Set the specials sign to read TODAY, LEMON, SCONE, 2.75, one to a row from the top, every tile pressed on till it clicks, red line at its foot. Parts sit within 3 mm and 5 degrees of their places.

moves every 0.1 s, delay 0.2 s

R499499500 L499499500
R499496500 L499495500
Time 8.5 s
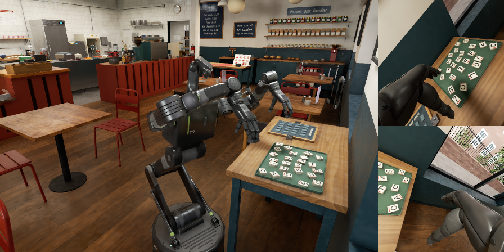C521 R562601485500600500556500417096t515488623i521606624m504606625r487607622l472604602e481565463 L631606575500600500444500583096t515512623i521394624m504394625r487393622l472396602e609610652

R498487501e500492502 L498488501e506501492
R498479501e499484504 L498479501e508496489
R498474500499500499500e498479505 L498474499499500499500e508488489
R498477499e499482504 L498476499e507486490
R499480499e500483504 L499479499e506487491
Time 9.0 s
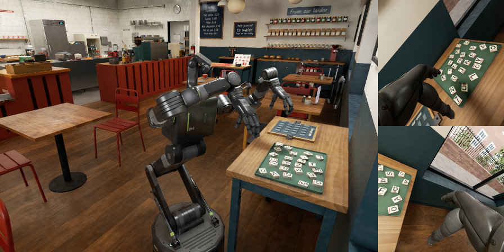C521 R562594485500600500557500418096t515488623i521606624m504606625r487607622l472604602e481561464 L630599575500600499444500583096t515512623i521394624m504394625r487393622l472396602e611609649

R500487498501500500500e500486503 L500486498501500500500e504492492
R500496498e501494501 Le503500492
R500500498
L500500499
R499498500500500500500
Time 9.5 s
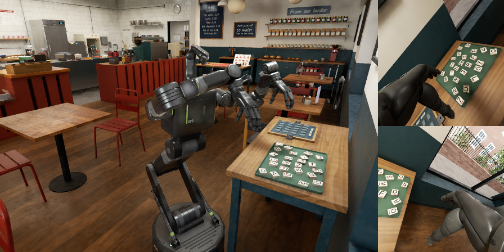C521 R562588485500600500556500417096t515488623i521606624m504606625r487607622l472604602e480554465 L630592575500600500443500582096t515512623i521394624m504394625r487393622l472396602e614604644

hold
L498498500 B500501500
B498508500
B495518500
B494522501
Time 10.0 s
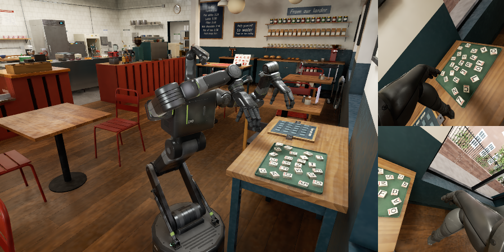C521 R562588485500600500557500417096t515488623i521606624m504606625r487607622l472604602e480554465 L631592575500600500443500582096t515512623i521394624m504394625r487393622l472396602e614604644

B496516501
B498509501
B499510500
B498519500
B497531501
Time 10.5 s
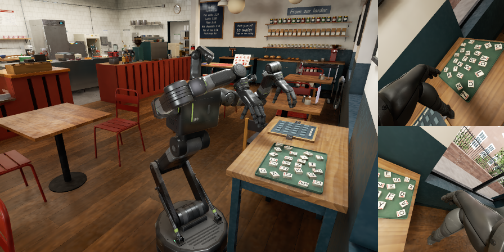C521 R569587493500600500557500418096t515488623i521606624m504606625r487607622l472604602e486554472 L637593583500600499443500582096t515512623i521394624m504394625r487393622l472396602e620604651

R507499506 B497541502
B496549502
B495553502
B495554502
B495554502
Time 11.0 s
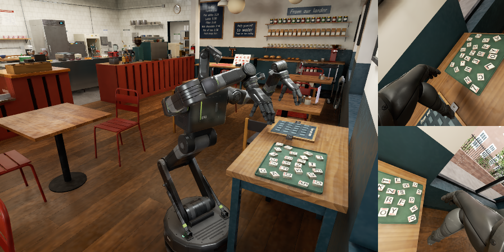C521 R585588505500600500557500418096t515488623i521606624m504606625r487607622l472604602e501554483 L653593596500600500443500582096t515512623i521394624m504394625r487393622l472396602e633604663

B496550502
B496545502
B497538502
B497528501
B498518501
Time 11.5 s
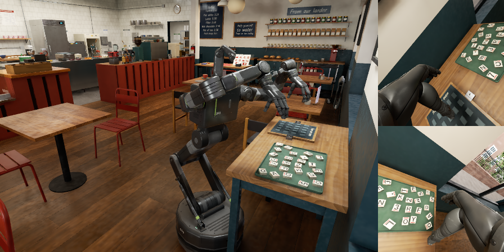C521 R607588524500600500558500418096t515488623i521606624m504606625r487607622l472604602e523554501 L674593615500600500442500582096t515512623i521394624m504394625r487393622l472396602e655604682

hold
hold
hold
hold
hold
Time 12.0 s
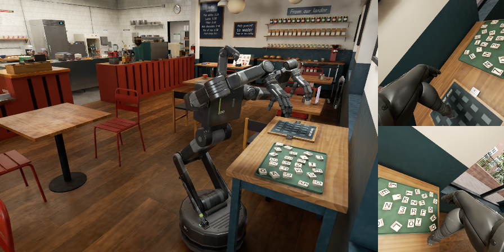C521 R611587527500600500558500418096t515488623i521606624m504606625r487607622l472604602e529554506 L678592619500600500442500582096t515512623i521394624m504394625r487393622l472396602e661603688

hold
hold
hold
hold
hold
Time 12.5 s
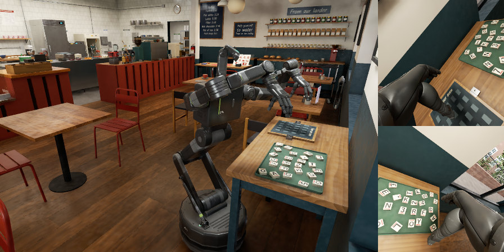C521 R612588528500600500558500418096t515488623i521606624m504606625r487607622l472604602e530554507 L679592620500600500442500581096t515512623i521394624m504394625r487393622l472396602e661604688

L500499500i501500500r500508501l500501501
Li502500500m501500500r500538496l502520507
Li502500500m502500500r502563471l505552498
R499499500 Lr502553450l507562471
Lr502526452l505541452
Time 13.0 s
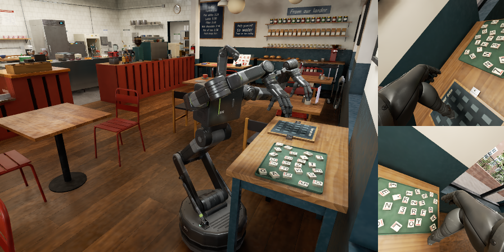C521 R612588528500600500558500418096t515488623i521606624m504606625r487607622l472604602e530554507 L679592620500600500442500581096t515512623i522395624m505394625r487419621l473408608e661604688

Lr501505473l502514462
Ll500500483
hold
R492500496 Lr500500498l500499497
R479500490500501500500 Ll501500498
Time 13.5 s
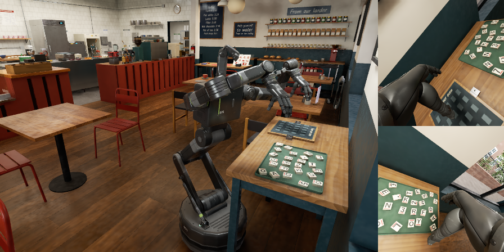C521 R611587528500600500558500418096t515488623i521606624m504606625r487607622l472604602e530554507 L679592619500600500442500581096t515512623i523394624m506394625r490460567l478462562e661604688

R464499484500503500500 Ll501500499
R453499480500503500500
R449499478500503500500
R448499477500503500500
R448499477500504500500
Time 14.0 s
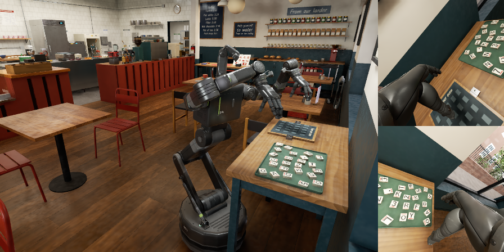C521 R595588521500600500555500417096t515488623i521606624m504606625r487607622l472604602e517556502 L679592619500600500442500581096t515512623i523394624m506394625r490460566l479461560e661604688

R447500477500504501500
R447500477501504501500
R448499477501503501500
R447500477500503501500
R447500477500503500500e446516517
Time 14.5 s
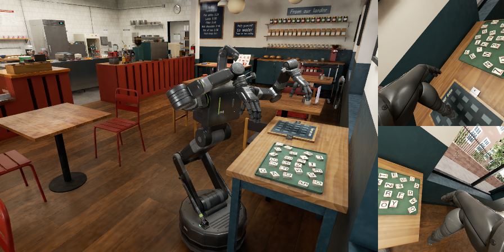C521 R568587509500600500549500413096t515488623i521606624m504606625r487607622l472604602e488563500 L679592620500600500442500581096t515512623i523394624m506394625r490460566l479461560e661604688

R448500476500504500500
R448499477500504500500
R448499477500503501500
R448499476500503501500
R449500476500504500500
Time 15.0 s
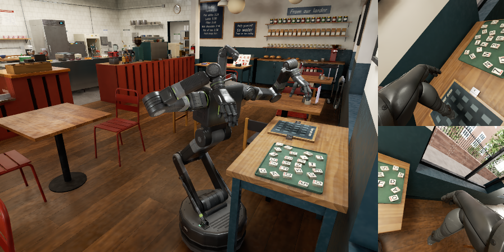C521 R539587496501600500544500410096t515488623i521606624m504606625r487607622l472604602e460573509 L678592620500600500442500581096t515512623i523394624m506394625r490460566l479461560e661604688

R449500476500504500500
R450500477500504501500
R451500478500503501500
R458500481500503500500
R466500484
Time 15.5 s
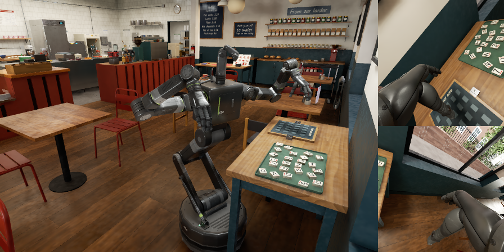C521 R511588484500600500538500407096t515488623i521606624m504606625r487607622l472604602e442583524 L678592620500600500442500581096t515512623i523394624m506394625r490460566l479461560e661604688

R479500489499501501500
R491499495
R499499498500501500500
hold
hold
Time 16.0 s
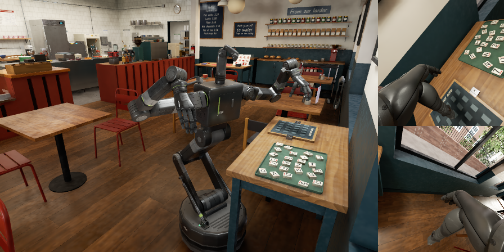C521 R498587479500600500535500406096t515488623i521606624m504606625r487607622l472604602e436587531 L678592620500600500442500581096t515512623i523394624m506394625r490460566l479461560e661604688

hold
hold
R502499498
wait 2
R501500499
hold
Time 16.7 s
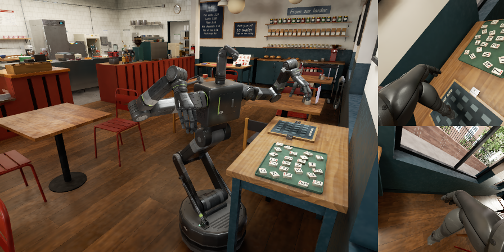C521 R499587478500600500535500406096t515488623i521606624m504606625r487607622l472604602e436587531 L678592620500600500442500581096t515512623i523394624m506394625r490460566l479461560e661604688

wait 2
L501500498
L501501496500500501500
L501502494
L501502493499500501500e502502496
L501502492499500501500e503504494
L501503490499500502500e503502495
L501503488499500502500e503500496
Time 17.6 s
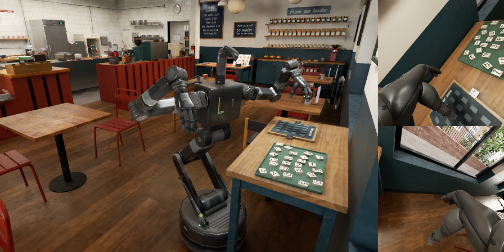C521 R499587478500600500535500406096t515488623i521606624m504606625r487607622l472604602e436587531 L678593618499600499442500581096t515512623i523394624m506394625r490460566l479461560e661604687

L500504487499500502500e504502494
L500504486498500502500e504503492
L500504484498500502500e504502492
L500504483499500502500e505501492
L500505483499500502500e505500492
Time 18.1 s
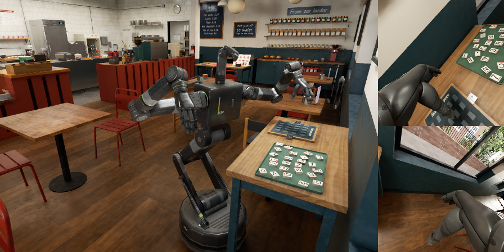C521 R499587478500600500535500406096t515488623i521606624m504606625r487607622l472604602e436587531 L678595612496600497442500581096t515512623i523394624m506394625r490460566l479461560e663605684

L499505481498500502500e505500491
L499504480498500502500e505499490
L498505479499500503500e506499489
L497505479e506498490
L497505478499500502500e506498489
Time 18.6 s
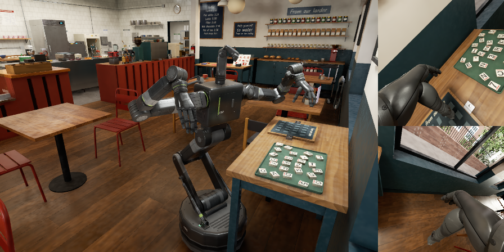C521 R499587478500600500535500406096t515488623i521606624m504606625r487607622l472604602e436587531 L677597602492600495442500582096t515512623i523394624m506394625r490460566l479461560e666605680

L497504478e506497488
L497505478499500501500
L496505478500499501500e506494489
L496505479500499501500e506493489
L496505479e505492490
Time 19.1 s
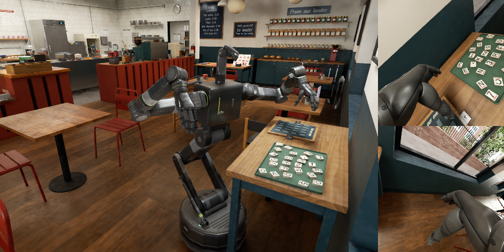C521 R499587478500600500535500406096t515488623i521606624m504606625r487607622l472604602e436587531 L675600591489599494442499582096t515512623i523394624m506394625r490460566l479461560e669603673

L496506480500499501500e505492490
L496505481e504488491
L497506482501499500500e504487493
L498505484501499499500e504487493
L498506485501498499500e503487493
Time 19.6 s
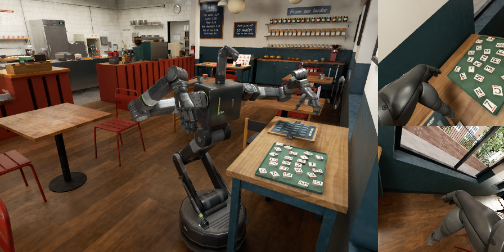C521 R499587478500600500535500406096t515488623i521606624m504606625r487607622l472604602e436587531 L673603580487599494441497581096t515512623i523394624m506394625r490460566l479461560e672598668

Re501501499 L499506487501497499500e502487494
L500506488501497499500e502486495
L501507490501497498500e502488496
L502505491501497498500e502488497
L503506493501497498500e501488499
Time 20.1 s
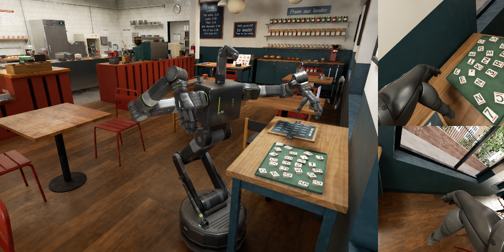C521 R499587478500600500535500406096t515488623i521606624m504606625r487607622l472604602e436587531 L672607572489599496438496578096t515512623i523394624m506394625r490460566l479461560e674591664

L504505494501497498500e500486498
L505505496501497498500e500487500
L506506497501496498500e500488500
L506506499501496498500e500489500
Re499500501 L506504499501497498500e499488501
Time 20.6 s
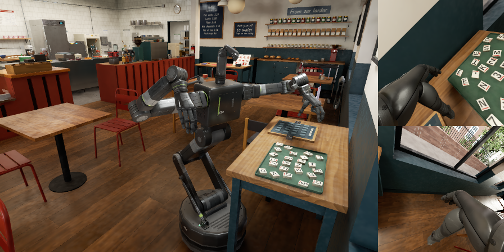C521 R499587478500600500535500406096t515488623i521606624m504606625r487607622l472604602e436587531 L674610568493600498433497575096t515512623i523394624m506394625r490460566l479461560e674584662

L507505500501497498500e498490502
L507504501501496499500e498490501
L507503501501496499500e499492502
L507502502500497498500e498492502
L507503502500497498500e498492503
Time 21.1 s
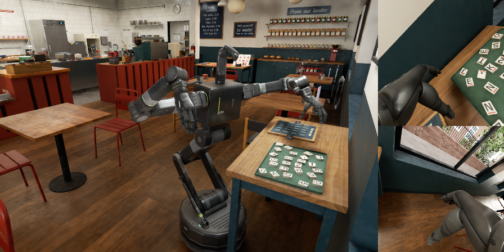C521 R499587478500600500535500406096t515488623i521606624m504606625r487607622l472604602e436588531 L677613568497600499428498570096t515512623i523394624m506394625r490460566l479461560e674578663

L506503502500497499500e498493502
L506502502501497499500e499494500
L505501502e499496501
L504501502500499499500e499497502
L504501502500498500500e499497502
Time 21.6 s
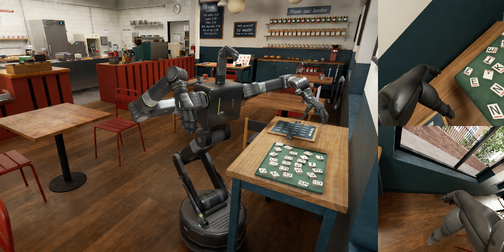C521 R499587478500600500535500406096t515488623i521606624m504606625r487607622l472604602e436588531 L681614569499600500424499565096t515512623i523394624m506394625r490460566l479461560e673575664

hold
hold
L501500500
hold
hold
L499501498i501502501
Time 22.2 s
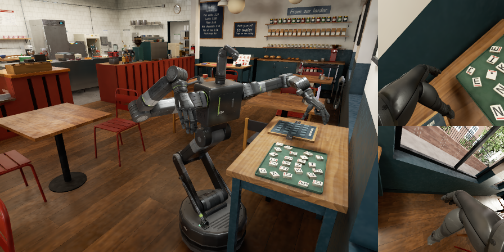C521 R499587478500600500535500406096t515488623i521606624m504606625r487607622l472604602e436587531 L682615570500600500423500564096t515512623i523394624m506394625r490460566l479461560e672573664

L495506487500498500500t500494501i500509501m500506500
L490512473500496499500t500489501i500514501m500512500
L485518459500494499500t500489501i500512500m500512500
L481522449500492500500t500488500i500510500m500512500
L479524445500491500500t500487500i500511500m500512500e499488431
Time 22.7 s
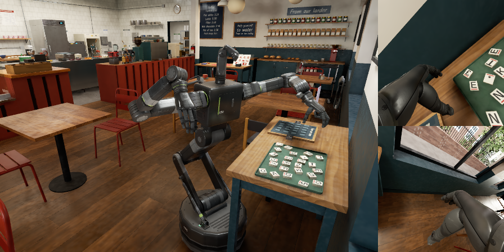C521 R499587478500600500535500406096t515488623i521606624m504606625r487607622l472604602e436587531 L679618562500600500420500560085t515504624i523406626m506402625r490460566l479461560e674571658

L478524445500491500500t500488500i500511500m500512500e493492429
L478525446499492500500t500487500i500511500m500512500e489502431
L479528447499492500500t500489500i500505500m500511500e485510433
L482530453499492500500t500492500i500505500m500505500e483512441
L485533461499494500500t500498500i500503500m501504500e482516451
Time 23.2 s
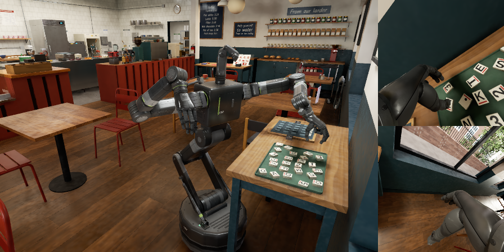C521 R499588478500600500535500406096t515488623i521606624m504606625r487607622l472604602e436587531 L667632533500600501412500547049t515486624i523423626m506421625r490460566l479461560e672568622

L491531476499496500500t500501500i500501500m500501500
L496524489t500495499i500504499m500505499r500499499l500499499
L499513498t500499500i500501500m500501500r500499500l500499500
Lt500495499i500504499m500503499
L500499501t500501500i500499500m500499500r500500501
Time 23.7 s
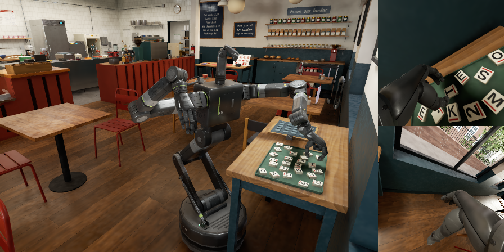C521 R499588478500600500535500406096t515488623i521606624m504606625r487607622l472604602e436587531 L662647518500600500408500540037t515479624i523427625m506428625r490460565l479461559e665576600

hold
Lm500498501
hold
L501498502
hold
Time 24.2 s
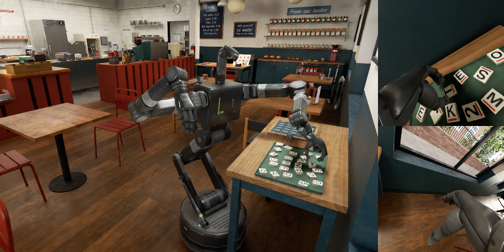C521 R499588478500600500535500406096t515488623i521606624m504606625r487607622l472604602e436587531 L661648518500600500408500540037t515479624i523427625m506427625r490460566l479460560e665576600

L501498502
hold
hold
hold
L502508500
L503515499
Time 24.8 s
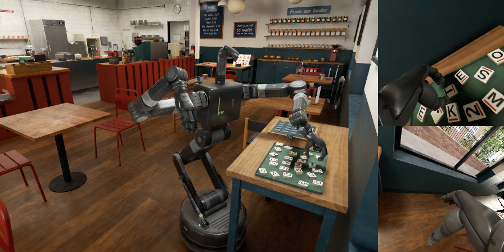C521 R499588478500600500535500406096t515488623i521606624m504606625r487607622l472604602e436587531 L662647518500600500408500540038t515479624i523427625m506427626r490460566l479460560e665576600

L502517499
L501515500
L500512501
L500508502t500498501i500502501m500503500
L500504502t500496501i500504501m500505500e498498497
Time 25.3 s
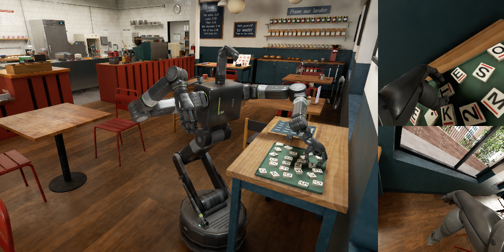C521 R499588478500600500535500406096t515488623i521606624m504606625r487607622l472604602e436588531 L662655517500600500408500540038t515479624i523427625m506427626r490460566l479460560e665580599

L499503502t500495500i500505500m500506500e498498497
Lt500494500i500507500m500506500
Lt500497500i500507500m500501500
Lt500494499i500503499m500503499
Lt501481494i499508497m500508496r500500497l500500498
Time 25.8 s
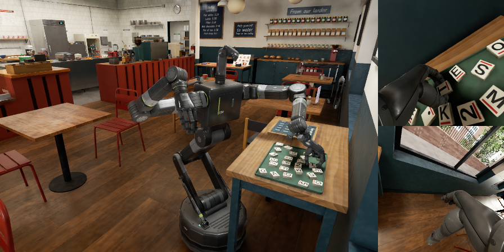C521 R499588478500600500535500406096t515488623i521606624m504606625r487607622l472604602e436587531 L662657518500600500408500540029t515476625i524432626m506432626r490460566l479460560e665581598

L500498501t503470489i498513495m500513494
L500489501t503468488i498515495m499515494r500500497l501500497
L501478503500501500500i498516495r500500497
L505472514500507500500m499516494r500500497l501499498
L510471529500515500500r500500497l500500498
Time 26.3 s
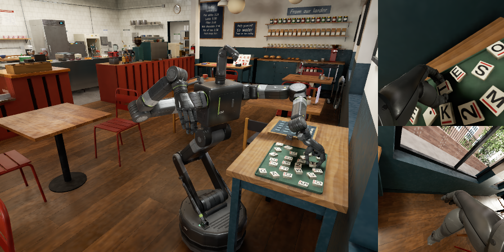C521 R499588478500600500535500406096t515488623i521606624m504606625r487607622l472604602e436587531 L662654518500600500408500540026t515474624i523433625m506433625r490460563l479460557e665580598

L515479547500524500500r500500497l500500498
L518489559500530500500e524494580
Re499500502 L519496564500533500500r500499497l500499498e517501589
L518498563500534501500
L517500558500532501500
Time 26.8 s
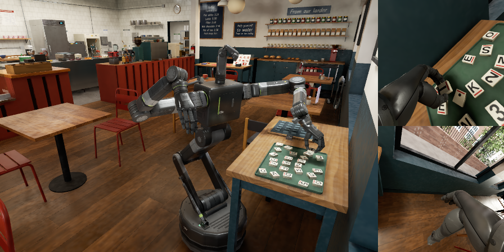C521 R499587478500600500535500406096t515488623i521606624m504606625r487607622l472604602e436587531 L669644539500600500430500572026t515474624i524433625m506433625r490460559l479460554e674574625

L517499553500529500500t504470489r500499499l500499498
L516500550501527500500
L515500548501527500500
L515500547501527500500m499515494r499499499
L516500548501527500500
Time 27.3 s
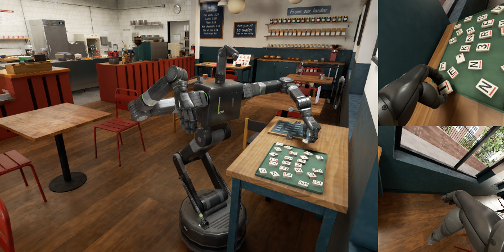C521 R499587478501600500535500406096t515488623i521606624m504606625r487607622l472604602e436587531 L677644568500600500478500598026t516474624i523433625m506433625r490458557l478458551e673581667

L516500550500528500500
L517500552500530500500
L517499553500531500500
L515499548501528500500e491508512
L511500537501521500500e495506506
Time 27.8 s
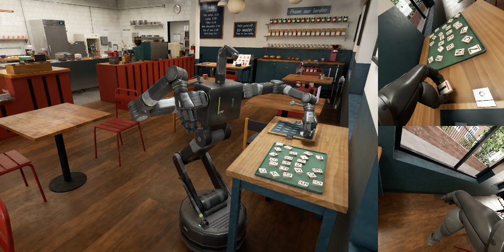C521 R499587478500600500535500406096t515488623i521606624m504606625r487607622l472604602e436587531 L685644595500600499529501596026t516474624i523433625m506433625r490458556l478458551e664589686

L507500523501514500500e498503502
L504500510e500500499
Le501500498
hold
hold
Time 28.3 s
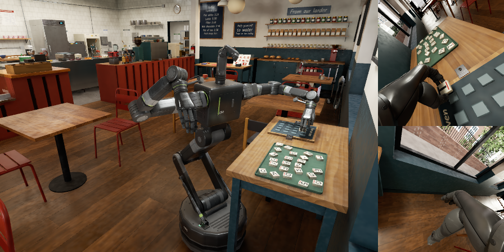C521 R499587478500600500535500406096t515488623i521606624m504606625r487607622l472604602e436588531 L690644610500600499554501584026t516474624i523433625m506433625r490458556l478458551e661592690

B499502500
Lt502469489r500499500 B496511500
B491524500
B486536500
B482545500
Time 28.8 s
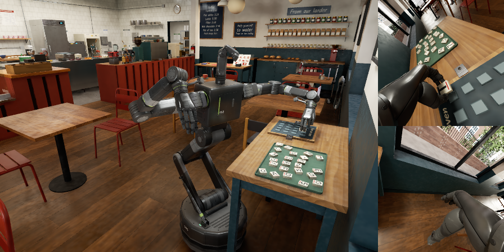C521 R500588480501600501535500406096t515488623i521606624m504606625r487607622l472604602e438588532 L691643611501600500554500584026t515474624i523433625m506433625r490457556l478458551e662591692

B479552500
B478556500
B478556500
B479554500
L500499499 B482547500
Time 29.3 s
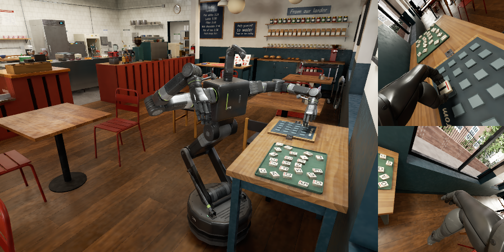C521 R517587506500600500535500406096t515488623i521606624m504606625r487607622l472604602e452587555 L707644637500600500554500584026t515474624i523433625m506433625r490457556l478458551e677591714

B486538500
B490527500
L498498496501501500500 B494514500
hold
hold
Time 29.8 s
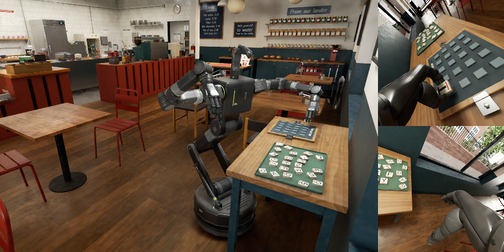C521 R530587525500600500535500406096t515488623i521606624m504606625r487607622l472604602e466588576 L720644656500600499554501584026t515474624i523433625m506433625r490457556l478458551e691591735

hold
hold
hold
hold
hold
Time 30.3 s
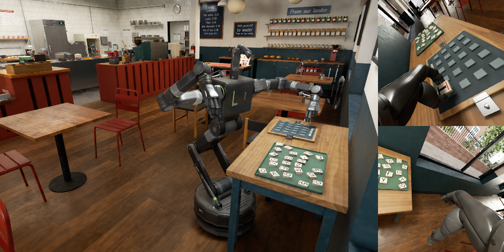C521 R529588524500600500535500406096t515488623i521606624m504606625r487607622l472604602e467588577 L720644656500600500554500584026t515474624i523433625m506433625r490457556l478458551e691591736

hold
hold
L500513498
L500525498500501500500
L500522499
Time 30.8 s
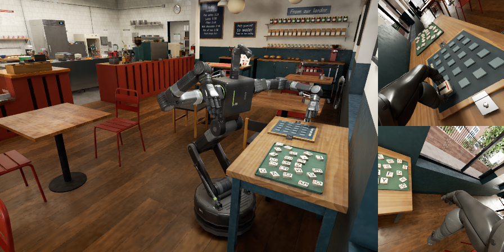C521 R529587525500600500535500406096t515488623i521606624m504606625r487607622l472604602e467588577 L720644656500600500554500584026t515474624i523433625m506433625r490457556l478458551e691591736

L501512499t502476492i499512496m500511496
L500507499t500492498i500504499m500504499
L500505499t500501500i500499500m500499500
L500503499t500501500i500499500
L501502500t500501500i500498500m500498500
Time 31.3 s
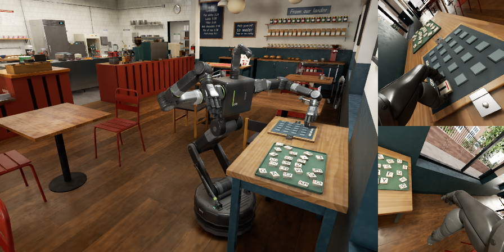C521 R529587525500600500535500406096t515488623i521606624m504606625r487607622l472604602e467588577 L720653656500600500555500584028t515475624i524432625m506432625r490457556l478458551e692591735

Lt500502500i500498500m500498500
Lt500504500i500496500m500496500
Lt500503500
Li500499500m500499500r500501502l500501501
hold
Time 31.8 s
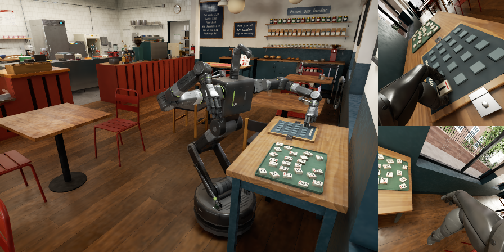C521 R529587525500600500535500406096t515488623i521606624m504606625r487607622l472604602e467588577 L720654656500600500555500583035t515479624i524428625m506428625r490457556l478458551e692591735

L500499499l500500501
L500499498r500500503l500500501
L499499497t500499500r500501504l501501505
Ll501501503
L500500499
Lr500500502l500500502
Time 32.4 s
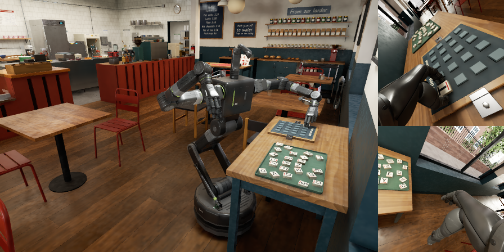C521 R529587525500600500535500406096t515488623i521606624m504606625r487607622l472604602e467588577 L720654655500600500555500584036t515479624i524428625m506428625r490458560l478459554e693591734

hold
L500495500r500500502
L500485500r500500502l500500502
L495478494500503500500t500505500i500495500m500495500
L485478483500510500500m500494500
L473484472500518500500t500505500r500501501l501501501
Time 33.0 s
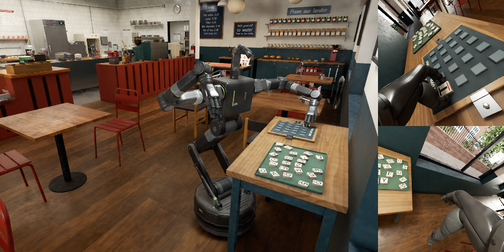C521 R529587525500600500535500406096t515488623i521606624m504606625r487607622l472604602e467588577 L720651655500600500555500584036t515479624i524428625m506428625r490459564l478460558e692591735

L463491463501524500500i500498500
L457496457501528500500
L456498455500529500500e521480451
Re498498502 L455500456500529501500e519479444
L456500457500528501500e514483440
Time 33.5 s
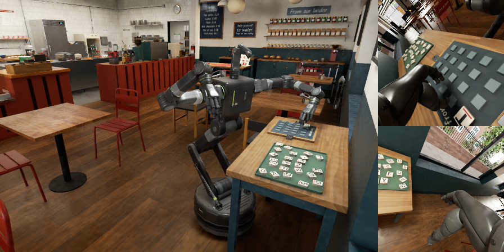C521 R529587525500600500535500406096t515488623i521606624m504606625r487607622l472604602e467588577 L704644640501600500580499560047t515484624i524423625m506422625r490460566l479461560e700585722

L455500456500528500500e511488435
L456499456499528500500e505489432
L456499456499529501500e498491429
L456499457500529501500e492496428
L456500459500528500500e486499430
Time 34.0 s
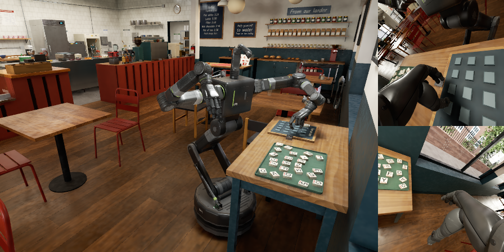C521 R529587524500600500535500406096t515488623i521606624m504606625r487607622l472604602e467588577 L680644616501600500599499510047t515484624i524422625m506422625r490460566l479461560e707576689

L460499461499525500500e480499434
L466499467499522500500e478501443
L475500477500517500500e481503459
L484500486500511500500e487503475
L494499494e494500490
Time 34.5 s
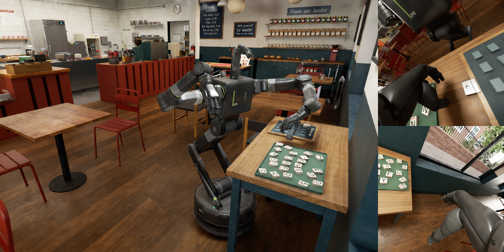C521 R529588524500600500535500406096t515488623i521606624m504606625r487607622l472604602e467588577 L658644595500600500593500462047t515484624i524422625m506422625r490460566l479461560e698575653

hold
hold
hold
L500499501
hold
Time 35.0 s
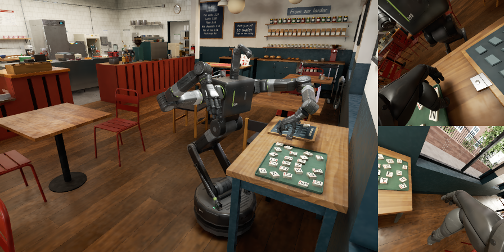C521 R529587524500600500535500406096t515488623i521606624m504606625r487607622l472604602e467588577 L654644591500600500588500453047t515484624i524422625m506422625r490460566l479461560e695576646

L501499502
hold
L501499502
hold
hold
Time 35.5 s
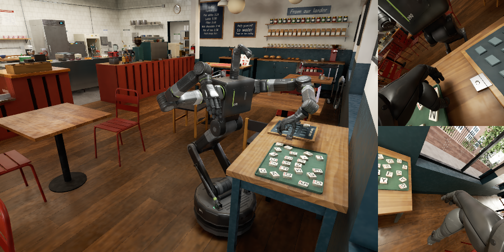C521 R529588524500600500535500406096t515488623i521606624m504606625r487607622l472604602e467588577 L654644591500600500588500453047t515484624i524422625m506422625r490460566l479461560e695576646

hold
B502495500
B505487500
B510476500
L498500497500500500500 B514467500
B517458500
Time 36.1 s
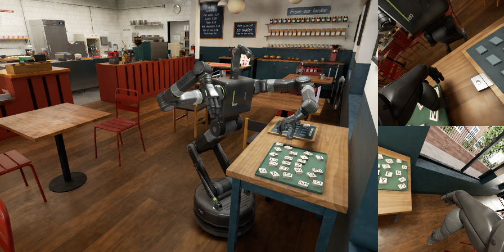C521 R528587523500600500535500406096t515488623i521606624m504606625r487607622l472604602e465588575 L653644590500600500588500453047t515484624i524422625m506422625r490460566l479461560e694576644

B519452500
B521447500
B523445500
B524443500
B523444500
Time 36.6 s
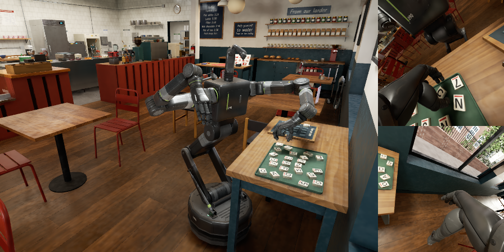C521 R514588501500600500535500406096t515488623i521606624m504606625r487607622l472604602e452588553 L639644567500600500588500453047t515484624i524422625m506422625r490460566l479461560e680576623

B521447500
B520452500
B517459500
L502499504 B514466500
B510475500
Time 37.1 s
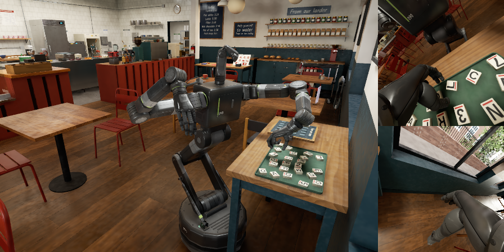C521 R496588473501600500535500406096t515488623i521606624m504606625r487607622l472604602e435588526 L621644540500600500588500453047t515484624i524422625m506422625r490460566l479461560e663576596

B506484500
hold
hold
hold
hold
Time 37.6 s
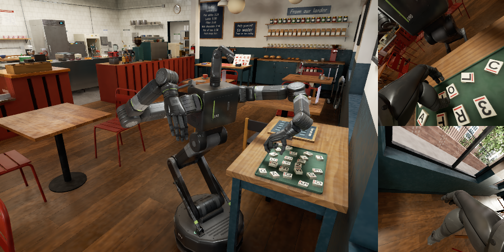C521 R490588462501600500535500406096t515488623i521606624m504606625r487607622l472604602e428587515 L614644529500600500588500453047t515484624i524422625m506422625r490460566l479461560e656576585

hold
hold
hold
hold
hold
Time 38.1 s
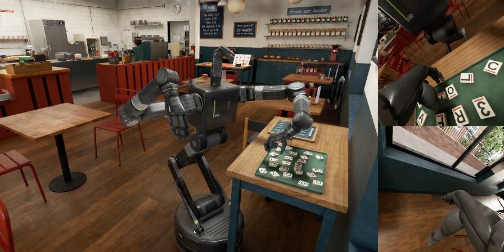C521 R490588462500600500535500406096t515488623i521606624m504606625r487607622l472604602e428588515 L614644529500600500588500453047t515484624i524422625m506422625r490460566l479461560e656576585

hold
L500502501
L501514502
L502527504
L502526504
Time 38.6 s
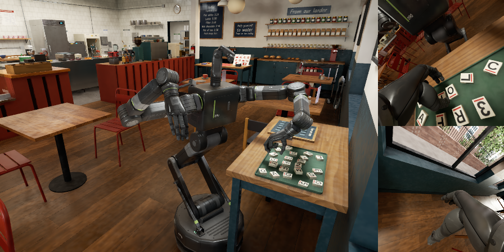C521 R490587463500600500535500406096t515488623i521606624m504606625r487607622l472604602e428588515 L615644530500600500589500453047t515484624i524422625m506422625r490460566l479461560e656576585

L501518502e499507497
L500511501
L500508501t500497500i500503500m500503500
L500505501t500494500i500505500m500505500
L500503501i500505500m500505500
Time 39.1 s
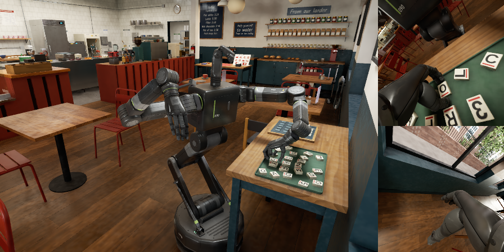C521 R490587463500600500535500406096t515488623i521606624m504606625r487607622l472604602e428588515 L615655530500600500588500453047t515484624i524422625m506422625r490460566l479461560e656582584

Lt500495500i500505500m500505500
Lt500501500i500501500m500505500
Lt501490498i499505499m500505499r500500499l500500499
Lt502477494i499510497m500509496r500500497l500500497
Lt503467490i498515496m500513495l501500497
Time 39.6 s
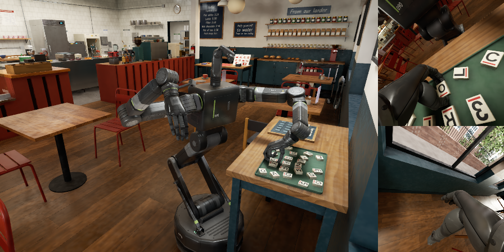C521 R490588463500600500535500406096t515488623i521606624m504606625r487607622l472604602e428588515 L615657530500600500588500453038t515481625i524428626m506428626r490460566l479461560e656583584

Lt503469490r500500497
L500494501t503469490i498515496m499514495r500500497l501499497
L500483501
L505474506500496500500i499516496r500500497
L513471516500489500500r500499497l500500498e512482526
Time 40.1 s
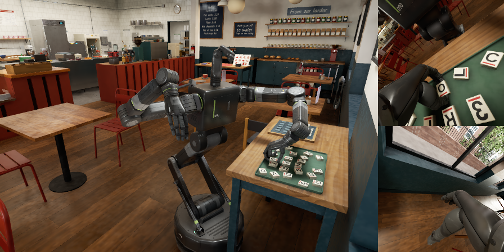C521 R490588462500600500535500406096t515488623i521606624m504606625r487607622l472604602e428588515 L615656531500600500588500453034t515478624i523428625m506428625r490460561l479460555e656583584

L523475528500480500500e519482546
L533484539500472500500e523490566
L538492546500467501500r500499498l500499498e521496580
L539497547500465501500e514502583
Re499500501 L539499547500464500500e504506583
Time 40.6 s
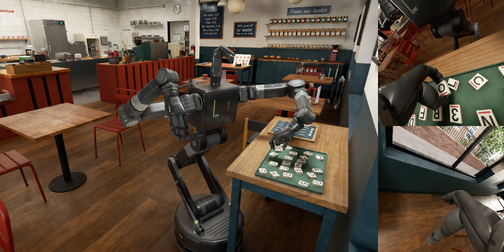C521 R490587462500600500535500406096t515488623i521606624m504606625r487607622l472604602e428588515 L626644544501600500599500485034t515478624i524429625m506428625r490459558l479460553e664575604

L539499546500465500500t502469490r499499499l500499499
L539500546500466500500
L539499545501466500500
L539500546501465500500
L539500546500465500500
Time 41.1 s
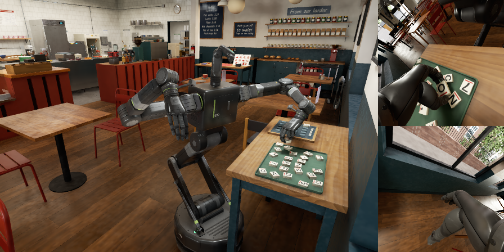C521 R490587463500600500535500406096t515488623i521606624m504606625r487607622l472604602e427587515 L647644569500600500587500549034t514478624i524429625m506428625r490458556l478458551e665580648

L539500546500465500500e463533555
L539499545501465500500e463532545
L540500545501465500500e464528536
L540499545501465499500e465522530
L540500545501465499500e467518525
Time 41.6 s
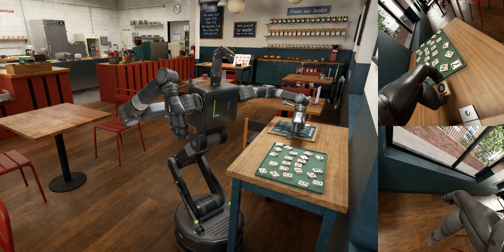C521 R490587463500600500535500406096t515488623i521606624m504606625r487607622l472604602e428588515 L668644593499600499539501592034t514478624i524429625m506428625r490458556l478458551e647596680

L540500545501465500500e471513520
L540499545501465500500e475508516
L540500545501465500500e480505512
L540500545501465499500e483503510
L539500544501466499500e488501507
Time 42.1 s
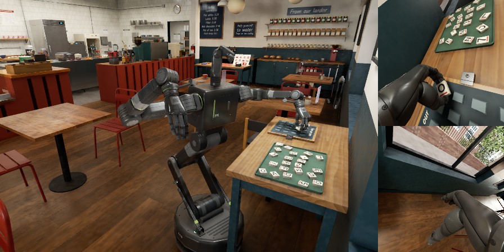C521 R490587463500600500535500406096t515488623i521606624m504606625r487607622l472604602e428588515 L689644618499600500474500597034t514478624i524429625m506428625r490458556l478458551e631605693

L539501543501466500500e492498505
L536504540501468500500e495499503
L530508532501475499500
L520513521501483499500
L511511510501491499500
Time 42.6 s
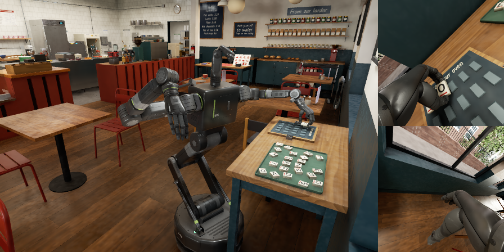C521 R490587463500600500535500406096t515488623i521606624m504606625r487607622l472604602e428588515 L708645642499600500423500564034t514478624i524429625m506428625r490458556l478458551e625605696

L505505503
L501501499500499500500
hold
hold
L501499497501499500500
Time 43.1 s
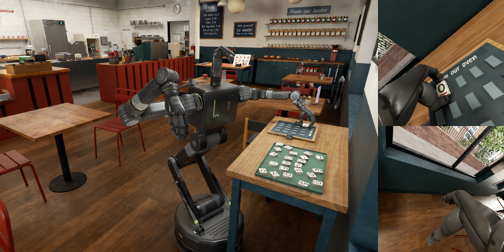C521 R490587463500600500535500406096t515488623i521606624m504606625r487607622l472604602e428588515 L712649646500600500416500554034t514478624i524429625m506428625r490458556l478458551e625605696

L502499495
L501502496500499500500
L500506498t504469490r500499500
L500508499
L500508499t503476494i498512498m500511497
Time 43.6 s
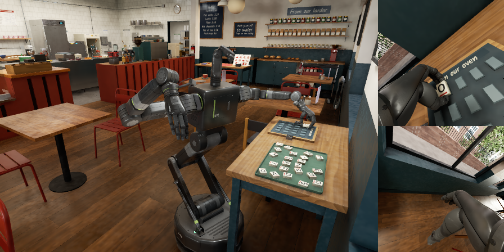C521 R490587463500600500535500406096t515488623i521606624m504606625r487607622l472604602e428588515 L713650645500600500415500552034t514478624i524429625m506428625r490458556l478458551e626605696

L500506499t501492498i499504499m500504499
L500504499t499500500i500499500m500499500r500501500
L501503499t500501500m500499500
L501502499t500501500i500498500m500498500
Lt500502500i500498500m500498500
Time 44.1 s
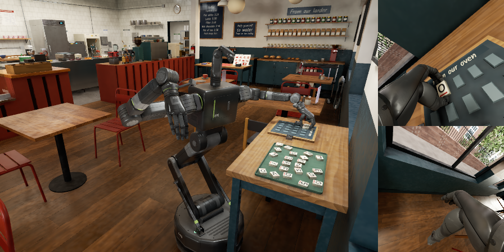C521 R490587463500600500535500406096t515488623i521606624m504606625r487607622l472604602e428588515 L713654645500600500415500552037t515480624i524427625m506427625r490458556l478458551e625605696

Lt500503500i500497500m500497500
Li500497500m500496500
Li500497500
L500498499
L500489499i501498500
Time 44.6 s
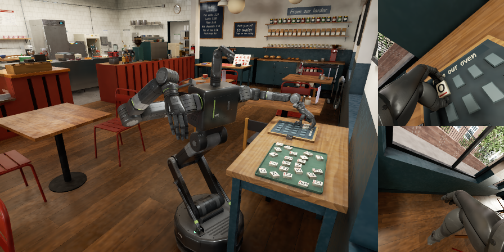C521 R490587463500600500535500406096t515488623i521606624m504606625r487607622l472604602e428588515 L713654645500600500415500552043t514482624i524424625m506424625r490458556l478458551e625605696

L499480497t500498500i500502500m500502500r500502510l501503509e500500500
L492477485500504500500t501496500i500501500m500501500
L483480470500508500500t501489499i499505500m500504500r500501506l501501506
L474486456500512500500t501500500i499500500m501500500r500500502l500500502e503497499
L469493448500515500500t500493499i500504500m500504500r500499500l500499500e506498497
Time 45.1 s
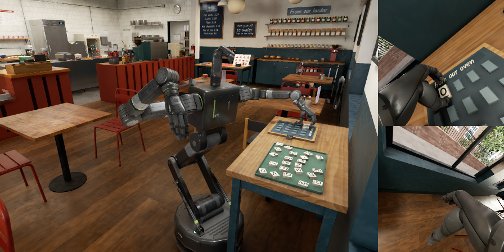C521 R490587463500600500535500406096t515488623i521606624m504606625r487607622l472604602e428588515 L710646641500600500417500556042t515480624i524424625m506424625r490460565l479461558e625605696

L467498445500516500500t500504500i501500500m500501500r500500501l500500501e509499495
L467500445500515500500e514496492
L466499444500515501500i500499500e518493490
L466500444500516501500e523491485
L467499444499516500500e525488483
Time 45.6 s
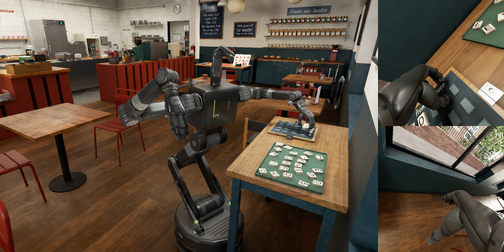C521 R490587463500600500535500406096t515488623i521606624m504606625r487607622l472604602e428588515 L693644614500600500435500576038t515479624i524426625m506426625r490460566l479461559e630603694

L467500444499516500500e528486479
L466500444500516501500e532485472
L466499444500515500500
L466499444500515500500
L466500444499516501500
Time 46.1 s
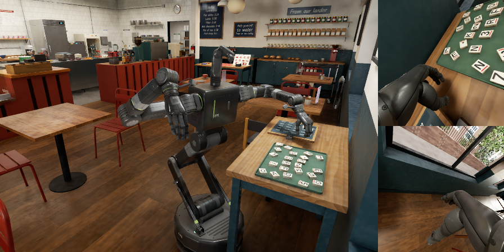C521 R490587463500600500535500406096t515488623i521606624m504606625r487607622l472604602e428588515 L675644584500600501460500592039t515480624i524426625m506426625r490460566l479461560e645596683

L467500445499516501500
L467500445500515500500
L467499444500515500500e524479440
L467499444499516500500e518481437
L467500445499516500500e511483436
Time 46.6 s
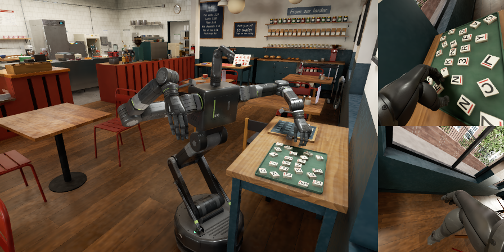C521 R490587463500600500535500406096t515488623i521606624m504606625r487607622l472604602e428588515 L657644554500600501488499599039t515480624i524426625m506426625r490460566l479461560e662584658

L466500446499515500500e506486434
L467499446499515500500
L467499445499516500500
L467499445500516500500
L467499446500515500500e487502440
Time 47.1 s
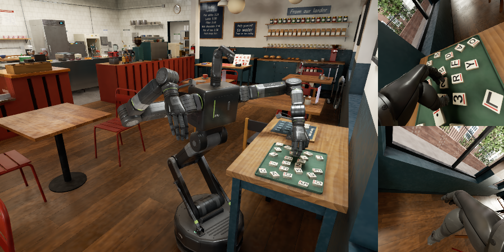C521 R490587463500600500535500406096t515488623i521606624m504606625r487607622l472604602e428588515 L638644524500600501517499599039t515480624i524426625m506426625r490460566l479461560e667576623

L469501450499514500500e483506443
L472503455499513500500e482511451
L479507466499510501500e485513464
L487508479499506501500
L495505490499503500500
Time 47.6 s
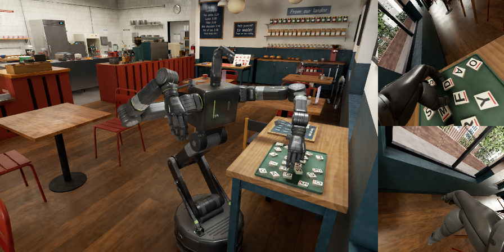C521 R490588462500600500535500406096t515488623i521606624m504606625r487607622l472604602e428588515 L621645497500600501542499591039t515480624i524426625m506426625r490460566l479461560e660579591

L499501498
hold
hold
hold
hold
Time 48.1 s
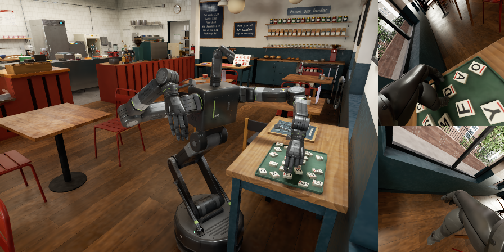C521 R490587463500600500535500406096t515488623i521606624m504606625r487607622l472604602e428588515 L619647493500600500546500589039t515480624i524426625m506426625r490460566l479461560e657582585

L501507500
L501515500
L501518501
L500515501
L500511501
L500507501t500498500i500502500m500502500
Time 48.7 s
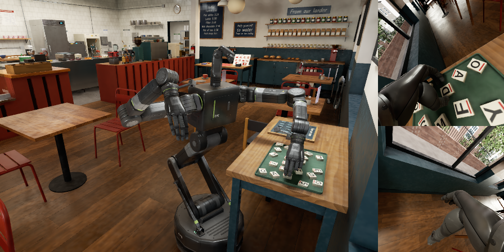C521 R490588462500600500535500406096t515488623i521606624m504606625r487607622l472604602e428588515 L619653493500600500546500589039t515480624i524426625m506426625r490460566l479461560e657585584

L501505501t500496500i500504500m500504500
L501503502i500504500m500504500
Lt500496500i500504500m500504500
Li500504500m500504500
Lt500501500i500504500m500505500
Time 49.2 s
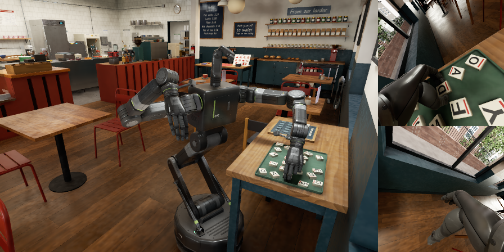C521 R490588462500600500535500406096t515488623i521606624m504606625r487607622l472604602e428588515 L619657493500600500546500589032t515477624i524430625m506430625r490460566l479461560e657587584

Lt500497500i500502500m500502500
L500498501t501483496i499506498m500506497r500500498l500500498
L500489501t502471491i498510496m500510495r500500497l501500497
L502478503t503469489i498513496m500513494e502487505
L508471513i498515496m499514495r500500497l501499497e507483514
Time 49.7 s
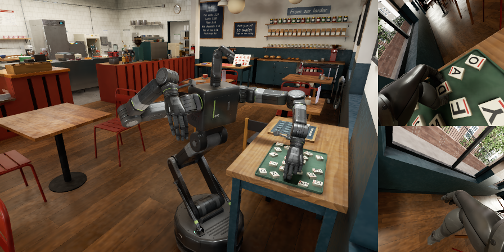C521 R490588462500600500535500406096t515488623i521606624m504606625r487607622l472604602e428588515 L619657493500600500546500589028t515476624i524433625m506433625r490460566l479461559e657587584

L516471526500501500500m499515495r500500497e513484527
L525479541l500500498e519489544
L531488552500501500500m500515494r500500497l500500498e520495554
L535496558e518502560
L535498558500502500500r500499497l500499498e513505561
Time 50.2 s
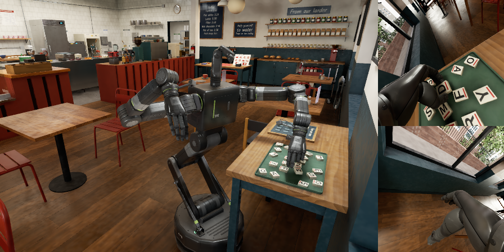C521 R490588462500600500535500406096t515488623i521606624m504606625r487607622l472604602e428588515 L625645502500600500547500588026t516474624i523432625m506433625r490460561l479460555e662580596

L534500557e508507561
L534500557e503508562
L536500558501501501500r500499499l500499499e498509560
L535500557e493508558
L536500557501501500500e489508556
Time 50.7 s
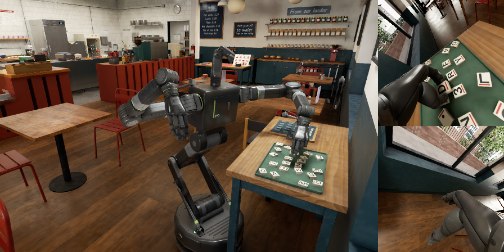C521 R490588463500600500535500406096t515488623i521606624m504606625r487607622l472604602e428588515 L644644533501600499548500588026t516474624i523432625m507433625r490459558l479459552e668583629

L535500557501502500500r500499499l500499499e486508551
L535501557e484507547
L535499555500501500500
L535499555
L535500556501501500500
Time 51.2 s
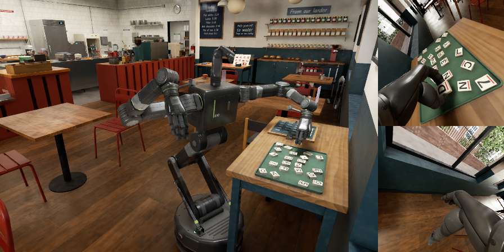C521 R490587463500600500535500406096t515488623i521606624m504606625r487607622l472604602e428588515 L662644564500600500550500587026t516474624i523432625m507433625r490458556l478458551e662587658

L535500556501502500500
L535500556
L535500556501501500500
L535500556501501500500e490504512
L536500555e494504508
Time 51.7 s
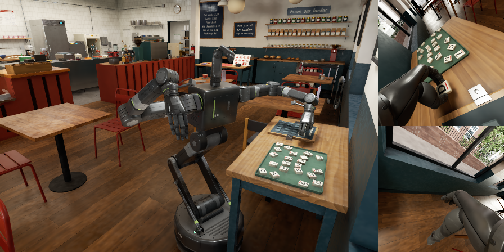C521 R490587463500600500535500406096t515488623i521606624m504606625r487607622l472604602e428588515 L681644595500600499552501585026t516474624i523432625m507433625r490458556l478458551e652589675

L535500555501501500500e498502504
L533502551e501499498
L530506547501501500500e505499494
L523511534
L515513521
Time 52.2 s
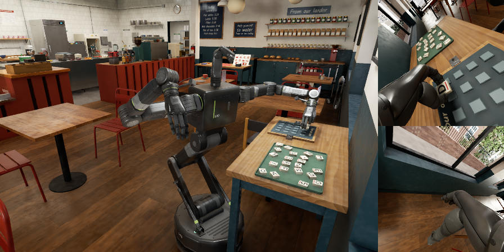C521 R490587463501600500535500406096t515488623i521606624m504606625r487607622l472604602e428588515 L699644625500600499553501585026t516474624i523432625m507433625r490458556l478458551e649590679

L507509508
hold
L500500498501500499500
hold
hold
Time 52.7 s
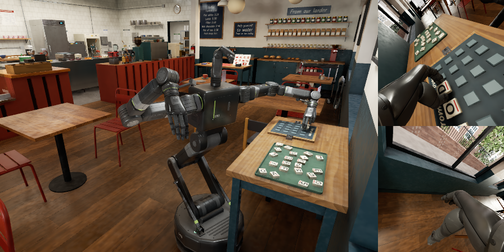C521 R490587463500600500535500406096t515488623i521606624m504606625r487607622l472604602e428588515 L706649636500600500554501584026t516474624i523432625m507433625r490458556l478458551e651590676

hold
hold
L500499498
L500499497
hold
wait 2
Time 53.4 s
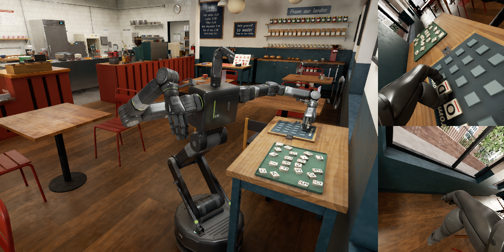C521 R490587463500600500535500406096t515488623i521606624m504606625r487607622l472604602e428588515 L706649635500600500554500584026t516474624i523432625m507433625r490458556l478458551e651590677

L501503497500501500500
L501506497500502500500
L501508497
L500508498t502478493i499511497m499511496
L500506499t500492498i500504499m500504499
L500504499t500501500i500499500m500499500
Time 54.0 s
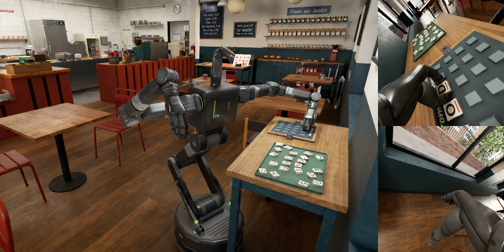C521 R490587463500600500535500406096t515488623i521606624m504606625r487607622l472604602e428588515 L706652634500600500555500583026t516474624i523432625m507433625r490458556l478458551e652590675

L500504499t500501500
Lt500501500i500498500m500498500
Lt500501500i500497500m500497500
Lt500502500i500497500m500497500
Li500497500m500497500
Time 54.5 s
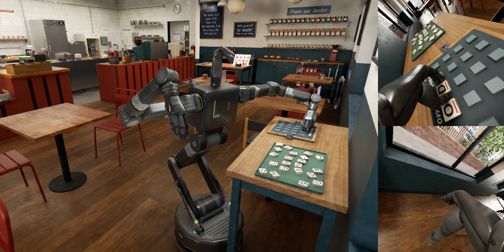C521 R490587463500600500535500406096t515488623i521606624m504606625r487607622l472604602e428588515 L706654634500600500555500583031t516477624i523431625m507431625r490458556l478458551e652590675

Lt500502500i499497500
L500498499
L500489499i500499500
L499480497t499504500m500499500r500501502l500501501
L491477486500502500500t499502500r500501504l500501502
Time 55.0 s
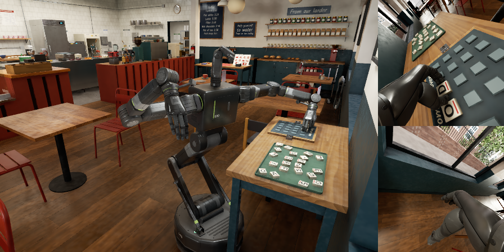C521 R490587463500600500535500406096t515488623i521606624m504606625r487607622l472604602e428588515 L706653634500600500555500583036t516478624i523427625m507428625r490458556l478458551e652590675

L481480473500505500500l501502505
L472487460500507501500r500501506l500501503
L465493452500508501500l501502504
L463498448500508500500r500501504l501502503
L463499448500508500500l501501503
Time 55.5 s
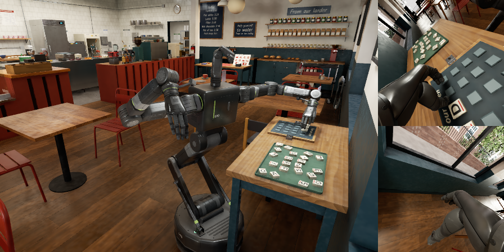C521 R490587463500600500535500406096t515488623i521606624m504606625r487607622l472604602e428588515 L697644622500600500561500579039t515481624i523427625m507427625r490460562l478460555e650590677

L463500448500508501500r500500502
L463500449500509501500l500500501
L463500448499509500500l500500501
L463499448499508500500l500500501e517495474
Re498497503 L463499448500508500500e517492469
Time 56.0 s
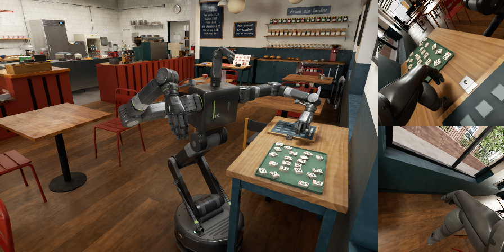C521 R490587463500600500535500406096t515488623i521606624m504606625r487607622l472604602e428588515 L677644594500600501573499568039t515481624i523427625m507427625r491460566l479461559e654589672

L463499449500508500500e518492464
L463501450499509501500e517495460
L464500450499509501500e515495457
L464499449500508500500e513493452
L463499449500508500500e511493446
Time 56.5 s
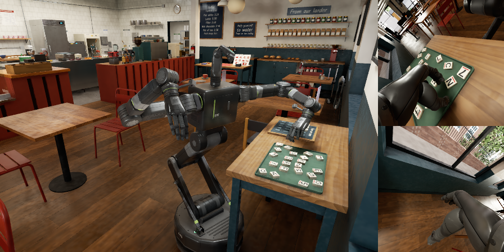C521 R490588463500600500535500406096t515488623i521606624m504606625r487607622l472604602e428588515 L657644567500600500583500555039t515481624i523427625m507427625r491460566l479461559e663586654

Re500501500 L463500449499509500500e508495444
L464500450499508500500e502497444
Re499497502 L463497450499508500500e498496442
L462501451500509500500e493499438
L464500451499508500500e489502441
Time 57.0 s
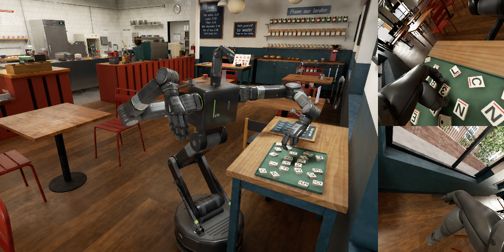C521 R490587463500600500535500406096t515488623i521606624m504606625r487607622l472604602e427587515 L637644539500600500591499542039t515481624i523427625m507427625r491460566l479461559e668583625

L464498449499508500500e483501440
L464501451500508500500e478503441
L464499451499508501500e473503443
L466501454499508500500e469506446
L469503459499507500500e468508453
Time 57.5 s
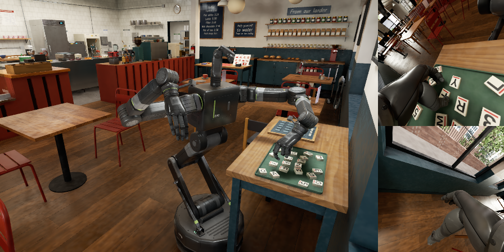C521 R490588462500600500535500406096t515488623i521606624m504606625r487607622l472604602e428588515 L616644512500600501596499527039t515481624i523427625m507427625r491460566l479461559e661583592

L477507470499506500500e473509465
L486508481
L494505492499501500500
hold
hold
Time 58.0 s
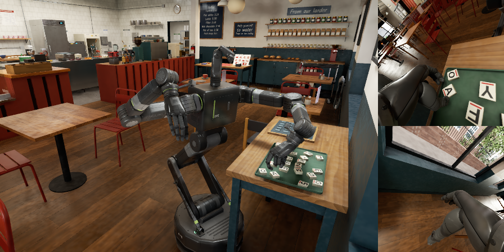C521 R490588462500600500535500406096t515488623i521606624m504606625r487607622l472604602e428588515 L604647495500600501599500517039t515481624i523427625m507427625r491460566l479461559e646588570

hold
hold
hold
L500499502
L501499503
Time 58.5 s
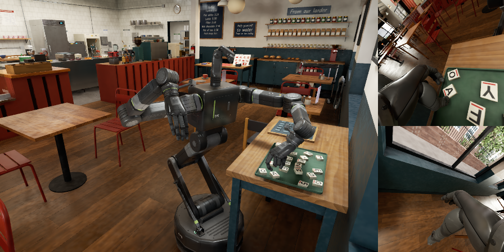C521 R490588462500600500535500406096t515488623i521606624m504606625r487607622l472604602e428588515 L604648494500600500599500517039t515481624i523427625m507427625r491460566l479461559e645588569

L501499503
hold
hold
hold
Le500506500
Le500515500
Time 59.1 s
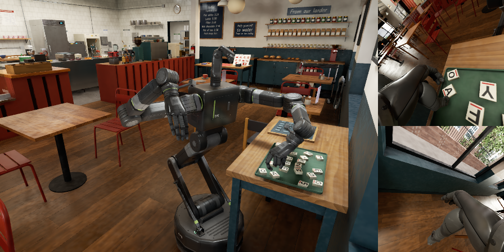C521 R490588462500600500535500406096t515488623i521606624m504606625r487607622l472604602e428588515 L604648495500600500599500517039t515481624i523427625m507427625r491460566l479461559e646588570

Le500521501
Le499521501
Le497523499
Le496522499
Le496519500
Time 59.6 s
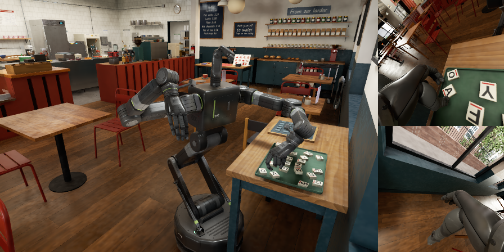C521 R490588462500600500535500406096t515488623i521606624m504606625r487607622l472604602e428587515 L604648495500600500599500517039t515481624i523427625m507427625r491460566l479461559e646596570

hold
hold
hold
L501506501500501500500
L501514501
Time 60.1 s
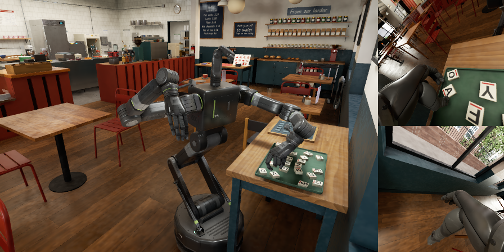C521 R490588462500600500535500406096t515488623i521606624m504606625r487607622l472604602e428587515 L604648495500600500598500517039t515481624i523427625m507427625r491460566l479461559e645603571

L501517501
L501514501
L501511501
L500508501t500498500i500502500m500503500
L499505501t500495500i500504500m500505500
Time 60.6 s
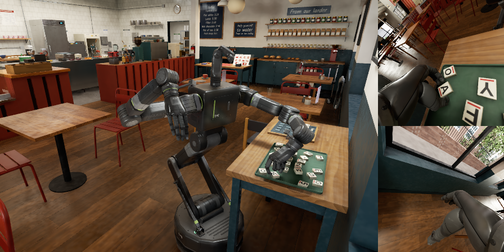C521 R490588462500600500535500406096t515488623i521606624m504606625r487607622l472604602e428587515 L604655495500600500599500516039t515481624i523427625m507427625r491460566l479461559e644606571

L498502501
L498500501t500496500i500504500m500505500
Lt500497500i500504500m500505500
Lt500502500i500504500m499500500
Lt500496499i500501500m499503499
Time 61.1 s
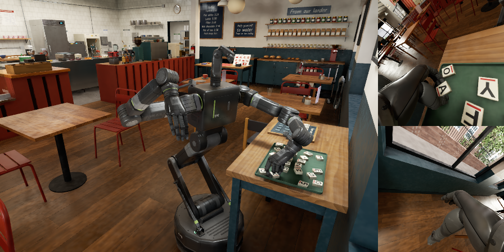C521 R490588462500600500535500406096t515488623i521606624m504606625r487607622l472604602e428587515 L603657495500600500599500516030t515477624i523431625m507432625r491460566l479461559e643608571

L501497501t501483496i500506498m499508497r500500498l500499498
L501489501t503471492i499511497m500513495r500500497l501500497
L502478502500499500500t503469490i498514496m500515494l501500497
L511472508500491500500i498515496m499516494r500500497l501499498
L521473516500482500500r500500497l500500498
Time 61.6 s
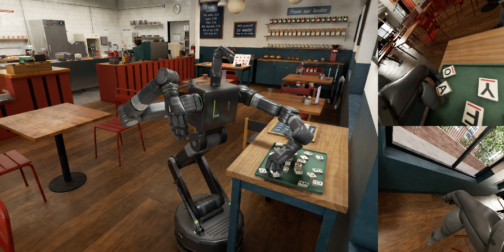C521 R490588462500600500535500406096t515488623i521606624m504606625r487607622l472604602e428587515 L603654495500600500599500517027t515474624i524433625m506433625r491460564l479461557e644607570

L533480525500474500500t503470489l500500498
L540488531500468500500r499500497l500500498e536492554
L541495533500465501500e532492560
L540498534500464501500r500499497l500499498e526492560
L539499535500464500500
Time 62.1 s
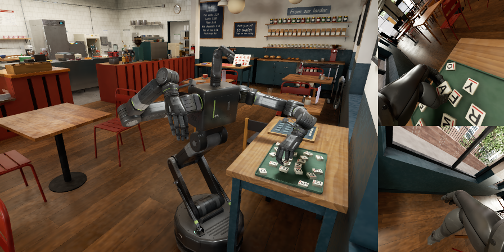C521 R490587463500600500535500406096t515488623i521606624m504606625r487607622l472604602e428587515 L619644506501600500583499556026t515474624i523433625m505434625r490460560l479460554e658602588

L539499535500464500500
L538499535500464500500i498515495r499499499l500499499
L537500536501464500500
L536499537501464500500
L535499538500464501500t502470489r500499499l500499499
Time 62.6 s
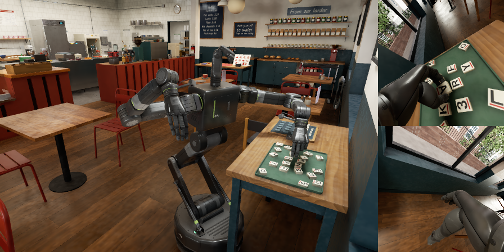C521 R490587463501600500535500406096t515488623i521606624m504606625r487607622l472604602e427588515 L639644524500600500530500595026t515474624i523433625m505434625r490459557l478459552e667598620

L534500538500464501500
L533500539500464500500
L532499539500463500500
L531500540501464500500
L530500540501464500500
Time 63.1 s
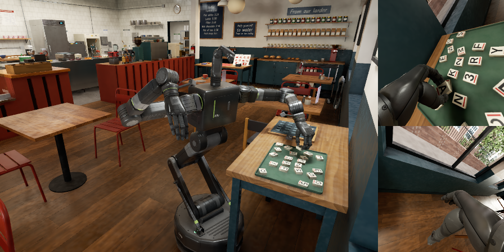C521 R490587463500600500535500406096t515488623i521606624m504606625r487607622l472604602e427588515 L658644545500600500464500593026t515474624i523433625m505434625r490458556l478458551e666595644

L529500541501464500500
L528500541500464500500
L528500543500464500500
L526500543501464500500
L525500544501464500500
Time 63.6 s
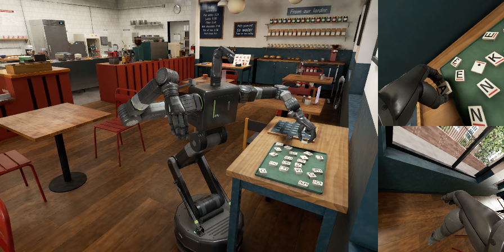C521 R490587463500600500535500406096t515488623i521606624m504606625r487607622l472604602e427588515 L673644567500600499413500550026t515474624i523433625m505434625r490458556l478458551e662593658

L524500545501464500500
L523500545501464501500
L522500546500464501500
L522500547500464500500
L520500547501464500500
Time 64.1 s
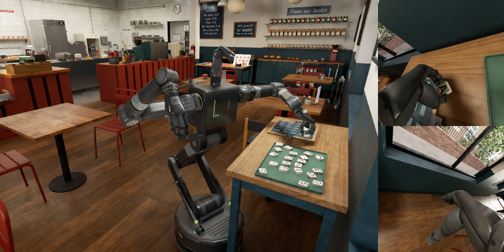C521 R490587463500600500535500406096t515488623i521606624m504606625r487607622l472604602e427588515 L686644592500600500401500486026t515474624i523433625m505434625r490458556l478458551e658590667

L519501547501464500500
L518504546501466500500
L515506542501469500500
L511510532501477500500
L507512521500485500500
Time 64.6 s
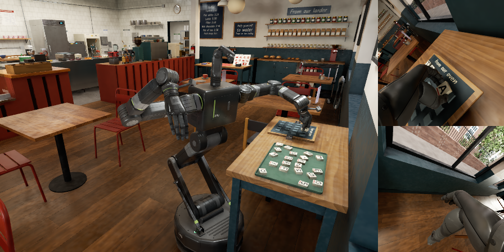C521 R490587463500600500535500406096t515488623i521606624m504606625r487607622l472604602e427588515 L696645617500600500430500429026t515474624i523433625m505434625r490458556l478458551e654587673

L504508510500493500500t501470489r500499499
hold
hold
hold
hold
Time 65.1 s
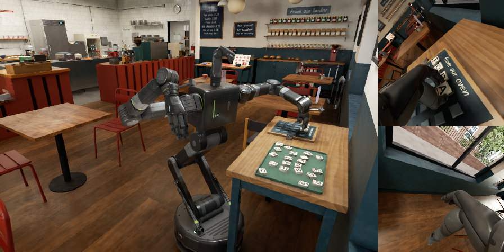C521 R490587463500600500535500406096t515488623i521606624m504606625r487607622l472604602e427588515 L699649625500600500445500416026t514474624i523433625m505433626r490457556l478458551e653587674

hold
L500500497
hold
L500500498
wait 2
L502503499
L503507498500499500500
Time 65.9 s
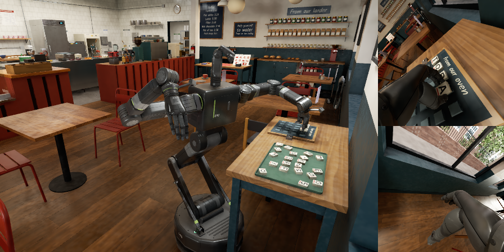C521 R490587463500600500535500406096t515488623i521606624m504606625r487607622l472604602e428588515 L699649625500600500445500416026t514474624i523433625m505433626r490457556l478458551e653587674

L503508498
L501508499t502477493i499511497m500513495
L500507500t501492498i500504499m500504498
L500505500t500501500i500499500m500499500
Lt500501500i500498500m500498500
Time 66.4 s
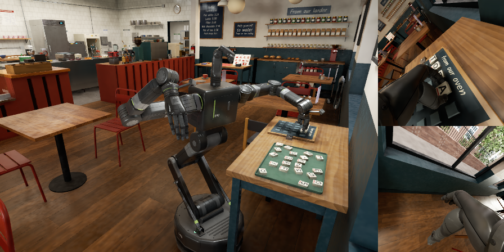C521 R490587463500600500535500406096t515488623i521606624m504606625r487607622l472604602e427588515 L699652624500600500446500416026t514474624i523433625m505433626r490457556l478458551e654588673

L501503499t500501500i500498500m500497501
L501503499t500501500i500498500m500497501
Lt500503500i500496500m500494501
Li500497500m500493501
Li500499500m500493501
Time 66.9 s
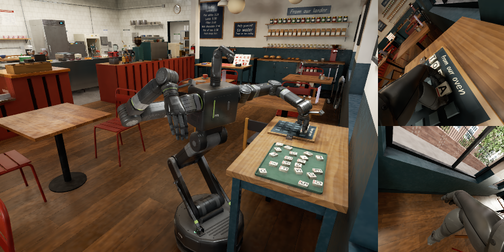C521 R490587463501600500535500406096t515488623i521606624m504606625r487607622l472604602e427588515 L699653624501600500446501416031t514477624i523430625m505433625r490457556l478458551e654588672

L501501500m500493502
L501492501m500492502
L501482498499502501500t500503500i500498500m500489502r500501502l500501501
L497478485499510500500t501502500i500497500m501493500r500502506l501503503
L492482469500519500500m501500499r500501504l500501504
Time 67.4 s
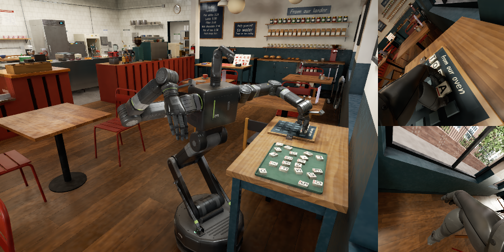C521 R490587463500600500535500406096t515488623i521606624m504606625r487607622l472604602e427588515 L699652624500600500446500416037t513480624i523428625m505427626r490457556l478458551e654588673

L487489454501527500500i501499500m501504499r500503504l501502504
L485494446500533500500t501500500r500501505l501501505
L482498445500535500500
L480499447500535500500r500499503
L478500448500535500500r500500502l500500502
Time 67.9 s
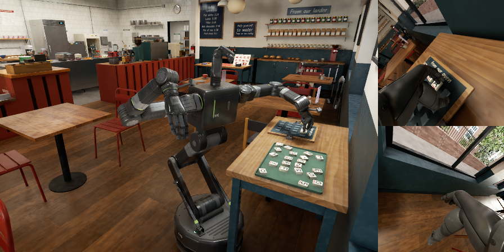C521 R490587463500600500535500406096t515488623i521606624m504606625r487607622l472604602e428588515 L694644607500600500418500443042t514482624i524426625m506424626r490461562l479461556e656589669

L476500450499536500500
L474500453499535501500
L472499454500535501500
L471499455500535500500e507504483
L470500456499535500500e506504482
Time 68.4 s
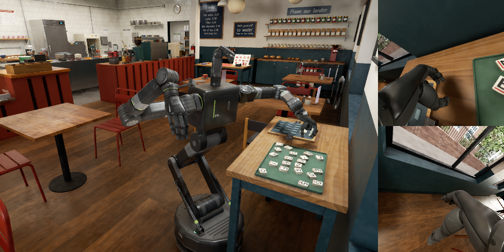C521 R490587463500600500535500406096t515488623i521606624m504606625r487607622l472604602e428588515 L682644579500600500400500505042t515482624i524426625m506425626r490460566l479461560e661594660

L467500458499536500500e505505483
L465500460499536501500e505505481
L463500462500535501500e506505479
L463500463500535500500e506506476
L461499464499535500500
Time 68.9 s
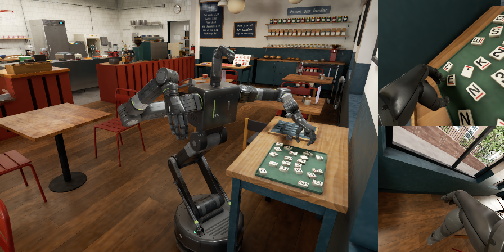C521 R490587463500600500535500406096t515488623i521606624m504606625r487607622l472604602e427587515 L664644556500600500425500566042t515482624i524426625m506425626r490460566l479461560e664596650

L459500466500535501500
L457500468500535501500
L455500470499535500500
L453500472499535500500
L452501473500535501500e499503459
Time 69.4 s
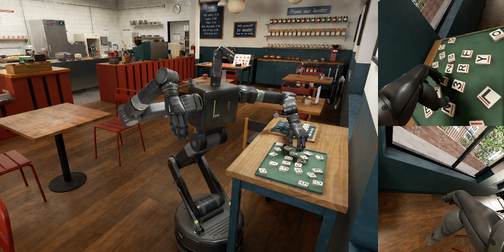C521 R490587463500600500535500406096t515488623i521606624m504606625r487607622l472604602e428588515 L642644537500600501481499598042t515482624i524426625m506425626r490460566l479461560e667600634

L453502476500533501500
L456503479499530500500
L467507485499523500500
L477509491500515500500
L489506497500507500500
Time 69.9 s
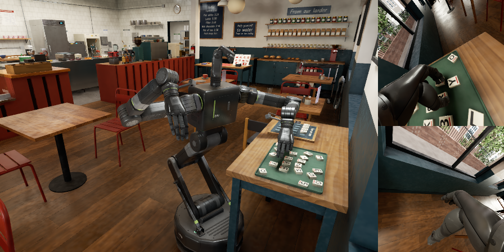C521 R490588463500600500535500406096t515488623i521606624m504606625r487607622l472604602e428588515 L617645523500600500541500591042t515482624i524426625m506425626r490460566l479461560e666603612

hold
L501499501
hold
hold
hold
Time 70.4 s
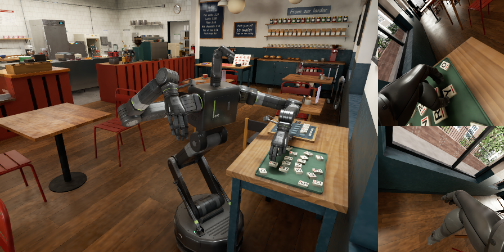C521 R490587463500600500535500406096t515488623i521606624m504606625r487607622l472604602e428588515 L611647520500600500554500584042t515482624i524426625m506425626r490460566l479461560e664605607

hold
L501499502
hold
hold
L501500501
hold
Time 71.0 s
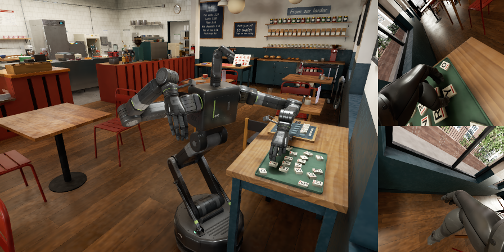C521 R490588463500600500535500406096t515488623i521606624m504606625r487607622l472604602e428588515 L611647521500600500553500585042t515482624i524426625m506425626r490460566l479461560e664605607

Le501493500
Le503482499
Le504474499
Le503473498
Le502473498
Le501473498
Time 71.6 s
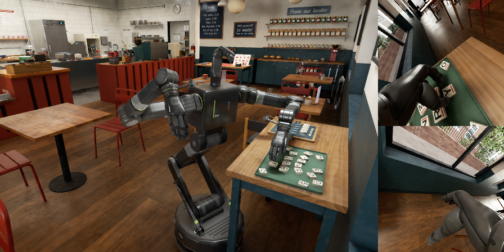C521 R490588463500600500535500406096t515488623i521606624m504606625r487607622l472604602e428588515 L611648521501600500553499584042t515482624i524426625m506425626r490460566l479461560e665599607

Le499473496
Le499474497
hold
Le500493500
hold
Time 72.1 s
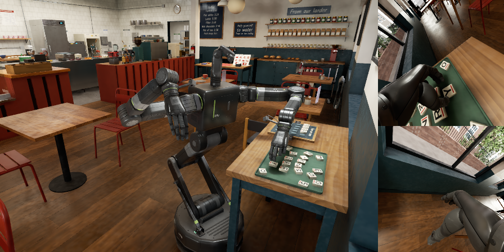C521 R490588463500600500535500406096t515488623i521606624m504606625r487607622l472604602e428588515 L611647521500600500553500585042t515482624i524426625m506425626r490460566l479461560e666584605

hold
hold
L501507500500501500500
L501515499
L500517499500501500500
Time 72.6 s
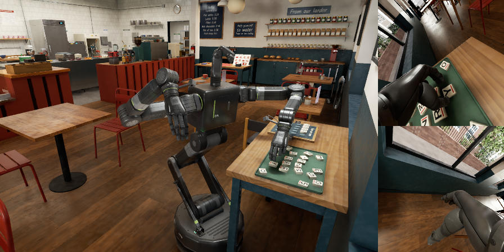C521 R490587463500600500535500406096t515488623i521606624m504606625r487607622l472604602e428588515 L611647521500600500553500585042t515482624i524426625m506425626r490460566l479461560e665583605

L500514500
L501511501
L501509501t500497500i500503500m500503500
L501505501t500495500i500505500m500505500
L500503501i500505500m500505500
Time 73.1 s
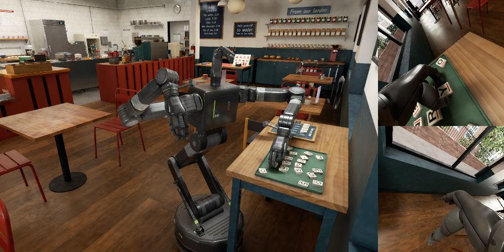C521 R490588463500600500535500406096t515488623i521606624m504606625r487607622l472604602e428588515 L611655520500600500555500584042t515482624i524426625m506425626r490460566l479461560e665587604

Lt500496500i500505500m500506500
Lt500496500i500505500m500506500
Lt500496500i500505500m500506500
Lt500495499i499502499m500503499
L501498501t501482496i499507498m500507497r500499498l500499498
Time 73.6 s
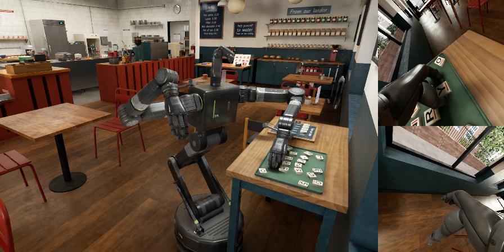C521 R490588463500600500535500406096t515488623i521606624m504606625r487607622l472604602e428588515 L611657520500600500555500584030t515477624i524432626m506432626r490460566l479461560e665588603

L501489501t503471490i498512496m499512494r500500497l501500497
L502478502t503469489i498514496m499514494r500500497l501500497
L510472511t503469488i498516495m499516493r500500497l501499497e504485517
L520472523t503470489i498517495r500500497l501500497e506487531
L532480537r500500497l500500498e508493551
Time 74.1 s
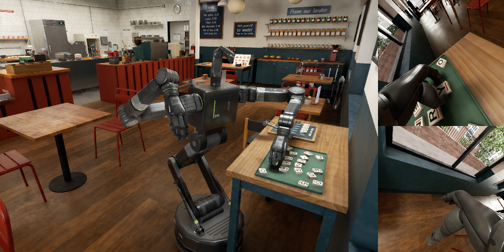C521 R490588463500600500535500406096t515488623i521606624m504606625r487607622l472604602e428588515 L611653520500600500555500584026t515474624i523433625m506433625r490460563l479461557e665586604

L540489547r500500497l500500498e506502563
L544496551e501507566
L543499551r500499497l500499498e495508563
L544499551e490506562
L544501551
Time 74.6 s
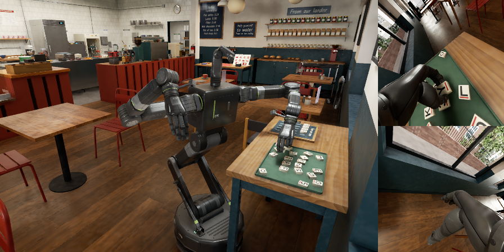C521 R490587463500600500535500406096t515488623i521606624m504606625r487607622l472604602e428588515 L628644540500600500554500584026t515474624i523433625m506434625r491460559l479460553e668584632

L543500549r499499499l500499499
L544500550
L545500550
L545500550t502470489r500499499l500499499
L544500550
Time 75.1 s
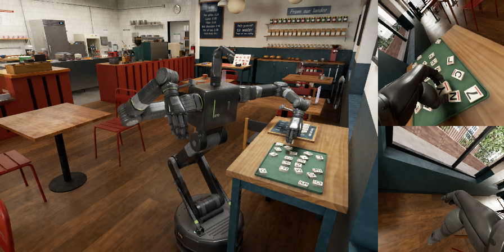C521 R490587463500600500535500406096t515488623i521606624m504606625r487607622l472604602e427587515 L651644567500600499554500584026t515474624i523433625m506434625r490459557l478459552e660588662

L544500549
L544500549e487504517
L544501549e491505512
L542503546e495503507
L537506541e499500502
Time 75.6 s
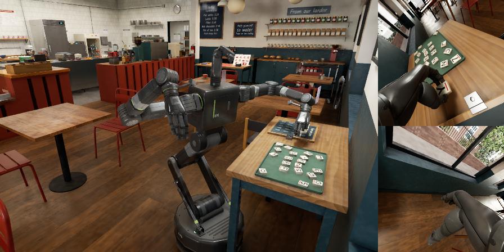C521 R490587463500600500535500406096t515488623i521606624m504606625r487607622l472604602e428588515 L675644594500600499554500584026t515474624i523433625m506433625r490458556l478458551e650590677

L528511530501500500500e502500499
L517513518e503500497
L508509508e503500498
L502503501e501500499
Le501500500
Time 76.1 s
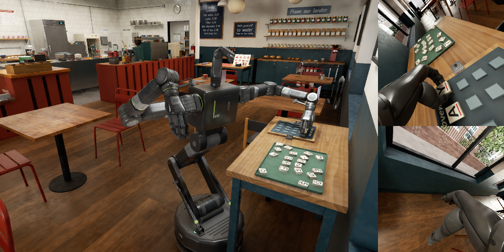C521 R490587463500600500535500406096t515488623i521606624m504606625r487607622l472604602e428588515 L692648614500600499554501584026t514474624i523433625m506433625r490458556l478458551e649590679

hold
L500500499
L501503498
L501506497
L500508497
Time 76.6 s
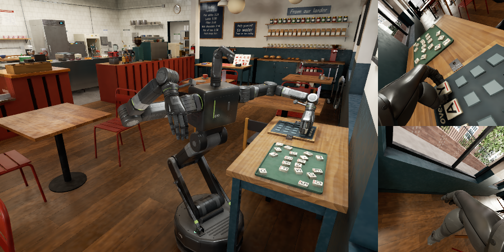C521 R490587463500600500535500406096t515488623i521606624m504606625r487607622l472604602e428588515 L692649615500600500555500584026t514474624i523433625m506433625r490458556l478458551e649590679

L500508498t502477493i499512497m500512496r500499500
L500506499t500492498i500504499m500504499
L500505499t500501500i500499500m500499500r500501500
L500503499t500501500r500501500
L500501499t500501500i500498500m500498500
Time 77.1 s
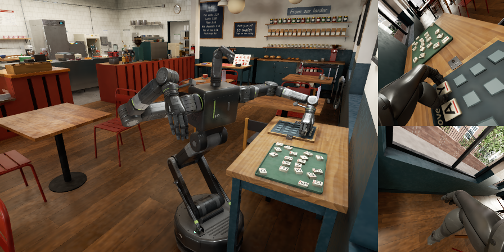C521 R490587463500600500535500406096t515488623i521606624m504606625r487607622l472604602e428588515 L692653614500600500555500584027t515475624i524433626m506433626r490457556l478458551e650590678

Lt500502500i500498500m500498500
Lt500504500i500496500m500496500
hold
Lt500504500m500498500
L501499499t500504500
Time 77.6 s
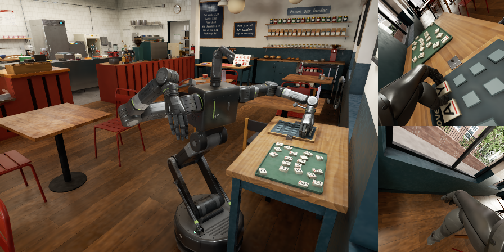C521 R490587463500600500535500406096t515488623i521606624m504606625r487607622l472604602e428588515 L692654614500600500555500584034t514478624i524429626m506429626r490458556l478458551e650590678

L501491500t500504500
L501483500t501499501i500504500m501503500r500502510l501503509
L500487500t501496501i500506500m501506500
L500495499t500495500i500506500
Lt500494500i500506500m500506500
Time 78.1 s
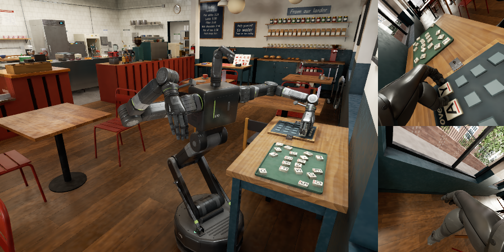C521 R490587463500600500535500406096t515488623i521606624m504606625r487607622l472604602e428588515 L692650614500600500555500584035t515480625i524430626m506429626r490460561l479460555e649590678

Lt500494500i500506500m500506500
Lt500495500i500506500m500506500
Lt500494500i500506500m500506500
Lt500495500i500506500m500506500
Lt500494500i500506500m500506500
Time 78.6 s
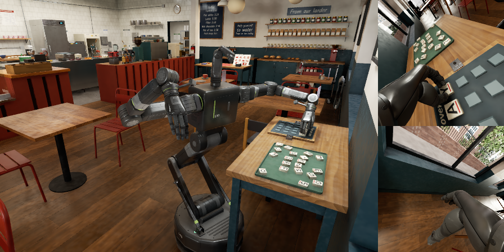C521 R490587463500600500535500406096t515488623i521606624m504606625r487607622l472604602e428588515 L692649614500600500555500584017t515471625i524439626m507439626r490460566l479461560e649590678

Lt500494500i500507500m500506500
Lt500494499i500506499m500506499
Lt500494499i500504499
L500500499t500495500
L500506500
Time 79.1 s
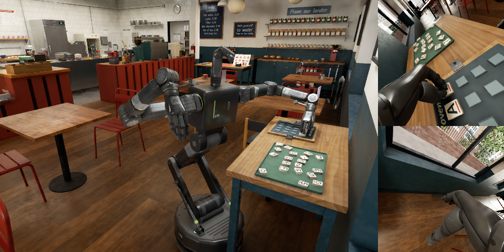C521 R490587463500600500535500406096t515488623i521606624m504606625r487607622l472604602e428588515 L692649614500600500555500584000t515462624i524449625m507448625r490460566l479461560e649590678

L500512500
L500515500t500494498i499503499m499503499
L501520501t501486495i498507498m499507497r500500498l500500498
L501521500t502479491i497510496m499510495r500500497
L501520500t502479491i497510496l501500497
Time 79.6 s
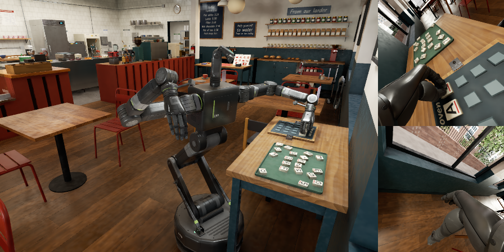C521 R489587463501600500535500406096t515488623i521606624m504606625r487607622l472604602e428588515 L692650614501600499554500584000t515459625i524450625m506450625r490460566l479461559e650590678

L501513500r500500497
L501506500500500502500r500500497l501499497
L504500505500497501500r500500497
L508495513499492500500r500500497l500500498
Re499499502 L514494524499486500500r500499497l500500498e488504513
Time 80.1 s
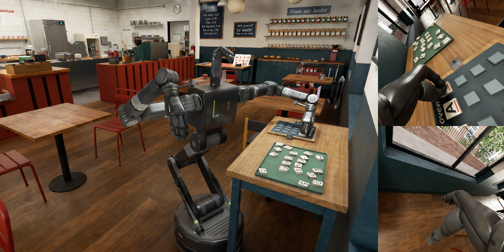C521 R490588463500600500535500406096t515488623i521606624m504606625r487607622l472604602e428588515 L693651614500600501554500584000t516458624i524451625m507452624r490460561l479460555e650590678

L517497529500483500500l500500498e488504514
L512506520500489500500r500499498l500499498e494502508
L505512506500496500500r499499498e500500501
L502515499l500499499e503500498
L502519499r499499499l500499499e503500498
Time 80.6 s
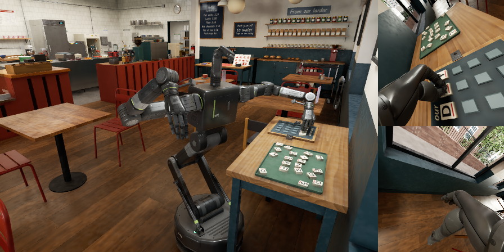C521 R490587463501600500535499406096t515488623i521606624m504606625r487607622l472604602e427587515 L699650625500600499535501594000t516457624i524451625m507452624r491459557l479460552e645591683

L501520499r500498499e501500499
L502519500e500501500
L502513500
L502506501501500501500
L505500506500497500500
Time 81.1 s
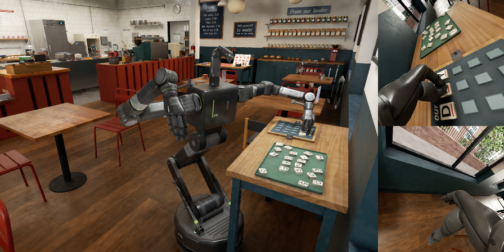C521 R489588463501600500535500406096t515488623i521606624m504606625r487607622l472604602e428587515 L699651625500600500534500594000t516457624i524452625m507452624r490457556l478458551e646591682

L510495513500493500500
L515494523500487500500
L517497528500484499500
L511505519500488499500
L504512506
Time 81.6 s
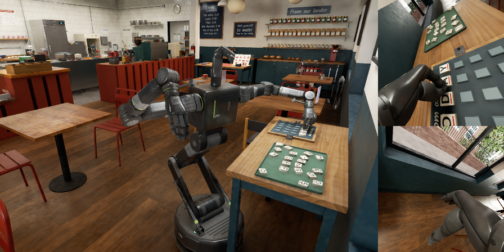C521 R490587463500600500535500406096t515488623i521606624m504606625r487607622l472604602e428588515 L704649632500600500521500598000t516457624i524451625m507452624r490457556l478458551e644591684

L501515498
L501519499
L501520499
L502519500
L502513500
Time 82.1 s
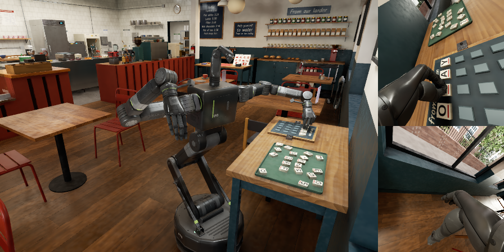C521 R489588463501600500535500406096t515488623i521606624m504606625r487607622l472604602e428587515 L705651635501600499513501599000t515457624i523452625m507452624r490457556l478458551e643591686

L502506501
L505500506500497501500
L510495513500492500500
L515494522500487500500
L517497527500484499500e494503506
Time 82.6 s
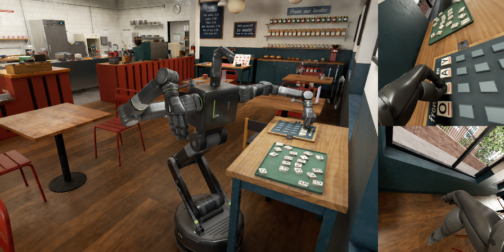C521 R490587463500600500535500406096t515488623i521606624m504606625r487607622l472604602e428587515 L707650637499600500510500599000t516457624i524451625m507452624r490457556l478458551e643591685

L511505519500489499500e497503503
L504512506500496500500e499503501
L501515499
L501519499
L501520499
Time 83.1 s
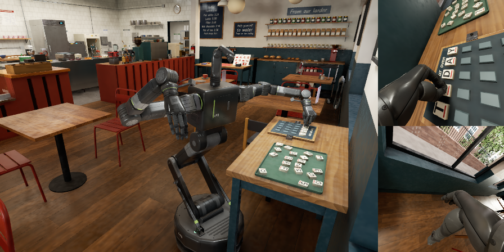C521 R489587463501600500535500406096t515488623i521606624m504606625r487607622l472604602e427587515 L712650646500600499492501600000t515457624i524452625m507452624r490457556l478458551e641592687

L504503500500500501500
hold
hold
hold
hold
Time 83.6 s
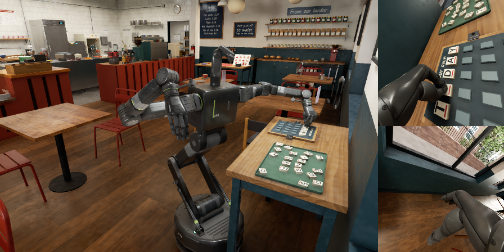C521 R490587463500600500535500406096t515488623i521606624m504606625r487607622l472604602e428587515 L713651646499600499492501600000t516457624i524451625m507452624r490457556l478458551e642592686

L500502499
L500501499
L500500499t502482491i498508496
L500499499m498507496
L500497499t502481492i497509496
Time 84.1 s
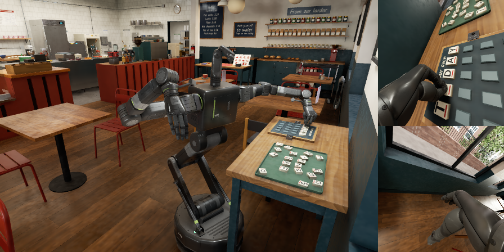C521 R490587463500600500535500406096t515488623i521606624m504606625r487607622l472604602e428587515 L713651646500600499492501600000t516457624i524451625m507452624r490457556l478458551e641592687

L502492502
L505487507
L509489514
L512496520
L512503520t502483492
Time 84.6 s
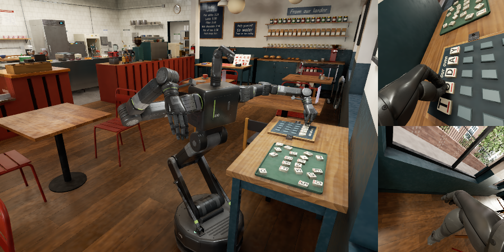C521 R490587463500600500535500406096t515488623i521606624m504606625r487607622l472604602e427587515 L715647648500600499492501600000t516455623i525451625m505452624r490457556l478458551e641592687

L509508513t501486494i497508497m500506497r500499499l500499499
L505511507t500495498i498503499m500501500r500499498l500499498
L502514502t499501500i499500500m500499501r500499499l500500499
L500514500t500500499r500501502l501501502
L500516500t500496498i500502499m500501499r500502504l501502504
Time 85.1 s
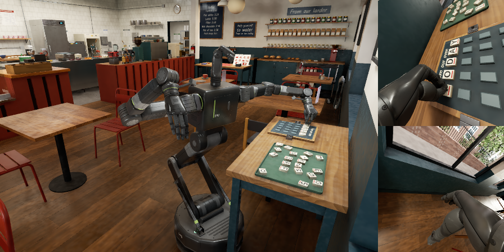C521 R490587463500600500535500406096t515488623i521606624m504606625r487607622l472604602e427587515 L719650656500600498492502600000t515457624i524450625m506451625r490456555l478457550e646592683

L501518501t502487495i499505498m500505498
L501518501t503480492i498508496m499508495l500500501
L500516501i497508496m500508495r499499499l500499499
L500511501m501506496
L501509501m501505497r500499498l500499498
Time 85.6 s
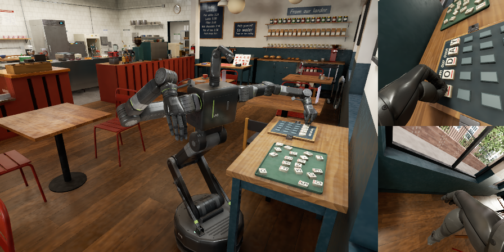C521 R489588463501600500535500406096t515488623i521606624m504606625r487607622l472604602e428587515 L719651656501600498491502600000t515458623i524452624m504454623r490458558l478459553e647592681

hold
hold
L500498500
L499488498501501500500t502482493i498508497
L489482487500504500500t501493497i499501499m500497500r500501502l500501501
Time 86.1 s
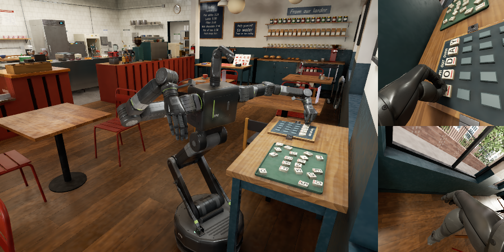C521 R489588463501600500535500406096t515488623i521606624m504606625r487607622l472604602e428587515 L719651656500600499492501600000t515456623i523451625m506453623r490457556l478458551e647592682

L476483474500508500500t500513501i501486501m501482502r500503504l501502505
L465488462500511499500t499527502i500474501m501474502r500502506l501503506
L460494455500513500500t499528502i501480501m500479502l501502506
L458498453500514500500i499485499m500485500r500500503e490503509
L459499452500514501500i499494499r500500502e492504506
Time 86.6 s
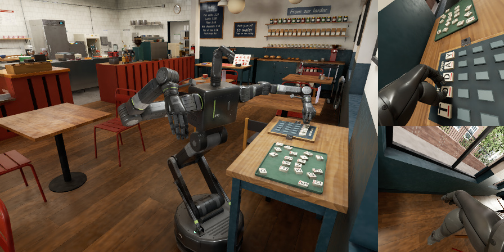C521 R490587463500600500535500406096t515488623i521606624m504606625r487607622l472604602e427587515 L708644644501600499505501600024t515472624i525432626m507433625r490460561l479461556e640591688

L458499452499514501500r500500502l500500502
L458500452499515501500r500500502
L457500452500515501500r500500502
L457500451500515500500
L458500452499514500500
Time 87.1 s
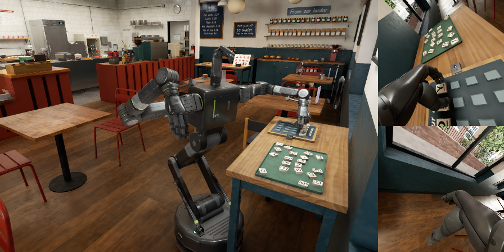C521 R490587463500600500535500406096t515488623i521606624m504606625r487607622l472604602e427587515 L685644619500600499532501595046t515484624i524423625m507423625r490460565l479461560e637592690

L458500452499514501500
L458500452500514501500
L459500453500514500500
L458499452499515500500
L458499453499515501500
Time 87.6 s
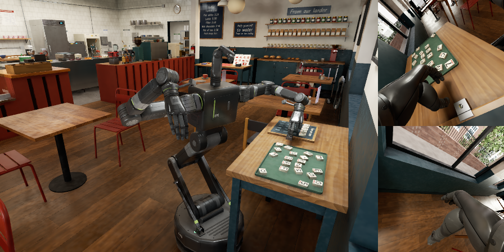C521 R490587463500600500535500406096t515488623i521606624m504606625r487607622l472604602e427587515 L662644594500600500555500583046t515484624i524423625m507423625r490460566l479461560e646590683

L458500453500514501500
L458500453500514500500e528496450
L458500452499514500500e525494444
L460500453499514500500e521494439
L461502456500513501500e516496438
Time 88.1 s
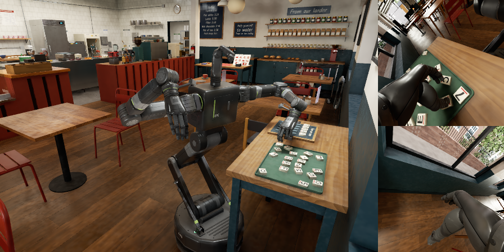C521 R490587463500600500535500406096t515488623i521606624m504606625r487607622l472604602e427587516 L639644568500600500576500565046t515484624i524423625m507423625r490460566l479461560e660588661

L465504461500512501500e511497444
L474507471499509500500
L483509481499506500500
L492505491
hold
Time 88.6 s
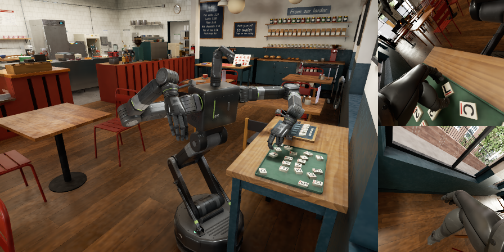C521 R490588462500600500535500406096t515488623i521606624m504606625r487607622l472604602e428588515 L621647548500600500588500547046t515484624i524423625m507423625r490460566l479461560e668586631

hold
hold
hold
hold
L501506500
L502512501
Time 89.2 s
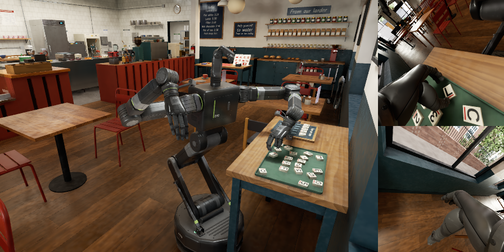C521 R490587463500600500535500406096t515488623i521606624m504606625r487607622l472604602e428588515 L620648547499600499588501547046t515484624i524423625m507423625r490460566l479461560e668587627

L502514501500501500500
L501513501
L501509500
L501506500
L503503502
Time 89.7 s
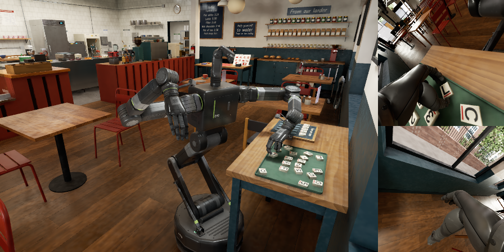C521 R490587463500600500535500406096t515488623i521606624m504606625r487607622l472604602e427588515 L620653547499600499589501546046t515484624i524423625m507423625r490460566l479461560e668589627

L506500503
L508499504
L507499504
L504500503
hold
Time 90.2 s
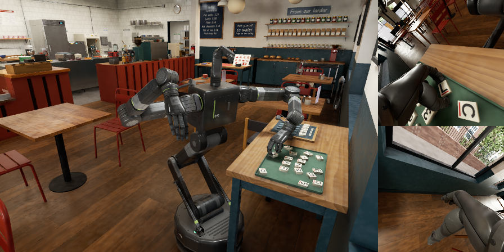C521 R490587463500600500535500406096t515488623i521606624m504606625r487607622l472604602e428588515 L622655548499600499589501546046t515484624i524423625m507423625r490460566l479461560e668590628

L499502499
L498504498
L498505499
L499503500t500497500i500503500m500502500
L499502500t500495500i500505500m500505500
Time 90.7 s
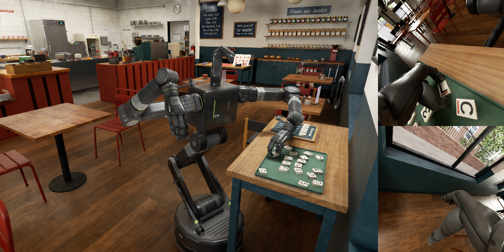C521 R490587463500600500535500406096t515488623i521606624m504606625r487607622l472604602e427588515 L623656548499600499589501546046t515484624i524423625m507423625r490460566l479461560e668591628

Lt500495500i500505500
L500500500t500495500i500505500m500505500
L500499500t500501500i500505500m500505500
Lt501494499i500503499m500502499l500500499
Lt502481496i499507498m499506498r500500498l501499498
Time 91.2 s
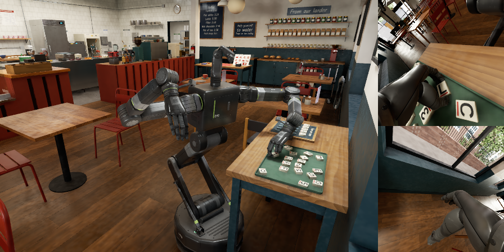C521 R490587463500600500535500406096t515488623i521606624m504606625r487607622l472604602e428588515 L622657548499600499589501546038t515480625i524428626m507428625r490460566l479461560e668591628

L501498500t503468491i499511497m499511496r500500497l501500497
L501489500t503469490i498514496m499513495l501499497e500492501
L502479502500499500500t502469490i498516496m500515495r500500497
L508473511500494500500i498517496r500500497l500500498
L516474523500488500500l500500498
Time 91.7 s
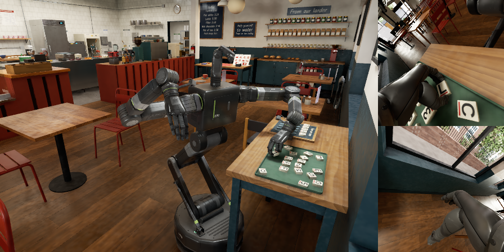C521 R490587463500600500535500406096t515488623i521606624m504606625r487607622l472604602e427587515 L622654548499600499589501546034t515477624i523428625m506428625r490460563l479460557e668590628

L527480536500482500500r500500497l500500498
L535489546500477500500
L538496551500474501500r500499497l500499498
L537499551500474501500
L538500551501474500500
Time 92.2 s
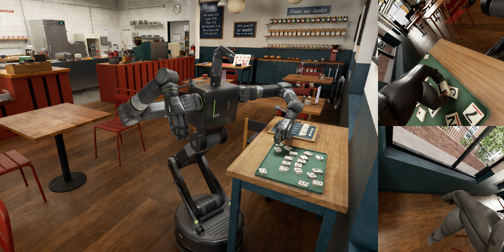C521 R490587463500600500535500406096t515488623i521606624m504606625r487607622l472604602e427587516 L635644565500600499571501571034t514478624i524429625m507428625r490460559l479460554e664587652

L538500550501474500500r499499499l500499498e459508556
L538500550501474500500e456510549
L537500549501474500500e456509541
L538500549501474500500t504469490r500499499e457507535
L539500549501474500500e461506527
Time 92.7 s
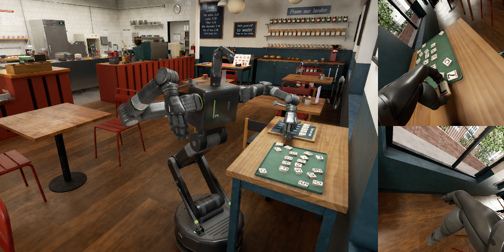C521 R490587463500600500535500406096t515488623i521606624m504606625r487607622l472604602e427588515 L655644592499600499529502596034t514478624i524429625m507428625r490458557l478459551e643591685

L539500550501474500500
L538499549500474499500
L538499549500474499500
L538500549501474500500e478501510
L538500549501474500500
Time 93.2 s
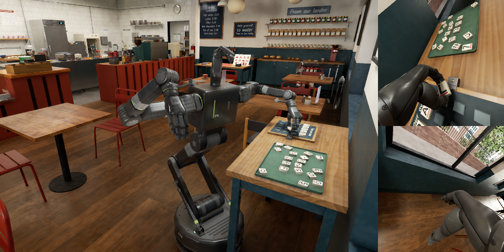C521 R490587463500600500535500406096t515488623i521606624m504606625r487607622l472604602e428588515 L675644619500600498480502598034t515478624i524429625m507429625r490458556l478458551e622594700

L538500550501474500500
L538500549501474500500
L538501548501474500500e495499502
L536503545500476499500
L531506540500479499500
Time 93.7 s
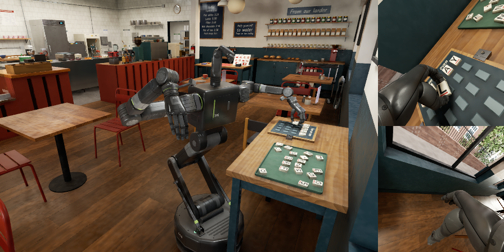C521 R490587463500600500535500406096t515488623i521606624m504606625r487607622l472604602e427587515 L695644647500600499436501577034t515478624i524429625m507429625r490458556l478458551e614592703

L523509529501484500500
L514511517501490500500
L507508507
hold
hold
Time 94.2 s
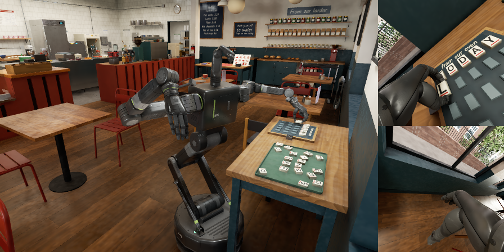C521 R490587463500600500535500406096t515488623i521606624m504606625r487607622l472604602e427587515 L708648664500600499416501555034t515478624i524429625m507429625r490458556l478458551e616592703

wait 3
L500500498
hold
L500499498
L500499498500499500500
hold
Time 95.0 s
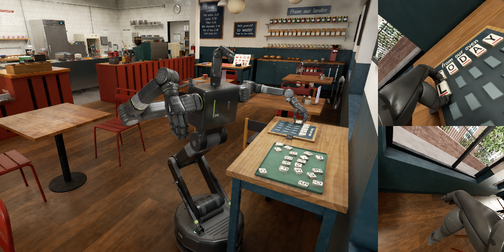C521 R490587463500600500535500406096t515488623i521606624m504606625r487607622l472604602e427587515 L708649664501600500416501555034t515478624i524429625m507429625r490458556l478458551e616592703

hold
L500502499500499500500
L501505498500497500500
L501507498
L501507498t502476493i499512497m499511497
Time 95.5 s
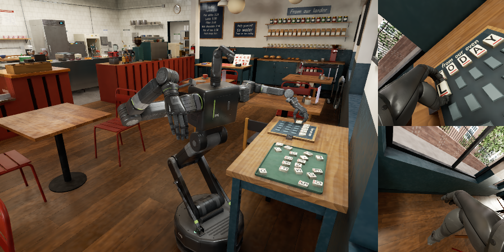C521 R490587463500600500535500406096t515488623i521606624m504606625r487607622l472604602e427587515 L708649663501600499416501554034t515478624i524429625m507429625r490458556l478458551e616592703

L500506499t501492498i500504499m500504499
L500504499t500501500i500499500m500499500
L500503499t500501500
L500503499t500501500i500498500m500497500
Lt500501500i500497500m500496501
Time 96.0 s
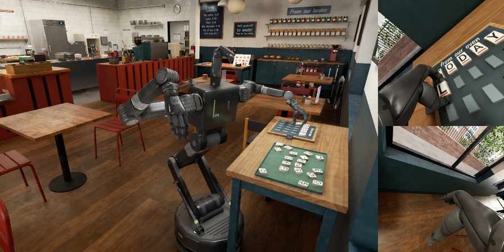C521 R490587463500600500535500406096t515488623i521606624m504606625r487607622l472604602e427587515 L708652663501600499414502552036t515480624i524429625m507429625r490458556l478458551e616592703

Lt500502500i500496500m500494501
Lt500503500m500493501
Lt500502500m501493501
L501500499i500497501m501492502
L501491499i500497500
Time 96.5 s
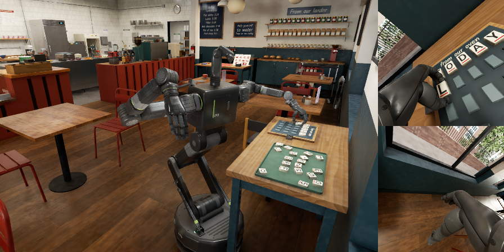C521 R490587463501600500535500406096t515488623i521606624m504606625r487607622l472604602e428587515 L708652663502600499414502552041t515483624i524426625m506427624r490458556l478458551e616592703

L501482496i500497500m501492502
L496479482500504500500i500499500m500497501r500500501l500500501
L490481465500508500500i500501500m499503500r500500503l500501504e503497499
L485488450501511500500t500499500m499505499r500501503l501503504e508498497
L483494440501513500500r500502507l500501504e514497494
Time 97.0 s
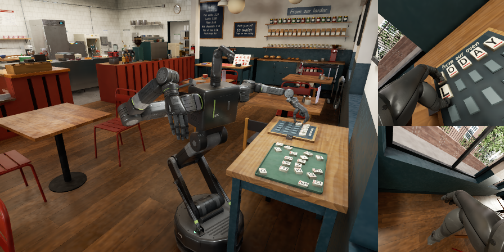C521 R490587463500600500535500406096t515488623i521606624m504606625r487607622l472604602e428587515 L707647660501600499416501554048t515484624i524423625m507419626r490458556l478458551e616591703

L482498436500514501500e517497493
L482500436499514501500r500500504l500500502e521498490
L482500437500513500500r500500502e526499486
L481500437500513500500r500500502l501500502
L481499436499514500500
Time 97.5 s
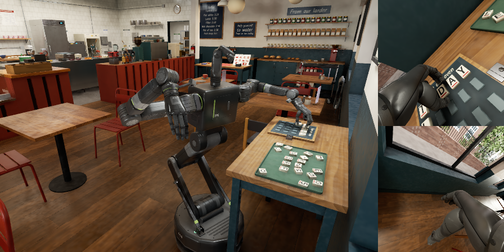C521 R490587463500600500535500406096t515488623i521606624m504606625r487607622l472604602e428587515 L698644630501600499431501572044t515483624i524424625m507424625r490460564l478460556e624589699

L481500437500514500500l500500502
L482499436500514500500
L482499436500514500500
L482500436500514500500l501500501
L482500437499514500500
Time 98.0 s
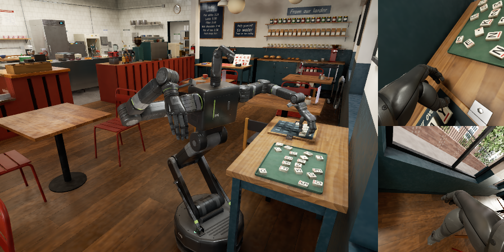C521 R490587463500600500535500406096t515488623i521606624m504606625r487607622l472604602e427587515 L688644596501600500451501587044t515483624i524424625m507424625r490460566l478461559e642588687

L482499437499514500500
L482499437500513500500
L482500437500513500500e526501446
L482500437500514500500e522497442
L482499437499514500500
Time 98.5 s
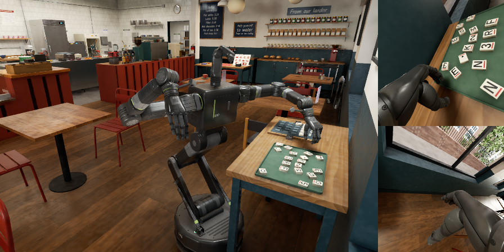C521 R490587463500600500535500406096t515488623i521606624m504606625r487607622l472604602e427587516 L678644562500600500475501597044t515483624i524424625m507424625r490460566l479461560e660589662

L482499438499513500500
L481499437499514500500
L481500439500514500500
L482501441500513500500
L484503447499511500500
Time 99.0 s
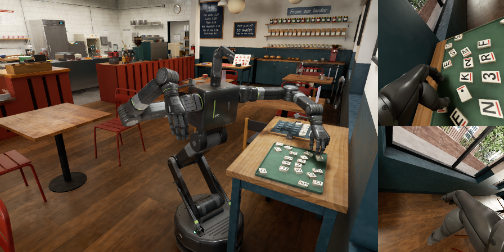C521 R490587463500600500535500406096t515488623i521606624m504606625r487607622l472604602e427587515 L668644528500600499501501600044t515483624i524424625m507424625r490460566l479461560e668589630

L488507460499509500500
L493509475499506499500e493504473
L497506489
hold
hold
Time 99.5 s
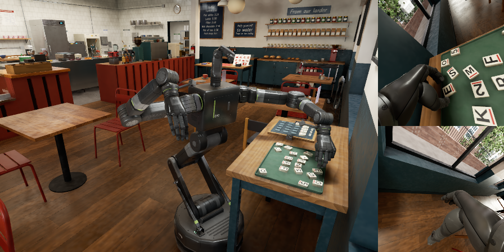C521 R490588462500600500535500406096t515488623i521606624m504606625r487607622l472604602e427587515 L660647503500600500520500598044t515483624i524424625m507424625r490460566l479461560e665592604

hold
hold
hold
hold
L501499503
hold
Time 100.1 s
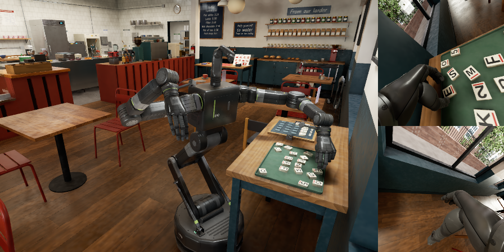C521 R490588462500600500535500406096t515488623i521606624m504606625r487607622l472604602e427587516 L660647502500600499520501598044t515483624i524424625m507424625r490460566l479461560e665592603

L501499502
hold
hold
L501507500
L502515499500501500500
L501517500
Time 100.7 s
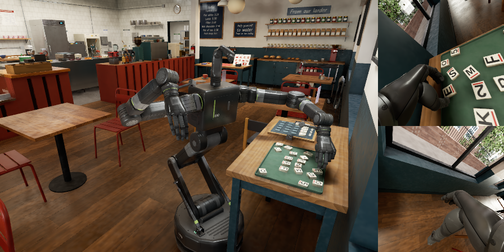C521 R490588463500600500535500406096t515488623i521606624m504606625r487607622l472604602e427587516 L660648502500600499520501598044t515483624i524424625m507424625r490460566l479461560e665592604

L501514501
L500511501
L500508501t500497500i500503500m500502500
L500505501t500495500i500505500m500504500
L501503501t500495500i500505500m500504500
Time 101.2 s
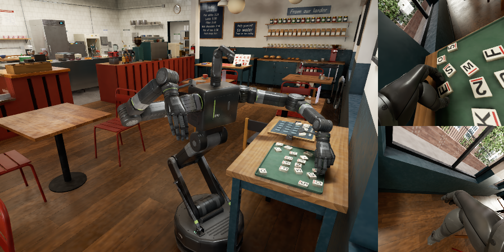C521 R490588463500600500535500406096t515488623i521606624m504606625r487607622l472604602e427587516 L660656502500600499521501598044t515483624i524424625m507424625r490460566l479461560e664596603

Lt500495500i500505500m500504500
Lt500496500i500505500m500504500
Lt500496500i500505500m500504500
Lt500496500i500505500m500504500
L500497501t500501500i500500499m500504501
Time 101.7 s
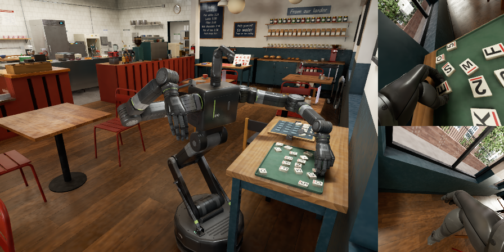C521 R490588463500600500535500406096t515488623i521606624m504606625r487607622l472604602e427587516 L661657502500600499521501598031t515477625i524431626m506430625r490460566l479461560e664597602

L500488501t501494499i499504499m500502500
L501478503t502481495i499509498m499506497r500500498l500500498
L504472513500501500500t503470490i498514496m499511495r500500497
L507472527500502501500t503468488i498516495m499513494l500500497e508486526
L512479543500503501500i498517494m500514494r500500497e509489541
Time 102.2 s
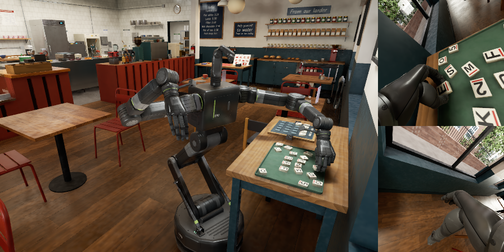C521 R490588462500600500535500406096t515488623i521606624m504606625r487607622l472604602e427587516 L661651503500600499521501598027t515475624i524433626m506432625r490460565l479460559e665595603

L515489556500504500500r500500497l501499498e507495553
L517495561500504500500l501499498e504498556
L517499562500504501500r500500497l501499498
L516500561501504501500
L516499560501504500500r500499497l500500498
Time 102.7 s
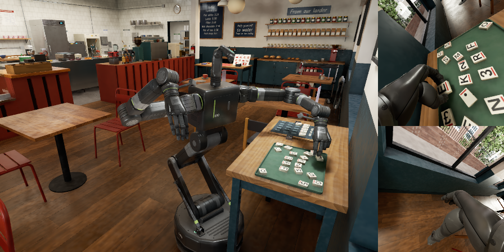C521 R490588463500600500535500406096t515488623i521606624m504606625r487607622l472604602e427587516 L668644529500600498527501596026t515474624i524434625m507433625r490460561l479460555e668591626

L516500560501505500500
L517500561500505501500r500499498l500500498
L517499561500504501500
L516500560501504500500
L517500559501504500500r499499499l500499499
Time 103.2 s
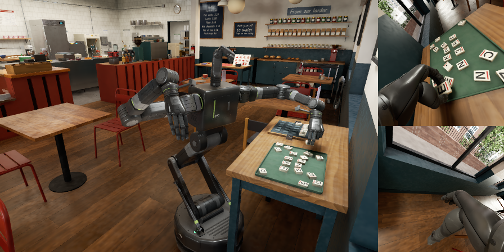C521 R490587463500600500535500406096t515488623i521606624m504606625r487607622l472604602e427587515 L677643562500600498534502594026t515474624i524434625m507433625r490459557l479459552e663591654

L517500560501504500500
L517500560500505500500
L517500560500505501500
L517500559501504501500
L517500559501504500500e485499519
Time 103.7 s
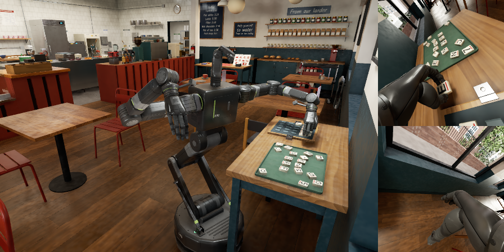C521 R490587463500600500535500406096t515488623i521606624m504606625r487607622l472604602e427587515 L685644594500600498542501591026t515474624i524434625m507433625r490458556l478458551e653588674

L517500559501504500500
L517500559500504500500
L517500559501505500500
L516500558501505500500
L515503554501504500500
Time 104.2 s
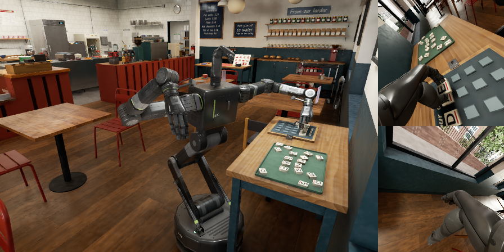C521 R490587463500600500535500406096t515488623i521606624m504606625r487607622l472604602e427587516 L694644627500600498548502588026t515474624i524434625m507433625r490458556l478458551e645586684

L514507548501503500500
L511511535501503500500
L507512521
L503508508
L501503501
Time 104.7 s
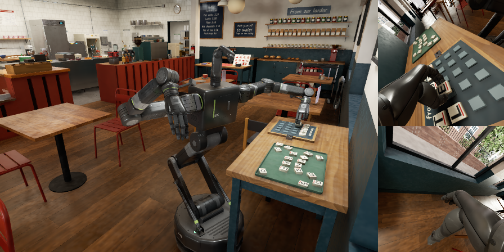C521 R490587463500600500535500406096t515488623i521606624m504606625r487607622l472604602e427587515 L701647652499600498554502584026t515474624i524434625m507433625r490458556l478458551e644586684

hold
Lt505469489i497517495r500499499
hold
hold
L500499498
L499499497
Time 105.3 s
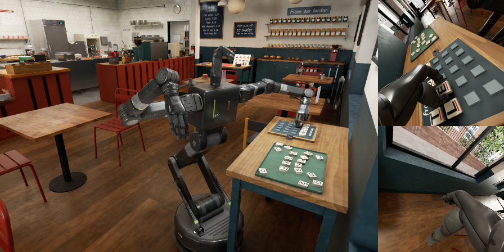C521 R490587463500600500535500406096t515488623i521606624m504606625r487607622l472604602e427587515 L701649653500600499554501584026t516474624i524433626m507433625r490457556l478458551e645586683

L499499497
hold
hold
L501502498
L501505497
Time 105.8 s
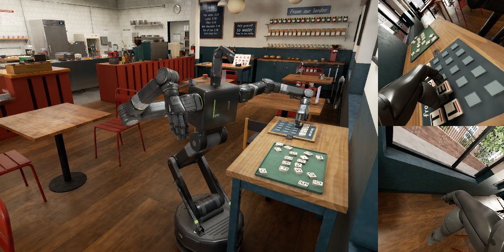C521 R490587463500600500535500406096t515488623i521606624m504606625r487607622l472604602e427587515 L701649653500600499554501584026t516474624i523433626m507433625r490457556l478458551e645586683

L500507497
L500508498t502476492i499513496m499511496
L500507499t500492498i500505499m500504499
L500504499t500501500i500499500m500499500
L499502499t500501500i499498500
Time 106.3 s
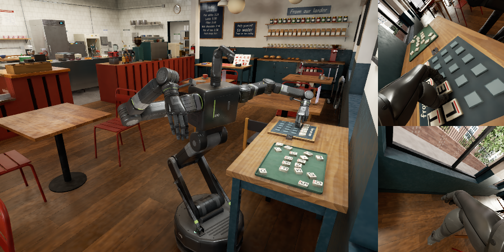C521 R490587463500600500535500406096t515488623i521606624m504606625r487607622l472604602e427587515 L701652652499600499554501584026t516474624i524433626m507433625r490457556l478458551e646587683

L500501498t500501500i499498500m500498500
Lt500501500i500498500m500498500
Lt500503500i500496500m500496500
Lt500503500m500498500
hold
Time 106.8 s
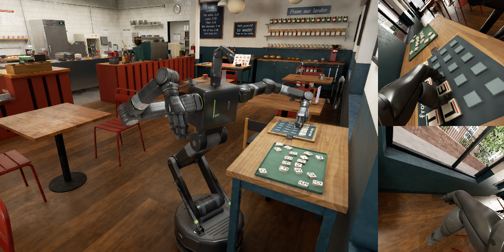C521 R490587463500600500535500406096t515488623i521606624m504606625r487607622l472604602e427587515 L701654652500600499554501584033t516478624i523430626m507430625r490457556l478458551e646587682

L500498499m500501500
L500489500
L499479497t500504500i500498500m500499500r500501502l500501501
L493477484500503500500t500502500i500499500m500498500r500503503l500501503
L486481469500507500500t499500500r500502506l500501503
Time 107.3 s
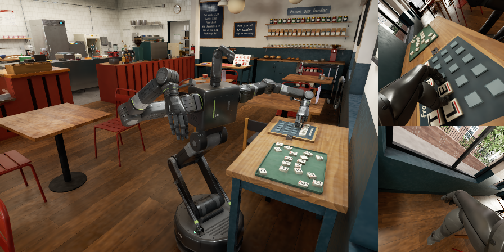C521 R490587463500600500535500406096t515488623i521606624m504606625r487607622l472604602e427587515 L701651652500600499554501584037t516480624i523427626m507429625r490457556l478458551e646587683

L481487454500511500500r500501504l501502506
L477493444500512500500m499499501l500500503
L475498440500513500500t500499500r500500502l500500503
L475500441500513501500m500499500r500500502l500500502
L475499442500513501500r500500502l501501503
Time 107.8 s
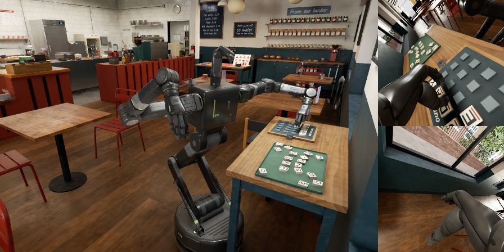C521 R490587463500600500535500406096t515488623i521606624m504606625r487607622l472604602e427587515 L692644631500600499567501574040t515481624i523426626m506427625r490460562l478460557e645586683

L474499441500513500500r500500502
L475499441499513500500r500500502
L475500440499513500500r500500502
L475500441500513500500
L475499440500513500500e522504457
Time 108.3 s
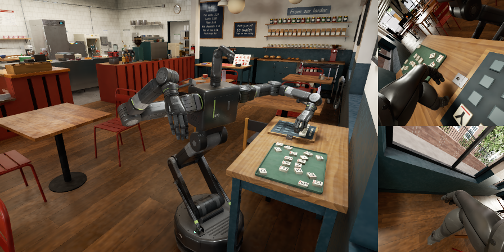C521 R490587463500600500535500406096t515488623i521606624m504606625r487607622l472604602e427587516 L678644600499600499583501555039t515480624i523426626m507426625r490460565l479461560e654588672

L475499441500513501500
L476499442499512500500
L474500442499513500500
L475499442500513500500
L475499442500513500500e506502437
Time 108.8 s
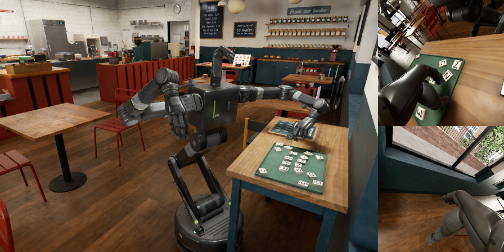C521 R490587463500600500535500406096t515488623i521606624m504606625r487607622l472604602e427587515 L665644568499600500594501534039t515480624i523426626m507426625r490460566l479461560e665591648

L475500442499513500500e501500435
L475499442499513500500e495501435
L474500442500513500500e488502432
L475500442499513500500e482501431
L475500443499513500500e474500432
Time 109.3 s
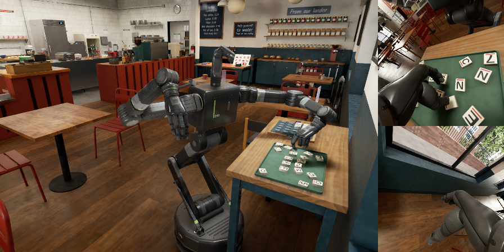C521 R490587463500600500535500406096t515488623i521606624m504606625r487607622l472604602e427587515 L651644536499600500600501510039t515480624i523426626m507426625r490460566l479461560e667592614

L476501446499512499500
L478503452499511499500
L484507465500508500500
L490508477500505500500
L497505490
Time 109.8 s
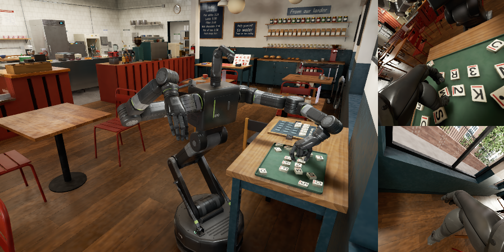C521 R490588462500600500535500406096t515488623i521606624m504606625r487607622l472604602e427587516 L638645507499600500599501487039t515480624i523426626m507426625r490460566l479461560e652593578

hold
L501499502499500500500
hold
L500501501
L501508501499500499500
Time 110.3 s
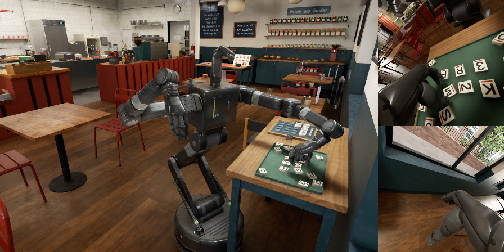C521 R490587463500600500535500406096t515488623i521606624m504606625r487607622l472604602e427587515 L637647503499600500599501484039t515480624i523426626m507426625r490460566l479461560e645594569

L502515502
L502517502
L501514501
L500511501
L500508501t500497500i500504500m500503500
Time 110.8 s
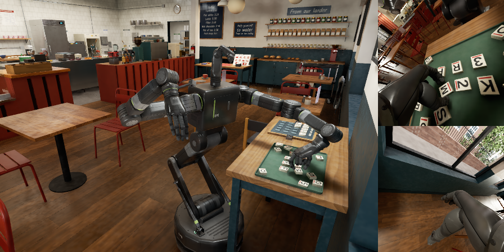C521 R490588462500600500535500406096t515488623i521606624m504606625r487607622l472604602e427587516 L637654503499600500599500484039t515480624i523426626m507426625r490460566l479461560e645597570

L499504501t500495500i500506500m500505500
L499502502t500495500i500506500
L499501502t500495500i500506500m500505500
Lt500501500i500502500m500505500
Lm500505500
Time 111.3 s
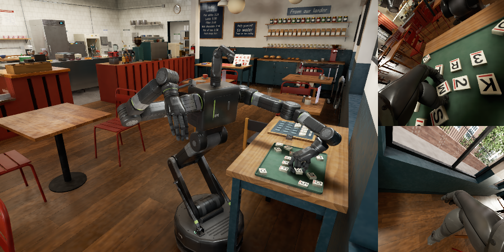C521 R490588462500600500535500406096t515488623i521606624m504606625r487607622l472604602e427587516 L637657503500600499599500484030t515476625i523432626m507431625r490460566l479461560e644600569

Lt501488497i499507498m499504498r500500499l500500499
L501498501t502474493i499512497m499507497r500500497l500500497
L501489501t503466488i498516495m499512495l501500497e502491500
L501478503t503468489m500513495r500500497
L505471514500497499500i498518494m500514494r500500497l501499497
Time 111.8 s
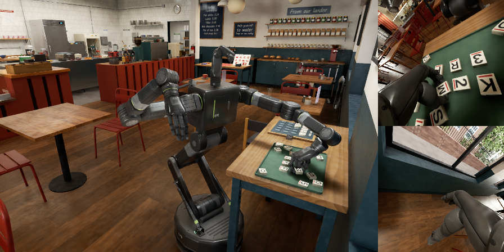C521 R490588462500600500535500406096t515488623i521606624m504606625r487607622l472604602e427587516 L637657503499600500599500484027t515475624i524433626m506433625r490460564l479461558e644600569

L511470528500494500500
L519478544500490500500r500500497l500500498
L523488556500487501500r500499497l500500498e539495567
L525495562500485501500e533496573
L525498562500485501500t504469488r500499498l500499498e524498572
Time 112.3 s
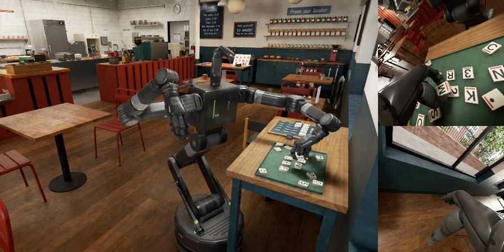C521 R490588462500600500535500406096t515488623i521606624m504606625r487607622l472604602e427587515 L643644517501600500600499495026t514475624i524434626m507433625r490460560l479460554e656593584

L524499561500486500500e515498571
L524500561500486500500r500499498l500499498e508500570
L525499560500486501500e502497567
L526500561501486501500
L526499560501486500500t505469489r499499499l500499500
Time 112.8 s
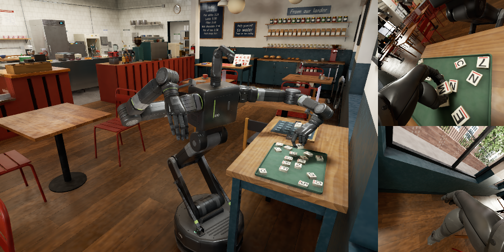C521 R490587463500600500535500406096t515488623i521606624m504606625r487607622l472604602e427587516 L656644550501600499597500523026t514474624i524434626m507433625r490458557l478459552e668592624

L526499561500485500500
L525500561500485500500
L525500560501486500500
L525500559501486501500
L525500559500486501500
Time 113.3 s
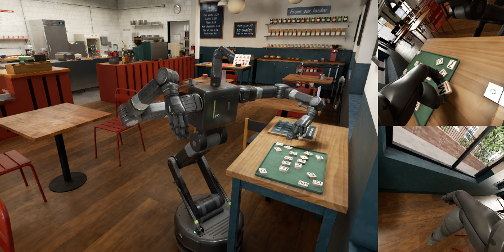C521 R490587463500600500535500406096t515488623i521606624m504606625r487607622l472604602e428588515 L670644583501600499588500548026t515475624i524434626m507433625r490457556l478458551e662590658

L525499560500486500500
L525499560501486500500
L526500560501485500500
L525501558501485500500e480499522
L524503555501486500500
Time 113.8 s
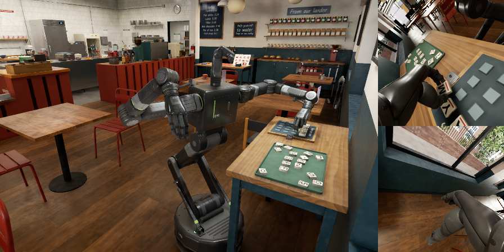C521 R490587463500600500535500406096t515488623i521606624m504606625r487607622l472604602e428588515 L683644615500600499572501570026t515475624i524434626m507433625r490457556l478458551e649587679

L522506549500488500500
L516511537501491500500
L510513522501495499500
L505508509501498499500
L501502502
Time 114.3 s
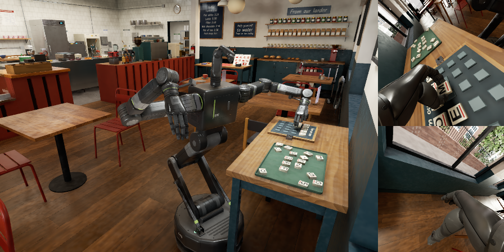C521 R490587463500600500535500406096t515488623i521606624m504606625r487607622l472604602e427587516 L693647641500600499555501583026t515475624i524434626m507433625r490457556l478458551e641586687

hold
hold
L501503497500498500500
L502506496500495500500
L501508497
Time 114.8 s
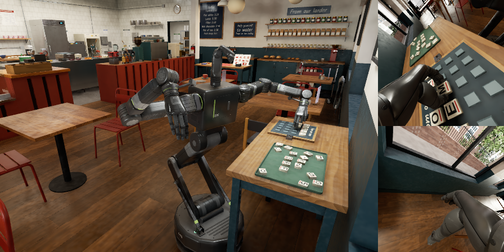C521 R490587463500600500535500406096t515488623i521606624m504606625r487607622l472604602e427587515 L694649643501600500554500584026t515475624i524434626m507433625r490457556l478458551e641586687

L500508498t504476493i498513496m499511496
L500506499t501492498i499505499m499504499
L500504499t500501500i500499500m500499500
L500503499
L500502499t500501500i500498500m500498500
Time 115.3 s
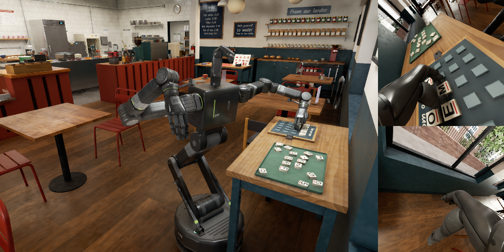C521 R490587463500600500535500406096t515488623i521606624m504606625r487607622l472604602e427587515 L695653642501600500550500586028t515476624i524434626m507433625r490457556l478458551e641586687

Lt500501500i500498500m500498500
Lt500504500i500494500m500495500r500501501l500501501
Lt500503500i500495500m500496500r501503503l500500503
Li499496499m499499500r500502506l500501504
L500498499i499500499l501502506
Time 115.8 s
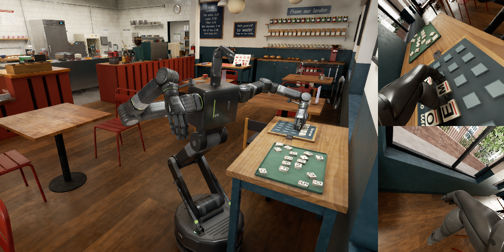C521 R490587463500600500535500406096t515488623i521606624m504606625r487607622l472604602e427587516 L694654642501600500550500586035t515478624i524429626m507428625r490458556l478459552e641586687

L500489499r500500503
L500479497t500504500i500498500m500497500r500500502l500500502
L496477484r500500502l500500502
L491480468t500501500r500500502
L487487452r500500502
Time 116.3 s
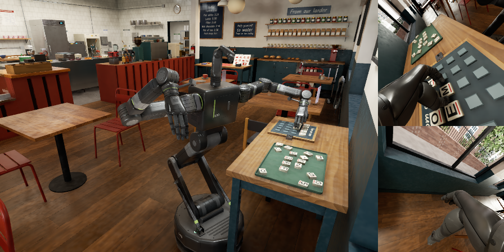C521 R490587463500600500535500406096t515488623i521606624m504606625r487607622l472604602e427587516 L694648641501600500550500586040t515481624i524426625m506427625r490460563l478460558e641586688

L484494443r500500502l501501501
L483498439
L483499439
L483499439
L483499439
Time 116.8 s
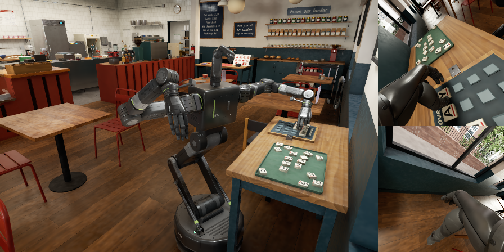C521 R490587463500600500535500406096t515488623i521606624m504606625r487607622l472604602e427587515 L686644614501600500551499586042t515482624i524425625m506425625r490460566l479461560e644586684

L483499440499501500500
L483500439
L483500439
L483500440500500500500
L483499440e520503457
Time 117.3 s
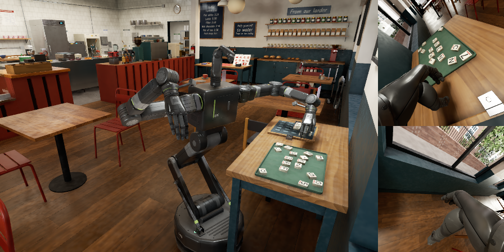C521 R490587463500600500535500406096t515488623i521606624m504606625r487607622l472604602e427587516 L677644581501600500551500586042t515482624i524425625m506425625r490460566l479461560e656589670

L483499440
L483499440
L482500440
L483500440
L483499440
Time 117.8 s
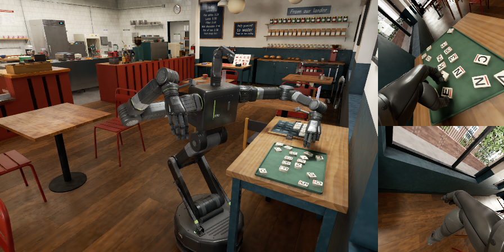C521 R490587463500600500535500406096t515488623i521606624m504606625r487607622l472604602e427587515 L668644549501600500551500586042t515482624i524425625m506425625r490460566l479461560e666591646

L483499441499501500500e500500444
L483499441e496499443
L483499440e491500441
L483500441e487501441
L483499440
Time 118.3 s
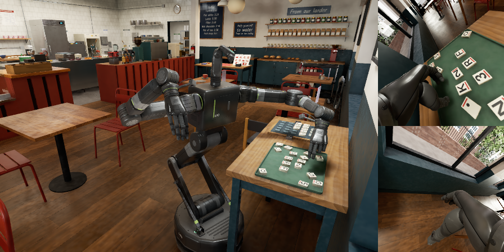C521 R490588463500600500535500406096t515488623i521606624m504606625r487607622l472604602e427587516 L658644516500600500552500585042t515482624i524425625m506425625r490460566l479461560e667592615

L484500442
L485500445
L486503451
L490507465
L494508478
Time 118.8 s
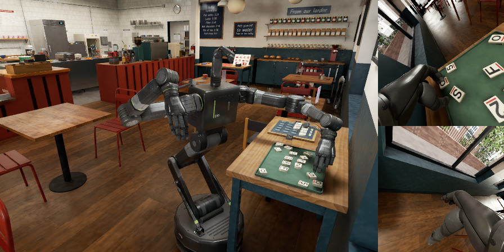C521 R490588462500600500535500406096t515488623i521606624m504606625r487607622l472604602e427587515 L649645485500600500552500585042t515482624i524425625m506425625r490460566l479461560e656593583

L499505490
L501501498
hold
hold
hold
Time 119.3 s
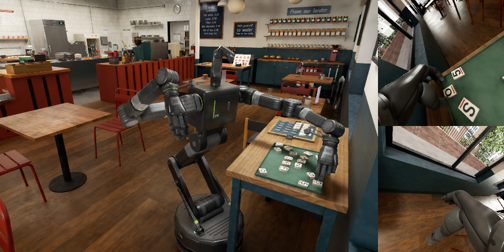C521 R490588462500600500535500406096t515488623i521606624m504606625r487607622l472604602e428587515 L647647476500600500552500585042t515482624i524425625m506425625r490460566l479461560e646595570

hold
L501499502
L501499504
hold
hold
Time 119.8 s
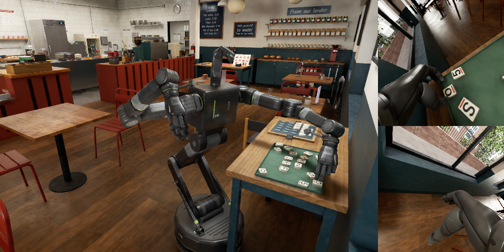C521 R490588462500600500535500406096t515488623i521606624m504606625r487607622l472604602e428587515 L647647476500600500552500585042t515482624i524425625m506425625r490460566l479461560e646595570

L500498501500501500500
hold
L500501501
L500509501
L500515500
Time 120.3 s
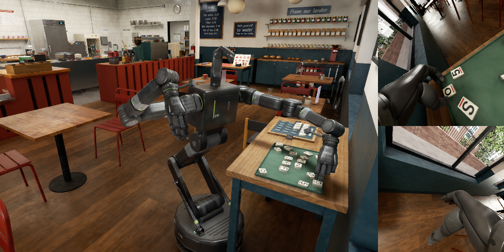C521 R490588462500600500535500406096t515488623i521606624m504606625r487607622l472604602e428587515 L647647476500600500553500585042t515482624i524425625m506425625r490460566l479461560e647595571

L500515500
L500513501500501500500e496504497
L500511502
L500506501t500496500i500503500m500504500
L500504501t500495500i500504500m500505500
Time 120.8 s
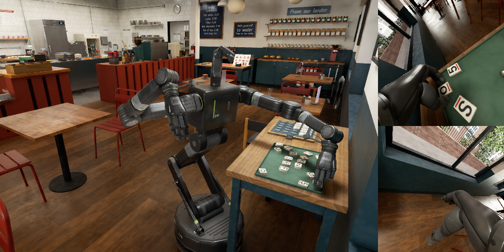C521 R490588462500600500535500406096t515488623i521606624m504606625r487607622l472604602e428587515 L647655476500600500554500584042t515482624i524425625m506425625r490460566l479461560e645599570

L501502501m500505500
Lt500496500i500504500m500505500
Lt500496500i500504500m500505500
Lt500496500m500505500
Lt500501500i500504500m500499500
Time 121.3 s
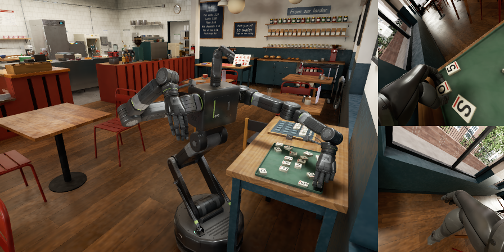C521 R490588462500600500535500406096t515488623i521606624m504606625r487607622l472604602e427587515 L647657476500600500554500584031t515476624i524430625m506431625r490460566l479461560e644600569

L500496502t500491498i500503499m500504498l500500499
L500486502t502479494i499508498m500510496r500499498l500500497
L501476505t503468489i498512496m499515494r500500497l501500497
L504470516i498513496r500500497
L508472531t503470489i498514496m499516494r500500497l501499497
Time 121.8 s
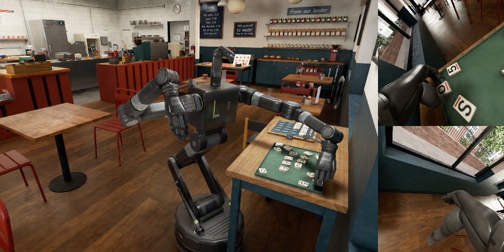C521 R490588462500600500535500406096t515488623i521606624m504606625r487607622l472604602e427587515 L647653476500600500554500584027t515474624i524432625m507433625r490460565l479461558e645599570

L513481548r500500497e535487550
L516491559l500500498e535491559
L517496564r500500497l500500498e530496562
L516499564e522499562
L516498563e516499560
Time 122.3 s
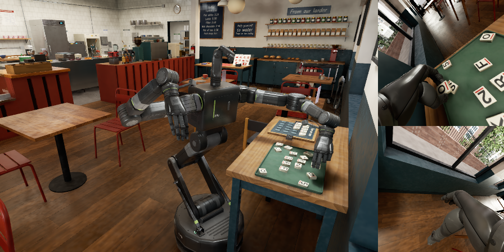C521 R490588463500600500535500406096t515488623i521606624m504606625r487607622l472604602e427587515 L653644498501600499553500585026t516474624i523432625m506433625r490460560l479461554e660592591

L516500564r500499498l500499498e511499561
L516501563
L517499563
L517500563t502471489r500499499l500499499
L517500564
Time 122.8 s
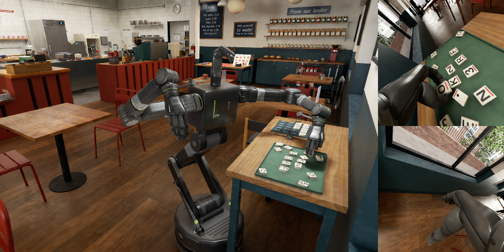C521 R490587463500600500535500406096t515488623i521606624m504606625r487607622l472604602e427587515 L661643532501600499553500585026t516474624i523432625m506433625r490459557l478460552e668592624

L517499562
L517500562r499499499l500499500
L517500562
L516500562501501500500
L516499561
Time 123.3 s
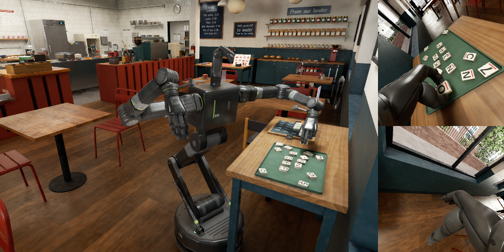C521 R490587463500600500535500406096t515488623i521606624m504606625r487607622l472604602e427587515 L670643566501600499553500584026t515473624i523432625m506433625r490458556l478458551e663591655

L517500561
L517500561
L517500561e477496530
L516500561e477498526
L516501560e479498522
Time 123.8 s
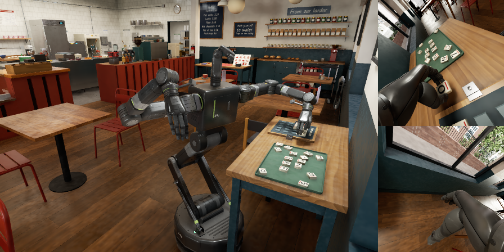C521 R490587463500600500535500406096t515488623i521606624m504606625r487607622l472604602e427587515 L679643599501600499554500584026t515473624i523432625m506433625r490458556l478458551e651587677

L515504556
L514507549
L510512534
L506512519
L503507508
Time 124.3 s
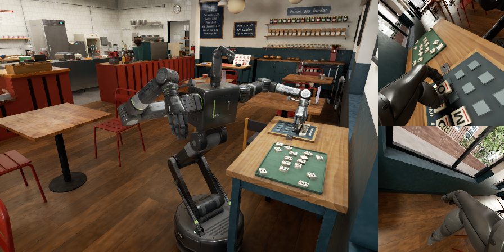C521 R490587463500600500535500406096t515488623i521606624m504606625r487607622l472604602e427587516 L686646629501600499554500584026t515473624i523432625m506433625r490458556l478458551e640586688

L501502501
hold
hold
hold
hold
L500499497
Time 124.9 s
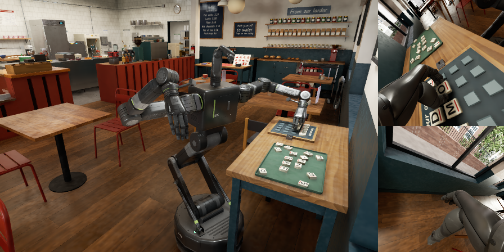C521 R490587463500600500535500406096t515488623i521606624m504606625r487607622l472604602e427587515 L687649632501600500554500584026t515473624i523432625m506433625r490458556l478458551e639585688

L500500496
hold
Lt501471490i499515496r500499500
hold
hold
hold
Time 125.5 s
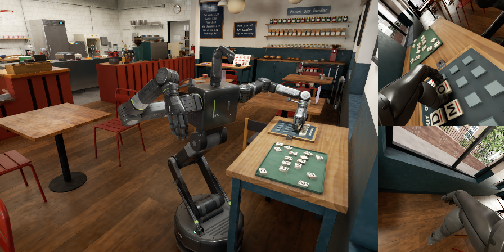C521 R490587463500600500535500406096t515488623i521606624m504606625r487607622l472604602e427587516 L687649632501600500554500584026t515474624i523432625m506433625r490457556l478458551e640585688

Le498509502
L500499499e498514502
Le498516502
Le499514501
Lt504470489i498513496e499513501
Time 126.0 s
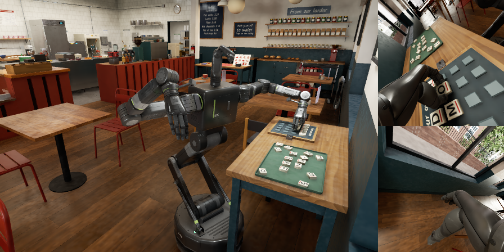C521 R490587463500600500535500406096t515488623i521606624m504606625r487607622l472604602e427587515 L687649632501600500554500584026t514474624i524433625m506433625r490457556l478458551e639589689

Re501501499 Le499514500
Le498516499
Le499515499
Le498515499
Le499516498
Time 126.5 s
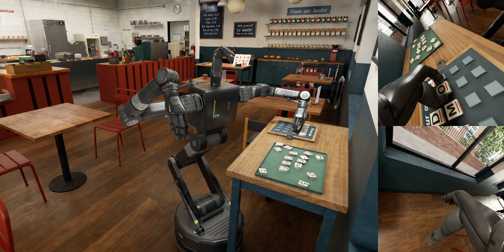C521 R490587463500600500535500406096t515488623i521606624m504606625r487607622l472604602e427587515 L687649632501600500554500584026t514474624i524433625m506433625r490457556l478458551e639596689

Le500515497
hold
hold
hold
L500502499500499500500
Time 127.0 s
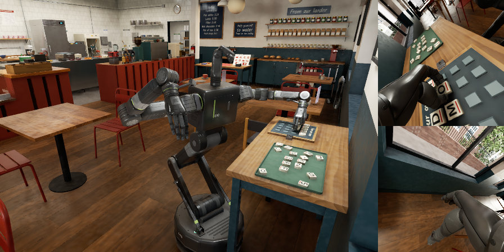C521 R490587463500600500535500406096t515488623i521606624m504606625r487607622l472604602e427587515 L687649632501600500554500584026t514474624i524433625m506433625r490457556l478458551e638604688

L501506499
L501508499500499500500
L500508499t504477493i499510497m499512496
L500507499t501492498i500504499m500504499
L500505499t500501500i500499500m500499500
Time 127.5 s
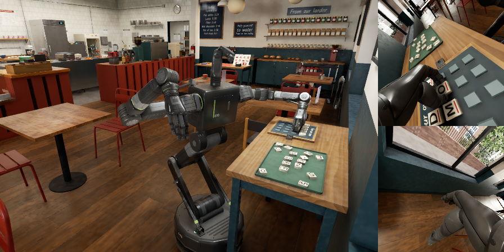C521 R490587463500600500535500406096t515488623i521606624m504606625r487607622l472604602e427587515 L688651632501600500553500585026t514474624i524433625m506433625r490457556l478458551e638604688

L500503499t499501500i500499500m500499500
L500501499t499501500i500498500m500498500
Lt500501500i500498500m500498500
Lt500503500i500496500m500496500
Li500498500m500498500
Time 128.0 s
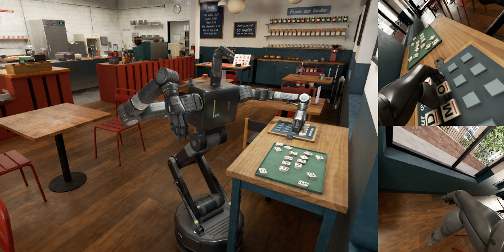C521 R490587463500600500535500406096t515488623i521606624m504606625r487607622l472604602e427587515 L687654632501600500553500585031t514477624i524431625m506431626r490457556l478458551e638604688

Li499500500
L500498499i500501500
L500489499t500502500
L499480497t500506500i500498500m500497500r500501502l500501501
L493477487500502500500t501504500i500497500r500502503l501502503e502501498
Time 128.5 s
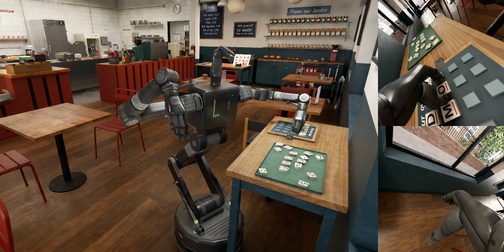C521 R490587463500600500535500406096t515488623i521606624m504606625r487607622l472604602e427587515 L687653632501600500553500585035t514479624i524429625m506428626r490457556l478458551e638604688

L485481474500505500500t501501500i500497500r501503504l501502506e505499496
L478487460500507500500r500501506l501501503e509496493
L472494451500508501500i500499500l500500502e513493490
L470497448500509500500r500500504l500500502
L470499448500509500500
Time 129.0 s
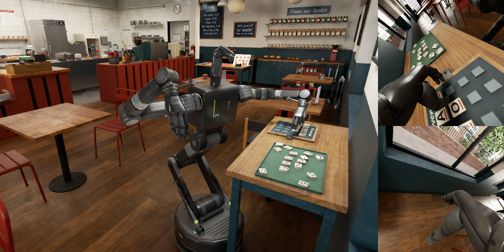C521 R490587463500600500535500406096t515488623i521606624m504606625r487607622l472604602e427587516 L680644619501600500559500580041t515482624i524426625m506425626r490460562l478460556e640603687

L470499448500509500500r500500502
L470500449499509501500l500500502
L469500447499509501500r500500501
L470501448499509500500
L471503451499509500500l501501501
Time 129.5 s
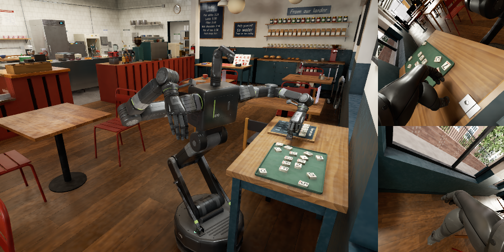C521 R490587463500600500535500406096t515488623i521606624m504606625r487607622l472604602e427587516 L664644592501600500572499569041t515482624i524425625m506425626r490459566l478460559e651594677

L475504457499508501500
L482507468499505500500
L489509479499503500500
L495506490
hold
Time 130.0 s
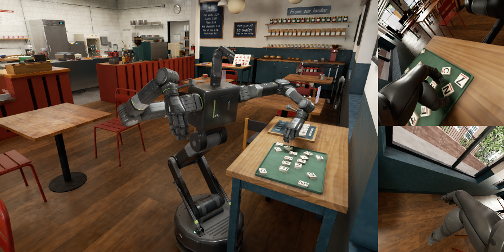C521 R490587463500600500535500406096t515488623i521606624m504606625r487607622l472604602e427587516 L651646570501600500581499559041t515482624i524425625m506425626r490460566l479461560e662583657

L501500500500500500500
hold
L500501500
L501508499
L501515499
L501517499
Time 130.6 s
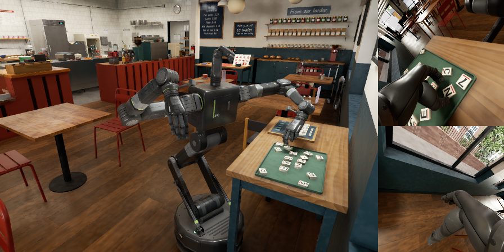C521 R490587463500600500535500406096t515488623i521606624m504606625r487607622l472604602e427587516 L650647568500600500581500558041t515482624i524425625m506425626r490460566l479461560e663582654

L501515499
L501512500
L501508500t500497500i500502500m500503500
L500505500t500495500i500504500m500506500
L500503500t500495500i500504500
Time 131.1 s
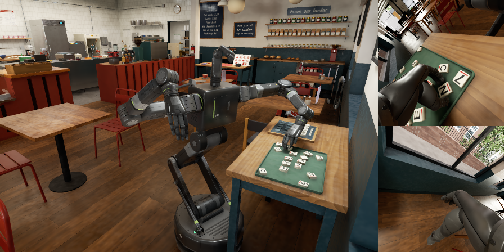C521 R490587463500600500535500406096t515488623i521606624m504606625r487607622l472604602e427587516 L650655568500600500581500558041t515482624i524425625m506425626r490460566l479461560e664584652

Lt500496500i500504500m500506500
Lt500496500i500504500m500506500
Lt500501500i500504500m500501500
Li500504500
Lt500494499i500501500m500504499
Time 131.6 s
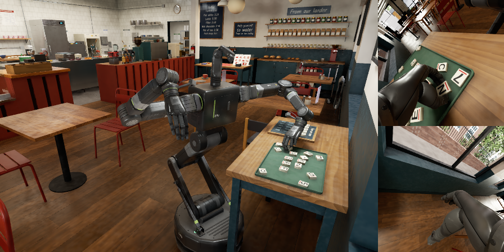C521 R490587463500600500535500406096t515488623i521606624m504606625r487607622l472604602e427587516 L650657568500600500581500558030t515477624i524431625m506432626r490460566l479461560e664584652

Lt502480495i499506498m500510496r500500498l500500498
L501500500t503470490i498511496m499515494r500500497
L501500501t503468489i498514495m499516493l501500497
Lr500500497l501499497
L500500500t502470490r500500497
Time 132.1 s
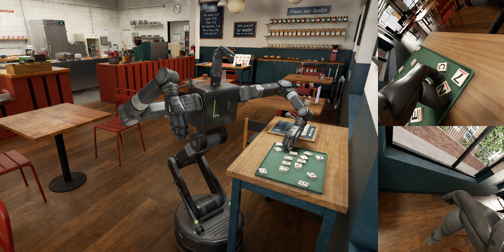C521 R490587463500600500535500406096t515488623i521606624m504606625r487607622l472604602e427587516 L650657568500600500581500558027t516475624i523433625m506434625r490460564l479461558e664584652

Lr500500497l500500498
Lt502470489r500500497l500500498
L500494500
L500484500r500499497l500499498
L504475506500499500500
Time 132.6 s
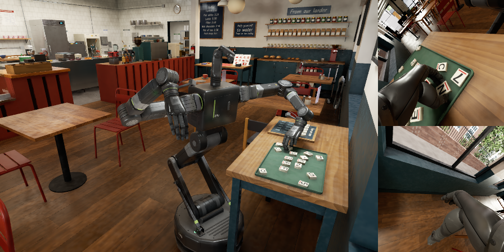C521 R490587463500600500535500406096t515488623i521606624m504606625r487607622l472604602e427587516 L650657568500600500581500558026t515475624i523433625m506434625r490460560l479461555e664584652

L510472516500497500500
L518476530500494500500r499499499l500499498
L525484544500491500500
L530492552500490500500
L532498554501489500500r500499499
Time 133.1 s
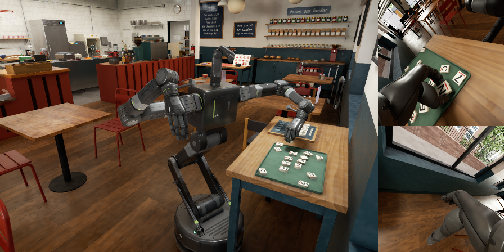C521 R490587463500600500535500406096t515488623i521606624m504606625r487607622l472604602e427587516 L654646575501600500579500562026t515474624i523433625m506434625r490459557l479459552e660586662

L532500554501489501500e472523533
L531501553501489501500e473520529
L530503550500490500500e476516523
L529506547501490500500e480513517
L524509538501492500500
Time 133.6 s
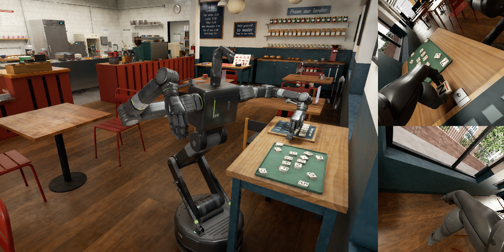C521 R490587463500600500535500406096t515488623i521606624m504606625r487607622l472604602e427587516 L670644604500600499564501576026t515474624i523433625m506434625r490458556l478459551e645597683

L516512525501495500500
L509511513
L504505504501499499500
hold
hold
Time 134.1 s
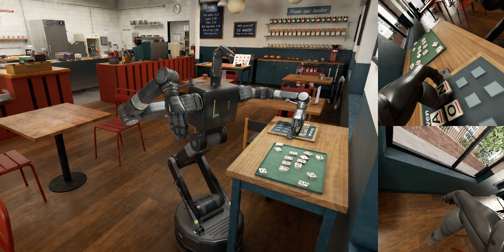C521 R490587463500600500535500406096t515488623i521606624m504606625r487607622l472604602e427587516 L681649622500600499555501584026t515474624i523433625m506434625r490458556l478459551e638601688

hold
hold
hold
L500499498
hold
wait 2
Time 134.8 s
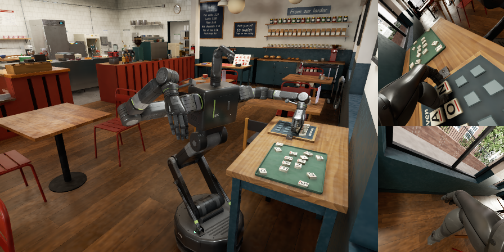C521 R490587463500600500535500406096t515488623i521606624m504606625r487607622l472604602e427587516 L681649622501600500554500584026t515474624i523433625m506434625r490458556l478459551e638601688

L500503497500502500500
L500506496500503500500
L501507497
L501507498500501500500t501477493i499510497m500512495
L500507499t500492498i500504499m500504498
L500505500t500501500i500499500m500499500
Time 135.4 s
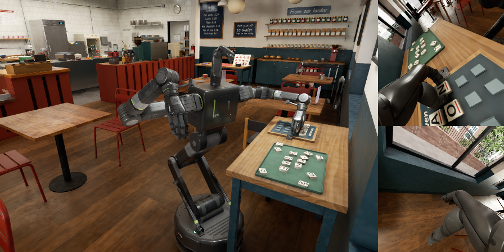C521 R490587463500600500535500406096t515488623i521606624m504606625r487607622l472604602e427587516 L681651621501600500557500582026t515474624i523433625m506434625r490458556l478459551e639600687

L500503499t500501500i500499500
L500502499t500501500i500498500m500498500
Lt500501500i500497500m500497500
Lt500502500i500497500m500496500
Li500499500
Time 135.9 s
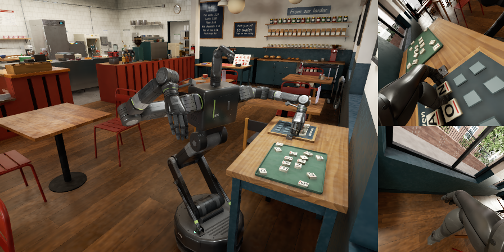C521 R490587463500600500535500406096t515488623i521606624m504606625r487607622l472604602e427587516 L681654621501600500557500582031t515478624i524432625m506432625r490458556l478459551e639600687

Li500501500
L501498499
L501491499i500500501r500501502l500501501
L501484499t500496500i500501501m500503500r500502510l501502509
L500487499t500494500i500504500m500505500
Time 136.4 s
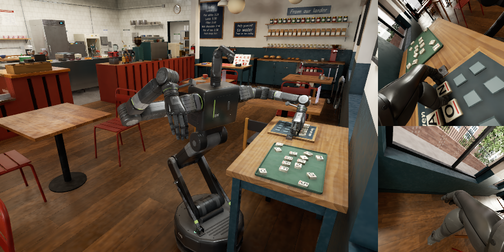C521 R490587463500600500535500406096t515488623i521606624m504606625r487607622l472604602e427587516 L681653621501600500557500582035t515479624i524430625m506428625r490458556l478459551e639600687

Li500506500
Lt500495500i500506500m500505500
Lt500496500i500505500m500505500
Lt500496500i500506500m500505500
Lt500496500i500506500m500505500
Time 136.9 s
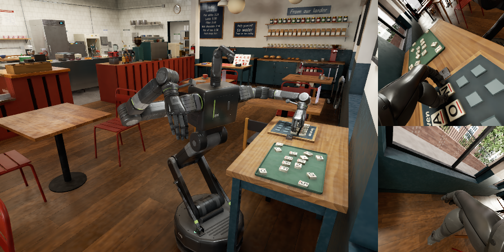C521 R490587463500600500535500406096t515488623i521606624m504606625r487607622l472604602e427587516 L681649621501600500557500582022t515473624i524436626m506435625r490460566l479461560e639600687

Lt500496500i500506500m500505500
Lt500495500i500506500m500505500
Lt500495500i500506500m500505500
Lt500495500i500506500m500505500
Lt500495500m500505500
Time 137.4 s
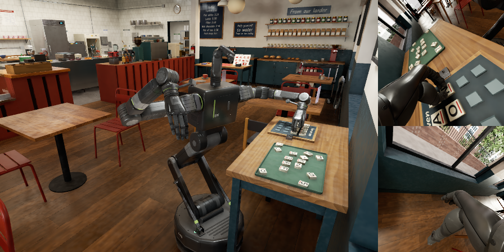C521 R490587463500600500535500406096t515488623i521606624m504606625r487607622l472604602e427587516 L681649621501600500557500582008t515466624i524445626m506442625r490460566l479461560e639600687

L500501499t499495500m500505500
L500506500t499495500
L500512502t500498499i500501499m500501499
L501514502t501492497i499504498m500504498r500500499l500500499
L501517501t502485494i498508497m500508496r500500497l500500497
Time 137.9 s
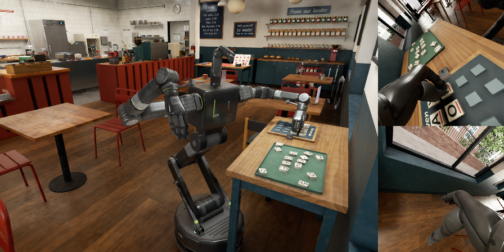C521 R490587463500600500535500406096t515488623i521606624m504606625r487607622l472604602e427587516 L681650621501600499557500582000t515460625i524449626m506449626r490460566l479461560e639600687

L502518502t503477491i497511495m499510495
L501517502r500500497l501500497
L500511501r500500497l501499498
L500505501i497507497l501499498e497504502
L504499506500496502500t503481492r500500497l500500498e494506504
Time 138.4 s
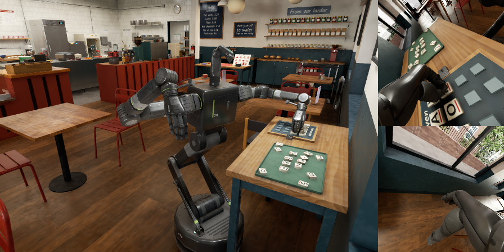C521 R490588463501600500535500406096t515488623i521606624m504606625r487607622l472604602e428587515 L681651621502600500557499582000t515458624i524453624m505453624r490460563l479461556e640599687

L508495512499492501500t503481492l500500498e491507506
L514494523499486500500i497509496r500499497l500500498
L517497528500483500500r500499497l500499498
L513506519500488500500l500499498
L506512506500495500500r500499498
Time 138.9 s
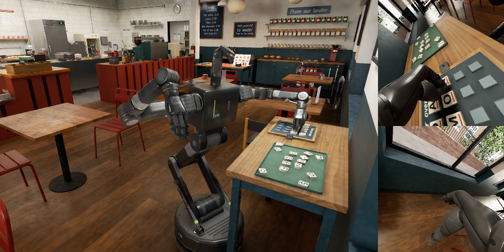C521 R490587463500600500535500406096t515488623i521606624m504606625r487607622l472604602e427587516 L685649628501600500544500590000t515456623i524451625m504453624r490459559l479460553e636602690

L502513499l500499499
L501516499r499499499
L502517500r499498499
L502516501
L502511501
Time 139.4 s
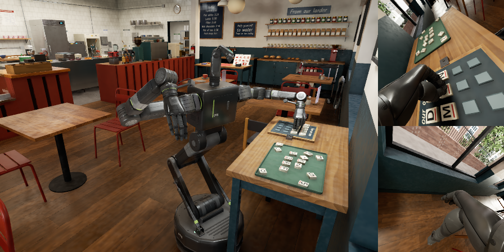C521 R489588463501600500535500406096t515488623i521606624m504606625r487607622l472604602e427587515 L687651632501600499537501593000t514456623i523452625m504453624r490458556l478458551e634602691

L503505502
L506499506501497500500
L510495513500492500500e493505504
L514494523500486500500e490506506
L517497528500483500500e490504506
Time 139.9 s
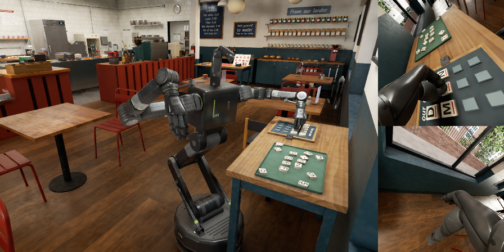C521 R490587463500600500535500406096t515488623i521606624m504606625r487607622l472604602e427587515 L689650633500600500534500594000t515456623i524451625m504453624r490457556l478458551e634602691

L512505518500488499500e493503504
L505512506e498503501
L501513499
L501516499
L501517500501500501500
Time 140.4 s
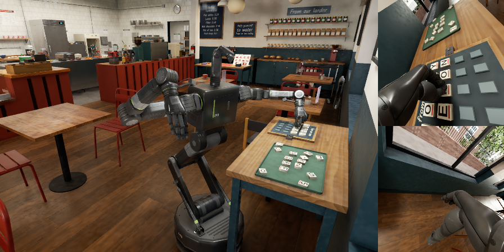C521 R489587463501600500535500406096t515488623i521606624m504606625r487607622l472604602e427587516 L694651642501600499515501599000t515456623i523451625m504453624r490457556l478458551e631604693

L502516500
L502511500
L502505502501500501500
L505499506501497500500
L509495513500492500500
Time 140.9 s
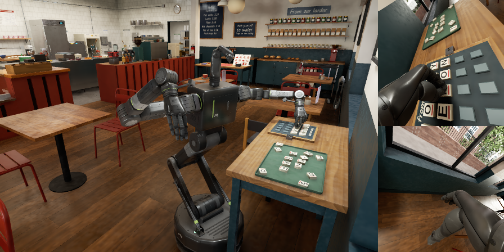C521 R490588463501600500535500406096t515488623i521606624m504606625r487607622l472604602e428587515 L694651642501600500515500599000t515456623i523452625m504453624r490457556l478458551e631604693

L514494523500486500500
L517497527500483500500
L512505518500488500500
L505512506
L502513499
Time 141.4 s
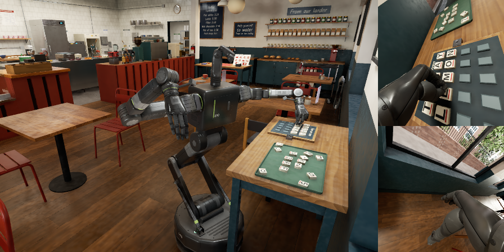C521 R490587463500600500535500406096t515488623i521606624m504606625r487607622l472604602e427587515 L701650652500600500494500600000t515455623i524451625m504453624r490457556l478458551e629604694

L501516499
L501516500
hold
L501511501e498506500
L502505502501500501500
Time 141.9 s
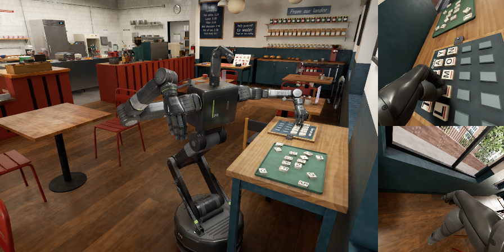C521 R489588463501600500535500406096t515488623i521606624m504606625r487607622l472604602e428587515 L701651653501600499493501600000t514456623i523452625m504453624r490457556l478458551e629604694

L505499507501496500500
L510495513500492499500
L515494522500486500500
L517497527500483500500
L512505518500488500500
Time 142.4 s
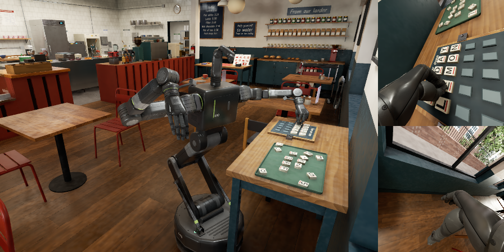C521 R490587463500600500535500406096t515488623i521606624m504606625r487607622l472604602e427587515 L704650657501600500485500599000t515455623i524451625m504453624r490457556l478458551e629605694

L505512506
L501513499
L501516500
L501517500
L501515500
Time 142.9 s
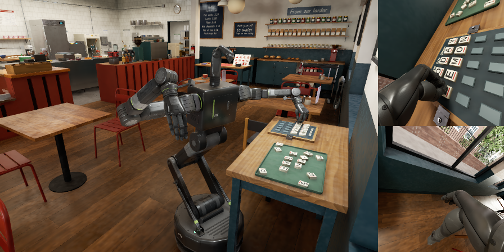C521 R489588463501600500535500406096t515488623i521606624m504606625r487607622l472604602e427587515 L708651663501600499470501595000t514455623i523452625m504453624r490457556l478458551e628605695

L501505501
L501494501
L501492500
hold
L498497499
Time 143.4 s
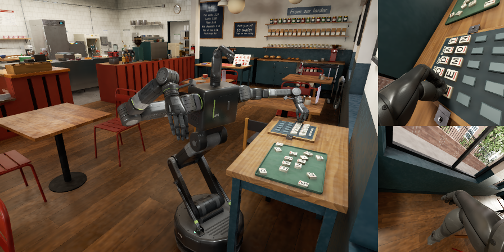C521 R491587463500600500535500406096t515488623i521606624m504606625r487607622l472604602e428587515 L708649663500600500470500596000t515455623i524451625m504453624r490457556l478458551e629604694

hold
hold
hold
L497492487501498500500
L492485474500495500500t502487494i498507497m501505497r500500499l500500499
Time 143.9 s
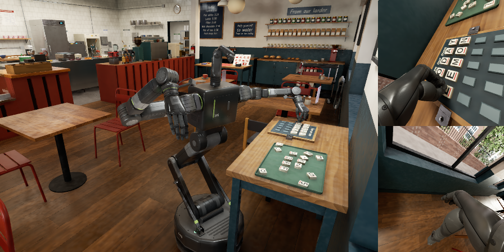C521 R490587463500600500535500406096t515488623i521606624m504606625r487607622l472604602e427587516 L708649663500600500471500596000t515455623i524451625m504453624r490457556l478458551e628604695

L485486457500492500500t501496497i500499499m501498499r500501501l500501501e487501507
L480492445500489500500t500514501i502486502m500483502r500502506l501502504e488503506
L478496438500487500500t499525501i502476501m500478501r500501507l501502508e493499504
L479498437500487500500t499526502i501479501m500480502r500502508e500495501
L478499436500487500500t500516500i499486499m501486500e507491498
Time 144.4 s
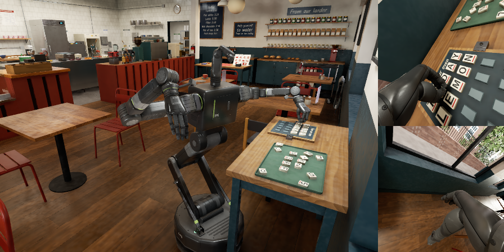C521 R490587463500600500535500406096t515488623i521606624m504606625r487607622l472604602e427587515 L701644644500600501458500591003t515461623i525443626m505443625r490459559l478460553e624604697

L478500436499487500500t500506500r500501503l500500502e514489494
L478500436499487500500t501501500i498499499m501497500e522490488
L478499436499487500500i499500500e530490481
L478499436499487501500e537487474
L479500437500487501500e542485466
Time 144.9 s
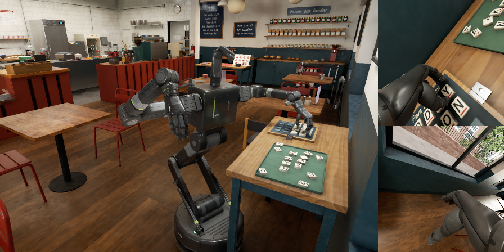C521 R490587463500600500535500406096t515488623i521606624m504606625r487607622l472604602e427587515 L689644610501600501438500578042t515482624i524425625m506425625r490460566l478461559e630599695

L479500436500486500500
L479499437499486500500
L478500437499487500500
L478499436500487500500
L479500436500486500500
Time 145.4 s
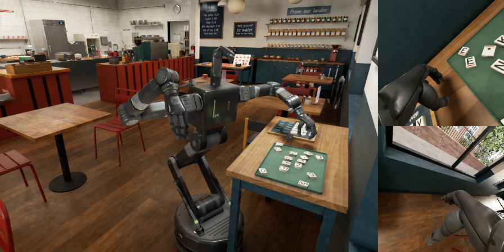C521 R490587463500600500535500406096t515488623i521606624m504606625r487607622l472604602e427587516 L677644576500600501421500561041t515481624i524425626m506425625r490460566l478461559e653590673

L479500436499486500500e521481414
L478500437499487500500e511484414
L477498437500488500500e502489416
L477499438500488500500e493495419
L478498436499487500500e484496419
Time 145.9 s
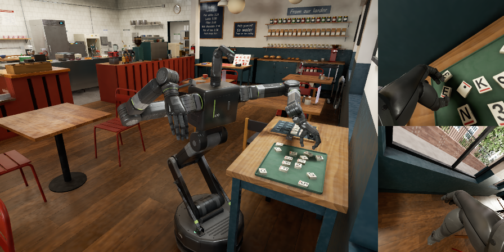C521 R490588463500600500535500406096t515488623i521606624m504606625r487607622l472604602e427587516 L666644542500600501408500540041t515481624i524425626m507425625r490460566l478461559e668580630

L478500438500487500500e477501424
L477501438500488500500e470504427
L478501441499488500500e466506436
L481503448499489500500e464509444
L486507461499492500500e469510458
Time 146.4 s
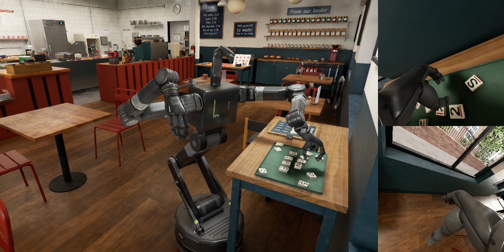C521 R490588462500600500535500406096t515488623i521606624m504606625r487607622l472604602e427587516 L653644508500600501402500518041t515481624i524425626m507425625r490460566l478461559e658579588

L492509476499495500500
L497506489
hold
L501499501
hold
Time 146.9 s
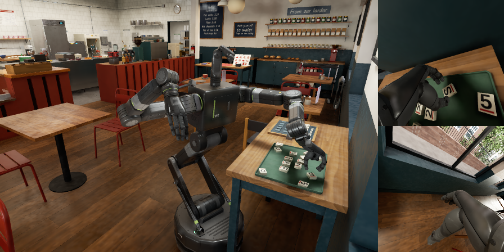C521 R490588462500600500535500406096t515488623i521606624m504606625r487607622l472604602e427587515 L648647492500600501400499507041t515481624i524425626m507425625r490460566l478461559e645584569

hold
Le497492497
Le495485496
Le494482496
L500499501500500500500e494485497
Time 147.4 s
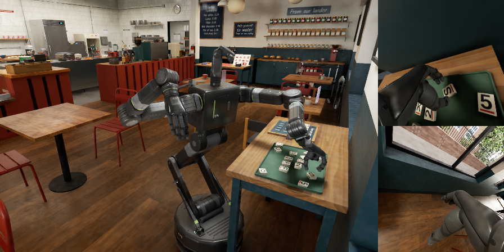C521 R490588462500600500535500406096t515488623i521606624m504606625r487607622l472604602e427587515 L648648492500600501400500507041t515481624i524425626m507425625r490460566l478461559e644582569

Le496492498
hold
L501499502
hold
hold
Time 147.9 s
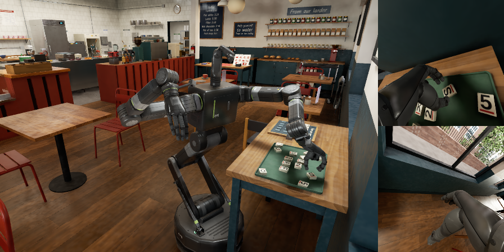C521 R490588462500600500535500406096t515488623i521606624m504606625r487607622l472604602e427587515 L648647492500600501400500507041t515481624i524425626m507425625r490460566l478461559e642576567

L501507502
L502515502
L503518502
L502515501
L500512502
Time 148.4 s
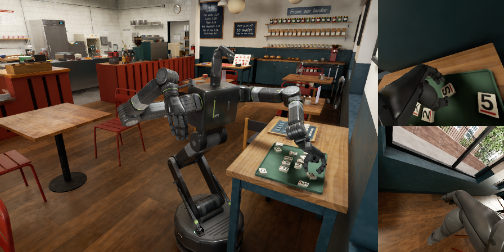C521 R490588462500600500535500406096t515488623i521606624m504606625r487607622l472604602e427587515 L648652492500600501400500507041t515481624i524425626m507425625r490460566l478461559e643578567

L500507501t500498500i500503500m500503500
L500504501t500496500i500506500m500505500
L500503501t500496500m500505500
Lt500496500i500506500m500505500
Lt500497500i500506500m500505500
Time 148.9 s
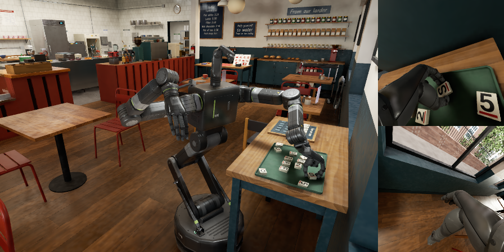C521 R490588462500600500535500406096t515488623i521606624m504606625r487607622l472604602e427587515 L649657492500600501400500507035t515479624i524429626m506429625r490460566l478461559e643582567

Lt500497500i500506500m500505500
Lt499500500i500502499m500501499
Lt501488498i499506498m500505498r500500499l501500499
Lt502476493i498511496m499510496r500500497l501500497
L500499502t503468489i498515496m499514495
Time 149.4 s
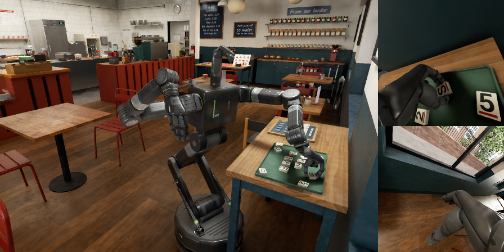C521 R490588462500600500535500406096t515488623i521606624m504606625r487607622l472604602e427587515 L649657492500600501400500507030t515478624i524434626m507433625r490460566l478461559e643582567

L500499504i498515495r500500497
Lt503470489i498516495m499515494r500500497l501500498
Li498517495l501499498
L501499501r500500497l500499498
Lm500515494r500499497l500500498
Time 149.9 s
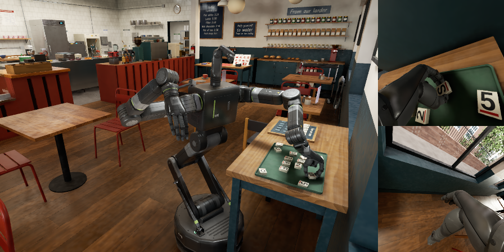C521 R490588462500600500535500406096t515488623i521606624m504606625r487607622l472604602e427587515 L648657493500600500400500507026t515475624i524434625m506434625r490460561l479460556e643582567

L501495501
L500486501r500499498l500499498e499490500
L501476506500502500500e504483506
L504470517500508500500e515476520
L508473531500515500500r500499499l500499498
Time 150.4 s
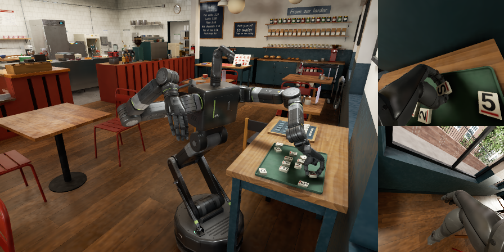C521 R490588462500600500535500406096t515488623i521606624m504606625r487607622l472604602e427587515 L649654493500600501400500507026t515475624i524434626m506434625r490459558l478459553e643581567

L512482547500524500500
L513490559500530500500
L512495564500532501500r500499499
L510498564501532501500e527499585
L508500562501532500500e517503586
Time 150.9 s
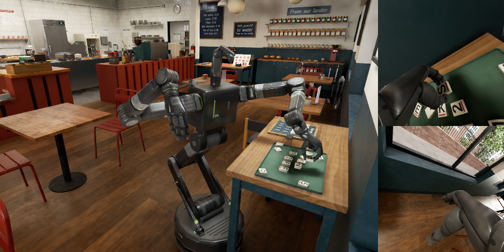C521 R490588463500600500535500406096t515488623i521606624m504606625r487607622l472604602e427587515 L654644515501600500410501545026t515475624i524434626m506434625r490458557l478458551e658570591

L506500562500532501500e509516593
L506500562500532501500e499528595
L507499561500531500500
L506500559501529500500
L504500554501527500500
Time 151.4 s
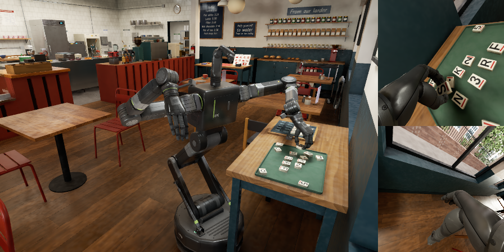C521 R490587463501600500535500406096t515488623i521606624m504606625r487607622l472604602e427587516 L657644548501600500451500587026t515475624i524434626m506434625r490457556l478458550e666576640

L502501552501527501500
L502500553501528501500
L501500556500529500500
L500500560500531500500
L498500560501531500500
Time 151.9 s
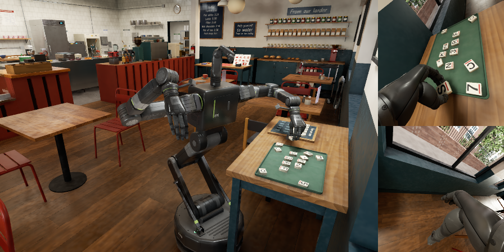C521 R490587463501600500535500406096t515488623i521606624m504606625r487607622l472604602e427587516 L659643578501600500500500600026t515475624i524434626m506434625r490457556l478458550e651593676

L498500555502529501500
L498501546502525501500
L498500534502519501500
L499500521502511501500e493505504
hold
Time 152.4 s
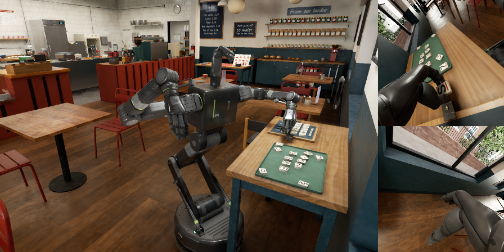C521 R490587463500600500535500406096t515488623i521606624m504606625r487607622l472604602e427587516 L657644606501600498548501588026t515475624i524434626m506434625r490457556l478458550e634603691

L501500502501501500500
hold
hold
B499503500
B496511500
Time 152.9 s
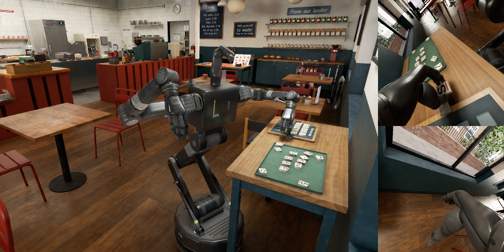C521 R490587463500600500535500406096t515488623i521606624m504606625r487607622l472604602e427587515 L657644610501600499554500584026t515475624i524434626m506434625r490457556l478458550e632605692

B491522500
B487533500
B483543500
B480549500
B478555500
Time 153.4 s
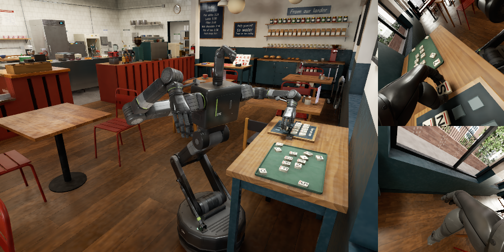C521 R496588472501600500535500406096t515488623i521606624m504606625r487607622l472604602e433587523 L663643619501600500554500584026t515475624i524434626m506434625r490457556l478458550e637605700

L500499499 B477558500
B477560500
B477559500
B478555500
B480551499
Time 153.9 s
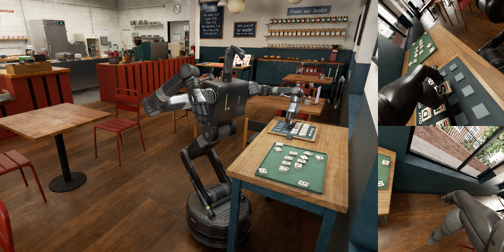C521 R515587501501600500535500406096t515488623i521606624m504606625r487607622l472604602e450587551 L681644648501600500554500584026t515475624i524434626m506434625r490457556l478458550e655604727

B483544499
B486536500
B490526500
B494515500
hold
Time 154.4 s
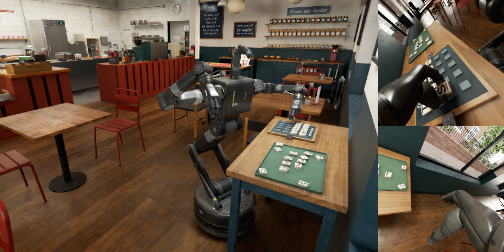C521 R530587524500600500535500406096t515488623i521606624m504606625r487607622l472604602e466587575 L697644671500600499554500584026t515475624i524434626m506434625r490457556l478458550e671604751

hold
hold
hold
Lt504470489i497517494
hold
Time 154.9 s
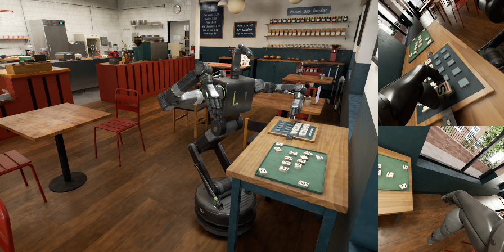C521 R530588525501600500535500406096t515488623i521606624m504606625r487607622l472604602e468587578 L697643671501600500554500584026t515475624i524434626m506434625r490457556l478458550e673604754

hold
hold
L498510495
L497519493500499500500
L498518495
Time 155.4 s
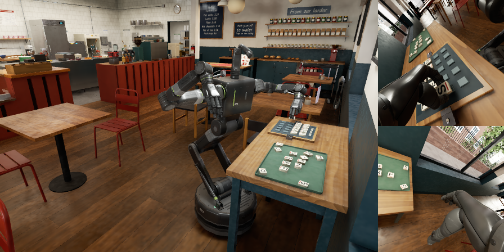C521 R530587526500600500535500406096t515488623i521606624m504606625r487607622l472604602e468587578 L697644672501600499554500584026t516475624i523434626m506434625r490457556l478458550e673604755

L500512498
L501508499
L501508499t502477493i499513496m500511496
L501507499t501492498i500505499m500504499
L501505499t500501500i500499500m500499500
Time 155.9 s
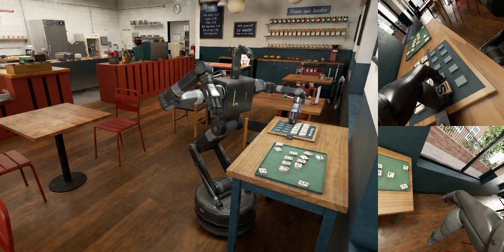C521 R530587526500600500535500406096t515488623i521606624m504606625r487607622l472604602e468587578 L696652670501600499553500585026t516475624i523434626m506434625r490457556l478458550e673604755

L501503500t500501500
Lt500501500i499498500m500498500
Lt500502500i499498500m500498500
L500501499t500504500i500496500m500496500
Li500496500
Lt500501500i500495500
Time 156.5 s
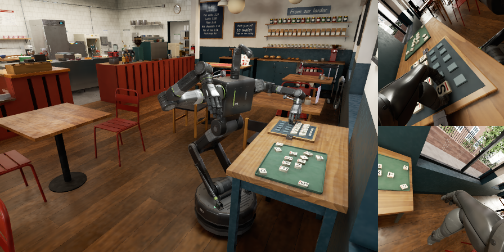C521 R530587526500600500535500406096t515488623i521606624m504606625r487607622l472604602e468587578 L697654670501600499553500585032t516478624i523431626m507431626r490457556l478458550e673604755

L501498499i500495500
L501490499e499503500
L500480497t500503500i500495500m500497500r500501502l500501501e501504498
L497477485500498500500t500506500i501494500m500493500r500503503l501502505
L494480469500496500500t500505500i501496500r500502506l500502504
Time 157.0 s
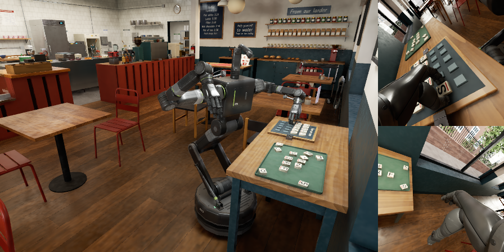C521 R530587526500600500535500406096t515488623i521606624m504606625r487607622l472604602e468587578 L697652670501600499553500585038t516480624i523426625m507428625r490457556l478458550e673604754

L490487454500494500500r500501504l501502506
L487493444500493500500r500500503
L484498441500493500500r500500502l501500504
L481499441500492500500r500500502l500500502
L479500442500492500500r500500502
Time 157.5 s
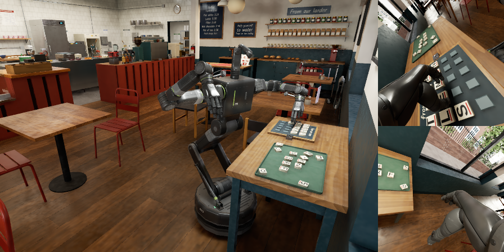C521 R530587526500600500535500406096t515488623i521606624m504606625r487607622l472604602e468587578 L692644652501600500546500589049t515485624i524421625m507421625r490460562l479461557e685597746

L477500443499492500500r500500502l500500501
L474500444499492500500r500500502e526473442
L472500445499492500500e522473438
L470499445499492500500e516473431
L469499447499492500500
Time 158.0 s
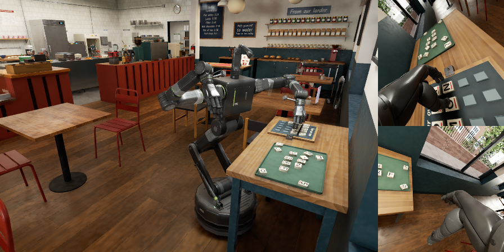C521 R530587525500600500535500406096t515488623i521606624m504606625r487607622l472604602e468587578 L681644622501600501533499594049t515485624i524421625m507421625r490460565l479461560e703583719

L467500449499492500500
L465500450499492500500
L463500451499492500500e492493431
L461499453499492500500e486496432
L459500455499492500500e481498435
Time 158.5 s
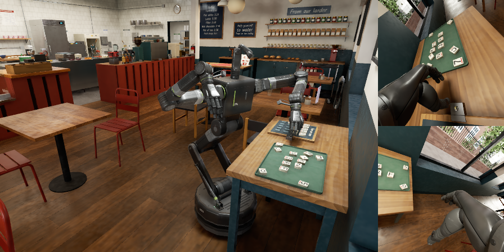C521 R530587525500600500535500406096t515488623i521606624m504606625r487607622l472604602e468587578 L663644594501600501520499598049t516485624i524421625m507421625r490460566l479461560e707573682

L459500457499492500500
L460501462499493500500
L463503468499494500500
L473507477499496500500e477505465
L482508486499497500500
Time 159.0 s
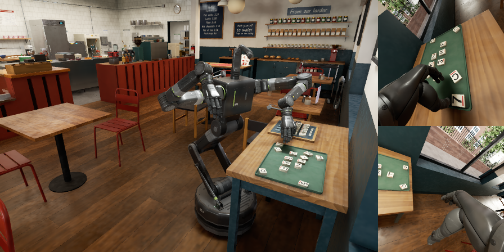C521 R530588525500600500535500406096t515488623i521606624m504606625r487607622l472604602e468588578 L641644570501600501506499600049t516485624i524421625m507421625r490460566l479461560e696572648

L492505494
L498502499
hold
hold
L501507501
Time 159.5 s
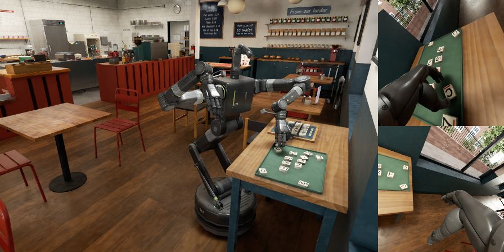C521 R530588525500600500535500406096t515488623i521606624m504606625r487607622l472604602e468587578 L632647562501600500501500600049t516485624i524421625m507421625r490460566l479461560e689574637

L502515501
L502517501
L501515500
L500511500500500500500
L500508501t499497500i500503500m500503500
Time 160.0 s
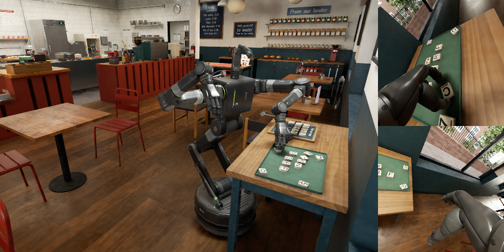C521 R530588525500600500535500406096t515488623i521606624m504606625r487607622l472604602e468587578 L632653562501600500501500600049t516485624i524421625m507421625r490460566l479461560e689578636

L501505501t499495500i500505500m500505500
Li500505500m500505500
L501501502t500496500i500505500m500505500
Lt500496500i500505500m500505500
Li500505500m500505500
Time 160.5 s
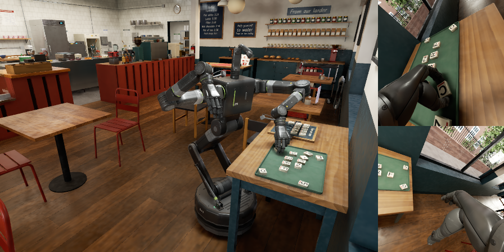C521 R530588525500600500535500406096t515488623i521606624m504606625r487607622l472604602e468587578 L632657562501600500501500600041t515482624i524426625m507425625r490460566l479461560e689581636

Lt501496499i500503499m500503499
L500497501t502483496i499507498m499507497r500499498l500500498
L500489501t503471492i498512497m499512495r500500497l501500497
L502478502500501500500t503469491i498514496m499514495e500483503
L507472511500507500500t502469491i499516496m500515495r500500497l501499497e508476515
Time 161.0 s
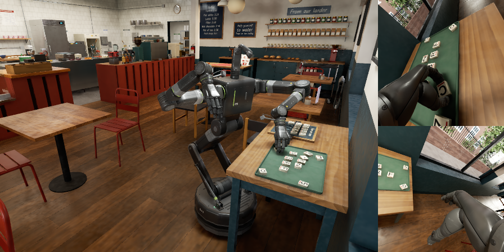C521 R530588525500600500535500406096t515488623i521606624m504606625r487607622l472604602e468587578 L632657562501600500501500600036t515480624i524429625m506429625r490460565l479461559e689581636

L513472523500514500500r500500497
L522479537500522500500l500500498
L528489548501529500500r499500497l500500498
L529495548501530501500
L526498544500528501500r500499497l500499498
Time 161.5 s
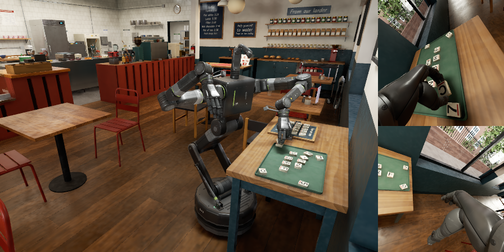C521 R530588525501600500535500406096t515488623i521606624m504606625r487607622l472604602e468587578 L638645571501600500520500598034t514479624i524430625m507429625r491460561l479460555e696571648

L524499542500526501500
L525499543500527500500e516530552
L527500545500529500500t504469490r499499499l500499498e512538550
L530501550501531500500
L532500553501533500500
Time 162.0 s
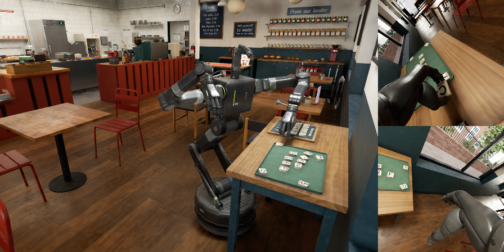C521 R530588525501600500535500406096t515488623i521606624m504606625r487607622l472604602e468587578 L651643595501600499566500575034t514479624i524430625m507429625r490459557l479459552e707576677

L531500554501534500500r500499499
L531500553501534500500
L532500553502534500500
L533501554502534500500e496500525
Re500501500 L533501554502534500500e495499523
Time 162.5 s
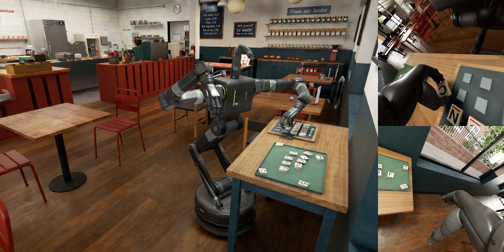C521 R530587525500600500535500406096t515488623i521606624m504606625r487607622l472604602e468587578 L667643622501600498597500525034t515479624i524430625m507429625r490458556l478458551e708586700

L532501553502534500500e494503523
L531503550501532500500e494500521
L527508545502528500500e495500517
L520511533502521499500
L513512520502513499500
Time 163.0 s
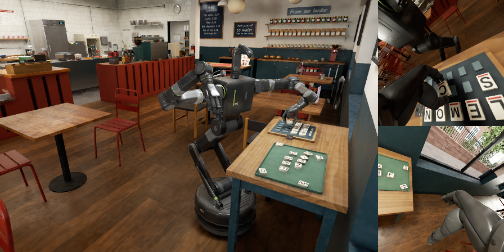C521 R531587525501600500535500406096t515488623i521606624m504606625r487607622l472604602e468587578 L684644650499600498594500465034t515479624i524430625m507429625r490458556l478458551e705586714

L507508509501506499500
L503504503
L501501500501500500500
Lt505469490r500499500
hold
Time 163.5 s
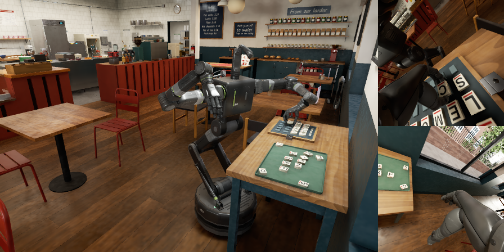C521 R530587525500600500535500406096t515488623i521606624m504606625r487607622l472604602e468587578 L690649660500600499584500446034t515479624i524430625m507429625r490458556l478458551e703588718

hold
hold
hold
L501499498
hold
L500500499
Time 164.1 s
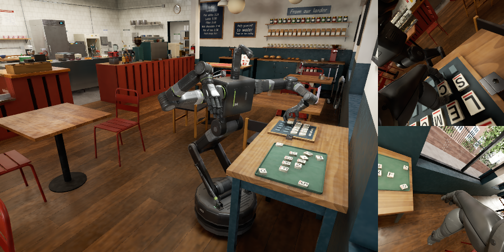C521 R530587525500600500535500406096t515488623i521606624m504606625r487607622l472604602e468587578 L690649660499600499584500446034t516479624i524430625m507430625r490457556l478458551e704588718

hold
hold
L500503500500501500500
L500506500
L500507500
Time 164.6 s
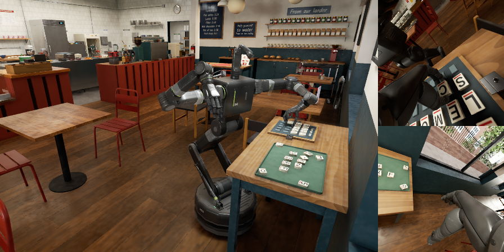C521 R530587525500600500535500406096t515488623i521606624m504606625r487607622l472604602e468587578 L690649660499600499584500446034t516479624i524430625m507430625r490457556l478458551e704587717

L501508500t502476493i498512497m499511496
L501507500t500492498i499504499m500504499
L500505500t500501500i500499500m500499500
L500503500t500501500m500499500
Lt500502500i500499500m500499500
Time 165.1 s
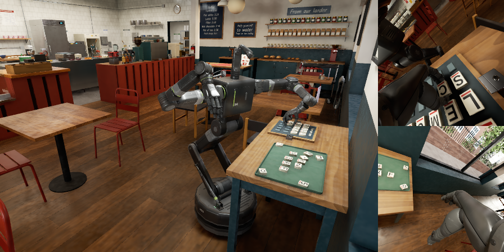C521 R530587525500600500535500406096t515488623i521606624m504606625r487607622l472604602e468587578 L689653660499600500584500445035t516479624i524429625m507429625r490457556l478458551e704588717

L501502499t500503500i500498500m500498500
L501502499t500505500i500496500m500496500
Lt500506500
Li500498500m500498500
L501500499t500507501
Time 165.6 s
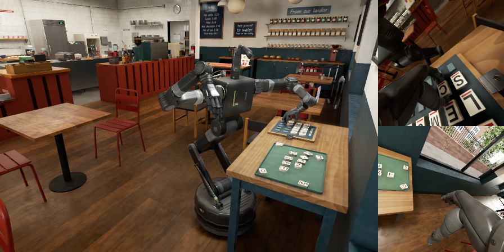C521 R530587525500600500535500406096t515488623i521606624m504606625r487607622l472604602e468587578 L689653660500600499584500445040t517480624i524425625m507425625r490457556l478458551e704588717

L502491499t500507501
L501481497t498504501i499503500m499503500r500503510l501503509
L493477484500498500500t499496500
L482481470500496500500t500485498i499506499m499506498r500501505l500501505
L474487456500494500500t501477495i499509498m500509497r500499498l500499498e511491462
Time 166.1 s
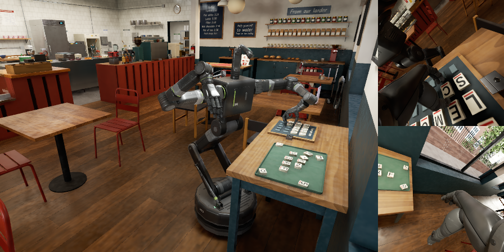C521 R531587525500600500535500406096t515488623i521606624m504606625r487607622l472604602e468588578 L689648659500600499584500446045t516485625i524425625m507425625r490459561l479461555e704588717

Re499499501 L469494448500492500500t499500500i501500500m501500500r500500501l500500501
L467498444500492500500t499508502i501496501m500496502r500500502l500500502e508496448
L466499443500492501500l500500502e504499444
L466501445500491501500r500500501l500500501e500499444
L466499444499491500500
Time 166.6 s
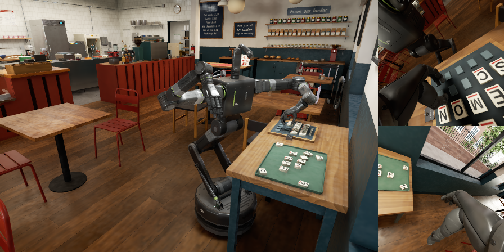C521 R530587525500600500535500406096t515488623i521606624m504606625r487607622l472604602e468587578 L673644634500600500590500456034t515477624i524428625m506428625r490459565l478461559e708584696

L466500444499491500500
L466500444499491501500e488500446
L466500444499492501500e484499447
L467500444499492500500e480501448
L467500444499491500500e477502451
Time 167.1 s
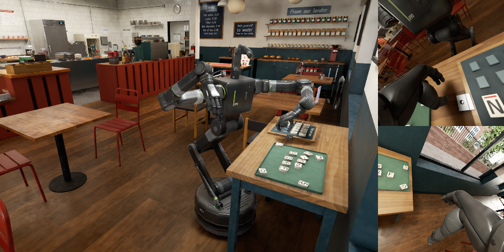C521 R530587525500600500535500406096t515488623i521606624m504606625r487607622l472604602e468587578 L655644604500600501596500471038t515479625i524427625m506427626r490460566l478461560e706584666

L467500445499491500500e473502452
L469500448499492500500e471503456
L471500452499493500500e470504461
L478499463498494500500e475502471
L485499475498496500500
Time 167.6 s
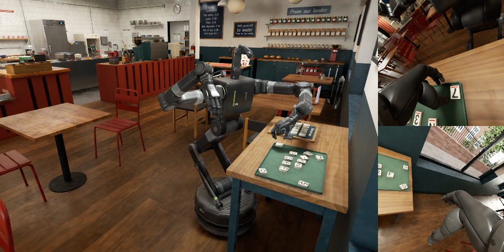C521 R530588525500600500535500406096t515488623i521606624m504606625r487607622l472604602e468587578 L637644574500600501599500486038t515479625i524427625m506427626r490460566l478461560e692584639

L493499488499498500500
hold
hold
hold
hold
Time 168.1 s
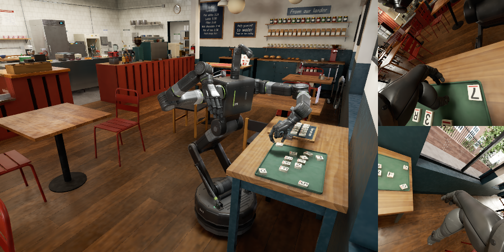C521 R531588525500600500535500406096t515488623i521606624m504606625r487607622l472604602e468587578 L631644565500600500600500491038t515479625i524427625m506427626r490460566l478461560e684585629

hold
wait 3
B501498500
B503491500
L500499501 B507481500
B511472500
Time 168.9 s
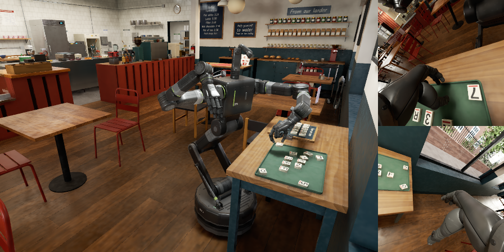C521 R530587525500600500535500406096t515488623i521606624m504606625r487607622l472604602e468587578 L631644564500600499600500491038t515479625i524427625m506427626r490460566l478461560e684585629

B514464500
B516457500
B519450500
R500499501 B520447500
B521445500
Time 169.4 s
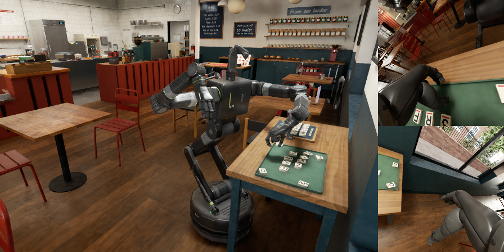C521 R519587508500600500535500406096t515488623i521606624m504606625r487607622l472604602e458587564 L620644548500600499600500491038t515479625i524427625m506427626r490460566l478461560e674585615

B521445499
B521446499
B519449500
B517454500
B515461500
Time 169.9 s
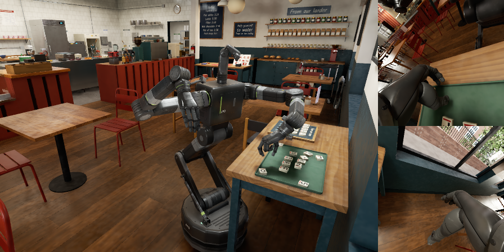C521 R500588481500600500534500406096t515488623i521606624m504606625r487607622l472604602e440587537 L601644520500600500600500491038t515479625i524427625m506427626r490460566l478461560e656585588

B513468500
B510476500
B506485500
hold
hold
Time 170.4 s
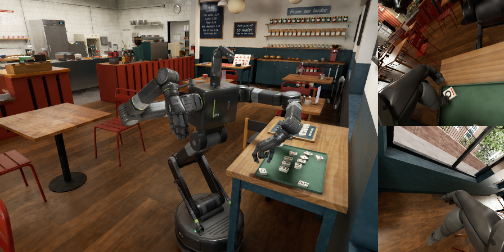C521 R490588464500600500534500406096t515488623i521606624m504606625r487607622l472604602e428587518 L591644504500600500600500491038t515479625i524427625m506427626r490460566l478461560e644585570

hold
hold
hold
hold
hold
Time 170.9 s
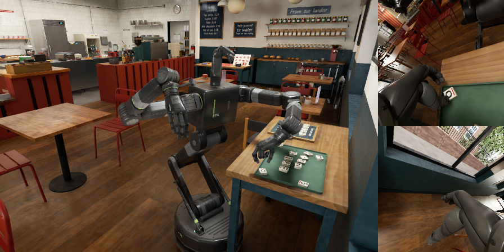C521 R490587465500600500535500406096t515488623i521606624m504606625r487607622l472604602e427587517 L591644504500600499600500491038t515479625i524427625m506427626r490460566l478461560e644585569

hold
R501498502 L501501501
L502510498
R500499501 L503518496
L503517497
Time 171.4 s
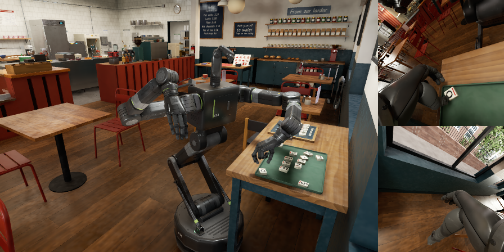C521 R490587464500600500535500406096t515488623i521606624m504606625r487607622l472604602e427587517 L590645504500600499600500491038t515479625i524427625m506427626r490460566l478461560e643585569

L501511499
L500509501
L500510502
L500508501
L501505501
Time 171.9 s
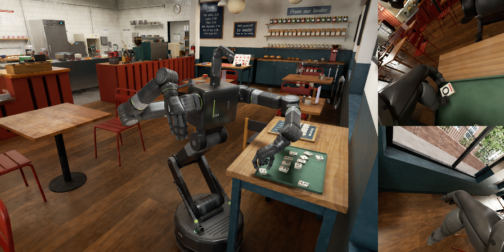C521 R489588464500600500534500406096t515488623i521606624m504606625r487607622l472604602e427587518 L591653502500600499600500491038t515479625i524427625m506427626r490460566l478461560e642590567

L504502500
L507500501
L509499501e501496501
L509499500
L508498500
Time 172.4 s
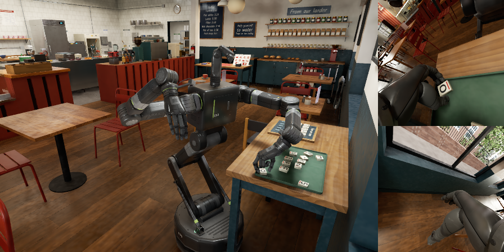C521 R489588464500600500535500406096t515488623i521606624m504606625r487607622l472604602e427587518 L593655502500600499600500491038t515479625i524427625m506427626r490460566l478461560e642592568

L507499501
L505499501
L502500501
L499502501
L497504501
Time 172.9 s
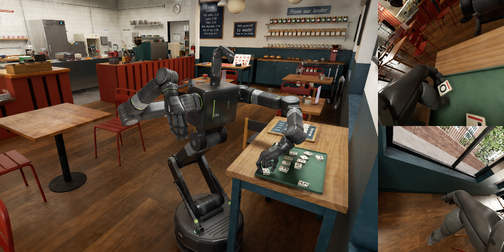C521 R489588464500600500535500406096t515488623i521606624m504606625r487607622l472604602e427587518 L596655502500600499600500491038t515479625i524427625m506427626r490460566l478461560e643592568

L498503501
L499502501t500496500i500503500m500503500
L499501501t500493500i500505500m500506500
Li500505500
L499500501t500494500i500505500m500506500
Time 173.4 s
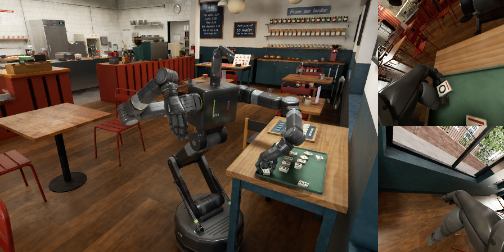C521 R489588464500600500534500406096t515488623i521606624m504606625r487607622l472604602e427587518 L595657502500600499600500491034t515477625i524428625m506428626r490460566l478461560e642593568

Lt500494498i499503499m500503498
Lt501481495i499508498m500508497r500500498l501499498
Lt503470489i498512496m500512494r500500497
L500497502t503468488i498515496m499515494l501500497
L500488502m499516494r500500497l501500498
L502478503500499500500r500500497l500500498
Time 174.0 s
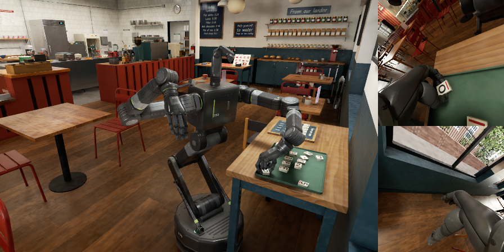C521 R489588464500600500535500406096t515488623i521606624m504606625r487607622l472604602e427587518 L595657502500600499600500491027t515473624i524432625m506432625r490459564l479460558e642593568

L507472512500497500500i498516495l500500498
L514472524500495500500r500500497l500500498e523480524
L524479539500492500500e533481540
L530488550500490500500r500499497l500499498e537487552
L533495555500489501500e535492560
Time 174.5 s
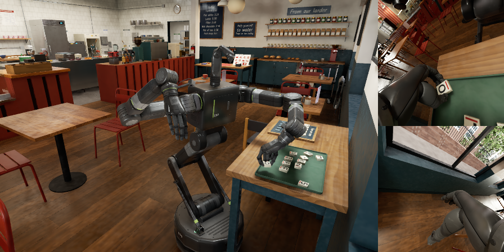C521 R489588464500600500535500406096t515488623i521606624m504606625r487607622l472604602e427587518 L598647507500600499600500495026t515473624i523432625m506432625r490460560l479460555e648587574

L532498556500489501500e530495565
L532499555500489500500r499499498l500499498e523497565
L532500555501488500500e517500567
L532499555501488500500e511502570
L533499555501489500500e504502570
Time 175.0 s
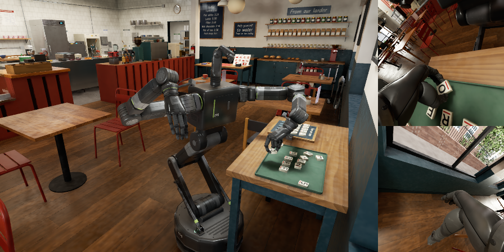C521 R490587464500600500535500406096t515488623i521606624m504606625r487607622l472604602e427587518 L615644535500600499599500515026t515473624i523432625m506432625r490459557l479459552e665582606

Re500500500 L534500556501489500500e498504572
L533500555500489500500e491506571
L532500554500489500500
L533499553501489500500
L534500554501488500500
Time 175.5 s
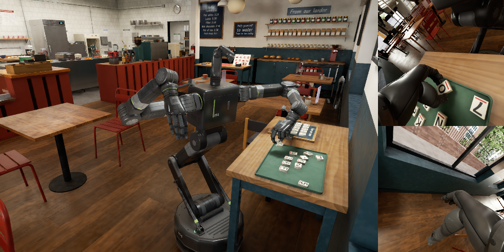C521 R489588465500600500534500406096t515488623i521606624m504606625r487607622l472604602e427587518 L632644564500600499593500536026t515473624i523432625m506432625r490458556l478459551e666584645

L533500554501488500500
L533499554501489500500
L534499553501489500500
L534500554501489500500e467510537
L534500553501489500500e469511530
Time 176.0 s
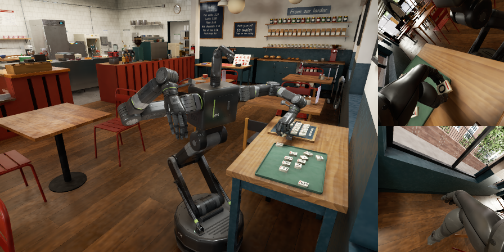C521 R489587465501600500535500406096t515488623i521606624m504606625r487607622l472604602e427587518 L649644594500600499583500555026t515473624i523432625m506432625r490458556l478459551e651590678

L534499553501488500500e472509524
L534499553501488500500e475506520
L534500554501489500500e479504516
L534501553501489500500e484503511
L532503549501489500500e490502507
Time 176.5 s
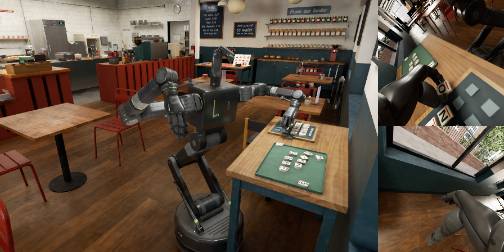C521 R489587465501600500535500406096t515488623i521606624m504606625r487607622l472604602e427587517 L666644623500600499569500572026t515473624i523432625m506432625r490458556l478459551e634595694

L529505544501490500500e494502504
L522509532501493499500
L514512519501496499500
L507508508
L503502501
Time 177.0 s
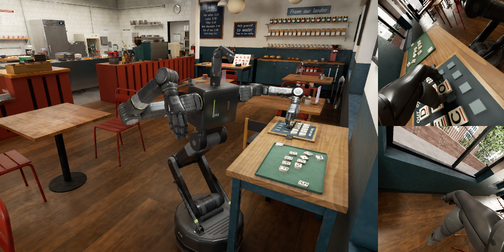C521 R490587465500600500535500406096t515488623i521606624m504606625r487607622l472604602e427587517 L681646648500600499555501583026t515473624i523432625m506432625r490458556l478459551e629596697

hold
hold
L500499499
hold
L500499498
L500499497
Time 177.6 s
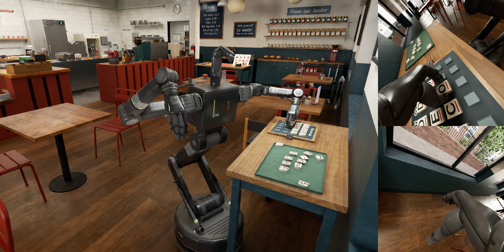C521 R490587465500600500535500406096t515488623i521606624m504606625r487607622l472604602e427587517 L683649650501600500554500584026t515473624i523432625m506432625r490458556l478459551e629596697

hold
hold
hold
L502503498500501500500
L503506497
L502507497500501500500
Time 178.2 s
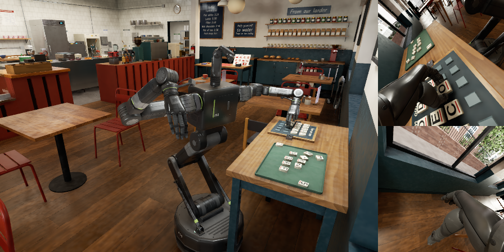C521 R489587465500600500535500406096t515488623i521606624m504606625r487607622l472604602e427587517 L683649650501600500554500584026t515473624i523432625m506432625r490458556l478459551e629596697

L501507498t501477492i499512497m500512496r500499500
L500507499t500492498i500504499m500504499
L500505499t500501500i500499500m500499500r500501500
L500503499t501501500i500498500r500501500
Lt500501500i500498500m500498500
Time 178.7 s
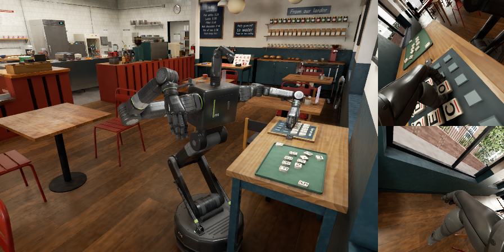C521 R490587465500600500535500406096t515488623i521606624m504606625r487607622l472604602e427587517 L684653649501600500555500583028t514474624i524432625m506432625r490458556l478459551e631596696

Lt500501500i500498500m500498500
Lt500502500i500497500m500496500
Lt500502500i500499500m500498500
hold
Lt500502500m500501500r500500501l500501501
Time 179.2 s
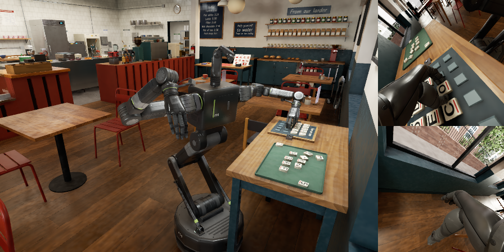C521 R490587465500600500534500406096t515488623i521606624m504606625r487607622l472604602e427587517 L683653649501600500555500583034t515477625i524428625m506428625r490459556l478459551e631596696

L500495499r500500504l501502503
L500485499t500501500r500501504l501502505
L498478492t500503500i500497500m500497500
L493478478500499500500r500501505l500501503
L488484462l500500502
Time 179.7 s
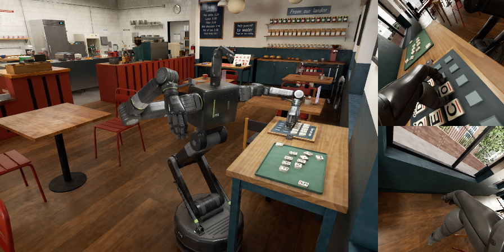C521 R490587465500600500535500406096t515488623i521606624m504606625r487607622l472604602e427587517 L683649649501600500555500583036t515479624i524428625m506428625r490459560l479461555e631596696

L484491450500498500500r500500504
L481496442r500500502l501500502e511500493
L480498439500498501500r500500502e515499490
L480499439500498501500l500500502e519497487
L480500440499498500500e521494483
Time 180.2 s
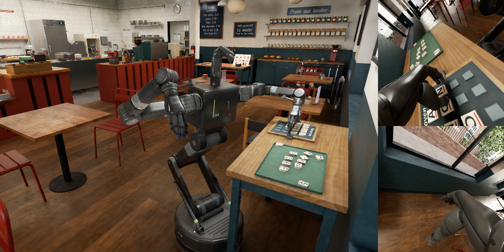C521 R489587465500600500534500406096t515488623i521606624m504606625r487607622l472604602e427587517 L676644625501600500553499585041t515481624i524425625m506425625r490460565l479461558e633595694

L480500440499498500500e523493479
L480500440499498500500e526492474
L480500440500498500500
L480499439500498500500
L481500440499497500500
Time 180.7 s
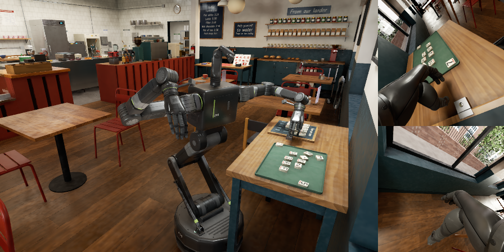C521 R489587465500600500535500406096t515488623i521606624m504606625r487607622l472604602e427587517 L664644593501600500550500586041t515481624i524425625m506425625r490460566l478461560e646592684

L480500439
L481501441499498500500e526489451
L483503445499498500500
L486504454499498499500
L490508467
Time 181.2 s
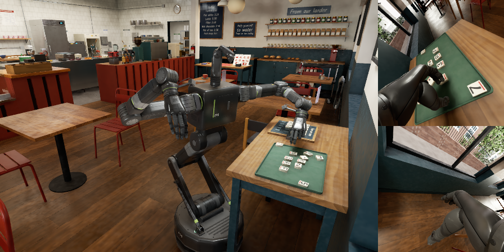C521 R489587465500600500535500406096t515488623i521606624m504606625r487607622l472604602e427587518 L654644562500600500547500588041t515481624i524425625m506425625r490460566l478461560e661587660

L495508481
L498505493
hold
hold
hold
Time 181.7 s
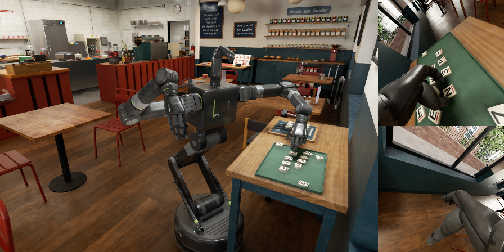C521 R489588464500600500535500406096t515488623i521606624m504606625r487607622l472604602e427587518 L649647549501600500546500589041t515481624i524425625m506425625r490460566l478461560e666585645

hold
hold
L501500501
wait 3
L501508500500499501500
L502516499
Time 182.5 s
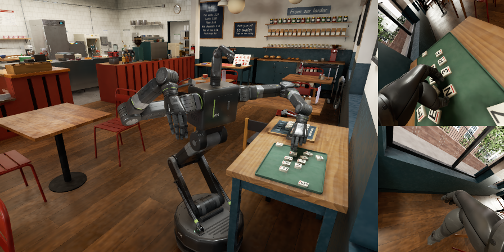C521 R489587465500600500534500406096t515488623i521606624m504606625r487607622l472604602e427587518 L650647549501600500546500589041t515481624i524425625m506425625r490460566l478461560e666585646

L501519500501500501500
L501515500
L500511500
L500508500t500497500i500503500m500503500
L500506500t500495500i500505500m500505500
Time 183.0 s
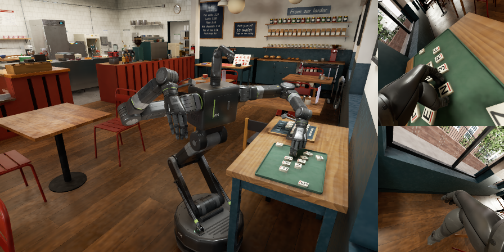C521 R489587465500600500535500406096t515488623i521606624m504606625r487607622l472604602e427587518 L650654549500600500545500589041t515481624i524425625m506425625r490460566l478461560e666587644

L501503500t500495500m500505500
L501501500t500495500i500505500m500505500
Lt500496500i500505500m500505500
Lt500499500i500505500m500506500
Lt501494499i500502500m500503499
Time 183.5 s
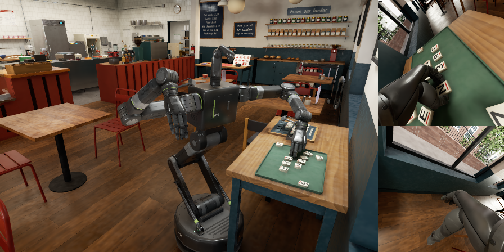C521 R489587465500600500535500406096t515488623i521606624m504606625r487607622l472604602e427587518 L650657549500600500545500589031t515476624i524430625m506430626r490460566l478461560e667588644

L500498500t502481495i499506498m500507497r500499498l501499498
L501490501t503469489i498511496m499511494r500500497
L501479503t503468488i498514495m499514494r500500497l501499497
L504472513i498516495m499516494r500500497
L508471527500501500500t503471489r500500497l500500498
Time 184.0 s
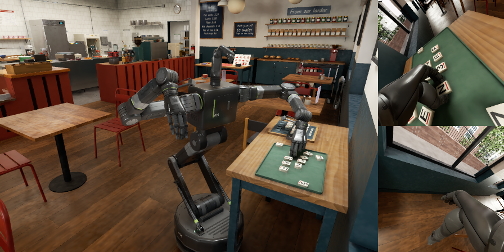C521 R489587464500600500535500406096t515488623i521606624m504606625r487607622l472604602e427587518 L650655549500600500545500589027t515474624i524432625m506432625r490460565l479460558e667588644

L514479544r500500497l500500498
L517489557500502500500r500500497l500500498
L519496563500502500500
L519499563500502501500t502470489r500499497l500499498
L519500563501503501500e468510545
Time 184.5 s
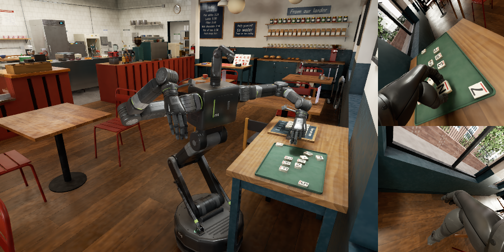C521 R489587464500600500535500406096t515488623i521606624m504606625r487607622l472604602e427587518 L655644567500600500547500588026t515473624i523432625m506433625r490460560l479460555e660587663

Re502502498 L518500562e468512539
L519500562501502500500r500499498l500499498e468512535
L519500562501502500500e470509529
L519501562501502500500e471507525
L520502561501502500500r499498499e475506519
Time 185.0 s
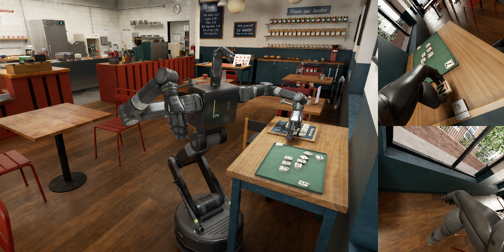C521 R489587465500600500534500406096t515488623i521606624m504606625r487607622l472604602e427588517 L665643601500600500550500587026t515473624i523432625m506432625r490459557l478459552e643593687

L519504559501502500500e479505515
L517506552501502500500e485503510
L513510538501502500500e490502507
L508513523e496501503
L504510510e499501501
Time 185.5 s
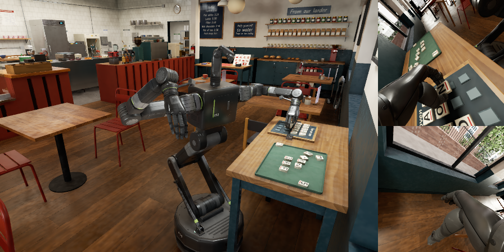C521 R489587465500600500535500406096t515488623i521606624m504606625r487607622l472604602e427587518 L674645633500600499553500585026t515473624i523432625m506432625r490457556l478458551e629596697

L502504503
hold
hold
hold
hold
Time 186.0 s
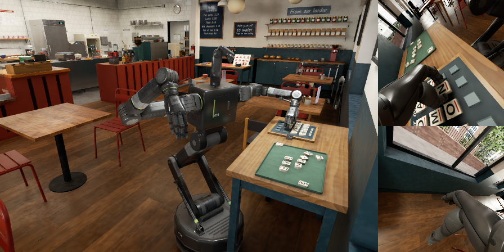C521 R489587465500600500534500406096t515488623i521606624m504606625r487607622l472604602e427587518 L676649639500600500554500584026t515473624i523432625m506432625r490457556l478458551e628597697

L500499498
hold
L500499498
hold
Lt501471489m500516493
hold
L501501499500501500500
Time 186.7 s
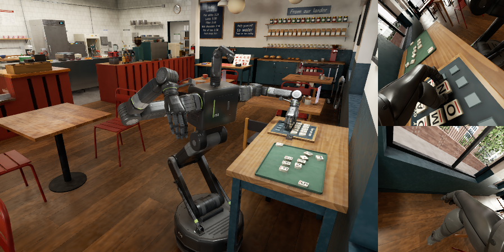C521 R489587465500600500535500406096t515488623i521606624m504606625r487607622l472604602e427587518 L676649639500600500554500584026t515473624i523432625m506432625r490457556l478458551e628596697

L502503499500502500500
L502506499
L501508499
L500507499t502484496i499508498m499508497
L500505499t501500500i500500501m500501500
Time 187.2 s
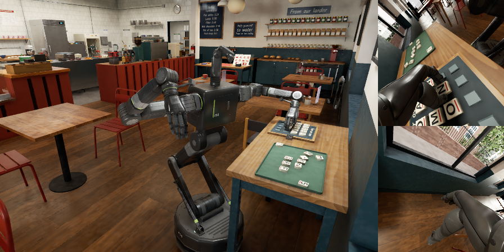C521 R489587465500600500534500406096t515488623i521606624m504606625r487607622l472604602e427587518 L677651639500600500555500583026t513474624i524433625m507432625r490457556l478458551e629596697

L500504499t500501500i500499500m500499500
L500503499t500501500i500499500m500499500
Lt499501499i500498499m500498499
Lt499502500i500497500m500497500
Lt499503500i500496500m500496500
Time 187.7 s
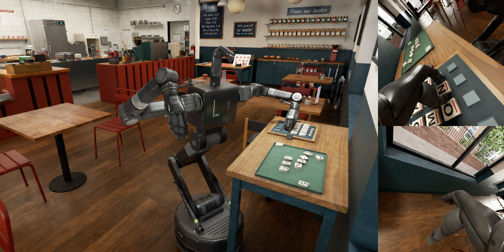C521 R489587465500600500535500406096t515488623i521606624m504606625r487607622l472604602e427587518 L676654639500600500555500583031t514476624i524431625m507430626r490457556l478458551e629596697

Li500499500m500498500
Lt500503500
L501494499
L501484499t500503500i500501500
L499478491500502501500t500504500i500499500m500499500r500502504l501502503
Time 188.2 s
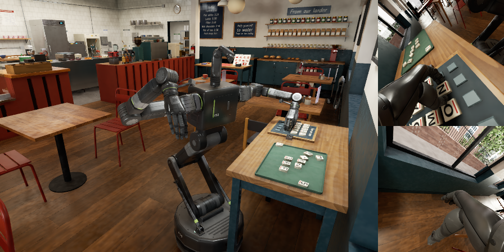C521 R489587465500600500534500406096t515488623i521606624m504606625r487607622l472604602e427587518 L676653639500600500555500583035t513478624i524428625m507427625r490457556l478458551e629596697

L498479476500505501500t501502500i500498500l500501502
L498484459500508500500t501500500r500502507l501502505
L498491446500510500500r500500504l500501503
L497496439500511500500t501499500r500500502
L496499437500511500500r500500502l500500502
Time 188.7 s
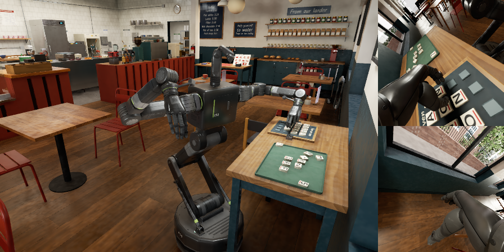C521 R489587465500600500534500406096t515488623i521606624m504606625r487607622l472604602e427587518 L676644627500600500562500578040t514481624i524427625m507426625r490459561l478460555e635595693

L496500438500511500500
L496499438500511500500r500500502
L496499438500511500500r500500502l501500502
L496500437499511500500e530488447
L497500438499511500500e525487442
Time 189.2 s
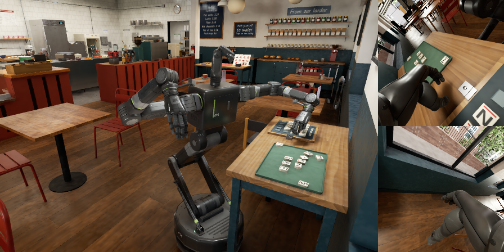C521 R490587465500600500535500406096t515488623i521606624m504606625r487607622l472604602e427587518 L674644593500600501577500564039t515480624i524427625m507426625r490459564l478460558e654589673

L497499438499511499500r500501501
L496501441500511500500
L497502444500510500500
L497505455499508500500
L498508469499506499500
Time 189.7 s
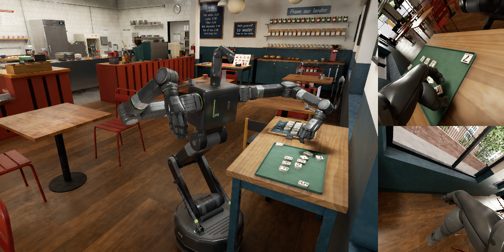C521 R490587465500600500534500406096t515488623i521606624m504606625r487607622l472604602e427587518 L672644561499600501589500546039t515480624i524427625m507426625r490460566l479461559e667584641

L499508483
L500503494499501500500
hold
hold
L500500501
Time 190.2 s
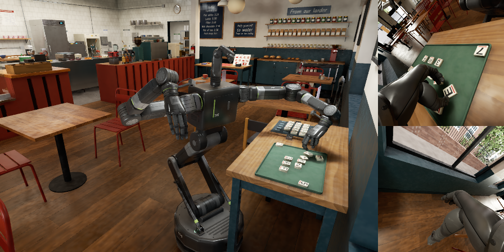C521 R490588464500600500535500406096t515488623i521606624m504606625r487607622l472604602e427587518 L671647548500600500592500540039t515480624i524427625m507426625r490460566l479461559e668585624

hold
hold
L500500502
hold
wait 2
L501507501
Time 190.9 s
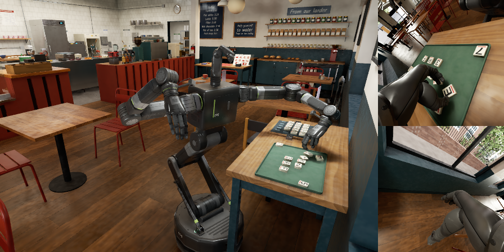C521 R490587464500600500535500406096t515488623i521606624m504606625r487607622l472604602e427587518 L671647549500600500592500540039t515480624i524427625m507426625r490460566l479461559e668586625

L501515501500501500500e500502496
L501518501
L501515500
L500512501
L500507501t500498500i500502500m500503500
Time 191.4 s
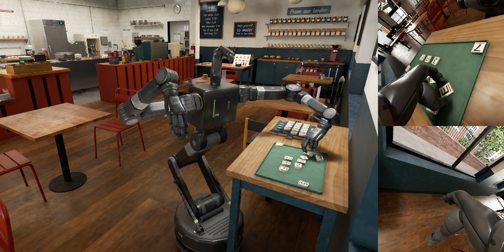C521 R490587464500600500534500406096t515488623i521606624m504606625r487607622l472604602e427587518 L671653549500600500592500539039t515480624i524427625m507426625r490460566l479461559e668587624

L499505500t500496500i500505500m500505500
Lm500505500
L499501500t500497500i500505500m500505500
Lt500497500i500505500m500505500
Lt500501500i500505500m500505500
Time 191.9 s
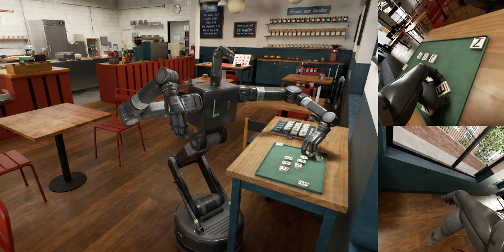C521 R490587464500600500534500406096t515488623i521606624m504606625r487607622l472604602e427587518 L671657549500600500592500539032t515477624i524431625m507431625r490460566l479461559e668589623

Lt501494499i500502499m499503499r500500499
L500498501t502481496i499506498m499507497r500500497l500500498
L500489501t503470490i498511496m499511494
L500478502500499500500t503470490i498513496m499513494r500500497l501500497
L500472514500497500500t503470490i498516496m499515494r500500497
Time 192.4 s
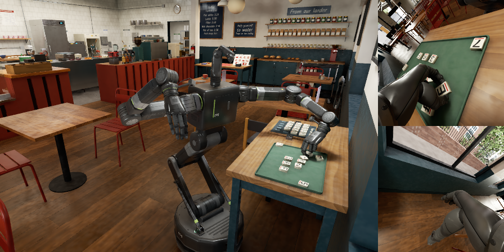C521 R490588464500600500535500406096t515488623i521606624m504606625r487607622l472604602e427587518 L671657549500600500592500539027t515476624i524433625m506434625r490460564l479460558e668589623

L500472529500494500500i498516495r500500497l501499498
L500479547500490500500t502471490m500515494r500500497l500500498e495492556
L499488560500487500500t502470489r500500497l500500498e489497568
L499496566500486501500
L499499565500486501500r500499497l500499498
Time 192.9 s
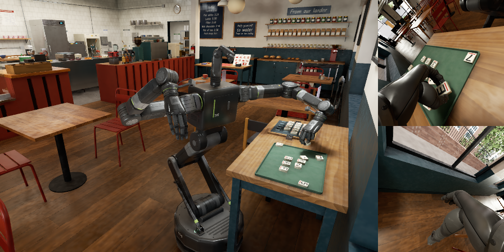C521 R490588464500600500535500406096t515488623i521606624m504606625r487607622l472604602e427587518 L671644564500600500587500549026t515475624i523434625m506434625r490460560l479460555e667584639

L499499565501486500500
L499500565501486500500
L499500564501487501500r500499499l500499499
L499501565501486501500e454517549
L499503561500487500500
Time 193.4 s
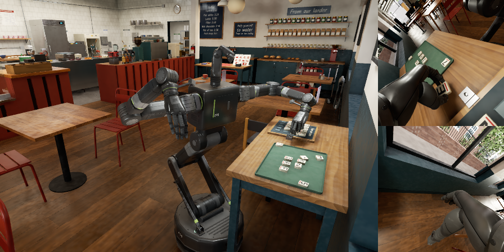C521 R489587465500600500534500406096t515488623i521606624m504606625r487607622l472604602e427587518 L670644599500600500571500570026t515475624i523434625m506434625r490459557l478459552e653590676

L499506555500488500500r500499499l500500499
L500510540501491501500
L500513524501495501500
L501509510501498500500r499499500
hold
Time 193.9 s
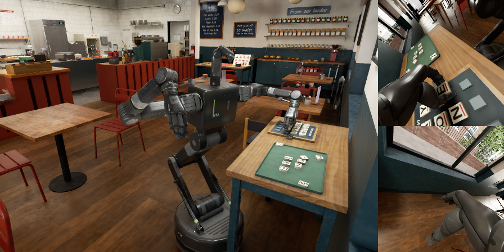C521 R489587465501600500534500406096t515488623i521606624m504606625r487607622l472604602e427587518 L669647627500600499555501583026t515475624i523434625m506434625r490458556l478458551e631596696

hold
hold
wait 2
L501500498
L501499497
L501499498
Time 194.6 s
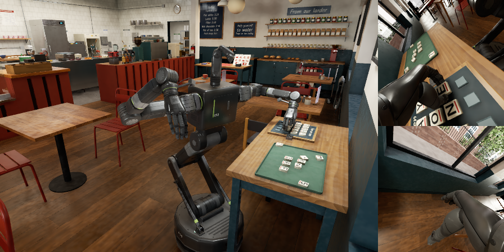C521 R489587465500600500535500406096t515488623i521606624m504606625r487607622l472604602e427587518 L669649629500600500554500584026t515475624i523434625m506434625r490457556l478459551e629597697

hold
hold
L500503499
L499506498
L499508498
L500508498t502477493i499511497m500511496
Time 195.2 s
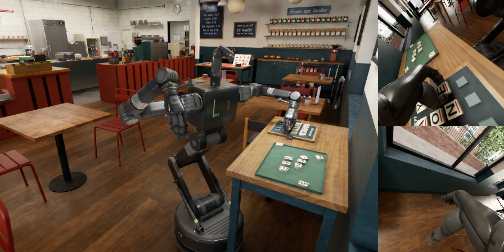C521 R489587465500600500535500406096t515488623i521606624m504606625r487607622l472604602e427587518 L669649629500600500554500584026t515475624i523434625m506434625r490457556l478459551e629596697

L501507499t500492498i500504499m500504499
L501505499t500501500i500499500m500499500
Lt500501500i500499500
L500501499t500501500i499498500m500498500
Lt500501500i500498500m500498500
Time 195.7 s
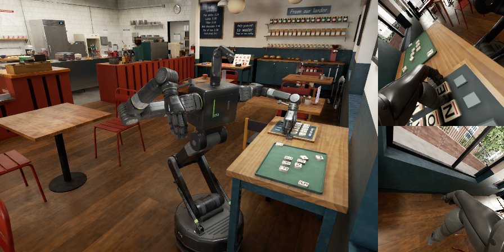C521 R489587465500600500535500406096t515488623i521606624m504606625r487607622l472604602e427587518 L669653628500600500554500584028t515477624i524433625m506433625r490457556l478459551e630596697

L500500499t500503500i500496500m500497500
Li500497500
hold
L501498499t500501500m500499500
L501491500
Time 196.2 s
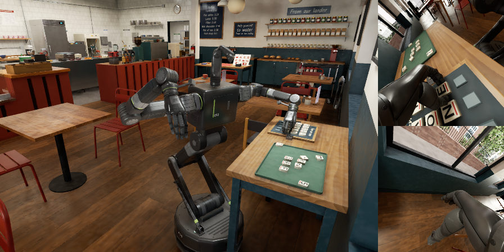C521 R489587465500600500534500406096t515488623i521606624m504606625r487607622l472604602e427587518 L669654628500600500554500584035t515480624i523429625m506430625r490457556l478459551e629596697

L500484500t500497500i500503500m500503500r501502510l501502509
L500487499t501495500i500505500m500505500
Lm500505500
Lt500496500i500505500m500505500
Lt500496500i500505500m500505500
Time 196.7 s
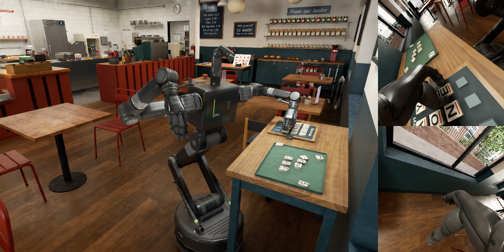C521 R489587465500600500535500406096t515488623i521606624m504606625r487607622l472604602e427587518 L669649628500600500554500584032t515478624i523431625m506432625r490460564l479461557e629596697

Lt500496500i500505500m500505500
Lt500496500i500505500m500505500
Lt500496500i500505500m500505500
Lt500496500i500505500m500505500
Lt500496500i500505500m500506500
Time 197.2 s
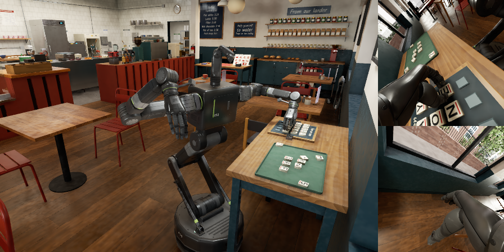C521 R489587465500600500535500406096t515488623i521606624m504606625r487607622l472604602e427587518 L669649628500600500554500584018t515472624i523439625m506439626r491459566l479461560e629596697

Lt500496500i500505500m500506500
Lt500496500i500506500m500505500
Lt500496500
Lt500495500
L500501499t500495500
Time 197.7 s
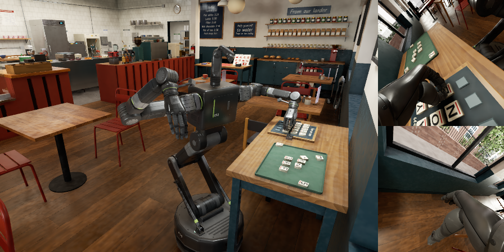C521 R489587465500600500535500406096t515488623i521606624m504606625r487607622l472604602e427587518 L669649628500600500554500584004t515466624i523446626m506448626r491459566l479461560e629596697

L501506500t499495500e500503501
L502512501t499495500e500503500
Re501500499 L502513501t500498499i500502499m500502499e500503499
L502517501t500490496i499506498m499505497r499500498l500500498
L502517500t501482492i498510496m499509495r499500497
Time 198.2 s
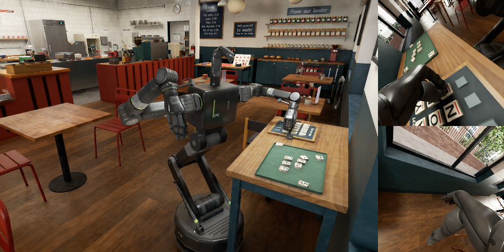C521 R489587465500600500534500406096t515488623i521606624m504606625r487607622l472604602e427587517 L669650628500600500554500584000t516460625i523449626m506449625r491459566l479461560e629597697

L502516501t502478491i497511495m499509495l501500497
L502511502r500500497
L503505504i497508496r500500497l501499498
L506499509500497500500l500500498
L510495515500492500500r500500497l500500498
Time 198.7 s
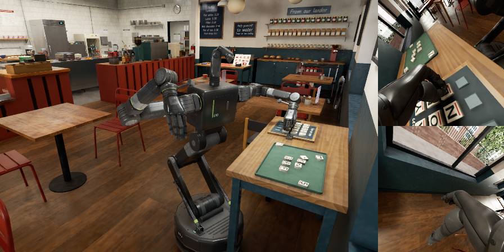C521 R489588464501600500534500406096t515488623i521606624m504606625r487607622l472604602e427587517 L669651628500600500554500584000t516457623i524452625m506454623r490460563l479460557e630597696

L515494523500486500500l500500498
L517497528500483500500r500499497l500499498
L512505519500488500500r500499497l500499498
L505512505l500499498e497504502
L502513499r500499498l500499498e500504500
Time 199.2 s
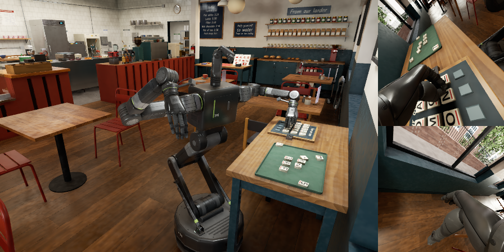C521 R489587465500600500534500406096t515488623i521606624m504606625r487607622l472604602e427587517 L675649638499600500538501592000t516456623i524450625m505453623r490460559l478460554e624597700

L502515499t501484493m500505497l500499498e500503501
L502516500t502482493m500506497r500499499e499502501
Lr500498499e499503499
L502510500
L503504501501500500500t502482492
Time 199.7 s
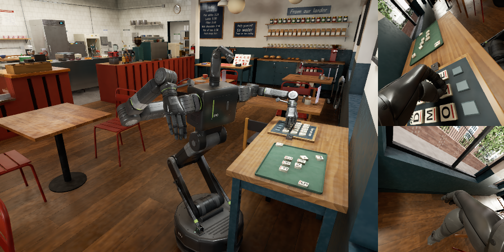C521 R488588465501600500535500406096t515488623i521606624m504606625r487607622l472604602e427587517 L676651639500600499535501594000t516457623i524452624m506453623r490458556l478458551e624598700

L506499506501497500500
L510494513500492500500
L514494523500486500500
L517497528500483499500
L512505519500489499500
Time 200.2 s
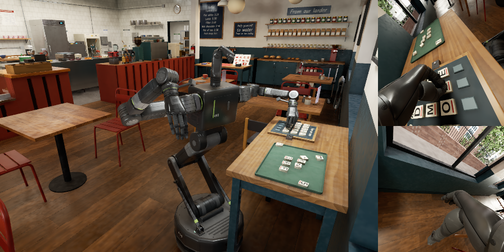C521 R490587465500600500534500406096t515488623i521606624m504606625r487607622l472604602e427587517 L678650641499600500530500595000t517456623i524450625m507453624r490457555l478458550e623598700

L505512506500496500500
L501514499
L501516499
hold
hold
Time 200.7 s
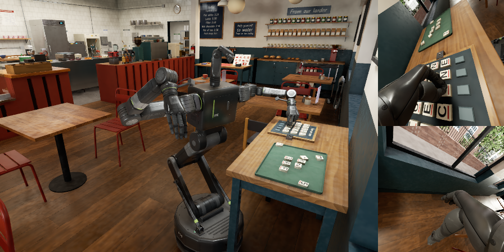C521 R489587465501600500535500406096t515488623i521606624m504606625r487607622l472604602e427587517 L682651649500600499513501599000t516457623i524451625m507453623r490457555l478458550e620598702

L502510500
L502504501501500500500
L505499506501497500500
L510494513500492500500
L515494522500486500500e494503503
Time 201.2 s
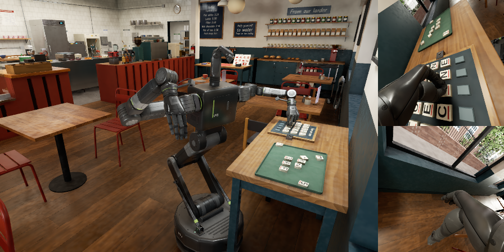C521 R489588465500600500535500406096t515488623i521606624m504606625r487607622l472604602e427587517 L683651649499600500513500599000t516457623i524451625m507454623r490457555l478458550e620598702

L517497527500483500500
L512506519500489500500
L505512506
L501513498
L501516499
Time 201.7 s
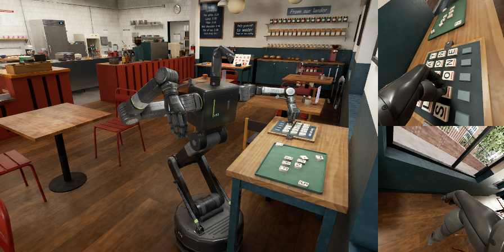C521 R489587465500600500535500406096t515488623i521606624m504606625r487607622l472604602e427587518 L689650660499600499492500600000t517456623i524450625m507454623r490457555l478458550e618599702

L501516500501500500500
hold
L502510500
L502504501501500501500
L505499506501497500500
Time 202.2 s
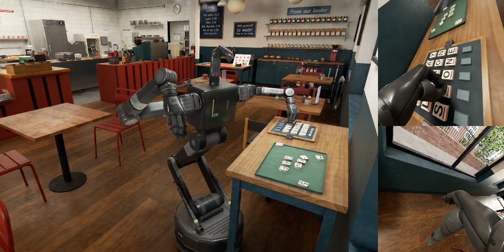C521 R489588465501600500535500406096t515488623i521606624m504606625r487607622l472604602e427587517 L689651660500600499491501600000t516457623i524451625m507454623r490457555l478458550e618599702

L510494513500492500500
L515494523500486500500
L517497527500483499500
L512505518500489499500
L505511505
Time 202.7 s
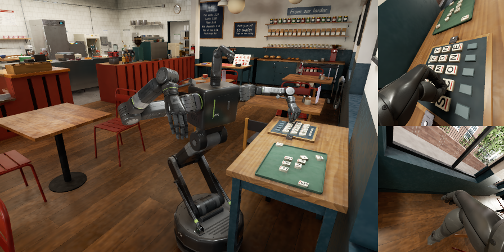C521 R490587465500600500534500406096t515488623i521606624m504606625r487607622l472604602e427587518 L693649665499600500480500598000t517456623i524450625m507454623r490457555l478458550e617598703

L502513499
L501515500
L501516500
L501514500
L501504501
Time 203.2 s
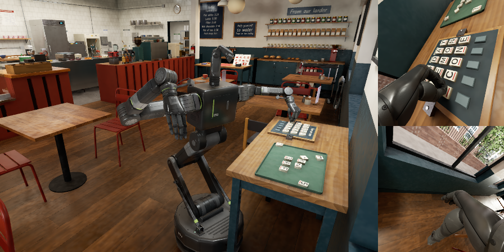C521 R488588464501600500535500406096t515488623i521606624m504606625r487607622l472604602e427587518 L696651670501600499470502595000t516457623i524451625m507454623r490457555l478458550e617599703

L501494501501500501500
L501492500
hold
hold
L499498498
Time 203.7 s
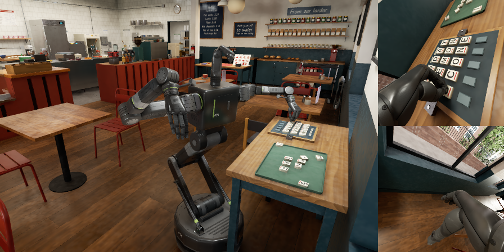C521 R490587465500600500535500406096t515488623i521606624m504606625r487607622l472604602e427587517 L697649671499600499470500595000t517456623i524450625m507454623r490457555l478458550e617598703

L500497496
L499491487500498500500
L498486475500495500500t501483493l500500501
L495487458501491500500t500493496i499501499m499498499r500501502
L494492444501488500500t500511500i501487501m499483502r500502506l501502505
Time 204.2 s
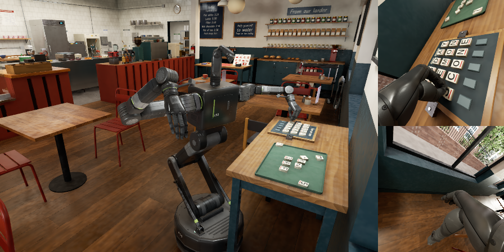C521 R490587465500600500534500406096t515488623i521606624m504606625r487607622l472604602e427587518 L696647669500600499469500595000t517456623i524450625m507454623r490457555l478458550e617597703

L493496436500487500500t499524501i502479502m500474503r500503509l501503506e504493499
L493498434499486500500t499525502i501481501m500480503l501502507
L493499433499486500500t499516501i499487500m499487501r500501505
L493499435500486500500
L492500434500486500500t500501500m500497499l500500501e532491483
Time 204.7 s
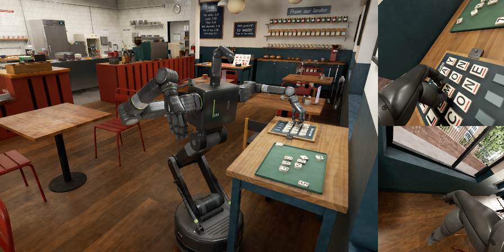C521 R489587465500600500534500406096t515488623i521606624m504606625r487607622l472604602e427587517 L693643640500600500450500587029t516475624i526431627m506431626r490460564l479461557e619592703

L492500434499485500500e537498477
L493500434499485500500i499501499e541501472
L493500435499486500500t499499500
L494499435499486500500
L493499434500485500500
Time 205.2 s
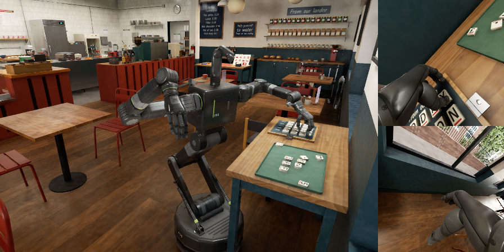C521 R489587465500600500534500406096t515488623i521606624m504606625r487607622l472604602e427587518 L689644605500600500430500571039t516480624i524426626m506426625r490460566l478461559e637588692

L493499435500485500500
L493499435500486500500
L493500434500486500500e532500427
L493501435500486500500e524500424
L493501438500487499500e516499426
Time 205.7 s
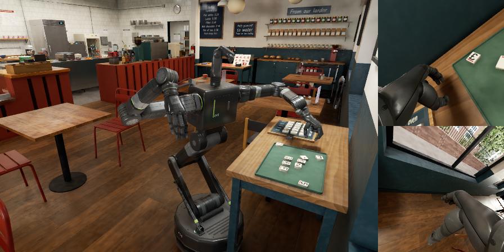C521 R490587465500600500535500406096t515488623i521606624m504606625r487607622l472604602e427587518 L685643570500600500414500551038t515480624i523427625m506426625r490460566l478461559e661589662

L493505445500488500500
L495507458499491500500
L497509473499494500500
L498507488
hold
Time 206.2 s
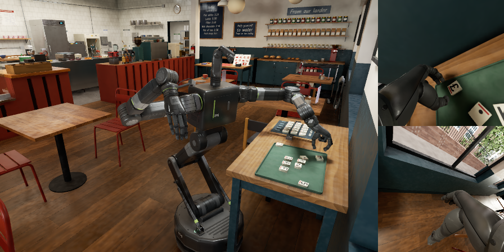C521 R489588464500600500534500406096t515488623i521606624m504606625r487607622l472604602e427587518 L681645540500600500405500530038t515479624i523427625m506426625r490460566l478461559e668590626

hold
hold
hold
hold
L501500501
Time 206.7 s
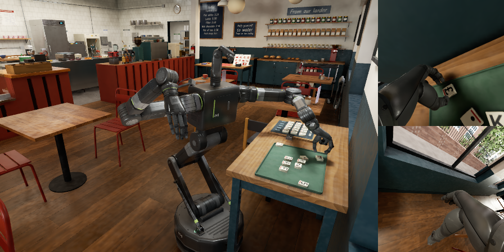C521 R489587464500600500535500406096t515488623i521606624m504606625r487607622l472604602e427587518 L681647536500600500404500528038t515479624i523427625m506426625r490460566l478461559e668591622

L501500502
hold
L500499501
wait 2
L501507502
L501515503
L501518503
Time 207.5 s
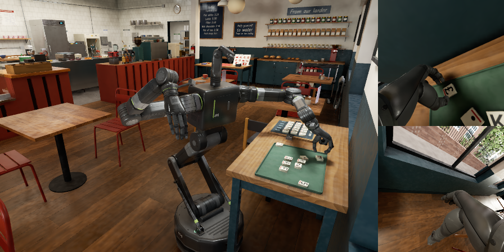C521 R489588464500600500534500406096t515488623i521606624m504606625r487607622l472604602e427587518 L681647537500600500404500528038t515479624i523427625m506426625r490460566l478461559e668591622

L501515501
L501511500
L500508500t500498500i500502500m500502500
L501505500t500496500i500504500m500505500
L502503500
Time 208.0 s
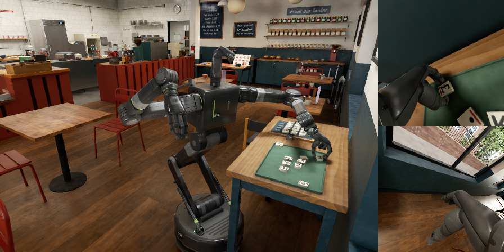C521 R489587464500600500534500406096t515488623i521606624m504606625r487607622l472604602e427587518 L681655537500600500404500528038t515479624i523427625m506426625r490460566l478461559e668594623

Lt500496500i500504500m500505500
L501501501t500500501i500504500m500505500
Lt500501500i500499500m501500500
Lt501489497i500504499m500504498r500500499l501500499
L500498501t502475493i499509498m500508497r500500497l501500497
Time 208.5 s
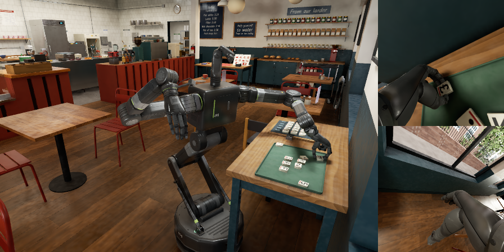C521 R489587464500600500535500406096t515488623i521606624m504606625r487607622l472604602e427587518 L682657537500600500404500528030t515477625i523432625m506432625r490460566l478461559e668595622

L500489500t503469489i498514496m499513495
L501479502i498515495m499514494r500500497e501488503
L503473513500497500500t503471490i498517495m499516494r500500497l500500498
L505472527500493500500t503472490l501499498
L507480543500488500500r500500497l501499498
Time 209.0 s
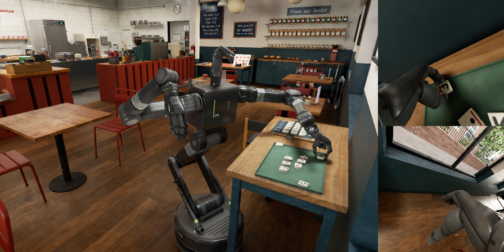C521 R490588464500600500534500406096t515488623i521606624m504606625r487607622l472604602e427587518 L682653537500600500404500528026t515473624i523432625m506432625r490460563l479461556e668593623

L509488556500485500500t503470489i499515495r500500497l500499498
L510495561500484500500
L509499563500484500500r500499498l500500498
L507500562501484500500
L506500562501484501500
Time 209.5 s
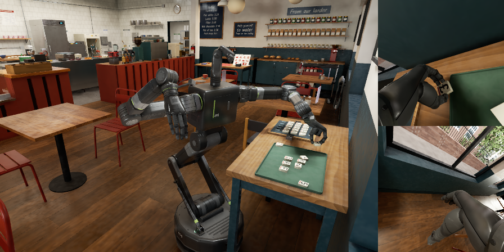C521 R489587465500600500535500406096t515488623i521606624m504606625r487607622l472604602e427587518 L686644561500600499400500506026t515474624i524433625m506433625r491460559l479460553e667590642

L506499562500484501500r499499499l500499499
L505500562500484500500
L503500561501484500500
L502500561501484500500r500499499l500499499
L502499561501484500500
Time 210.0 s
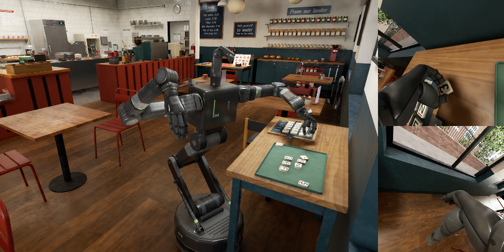C521 R489587465500600500535500406096t515488623i521606624m504606625r487607622l472604602e427587518 L689644595500600499403500477026t515474624i524433625m506433625r490459557l479459551e658589668

L501500562500483500500e466500539
L500500561500483501500
L499500560500484501500
L497500561501484500500
L496499560501484500500
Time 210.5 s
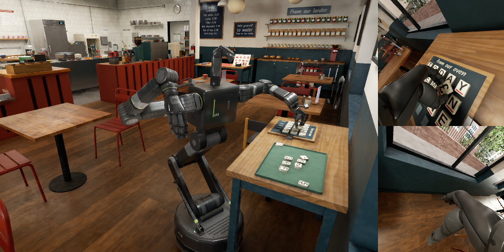C521 R489587465500600500535500406096t515488623i521606624m504606625r487607622l472604602e427587518 L689644628500600499414500448026t515474624i524433625m506433625r490458556l478458551e640588689

L496500560501484500500e461499522
L496501560501484500500e462501519
L495503555501485500500e465500516
L494505549500487500500e471499511
L495510536500490500500
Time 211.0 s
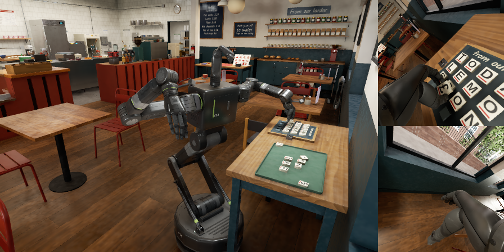C521 R489587465500600500534500406096t515488623i521606624m504606625r487607622l472604602e427587518 L687644661500600500434500425026t515474624i524433625m506433625r490458556l478458551e619587703

L497512522501494500500
L499508509
L501502502
L501500499500500500500
hold
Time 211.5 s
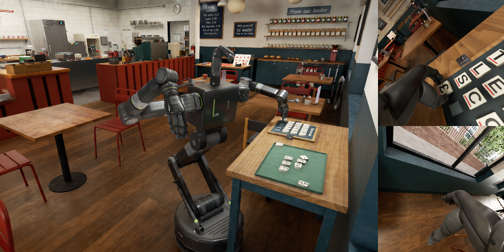C521 R489587465500600500534500406096t515488623i521606624m504606625r487607622l472604602e427587518 L684649679500600500446500416026t515474624i524433625m506433625r490458556l478458551e610587706

hold
L501502499500499500500
L502506499
L502508499
L501508499t503477493i498512497m500511496r500499500
L500506499t501492498i499504499m500504499
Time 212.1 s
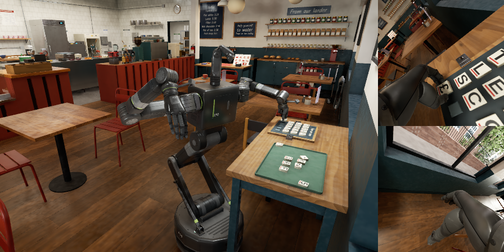C521 R489587465500600500535500406096t515488623i521606624m504606625r487607622l472604602e427587518 L685650679500600500447500415026t515474624i524433625m506433625r490458556l478458551e611587706

L500504499t500501500i500499500m500499500r500501500
L501503500t500501500i500499500r500501500
Lt500501500i500498500m500498500
Lt500501500i500497500m500497500
Lt500502500i500497500m500497500
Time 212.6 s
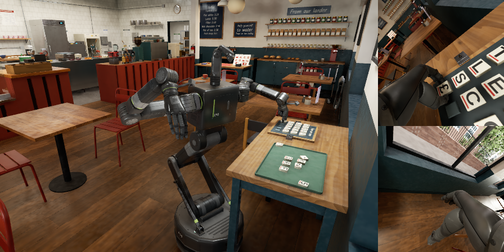C521 R489587465500600500535500406096t515488623i521606624m504606625r487607622l472604602e427587518 L685653679500600500447500415030t515477624i524432625m507432625r490458556l478458551e611587706

Lt500502500i500499500
hold
Lt500501500r500500502l500501501
Li500499500r500500504l500501503
L500500498r500501503l501502506
Lt500499500r500501506l500501504
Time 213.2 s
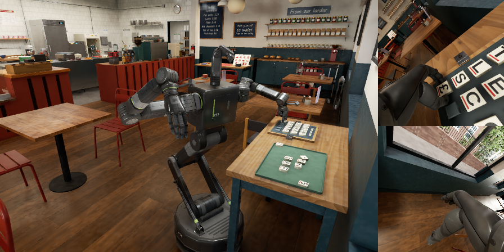C521 R489587465500600500534500406096t515488623i521606624m504606625r487607622l472604602e427587518 L685654679500600500447500415035t515479624i524429625m507428625r490458557l478458551e611587706

L500499498
Lr500501504l500500502
Lr500500502
Lr500500502
L501494499l500500502
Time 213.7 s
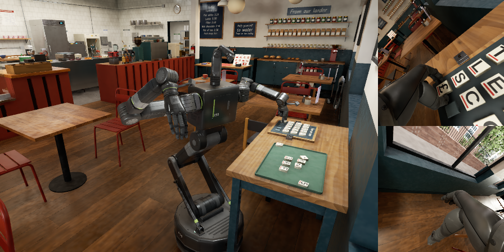C521 R489587465500600500535500406096t515488623i521606624m504606625r487607622l472604602e427587518 L685654678500600500447500415035t515478624i524428625m507428625r490460564l478460557e611587706

L501484499
L502478491500502500500t500502500i500498500m500498500
L504478475500505500500l501501501e509501497
L506484458500509500500e520503493
L508491445500513500500e531502487
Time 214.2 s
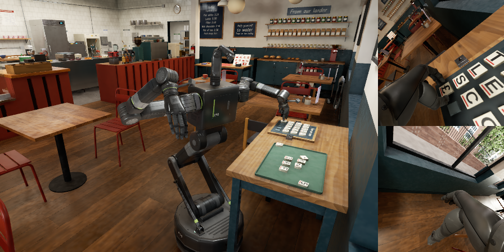C521 R489587465500600500535500406096t515488623i521606624m504606625r487607622l472604602e427587518 L685647676501600500445500417037t515479624i524427625m507427625r490460566l478460559e611586706

L508496438501515500500e537500484
L506499436500516500500e539502479
L503500437500516501500
L500499437500516501500
L498499436500516500500
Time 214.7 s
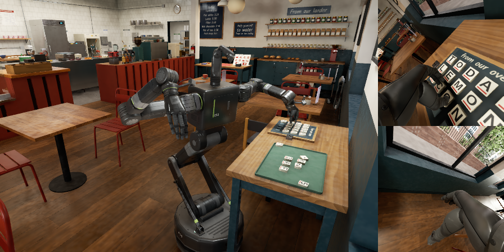C521 R490587465500600500534500406096t515488623i521606624m504606625r487607622l472604602e427587518 L689644646500600500426500433039t515480624i524426625m507426625r490460566l479461560e628587698

L496500437499516500500
L495500436499516500500
L492500437500516500500
L490500437500516500500
L487499438500517500500
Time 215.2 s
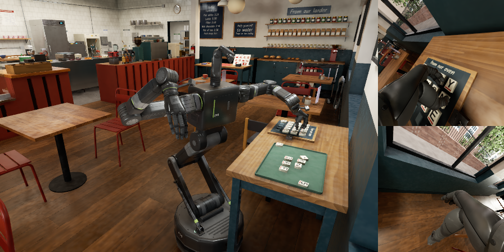C521 R489587465500600500535500406096t515488623i521606624m504606625r487607622l472604602e427587518 L687644612500600500409500458039t515480624i524426625m507426625r490460566l479461560e649588681

L485499438499517500500e524501454
L483500439499516500500e521499453
L481499440500516500500e518500450
L478500441500516500500e515500451
L476500442500516500500
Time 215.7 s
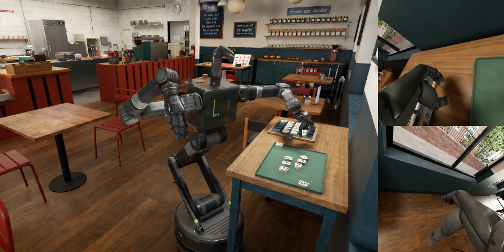C521 R489587465500600500535500406096t515488623i521606624m504606625r487607622l472604602e427587518 L678644578500600500401500487039t515480624i524426625m507426625r490460566l479461560e663589656

L474499443500516500500
L472499445499516500500
L470500446499516500500
L468500447499516500500e496499450
L466500448499516500500e493497451
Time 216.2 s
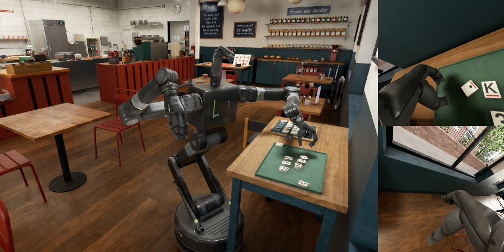C521 R489587464500600500534500406096t515488623i521606624m504606625r487607622l472604602e427587518 L664644547500600500402500518039t515480624i524426625m507426625r490460566l479461560e668590628

L466500451499515500500
L467503456500514501500
L473505464500511501500
L480508475499508500500
L489507487499505500500
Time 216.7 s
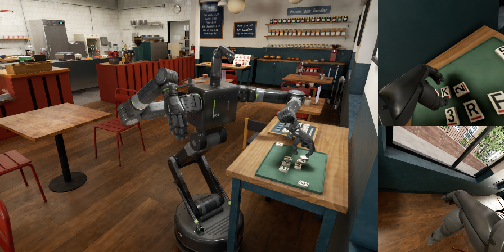C521 R489588464500600500534500406096t515488623i521606624m504606625r487607622l472604602e427587518 L646645521500600500410500544039t515480624i524426625m507426625r490460566l479461560e664590603

L496503496
hold
hold
hold
L501500501
hold
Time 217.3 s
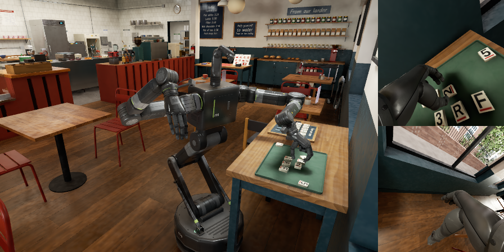C521 R489588464500600500535500406096t515488623i521606624m504606625r487607622l472604602e427587518 L642647515500600500413500549039t515480624i524426625m507426625r490460566l479461560e662592596

L502500503
Le500496500
hold
hold
L501507501
L503515501
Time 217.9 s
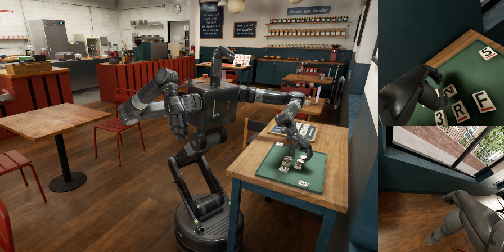C521 R489588464500600500534500406096t515488623i521606624m504606625r487607622l472604602e427587518 L642647516500600500413500549039t515480624i524426625m507426625r490460566l479461560e662591596

L503518501
L501515501
L500512501
L500509501t500497500i500502500m500503500
L500505501t500495500i500505500m500505500
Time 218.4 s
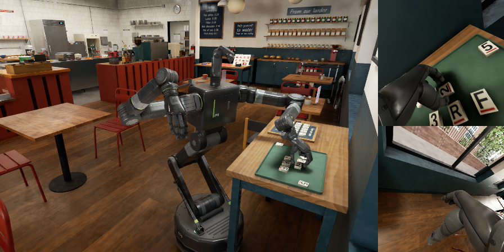C521 R489588464500600500534500406096t515488623i521606624m504606625r487607622l472604602e427587518 L643655516500600500413500549039t515480624i524426625m507426625r490460566l479461560e662595596

L500502502t500495500
Lt500496500i500505500m500505500
L500500501t500501500i500505500m500505500
Lt500499500i500501500m500501500
Lt501487497i499504499m499504498r500500499l500500499
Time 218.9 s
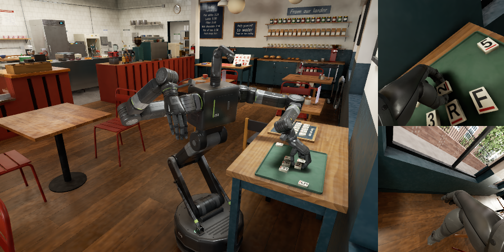C521 R489588464500600500535500406096t515488623i521606624m504606625r487607622l472604602e427587518 L642657516500600500413500549030t515476625i524431625m507432625r490460566l479461560e662597596

Lt503474492i499509497m499508496r500500497l500500497
Lt503468489i498514496m499513495l501500497
L501494501r500500497
L501483501i498516495m500515494r500500497l501499497
L504474507500502500500e505485509
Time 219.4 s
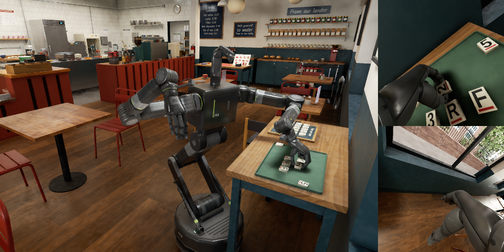C521 R489588464500600500535500406096t515488623i521606624m504606625r487607622l472604602e427587518 L642657516500600500413500549026t515473624i523432625m506432625r491460563l479461557e661597596

L510471518500506500500r500500497l500500498e509482522
L517476532500510500500r499500497l500500498e514486543
L523484546500515500500e515491563
L527492555500518500500e511495578
L527497558500518501500r500499498l500499498e503497584
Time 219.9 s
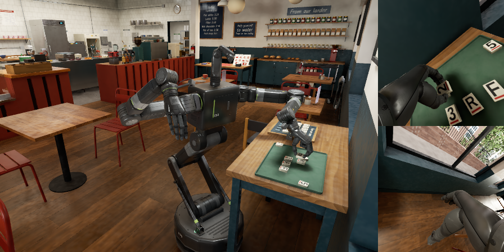C521 R489588464501600500535500406096t515488623i521606624m504606625r487607622l472604602e427587518 L647645526500600500419500558026t515474624i523433625m507432625r490460559l479460553e665590606

L525498559500518501500
L523500559500519500500
L522500559500519500500
L522500560500519500500r500498499l500499500
L521500560500519500500
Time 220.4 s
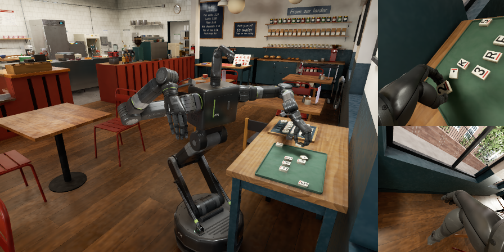C521 R489587465500600500534500406096t515488623i521606624m504606625r487607622l472604602e427587518 L661644557500600500444500583026t515474624i523433625m507432625r490459557l479459551e665589650

L519500560501519500500
L518499561501519500500e459502550
L516500560500519500500
L514500560500520500500
L513500561501520500500
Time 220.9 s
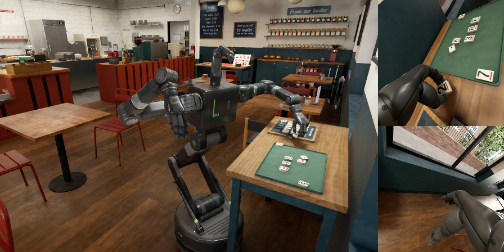C521 R489587465500600500534500406096t515488623i521606624m504606625r487607622l472604602e427587518 L671644590500600500475500597026t515474624i523433625m507432625r490457556l478458551e645588685

L511500561501520500500e472510519
L510500561501520501500
L508500560501520501500
L507500561501520500500
L505500562501520500500
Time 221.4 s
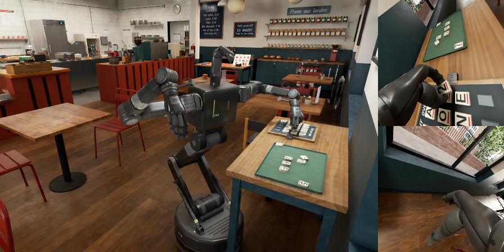C521 R489587465500600500534500406096t515488623i521606624m504606625r487607622l472604602e427587518 L677644623500600500510500600026t515474624i523433625m507432625r490457556l478458551e628592698

L503500562501520500500
L502502560501519500500
L501505555502517501500e500502500
L500509545502514501500
L500512530502510500500
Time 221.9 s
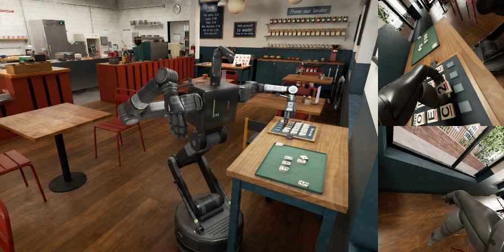C521 R489587465500600500535500406096t515488623i521606624m504606625r487607622l472604602e427587518 L678644656500600499543501590026t515474624i523433625m507432625r490457556l478458551e621593702

L500511516502506500500
L501505505
hold
L500499499
hold
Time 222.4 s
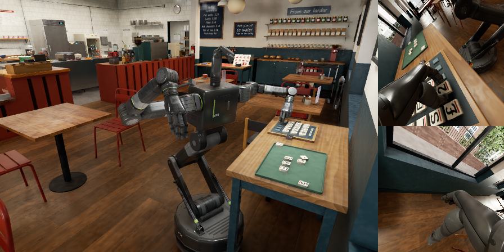C521 R490587465500600500534500406096t515488623i521606624m504606625r487607622l472604602e427587517 L678649668500600500554500584026t515474624i523433625m507432625r490457556l478458551e621594701

Le500505500
Le499513500
Le499519498
Le500521497
Le500519497
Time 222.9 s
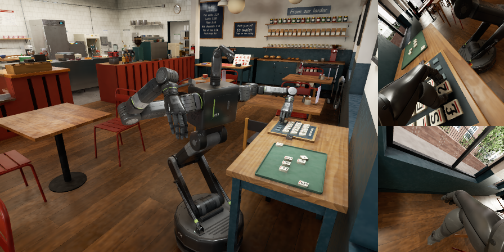C521 R490587465500600500535500406096t515488623i521606624m504606625r487607622l472604602e427587518 L678649668500600500554500584026t515474624i523433625m507432625r490457556l478458551e621596701

Le499517497
hold
hold
hold
hold
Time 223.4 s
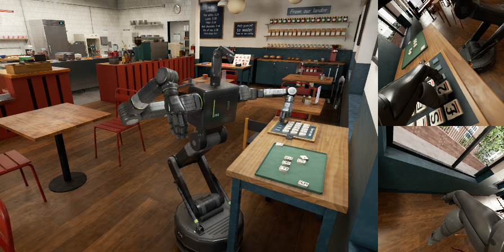C521 R490587465500600500534500406096t515488623i521606624m504606625r487607622l472604602e427587518 L678649668500600500554500584026t515474624i523433625m507432625r490457556l478458551e621605700

L502502498
L502506497e502497500
L502508497e501493501
L501507498t502477493i499511497m499511496e501494501
L500506499t501492498i500504499m500504499e499497501
L500505499t500501500i500499500m500499500
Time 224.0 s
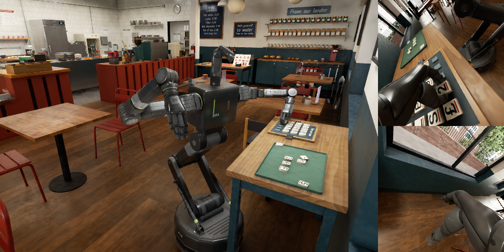C521 R490587465500600500535500406096t515488623i521606624m504606625r487607622l472604602e427587518 L679652667500600500554500584026t515474624i523433625m507432625r490457556l478458551e622604700

L500503499t500501500i500499500m500499500
Lt500501500i500498500m500498500
Lt500502500i500498500m500498500
Lt500502500i500497500m500497500
Lt500502500
Lt500502500i499500500m500499500
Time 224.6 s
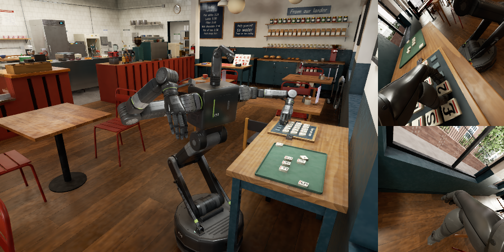C521 R489587465500600500535500406096t515488623i521606624m504606625r487607622l472604602e427587518 L679654667500600500554500584032t515477624i524430625m507430625r490457556l478458551e622603700

Lt500503500
Li500501500
L500499498
Lt500503500
hold
Lt500502500
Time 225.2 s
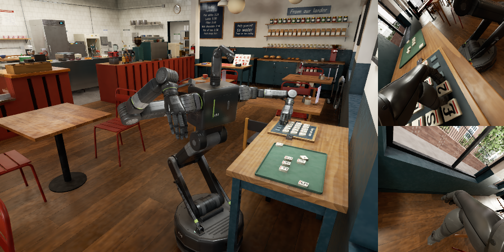C521 R489587465500600500534500406096t515488623i521606624m504606625r487607622l472604602e427587518 L679654667500600500554500584034t515478624i523429625m507428625r490457556l478458551e622603700

hold
hold
L500489499e500491502
L501479496500499500500t500505500i500497500m500498500r500501502l500501501e499486503
L503476482500493501500t500503500r500501504l501502503e502489501
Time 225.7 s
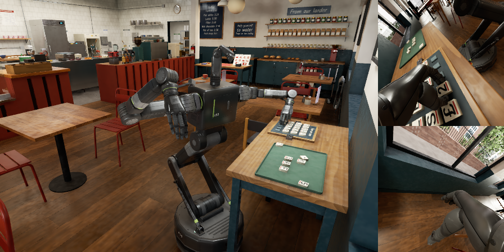C521 R489587465500600500534500406096t515488623i521606624m504606625r487607622l472604602e427587518 L679653667500600500554500584035t515479624i524429625m507428625r490457556l478458551e622603700

L505480466500486501500t500501500i500497500l501502506
L507488451500479500500m499499500r500501506
L508494441500475500500
L506497436500473500500r500501505l500500502
L504499434500471500500r500500502l500500502
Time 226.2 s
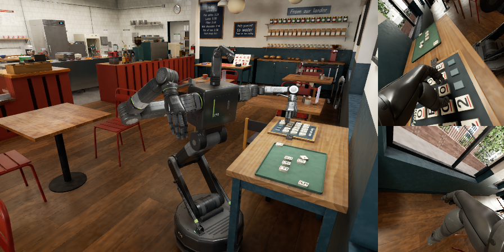C521 R490587465500600500535500406096t515488623i521606624m504606625r487607622l472604602e427587518 L681644651500600501532500595041t515482624i524426625m506426625r490459562l479461557e622599700

L502500435499471499500r500500502e508496497
L500500436499471499500e514495493
L497499437499471499500e518491490
L496499439499472499500e524489486
L494500441499474499500
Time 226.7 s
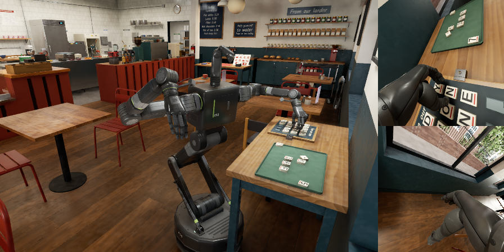C521 R489587465500600500534500406096t515488623i521606624m504606625r487607622l472604602e427587518 L682644617499600501480499598041t515482624i524426625m506426625r490460566l479461559e628596698

L492500443500475500500
L490500443500474500500
L489500443499473499500
L486499442499472499500
L484499440500471500500
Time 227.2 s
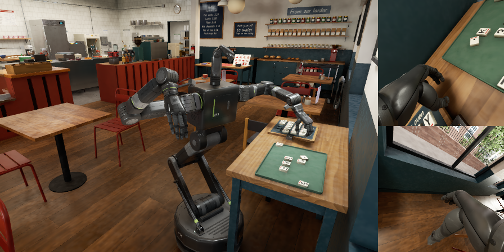C521 R489587465500600500535500406096t515488623i521606624m504606625r487607622l472604602e427587518 L678644586499600501437499578041t515482624i524426625m506426625r490460566l479461559e645590685

L482499439500471500500
L479500439499471500500e529491406
L477501441499472500500e518492406
L476502445500474500500e506495408
L478504454500478500500
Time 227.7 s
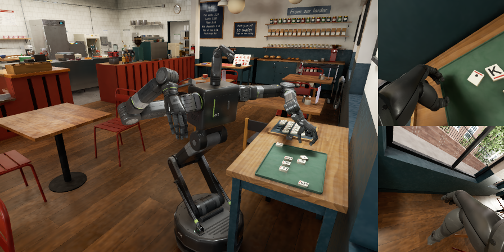C521 R490587465500600500534500406096t515488623i521606624m504606625r487607622l472604602e427587518 L668644554500600500407500536041t515482624i524426625m506426625r490460566l479461559e666586645

L483506467500484500500
L490508482500490500500
L496505493
hold
hold
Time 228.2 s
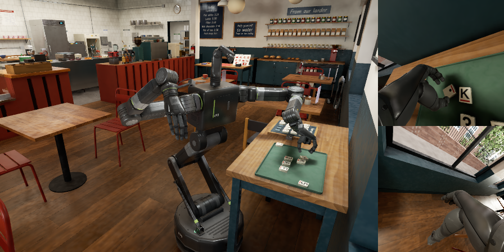C521 R489588464500600500534500406096t515488623i521606624m504606625r487607622l472604602e427587518 L659647536500600500400500505041t515482624i524426625m506426625r490460566l479461559e666586609

L500500501500500500500
hold
L501501501
L503506503
L504510504
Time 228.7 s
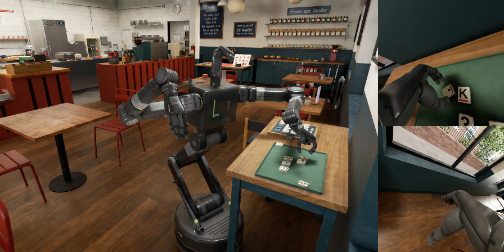C521 R489588464500600500535500406096t515488623i521606624m504606625r487607622l472604602e427587518 L659647536500600500400500505041t515482624i524426625m506426625r490460566l479461559e666587608

L503510503
L501509501
L500511500
L500512500
L501510501
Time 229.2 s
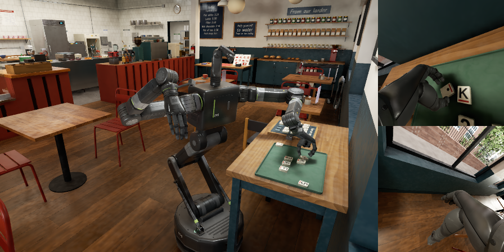C521 R489588464500600500534500406096t515488623i521606624m504606625r487607622l472604602e427587518 L660652536500600500400500505041t515482624i524426625m506426625r490460566l479461559e666589609

L501507501t500496500i500504500m500504500
L501505501i500505500m500505500
L500503501t500496500i500505500m500505500
Lt500497500i500505500m500505500
Lt500497500i500505500m500505500
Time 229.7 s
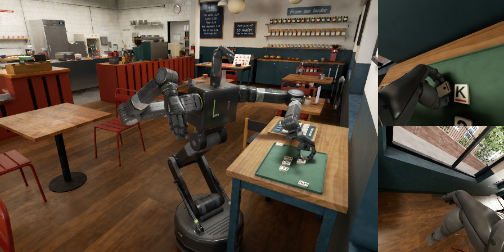C521 R489588464500600500534500406096t515488623i521606624m504606625r487607622l472604602e427587518 L660657537500600500400500505034t515478624i524429625m506429625r490460566l479461559e666591609

Lt500497500i500505500m500505500
Li500501500m500501500
Lt501485497i499506498m500506497r500500498l500500499
Lt503473492i498511496m500511495r500500497l500500497
Lt503469490i498514495m500514494l501500497
L501499502t503469489i498516495m499515494r500500497
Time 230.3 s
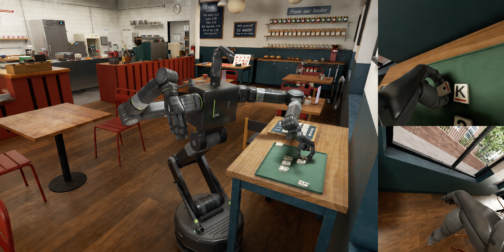C521 R489588464500600500535500406096t515488623i521606624m504606625r487607622l472604602e427587518 L660657537500600500400500505028t515477624i524434626m506433625r490460565l479461559e666592609

Lr500500497l501499498
Ll500500498
Lr499500497l500500498
Ll500500498
L501491500r500499497l500499498e500493500
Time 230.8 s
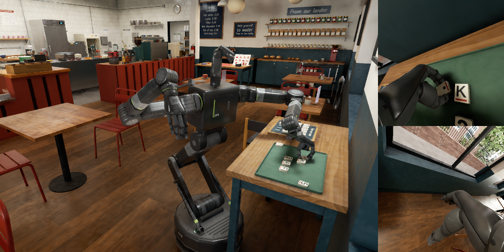C521 R489588464500600500535500406096t515488623i521606624m504606625r487607622l472604602e427587518 L660657537500600500400500505026t515475624i523434625m506434625r491460561l479460555e666591609

L501481501e501488503
L505473511500505500500e504486519
L511472525500512500500r500499498l500499499e507486542
L519478541500520500500
L524487555500527500500
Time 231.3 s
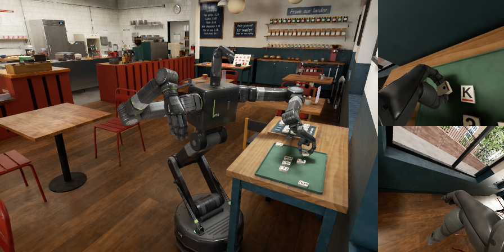C521 R489588464500600500535500406096t515488623i521606624m504606625r487607622l472604602e427587518 L661649540500600500401500511026t515475624i523434625m506434625r490459557l479459552e667587612

L523494562500531501500r499498499
L521497563500532501500
L518499562500531500500
L515500558500530500500
L512500556500529500500e454510564
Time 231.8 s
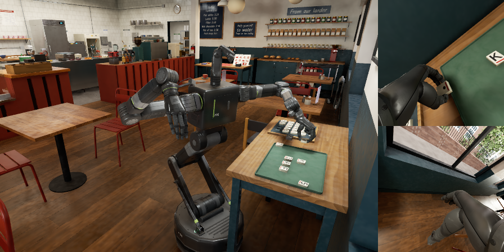C521 R490587465500600500535500406096t515488623i521606624m504606625r487607622l472604602e427587518 L673644570499600500419499559026t515475624i523434625m506434625r490457556l478458551e662587658

L510500554500528500500e455511551
L508500553500527500500
L506500552500527500500
L504501552501527500500e468508523
L502500554501528500500e472512517
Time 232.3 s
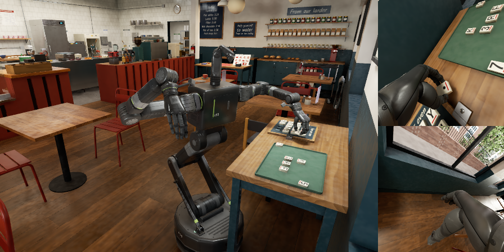C521 R489587465501600500535500406096t515488623i521606624m504606625r487607622l472604602e427587518 L678644599499600500459500591026t515475624i523434625m506434625r490457556l478458551e639592691

L499500559500531500500e474513514
L495500564500533500500e479511511
L492500566500534500500
L490502562501532501500
L489504558501530501500
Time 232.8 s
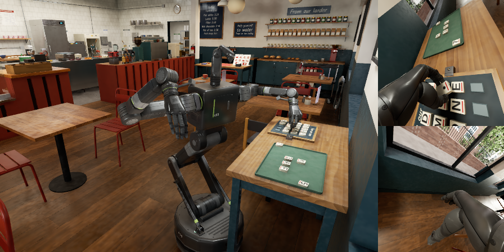C521 R489587465500600500535500406096t515488623i521606624m504606625r487607622l472604602e427587518 L677644631500600499512501599026t515475624i523434625m506434625r490457556l478458551e623598700

L490508547502525500500
L492512533502518500500e496502502
L495512518502510501500
L499506506501504501500
Lt502470489
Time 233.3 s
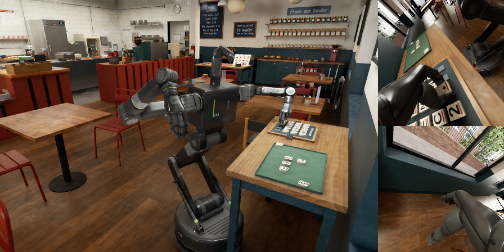C521 R489587465500600500535500406096t515488623i521606624m504606625r487607622l472604602e427587518 L672648656500600499552501585026t515475624i523434625m506434625r490457556l478458551e618598703

hold
L500499499501500500500
L500501498501501500500
L500505497500502500500
L501508497500502500500
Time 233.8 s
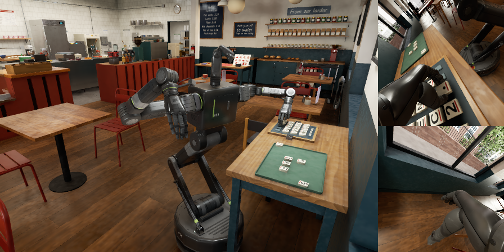C521 R489587465500600500535500406096t515488623i521606624m504606625r487607622l472604602e427587518 L672649657500600500554500584026t514475624i523434625m506434625r490457556l478458551e618599703

L501508498
L500507499t501484496i499508498m500508497
L500506500t501500500i500501500m500501500
L500504500t500501500i500499500m500499500
L500502499t500501500i500498500m500498500
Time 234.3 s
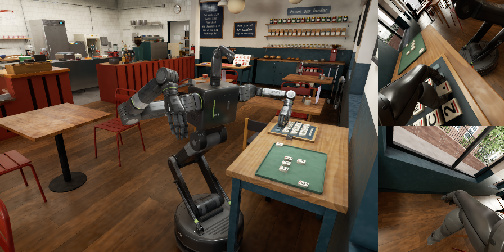C521 R490587465500600500535500406096t515488623i521606624m504606625r487607622l472604602e427587518 L672653657500600500556500583027t514475624i523434625m506434625r490457556l478458551e619599702

Lt500501500i500498500m500498500
Lt500502500i500497500m500497500
Lt500503500i500497500m500497500
Lt500504500i500497500
hold
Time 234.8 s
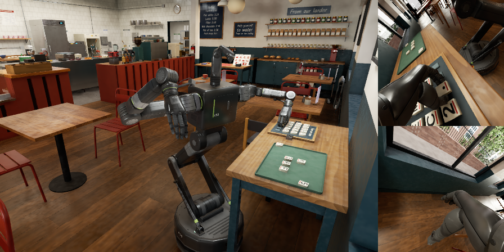C521 R489587465500600500535500406096t515488623i521606624m504606625r487607622l472604602e427587518 L671654657500600500556500583032t515478624i523430625m506430625r490457556l478458551e619599702

L501500500t500504500
L501499500
L501490500t500505500
L501480497t500506500i500499500m500498500r500501502l500501502
L501477484r501504504l500502504
L501479468t500500501i500499500r500501505l500501503
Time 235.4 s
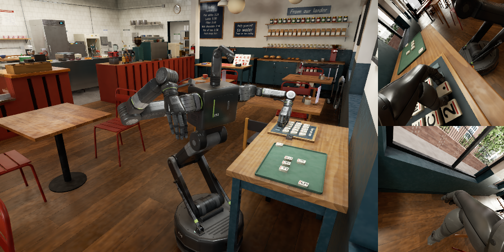C521 R489587465500600500534500406096t515488623i521606624m504606625r487607622l472604602e427587518 L672652657500600500556500583036t515480624i523428625m506429625r490457556l478458551e619599702

L500486452t500497501i500499500r500501503l501502503
L499493442r500499504l501502503e522499489
L495497438l501501503e524499487
L491499438500499500500r500499503e524497486
L486499439r500500502l500500501e524495485
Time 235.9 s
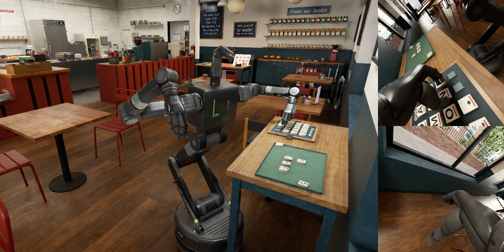C521 R489587465500600500534500406096t515488623i521606624m504606625r487607622l472604602e427587518 L671644638500600501556500583040t515481625i523427625m506427625r490459561l478461556e626597699

L483499440l500500501e525494482
L479499441r500501501l500500501e525493480
L475500443r500501501e524492478
L471500445r500501501e524492476
L467500447499499500500
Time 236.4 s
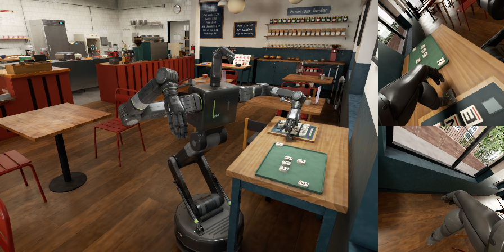C521 R489587465500600500534500406096t515488623i521606624m504606625r487607622l472604602e427588517 L664643606500600501555499583039t515481625i523426625m506427625r490459565l478462559e641594689

L464500449
L461500452
L461500457
L464500463
L471500472e516493471
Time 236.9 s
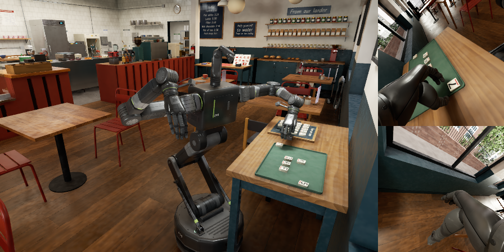C521 R489587465500600500535500406096t515488623i521606624m504606625r487607622l472604602e427587518 L645643578500600501555499584039t515481625i523426625m506427625r490460566l478461559e655589673

L479500482e510493479
L489499491
hold
hold
hold
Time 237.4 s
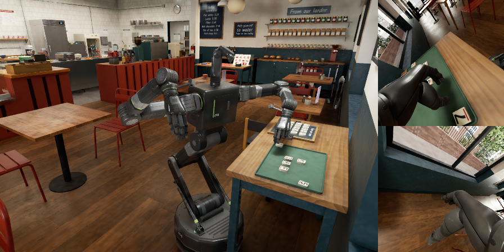C521 R489588464500600500535500406096t515488623i521606624m504606625r487607622l472604602e427587518 L631644565500600501555500584039t515481625i523426625m506427625r490460566l478461559e662586659

hold
hold
L501500499
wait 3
B498504500
B494516500
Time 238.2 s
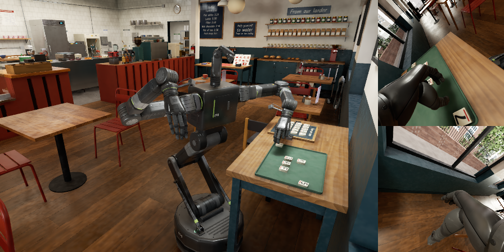C521 R489587465500600500534500406096t515488623i521606624m504606625r487607622l472604602e427587518 L631644565500600500555500584039t515481625i523426625m506427625r490460566l478461559e662586659

B490530501
B487537501
L505501505 B488534501
B492523500
hold
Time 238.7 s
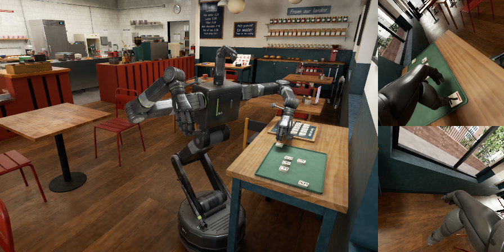C521 R498587476500600500535500406096t515488623i521606624m504606625r487607622l472604602e434587526 L640644577499600500554500584039t515481625i523426625m506427625r490460566l478461559e668586669

hold
hold
hold
hold
hold
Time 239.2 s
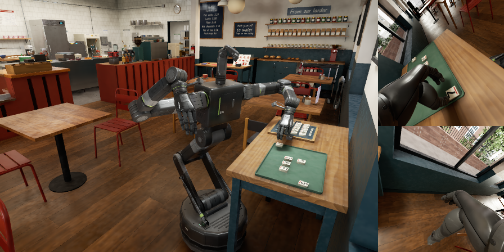C521 R498588477501600501534500406096t515488623i521606624m504606625r487607622l472604602e437587532 L641644578500600501555499584039t515481625i523426625m506427625r490460566l478461559e672586673

hold
hold
hold
hold
L498510499
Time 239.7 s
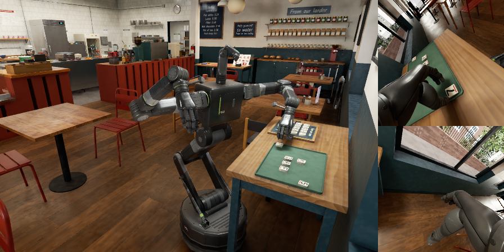C521 R500587479500600500535500406096t515488623i521606624m504606625r487607622l472604602e437587532 L642644580500600500554500584039t515481625i523426625m506427625r490460566l478461559e672586674

L496520498
L497519498
L500512499
L501510500
L501511500
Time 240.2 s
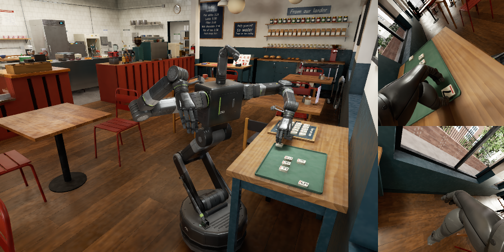C521 R500587479500600500535500406096t515488623i521606624m504606625r487607622l472604602e437587532 L640650579500600500554500584039t515481625i523426625m506427625r490460566l478461559e673587672

L500508500
L500505499
L499503497
L498501495
L497499494
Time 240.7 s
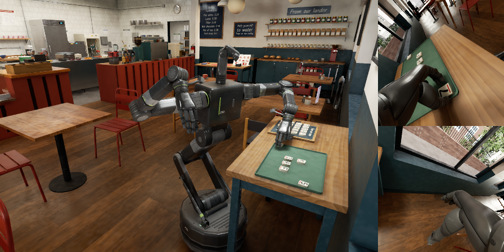C521 R500587479500600500535500406096t515488623i521606624m504606625r487607622l472604602e437587532 L640655579500600500554500584039t515481625i523426625m506427625r490460566l478461559e673588671

L496499493
L496500493
L497500494
hold
L500500499
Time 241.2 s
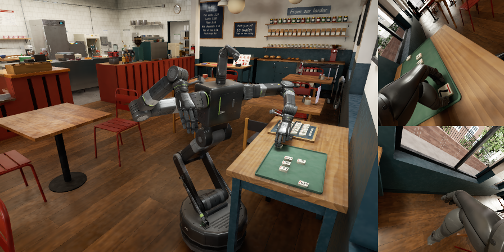C521 R500587479500600500535500406096t515488623i521606624m504606625r487607622l472604602e437587532 L638655576500600500554500584039t515481625i523426625m506427625r490460566l478461559e674588667

L501502501
L502504503
L502504502
L501503501t500496500i500503500m500503500
L501502501t500493500i500505500m500505500
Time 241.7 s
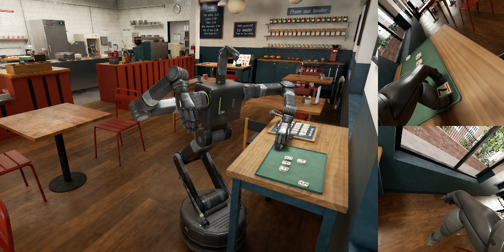C521 R500587479500600500535500406096t515488623i521606624m504606625r487607622l472604602e437587532 L638656576500600500554500584039t515481625i523426625m506427625r490460566l478461559e675588666

Li500505500
L501500501t500494500i500505500m500505500
Lt500498500i500501500m500501500
Lt501487497i500506499m500505498r500500499
Lt503475492i499511497m500510496r500500497l501499498
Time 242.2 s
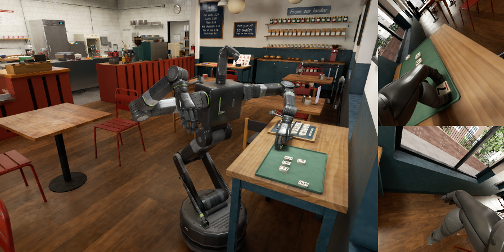C521 R500587479500600500535500406096t515488623i521606624m504606625r487607622l472604602e437587532 L638657576500600500554500584029t515476625i524431626m506431626r490460566l478461559e674588667

L501498500t504467487i498516495m500515494
L501489500t503469488r500500497l501499497
L503479501t503469488i498517495m499517494r500500497
L513473508l500500498
L526473518r500500497l500500498
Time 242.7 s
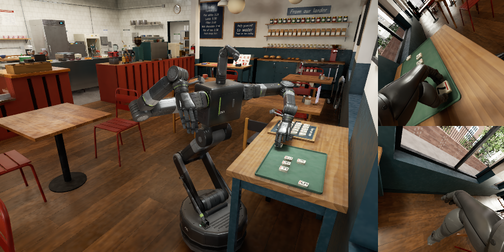C521 R500587479500600500535500406096t515488623i521606624m504606625r487607622l472604602e437587532 L638654576500600500554500584026t515472624i524432626m507431625r490460562l479460556e674588667

L538481530
L545489541r500499497l500499498
L545495549
L540499553e469509542
Re501501499 L531501558r499499498l500499498e466513541
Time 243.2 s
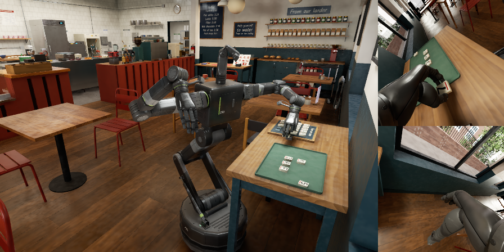C521 R500587479500600500535500406096t515488623i521606624m504606625r487607622l472604602e437587532 L656644591500600500554500584026t515473625i524432626m506432626r491459558l479460553e667589684

L523501562e462514538
L513500563e458513538
L505501565r500498499e455513534
L498504562
L493507556
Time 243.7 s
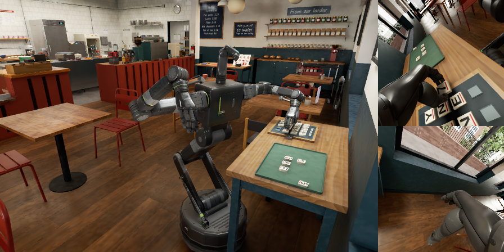C521 R500587479500600500535500406096t515488623i521606624m504606625r487607622l472604602e437587532 L668644623500600499554501584026t515473625i524432626m506432626r490458556l478458551e647595706

L492511540
L494513525
L498509511
L500503503
hold
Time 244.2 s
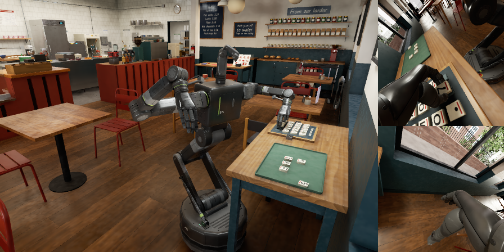C521 R500587479500600500535500406096t515488623i521606624m504606625r487607622l472604602e437587532 L665648646500600499554501584026t515473625i524432626m506432626r490457556l478458551e627598717

hold
L501503500500499500500
L502506500
L502508500
L501508499t502476492i498513496m500512495
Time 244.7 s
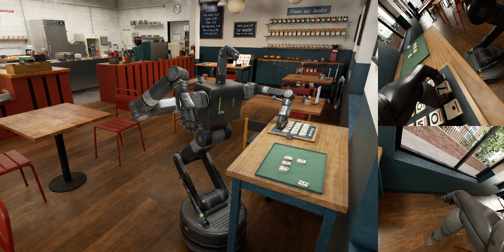C521 R500587479500600500535500406096t515488623i521606624m504606625r487607622l472604602e437587532 L665650647500600500554500584026t515473625i524432626m506432626r490457556l478458551e627598717

L500507499t501492498i499505499m500504499
L500505499t500501500i500499500m500499500e499504500
L501503499t500501500i500498500
L501501499t500501500i500498500m500498500
Lt500501500i500498500m500498500
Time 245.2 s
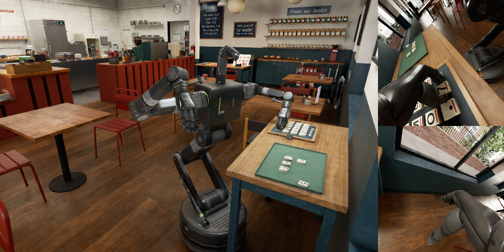C521 R500587479500600500535500406096t515488623i521606624m504606625r487607622l472604602e437587532 L665653647500600500554500584029t515475625i524431626m506431626r490457556l478458551e627599717

Lt500505500i500496500m500496500r500501501l500501501
Li500497500r500501502l501502503
Lt500504500i500499500m500499500r500502506l501502505
L501498500i500501500m500501500r500501504l500501503
L501490500r500501507l500500502
L500480497t500505500i500499500m500499500r500501505l500500502
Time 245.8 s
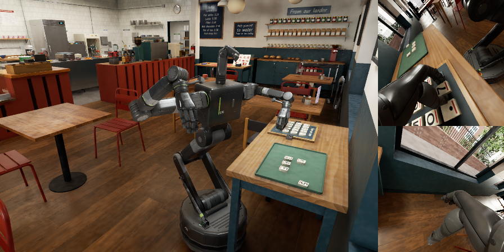C521 R500587479500600500535500406096t515488623i521606624m504606625r487607622l472604602e437587532 L665654646500600500554500584036t515477624i524426626m506426626r490458558l479460554e627599717

L497477482i500499500
L495481464t500501500
L493488447501501500500t500499500r500500501l500500502
L491494437e545493475
L489498433500502500500e549492468
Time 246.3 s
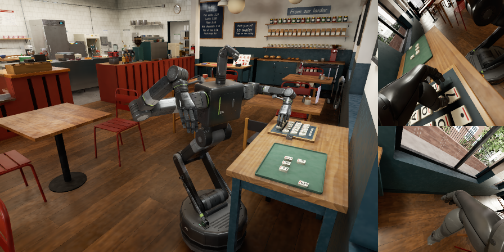C521 R500587479500600500535500406096t515488623i521606624m504606625r487607622l472604602e437587532 L664645639500600500554500584040t515482624i524426626m506426626r490460565l478461557e631597716

L489499432l501500501e548489462
L489500433499501500500
L489500433499501500500
L490500433499501500500
L490500433499501500500e537485439
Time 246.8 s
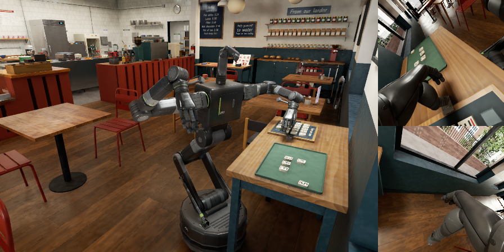C521 R500587479500600500535500406096t515488623i521606624m504606625r487607622l472604602e437587531 L658644605500600501556499583039t515480624i524426626m506426626r490460566l479461559e657592697

L491500433499501500500e530485434
L491499432499501500500e524484431
L490500433499501500500e516489429
L491499433499501499500e510494431
L490500434499501499500e503494430
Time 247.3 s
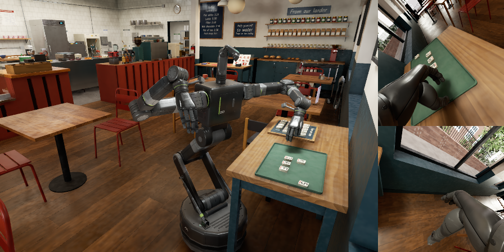C521 R500587479500600500535500406096t515488623i521606624m504606625r487607622l472604602e437587532 L652644569499600501558500581039t515480624i524426626m506426626r490460566l479461559e676584662

L491501434500501500500
L491498432499501500500
L491501434499501500500
L491499434499502499500e480505437
L491499434e473505436
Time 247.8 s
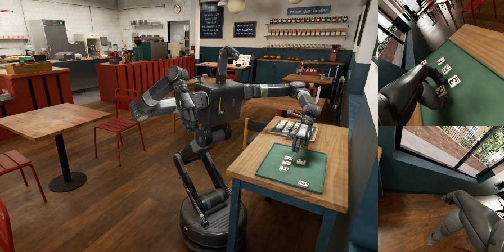C521 R500587478500600500535500406096t515488623i521606624m504606625r487607622l472604602e437587532 L646644533499600501560500580039t515480624i524426626m506426626r490460566l479461559e676582625

L492499438499501499500e469509441
L493499443e465510446
L495500456e468509457
L497499469499501500500e472506468
L500499485
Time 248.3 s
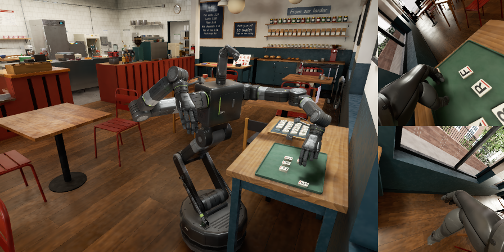C521 R500588478500600500535500406096t515488623i521606624m504606625r487607622l472604602e437587532 L641644499499600501562499578039t515480624i524426626m506426626r490460566l479461559e661586592

L501498496
hold
hold
hold
hold
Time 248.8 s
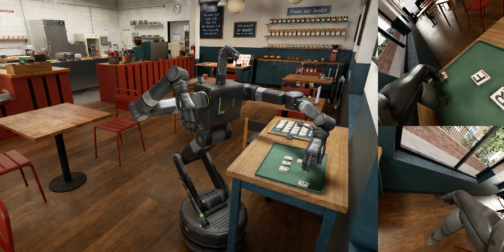C521 R500588478500600500535500406096t515488623i521606624m504606625r487607622l472604602e437587532 L640644490499600501563500578039t515480624i524426626m506426626r490460566l479461559e654588583

L500499502
L500498503
hold
hold
hold
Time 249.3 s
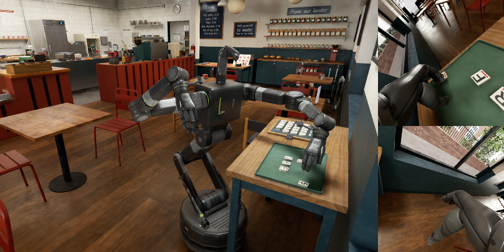C521 R500588478500600500535500406096t515488623i521606624m504606625r487607622l472604602e437587532 L640644490499600501563500578039t515480624i524426626m506426626r490460566l479461559e654588584

B500499500
B503492500
B509479500
B513467500
B515464500
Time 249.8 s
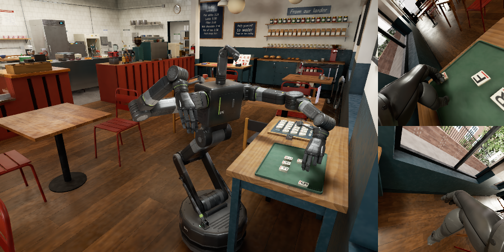C521 R499587477500600500535500406096t515488623i521606624m504606625r487607622l472604602e436587531 L639643489499600500563500578039t515480624i524426626m506426626r490460566l479461559e654588583

B513469500
B508481500
hold
hold
hold
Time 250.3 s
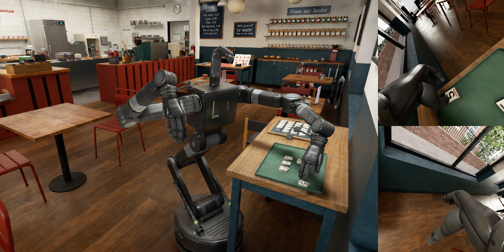C521 R488589460501600501535501406096t515488623i521606624m504606625r487607622l472604602e427587516 L628644473500600501563499578039t515480624i524426626m506426626r490460566l479461559e644588568

hold
hold
hold
hold
hold
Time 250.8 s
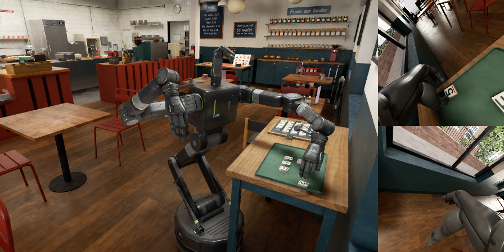C521 R490588463500600500535500406096t515488623i521606624m504606625r487607622l472604602e427587517 L630644475499600501563500578039t515480624i524426626m506426626r490460566l479461559e645588569

hold
hold
hold
Le500506500
Le500513500
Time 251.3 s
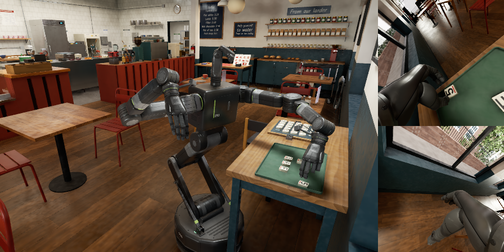C521 R490587463500600500535500406096t515488623i521606624m504606625r487607622l472604602e427587516 L630644475499600501563500578039t515480624i524426626m506426626r490460566l479461559e645588569

Le500516500
Le499515500
Le498516500
Le497516499
Le497514499
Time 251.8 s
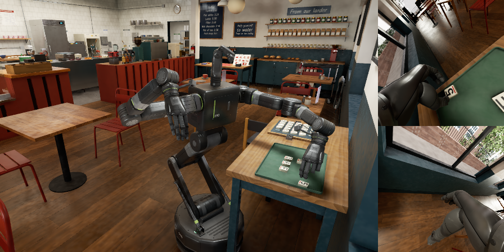C521 R490588463500600500535500406096t515488623i521606624m504606625r487607622l472604602e427587516 L630644475499600501563500578039t515480624i524426626m506426626r490460566l479461559e645594569

hold
hold
L500513500
L500525500
L500525500
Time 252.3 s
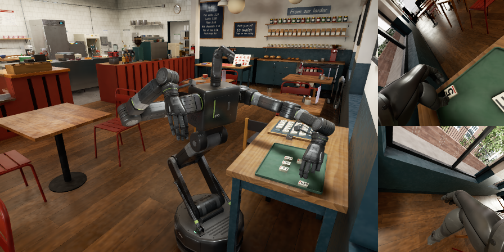C521 R490588463500600500535500406096t515488623i521606624m504606625r487607622l472604602e427587516 L630644475499600500563500578039t515480624i524426626m506426626r490460566l479461559e644599569

L500515500
L500508501
L501505502
L503502505
L505500507
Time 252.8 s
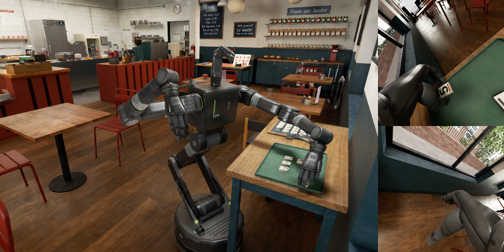C521 R490588463500600500535500406096t515488623i521606624m504606625r487607622l472604602e427587516 L630654475499600501563500578039t515480624i524426626m506426626r490460566l479461559e642604568

L506498508
L505498508
L505499508
L505499507
L504499505
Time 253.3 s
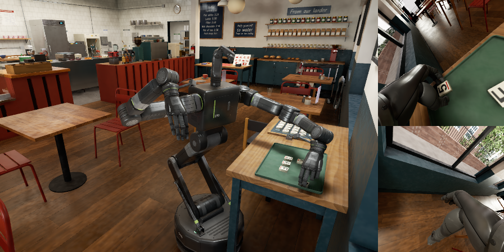C521 R490588463500600500535500406096t515488623i521606624m504606625r487607622l472604602e427587516 L632655478499600501563500578039t515480624i524426626m506426626r490460566l479461559e645605571

hold
L499502500
L498504499
L498504499
L499502500t500497500i500504500m500504500
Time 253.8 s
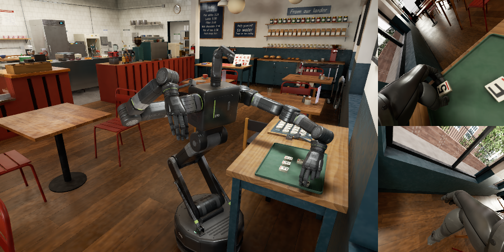C521 R490588463500600500535500406096t515488623i521606624m504606625r487607622l472604602e427587516 L633656479499600501563500578039t515480624i524426626m506426626r490460566l479461559e646606572

L499501500t500495500i500506500m500506500
L499500500t500495500i500506500
Lt500495500i500506500m500506500
Lt500500499m500506500
Lt501494499i499504499m500503499
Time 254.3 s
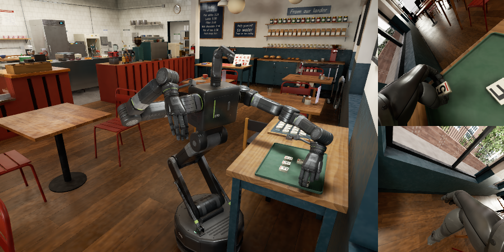C521 R490588463500600500535500406096t515488623i521606624m504606625r487607622l472604602e427587516 L632657478499600501563500578030t515477625i524432626m506431626r490460566l479461559e645606572

Lt502481495i499508497m500507496r500500498l500500498
L500497501t503469490i498512495m500511494r500500497
L500488501t503467488i498515495m500513494l501500497
L501478503t503469489m499514494r500500497
L503472514i498516495r500500497l501499498
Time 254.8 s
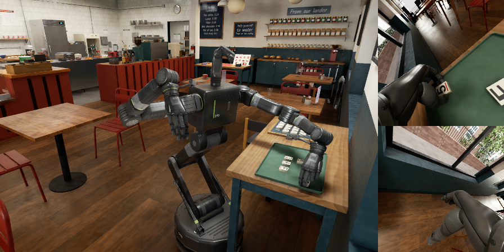C521 R490588463500600500535500406096t515488623i521606624m504606625r487607622l472604602e427587516 L632656478499600501563500578026t515475624i524434625m506433625r490460564l479461557e645606571

L505472529r500500497l500500498e525488527
L508479546500499500500r500500497l500500498e533492544
L510488558e534498555
L511496564500499501500r500499497l500499498e530502559
L510498564e524501561
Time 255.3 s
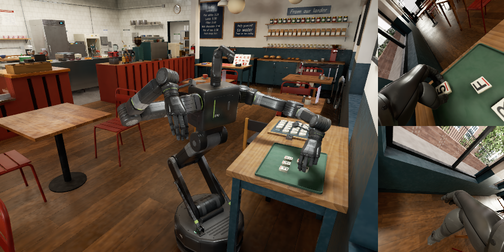C521 R490588463500600500535500406096t515488623i521606624m504606625r487607622l472604602e427587516 L635644492500600500562500578026t515475624i524434625m506433625r490460560l479460554e655601583

L510499565501499501500e519499563
L510500565501498500500r499499498l500499499
L511500565
L511499565501499501500
L511500564501499501500
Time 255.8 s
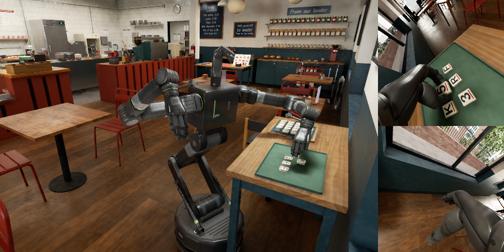C521 R490588463500600500535500406096t515488623i521606624m504606625r487607622l472604602e427587516 L640644526500600500560500580026t515475624i524434625m506433625r490459557l479459552e667601616

L511500564t502470489r500498499l500499499
L511500564500499501500
L511500563
L511500563501499500500
L511500563501499500500
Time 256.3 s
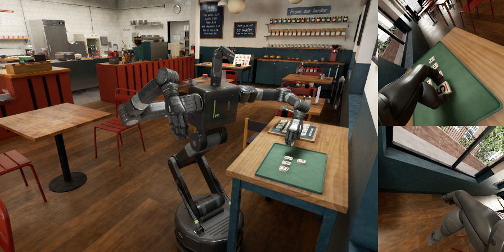C521 R490587463500600500535500406096t515488623i521606624m504606625r487607622l472604602e427587516 L646643560499600500558501581026t514474624i524434625m506433625r490457556l478458551e664596652

L511500562501499501500
L511500563501499501500e461472548
L511500563501499500500e458477543
L511500562500499500500
L511500562500499500500
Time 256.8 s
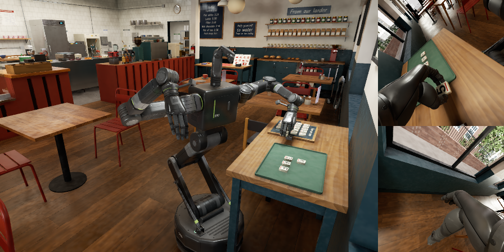C521 R490587464500600500535500406096t515488623i521606624m504606625r487607622l472604602e427587516 L651644595499600500557500582026t514474624i524434625m506433625r490457556l478458551e647582682

L511501561501499500500
L511503558501499501500
L510506552501499501500
L507510537501499500500
L505512523
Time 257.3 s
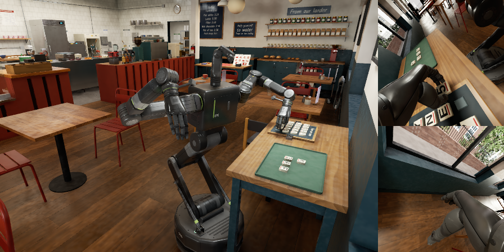C521 R490587464500600500535500406096t515488623i521606624m504606625r487607622l472604602e427587516 L656644628499600500555501584026t514475624i524434625m506433625r490457556l478458551e625573697

L503509510
hold
hold
L500499499
hold
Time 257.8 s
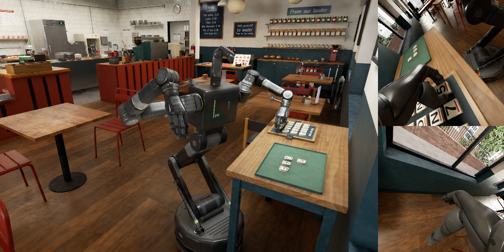C521 R490587464500600500535500406096t515488623i521606624m504606625r487607622l472604602e428587516 L658649636499600500554500584026t514475624i524434625m506433625r490457556l478458551e620573700

hold
L501500498
L501500497
hold
L500499499
hold
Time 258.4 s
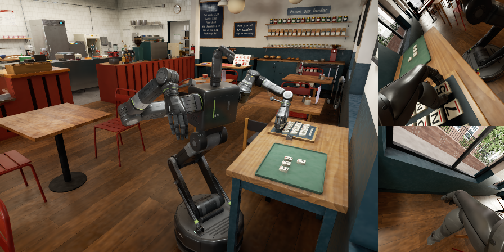C521 R490587464500600500535500406096t515488623i521606624m504606625r487607622l472604602e427587516 L658649636499600501554500584026t514475624i524434625m506433625r490457556l478458551e620573700

hold
L500503499500498500500
L500506499500497500500
L500507499t504470489m500514495
L500507499t503477493i499512497m500511497
L500507499t501492498i500504499m500504499
L501506499t500501500i500499500m499500500
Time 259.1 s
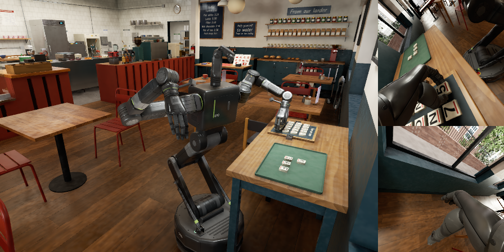C521 R490587464500600500535500406096t515488623i521606624m504606625r487607622l472604602e427587516 L658651636499600500552500586026t514474624i524434625m506433625r490457556l478458551e620573700

Lt500501500m499499499
L500501499t500501500i499498500m500498499
Lt500502500i500498500m500498500
L500500499t500503500i500497500m500497500
Lm500498500
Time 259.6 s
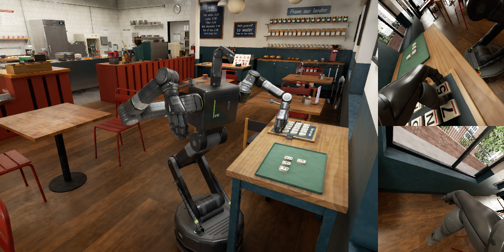C521 R490587464500600500535500406096t515488623i521606624m504606625r487607622l472604602e427587516 L658653636499600500552500585031t514477624i524432625m505431625r490457556l478458551e621574699

Lr500501502l500501501
L501498499
L501491499
L500485499r500500501l501500501
L500488499t501500500r500500502l501501504
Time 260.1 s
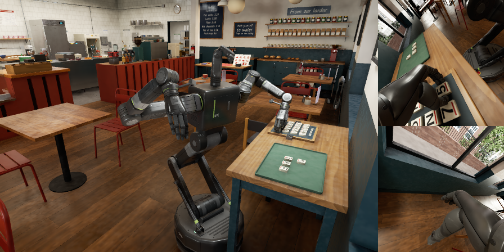C521 R490587464500600500535500406096t515488623i521606624m504606625r487607622l472604602e427587516 L658653636499600500552500585035t514479624i524429625m506429625r490458557l478458551e621574699

L500495500t501499500
Li500499500r500503504
Lt500497500i500503500m501502500r500502507l500501505
Lt500495500i500505500m501504500
Li500505500m500504500
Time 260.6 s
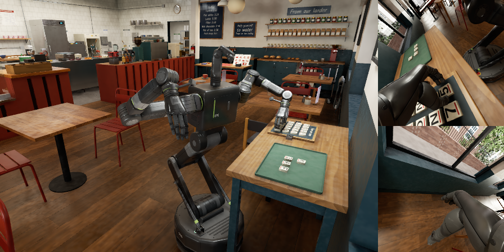C521 R490587464500600500535500406096t515488623i521606624m504606625r487607622l472604602e427587516 L657649636499600500552500585036t515479624i524429625m506429625r490459560l478460555e620573700

Lt500496500i500505500m500504500
Lt500496500i500505500m500504500
Li500505500m500504500
Lt500496500i500506500m500505500
Lt500496500i500506500m500505500
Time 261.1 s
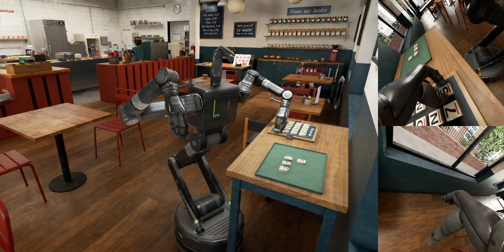C521 R490587464500600500535500406096t515488623i521606624m504606625r487607622l472604602e427587516 L657649636499600500552500585023t515473624i524436626m506434625r490460566l478461560e620573700

Lt500496500i500506500m500505500
Lt500496500i500506500m500505500
Lt500496500i500506500m500505500
Lt500496500i500505499m500505500
Lt500496500m500505500
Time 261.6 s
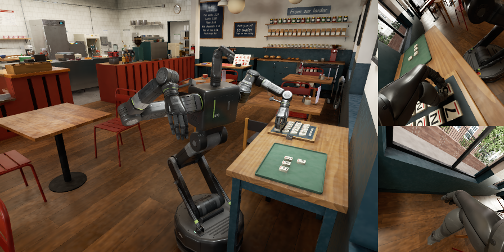C521 R490587464500600500535500406096t515488623i521606624m504606625r487607622l472604602e427587516 L657649636499600500552500585010t515468624i524444626m506442625r490460566l478461560e620573700

Lt500496500i500502500m500505500
L501500499t500496500
L501506499t499496500
L502512500t499496500
L502513500t500497499i499502499m500502499
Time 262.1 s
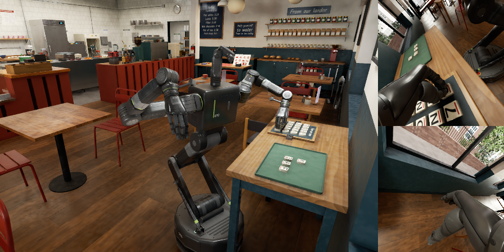C521 R490587464500600500535500406096t515488623i521606624m504606625r487607622l472604602e427587516 L658649636499600500552500585000t516462624i524449626m506449625r490460566l478461560e620573700

L501516500t501489496i498505498m499505498r500500498l501500498
L501517500t502482493i497509496m499509496r500500497
L502516500t502478491i497510495m499509495l501500497
L502511500r500500497
L501505500r500500497l501500498
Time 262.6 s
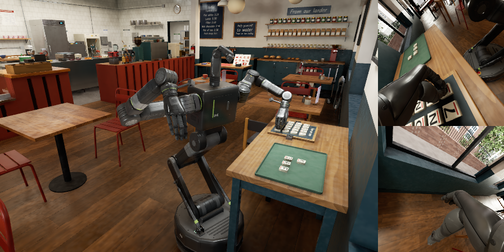C521 R489588463501600500535500406096t515488623i521606624m504606625r487607622l472604602e428587516 L657650636500600501551499586000t515461624i524450626m506453624r490460564l479461558e621573700

L504499505r500500497l501500498
L508494512t502481492r500500497l500500498
L514493522r500500497l500500498
L518497528l500500498
L513506519r500499498l500499498
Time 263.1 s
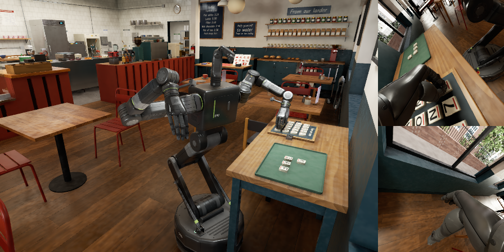C521 R490587463500600500535500406096t515488623i521606624m504606625r487607622l472604602e428587516 L660650638499600501552500585000t515457623i524451625m506453624r490460560l479460555e620573700

L505513506500501500500l500499498
L501513499r500499499
L501515499r499499499l500499499
L502516499
L502515500r500499499l500499499
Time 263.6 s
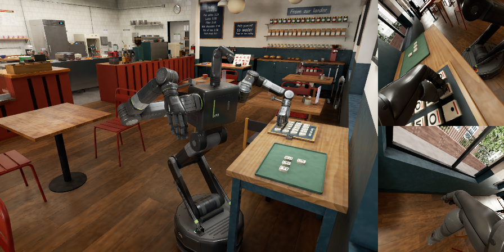C521 R489587464501600500535500406096t515488623i521606624m504606625r487607622l472604602e427587516 L664651646500600500552500585000t515457623i524451625m506453624r490459557l479459552e620574700

L502510500r500499499
L502504501
L505499506
L510494513r500499500
L515493522
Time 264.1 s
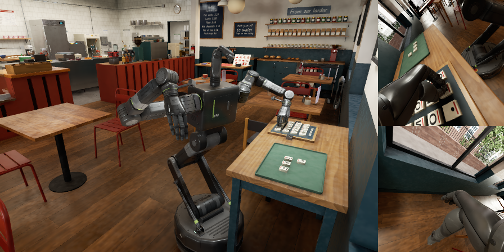C521 R490588463500600500535500406096t515488623i521606624m504606625r487607622l472604602e428587516 L664651646499600500553500585000t516457623i524451625m506453624r490458556l478458551e621574700

L517497527
L512506518
L505512506
L502513499
L502515499501501500500
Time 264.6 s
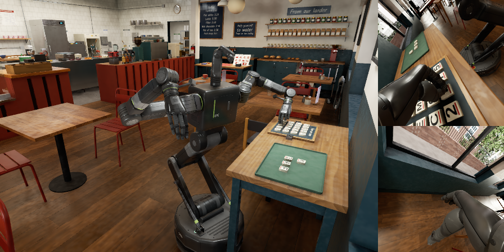C521 R490587464501600500535500406096t515488623i521606624m504606625r487607622l472604602e427587516 L671650657499600500552500585000t516456623i524451625m506453624r490457556l478458551e621575700

L502516500
L502515500
L502510500
L502504501
L505499506
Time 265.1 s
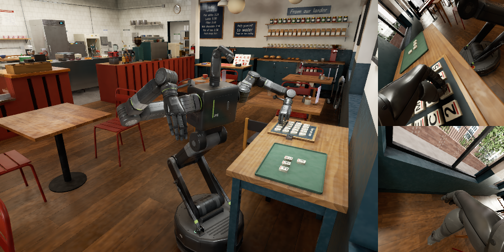C521 R489588463501600500535500406096t515488623i521606624m504606625r487607622l472604602e428587516 L671651657500600500553500585000t515457623i524451624m506453624r490457556l478458551e622576699

L510494513
L515493522
L518497527
L512506518
L505512506
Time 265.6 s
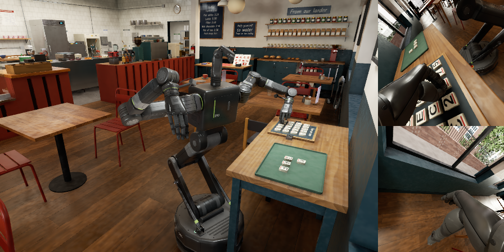C521 R490587464500600500535500406096t515488623i521606624m504606625r487607622l472604602e428587516 L675649663499600500553500585000t516456623i524450625m506453624r490457556l478458551e623576699

L501513500
L501515499
L501516499
L501515500
L501510500
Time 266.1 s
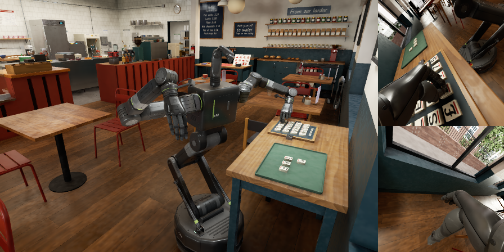C521 R489588463501600500535500406096t515488623i521606624m504606625r487607622l472604602e427587516 L678651667500600500553500585000t515457623i524451624m506453624r490457556l478458551e625578698

L502504501
L505499506
L509494513
L515493522500501500500
L518497527
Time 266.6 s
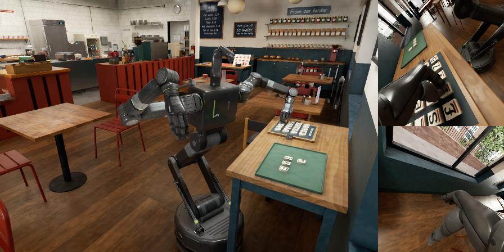C521 R490587463500600500535500406096t515488623i521606624m504606625r487607622l472604602e428587516 L679651668499600500553500585000t515456623i524451625m506453624r490457556l478458551e626578698

L512506518
L505512506
L501513499
L501515499
L501516500
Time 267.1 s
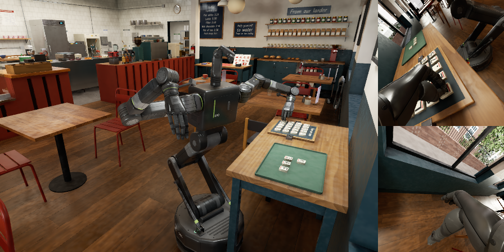C521 R490587464501600500535500406096t515488623i521606624m504606625r487607622l472604602e427587516 L685650678499600500554501584000t516456623i524451625m506453624r490457556l478458551e630580695

L501514500
L502504500
L501493500
L501491500
hold
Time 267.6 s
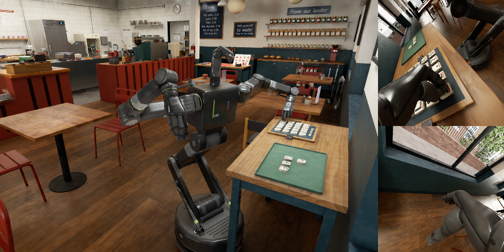C521 R490588463500600500535500406096t515488623i521606624m504606625r487607622l472604602e428587516 L685651678499600501554500584000t515456623i524451625m506453624r490457556l478458551e631580695

hold
hold
L500499498
hold
L501492499500499500500
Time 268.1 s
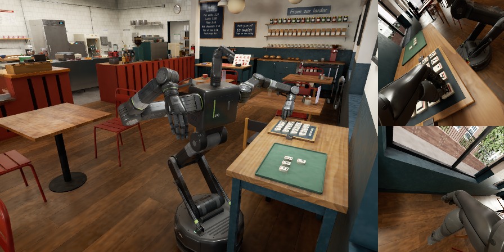C521 R490587464500600500535500406096t515488623i521606624m504606625r487607622l472604602e427587516 L685649678499600500554500584000t515456623i524451625m506453624r490457556l478458551e630579696

L500479501500498500500t502486494i497508497m500505497r499499499
L500470506500493500500t501490495i499504498m500501498
L501467514500484500500t499506499i502491501m500488501r500502502l500500502
L502469520500477500500t499524501i502473503m500478502r501503507l501502506
L503475522500475500500t499530502i501474502m500475502r500501507
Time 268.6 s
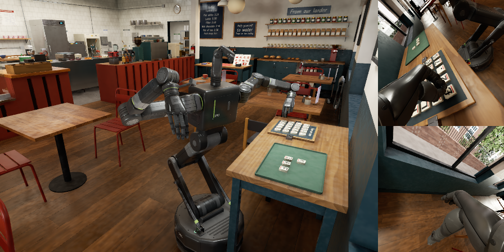C521 R490587464500600500535500406096t515488623i521606624m504606625r487607622l472604602e427587516 L685641679499600500550500587000t516456623i524450625m506452624r490457556l478458551e628577697

L503481523500474500500i500480499m500478501r500501504
L503485522501475500500i498492498r500500502l500500502e484491506
L503486522501475500500r500500502l500500502e483495506
L502486522500474500500t500501500m500499500r500500502e482502508
L502487522500475500500r500500502l500500502
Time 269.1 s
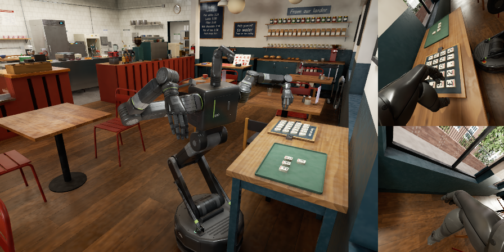C521 R490587464500600500535500406096t515488623i521606624m504606625r487607622l472604602e427587516 L686629691499600500507500600049t515485624i525422626m506421626r490459563l479460557e619573700

L502488522500476500500
L503489518500479500500r500501501l500501501e486502505
L502491513501484500500e489506505
L502494508501490500500r500500501e491503502
Le496499500
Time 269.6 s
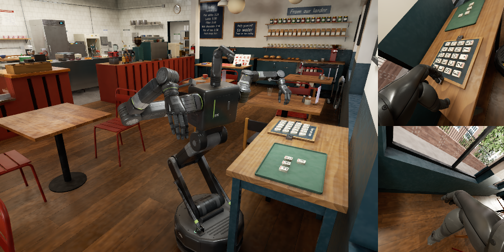C521 R490587464500600500535500406096t515488623i521606624m504606625r487607622l472604602e427587516 L688622703499600499463500593051t515486624i524420626m506420626r490459565l478460559e611573704

L500498500500499499500
hold
L500499499500500500500
hold
hold
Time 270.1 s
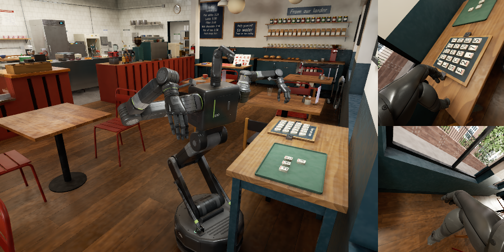C521 R490587464500600500535500406096t515488623i521606624m504606625r487607622l472604602e428587516 L688621706500600500454500589051t515486624i524420626m506420626r490460566l478461560e608574704

hold
hold
hold
hold
hold
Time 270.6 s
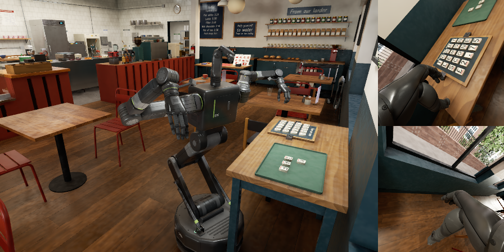C521 R490587464500600500535500406096t515488623i521606624m504606625r487607622l472604602e428587516 L688621706499600499454500589051t515486624i524420626m506420626r490460566l478461560e609574704

hold
hold
hold
hold
hold
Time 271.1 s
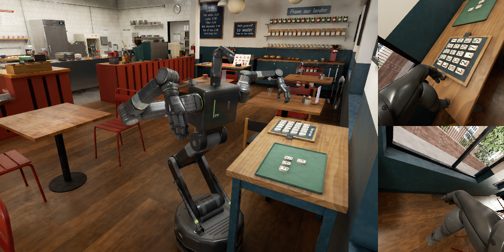C521 R490587464500600500535500406096t515488623i521606624m504606625r487607622l472604602e428587516 L688621706499600499454500589051t515486624i524420626m506420626r490460566l478461560e609574704

done
